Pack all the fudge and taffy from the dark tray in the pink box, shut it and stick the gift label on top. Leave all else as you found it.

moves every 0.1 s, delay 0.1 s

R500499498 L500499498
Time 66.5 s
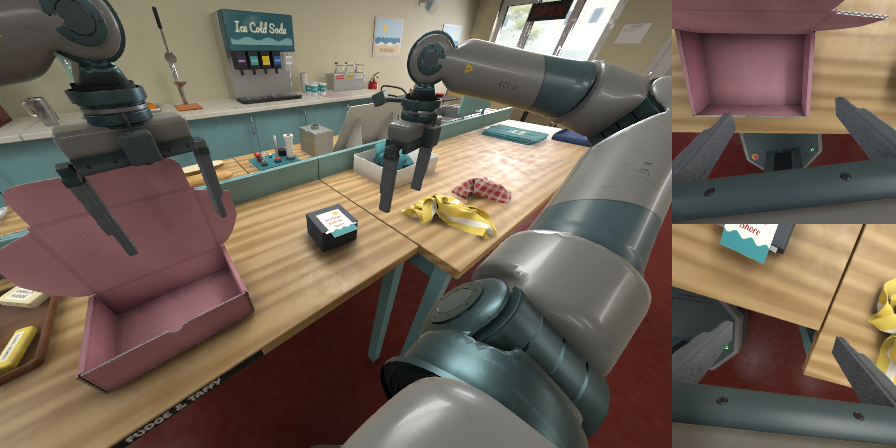C538 R540570367500600499570501572128e618521338 L435562326500600500570500571128e387512258 E454537

E510501
E534502
E568504
E602506
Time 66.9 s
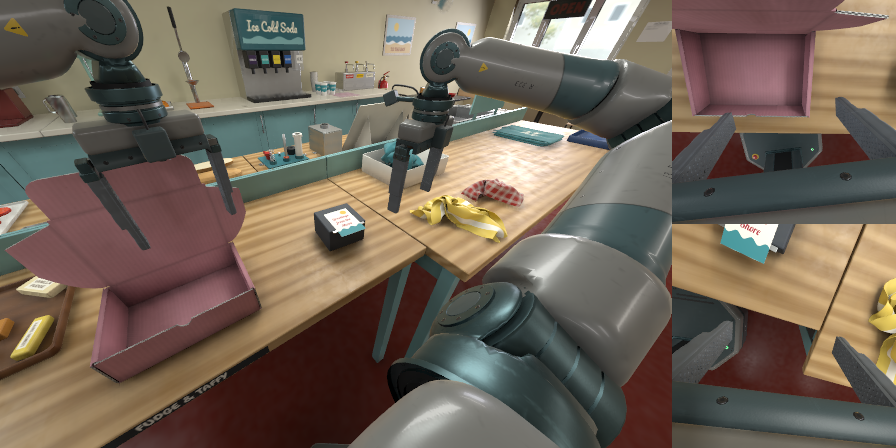C538 R549570364499600499574501567128e625521331 L441562330500600500575500567128e389512265 E458537

R500499499 E626508
E634508
E625508
E599506
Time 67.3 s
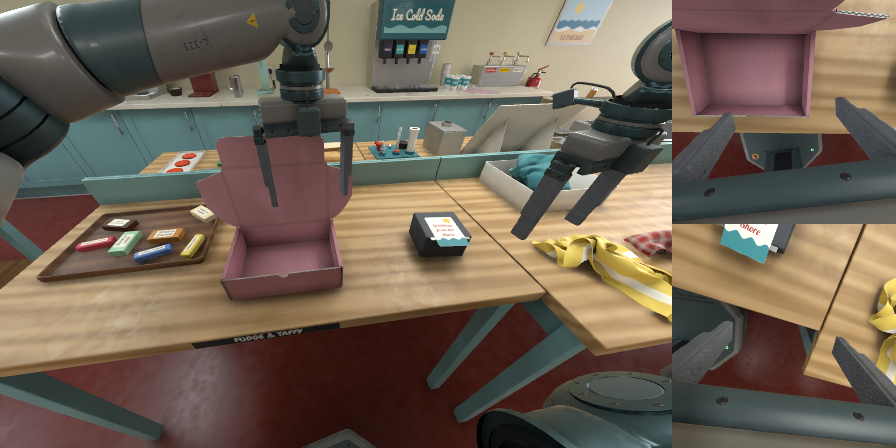C539 R608569325499600500597501524128e658520260 L497561347500600500597500523128e420511315 E487539

E563504
hold
hold
hold
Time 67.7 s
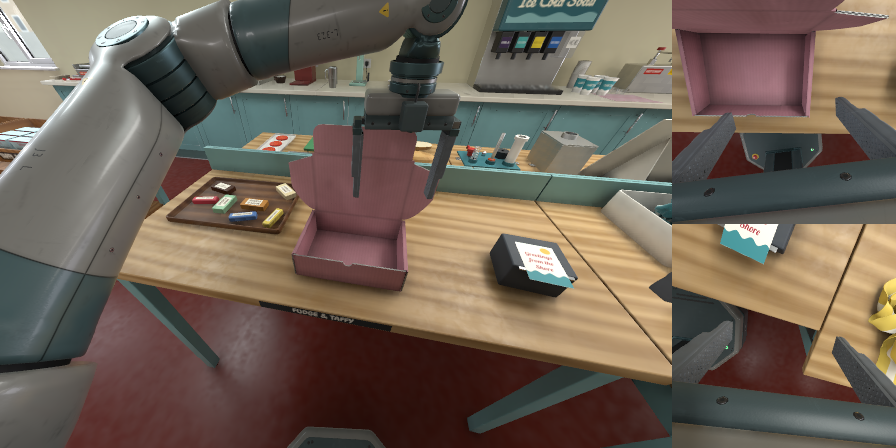C540 R630569292499600500600501496128e661520215 L529561343500600500600500495128e447511334 E503540

hold
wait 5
R499500499500501501500
hold
R500502499501501502500
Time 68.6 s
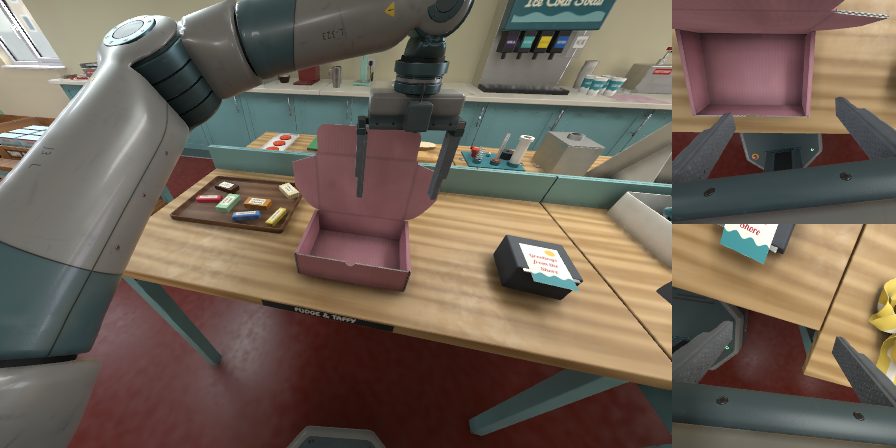C540 R630569292499600500600501495128e661520214 L530561343500600500600500495128e447511334 E503540

R500502499501501503500
R500503499501502503500e505515499
R500504499501502504500
R500505500501502504500
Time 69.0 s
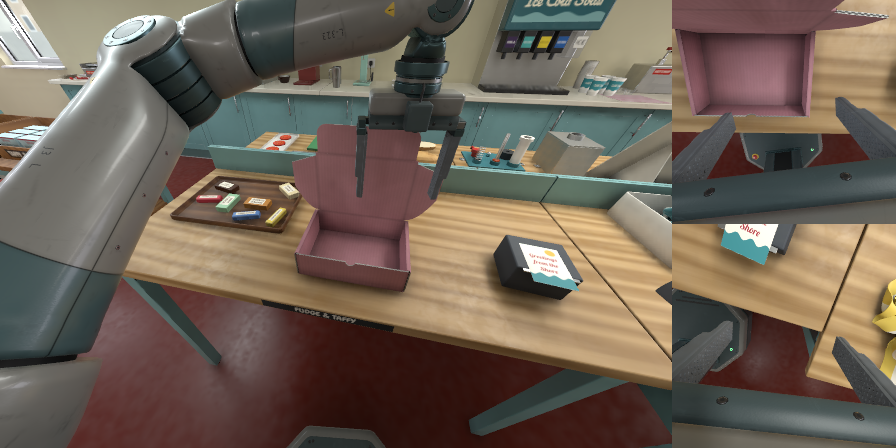C540 R630570292496600501600504494128e661523214 L530561343500600500600500495128e447511334 E503540

R499505501501502505500e506519501
R498506502501502506500e506520504 L499499499
R498507502501502506500e507524504
R498507503501502506500e507524505
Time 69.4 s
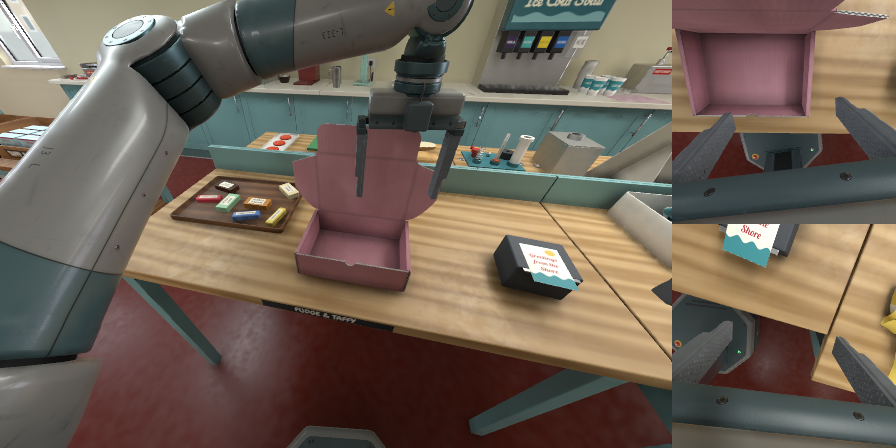C540 R630572292490599502599510491128e663528213 L530560343500600500600500495128e447511334 E503540

R496507505501502506500e507525506
R495507506501502507500e507526507
R494508507501502507500e506525509
R493508509501501507500e506526513
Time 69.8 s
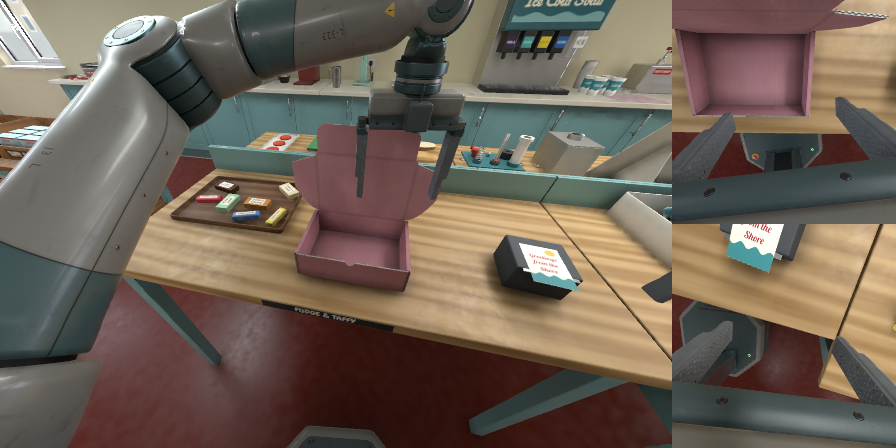C540 R630575294483599503598517489128e665535215 L530561343500600500600500495128e447511334 E503540

R491507510501500507500e506527516
R490506512501500507500e505525519
R489505513500499507500e505524522
R487505515500499507500e505523523
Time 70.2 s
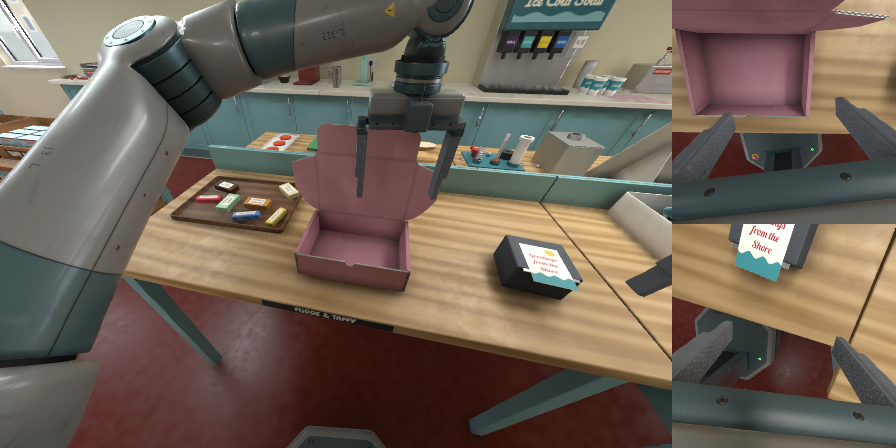C540 R627577297476597504596525489128e666542218 L530561343500600500600500495128e447511334 E503540

R486503516500498506500e504521526
R485502518500498506500e504518528
R484500518500497505500
R483498519500497504500
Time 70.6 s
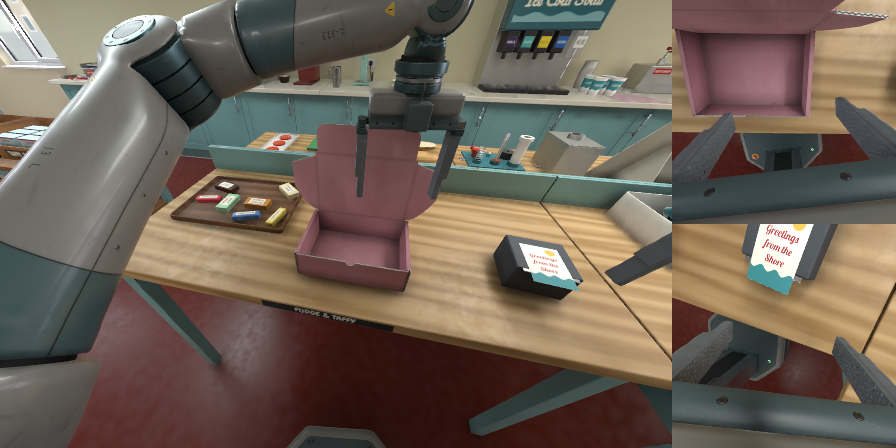C540 R623578302469595503595531491128e668549225 L530561343500600500600500495128e447511334 E503540

R482496519500496503500e499510533
R482494519499496502500e499506535 Le502500500
R482492520499496501500e497502535
R481490520499496500500e496497535
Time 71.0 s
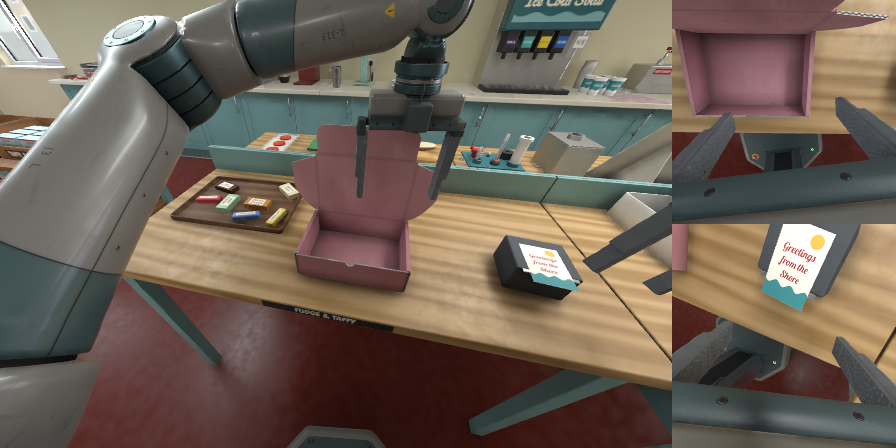C540 R619578308466594502594534494128e668553234 L530561343500600500600500495128e447511334 E503540

R481487521499496499500e495491537
R481486520499496498500e495488535
R483484518499496497500e494485533
R484483516500496497500e493484532
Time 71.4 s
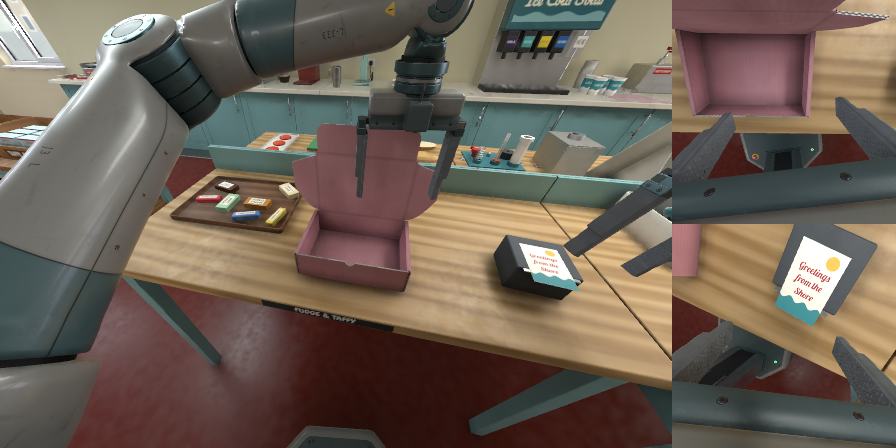C541 R613575315466594499594534498128e667551245 L530561343500600500600500495128e447510334 E503540

R485481515500497496500e493481528
R486481514500497495500e492477526
R487480513500498494500e491475525
R489479512500499494500e491473521
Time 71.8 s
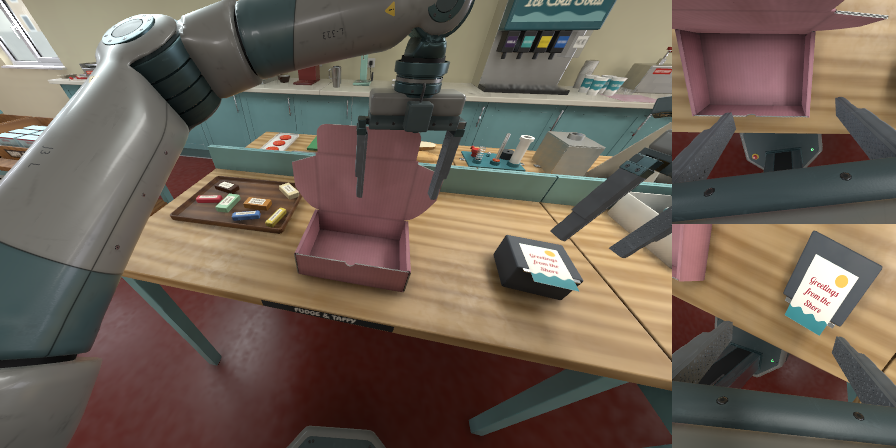C541 R609569320471596497596529501128e665545254 L530561343500600500600500495128e447510334 E503540

R490478510500499493500e490472520
R492477509500500493500e490471517
R493477508500500493500e489470516
R494477507500501493500e490470511
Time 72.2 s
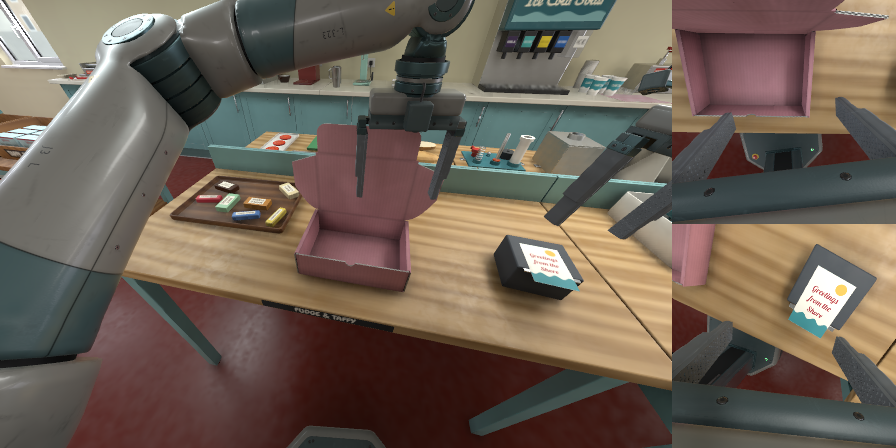C541 R606563323478597497597522502128e662537260 L530561343500600500600500495128e447510334 E503540

R495477505501501492500e489470510
R497477504501501492500e489470508
R498478503501502492500e490472505
R499479502501502493500e490472503
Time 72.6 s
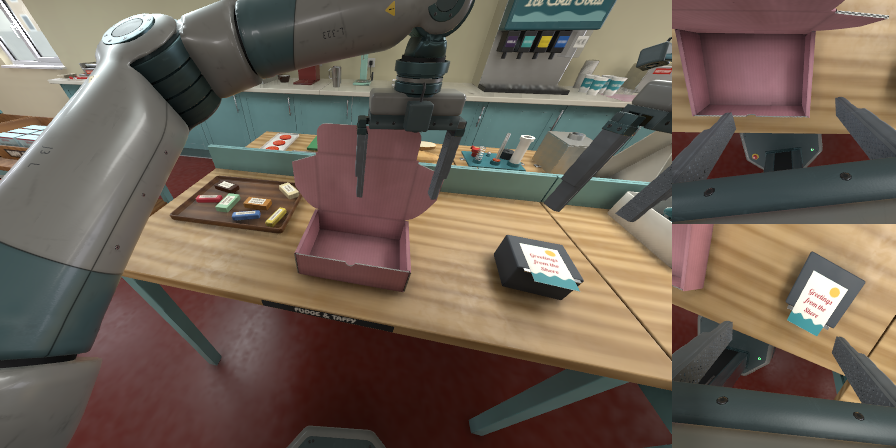C541 R605556325485599497599515501128e659528263 L530561343500600500600500495128e447510334 E503540

R499480501501502493500e490474503
R500480500501502494500e491476501
R500482500501503494500e491478500
R501483499501503495500e492480499
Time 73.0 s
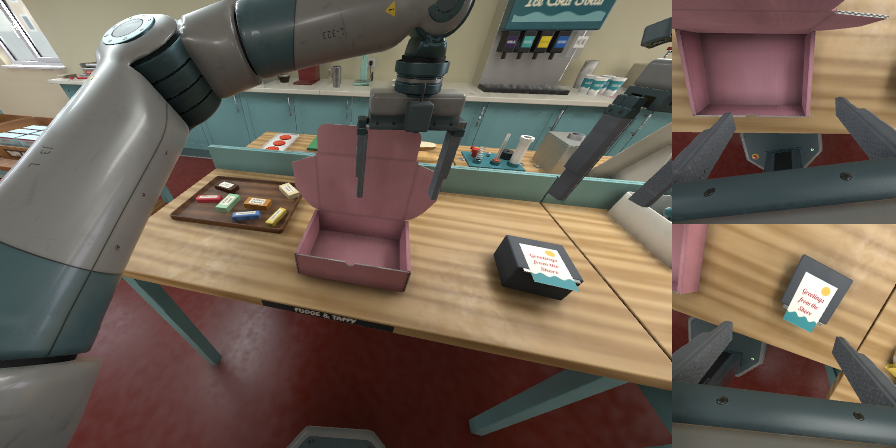C541 R605550326493600498600507499128e655518264 L530561343500600500600500495128e447510334 E503540

R501485499501503495500e493483499
R501486498501502496500e493484499
R500488498501502496500e494487499
R500490498e495489499
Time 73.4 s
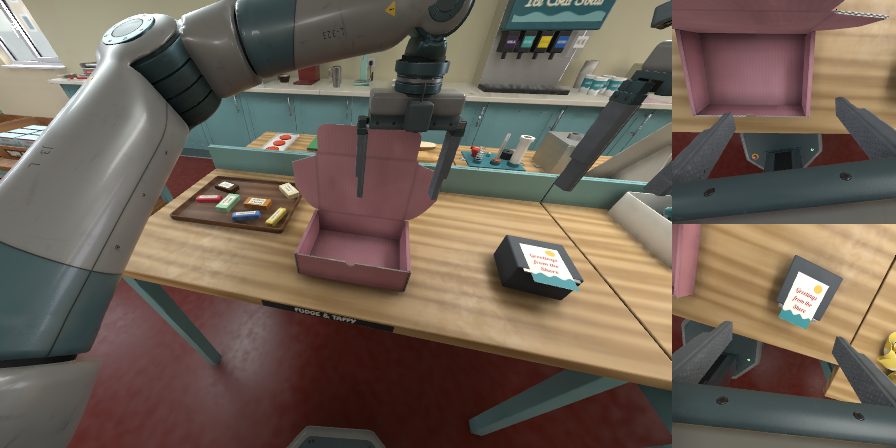C541 R606546326497600499600503496128e654514263 L530561343500600500600500495128e447510334 E503540

R500492499e496492500
R500495499500501498500
hold
hold
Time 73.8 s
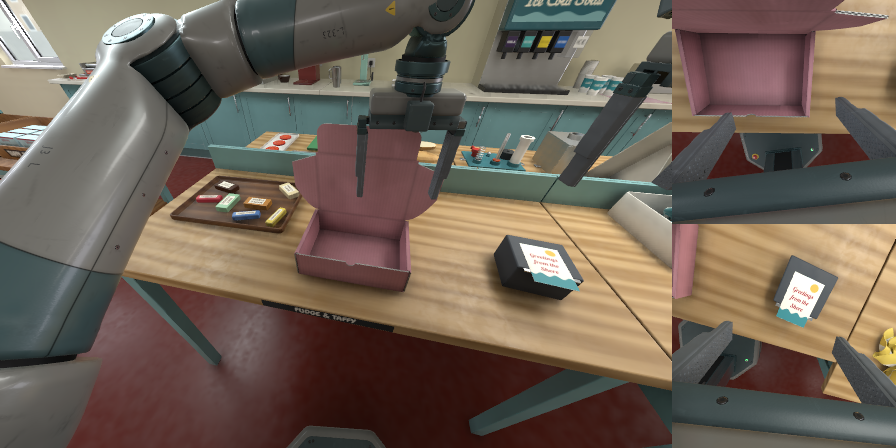C541 R606544326500600500600500495128e653510262 L530560343500600500600500495128e447510334 E503540

hold
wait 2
R498497498
hold
hold
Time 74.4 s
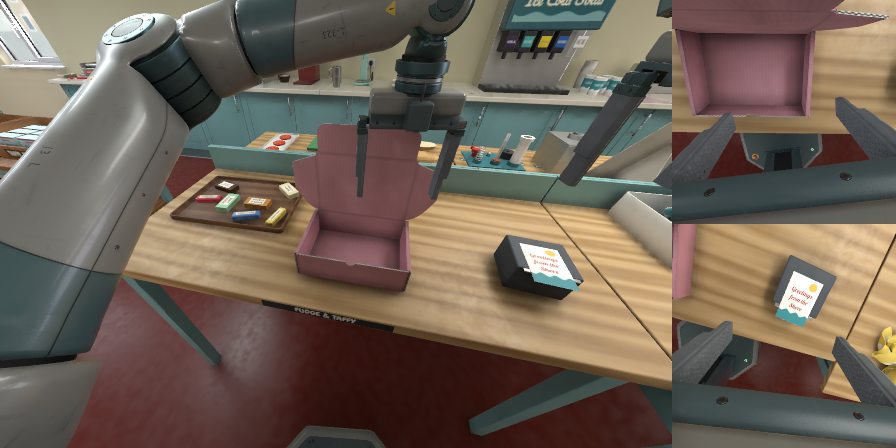C541 R606544325500600500600500494128e652510262 L530560343500600500600500495128e447510334 E503540

R498498498
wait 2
L475493505
L451487510e456489495
L429481516e436486492
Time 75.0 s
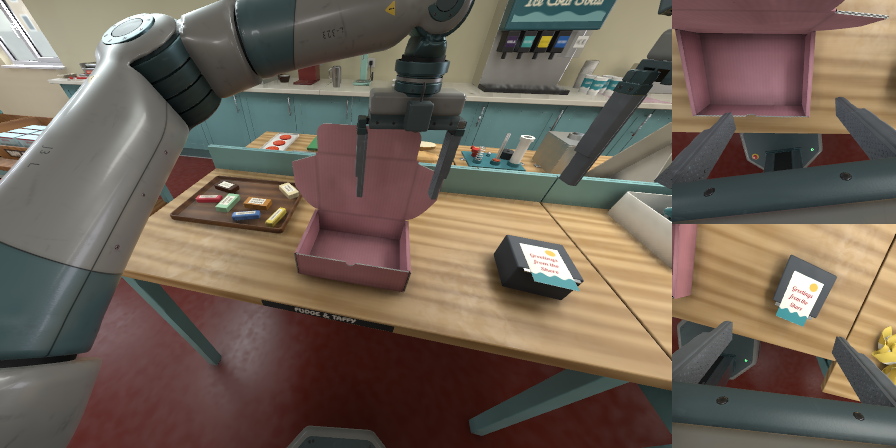C541 R606543325500600500600500494128e652510262 L529560343500600500600500495128e446510334 E503540

L420479517e430487489
L418479517e431490486
L419479518e433488480
L419479518e436490478
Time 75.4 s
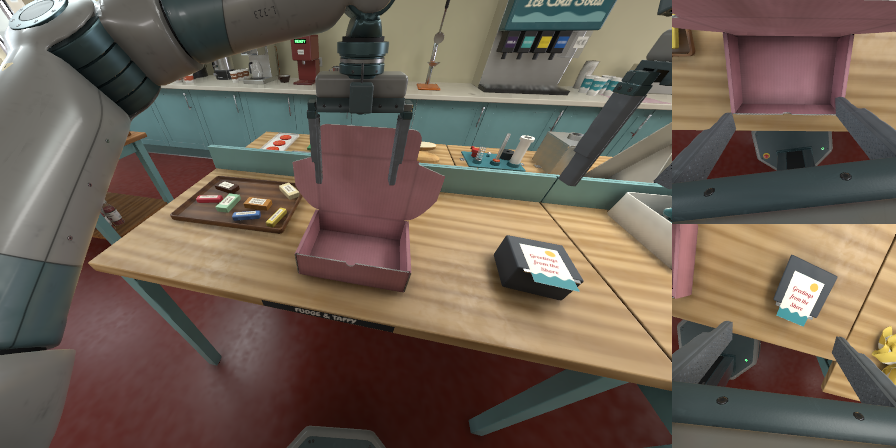C541 R606543325500600500600500494128e653510262 L508555349500600500600500495128e426507331 E503540

L418479518e439486472
L418479517e442490472
L418478517e446488469
L418478518e451491470
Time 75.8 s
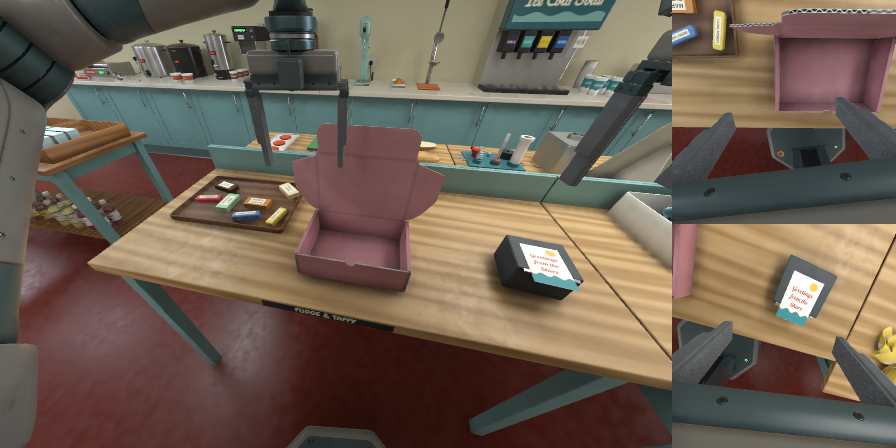C541 R606543325500600500600500494128e653510262 L483549355500600500600500495128e406502323 E503540

L418479518e455490468
L418479518e460491468
L418479518e465488467
L418478518e469492471
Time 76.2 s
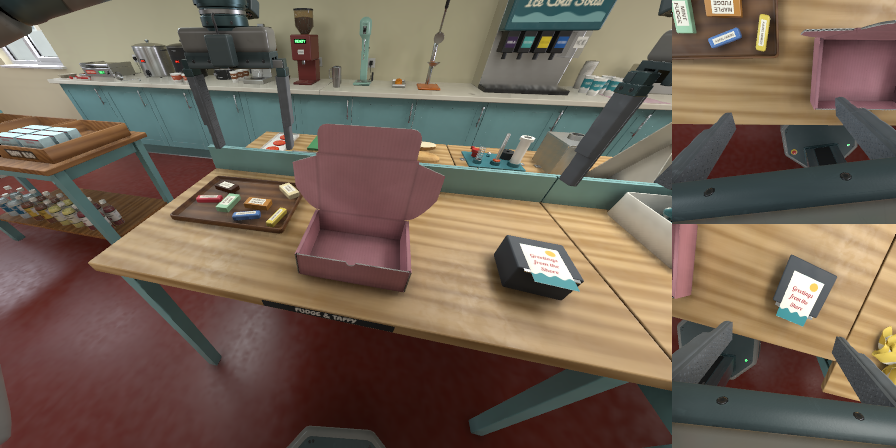C541 R606543325500600500600500494128e653510262 L458542360500600500600500495128e391499313 E503540

L418479517e474492473
L418479517e478494477
L422480517e483497482
L442485512
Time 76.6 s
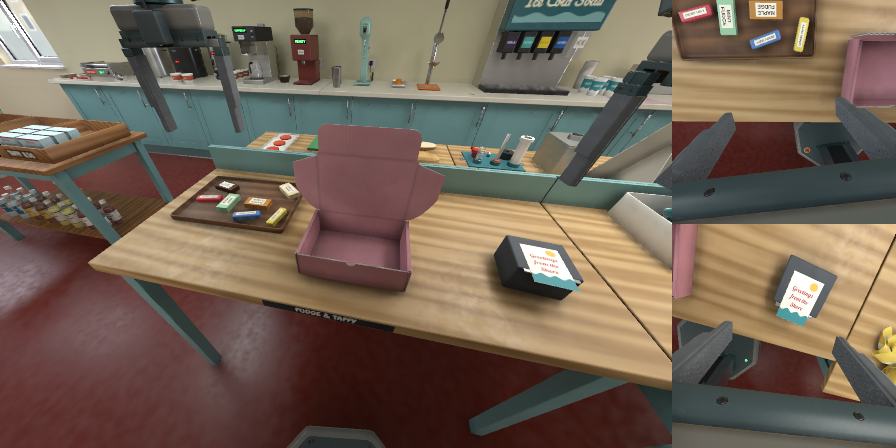C541 R606543325500600500600500494128e653510262 L434536366501600500600499495128e382497304 E503540

hold
L486496502
hold
hold
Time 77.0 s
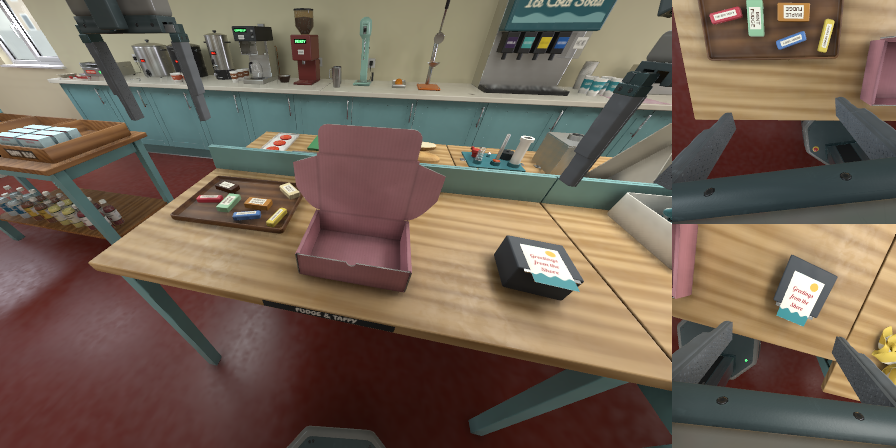C541 R606544325500600500600500494128e653510262 L419533369501600500600499495128e379497301 E503540

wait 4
L500499498
hold
hold
hold
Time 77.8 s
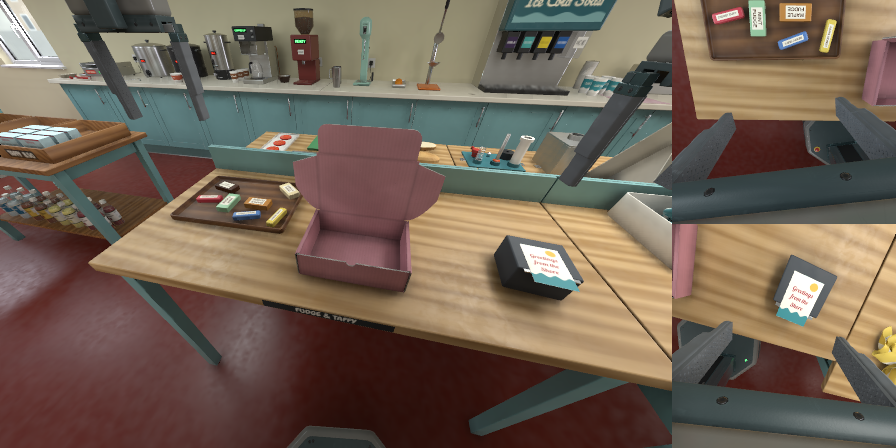C541 R606544325500600500600500494128e653510262 L419532369500600500600500495128e379497301 E503540

B500501499
B504508494
B510521486
B517536476
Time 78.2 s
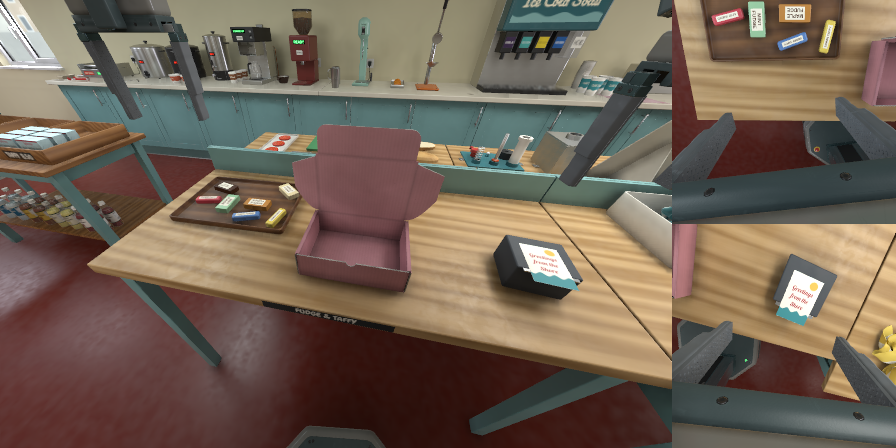C540 R606544325500600500600500494128e651510263 L419532370499600500600501495128e378497302 E503540

B521547468
B524552465
B524551466
B520543470
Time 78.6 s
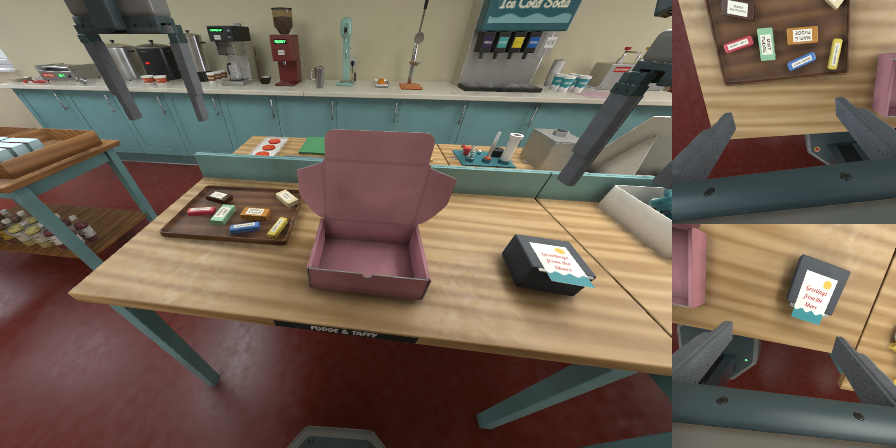C541 R606543326501600500600499494128e655510263 L419533370500600500600500495128e381497298 E503540

B514531477
B507516488
hold
L503497497
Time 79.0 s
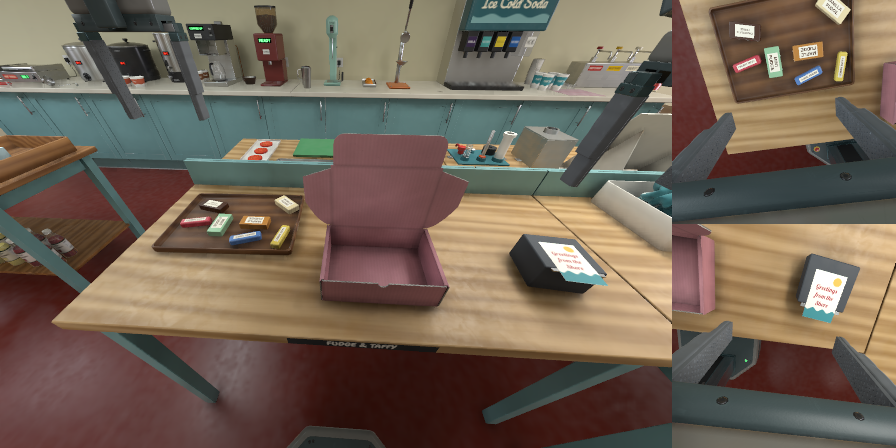C541 R607543325501600500600499494128e654510261 L419533369500600500600500495128e380496300 E503540

hold
hold
hold
hold
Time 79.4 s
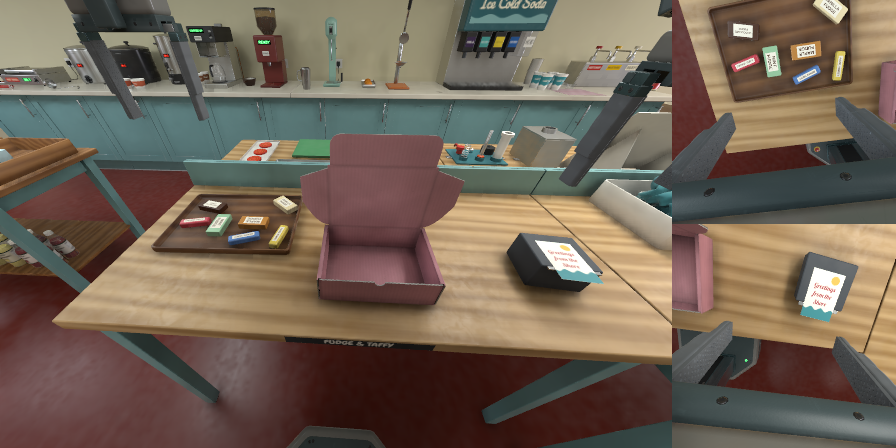C540 R606544325500600500600500494128e653510262 L419532369500600500600500495128e379497301 E503540

hold
hold
hold
hold
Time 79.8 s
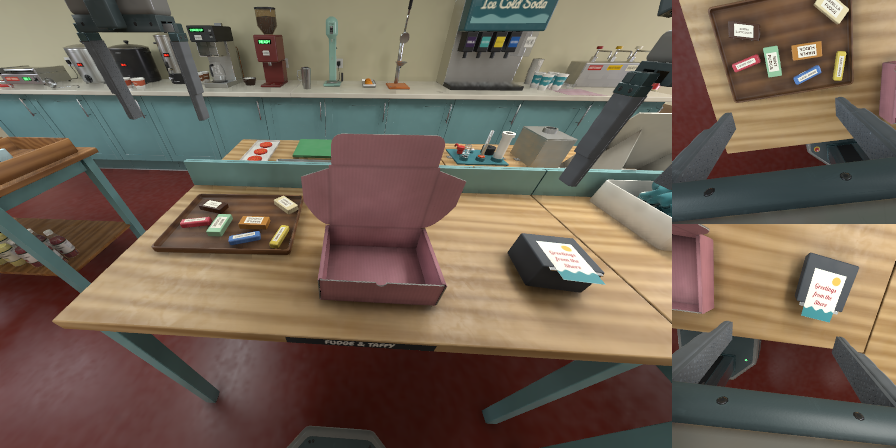C541 R606544325500600500600500494128e653510262 L419532369500600500600500495128e379497301 E503540

hold
L512520511500492500460
L525540523500484500460
L536558534500478500460
L541565539500475500465e526517535
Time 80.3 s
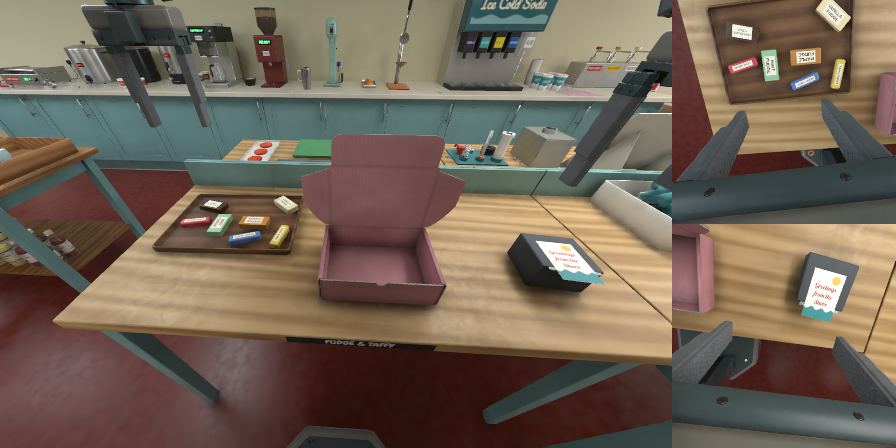C540 R606543325500600500600500494128e653510263 L423539373500600500600500504087e380498304 E503540

L542567540500474500500e530518536
L542567540501474499500e533519537
L542567539501474499500
L542568540501474499500
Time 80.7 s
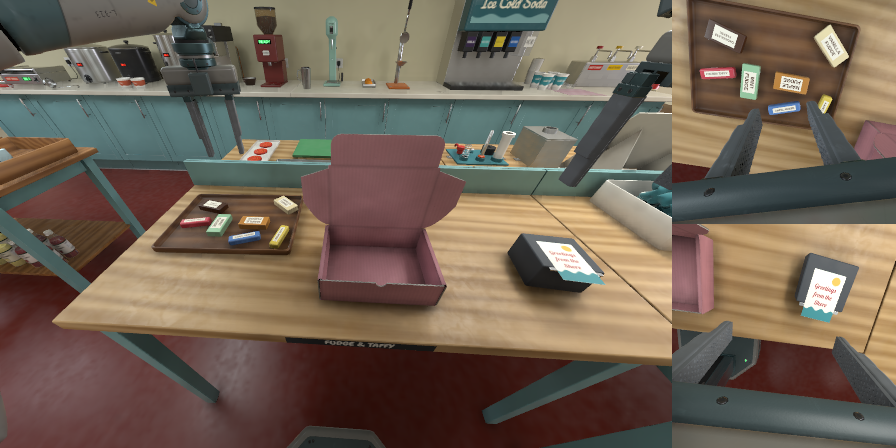C541 R606544325500600500600500494128e653510262 L436559386500600499595501530058e389503314 E503540

L542568540501473500500
L542568541501473500500
L542568541501474500500
L540564539501475500500e551536533
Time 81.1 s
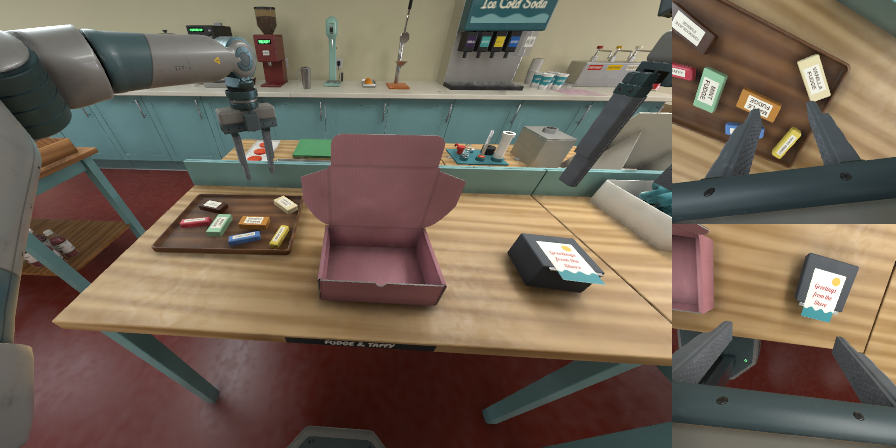C541 R606544325500600500600500494128e653510262 L449580398500600499583501556058e401512326 E503540

L530547528501482500500
L517527516
hold
hold
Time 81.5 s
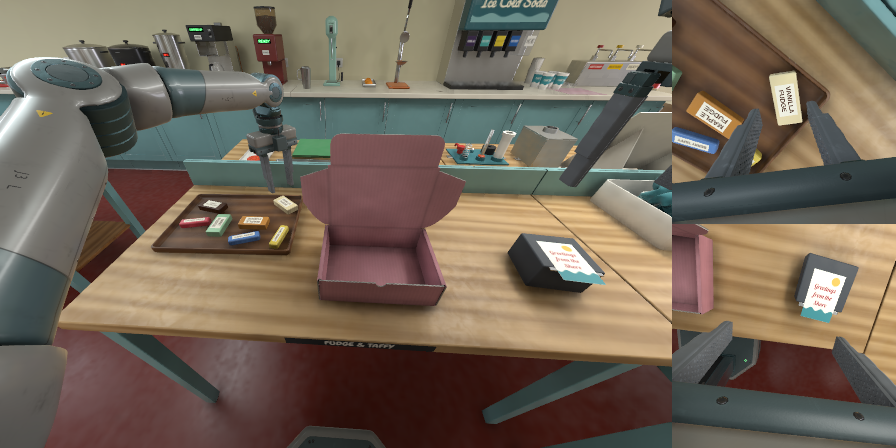C541 R606544325500600500600500494128e653510262 L458595407499600499571501570058e413520334 E503540

L499500499501499499500
hold
hold
hold
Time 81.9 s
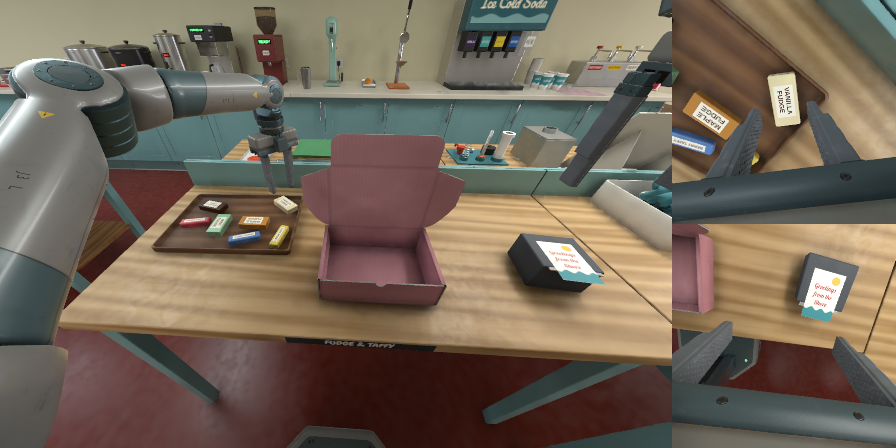C541 R606544325500600500600500494128e653510262 L458595407500600500570500571058e414521334 E503540

L500514499
L501529499500501500496
L501543498
L500545499500501500496
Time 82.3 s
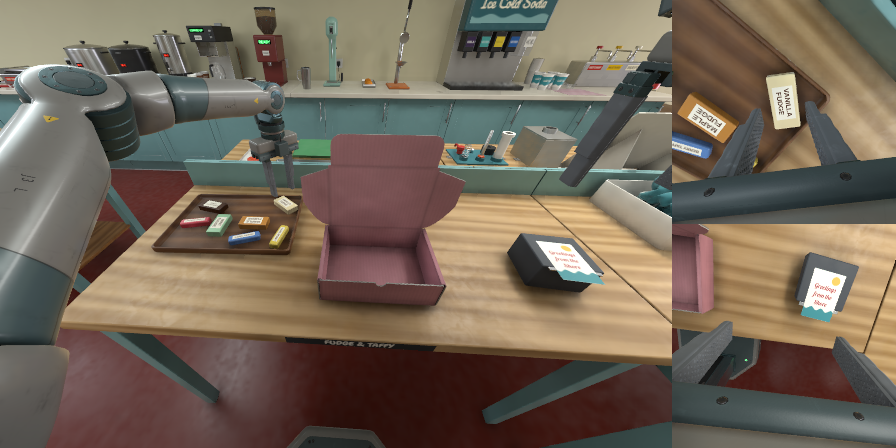C541 R606544325500600500600500494128e653510262 L458600407500600500571500571054e413522335 E503540

L499537499
L499526499501500500496
L499515498
L499507499501500500496
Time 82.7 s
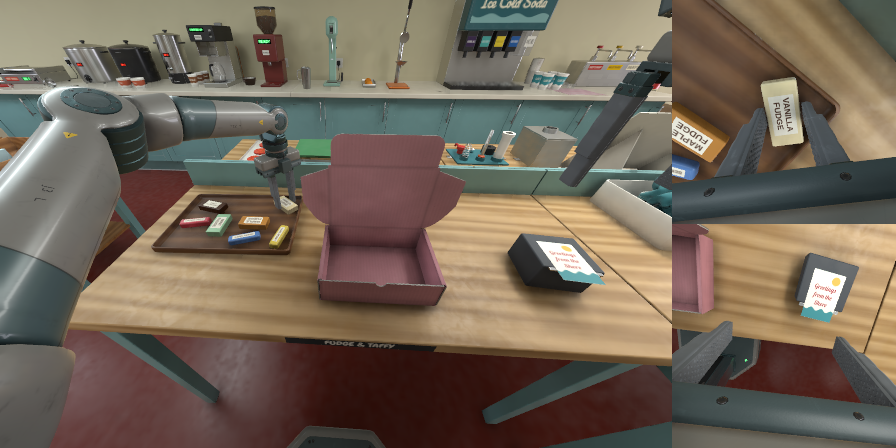C541 R606544325500600500600500494128e653510262 L459611407500600500571500570046e413529336 E503540

L499502499500500500500
L499500499500500500496
hold
L499497499
L499487499
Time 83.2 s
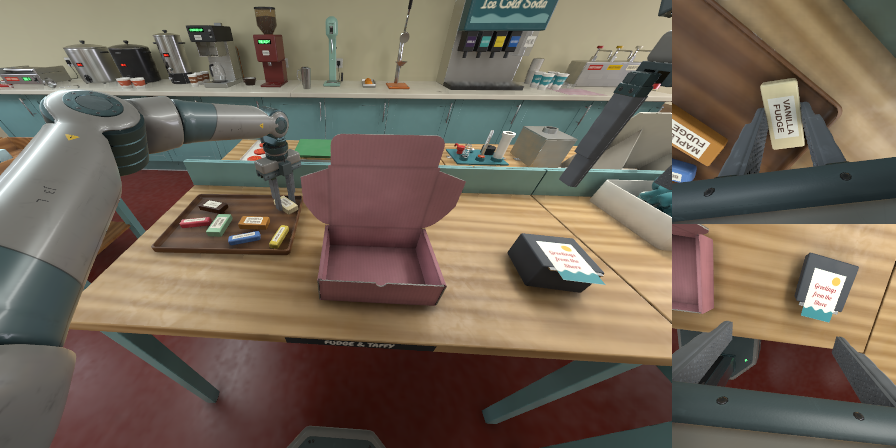C541 R606544325500600500600500494128e653510262 L459613407500600500571500570042e412529337 E503540

L499474498e504487497
L499454492e501475493
L499440481500501500500e493467487
L498445460500505500500e476463479
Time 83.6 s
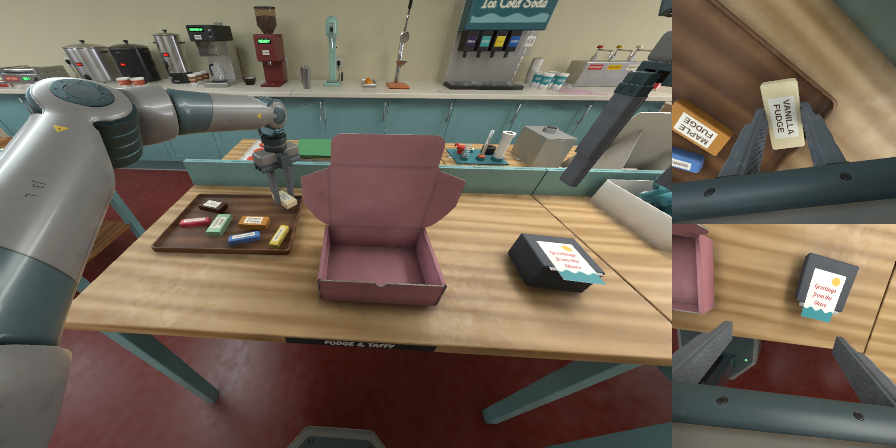C541 R606544325500600500600500494128e653510262 L458605406500600500571500570042e412526335 E503540

L496460439500509500500e461466472
L495478422499512500500e452471468
L494488414499514500500e450477466
L495493411498514499500e452482466
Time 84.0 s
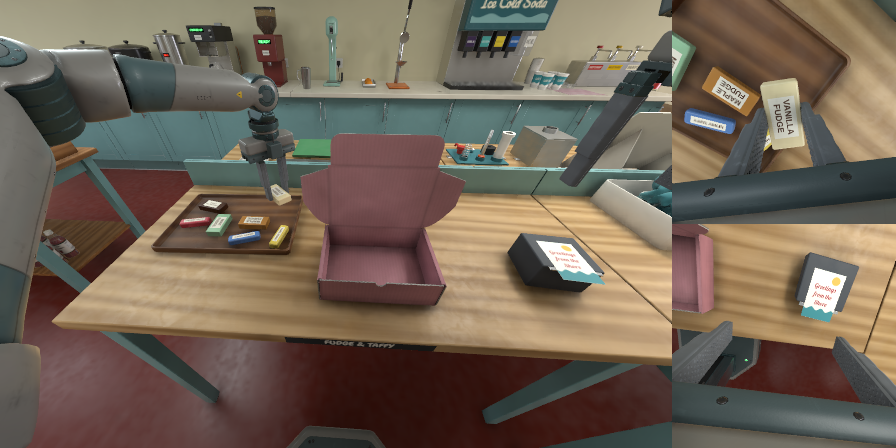C541 R606544325500600500600500494128e653510262 L458592389499600501577500564042e402514328 E503540

L495494410498514499500e457485467
L495495410498513499500e460488468
L498495410499514500500e466489470
L509496414499515500500e480488478
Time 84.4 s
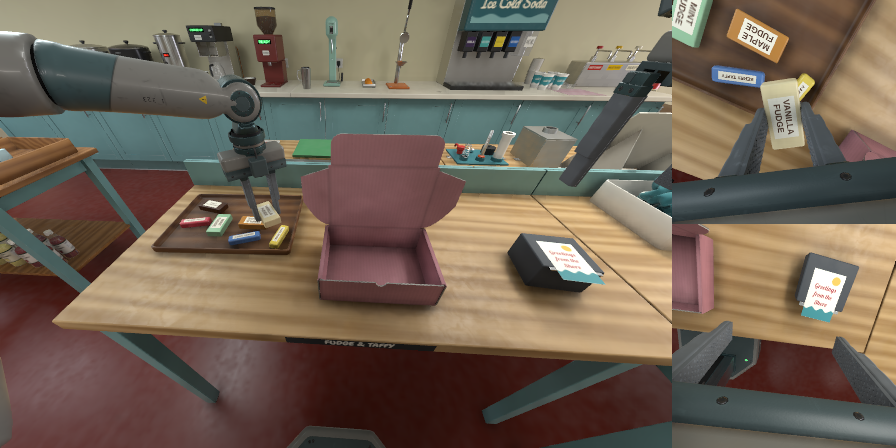C541 R606544325500600500600500494128e653510262 L457591363500600501585499552042e388508317 E503540

L524496421499516500500e499486490
L546497440499517500500e526485508
L565497460499516500500e550484523
L579499479499515500500e568487533
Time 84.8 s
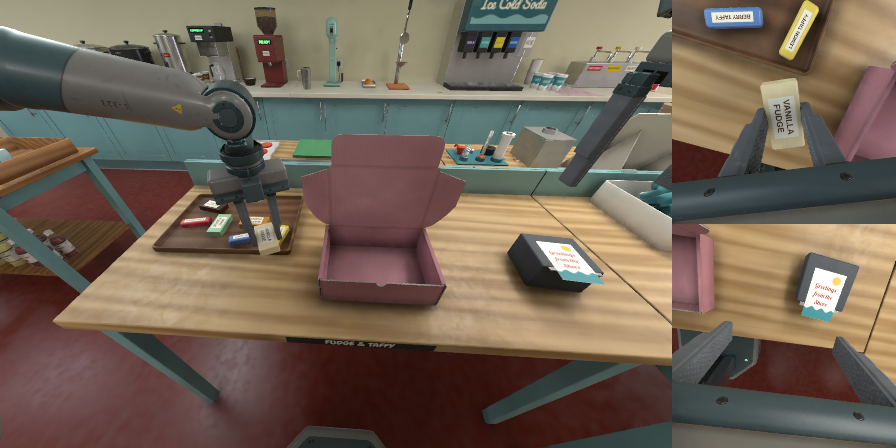C540 R606544325500600500600500494128e653510263 L464590341500600501593500537042e385504312 E503540

L586500491499514500500e579490535
L588500497499514499500e582495533
L588499499500514499500e583498529
L588499500500514499500e583502525
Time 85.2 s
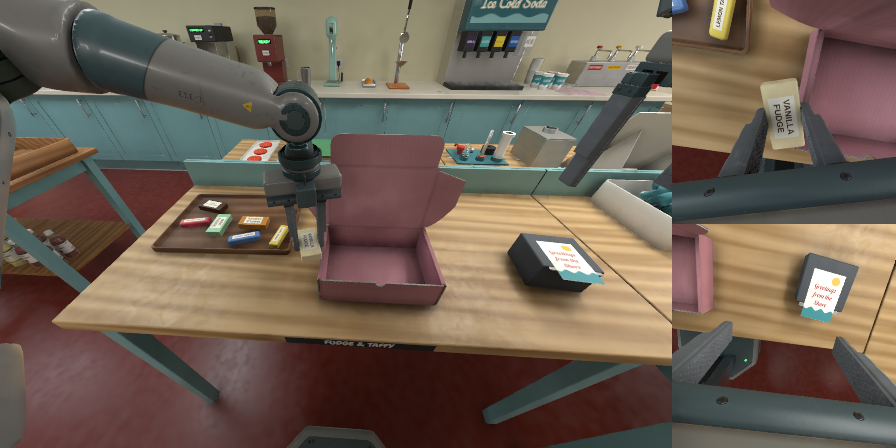C541 R606544325500600500600500494128e653510262 L490589337499600500597501523042e406499321 E503540

L588499500500514499500e584505520
L588500501500513499500e584509516
L589499501500513499500e584512511
L588499501501513499500e583515507
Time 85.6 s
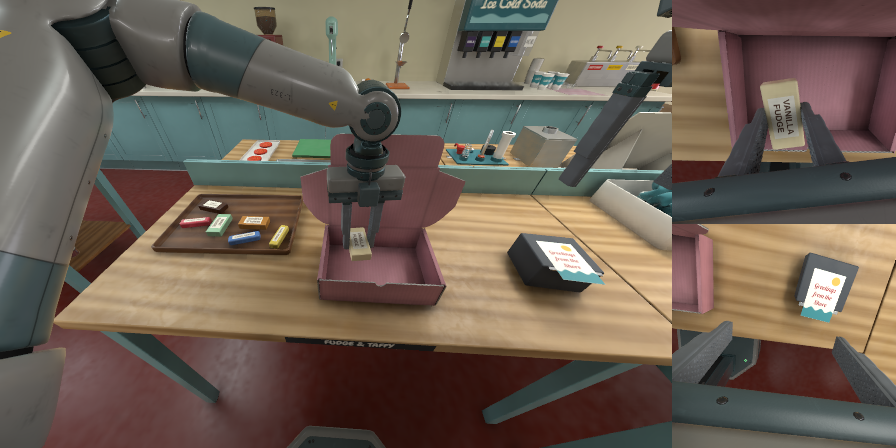C541 R606544325500600500600500494128e652510262 L517589338499600499600501509042e432500328 E503540

L584499501501513499500e579517503
L562499500e558514501
Le534509500
hold
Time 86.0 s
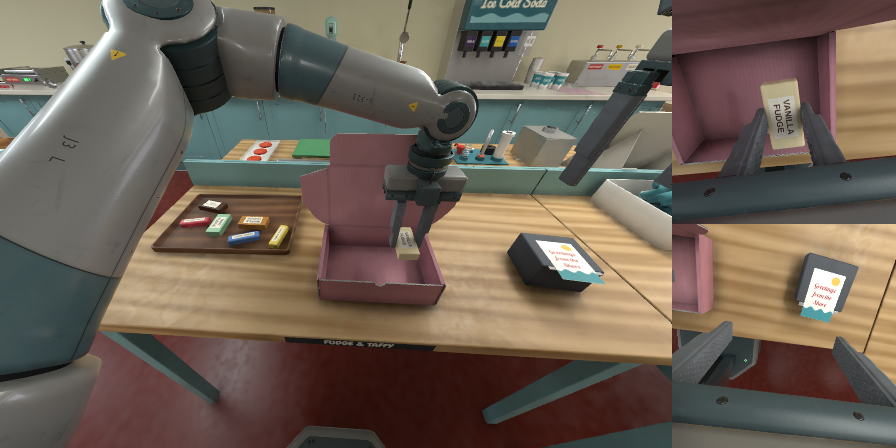C541 R606544325500600500600500494128e652510262 L540589338499600500600501496042e456504330 E503540

L502499500500501499500
L500499500500501499500
hold
hold
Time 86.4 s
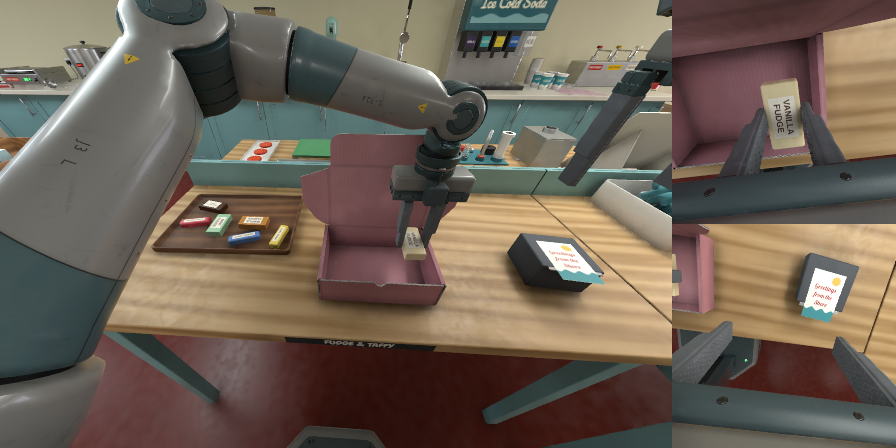C541 R606544325500600500600500494128e652510262 L543589338500600500600500495042e460505330 E503540

L500513498
L500526498
L500539498
L500544499e508521509
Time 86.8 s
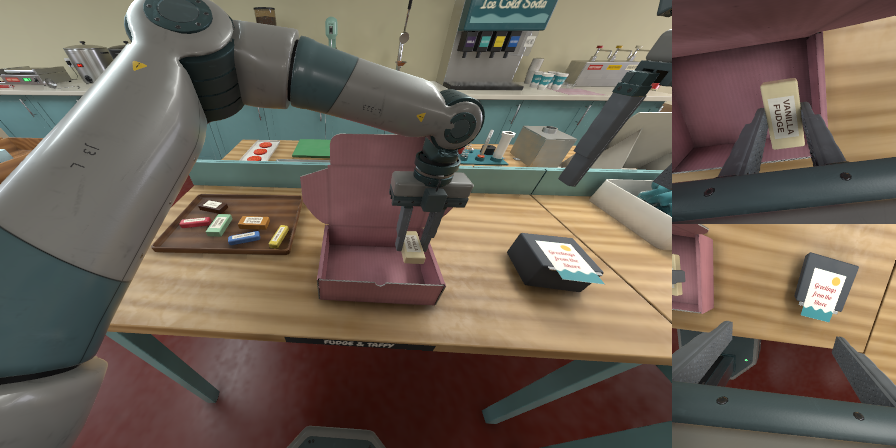C540 R606544325500600500600500494128e652510262 L543594338500600500600500495042e460507330 E503540

L500545499
L499543498
L499535498
L498526499
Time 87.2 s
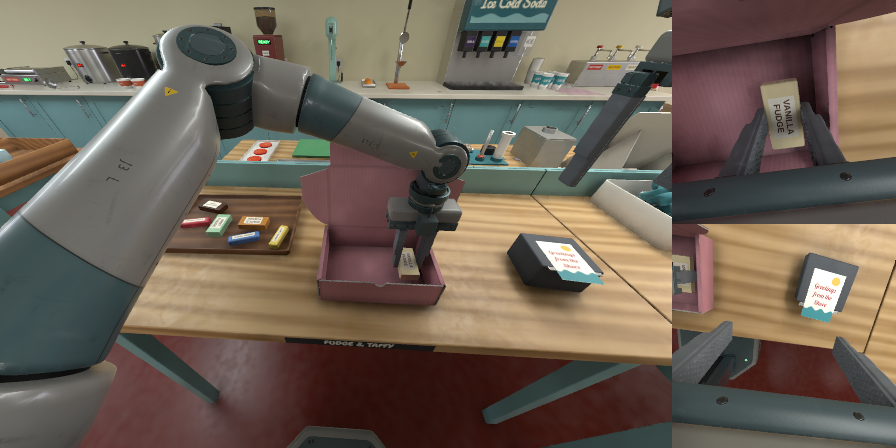C541 R606544325500600500600500494128e652510262 L543608338500600500600500495042e462513333 E503540

L499514499
hold
hold
hold
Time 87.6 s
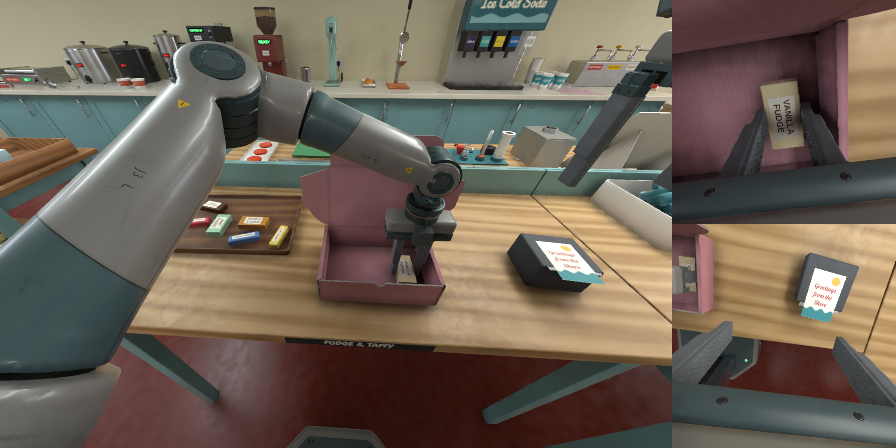C541 R606544325500600500600500494128e652510262 L543613338500600500600500495042e463517334 E503540

hold
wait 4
L498499500500500500510
L498499500500500500506
hold
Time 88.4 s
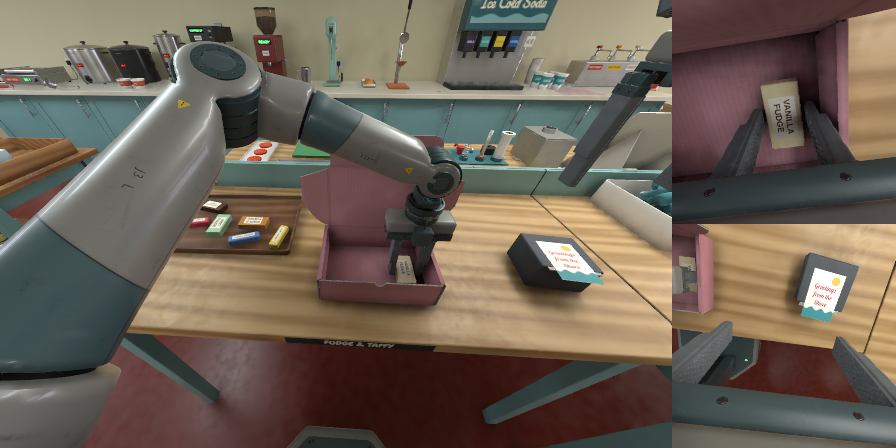C541 R606544325500600500600500494128e652510262 L543613338500600500600500495048e463517334 E503540

L499499499
L499492499
L499478499
L499459499
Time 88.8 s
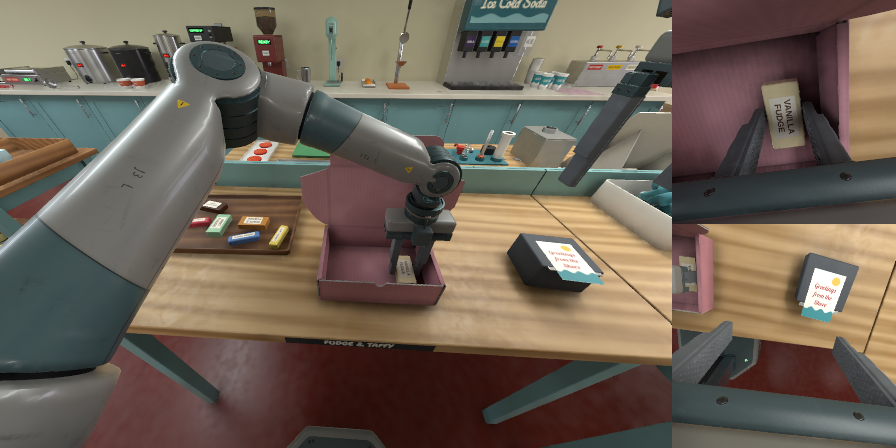C541 R606544325500600500600500494128e652510262 L543613338500600500600500495048e463517334 E503540

L499438499e493470487
L487434497500496500500e483464486
L466442494500489500500e465462486
L443461490500482500500e446466489
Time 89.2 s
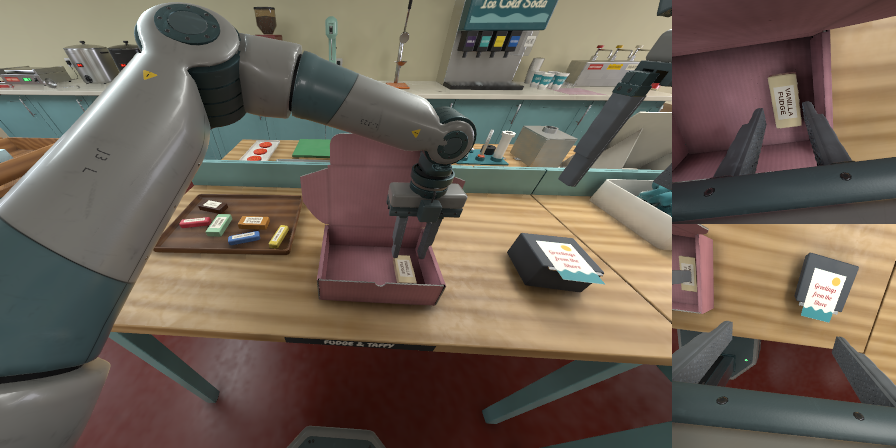C541 R606544325500600500600500494128e652510262 L541596338500600500600500496048e460509331 E503540

L426478488500476500500e432472489
L417490486500473500510e426477488
L414497485500471500500e423480484
L413499485499471500500e422484481
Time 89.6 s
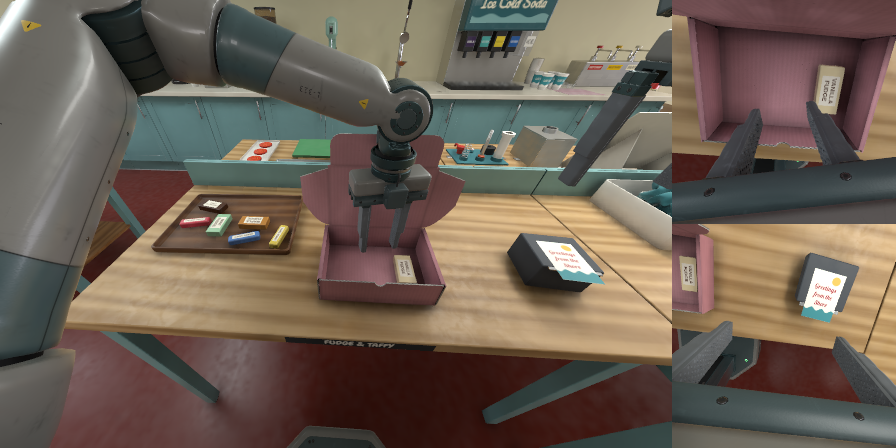C541 R606544325500600500600500494128e652510262 L520588335500600501598500520058e442498328 E503540

L413500485499470500500e422487477
L412500488499470500500e421491473
L412501493499469501500e422496471
L414502506499468501500e426503471
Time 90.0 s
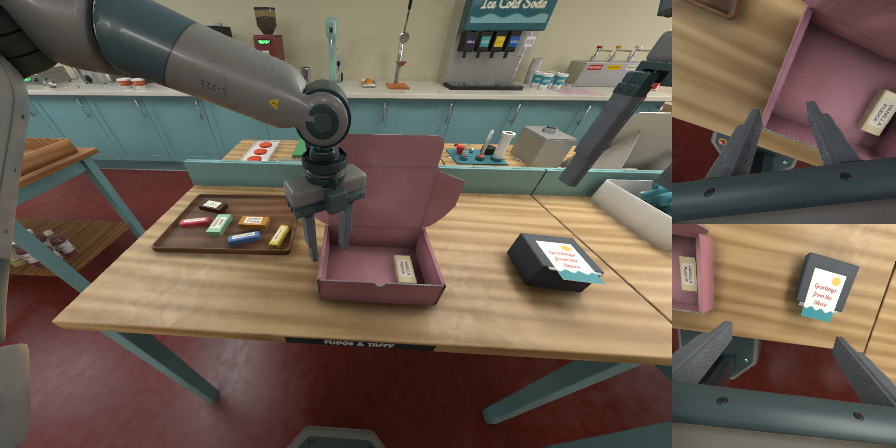C541 R606544325500600500600500494128e653510262 L494588331501600501587499550058e417493321 E503540

L419504522499467501500e434510475
L427505540500467501500e446515482
L437507554500468501500e460518490
L444508564500470501500e473520498
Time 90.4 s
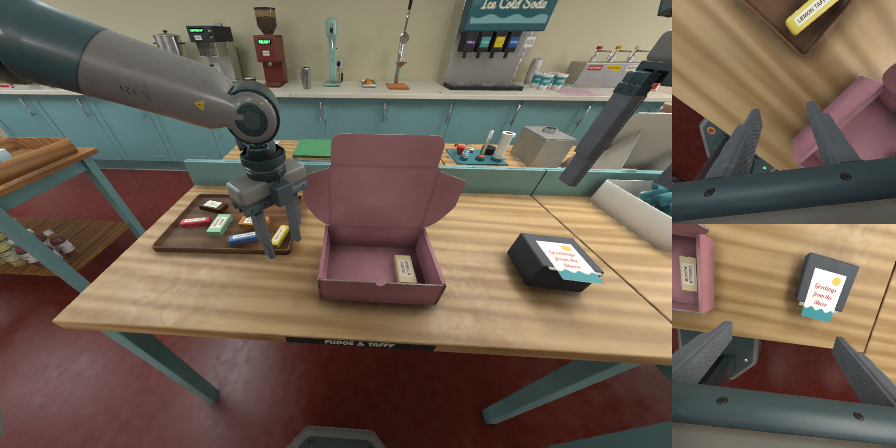C540 R606544325500600500600500494128e653510263 L470590338501600500565500576058e395495312 E503540

L448508570500471501500e480526505
L450508572500471501500e484531511
L450508573501470501500
L450509573501470501500
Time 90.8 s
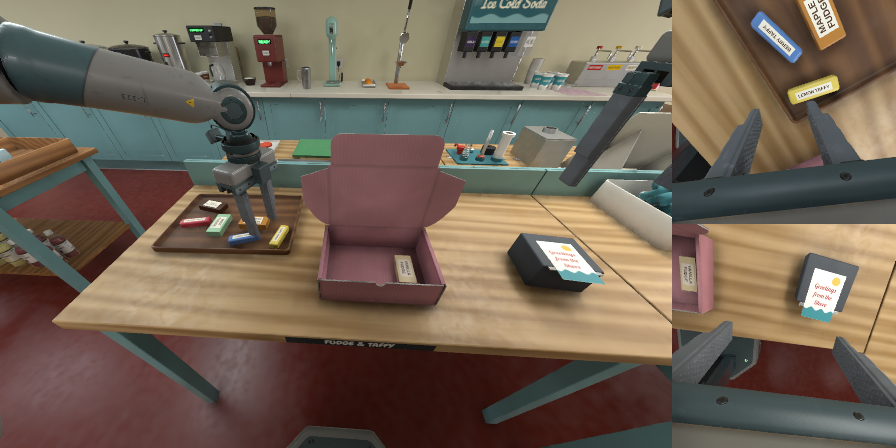C541 R606544325500600500600500494128e653510262 L455592359501600499538501593058e387502312 E503540

L450509574501470501500e499531518
L459507562501476501500e502529518
L472505541501484501500
L486502521
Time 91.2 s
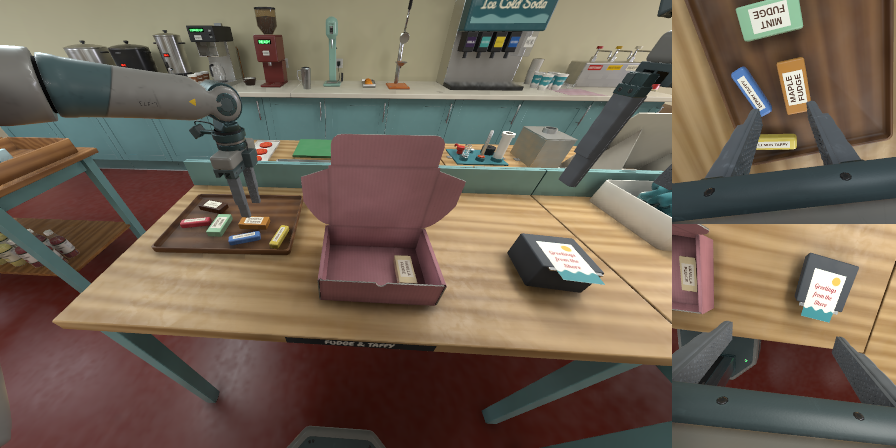C541 R606544325500600500600500494128e653510262 L441595380501600499509501600058e385511316 E503540

hold
hold
hold
hold
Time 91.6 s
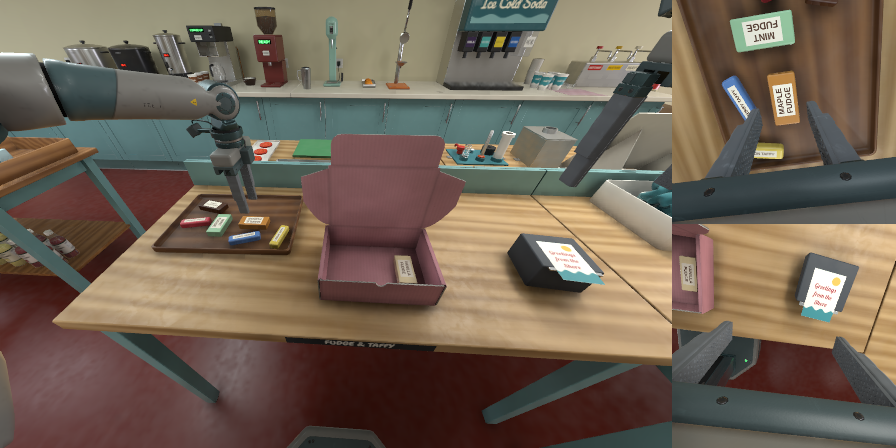C541 R606544325500600500600500494128e653510262 L439595383500600500505500600058e385514318 E503540

hold
hold
L500500499
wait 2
L500515498
L499530498500500500496
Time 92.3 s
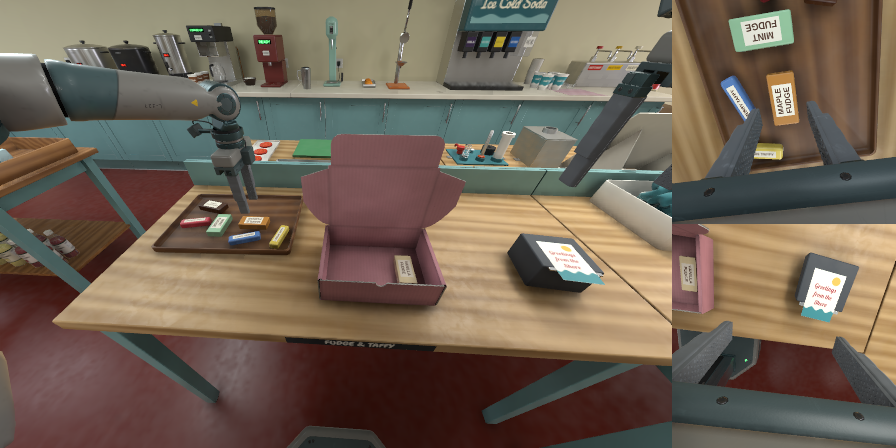C541 R606544325500600500600500494128e653510262 L439595384500600500505500600058e385514318 E503540

L499543498
L499545499500500499496
L499538499
L499527498501500499496
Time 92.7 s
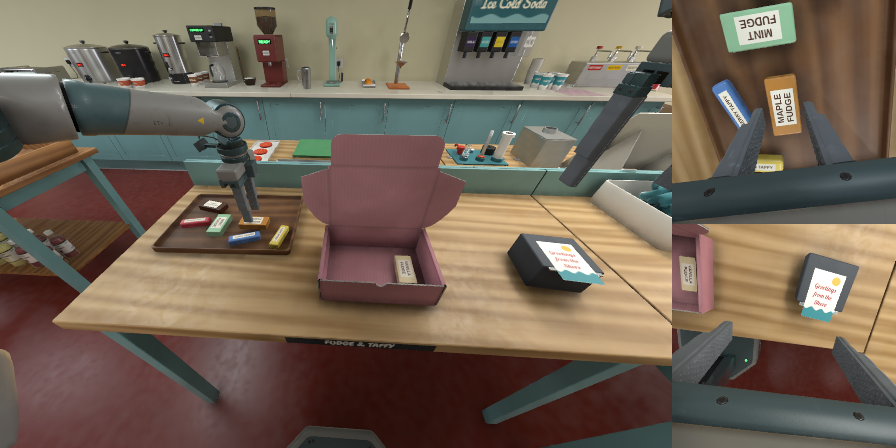C541 R606544325500600500600500494128e653510262 L439606383500600500505500600050e385519320 E503540

L499515499501500500500
L499507499500500500496
L500502499500500500500
L500500499500500500496
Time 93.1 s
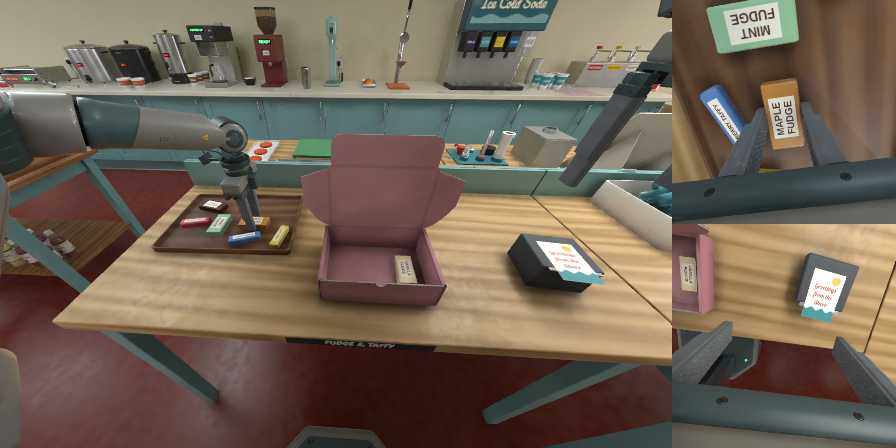C541 R606544325500600500600500494128e653510262 L439613383500600500505500600042e384523321 E503540

hold
L500498499
L500489499e503493499
L500476498e503488497
L502456495e503478492
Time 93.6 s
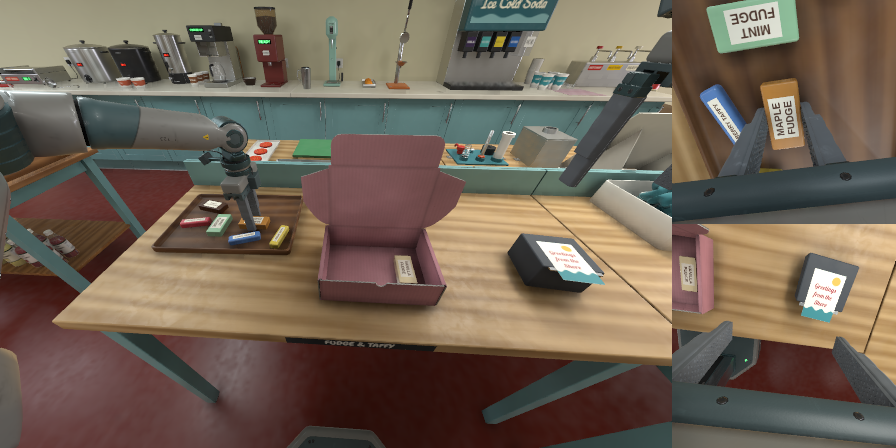C541 R606544325500600500600500494128e653510262 L439612383500600500505500600042e384522321 E503540

L507442488500502500500e502473489
L518445471500511500500e500472486
L529458454500521500500e499476487
L538475440500529500500e498481488
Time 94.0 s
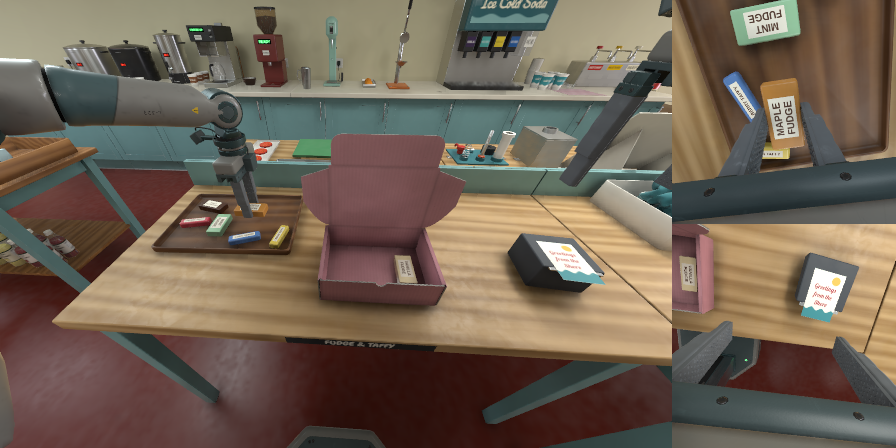C541 R606544325500600500600500494128e653510262 L442596379500600500510499600042e384515318 E503540

L542486433499531500500e500485492
L544492429499532500500e504487495
L546494428499532500500e508488499
L546495428499532500500e513487501
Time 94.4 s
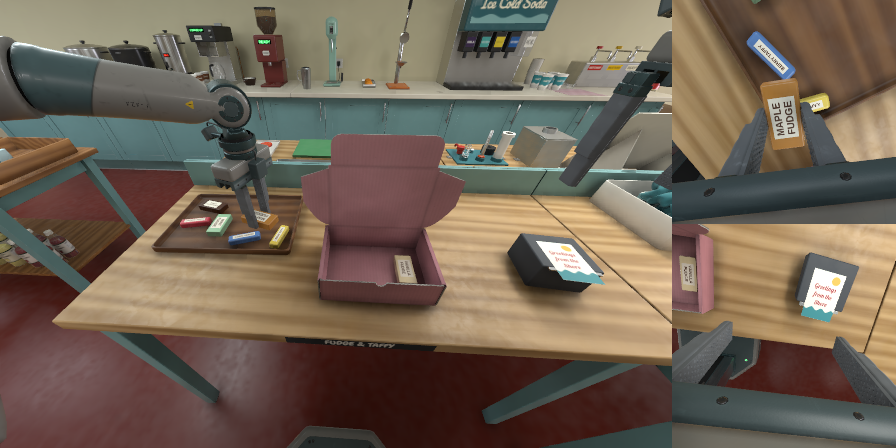C541 R606544325500600500600500494128e653510262 L454592359500600501541499591042e384509314 E503540

L548495430499532500500e519486505
L553495435499533499500e530486511
L560496443499534500500e542487518
L568497460499535500500e557490526
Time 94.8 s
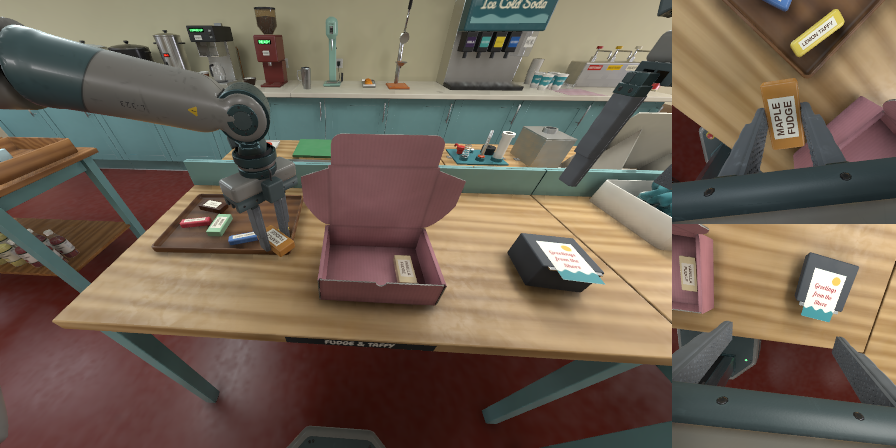C540 R606544325500600500600500494128e653510262 L469590339500600501569500572042e389504315 E503540

L576498476499535500500e568496531
L580499493499535499500e574502533
L582499504499533499500e577508531
L582499511500532499500e577512528
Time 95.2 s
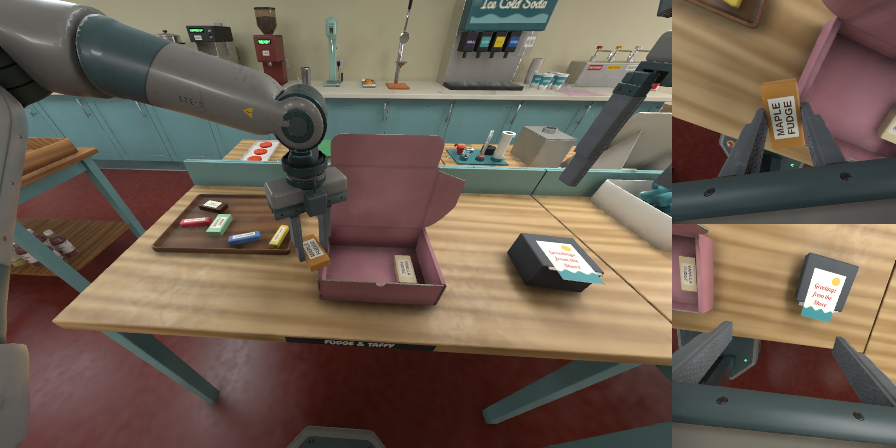C541 R606544325500600500600500494128e653510262 L492590332499600500591501542042e407501323 E503540

L582499514500532499500e578515524
L583499516500532499500e578518520
L578499515500530499500e574519515
L558499511501522499500
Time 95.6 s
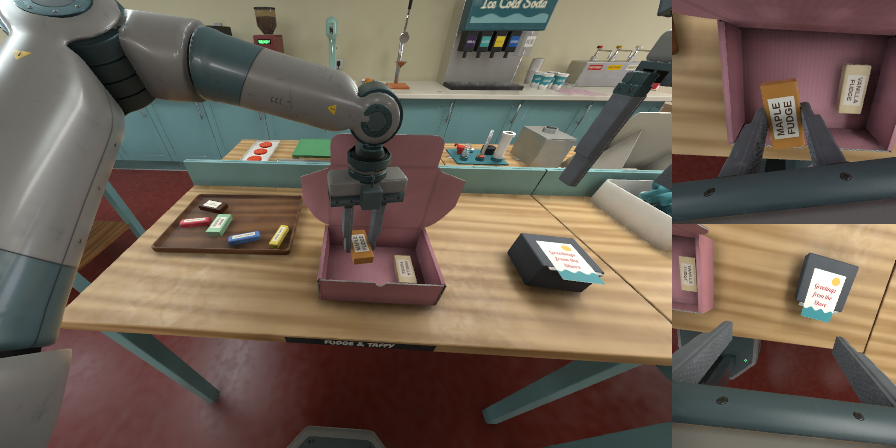C541 R606544325500600500600500494128e652510262 L517589336499600499600501510042e431504331 E503540

L533500506
hold
hold
L500499500
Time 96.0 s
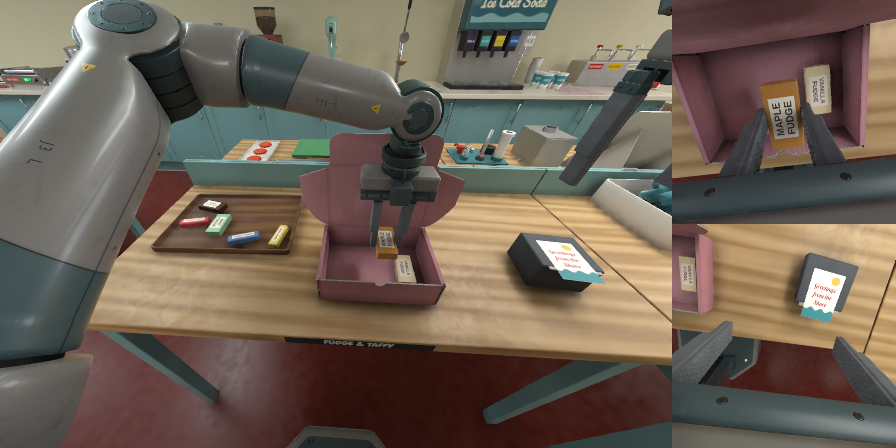C541 R606543325500600500600500494128e652510262 L528589339500600500600500495042e445507333 E503540

hold
L500501499
L499513499
L498527499
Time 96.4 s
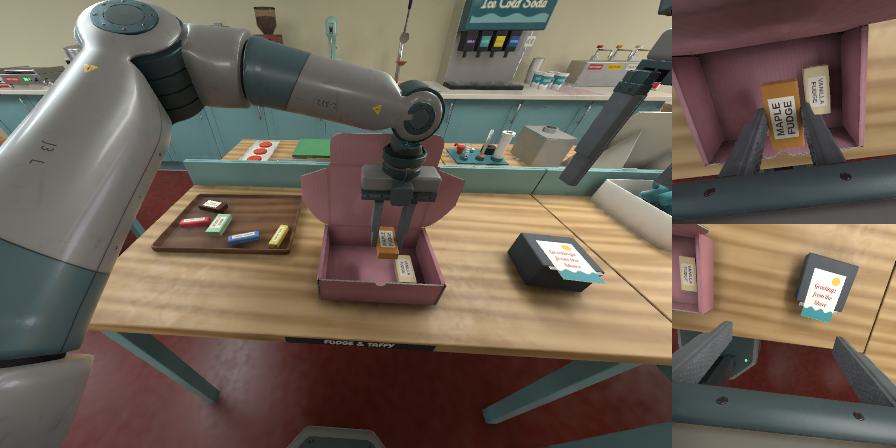C541 R606543325500600500600500494128e652510262 L529590339500600500600500495042e445508333 E503540

L498538499
L498543499
L499544499e505524510
L499543499e506523509
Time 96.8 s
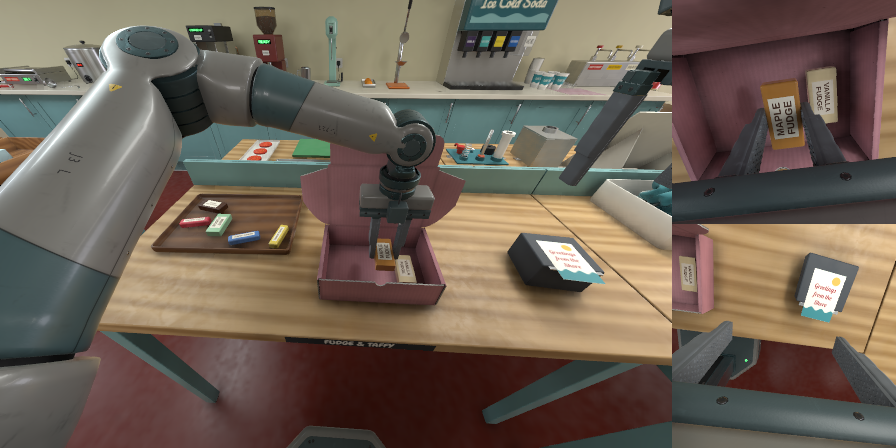C541 R606543325500600500600500494128e652510262 L528601339500600500600500495042e446513335 E503540

L499535499e505518507
L499526499
L499515499
hold
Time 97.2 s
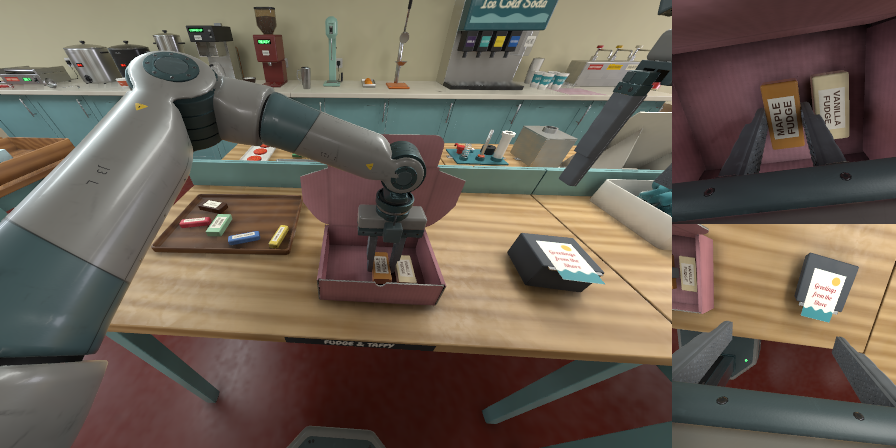C541 R606544325500600500600500494128e652510262 L528612339500600500600500495042e447519337 E503540

hold
hold
hold
L499499499500500500510
L499499499500500500506
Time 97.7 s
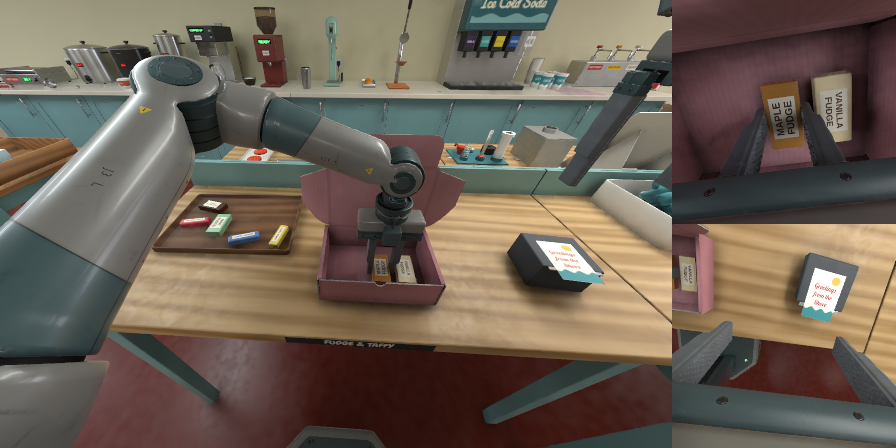C541 R606544325500600500600500494128e652510262 L528613339500600500600500495042e447520338 E503540

hold
hold
L499491499
L499478499
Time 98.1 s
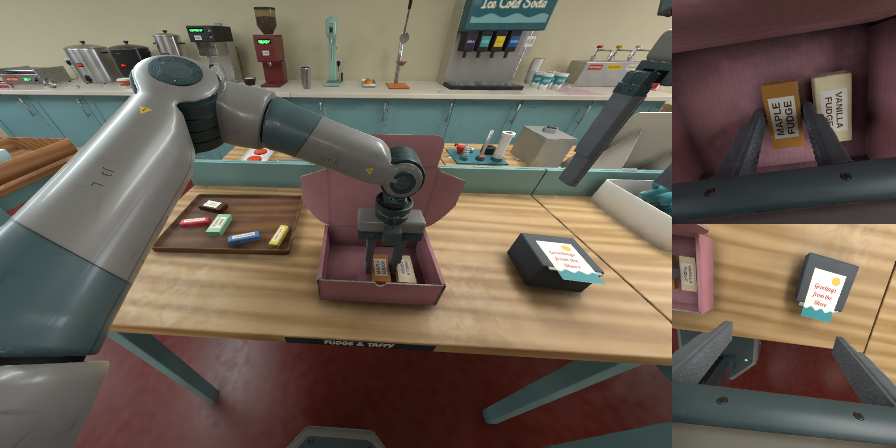C541 R606544325500600500600500494128e652510262 L528613339500600500600500495048e447520338 E503540

L499458500
L499438499e493469488
L487433496500494500500e483464485
L467443490500484500500e466462483
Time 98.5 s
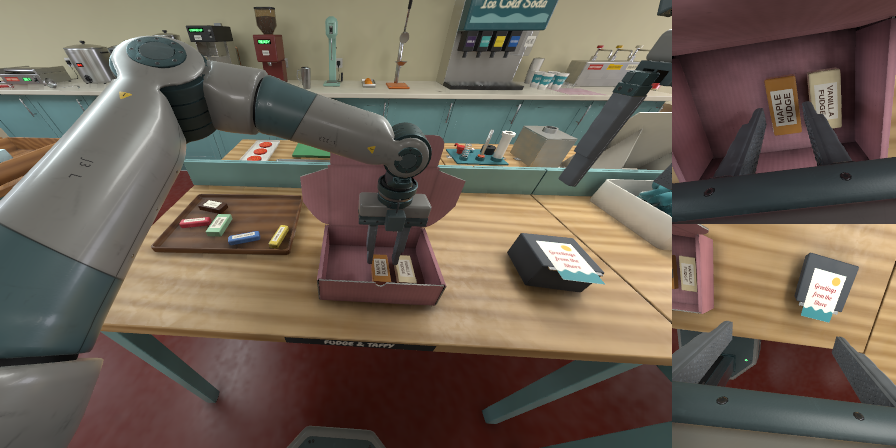C541 R606544325500600500600500494128e652510262 L528601339500600500600500495048e446515336 E503540

L445462484500472500500e447467482
L428480480500463500500e433472480
L419491479499458500496e426477477
L415497480499455500500e423481473
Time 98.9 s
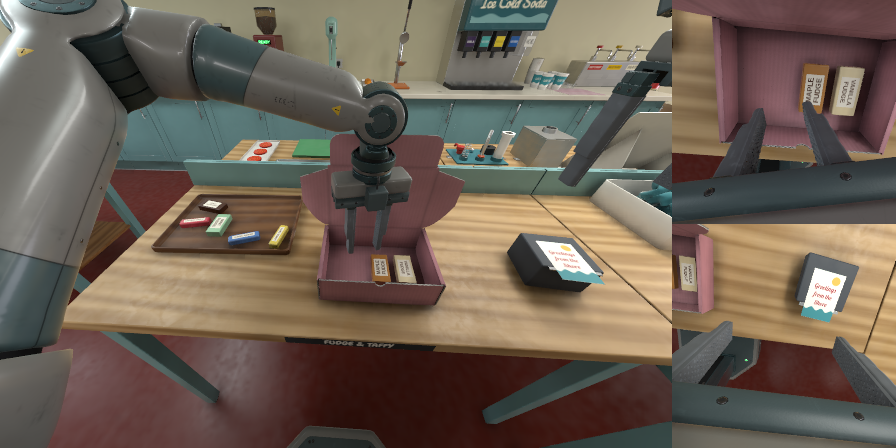C541 R606544325500600500600500494128e652510262 L510589334500600501596500528044e427502329 E503540

L414500487499453500500e422487471
L414502497499452500500e423494469
L417504513499452500500e428501470
L421506529499453500500
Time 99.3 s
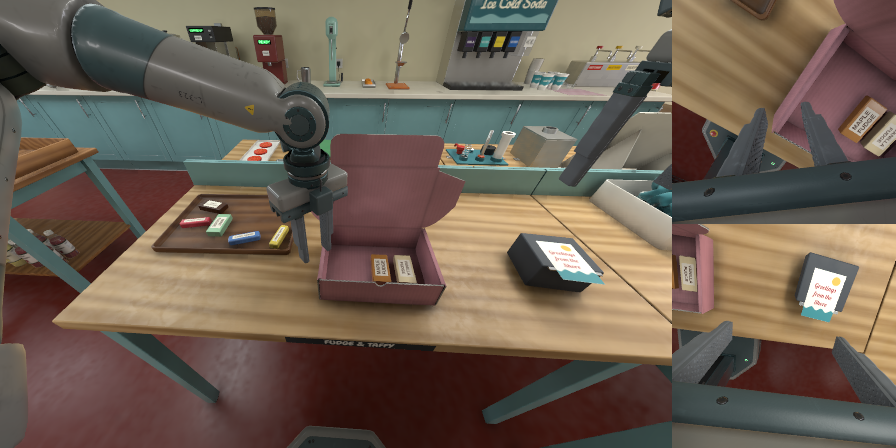C540 R606544325500600500600500494128e653510262 L487589332501600500575499566044e409499322 E503540

L425508541500454501500
L428509548500455501500
L429509552500455501500e461515483
L429509554500455501500e466515485
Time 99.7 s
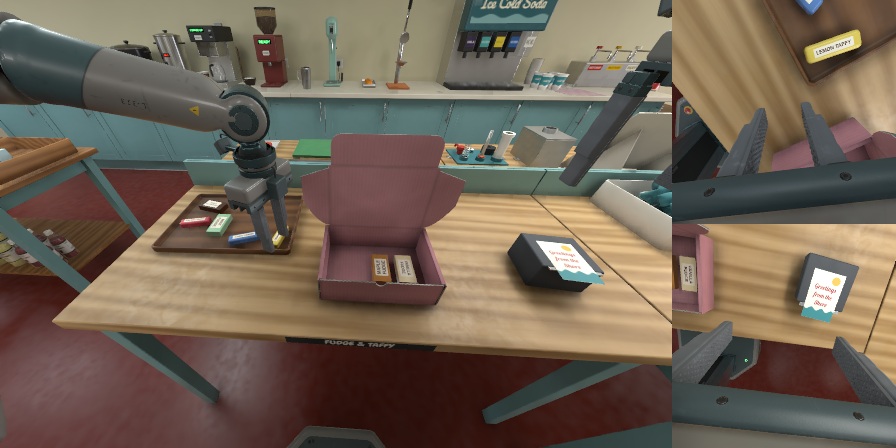C541 R606544325500600500600500494128e653510262 L465591344501600500535500594044e390502314 E503540

L430508554500455501500e468522490
L430508554501455501500e471527494
L441507546501462501500
L460506531501475501500
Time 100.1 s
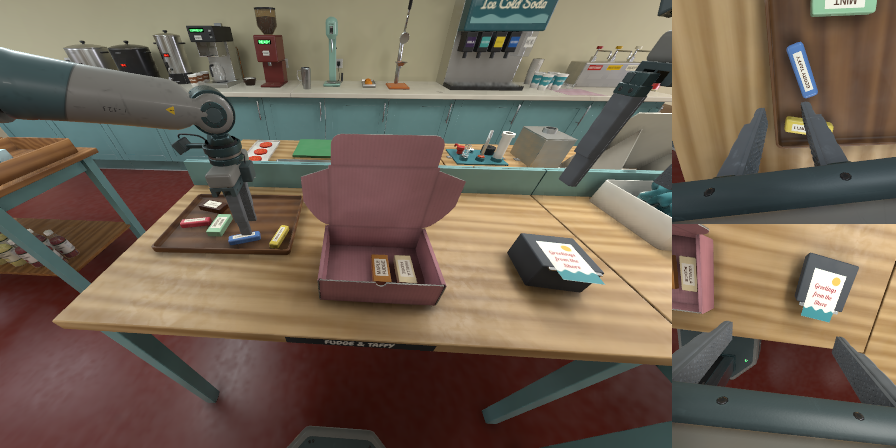C540 R606544325500600500600500494128e653510262 L444594360501600499488501599044e379508310 E503540

hold
L493500505
hold
hold
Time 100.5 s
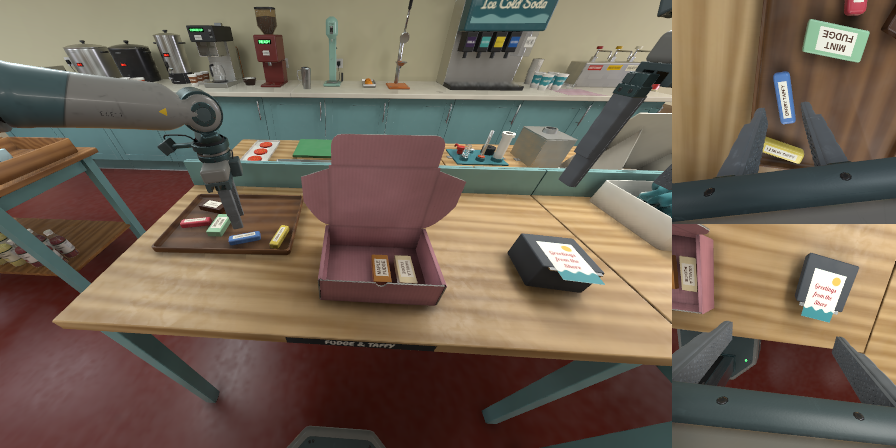C541 R606544325500600500600500494128e653510262 L437596366500600500472500596044e375512309 E503540

hold
L499514500
L499529500500500500496
L499543499e498525512
L499545499500499500496
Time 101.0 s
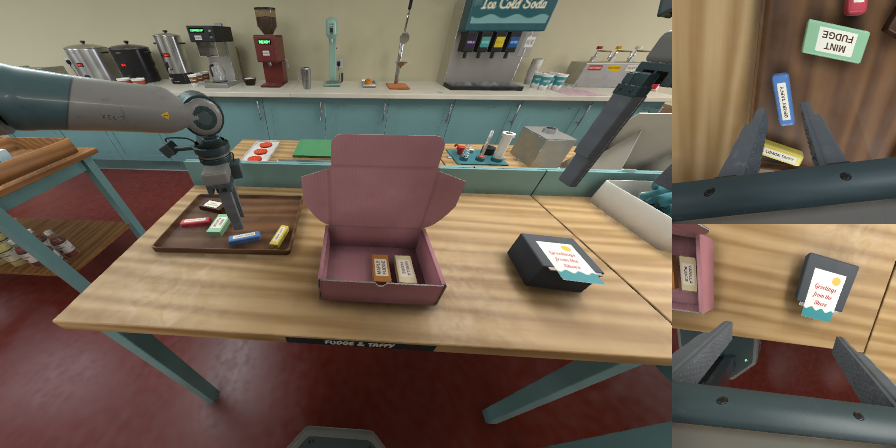C540 R606544325500600500600500494128e653510262 L436598366500600500472500596040e375513310 E503540

L499538499
L500527499501500500496
L500515499
L500507499500500500496
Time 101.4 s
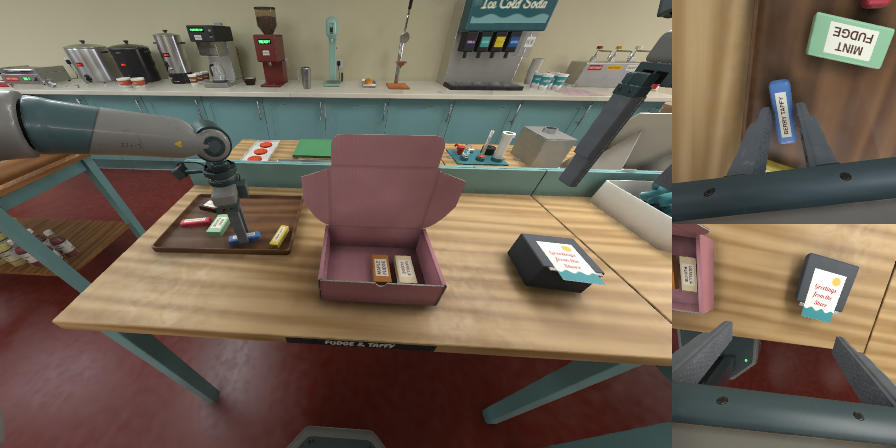C541 R606544325500600500600500494128e653510262 L436611366500600500471500596032e375520312 E503540

L500502499500500500500
L500500499500500500496
hold
L500499499500500500496
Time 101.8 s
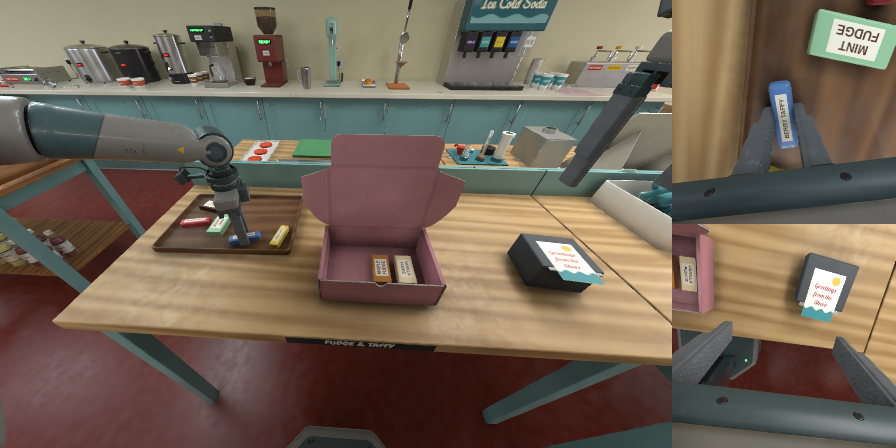C541 R606544325500600500600500494128e653510262 L436613366500600500472500596026e374521313 E503540

hold
L499497499
L499487499
L500473498
L505454495500501500500
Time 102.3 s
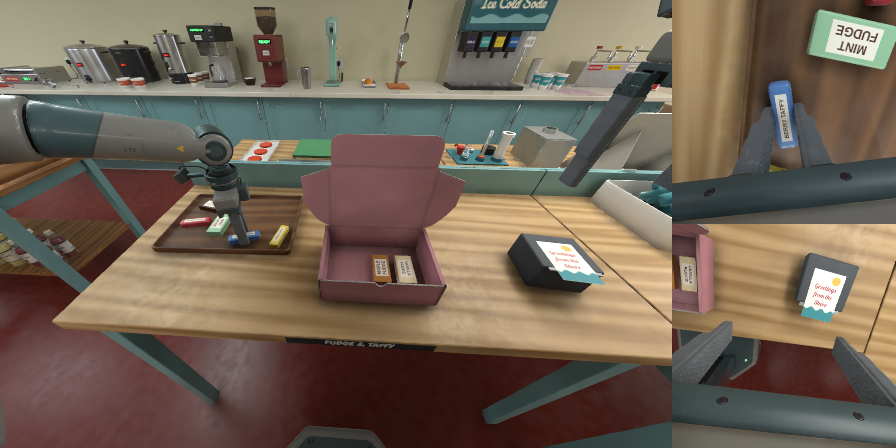C541 R606544325500600500600500494128e653510262 L436612366500600500472500596026e374521313 E503540

L512442489500505500500e505473490
L526447478500518500500e510473494
L541461466500532500500e515477500
L554477455500543500500e520484508
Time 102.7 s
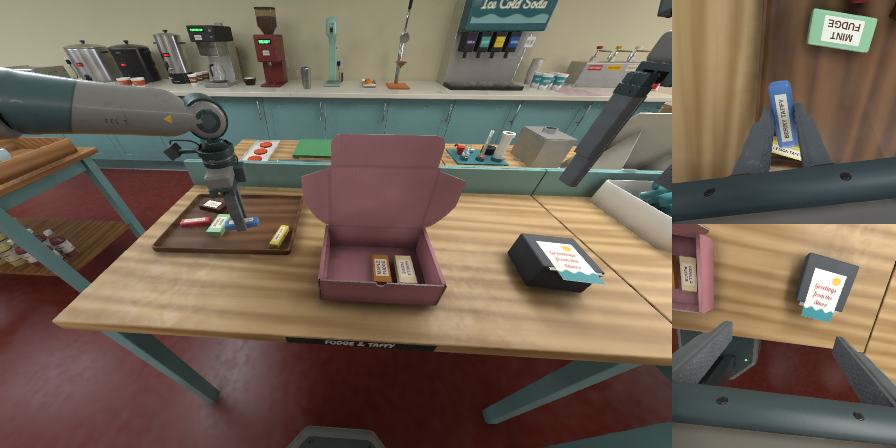C541 R606544325500600500600500494128e653510262 L441596363500600500480500598026e375514310 E503540

L562487449500548500500e526487513
L566491445499550500500e532488518
L567493444499550499500e537488520
L568494445499550499500e544489523
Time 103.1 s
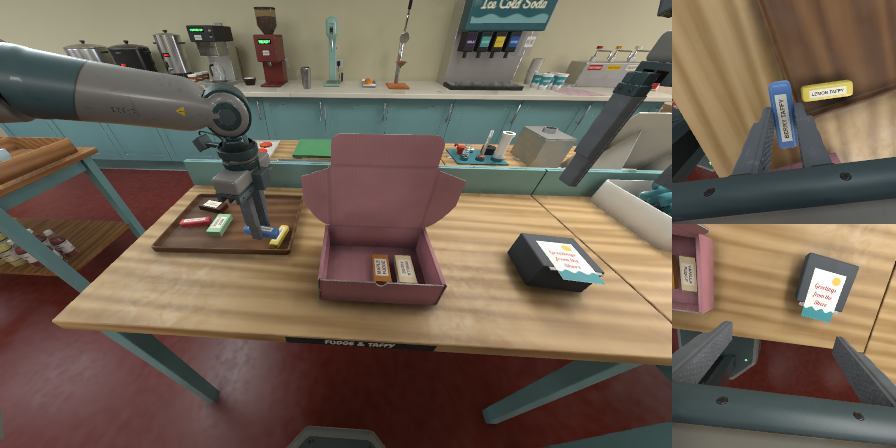C541 R606544325500600500600500494128e653510262 L459591348499600501529500596026e382508313 E503540

L569495449499551499500e550490525
L572496460499551499500e558494529
L574497473499551500500e565500532
L576498491499551499500e570507533
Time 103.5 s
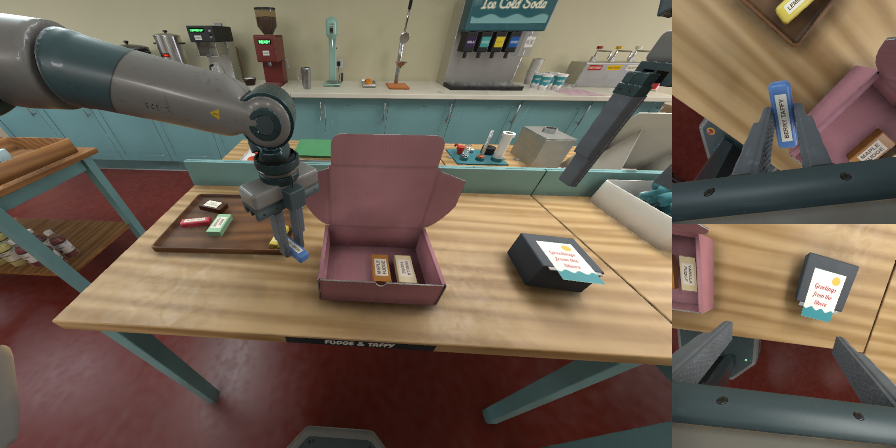C540 R606544325500600500600500494128e653510262 L481590334499600500574500567026e396504320 E503540

L578498506500551499500e573513532
L579499518500550499500e574518530
L576499523500548499500e573521526
L557499519500535499500
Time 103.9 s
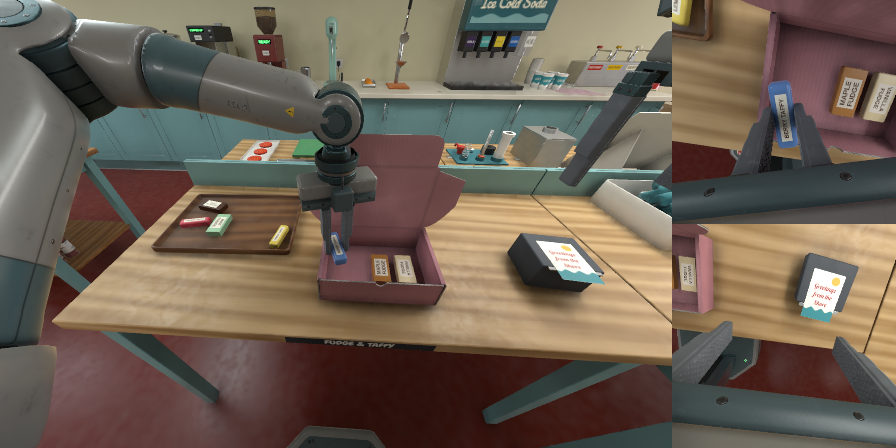C541 R606544325500600500600500494128e653510262 L507590336499600499599501513026e424508331 E503540

L533499512501521499500
L513499505501509499500
hold
hold
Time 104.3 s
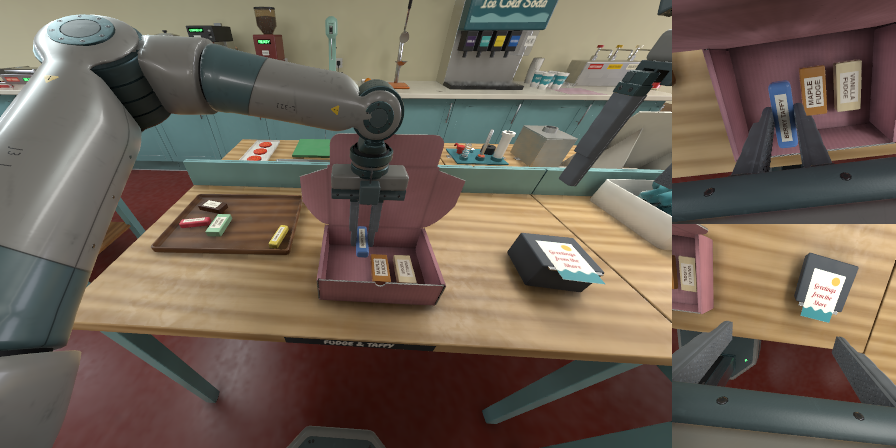C541 R606544325500600500600500494128e652510262 L516589339500600500600500495026e431511334 E503540

hold
L500513499
L499527499
L498540499
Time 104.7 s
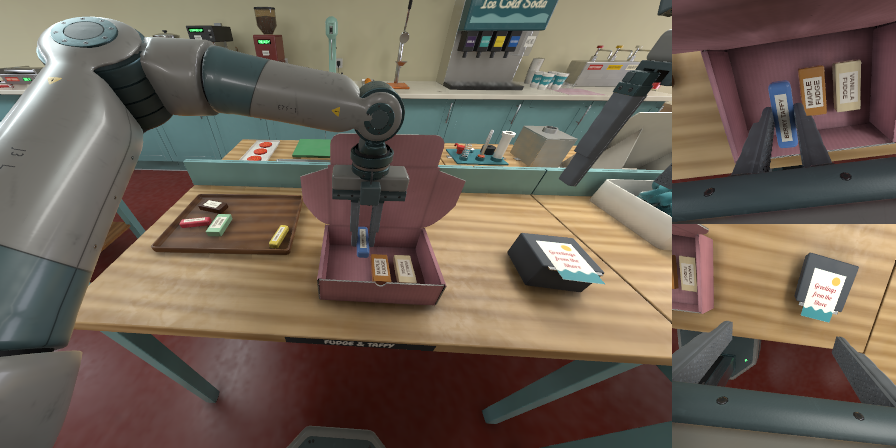C541 R606544325500600500600500494128e652510262 L516591340500600500600500495026e432511334 E503540

L498544500
L499545499e504525510
L499543499e505523509
L499536499
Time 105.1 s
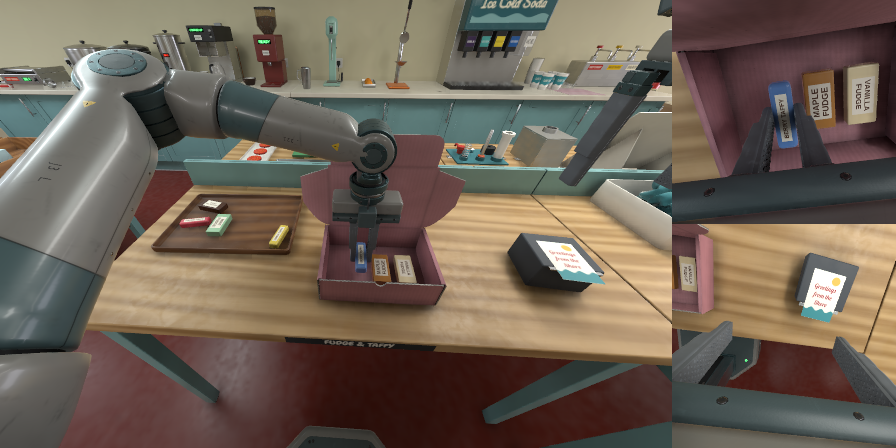C541 R606544325500600500600500494128e652510262 L516604340500600500600500495026e432518337 E503540

L499526499
L499515499
hold
hold
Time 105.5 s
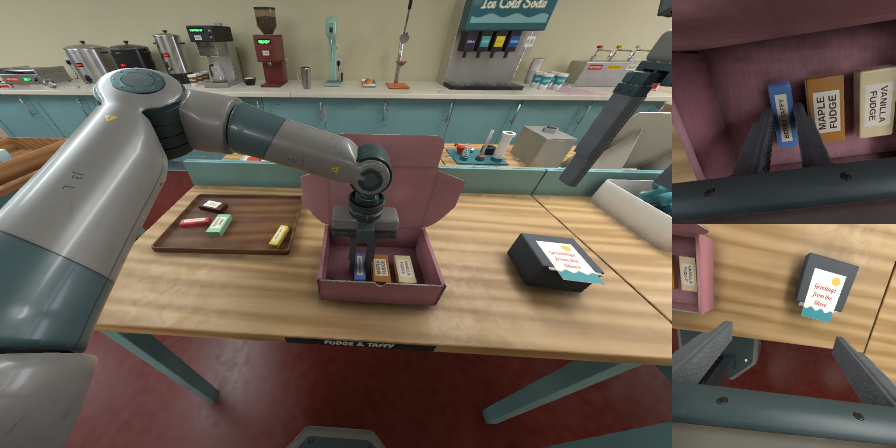C541 R606544325500600500600500494128e652510262 L516613340500600500600500495026e434524339 E503540

hold
hold
L499499499500500500510
L499499499500500500506
hold
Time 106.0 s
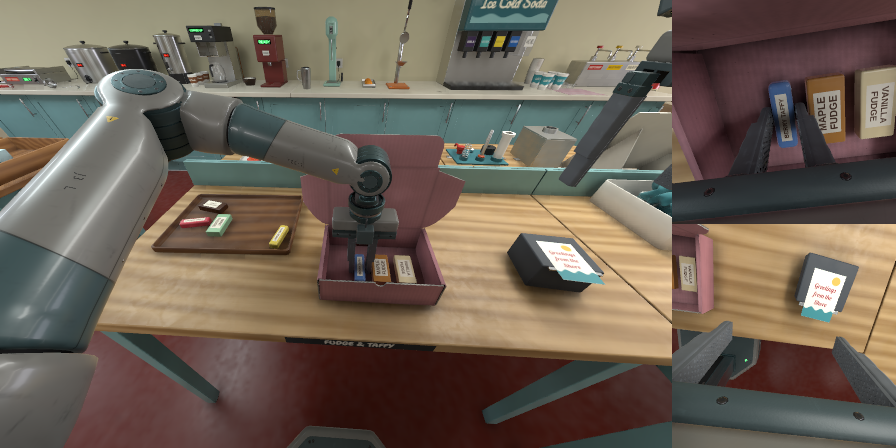C541 R606544325500600500600500494128e652510262 L516613340500600500600500495036e434524339 E503540

hold
L499492499
L499478499
L499458499
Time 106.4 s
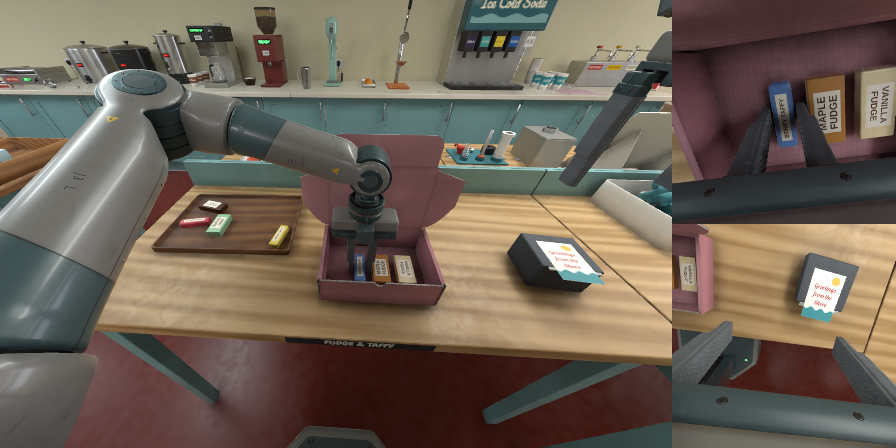C541 R606544325500600500600500494128e652510262 L516613340500600500600500495032e434524339 E503540

L499437499e495467487
L487433495500497500500e483464484
L465443489500491500500e464465480
L442462482500486500500e443475479
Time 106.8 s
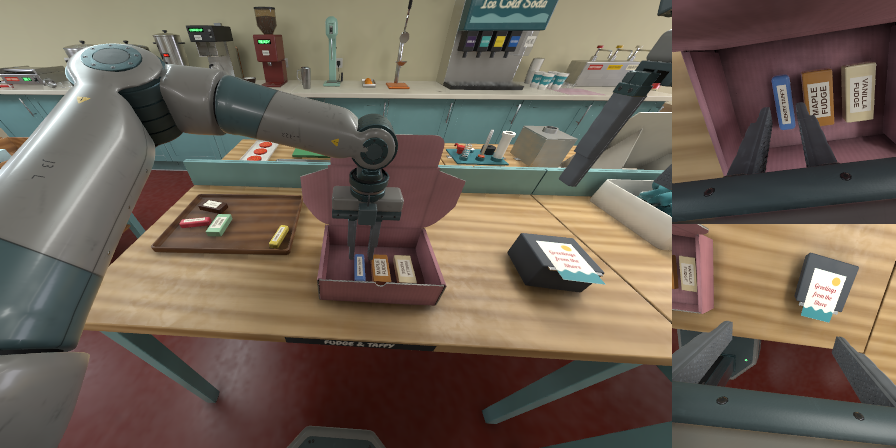C541 R606544325500600500600500494128e652510262 L515598339500600500600500495032e432515336 E503540

L425480478500481500500e428483476
L417491479500479500526e421492473
L413498483500477500500e418499469
L414501495499476500500e419506467
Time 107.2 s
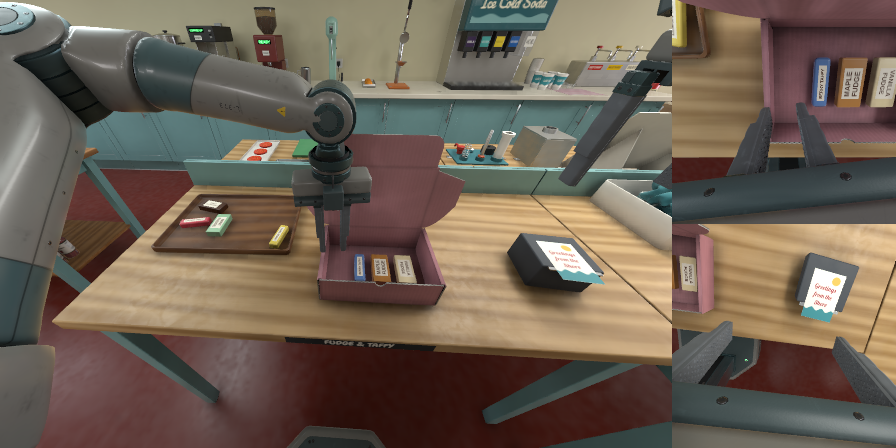C541 R606544325500600500600500494128e653510262 L496589334500600501599499512039e412508328 E503540

L415502510499475500500
L419504528499475501500
L425505543499476501500
L430506553500476501500e458521479
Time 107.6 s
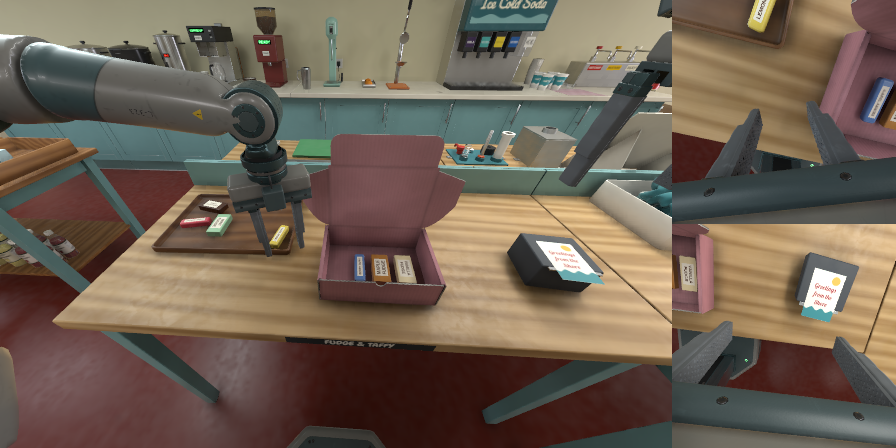C540 R606544325500600500600500494128e653510262 L471589336501600500593499537058e388511318 E503540

L433505559500477501500e468519484
L435505561500477501500e475516487
L435505562500478501500e481517492
L435505563501478501500e487514495
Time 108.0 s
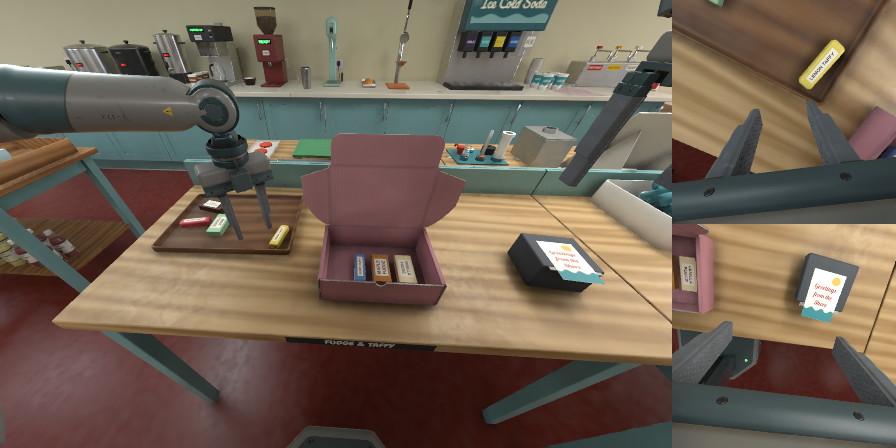C541 R606544325500600500600500494128e653510262 L450591352501600499581500558058e375517312 E503540

L435506563501478501500
L436505563501477501500
L436505563501477501500
L436505564501477501500
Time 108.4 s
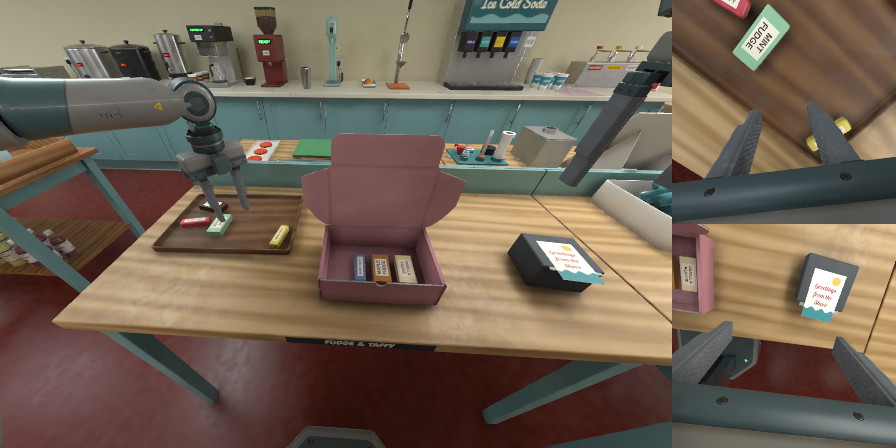C541 R606544325500600500600500494128e653510262 L431592372501600499565500576058e372522311 E503540

L436505564501477501500e514511517
L436505564501478501500e521511522
L436505563501478501500e528512527
L446504553502481502500
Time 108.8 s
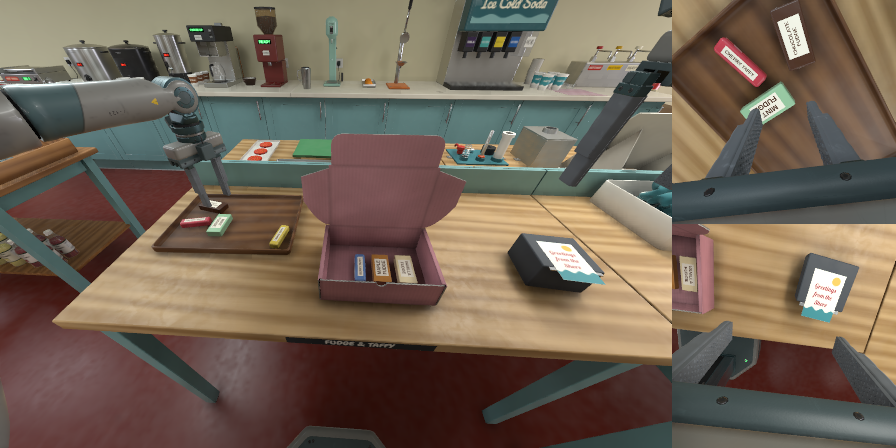C541 R606544325500600500600500494128e653510262 L412594391501600499545501589058e374525315 E503540

L464503535
hold
hold
hold
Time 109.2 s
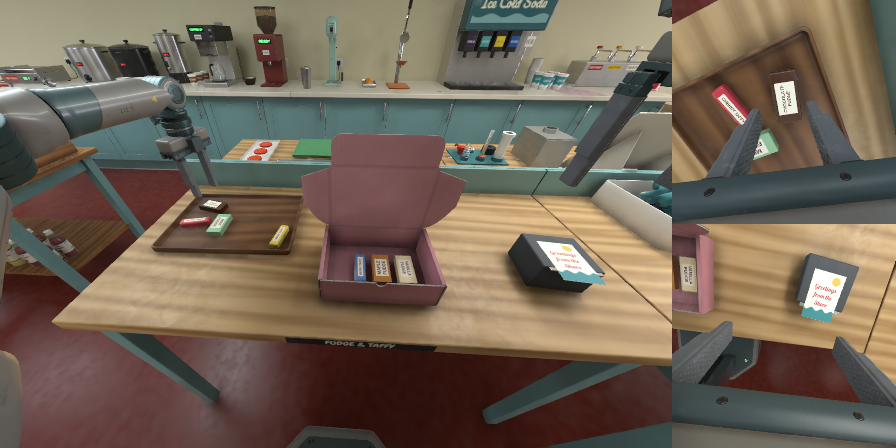C541 R606544325500600500600500494128e653510262 L398595404501600499530501595058e380528320 E503540

hold
L500499500500500500500
hold
hold
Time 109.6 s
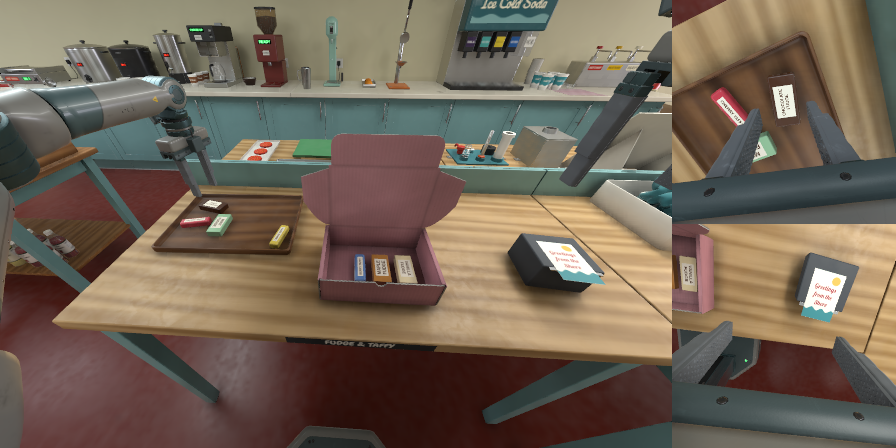C541 R606544325500600500600500494128e653510262 L398595405500600500530500596058e381528321 E503540

hold
L501514499
L501529499500499500496
L501542499
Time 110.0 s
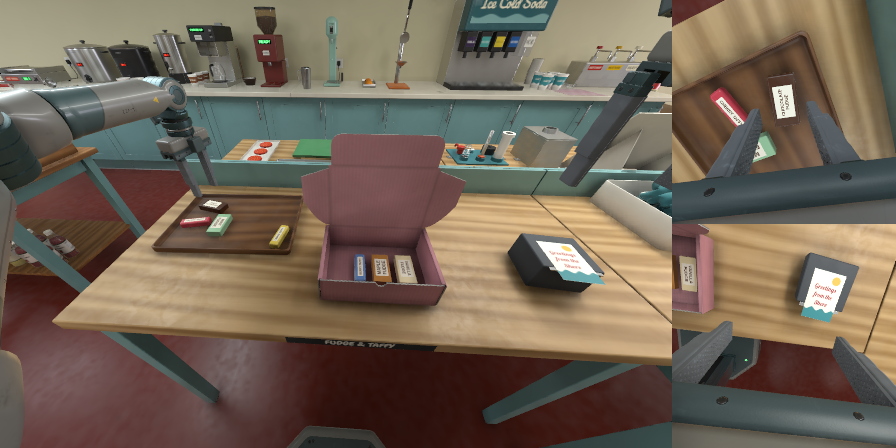C541 R606544325500600500600500494128e653510262 L398598405500600500529500596053e381530321 E503540

L500545499500499500496
L500537499
L500527498501500500496
L500515498
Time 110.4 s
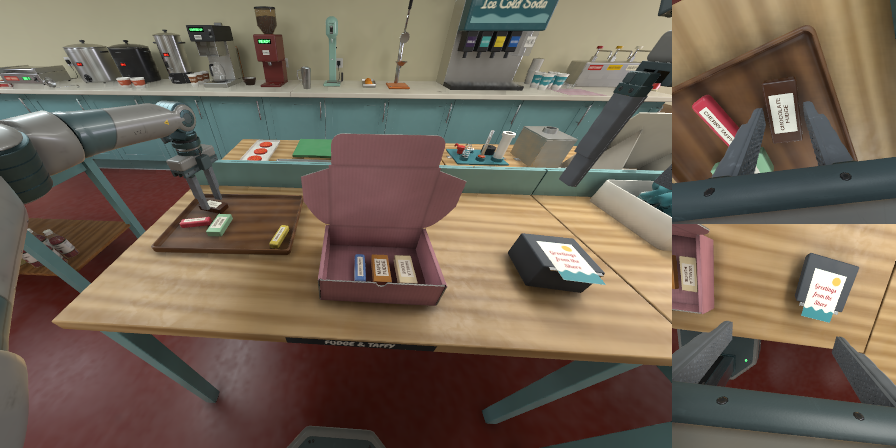C541 R606544325500600500600500494128e653510262 L398610405500600500529500596045e380535322 E503540

L500507499501500500496
hold
L500501499500500500496
L500500499
L500498499
L500487499
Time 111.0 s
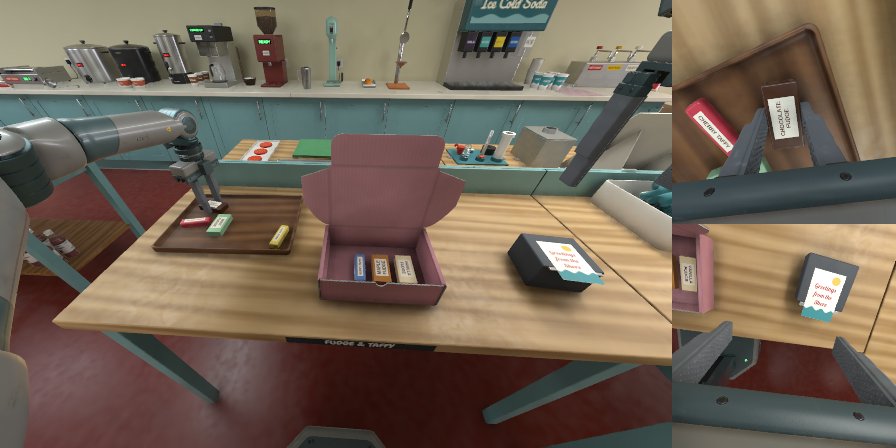C541 R606544325500600500600500494128e653510262 L398613405500600500529500596042e379537322 E503540

L501473498
L507452493500502500500
L515439484500504500500e500469491
L530446467500509500500e492468484
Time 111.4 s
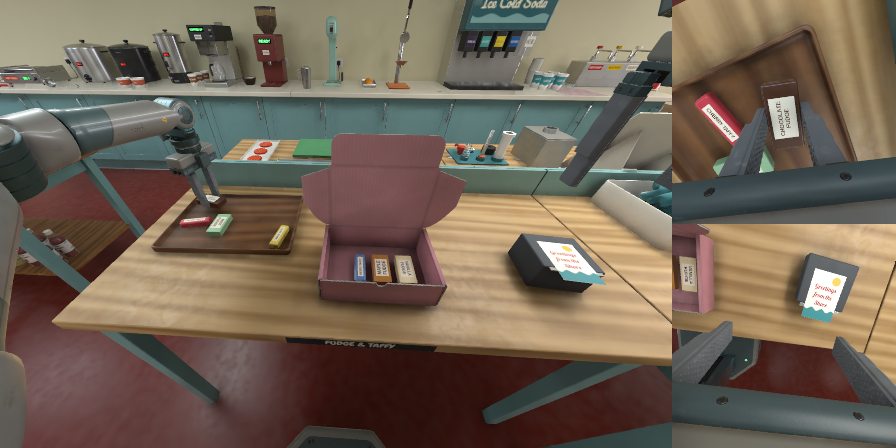C541 R606544325500600500600500494128e653510262 L400602403500600500530500595042e379531320 E503540

L545462452500514500500e485473479
L556480441499518500500e482481477
L561489435499520499500e484487481
L563494433499521499500e489488485
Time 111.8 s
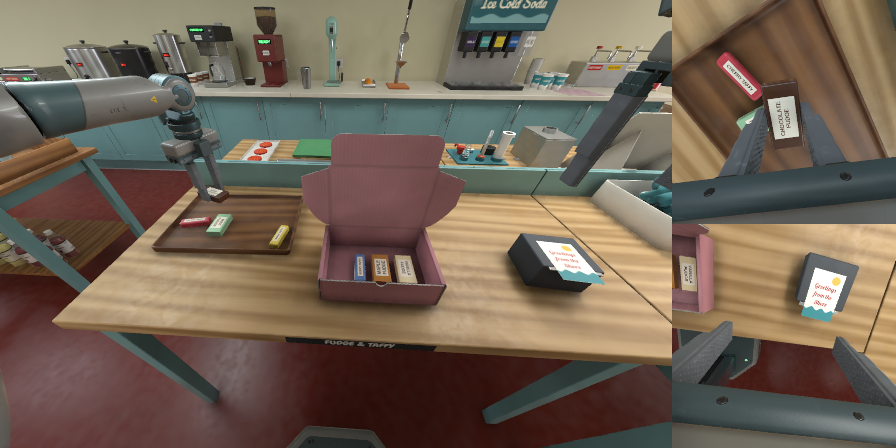C541 R606543325500600500600500494128e653510262 L412593391499600501543499590042e375525315 E503540

L564495433499521499500
L564496432499520499500
L564496432499520499500
L564496432499520499500
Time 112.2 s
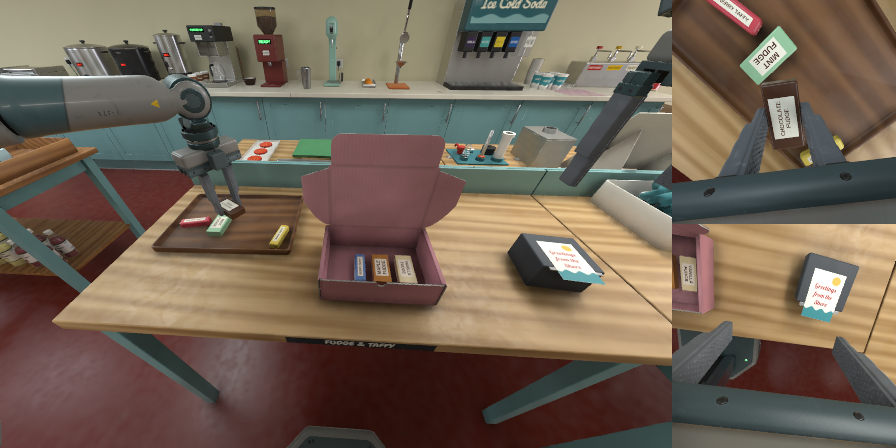C541 R606543325500600500600500494128e653510262 L431591371499600501561499579042e371521310 E503540

L564496433499521499500e517486508
L566496434499521500500e524482512
L568496436499521500500e532480517
L573497444499521500500e544481525
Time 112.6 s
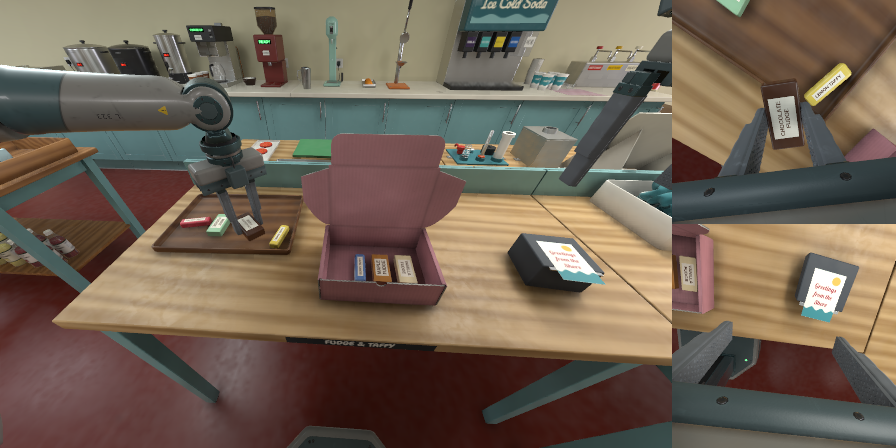C541 R606543325500600500600500494128e653510262 L451590351499600501577500564042e375516311 E503540

L578497454498521499500e556482531
L584498468498521499500e568484536
L589499480499521499500e578488537
L591499490499521499500e584493536
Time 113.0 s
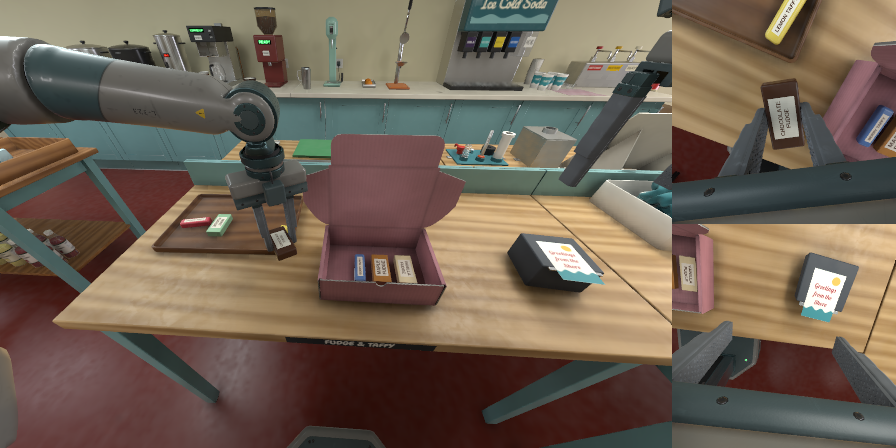C540 R606544325500600500600500494128e653510262 L474590338499600500589501546042e390510319 E503540

L592499496500521499500e587498533
L592499499500521499500e588501528
L592499500500520499500e589505523
L592500501500520499500e589507517
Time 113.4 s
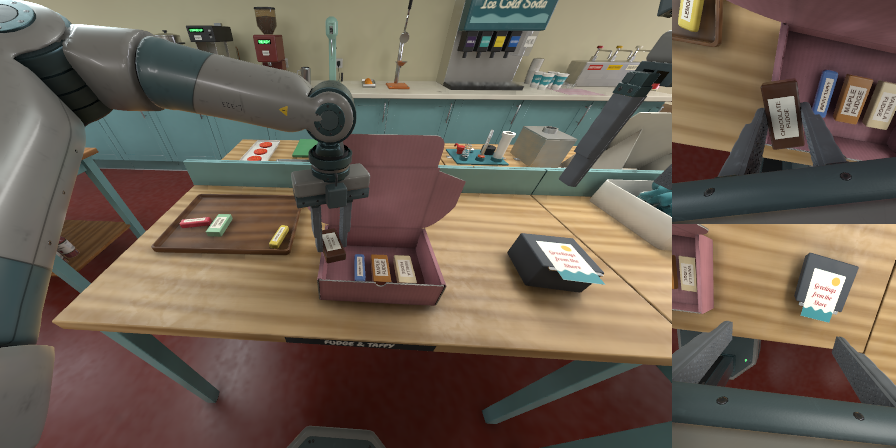C541 R606544325500600500600500494128e653510262 L502589337499600500597501525042e415508329 E503540

L592499502500520499500e589511512
L592500502501520499500e589513507
L588499501501519498500e585515502
L565499500501514499500
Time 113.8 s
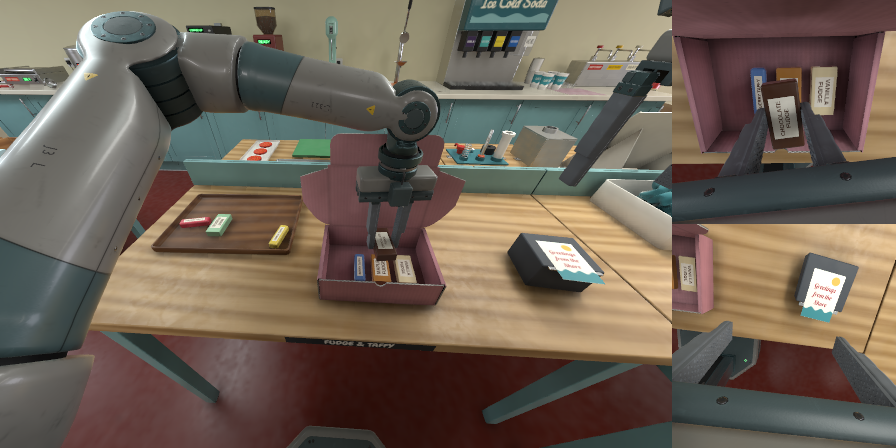C541 R606544325500600500600500494128e652510262 L533589338499600499600501502042e450511334 E503540

hold
L515499500
hold
L500499500500501499500
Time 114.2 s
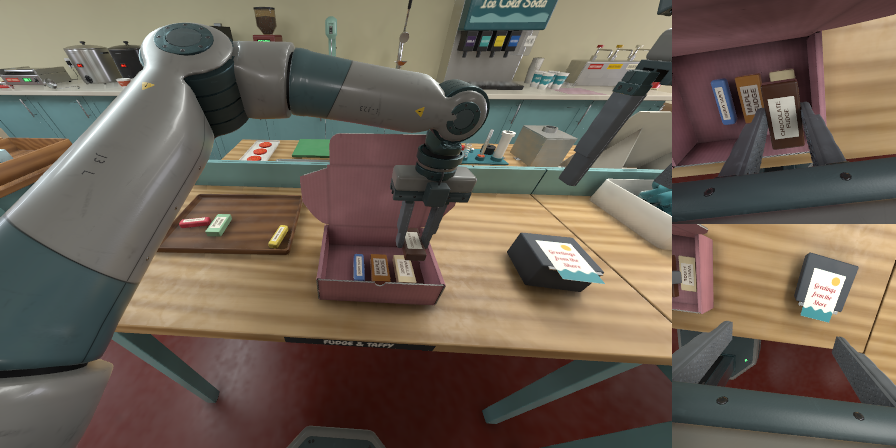C541 R606543325500600500600500494128e652510262 L543589338499600500600501495042e458512333 E503540

hold
hold
hold
hold
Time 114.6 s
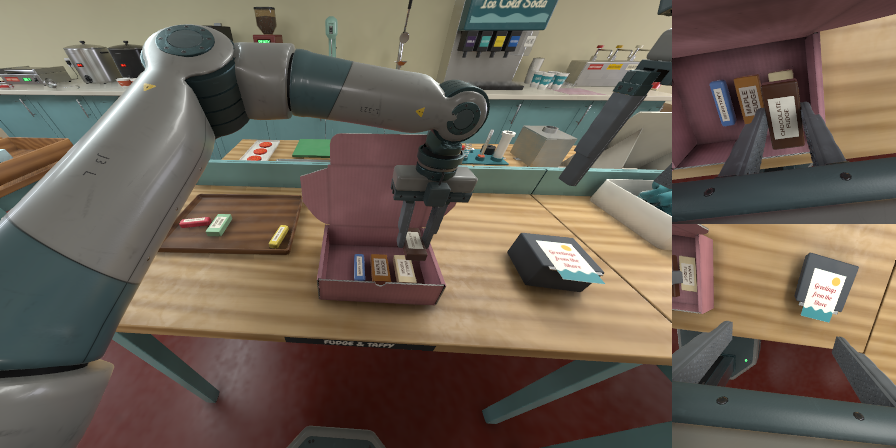C541 R606543325500600500600500494128e652510262 L543589338500600500600500494042e458513334 E503540

hold
L498499499
hold
L498498499
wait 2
L499515499
L499531499500499500500
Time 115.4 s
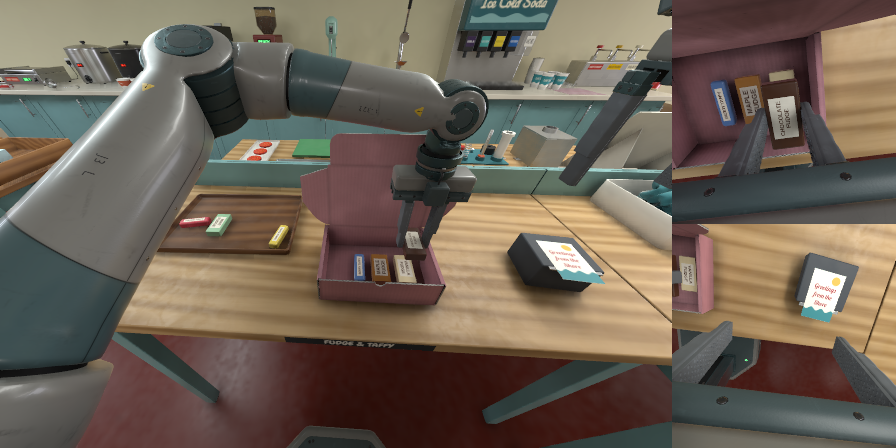C541 R606543325500600500600500494128e652510262 L543589338500600500600500494042e458513334 E503540

L499546499
L499548499
L499540499e504521507
L499528499
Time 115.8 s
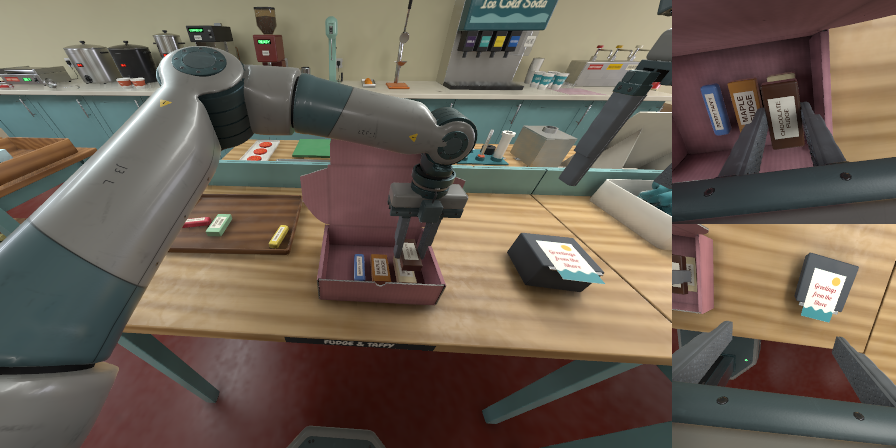C541 R606543325500600500600500494128e652510262 L543600338500600500600500495042e459519336 E503540

L499515499
hold
L499502499
hold
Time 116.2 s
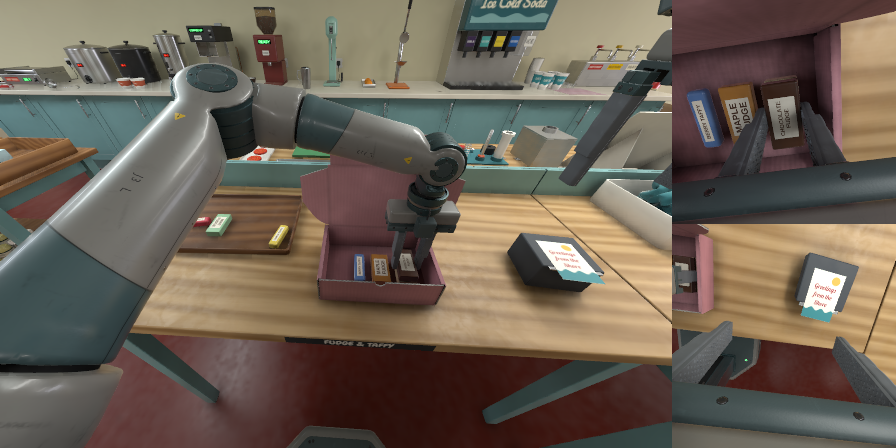C541 R606543325500600500600500494128e652510262 L543608338500600500600500495042e460522337 E503540

hold
hold
L499499499500500500510
L499499499500500500506
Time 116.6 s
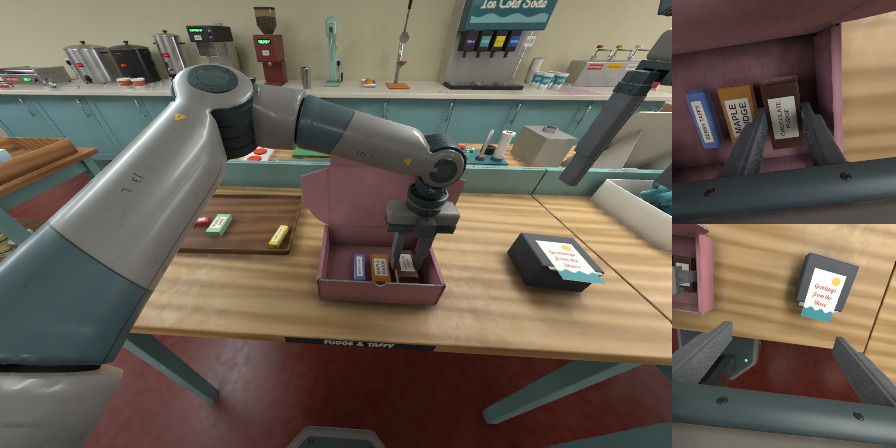C541 R606543325500600500600500494128e652510262 L543608338500600500600500495042e460522337 E503540

hold
hold
L499496499
L499485499
L498469499
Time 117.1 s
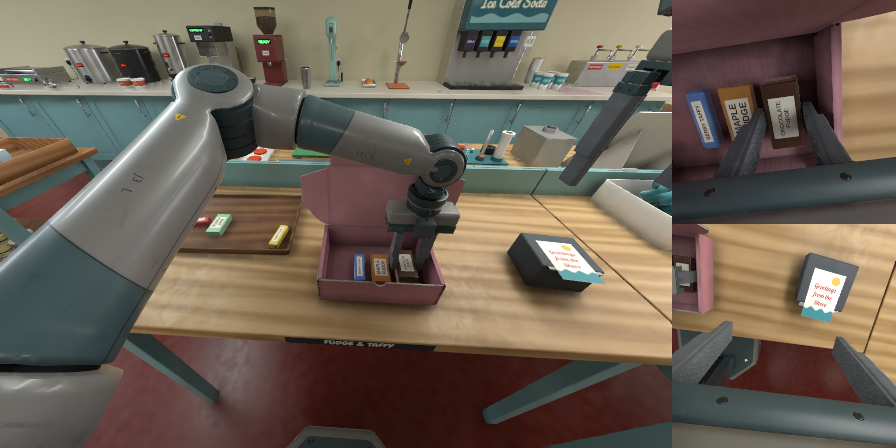C541 R606544325500600500600500494128e652510262 L543608338500600500600500495048e460522337 E503540

L493450498500498499500
L483439496500496500500
L462449492500489500500e462466491
L440467487500482500500e444470492
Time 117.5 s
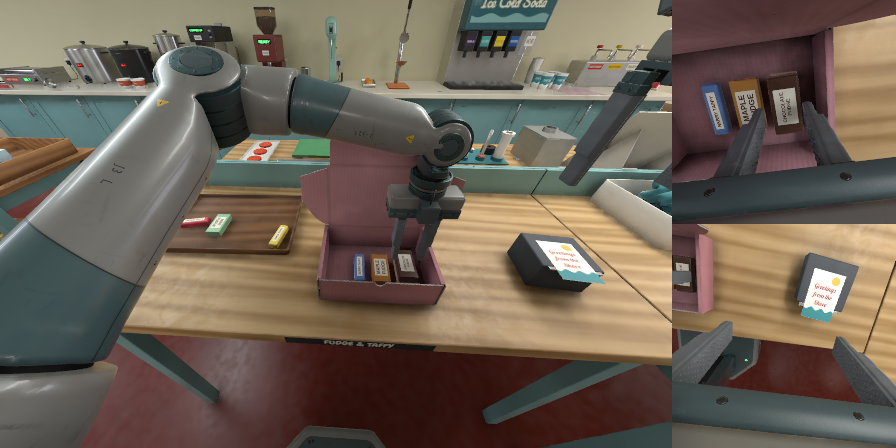C541 R606544325500600500600500494128e652510262 L541596338500600500600500496048e457516335 E503540

L423485484500476500500e428476492
L415494483500473500496e421482490
L412498482500473500500e419486486
L412500483499472500500e418489482
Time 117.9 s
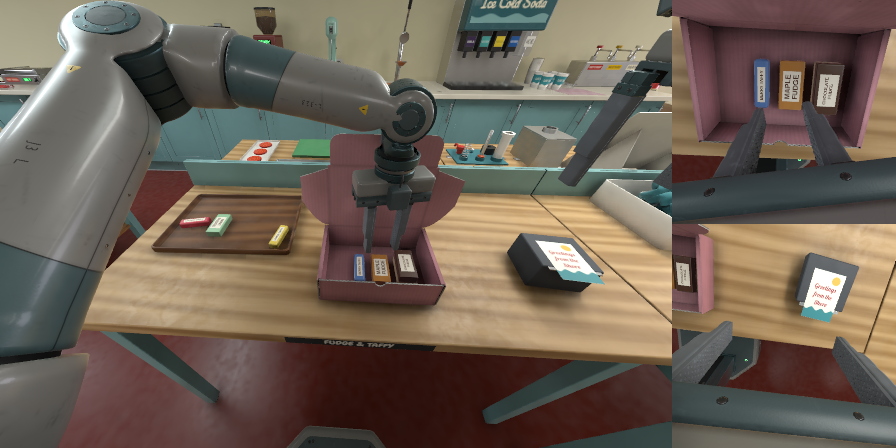C541 R606544325500600500600500494128e652510262 L522588334500600501598499517044e437507332 E503540

L412500486499472500500e417494478
L411501493499471501500e417498474
L412502503499471501500e418505472
L413503514499471501500e422511470
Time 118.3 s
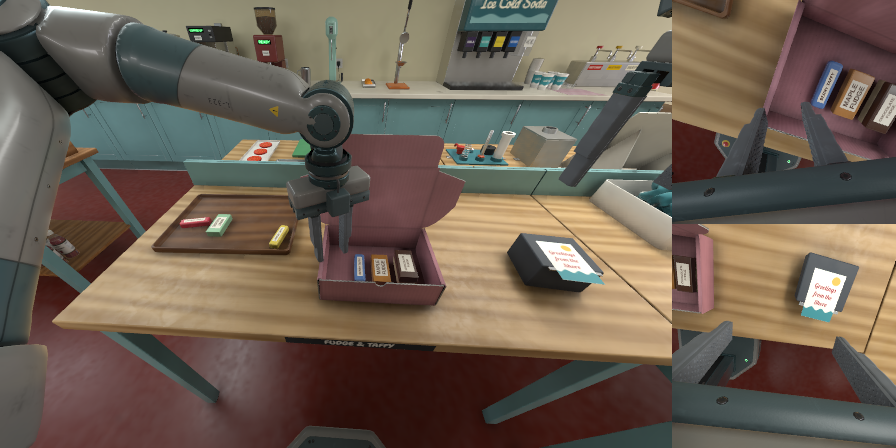C540 R606544325500600500600500494128e653510262 L496588330501600501589499545044e411504326 E503540

L416504526499472501500e427516470
L419505535500472501500e435519471
L422505541500472501500e443520472
L423505544500472501500e450521474
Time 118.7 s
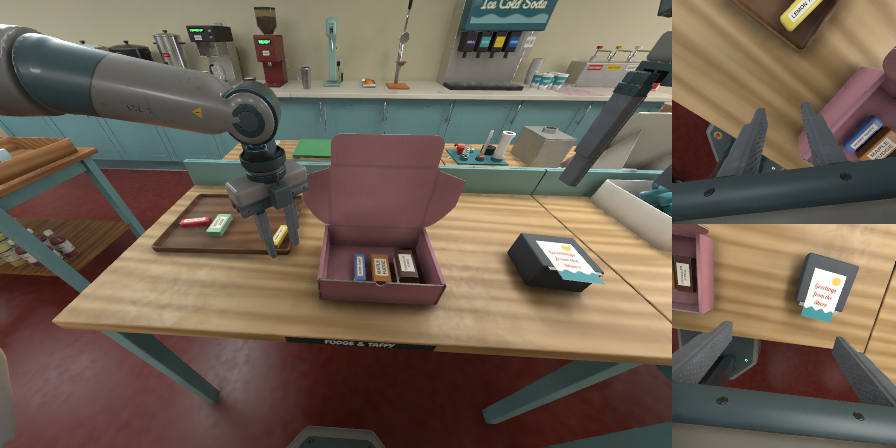C540 R606544325500600500600500494128e653510262 L470589337501600500572500570044e388508317 E503540

L423505546500473501500e456521475
L423505546500473501500e462520477
L423505546501473501500e468518479
L423505546501472501500e473518482
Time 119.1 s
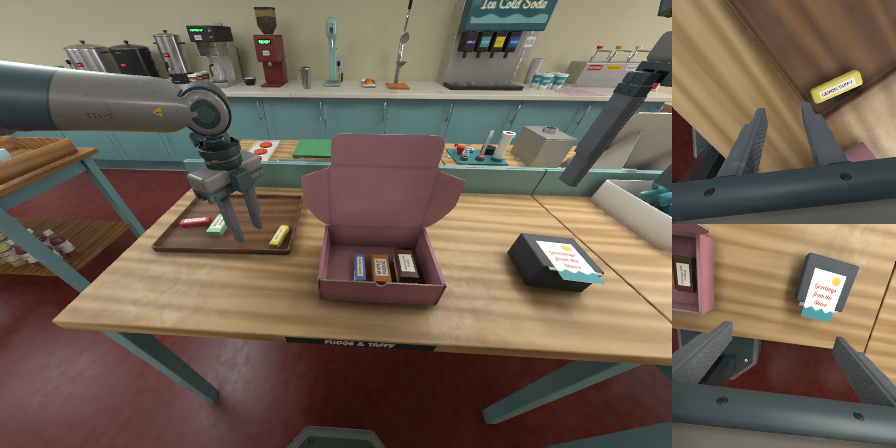C540 R606544325500600500600500494128e653510262 L447591350501600499548500588044e373514308 E503540

L423505547501472501500e478517486
L424505547501472501500e484516491
L424505547500473501500e489514495
L424505546501473501500e493512498
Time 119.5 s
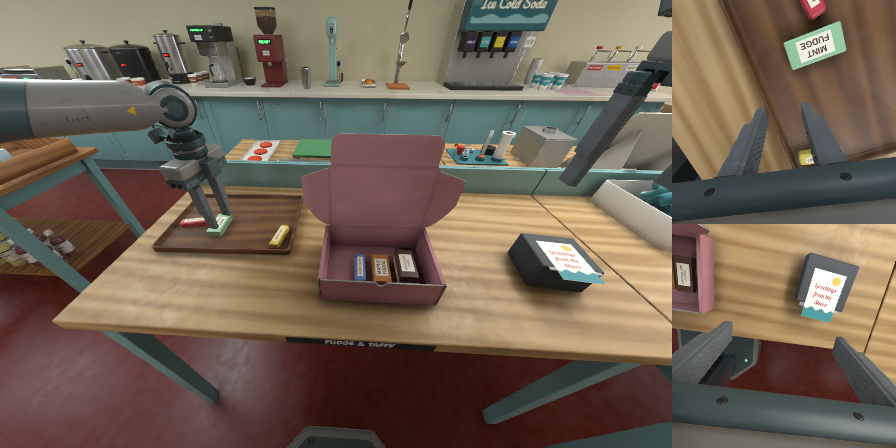C540 R606543325500600500600500494128e653510262 L424593365501600500521500598044e365520303 E503540

L424505546501473501500e498511503
L427505544501474501500e502510507
L446503533501481501500
L468501519
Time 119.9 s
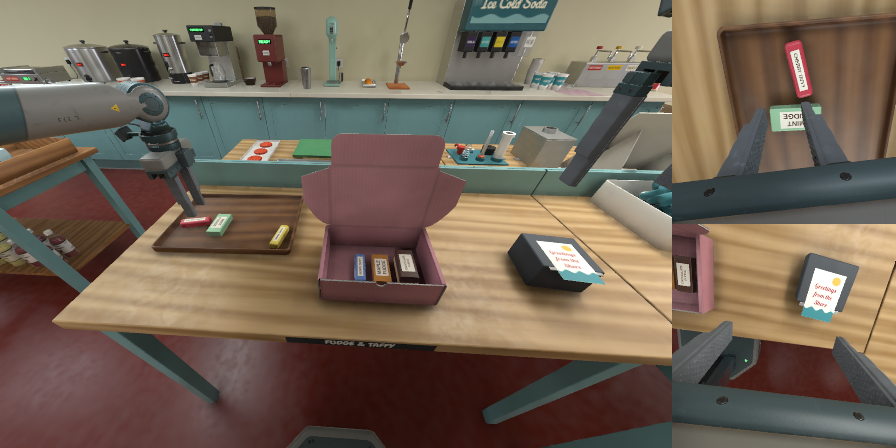C541 R606543325500600500600500494128e653510262 L401594379501600499492501600044e363523302 E503540

L487500508
hold
hold
hold
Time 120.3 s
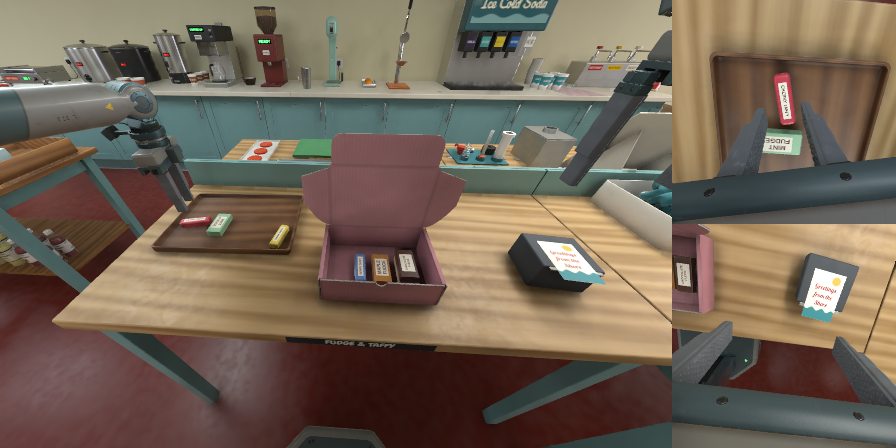C541 R606543325500600500600500494128e653510262 L393595383501600500483500599044e364524303 E503540

L500499500
hold
L500507499
L501521499
L501535499500500500496
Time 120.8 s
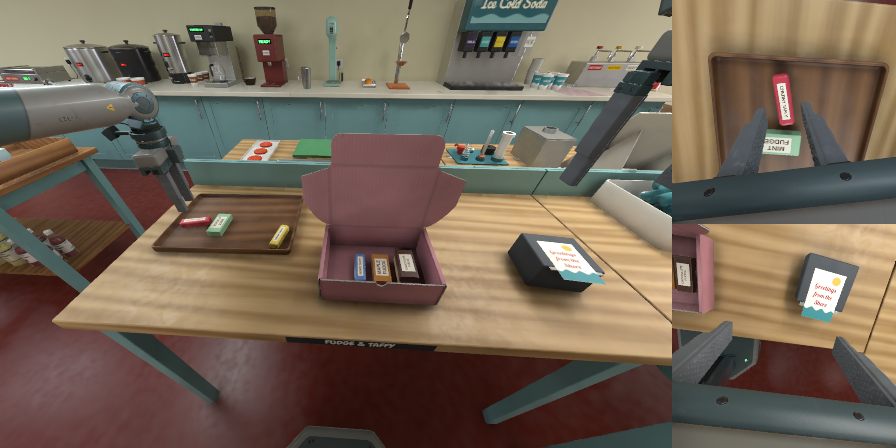C541 R606543325500600500600500494128e653510262 L393596384500600500483500599044e364524303 E503540

L501544500
L500542499500500500496
L500533499
L500520499500500500496
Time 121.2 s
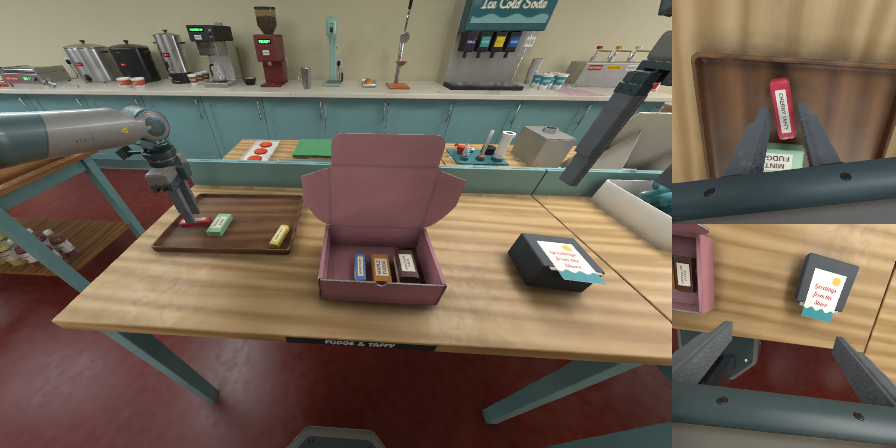C541 R606543325500600500600500494128e653510262 L393608384500600500483500598036e363529305 E503540

L500510499
L500503499500500500496
hold
L500500499501500500496
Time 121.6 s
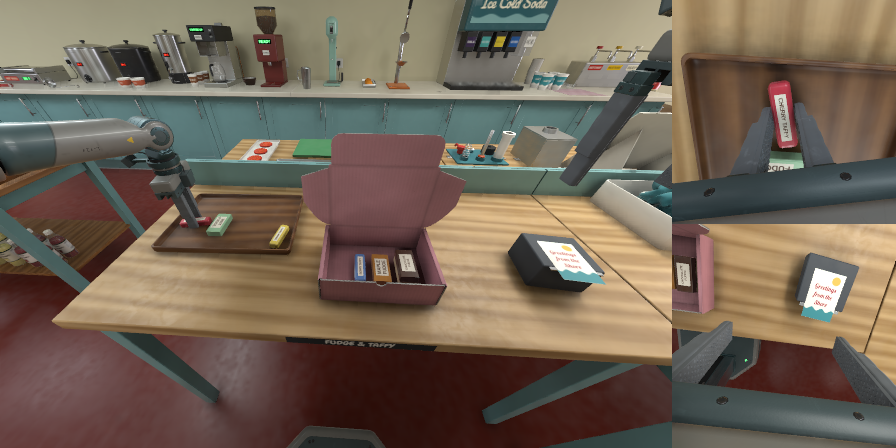C541 R606543325500600500600500494128e653510262 L393612384500600500483500598028e363532305 E503540

hold
L500499499500500500496
hold
L500493499
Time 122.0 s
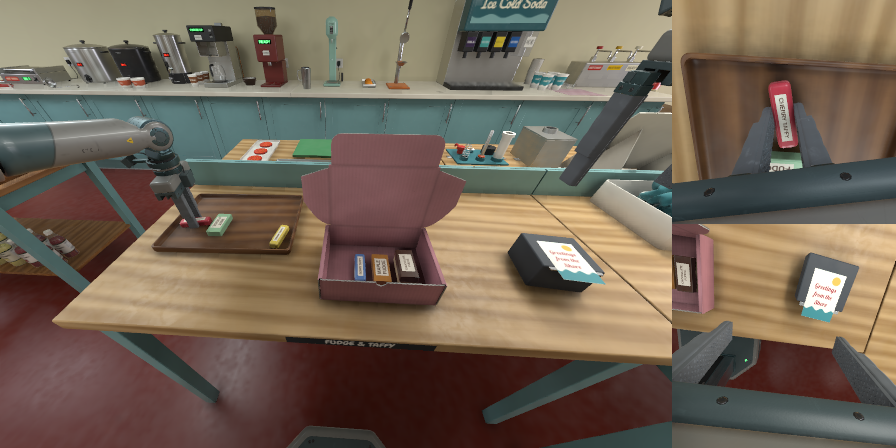C541 R606543325500600500600500494128e653510262 L393612384500600500483500598026e362532305 E503540

L500481499e503490500
L504462497501501500500e503482497
L511444493501503500500e504475495
L526442483500510500500e504474493
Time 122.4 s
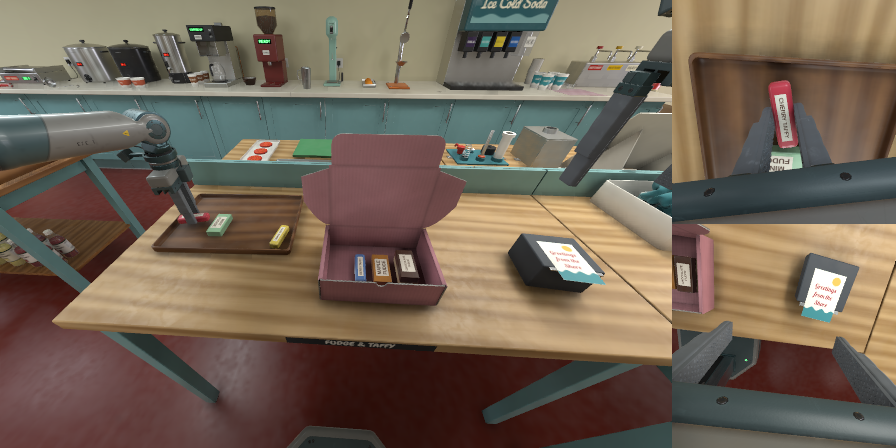C541 R606543325500600500600500494128e653510262 L394607384500600500483500599026e363530305 E503540

L546454471500520500500e504477494
L561471461499529500500
L571485455499534500500
L575492452499535500500
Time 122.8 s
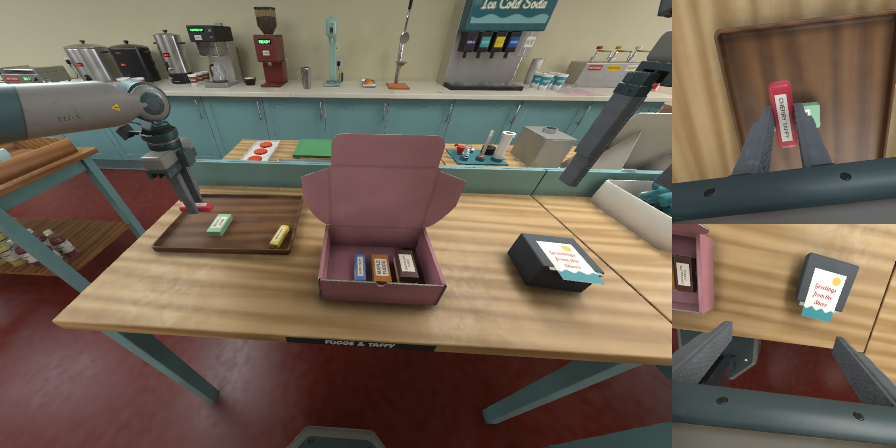C541 R606544325500600500600500494128e653510262 L410593374499600501508499600026e364521302 E503540

L576495451499536499500e513489509
L577496450499536499500e518487513
L577496450499536499500e523485517
L577497450499535499500e528485521
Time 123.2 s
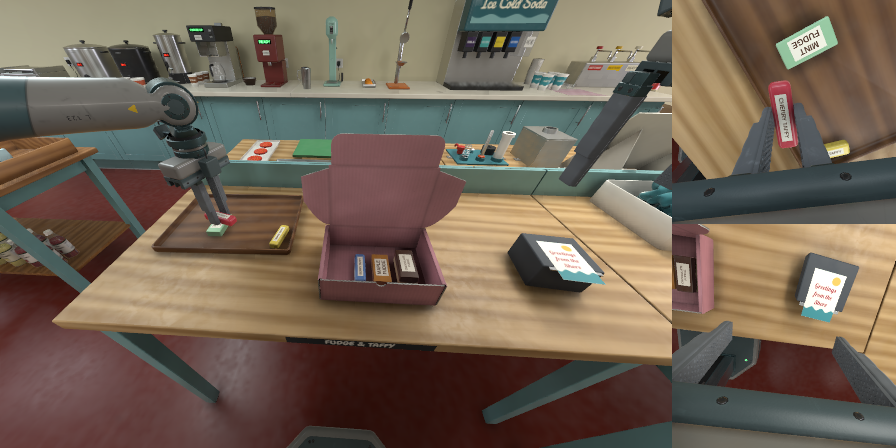C541 R606543325500600500600500494128e653510262 L433591359499600500544500590026e368517305 E503540

L577497450499535499500e534484524
L578497450499535499500e539484527
L578496450499536499500e545484529
L579496452500536499500e552484531
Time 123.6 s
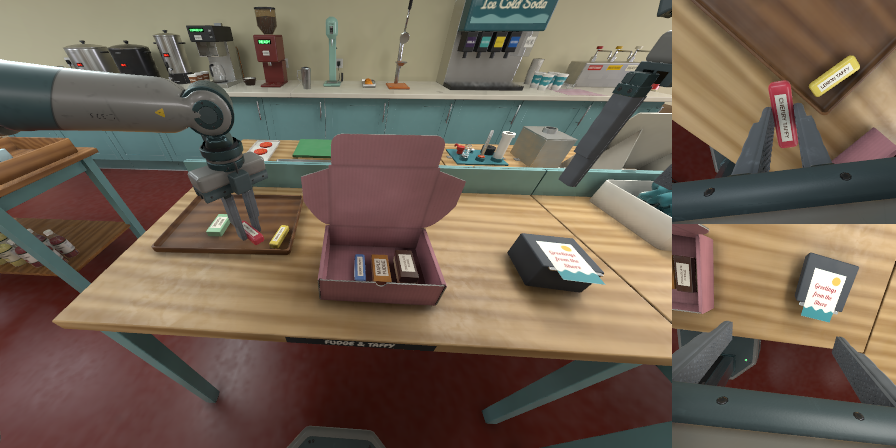C541 R606544325500600500600500494128e653510262 L453591347499600500571500571026e375513310 E503540

L579497455499537499500e560485533
L582497465499538499500e568488535
L585498479499539499500e576494537
L586498498499540499500e580502537
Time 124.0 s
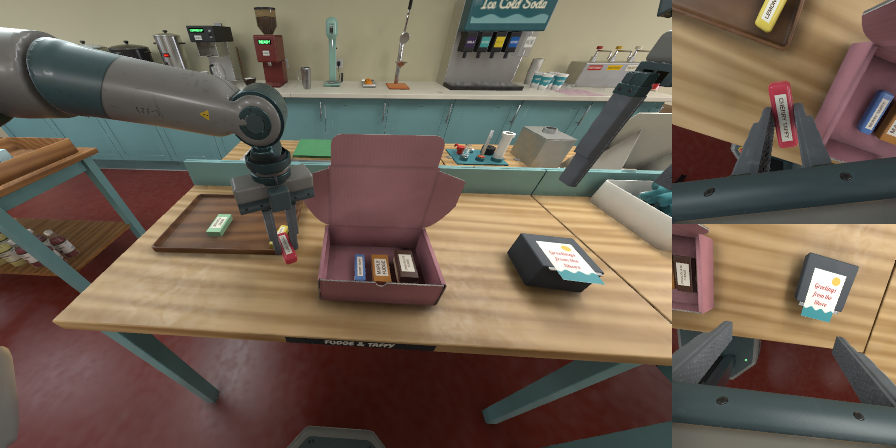C540 R606544325500600500600500494128e653510262 L477590334499600500592501538026e392508320 E503540

L584499517500539499500e580511535
L569499524500532499500e566513527
L545500520
L522499511501510499500
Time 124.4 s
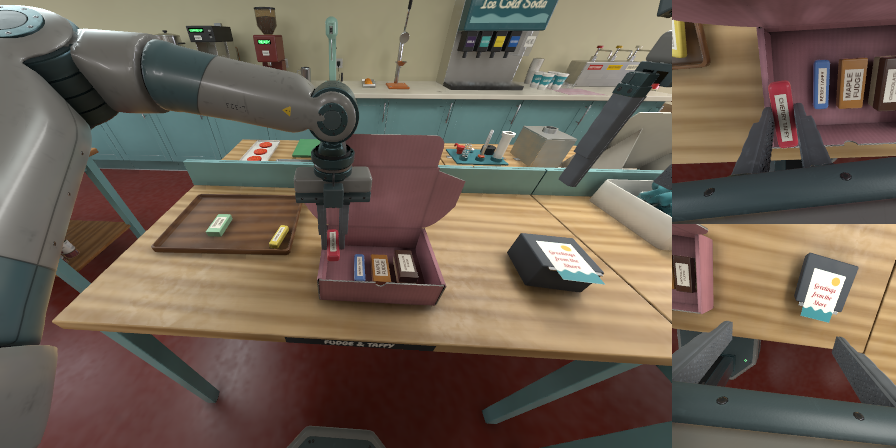C541 R606544325500600500600500494128e652510262 L502589338499600499600501500026e416509330 E503540

hold
hold
hold
hold
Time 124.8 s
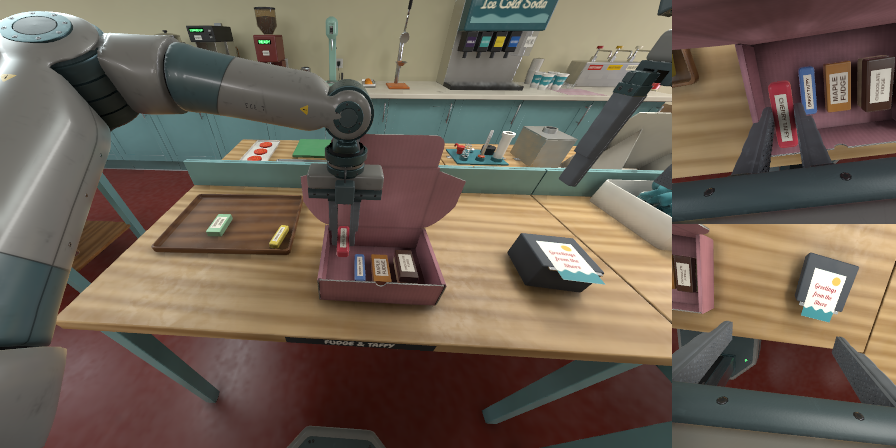C541 R606543325500600500600500494128e653510262 L505589340500600500600500495026e421510332 E503540

L499499499
L498501499
L499513499
L499527500
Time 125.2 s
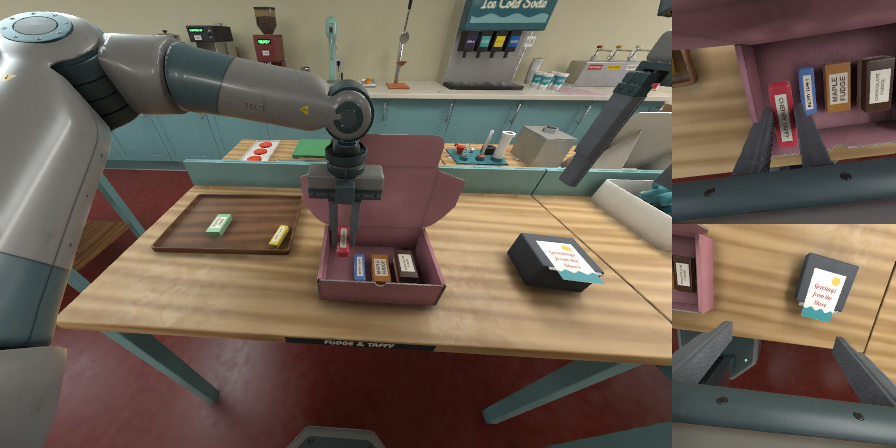C541 R606544325500600500600500494128e653510262 L505590340500600500600500495026e421510332 E503540

L500539500
L499544500e504524511
L499545499e504523510
L499543499
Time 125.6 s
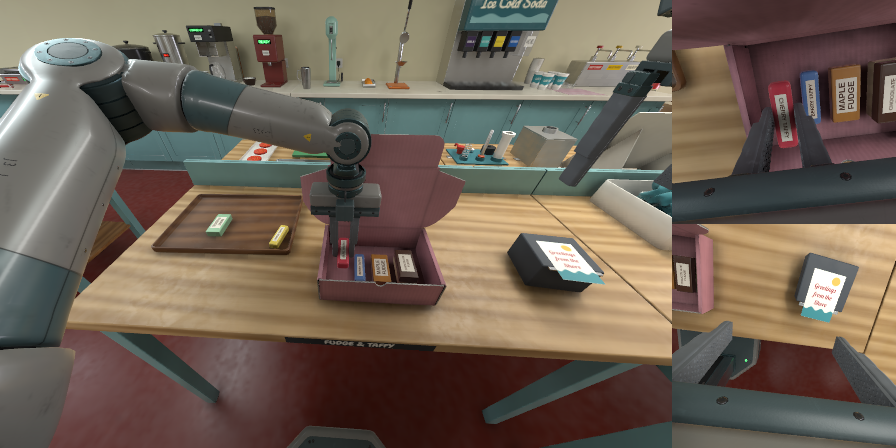C541 R606544325500600500600500494128e653510262 L505601340500600500600500495026e422515334 E503540

L499535499
L499526499
hold
L499507499
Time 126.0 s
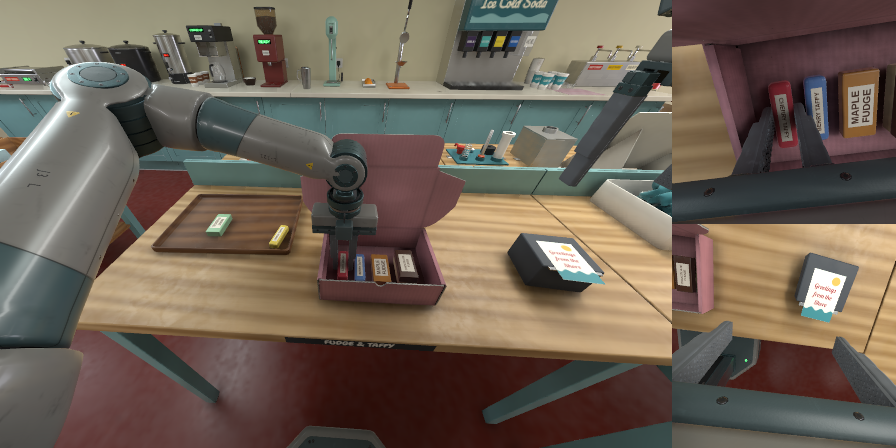C541 R606544325500600500600500494128e653510262 L505612340500600500600500495026e423521337 E503540

L499502499
hold
hold
hold
L499499499500501500510
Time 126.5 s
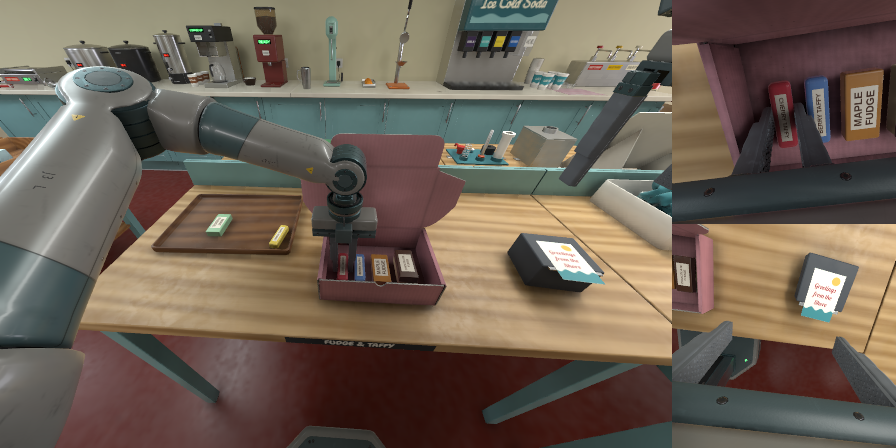C541 R606544325500600500600500494128e653510262 L505613340500600500600500495026e424523337 E503540

L499499499500501500506
hold
hold
L499491499
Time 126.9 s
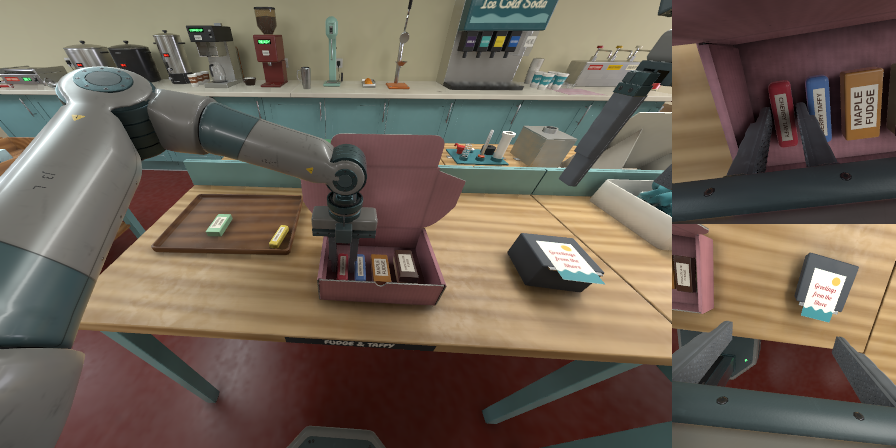C541 R606544325500600500600500494128e653510262 L505613340500600500600500494032e424523337 E503540

L499478499
L499458499
L499438499e494468487
L487433497e483465482
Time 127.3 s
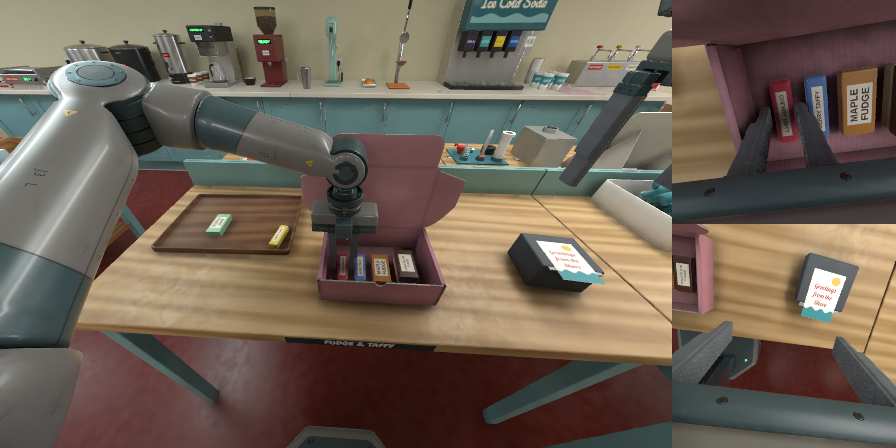C541 R606544325500600500600500494128e653510262 L505608340500600500600500494032e423520336 E503540

L465443493e463471479
L442462491e442484476
L425480491e427497474
L417492497500499500526e422508472
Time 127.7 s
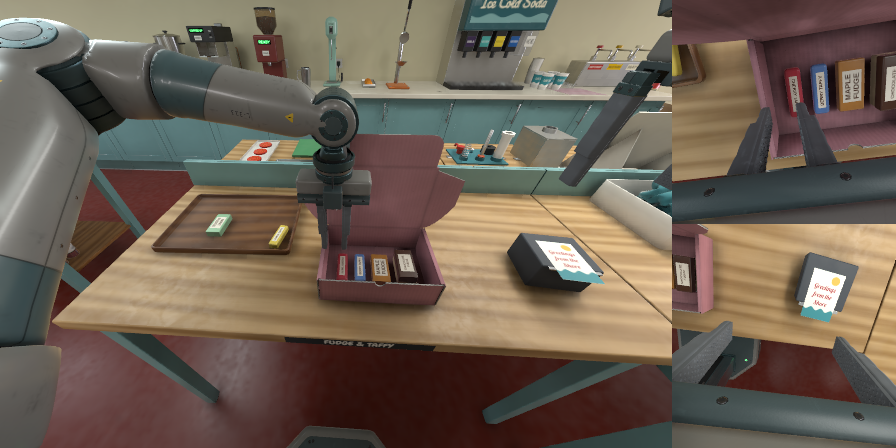C540 R606544325500600500600500494128e652510262 L498591339500600500600500494032e414511330 E503540

L415500507e423517471
L417503520e429522471
L420505532e438524472
L423507541e448524475
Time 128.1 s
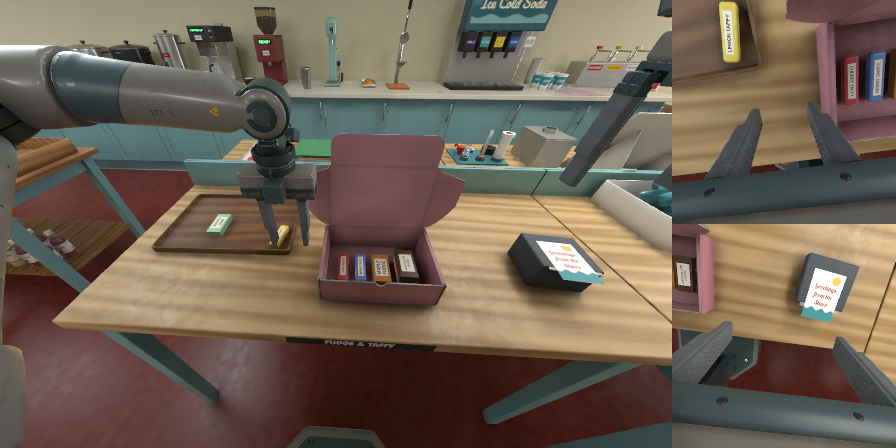C540 R606544325500600500600500494128e653510262 L473589341501600501600499495058e390514321 E503540

L425507547e457524478
L426507549e465523481
L427507551e471520483
L427507551500499501500
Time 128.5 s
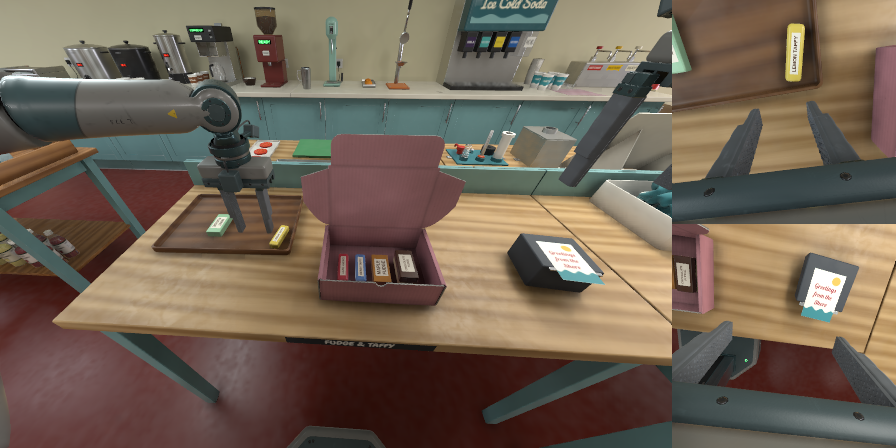C541 R606544325500600500600500494128e653510262 L450591354501600500600499495058e375522314 E503540

L428507552
L428508552
L428508552
L439506543e496509499
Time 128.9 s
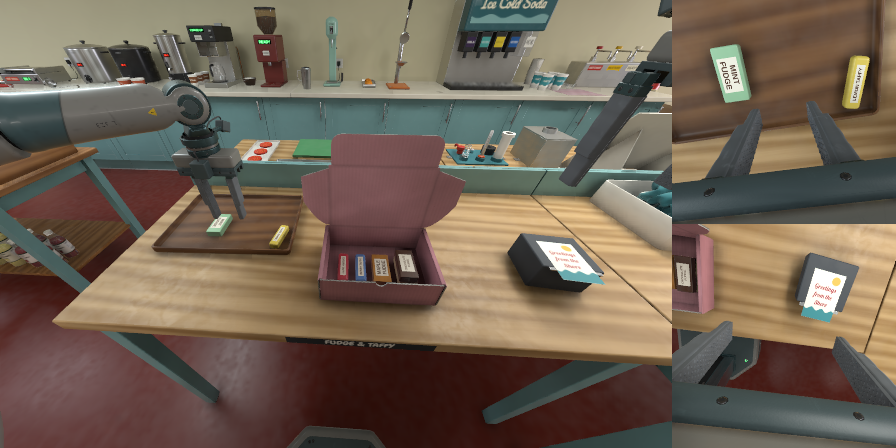C541 R606544325500600500600500494128e653510262 L429593370501600499600499495058e368527310 E503540

L459504528e499506501
Le501501501
L493499505
hold
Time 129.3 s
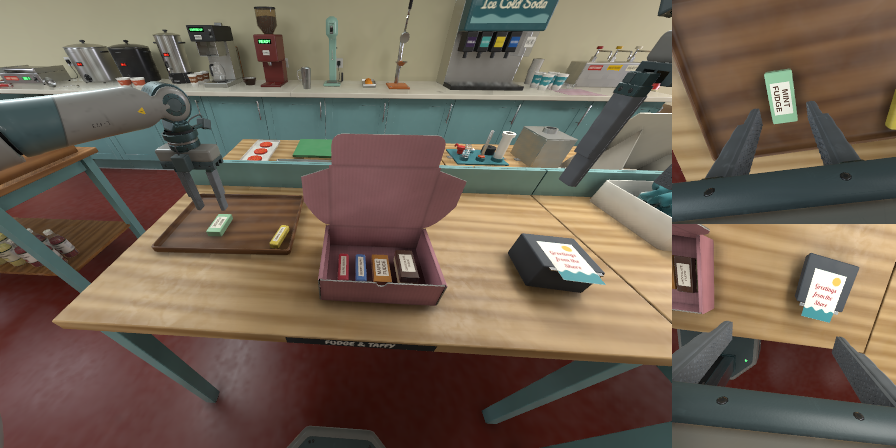C541 R606544325500600500600500494128e653510262 L413595380501600499600499496058e367530309 E503540

hold
hold
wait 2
L502499499
hold
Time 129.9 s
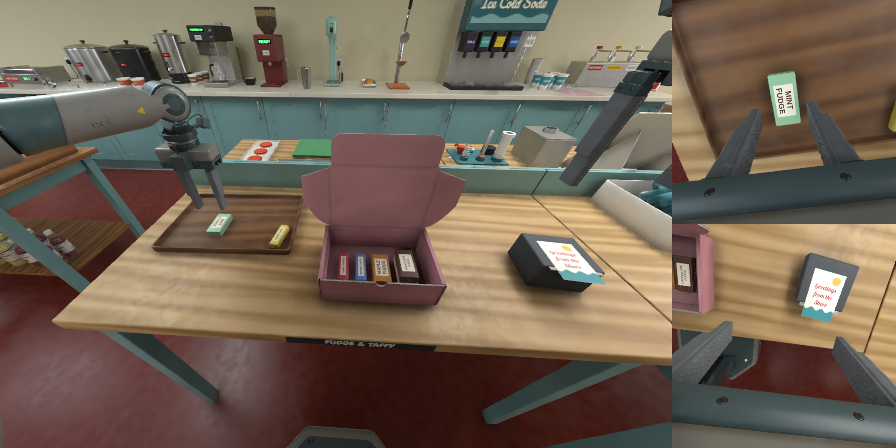C541 R606543325500600500600500494128e653510262 L413595381500600500600500496058e367530309 E503540

hold
hold
hold
L500514499
L500529499500500500496
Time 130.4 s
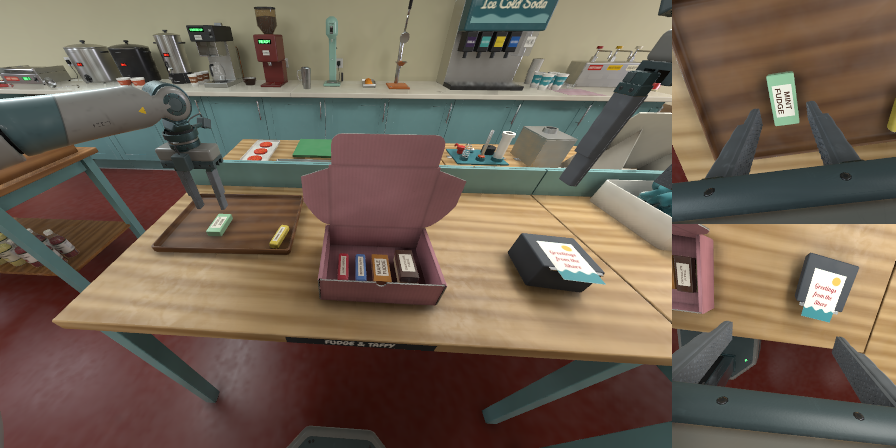C541 R606543325500600500600500494128e653510262 L413595381500600500600500496058e367530309 E503540

L500543499
L500546499500500500496
L500538499
L500527499501500500496
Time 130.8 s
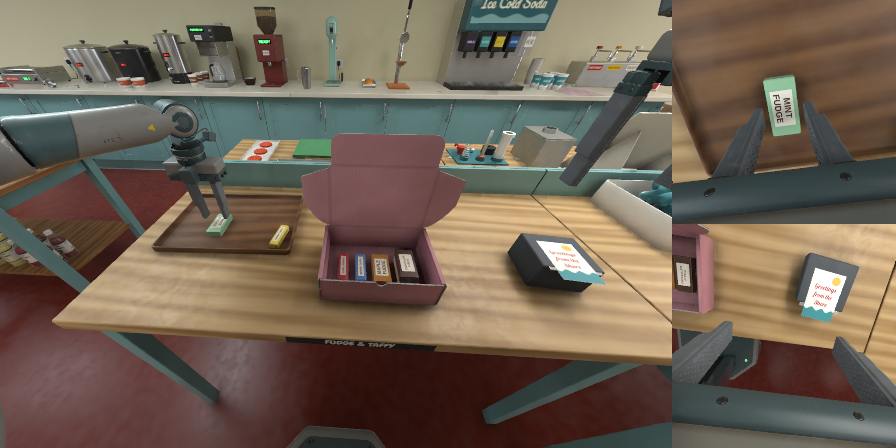C541 R606543325500600500600500494128e653510262 L413605381500600500600500496050e366534310 E503540

L500515498
L500507499500500499496
hold
L500500499500500500496
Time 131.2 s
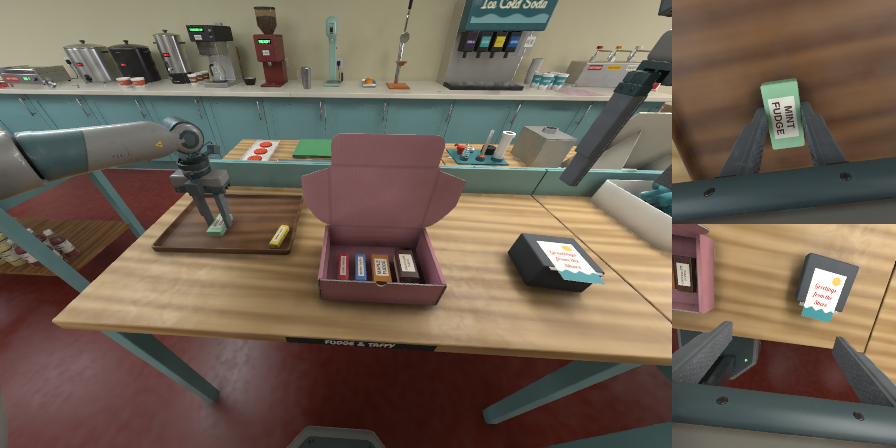C541 R606543325500600500600500494128e653510262 L413612381500600500600500496042e366538311 E503540

hold
L500497499
L500487499e502492500
L501473499e503485499
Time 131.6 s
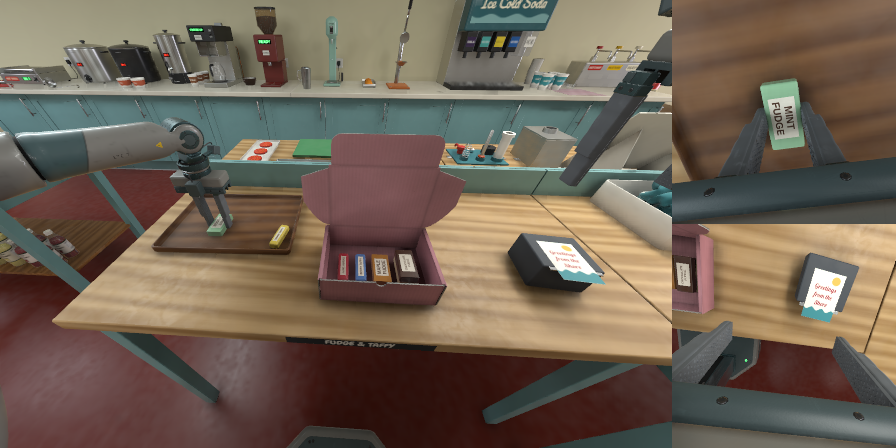C541 R606543325500600500600500494128e653510262 L413612381500600500600500496042e366538310 E503540

L507453495
L516440489
L535446476
L553461465
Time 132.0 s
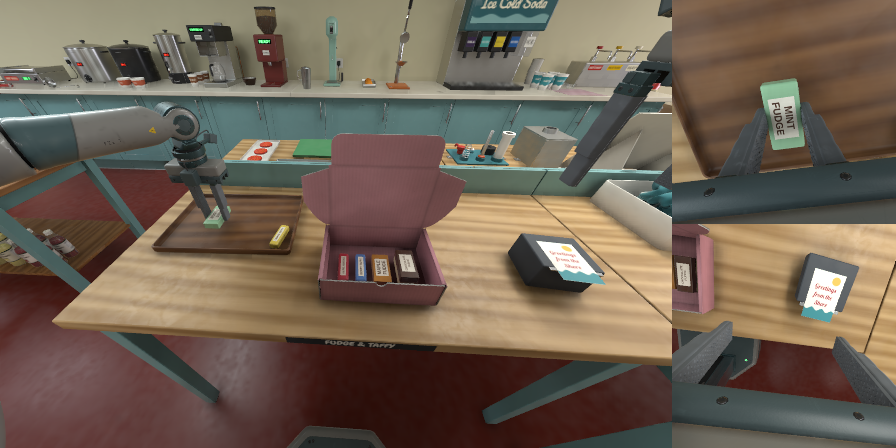C541 R606543325500600500600500494128e653510262 L415602380500600500600500496042e366532310 E503540

L566479456e515481508
L573488453e520482512
L575493451e524482515
L576495450e528483518
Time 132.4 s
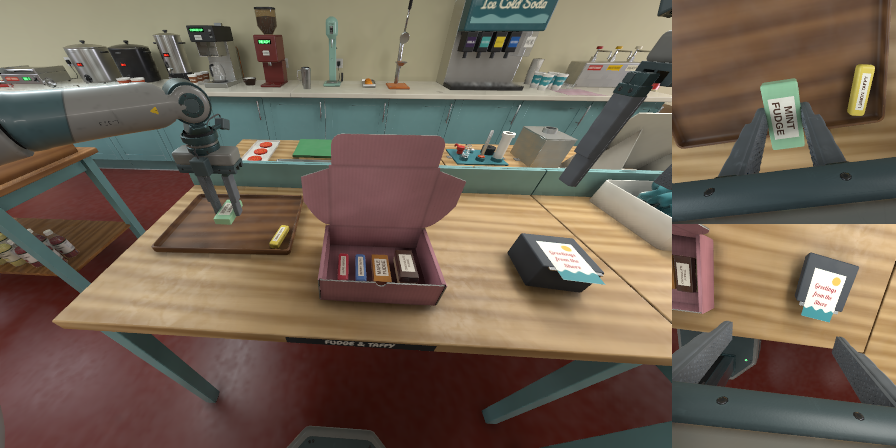C541 R606544325500600500600500494128e653510262 L432592369499600501600501496042e370526311 E503540

L576495449499501499500e534482521
L576496449e539481523
L576496450e546480525
L577496451e552479526
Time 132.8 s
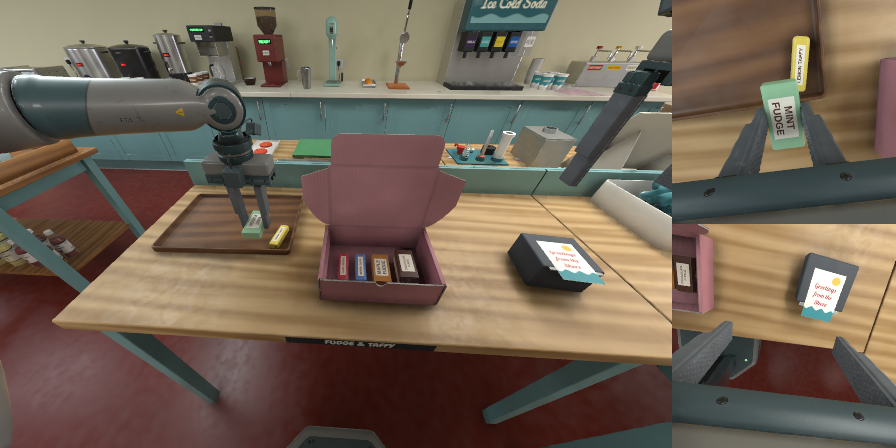C541 R606543325500600500600500494128e653510262 L455591354499600501600501495042e379520317 E503540

L579496455e561479527
L582496461e569481527
L585497472e577484527
L588498482e583488526
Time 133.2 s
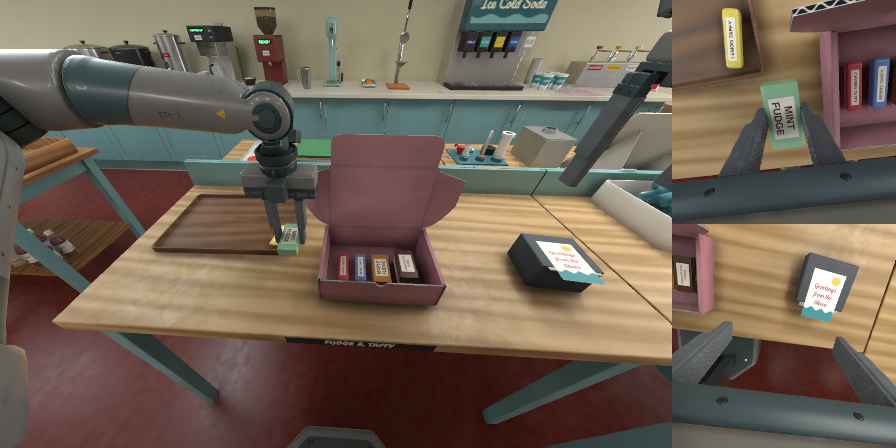C541 R606544325500600500600500494128e653510262 L479590341499600501600501495042e397513325 E503540

L589498493e586493523
L590499500e588498519
L589500504e588502514
L585500506e583505509
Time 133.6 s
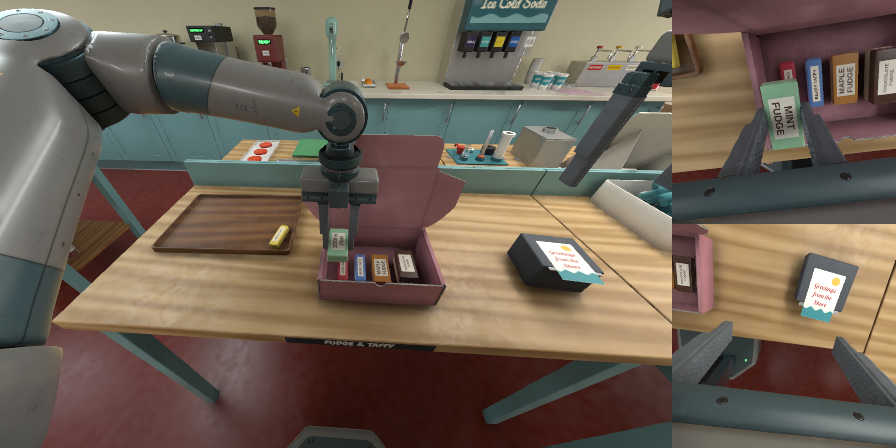C541 R606544325500600500600500494128e653510262 L506589337499600500600501495042e422509332 E503540

L563499505e561505505
L537499503e536504502
hold
hold
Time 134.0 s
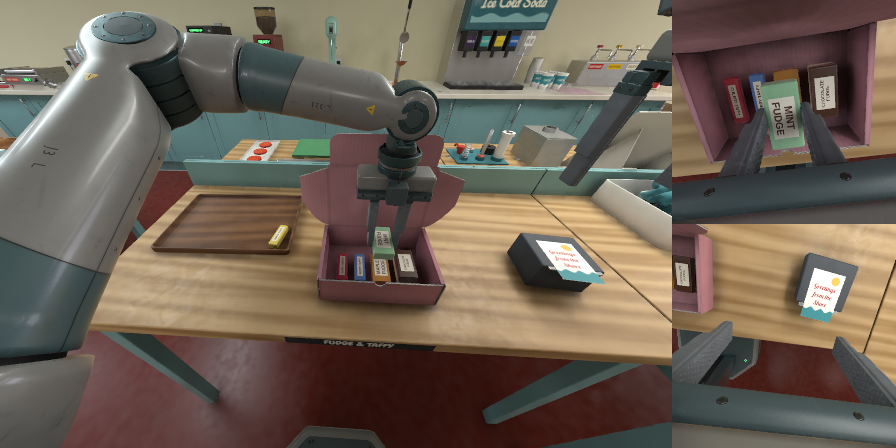C541 R606544325500600500600500494128e652510262 L527589339499600500600501495042e443510334 E503540

hold
hold
L500515499
L499531499
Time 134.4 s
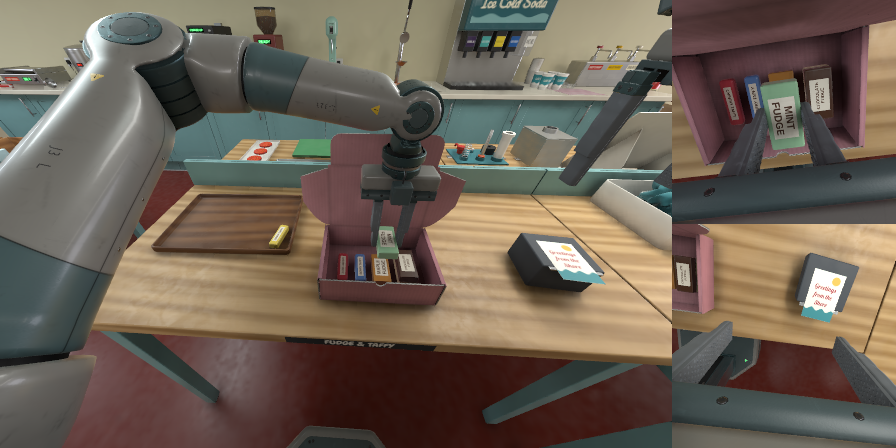C541 R606543325500600500600500494128e652510262 L529589339500600500600500495042e445510334 E503540

L498545499
L498548499
L499540499
L499528498e504515506
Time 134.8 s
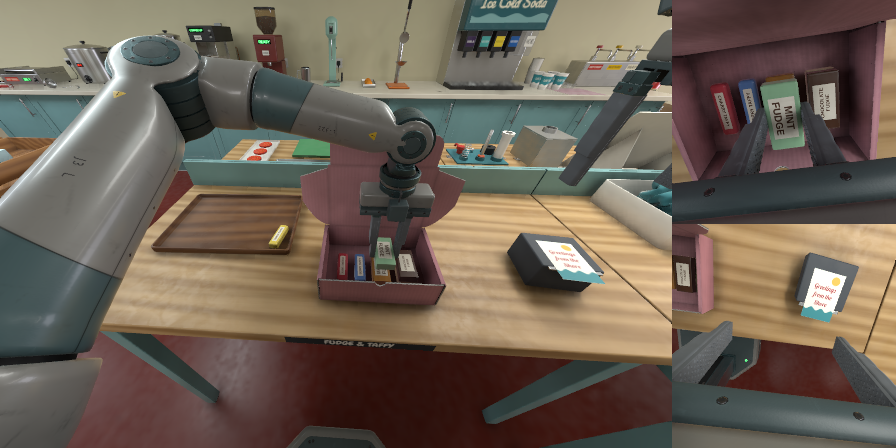C541 R606543325500600500600500494128e652510262 L529600339500600500600500495042e445516336 E503540

L499515498e503507503
hold
hold
hold
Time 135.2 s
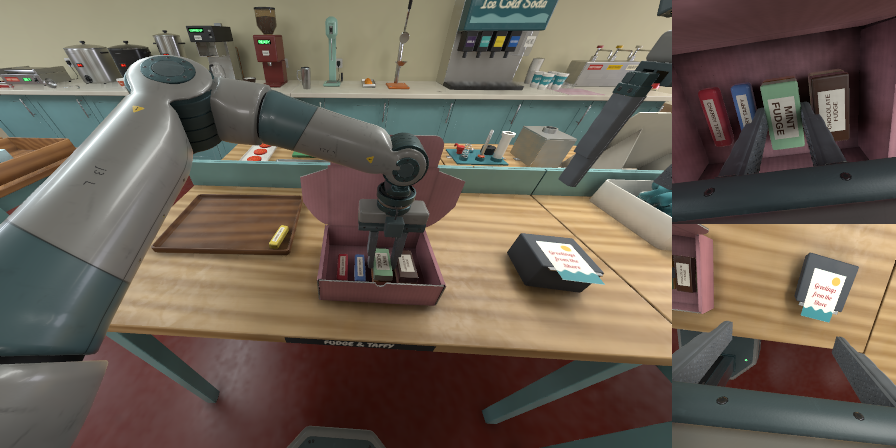C541 R606544325500600500600500494128e652510262 L529608339500600500600500495042e446520338 E503540

hold
hold
L499499499
L498499499
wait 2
L498499499500500500510
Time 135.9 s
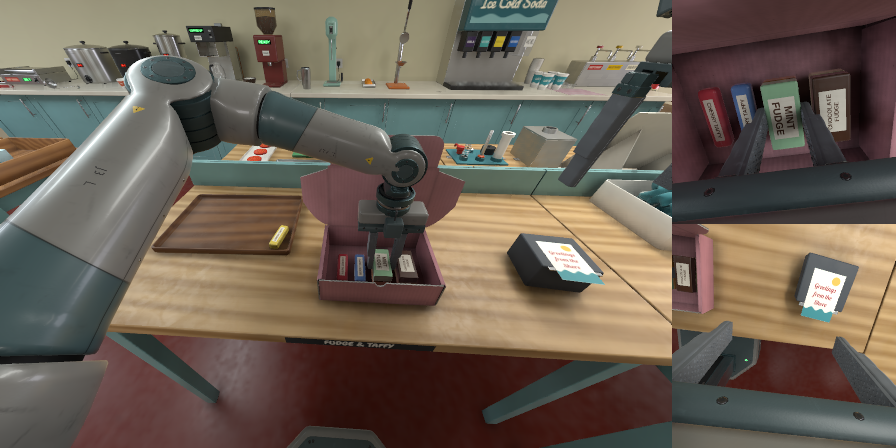C541 R606544325500600500600500494128e652510262 L528608339500600500600500495042e446520338 E503540

L499499499500500500506
hold
hold
L499492499
L499478499
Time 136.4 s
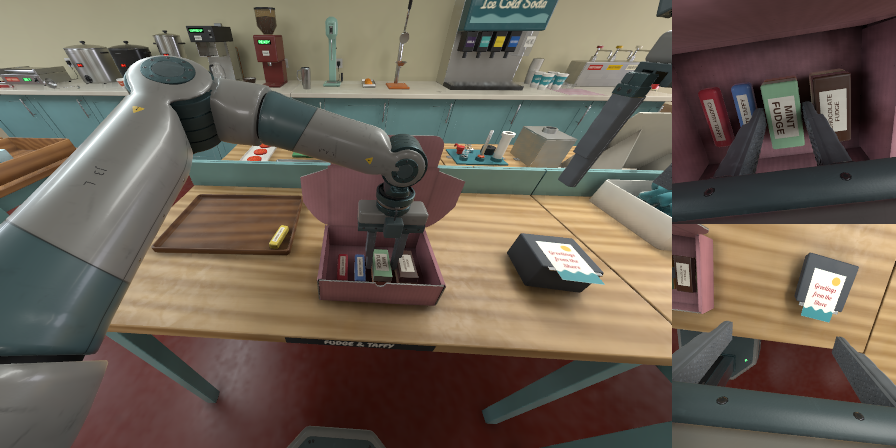C541 R606544325500600500600500494128e652510262 L528608339500600500600500495048e446520338 E503540

L495459501501500499500
L488442504502501499500
L471445510506502499500e468468486
L450463518510504499500e449475486
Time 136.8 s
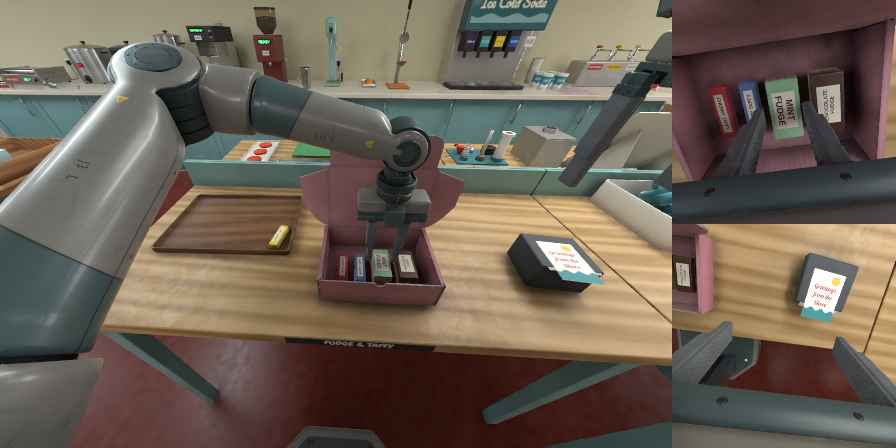C541 R606544325500600500600500494128e652510262 L527599339500600501600500495048e443515336 E503540

L431484526514505499500e431485487
L419498531516506499500e420496486
L415504533517506499496e415504484
L414506532516506499500e414510480
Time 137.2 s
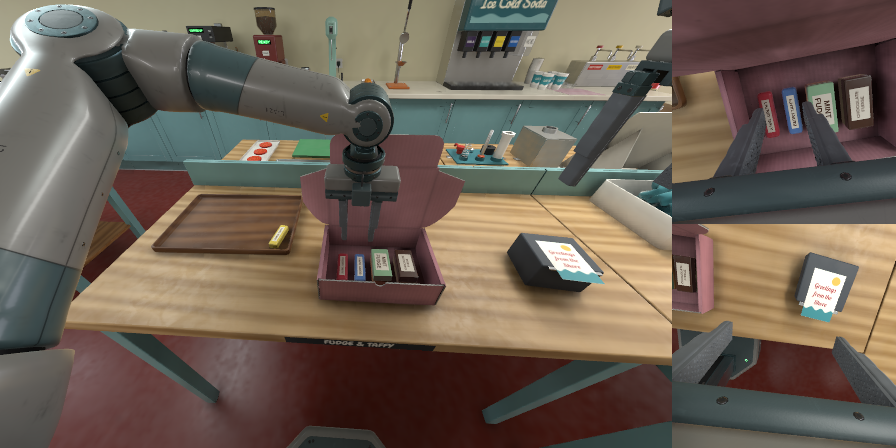C541 R606544325500600500600500494128e652510262 L510590346502599513599499490048e425509332 E503540

L415506532516506498496e413514475
L415506532515506498500e412518469
L415506532515506498496e413524464
L415506532516506498500e413530458
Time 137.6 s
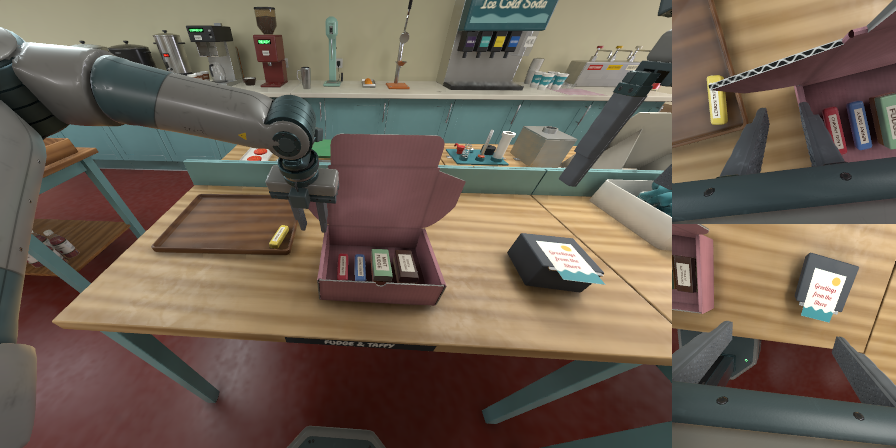C541 R606544325500600500600500494128e653510262 L485592357506595529599499483040e398512325 E503540

L429504526514505498500e429528461
L452503517510503499500
hold
hold
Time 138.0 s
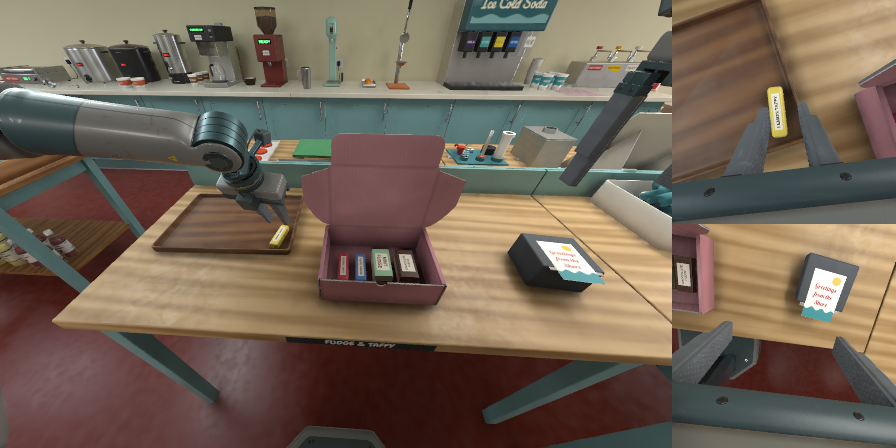C540 R607543325500600500600500494128e653510262 L462594366510590542597499477036e375520313 E503540

hold
hold
hold
L499514498
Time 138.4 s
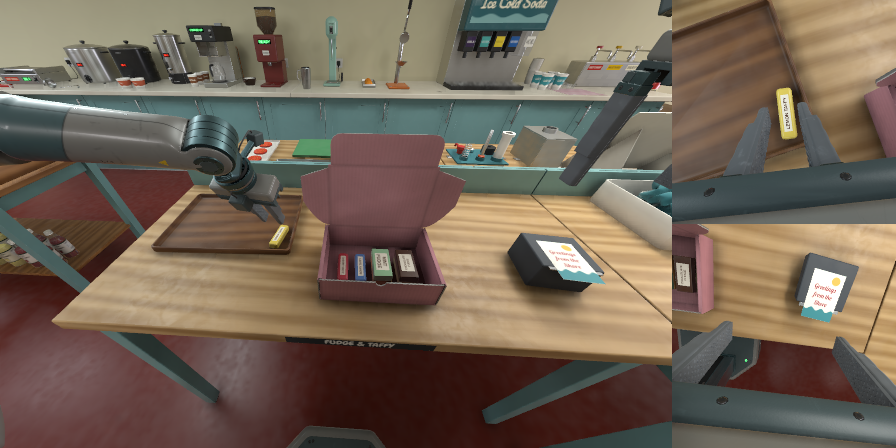C541 R606543325500600500600500494128e653510262 L460594366510589544597500477036e373521312 E503540

L500529498
L500542498
L500545499500500499496
L500537499e502520509
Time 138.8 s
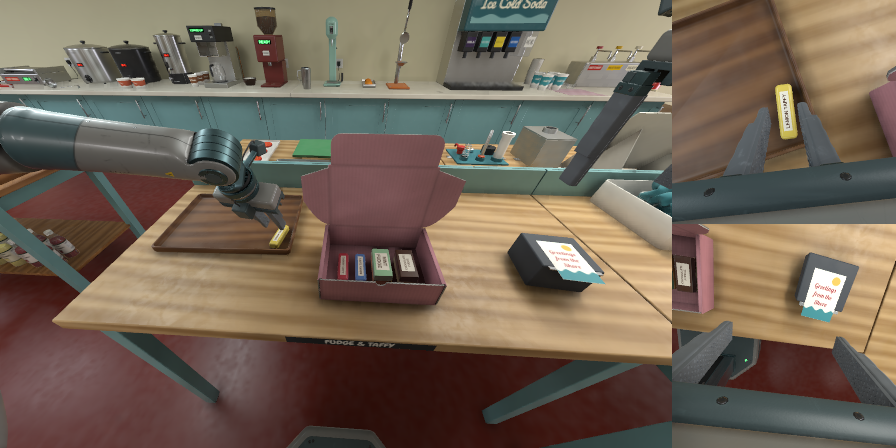C540 R606543325500600500600500494128e653510262 L460601366510589544597500477036e373524314 E503540

L500527498500501499496
L500515498
L500507498500500500496
hold
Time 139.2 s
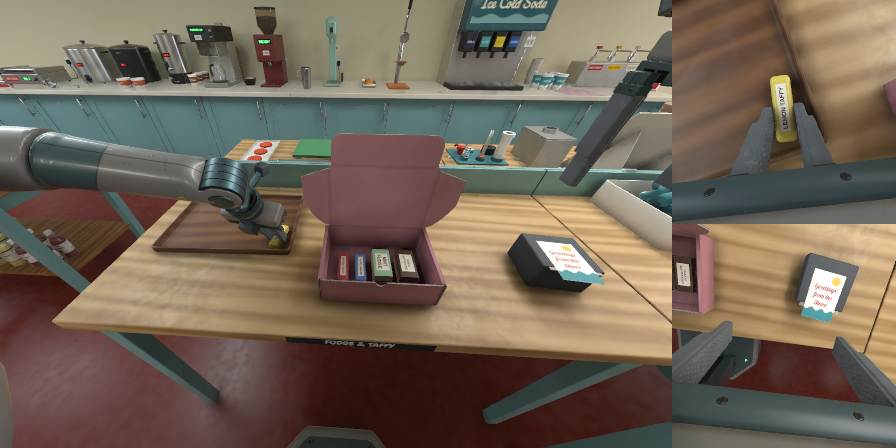C541 R606544325500600500600500494128e653510262 L460611366511589544597500477028e373530316 E503540

L499502499500500500496
hold
L499500499500500500500
L499491499
L499478499
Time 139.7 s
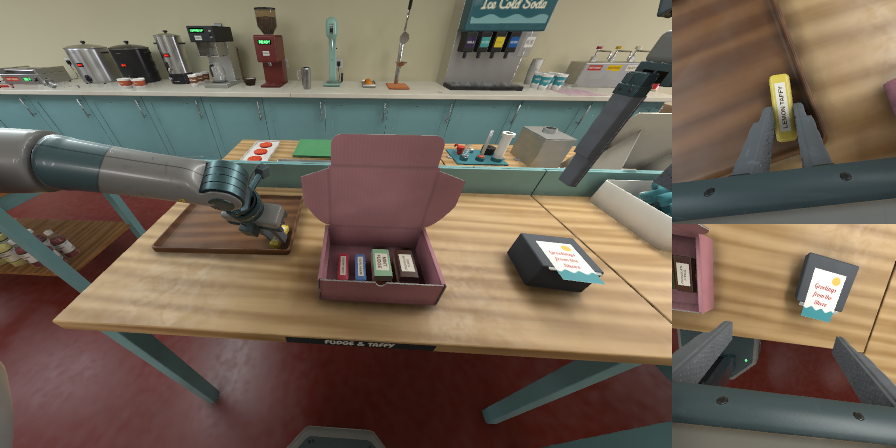C540 R606544325500600500600500494128e653510263 L460611366511589544597500477026e373530316 E503540

L503456496
L509440489e506465491
L523443474500498500500e518460498
L536457458500496500500e534459508
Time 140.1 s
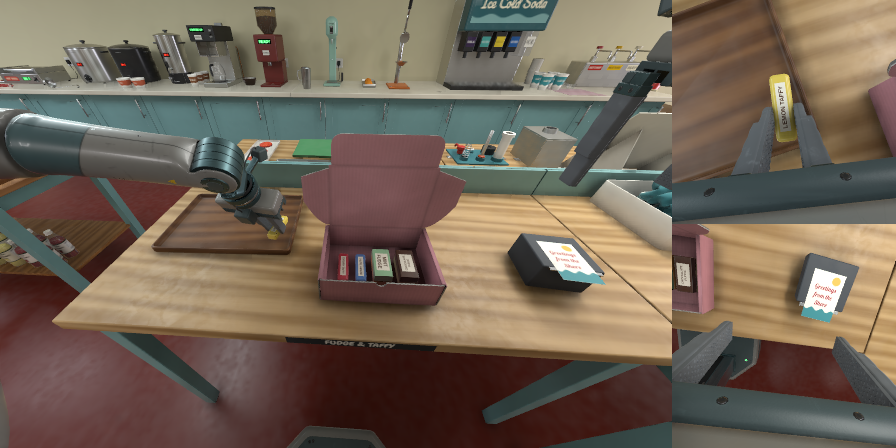C541 R606543325500600500600500494128e653510262 L462599365511589544597500477026e373525314 E503540

L547473447500494500500
L554484442500494500500
L560490445500494500500
L565493451499494500500e585468528
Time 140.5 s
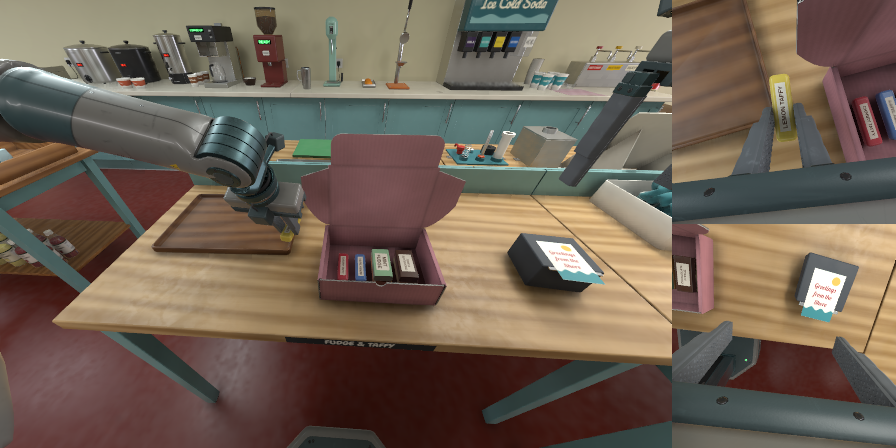C540 R606544325500600500600500494128e653510262 L476590350508589545599500483026e385512317 E503540

L572495464499494500500e594471526
L577496475499493500500e599476522
L581498485500493500500e599485519
L578499491500494499500e593492513
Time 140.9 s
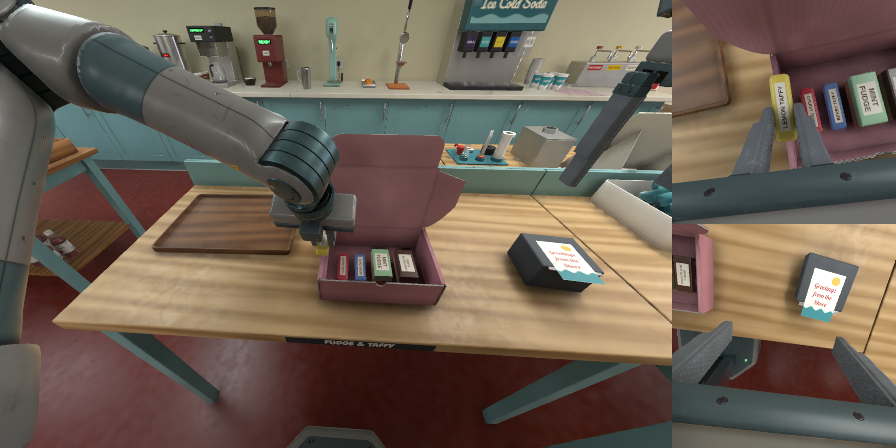C540 R606544325500600500600500494128e653510262 L498589339504589545599501490026e412503326 E503540

L558500495
L534499497501498499500
hold
hold
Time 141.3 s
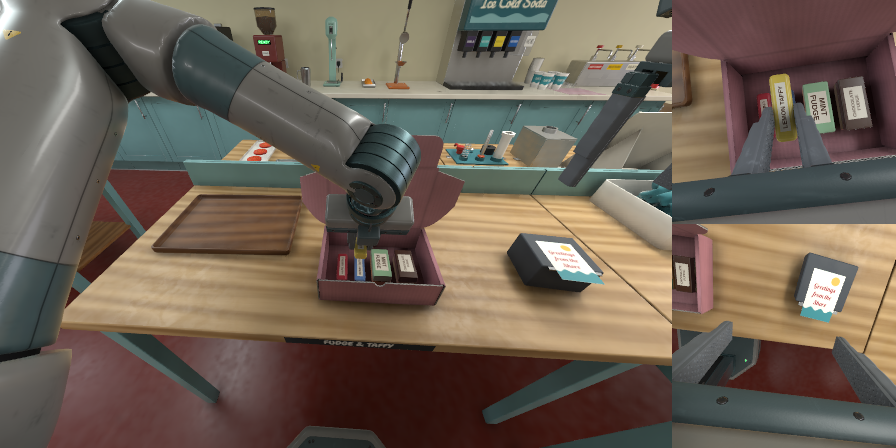C541 R606544325500600500600500494128e652510262 L515589337502589545600501495026e436500329 E503540

hold
hold
hold
hold
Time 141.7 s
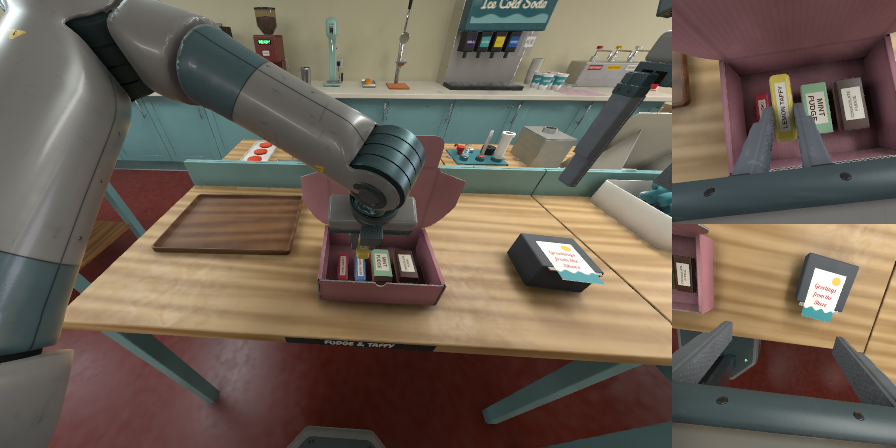C541 R606544325500600500600500494128e652510262 L516589337502589546600500495026e437500329 E503540

L498515499
L499531499
L499545499
L500548499
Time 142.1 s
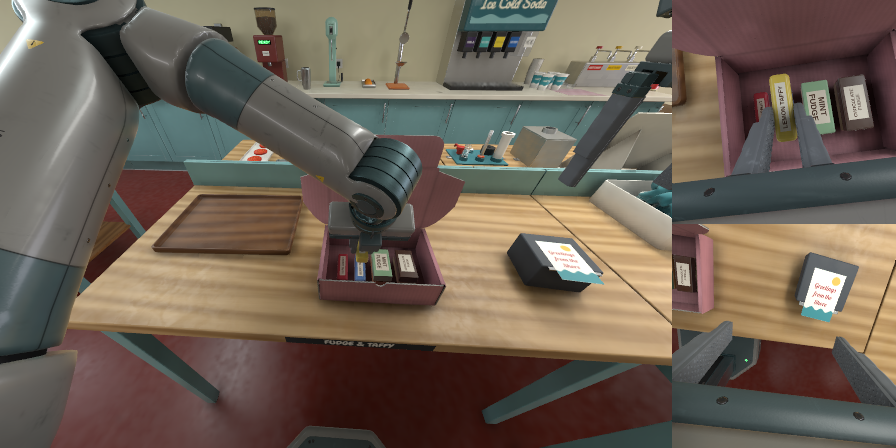C540 R606544325500600500600500494128e653510263 L516596338502589546600500495026e439504331 E503540

L499540499
L499529499
hold
L499507499
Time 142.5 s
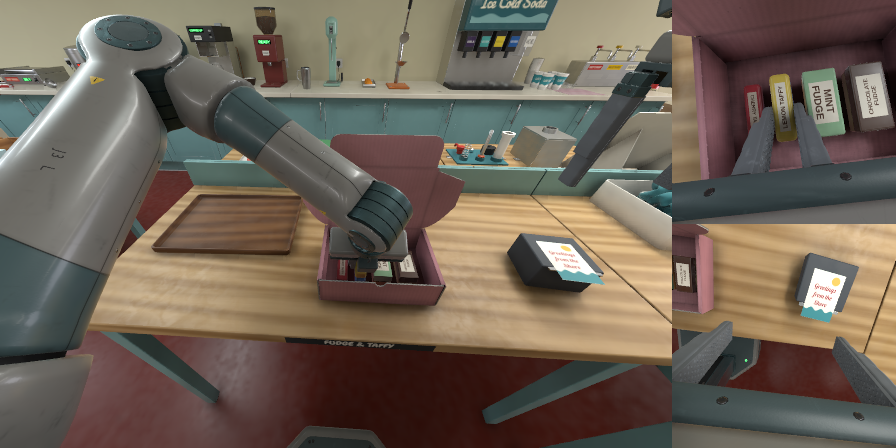C541 R606544325500600500600500494128e652510262 L516606337502589546600500495026e442511334 E503540

hold
hold
hold
L499500499500500500510
L499500499500500500506
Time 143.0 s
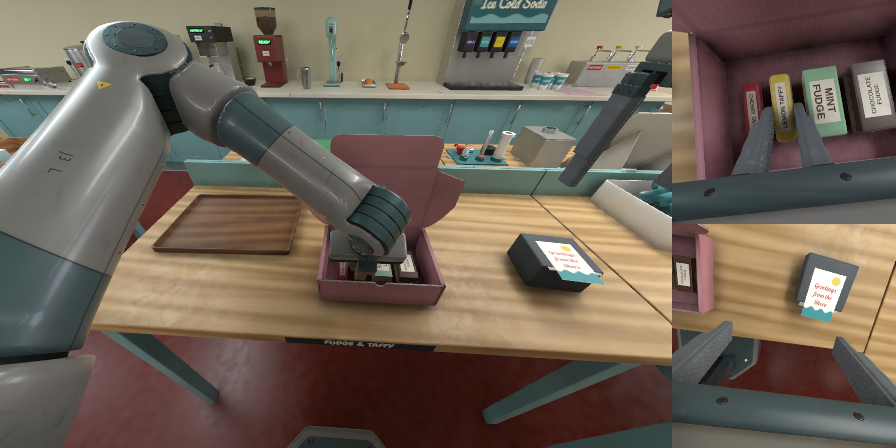C540 R606544325500600500600500494128e652510262 L516607338502589546600500495026e442512335 E503540

L499500499
hold
L499492499
L499479499e494485493
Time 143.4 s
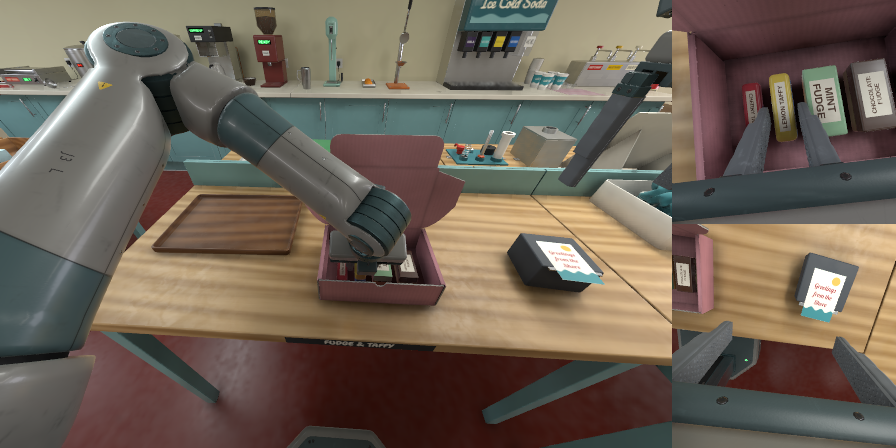C541 R606544325500600500600500494128e652510262 L516607337502589546600500495032e442512335 E503540

L498460500e487473487
L496440500e480463480
L486430504499494499500e470460477
L469429511497483498500e460464476
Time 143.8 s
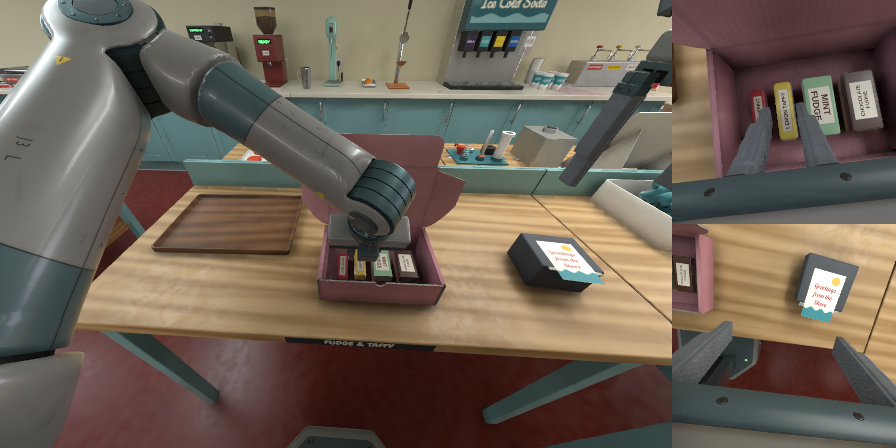C541 R606544325500600500600500494128e652510262 L515595338502589546600500495032e439506332 E503540

L453436517496473496500e452470476
L441442522495466496500
R488501509501507499460 L435446523495463495500
R469504525502520498460 L433447523495462495500
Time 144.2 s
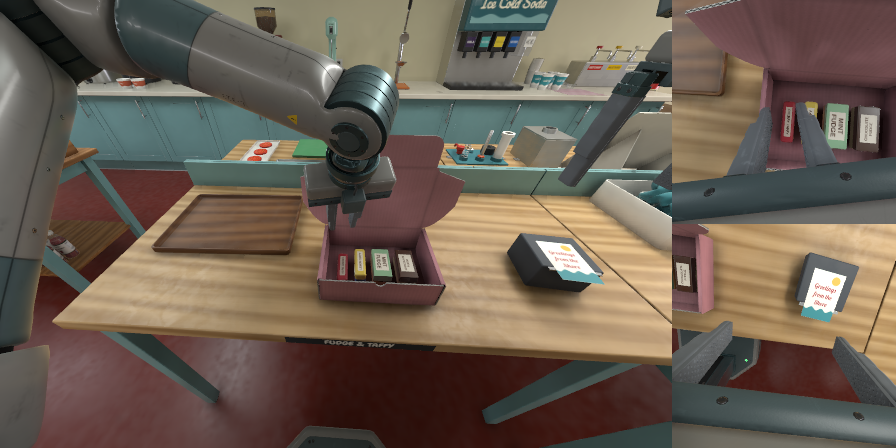C540 R606544325500600500600500494128e652510262 L502576343494591541598497521032e426495324 E503540

R449506541503533496460e465469539 L433447524495462495500
R437508551504542495460e452461549 L434448526495461496500e461488476
R432509556505545495460e443459553 L443453531494459496500e476490483
R431510557506546495476e437462555 L458460538494457495500e497493493
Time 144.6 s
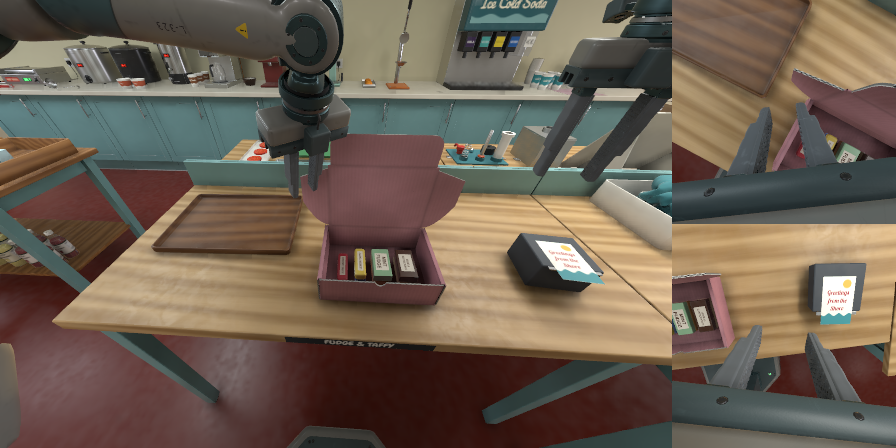C541 R592546337505600501593496463045e645502272 L482560351484594531581494559032e410491317 E503540

R436510559506547495500e432467555 L480472545494458495500e518498506
R444512561506549495500e428474555 L500485549495461496500
R457511563506550495500e429482551 L515495550496464497500
R471511562507551495500e434490547 L525502550497467497500
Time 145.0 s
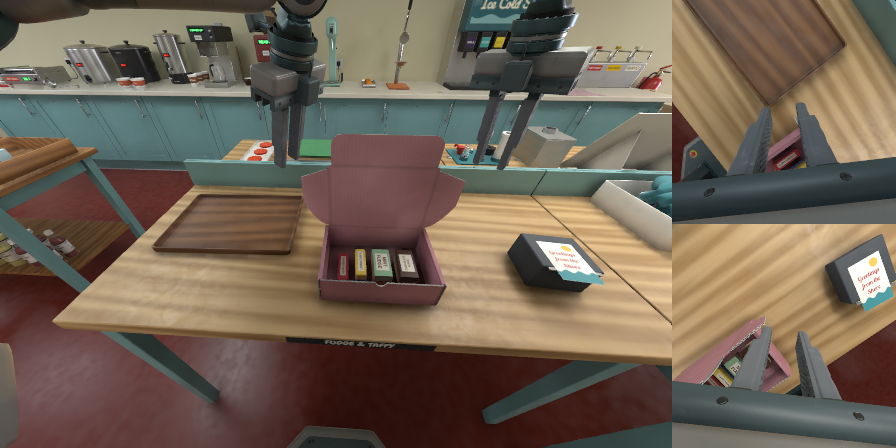C541 R573549355512599502563494422032e625491288 L476552365479596516548496588032e412490316 E503540

R485509561507552494500e438497543 L530504549497469497500
R495509560507552494500e441504542 L533506548497470497500
R500507551506544495500e451507536 L528505540498476497500
R501505533504529497500 L519504526499484498500
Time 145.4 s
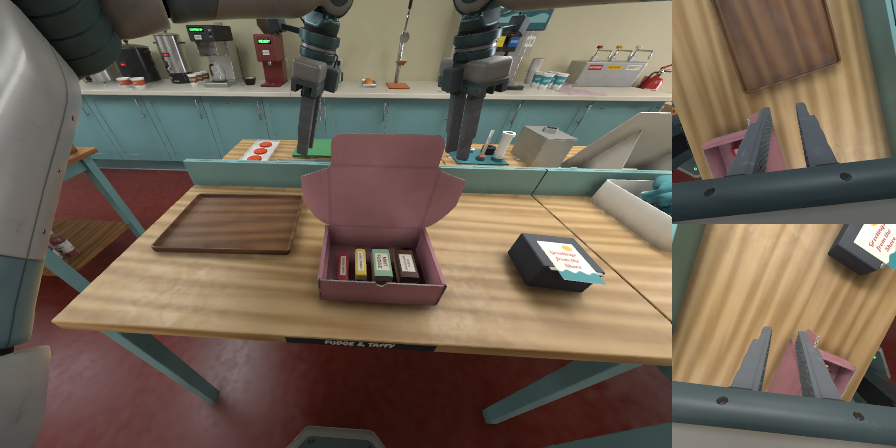C541 R568552374519598500513497401032e605488301 L484552380478598503516500599032e430494323 E503540

R501501516503515498500
hold
hold
hold
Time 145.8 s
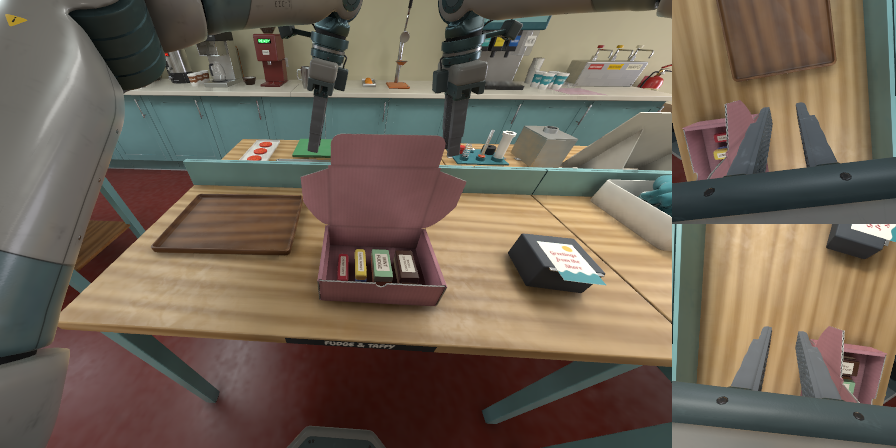C541 R568553380521598499494500400032e597490307 L488553385479598501505500600032e439497327 E503540

hold
hold
R500499499 L500500499
R501499499 L500500499
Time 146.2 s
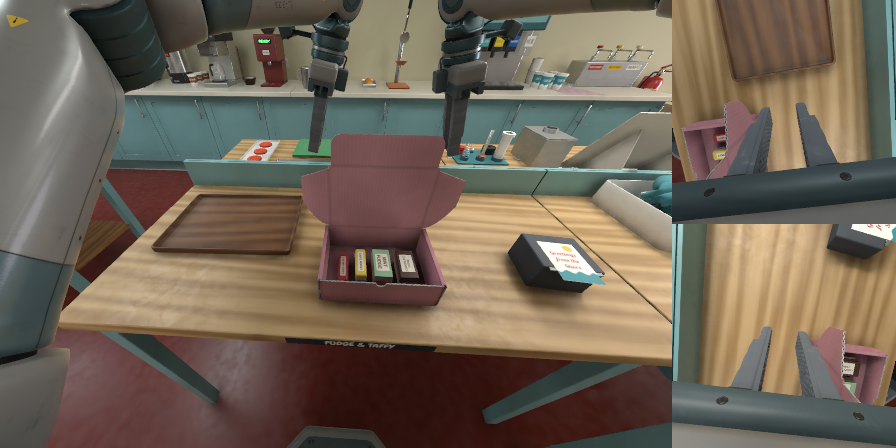C541 R568554380521598499494500400032e597490307 L488554385479598501506500600032e439497326 E503540

hold
hold
hold
hold
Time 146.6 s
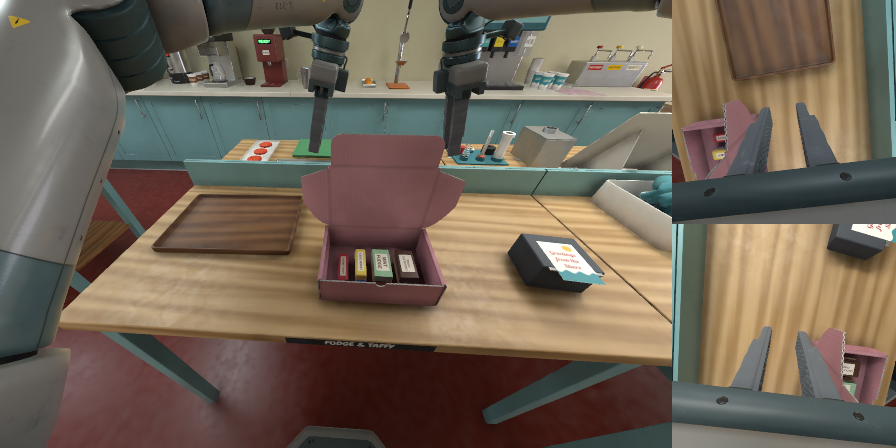C541 R569554381521598499494500400032e598490307 L488554385479598501506500600032e439497327 E503540

hold
B499500500
B490500500
B475500501
B460500501
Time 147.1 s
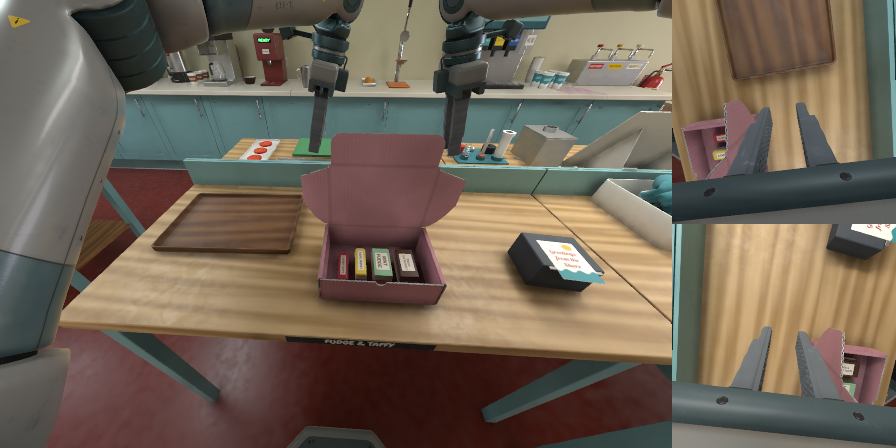C541 R569554380521598498494500400032e598490306 L488555385479598500506501600032e439497326 E503540

B453500501
B456500501
B469500501
L500504506 B487500500
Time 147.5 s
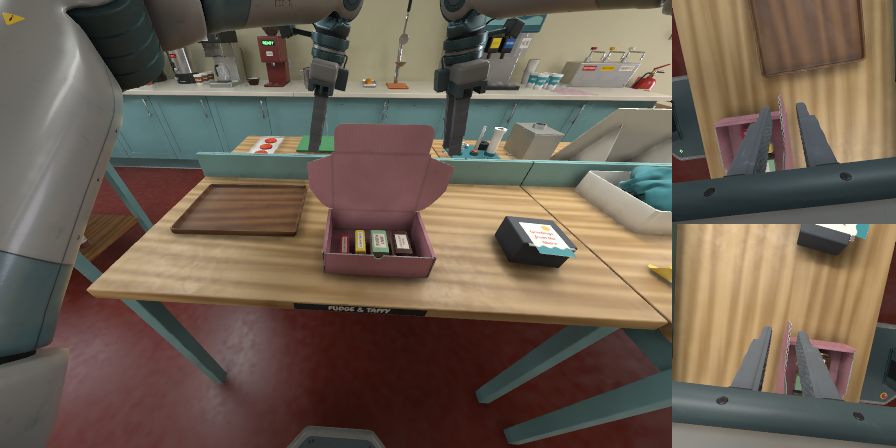C540 R569552381521598500494501400032e598490310 L488553385479598502506499600032e439497330 E503540

hold
hold
hold
hold
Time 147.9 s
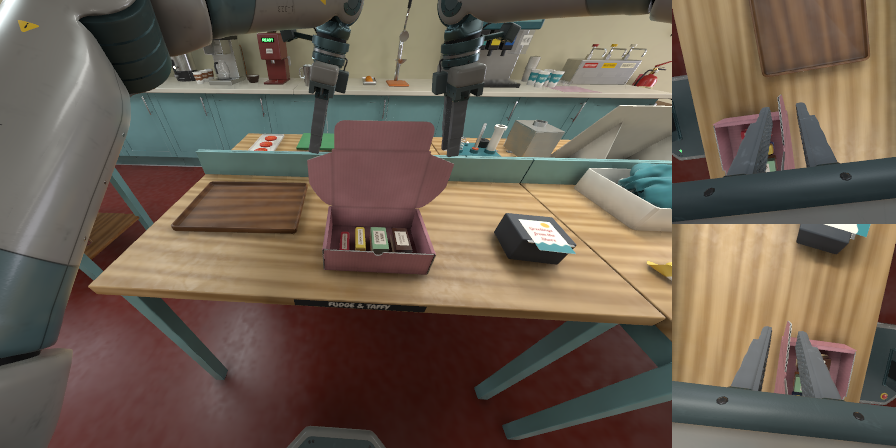C541 R569555381521598498494499400032e597490306 L488555385479598500505501600032e440498326 E503540

hold
hold
hold
hold
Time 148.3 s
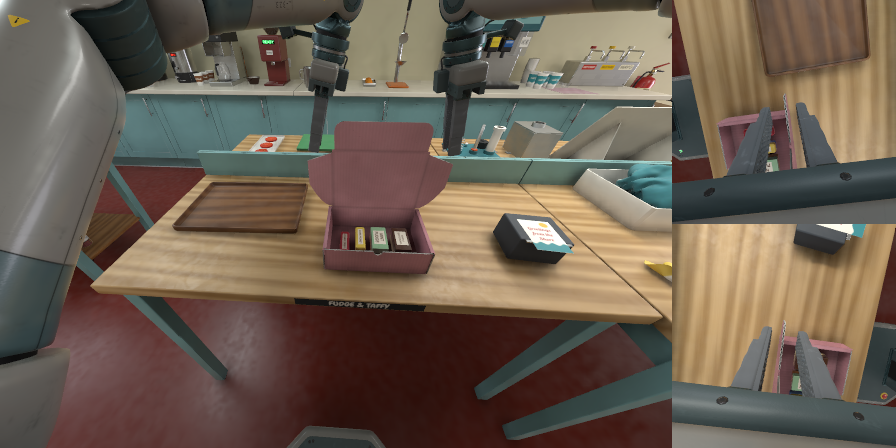C541 R569554381521598499494500400032e598490307 L488554385479598501506500600032e440498327 E503540

hold
hold
hold
R499499499
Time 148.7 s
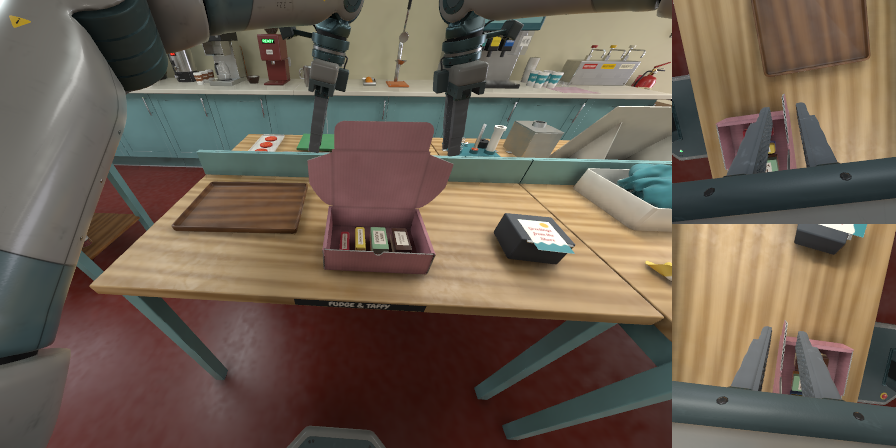C541 R569554380521598499494500400032e598490307 L488554385479598501506500600032e440497327 E503540

hold
R499502499 L499503499
R499515498 L499515498
R499528497500500500492 L498528497500500500492
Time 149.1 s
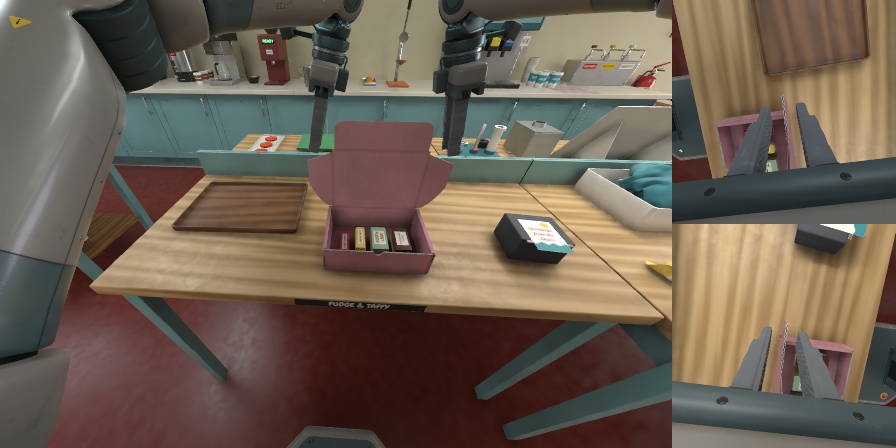C541 R568554381521598499494500400032e598490307 L488554385479598501506500600032e440498327 E503540

R501536498 L495536498
R503535499 L494535499
R503524499 L495524499
R502513498500500500476 L497513498500500500476
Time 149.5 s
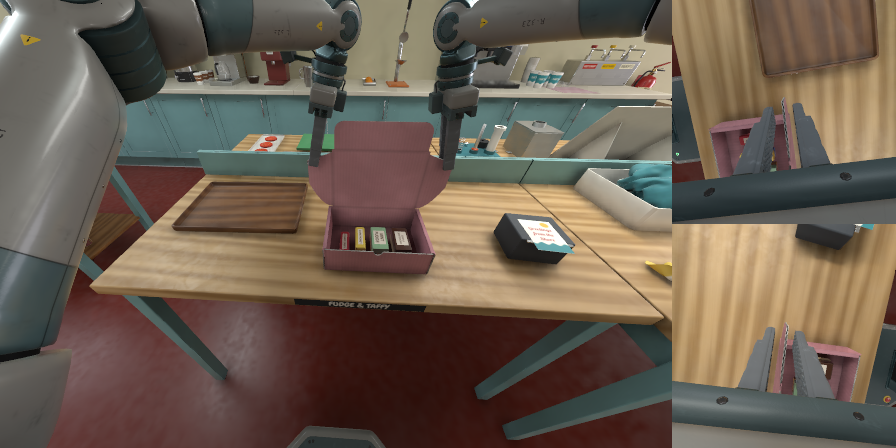C541 R569564380521598499494500400024e600493308 L487564385479598501506500600024e436501328 E503540

hold
hold
hold
R500501499500502500500 L499501498500498500500
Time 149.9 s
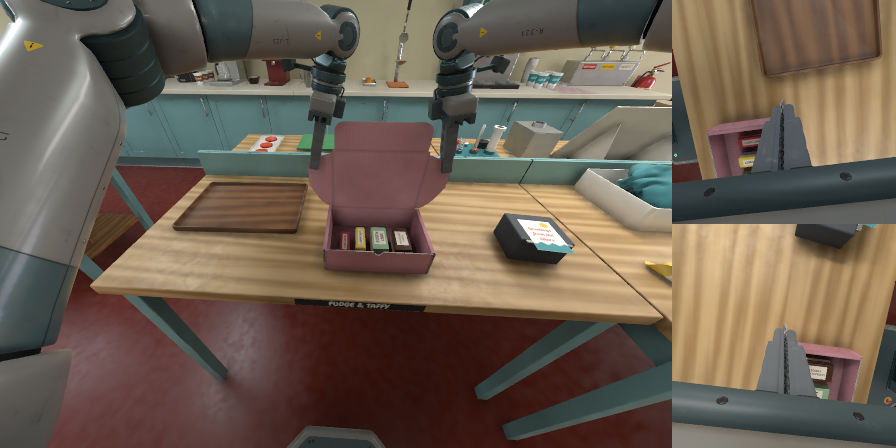C541 R569566380521598499494500400002e602495309 L487566385479598501505500600002e435502330 E503540

R499501494501511500500e503506503 L499501494501490500500
R498501488502522500500e504505502 L499501488502479500500
R496502482503536500500e503502499 L501501481503464499500
R493502477503548501500e500496497 L504502476503452499500
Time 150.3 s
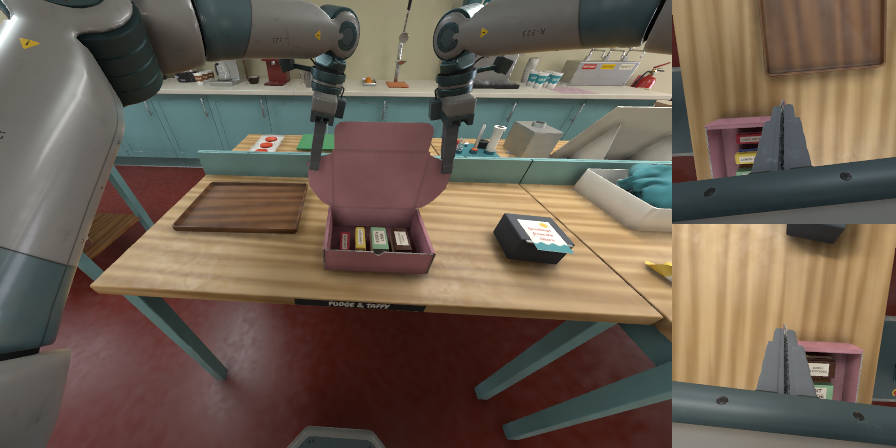C541 R569566378521598498483501402002e602495309 L487566383479598500493499600002e435502329 E503540

R488503474504559502500e498491493 L509503472504441497500
R482504473505567503500e499487490 L513503470505434496500e497485491
R477505474506571505500e499485488 L518504471505430495500e496483489
R474505477506573506500e502488488 L522505474505428494500e495481487
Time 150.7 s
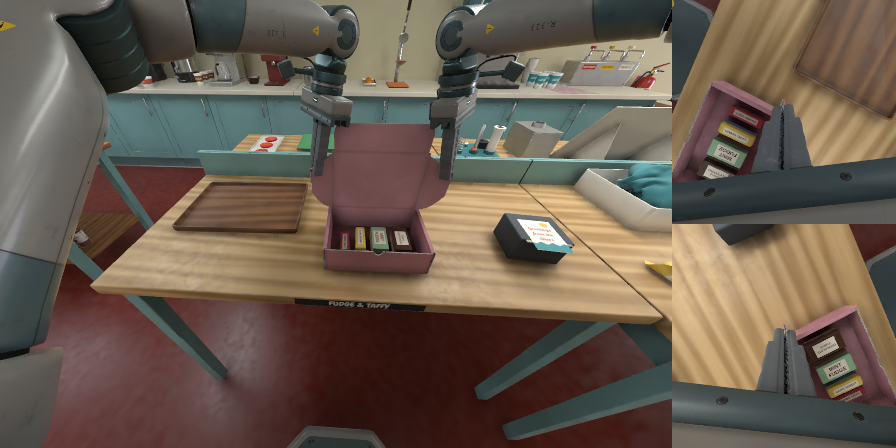C540 R566567371515598492430505428002e603492306 L489567375484598493438495578002e434498327 E503540

R472505482506571507500e508494489 L525505479505431493500
R473505487506566507500e511496489 L525505483505435492500
R477505491507557507500e517501490 L522505487506444492500
R481506492509546507500e523504490 L517506489508455492500
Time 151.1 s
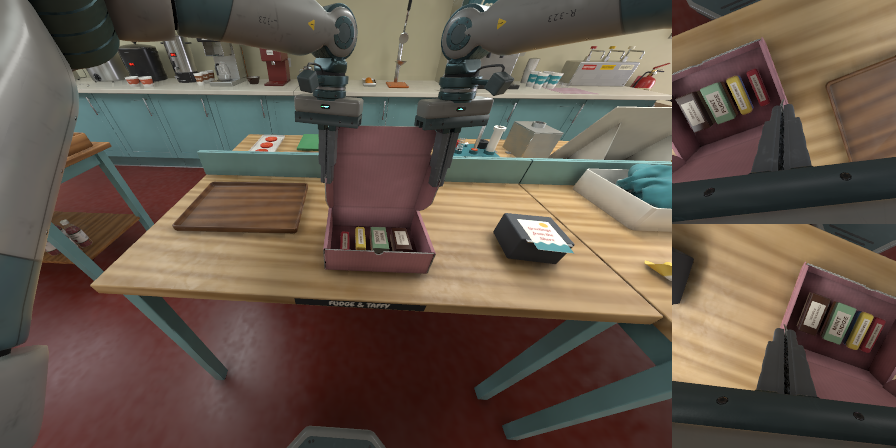C540 R558568365502600492400502492002e604488302 L497568369497600492402498518002e433492323 E503540

R487508490512531505500e530507486 L511508487512470494500
R493511486516519504500e535508482 L506511485516482495500
R497515483520509502500e537509479 L501514482520491497500
R498518480523504500500e538510478 L499518480523496498500e488474472
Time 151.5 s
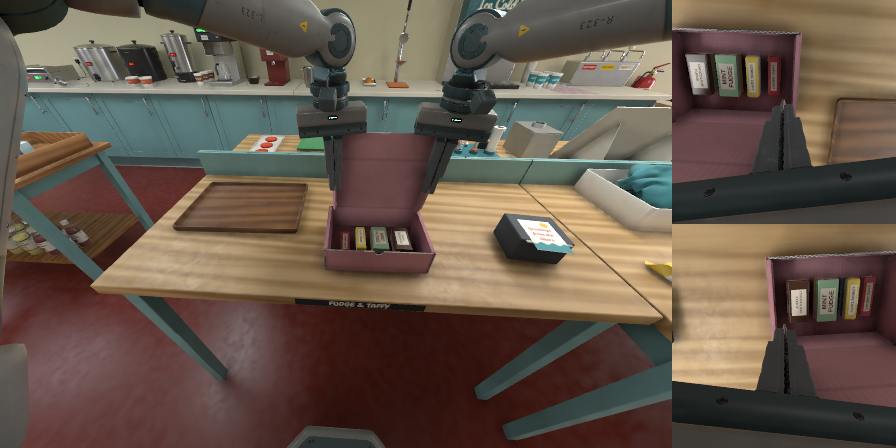C540 R554570362497600506403495524002e612489298 L501570365504600505401505486002e430484316 E503540

R500520479524500499500e535512479 L497520479525500499500e491477474
R500522479525498498500e529510482 L495522479525503500500e495481478
R501523480524496497500e526515488 L494523480525505501500e500487486
R501524481524496496500e521516495 L494524481525505502500e504494495
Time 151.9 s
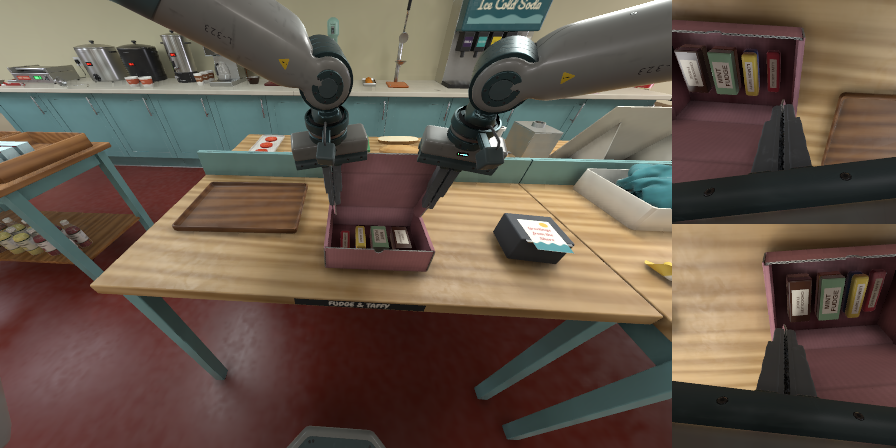C541 R554577357498595532403491522003e623491290 L500577359505595532401510488002e427476307 E503540

R501523482522496496500 L494523483523505502500e506503505
R501520485520496496500 L495521487520505502500e508509511
R500514490514498497500 L497514491514503501500e506510512
L498508495
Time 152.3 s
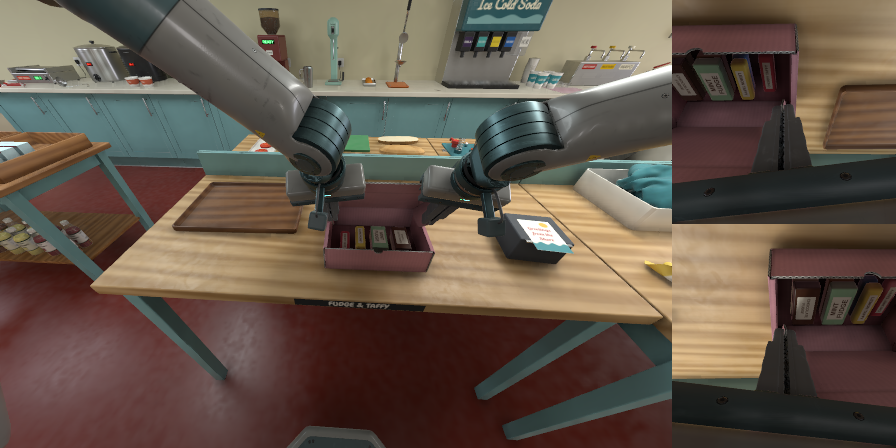C541 R554584352501583556401491514003e628496289 L499584354505583555400509497002e429475307 E503540

hold
R500500498500500500500
R500499498
hold
hold
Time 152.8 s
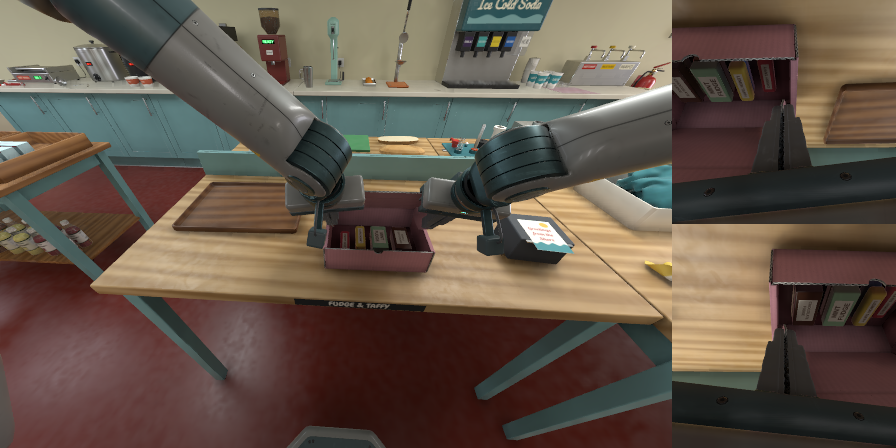C541 R554585351501582558401492513002e628496289 L499585354506582557400509497002e430476308 E503540

R502499498499497496526
R504499496498493493500e502504501 L498499499500500500500
R503496484492493493500e506505498
R501493470484495496500
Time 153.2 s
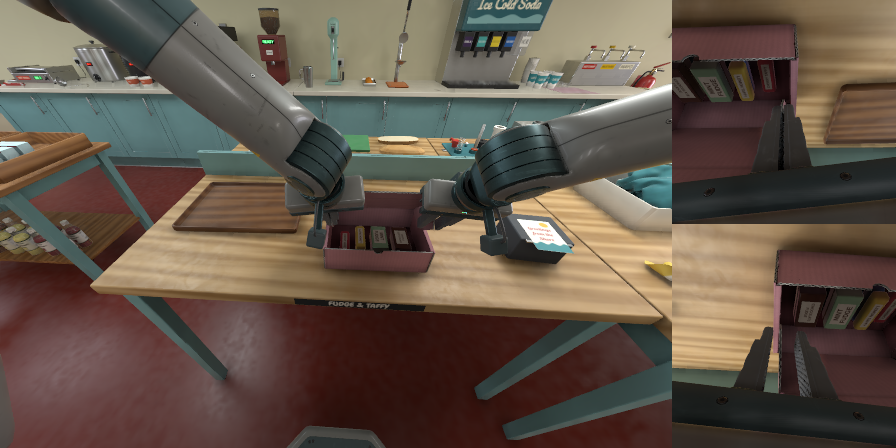C541 R555585351502582557401496510028e628496289 L499585354506582557400509497002e430476308 E503540

R498491459478498499500
R500489455476498501500
R519487463478491503500
R540484477482482505500
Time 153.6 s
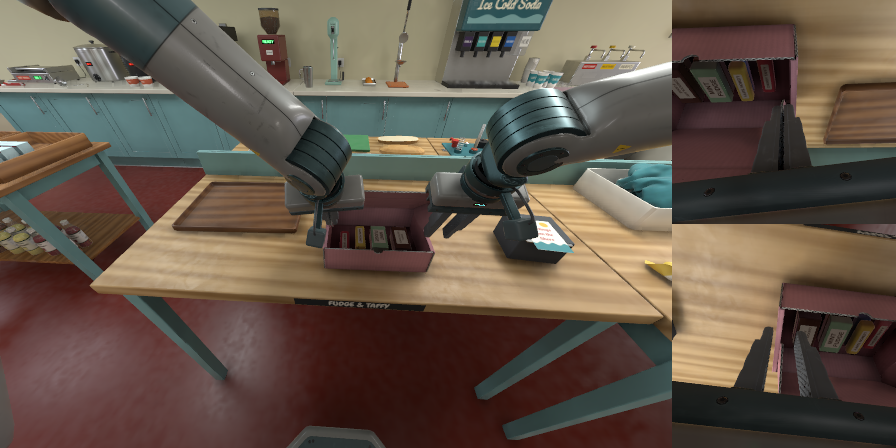C541 R556583339502592539400499507028e630496286 L499585354505582557400509497002e429476308 E503540

R550483497484472507500e560555464
R547483515485465509500e548565484
R536484530485461510500e526562511
R522485542484458510500e502547535
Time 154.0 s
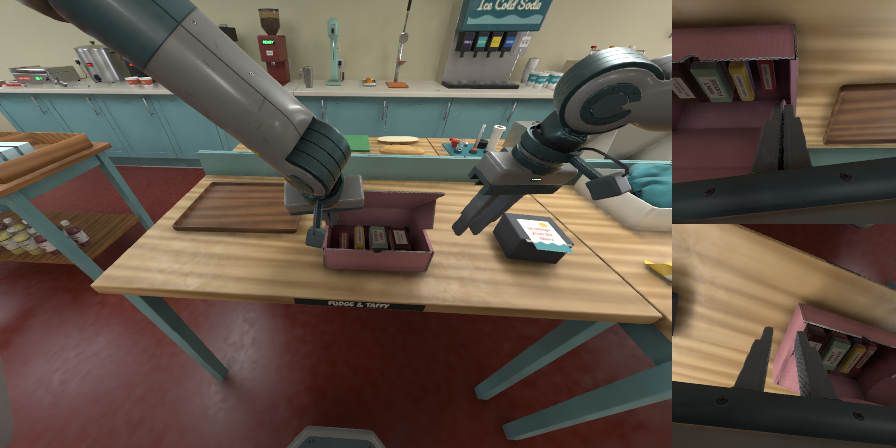C540 R569578339487597520402491480028e646509277 L498585354505582557400509497002e429476308 E503540

R512486551483456511522
R502487554483456510500
R494490554484458510500 L499500500
R486492552485460510540
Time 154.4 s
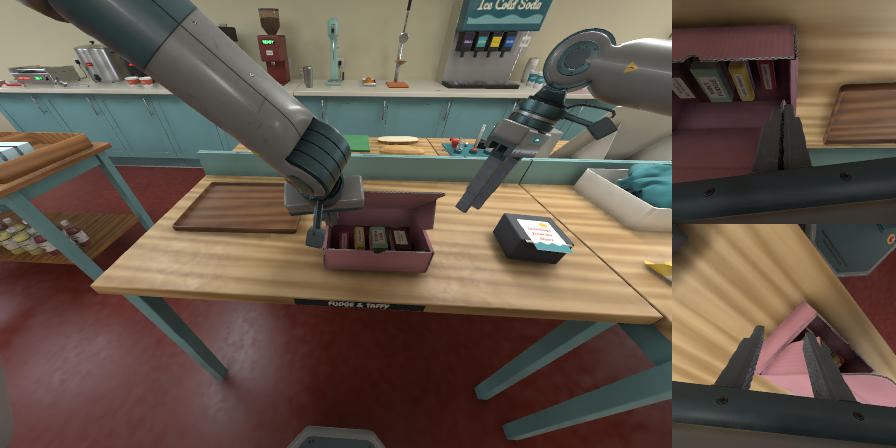C540 R573573354473596492423473443050e644521289 L498585354505582557400509497002e429476308 E503540

R473496547486461510540
R461499543486461510540
R452503533488465509530e406511569
R449504523490470507500e411506554
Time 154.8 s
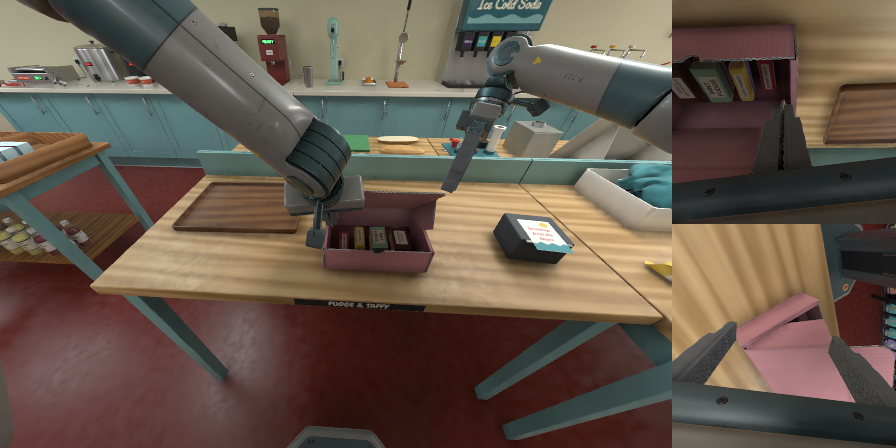C541 R566572368471589465455455423120e624525312 L498585354505582557400509497002e429476308 E503540

R450505514492476505500e419502541
R452505509493480504500e421495531
R452507506494483503500e423493524
R451508505496486502500e426493519
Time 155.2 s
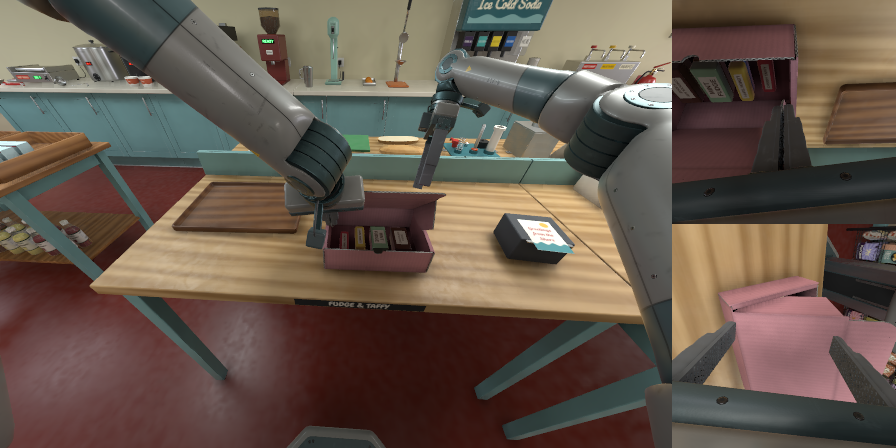C541 R551574373476583449480444419120e599526326 L499585354505582557400509497002e430476307 E503540

R450509504497489502500e427495515
R449513501497491502500e434503512
R449520495498492502500
R458523493498494501500
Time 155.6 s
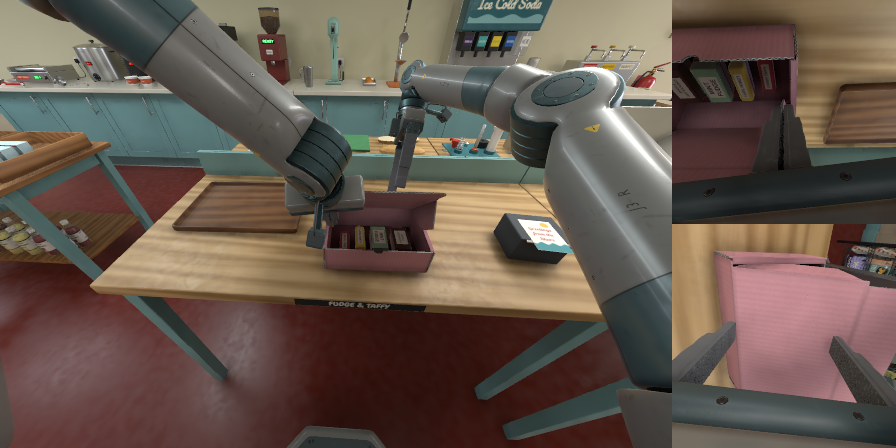C541 R536577375481580443491440420120e577523331 L499585354505582557400509497002e430476307 E503540

R473521493
R488515495
R496510497 L500500500500500500526
L498500500500502502500
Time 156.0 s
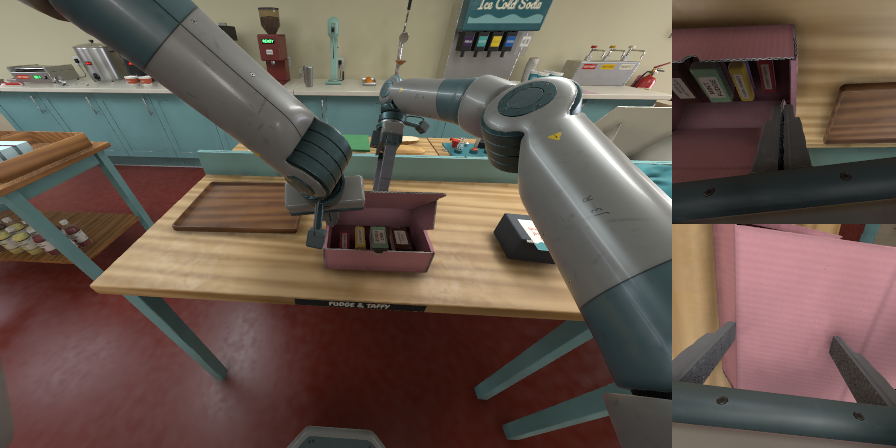C541 R528584373483579440495439421120e569526333 L499585354505582557400509497004e430476307 E503540

L497499499500506506500
L495498490496508508500
L495494476488506507500
L496492463481504504500
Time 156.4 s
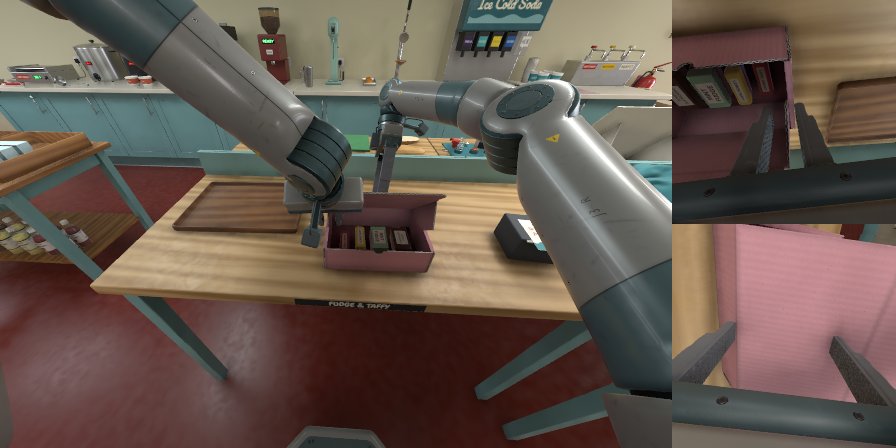C541 R528584373483578440495439421121e569527333 L498585353504583556400503502028e430476307 E503540

L497490454476501502488
L504485449473501501500
L513477444469500502500
R500504499 L525471444465501502500
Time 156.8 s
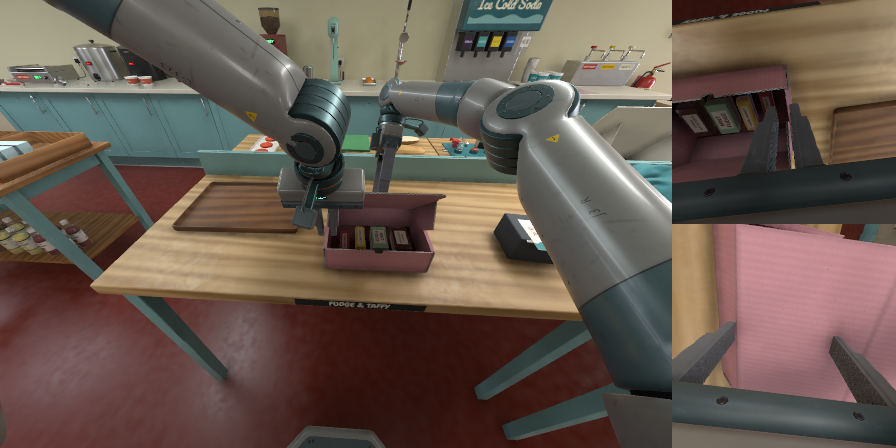C541 R528584373483578440495439421121e570527333 L497582340502594534400501504016e424475305 E503540

R500509499 L536468448463501502500
R500514499 L545472461464502501500
R500518499 L551477476468501501500
R500518499502500500500 L554483489471501501500e551532535
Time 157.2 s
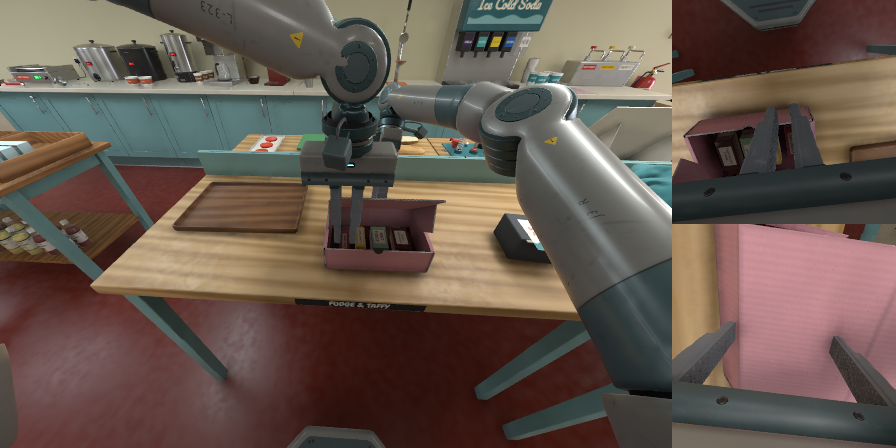C541 R528587373483578440495439421121e570528334 L507573326500600499400500504016e426479311 E503540

R500517498 L555486497474501501500
R500514498503500500500 L545490499480501501500
L529494500487501500500
hold
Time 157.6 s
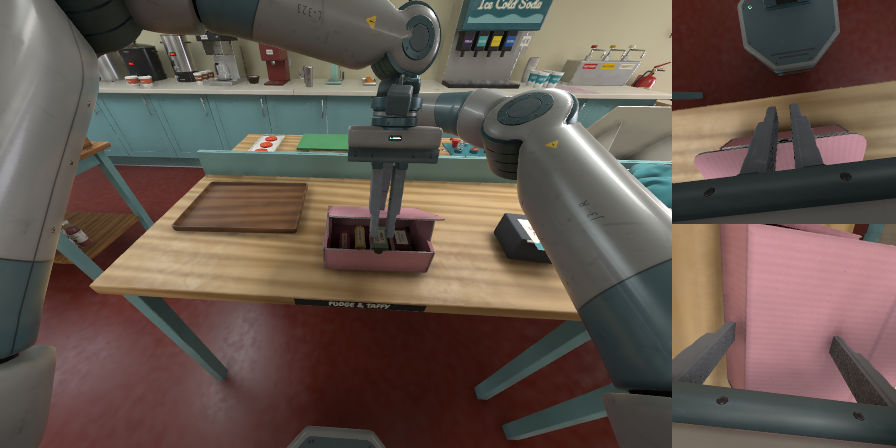C541 R527592372483579441495440420121e571529333 L524569324498596471400500506016e444490321 E503540

L504499499
hold
hold
R500500498 L500500501
R500498497500500500500 L500501507
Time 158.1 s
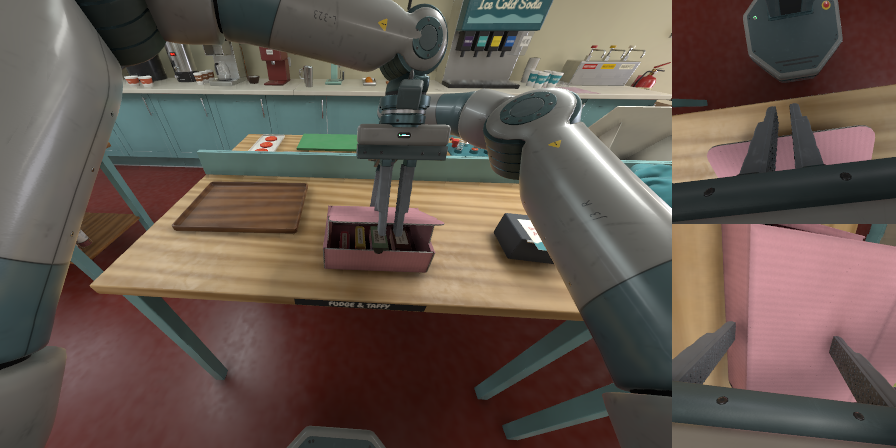C541 R527592373483579441495440420121e572529333 L525569324498595469400500506016e445491322 E503540

R500496495 L500504513
R500496495499500500500 L500509511502500500500
L499513505504500500500
L499518499509500500500
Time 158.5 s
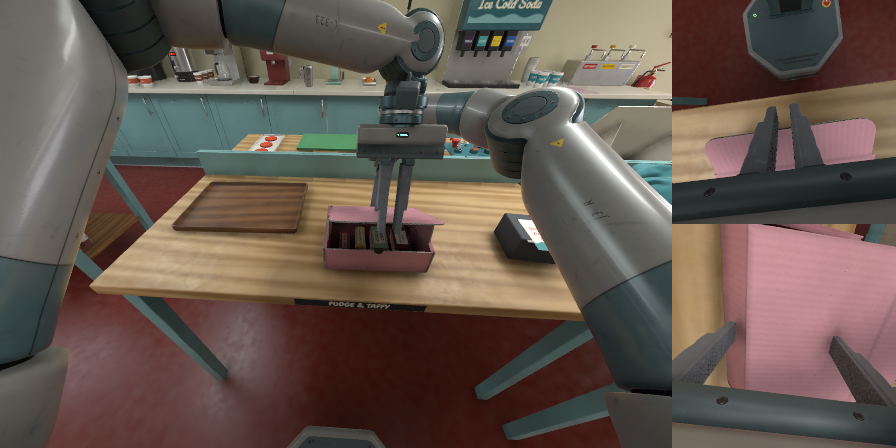C541 R528592372483579441495440420120e573528333 L525570327499595469400500506016e446492323 E503540

L499523498514500499500
L499529500518500499500
L500532503520500499500
L500534508518500499500
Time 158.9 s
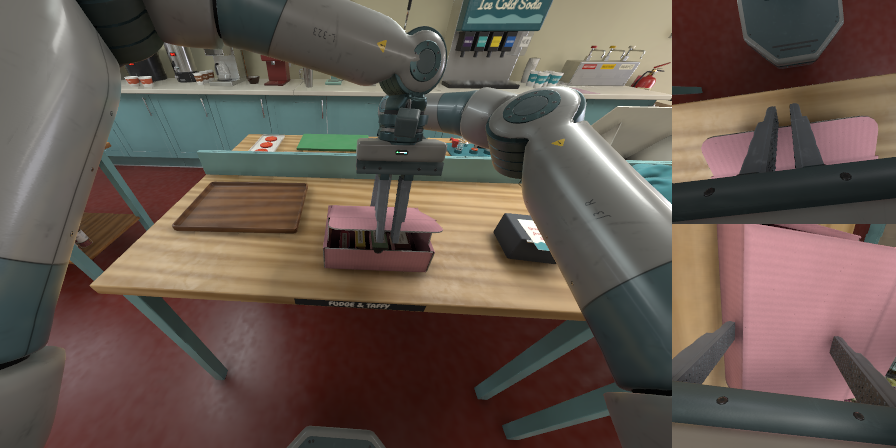C541 R528592372483579441495440420122e573528333 L525576326499598480400500506016e445490322 E503540

L501533512515500499500
R499499495498500500507 L501532518513500499500
L501529523511500499500
L501523524511500499500
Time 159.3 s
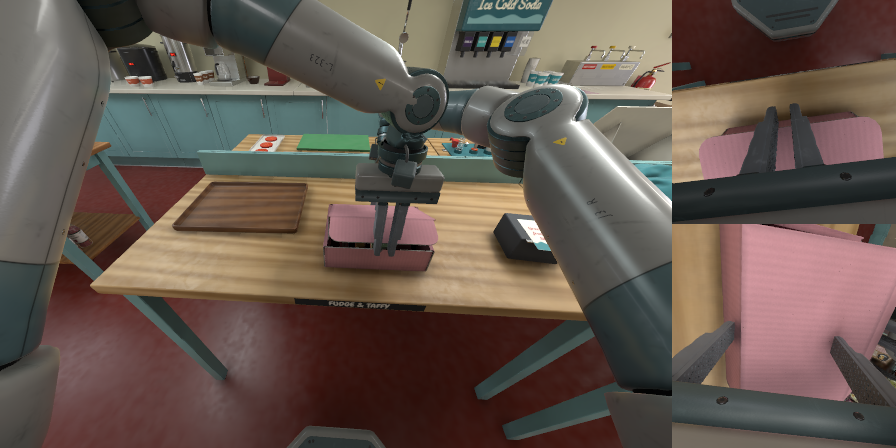C541 R528592373483580443495441419123e573528333 L525586329499600496400500506016e447487319 E503540

L501517526513500499500e511497497
R498500494500500500500 L501511526515500499500e513490491
R498501495502500500500 L501506524517500499500
R499503495505500500500 L501503520516500499500
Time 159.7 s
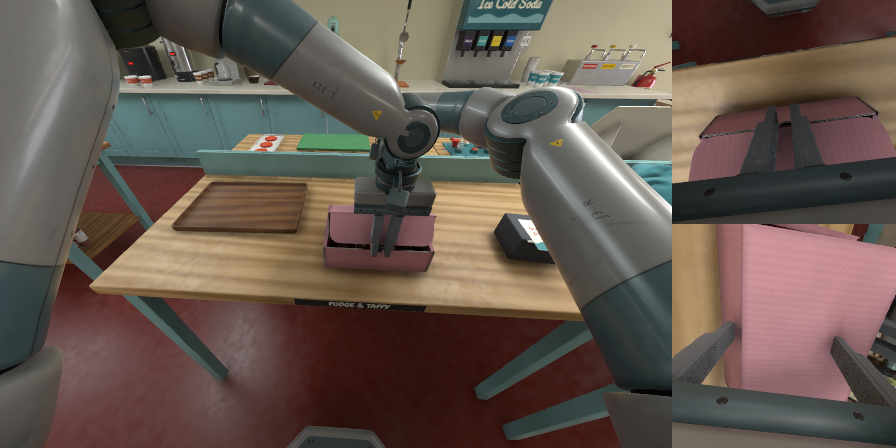C541 R528591372483579441495439421123e572529333 L525593335500600507400500506016e451487318 E503540

R499505495508500500500 L501499516515500499500
R499507494511500500500
R499509494512500500500e520477490
R499510494514500499500e525478488 L500496502
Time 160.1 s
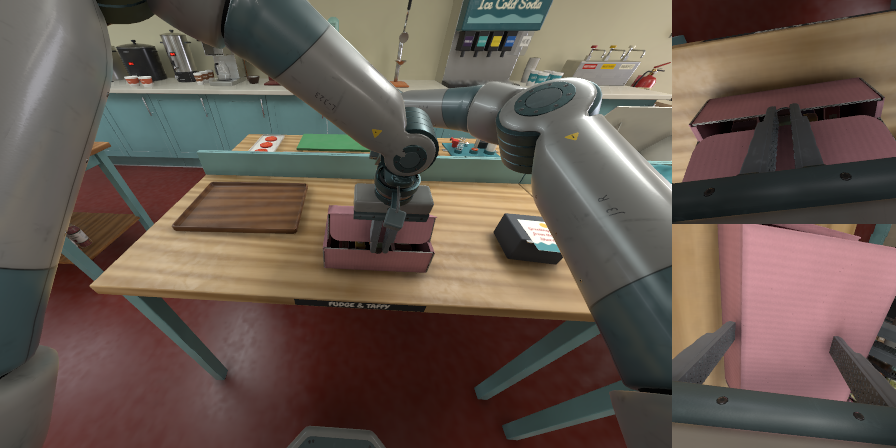C541 R528591371483581444495443418121e575525332 L526595340501598521400500506016e455482314 E503540

R499510495515499499500e524481489 L500496499
R499508496515499498500e523486491 L499494494
R499507497514498496500e516488492 L499491491
R499508497515498494500e511484491 L499486487
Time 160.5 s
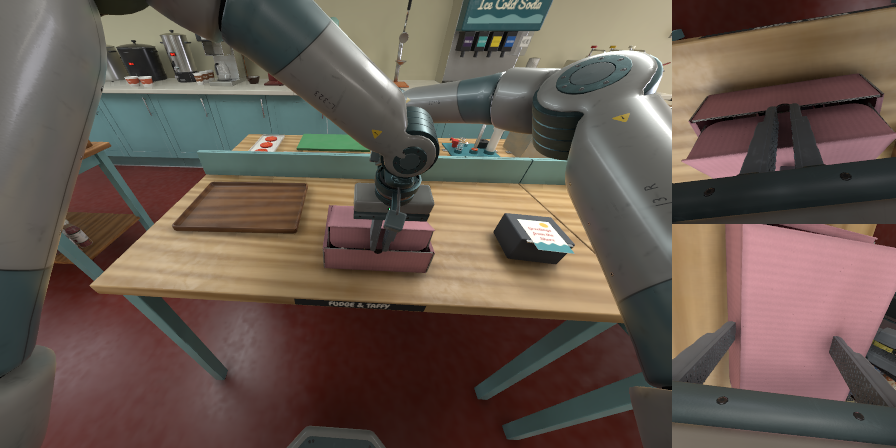C541 R528594370484588456495455411120e583518329 L526594340501597523400500506016e455481313 E503540

R499509497517497493500e507479490 L499483485
R499509496518497492500 L498482483
R499509496518497492500 L498482482
R499509496516498492500 L499486486
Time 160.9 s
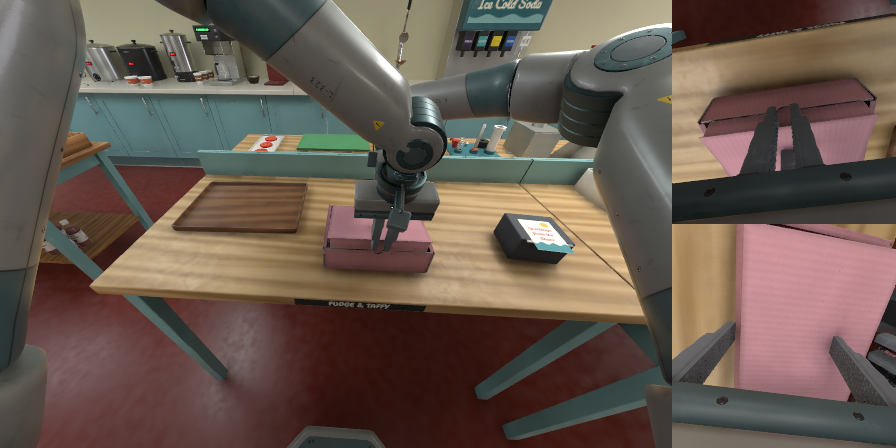C541 R527596370491595470495470405120e586512325 L526590336501597524400500506016e454478310 E503540

R499509497512499494500e501491495
R499508499e502501500
R499507500e505509503
Re504510504
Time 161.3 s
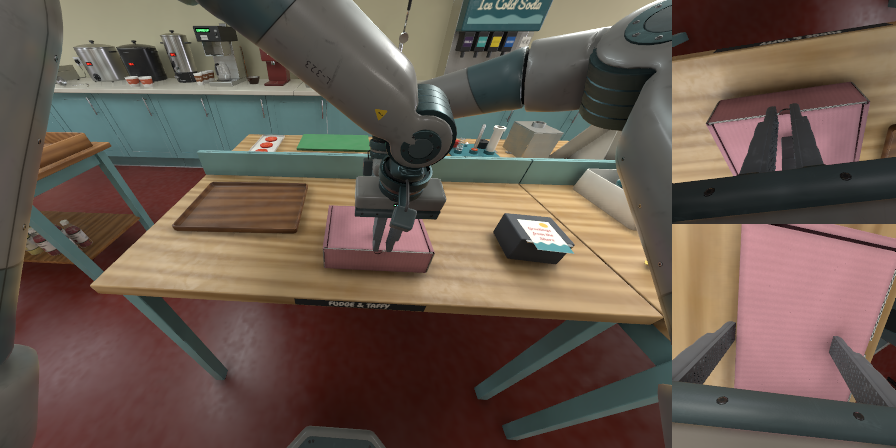C541 R528599369499599484495484401120e586507323 L525587333501597524400500506016e453476308 E503540

hold
hold
hold
L499499499
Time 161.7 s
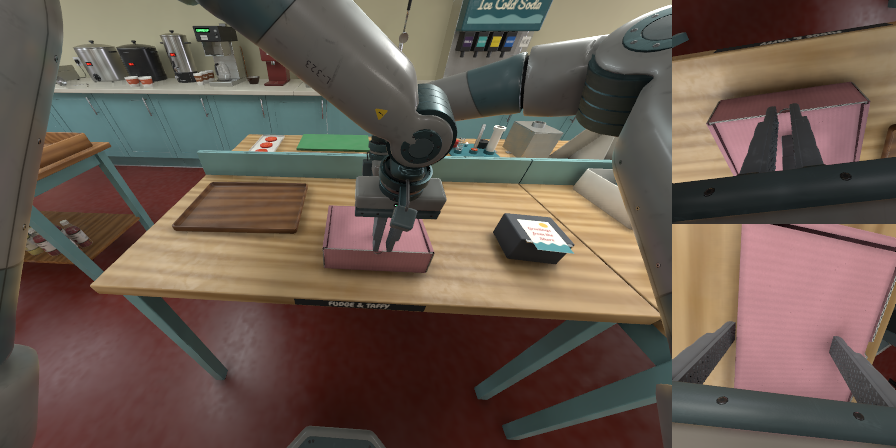C541 R527600369499599484495484401121e587509323 L525587333501597524400500506016e453476308 E503540

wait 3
L499499499
hold
hold
R500485502 L481497505499500500508
R502468504503500500500 L463495512497500500500
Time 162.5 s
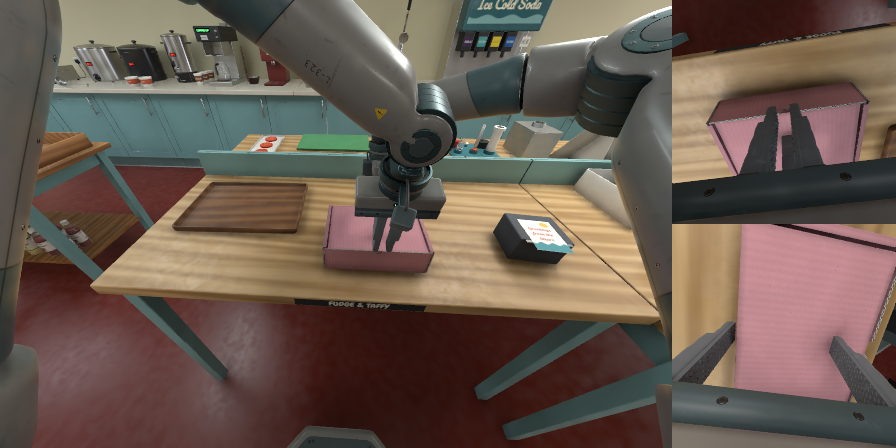C541 R527600369499599484495484401121e587509323 L525586333501597524400500506018e453476308 E503540

R512455505511499500500 L447494518496500500500
R525453503520498500500 L440494520495500500500
R541462500530497500500e554457450 L440494520494500500500
R555472497537496501500e572465440 L442494521494500501500
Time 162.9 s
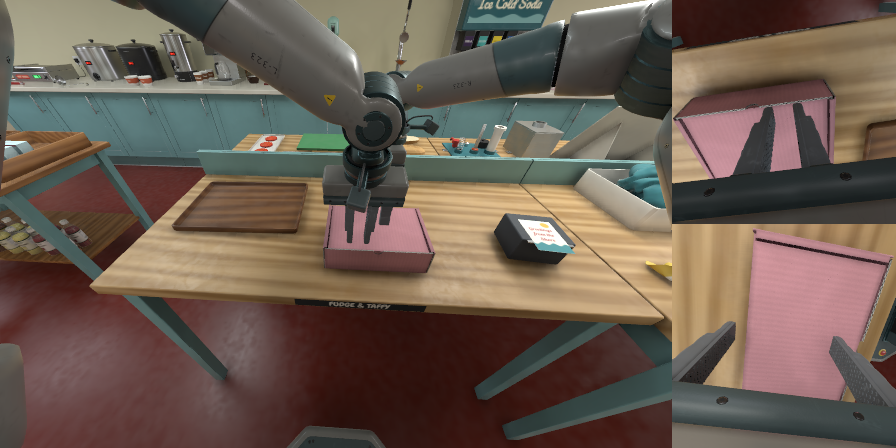C541 R532588371499600496496496400121e592503318 L511585338502598520400500506024e440477309 E503540

R564481495540495501500e585483437 L445495526494500501500
R570486492539494501460e597510438 L449495532494500501500
R574491491536494501460e598528438 L457497539494500501500
R577494491534495501460 L465499545494499501500
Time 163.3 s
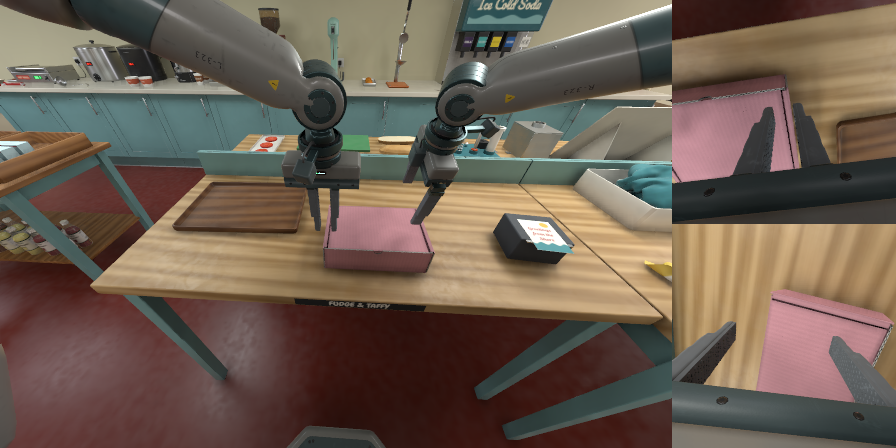C540 R555582370498591541501541409089e624497295 L492583349501599512400500506024e418484313 E503540

R579496492532496501462 L474500550494499501500
R579496491531496501500 L481500553495500501500
R578496490530496501500e576574420 L487500553495500501500
R576496490529496500500e567581415 L490501552496500500500
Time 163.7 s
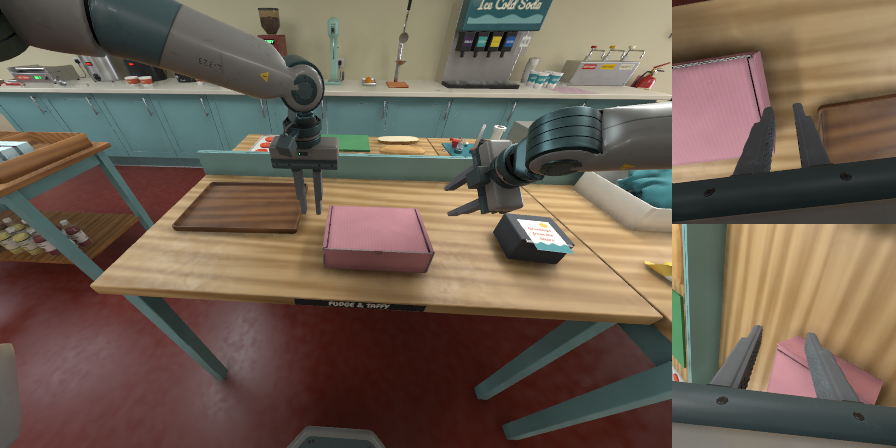C541 R576581368494575565504566425051e645509279 L486583363500600507400500506024e414490317 E503540

R559496492523497500500 L491501552496500500500
R536497494 L491502553496500500500e520526523
R516498497507500499500 L492501543
L494502528498500500500
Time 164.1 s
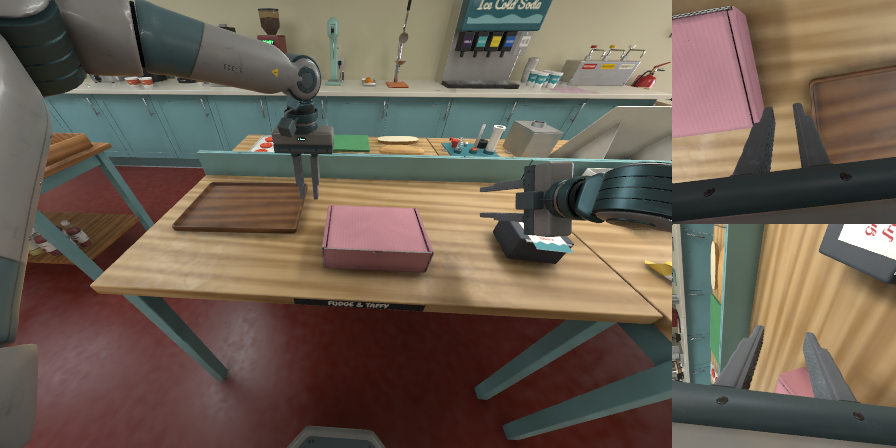C540 R594580366491558581505581442051e662531256 L483584379500600501400500506024e417498325 E503540

hold
hold
hold
R499499499 L499498499
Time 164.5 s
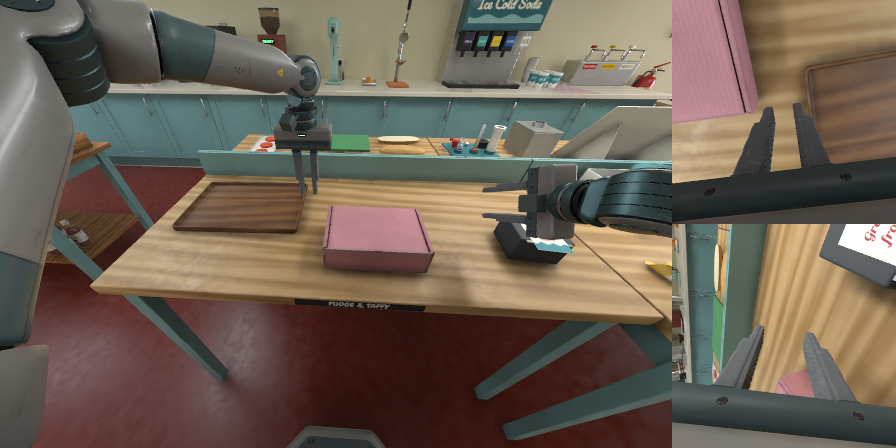C541 R595580366492557582506582443051e663533254 L483584384500600500400500506024e420501327 E503540

hold
B499500493
B498501478
B496502459
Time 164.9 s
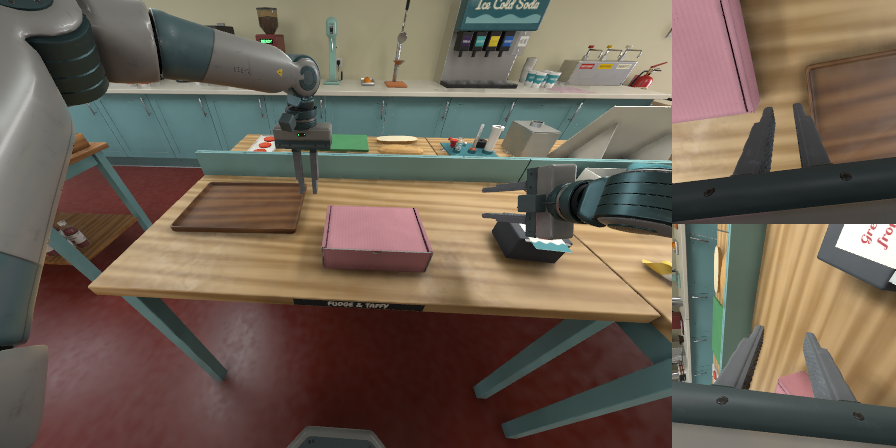C541 R595580366492557581506582443051e663532255 L483584384500600500400500506024e420501326 E503540

B494503445
B493503438
B494502438
B495502446
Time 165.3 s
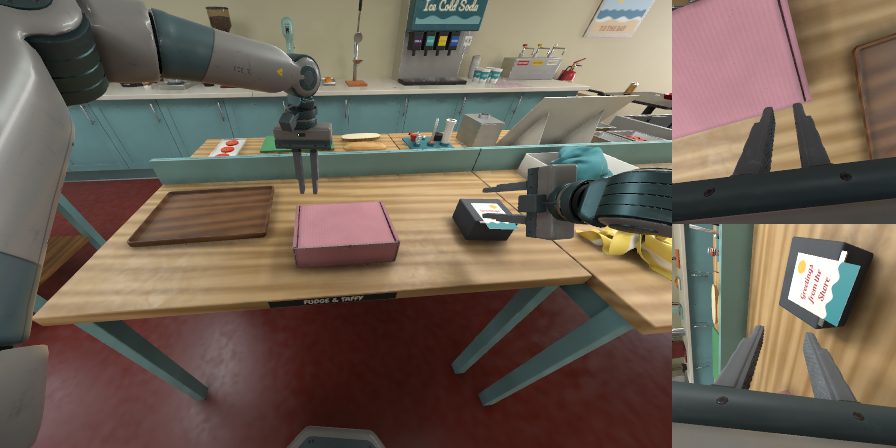C541 R595580366492557582506582443051e662533258 L483584384500600500400500506024e418501325 E503540

B496502462
B498501482
hold
hold
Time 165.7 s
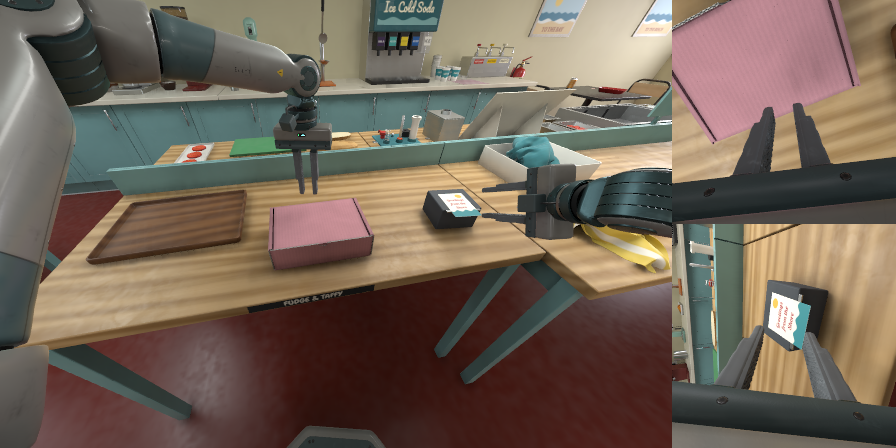C540 R594580366492557582506582443051e663533255 L482584384500600500400500506024e420501327 E503540

hold
hold
hold
hold
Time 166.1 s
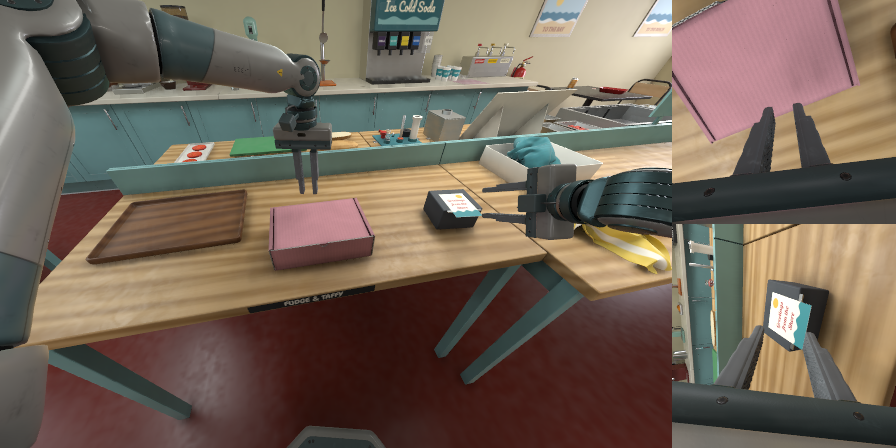C541 R595580366492557582506582443051e663533254 L483584384500600500400500506024e420501327 E503540

hold
R498509505
R497519510e497510517
R496528516500501500500e497513523
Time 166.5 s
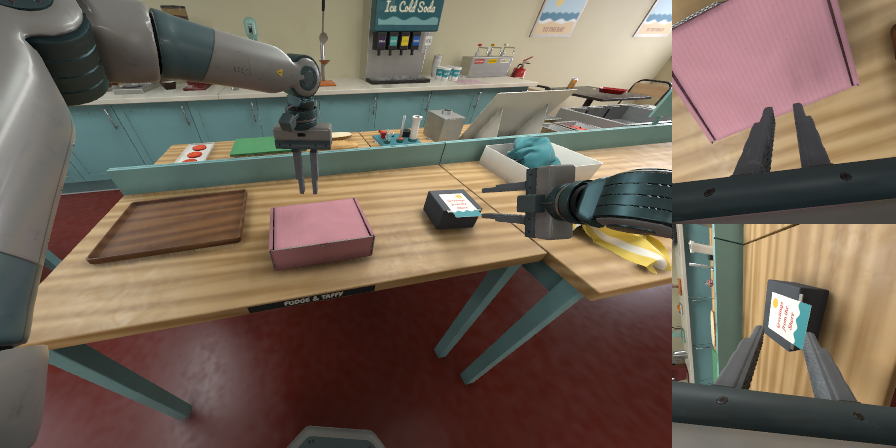C541 R594581367492557582506582443051e663533255 L483584384500600500400500506024e420501327 E503540

R496530519e496517526
R496528522e495517527
R496523523e495517526
R497518520
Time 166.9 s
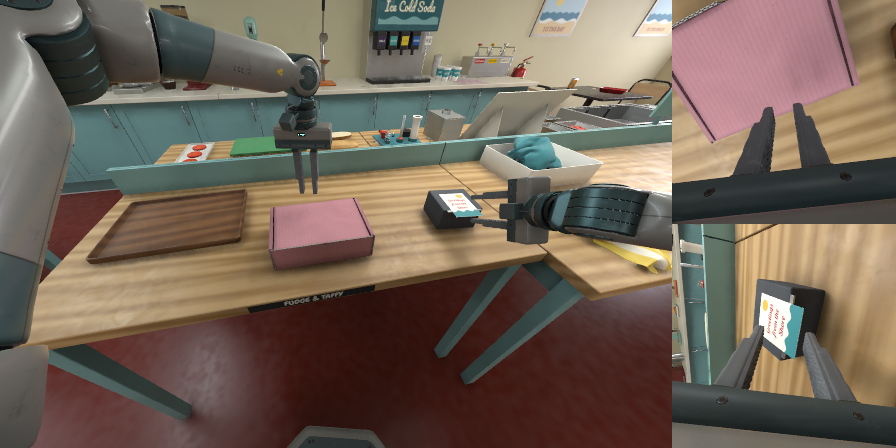C541 R593590373493557582505582443051e662537261 L483584384500600500400500506024e420501327 E503540

R498512515
R498507509
R498502504501500500460
R499500501500500500460
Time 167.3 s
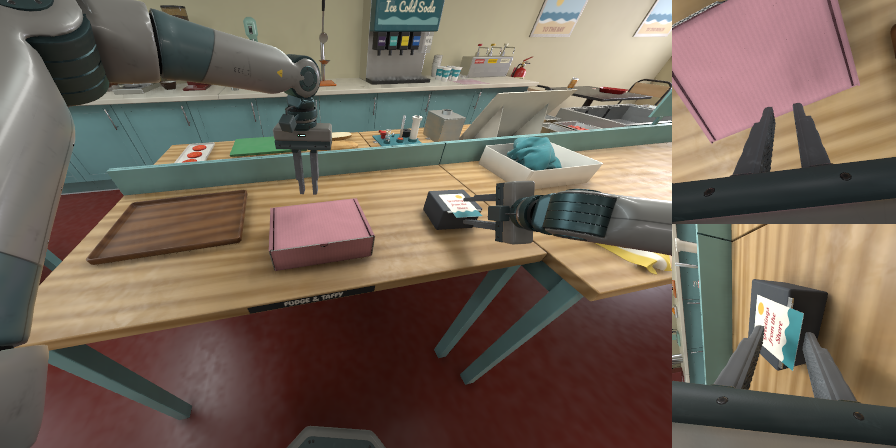C541 R593595378493557582505582443051e661540267 L483584384500600500400500506024e420501327 E503540

R499499499500500500460
R499499499500500500484
R499499499
hold
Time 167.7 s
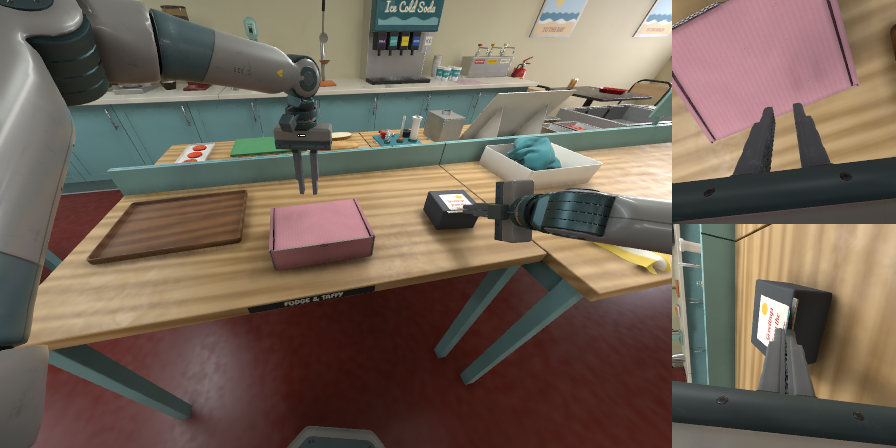C541 R593594379493556582505583444000e661540267 L483584384500600500400500506024e420501327 E503540

R499503496
R500500492
R500495487
R500484482
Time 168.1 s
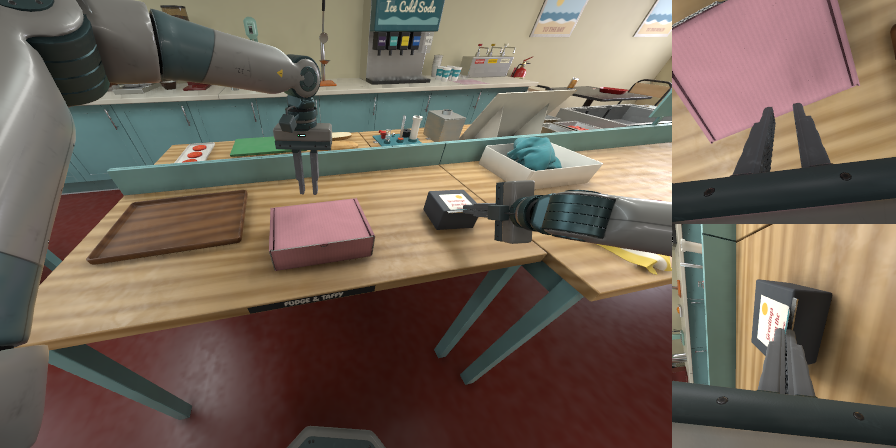C541 R593594378493556583505583445000e661541267 L483585384500600500400500506024e420501327 E503540

R500470480
R499456491e499483493
R498450505e495476501
R497447517e491471509
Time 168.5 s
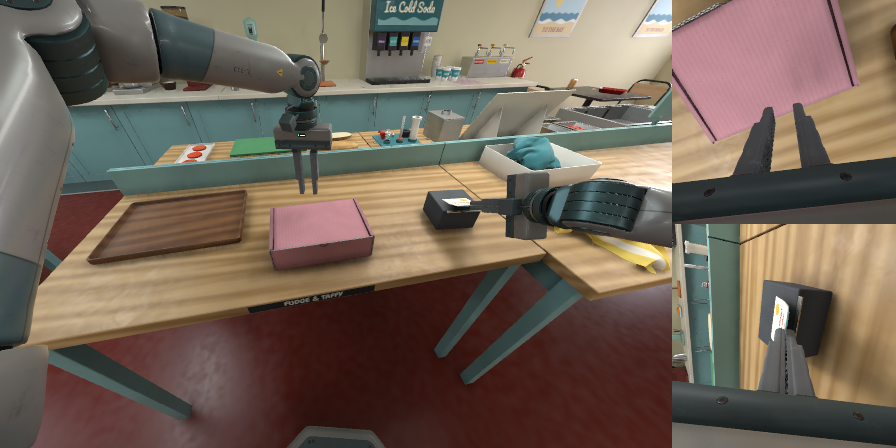C540 R593584375493557582505582443000e661537263 L482584384500600500400500506024e420501327 E503540

R497448523e489471513
R498460518
R498475510
R499489503
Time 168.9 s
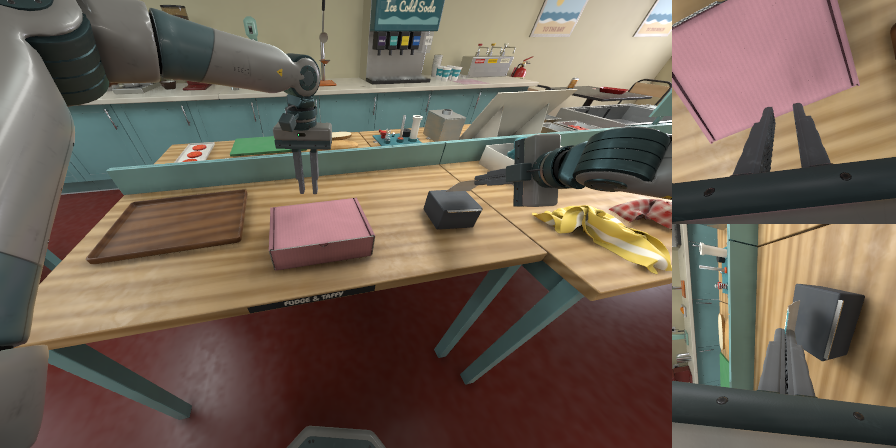C541 R593571380493557582505582443000e659530265 L483584384500600500400500506024e420501327 E503540

hold
hold
hold
hold
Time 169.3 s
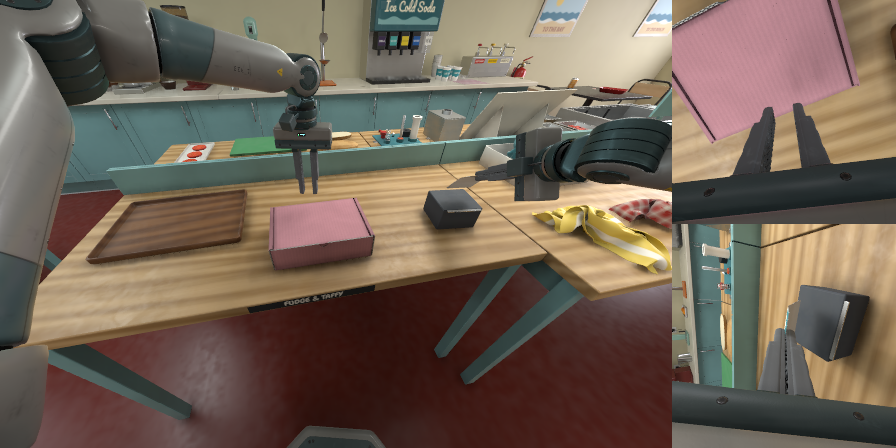C541 R593570380493557582505582443000e659529266 L483584384500600500400500506024e420501327 E503540

hold
hold
hold
R498498499
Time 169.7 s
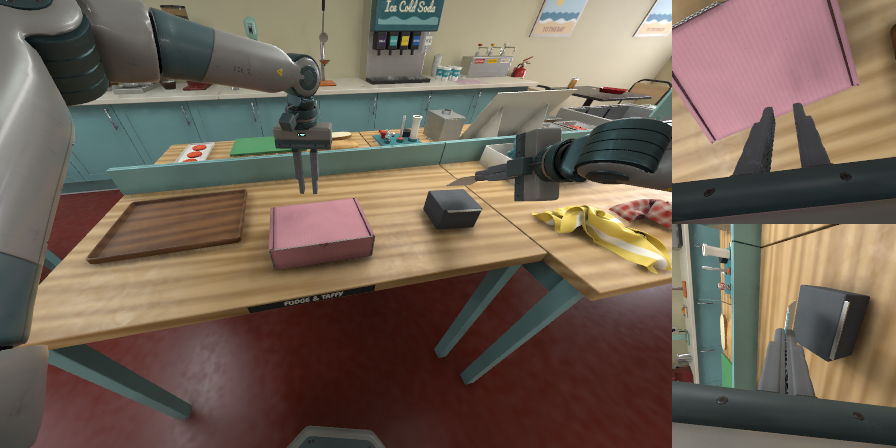C541 R593570380493557582505582443000e659529266 L483584384500600500400500506024e420501327 E503540

hold
hold
R474499495500499500500
R449500492
R427500489500498500500e471475547
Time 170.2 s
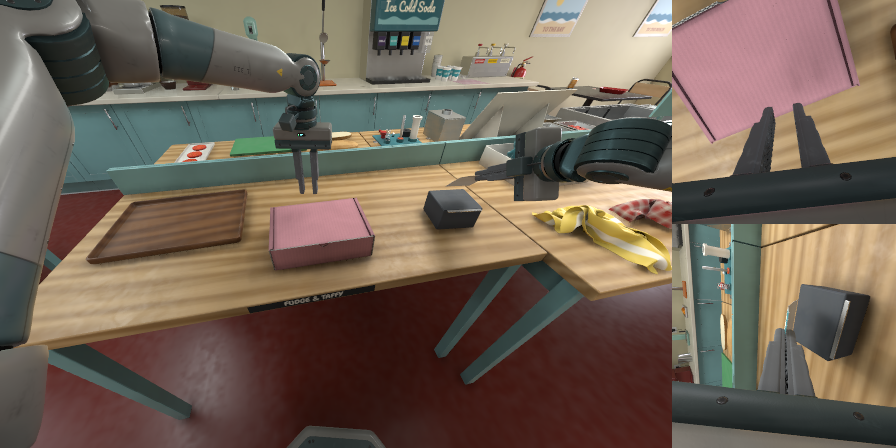C541 R592570380493557582505582443000e658529266 L483584384500600500400500506024e420501327 E503540

R418500488500497499500e463471554
R415500487e458470557
R415501486500497500500e451472559
R415501486500497500500e445472559
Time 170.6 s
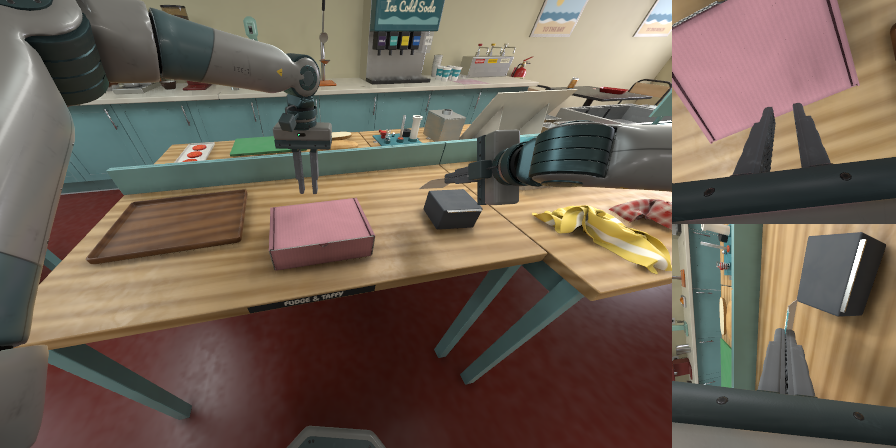C541 R566570377491557581507582443000e645519285 L483584384500600500400500506024e420501327 E503540

R415501487500497500500e439475559
R415501487500497500500e434477557
R415500487500497500500e428479554
R415501487500497501500e425481549
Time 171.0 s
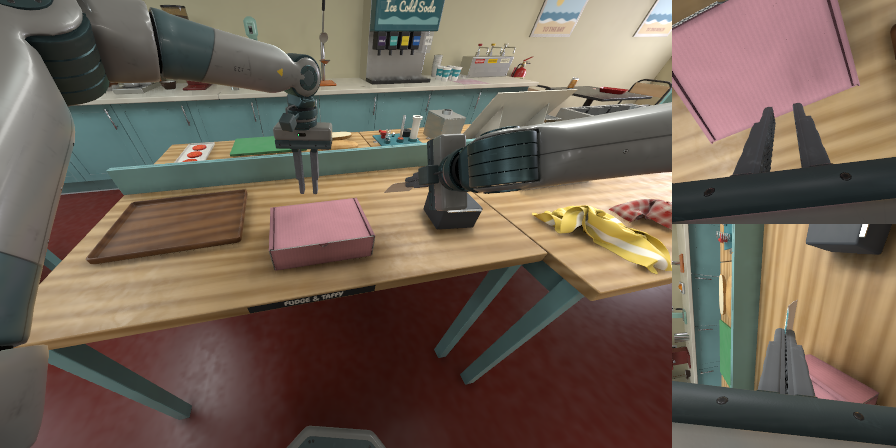C541 R543571373489557581508582443000e631512299 L483584384500600500400500506024e420501327 E503540

R415500487500496501500e422484544
R416500487e419487540
R416500487501497500500e417489535
R416501486500497500500e416492530
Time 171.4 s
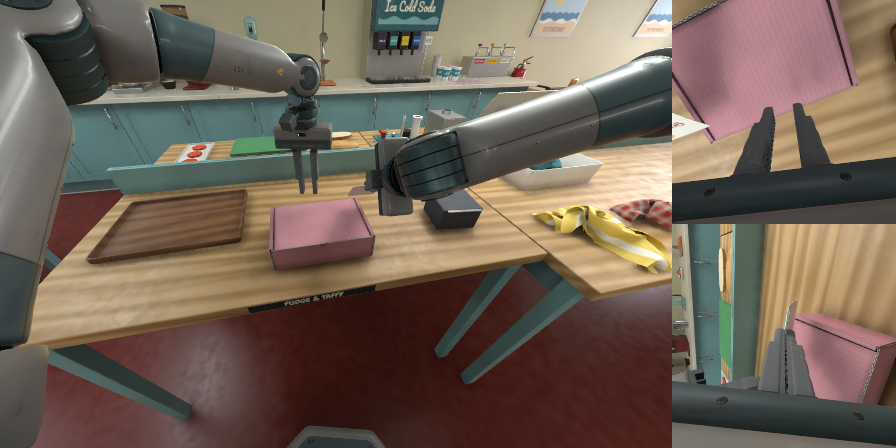C541 R518571370486557581510582443000e608506313 L483584384500600500400500506024e421501326 E503540

R420503487500497500500e420496525
R441510489
R465519491
R487525492
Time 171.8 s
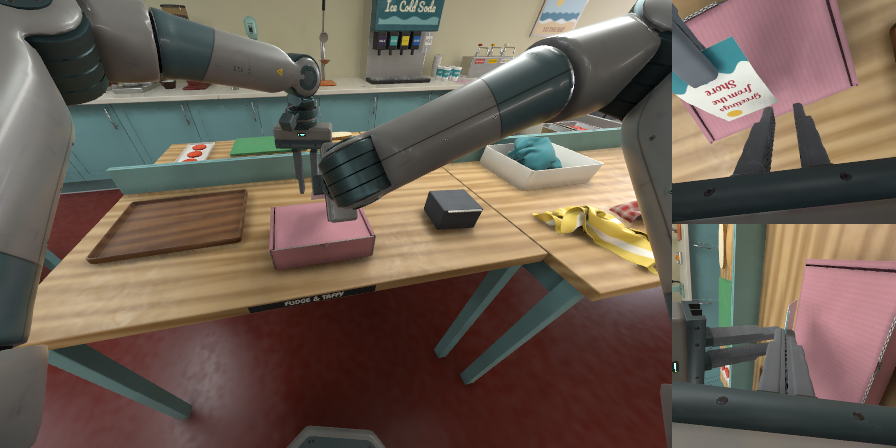C541 R494572366484558580512582444000e583504321 L483584384500600500400500506024e421501326 E503540

R498528492 L502500498
R502528489 L506506494
R503527486 L509512489
R503526484e493516508 L512519486
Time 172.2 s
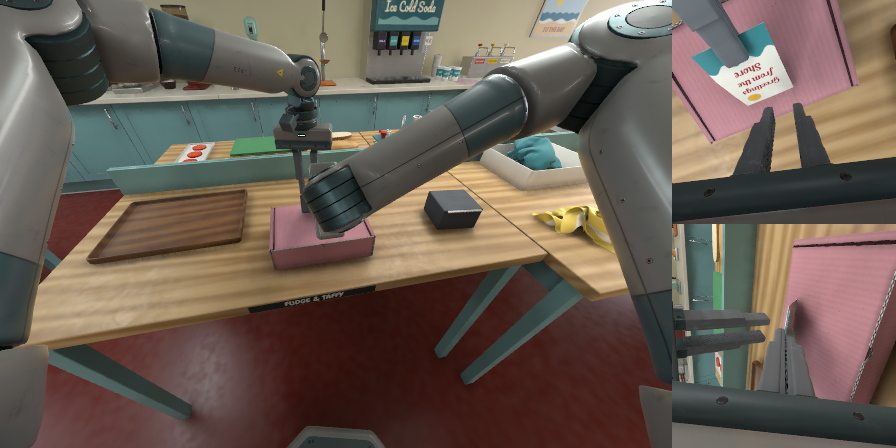C541 R490581364484557580512582444000e578509325 L483585383500600500400500506024e421501326 E503540

R504524485 L513522485
R503523487 L511524486
R502520490 L507524488
R501514493 L504522492
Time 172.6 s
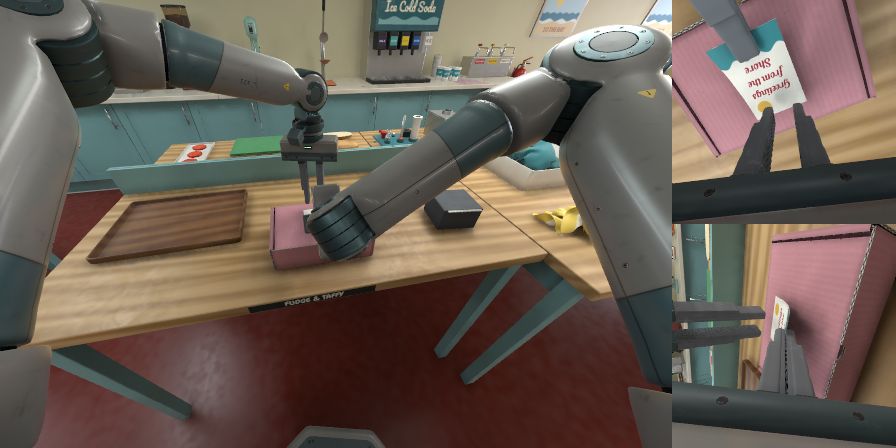C541 R491589359483557580512582444000e575515328 L487592379500600500400500506024e422503328 E503540

L502518495
hold
hold
hold
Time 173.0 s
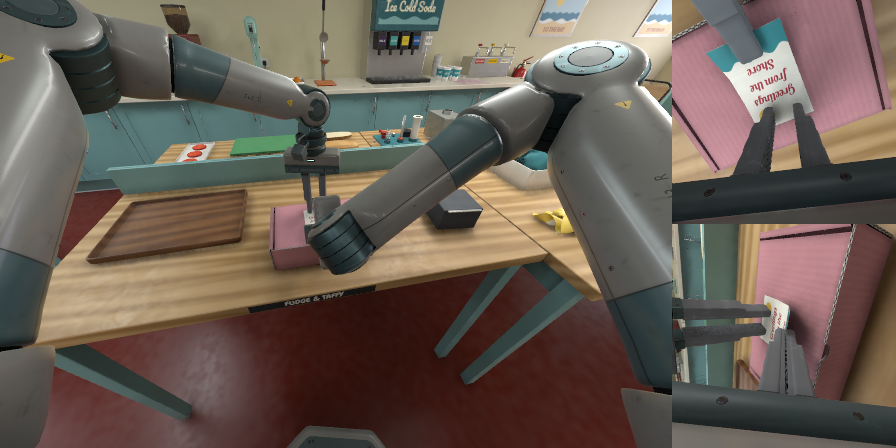C541 R491592358484557580512582444000e574516329 L488597378500600500400500506024e422504329 E503540

hold
R501498498500500500514 L500503499
R502497497
R506492489
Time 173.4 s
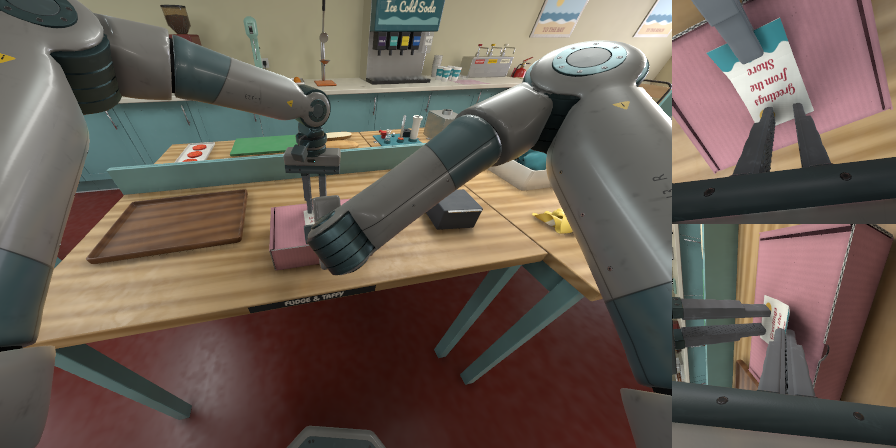C541 R491592358484557580512582444000e574516329 L488597378500600500400500506024e422504329 E503540

R514485482
R533475483e535479485
R552467490499500500540e563474474 L500502498
R568465502495500499540e590474461 L501498495
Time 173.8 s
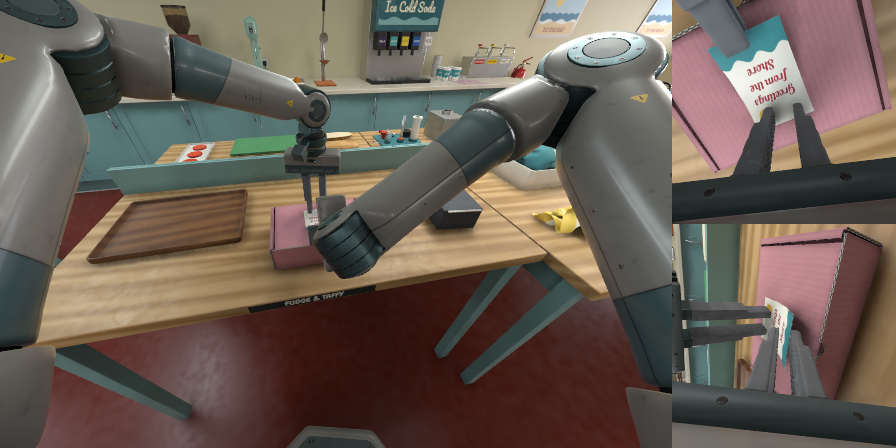C541 R495589355484557580512582444014e577513328 L488597378500600500400500506024e422504329 E503540

R577470511489500498517e604480450 L502494491
R581476518483500497500e605488443 L504494482
R581481522480500496500e596495441 L505495477
R581484524478500496500e582501444 L504501480
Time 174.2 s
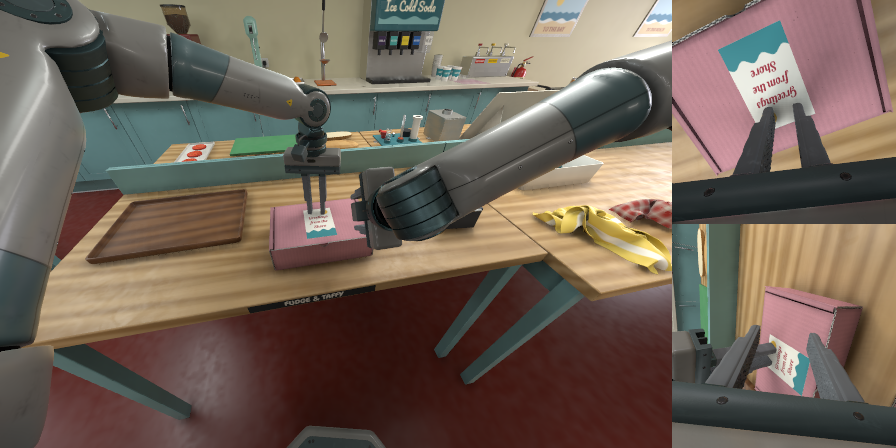C541 R516580357485564575513577437060e605506314 L488596376500600500400500506024e421503328 E503540

R576486525479500496500e564506453 L502507487
R556489519484500498500e541506468 L500507494
R532493511
L500498495
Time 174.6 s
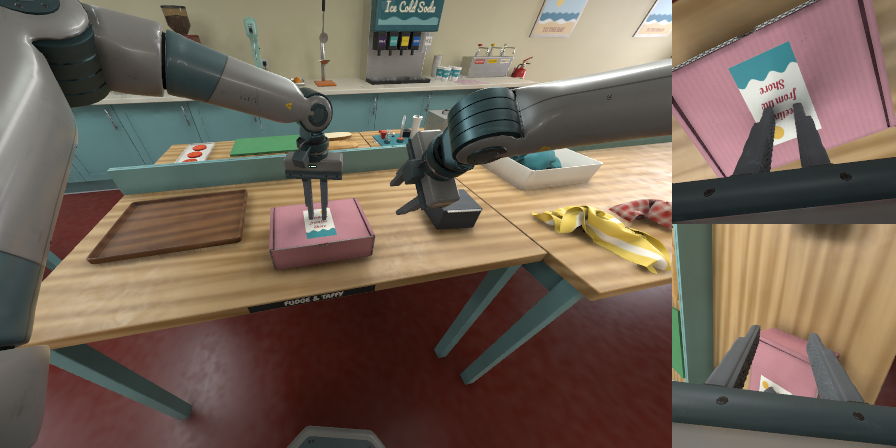C541 R540575365488580559516560422060e627507299 L489597371500600500400500506024e421502327 E503540

L501494490
R500499499 L503494481
L504495476
L503501479
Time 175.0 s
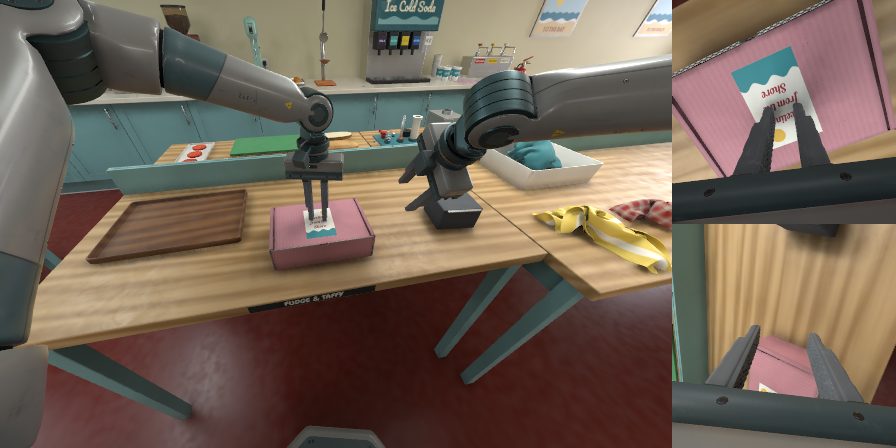C541 R543575366488582556516557420060e630507296 L489596369500600500400500506024e421500326 E503540

L502507487
hold
hold
L500498495
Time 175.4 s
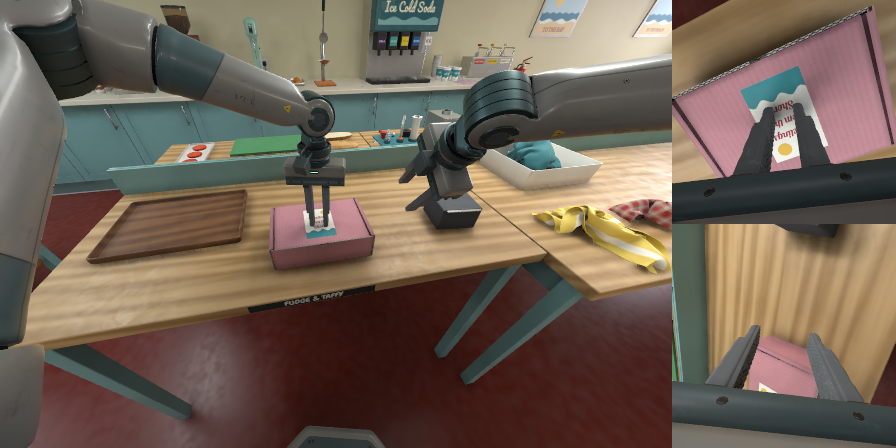C541 R543575366488582556516558420060e630507297 L490597364500600500400500506024e420499326 E503540

L501494491
L503494483
L504495478e502490494
L503501480
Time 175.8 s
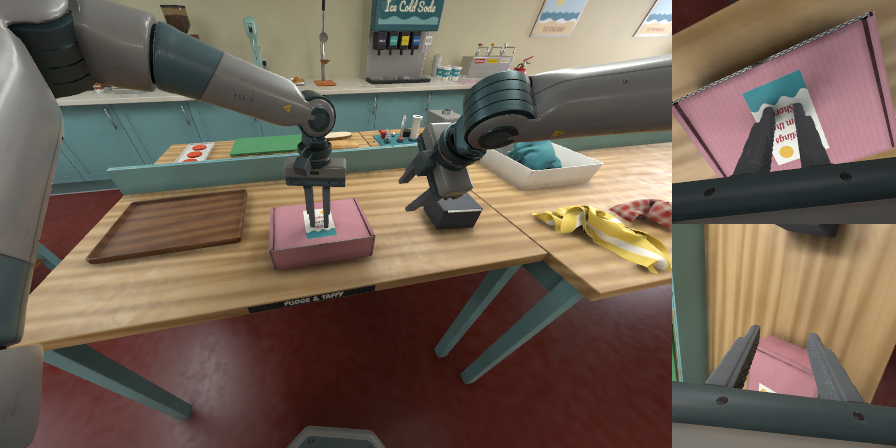C541 R543575366488582556516557420060e630507297 L491596362500600500400500506024e420498325 E503540

L502507487
L500507494
hold
hold
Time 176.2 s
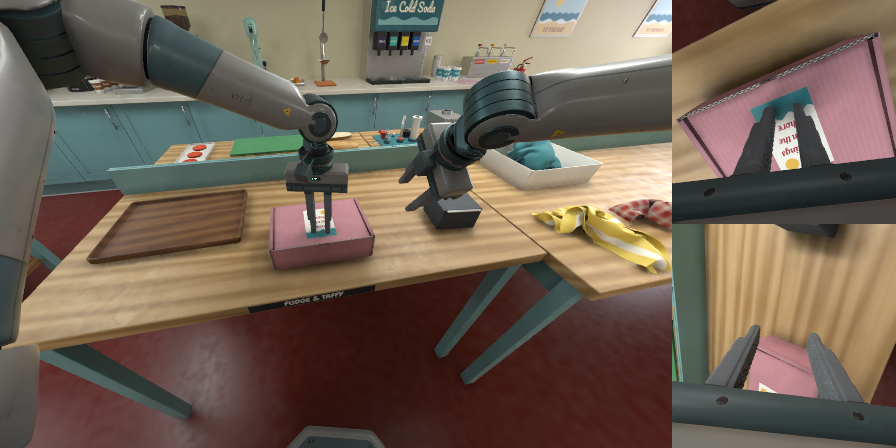C541 R543575366488582556516558420060e630507297 L492597358500600500400500506024e421496324 E503540

hold
L499490498
L495477498500500500536
L482459499
L465445499500500500500
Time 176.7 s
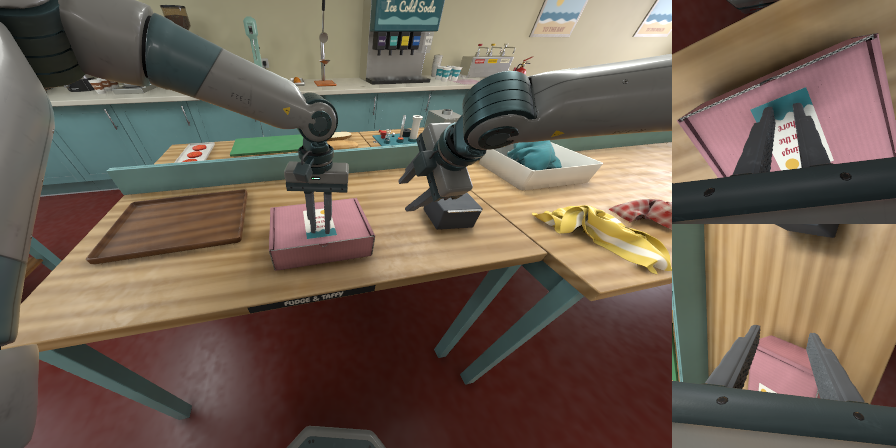C541 R543575366488582556516557420060e630507297 L491596357500600500400500506031e420496323 E503540

L451439498
L442436498
L438435498e452486465
L440438497e457488466
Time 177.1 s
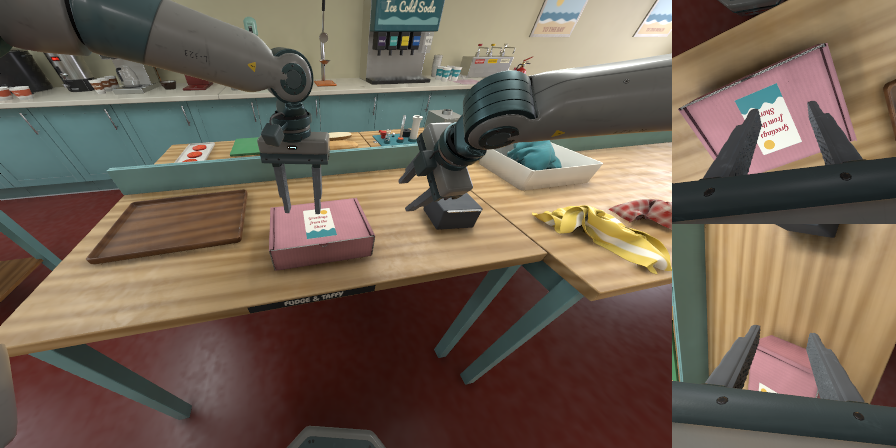C541 R543575366488582556516558420060e630507297 L477576358500600500400500506060e404489312 E503540

L456454497e470492475
L474473497e484496487
hold
hold
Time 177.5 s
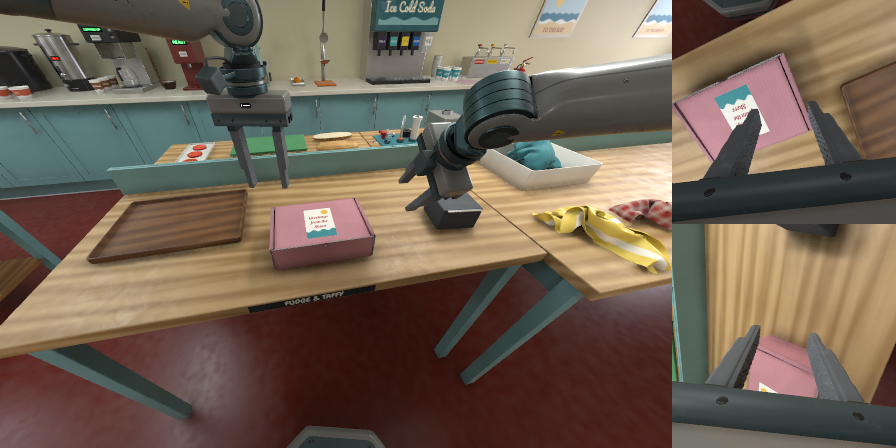C540 R543575366488582556516558420060e630507297 L465563357501600500400501506060e397487306 E503540

hold
hold
hold
hold
hold
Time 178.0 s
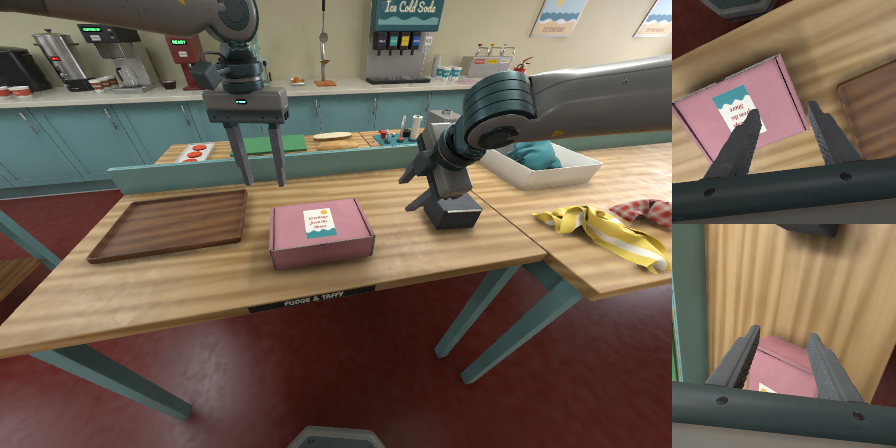C541 R543575366488582556516557420060e630507297 L464562357500600500400500506060e396487305 E503540

L501500500
hold
hold
L500499499
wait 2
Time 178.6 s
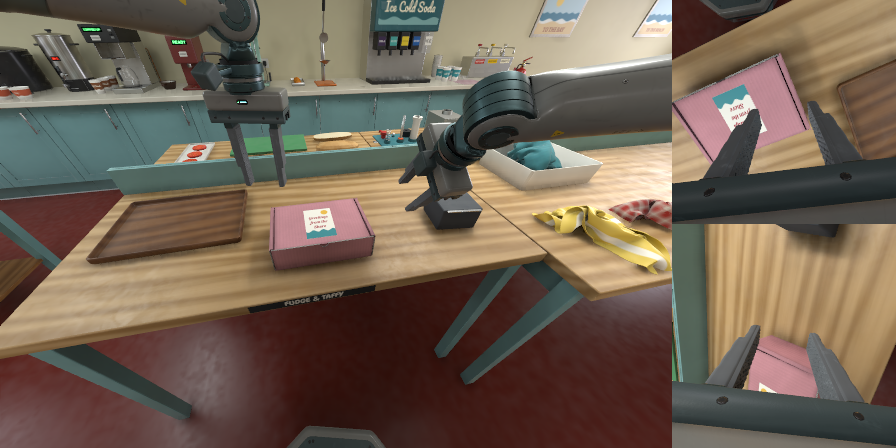C541 R543575366488582556516557420060e630507297 L464562357500600500400500506060e396487306 E503540

hold
hold
hold
hold
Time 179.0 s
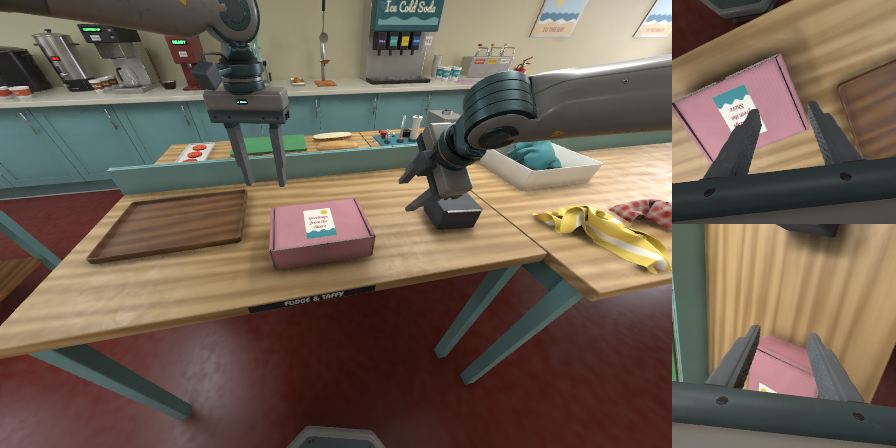C541 R543575366488582556516557420060e630507297 L464562357500600500400500506060e396487305 E503540

hold
hold
hold
hold
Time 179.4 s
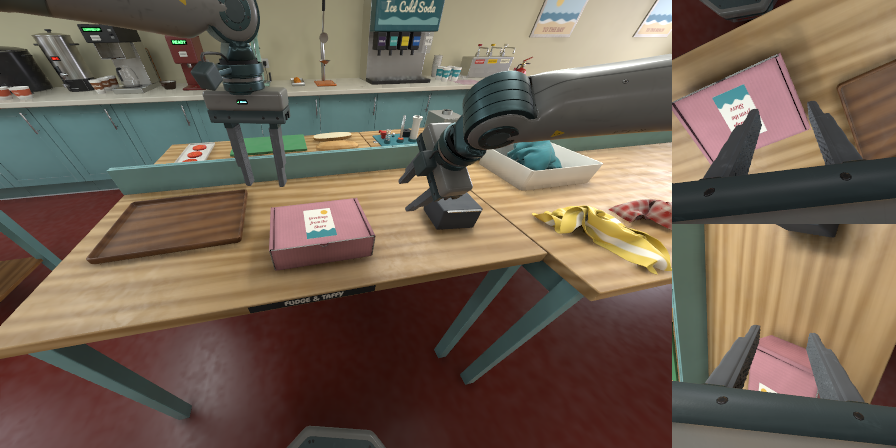C541 R543575366488582556516557420060e630507297 L464562357500600500400500506060e396487305 E503540

done
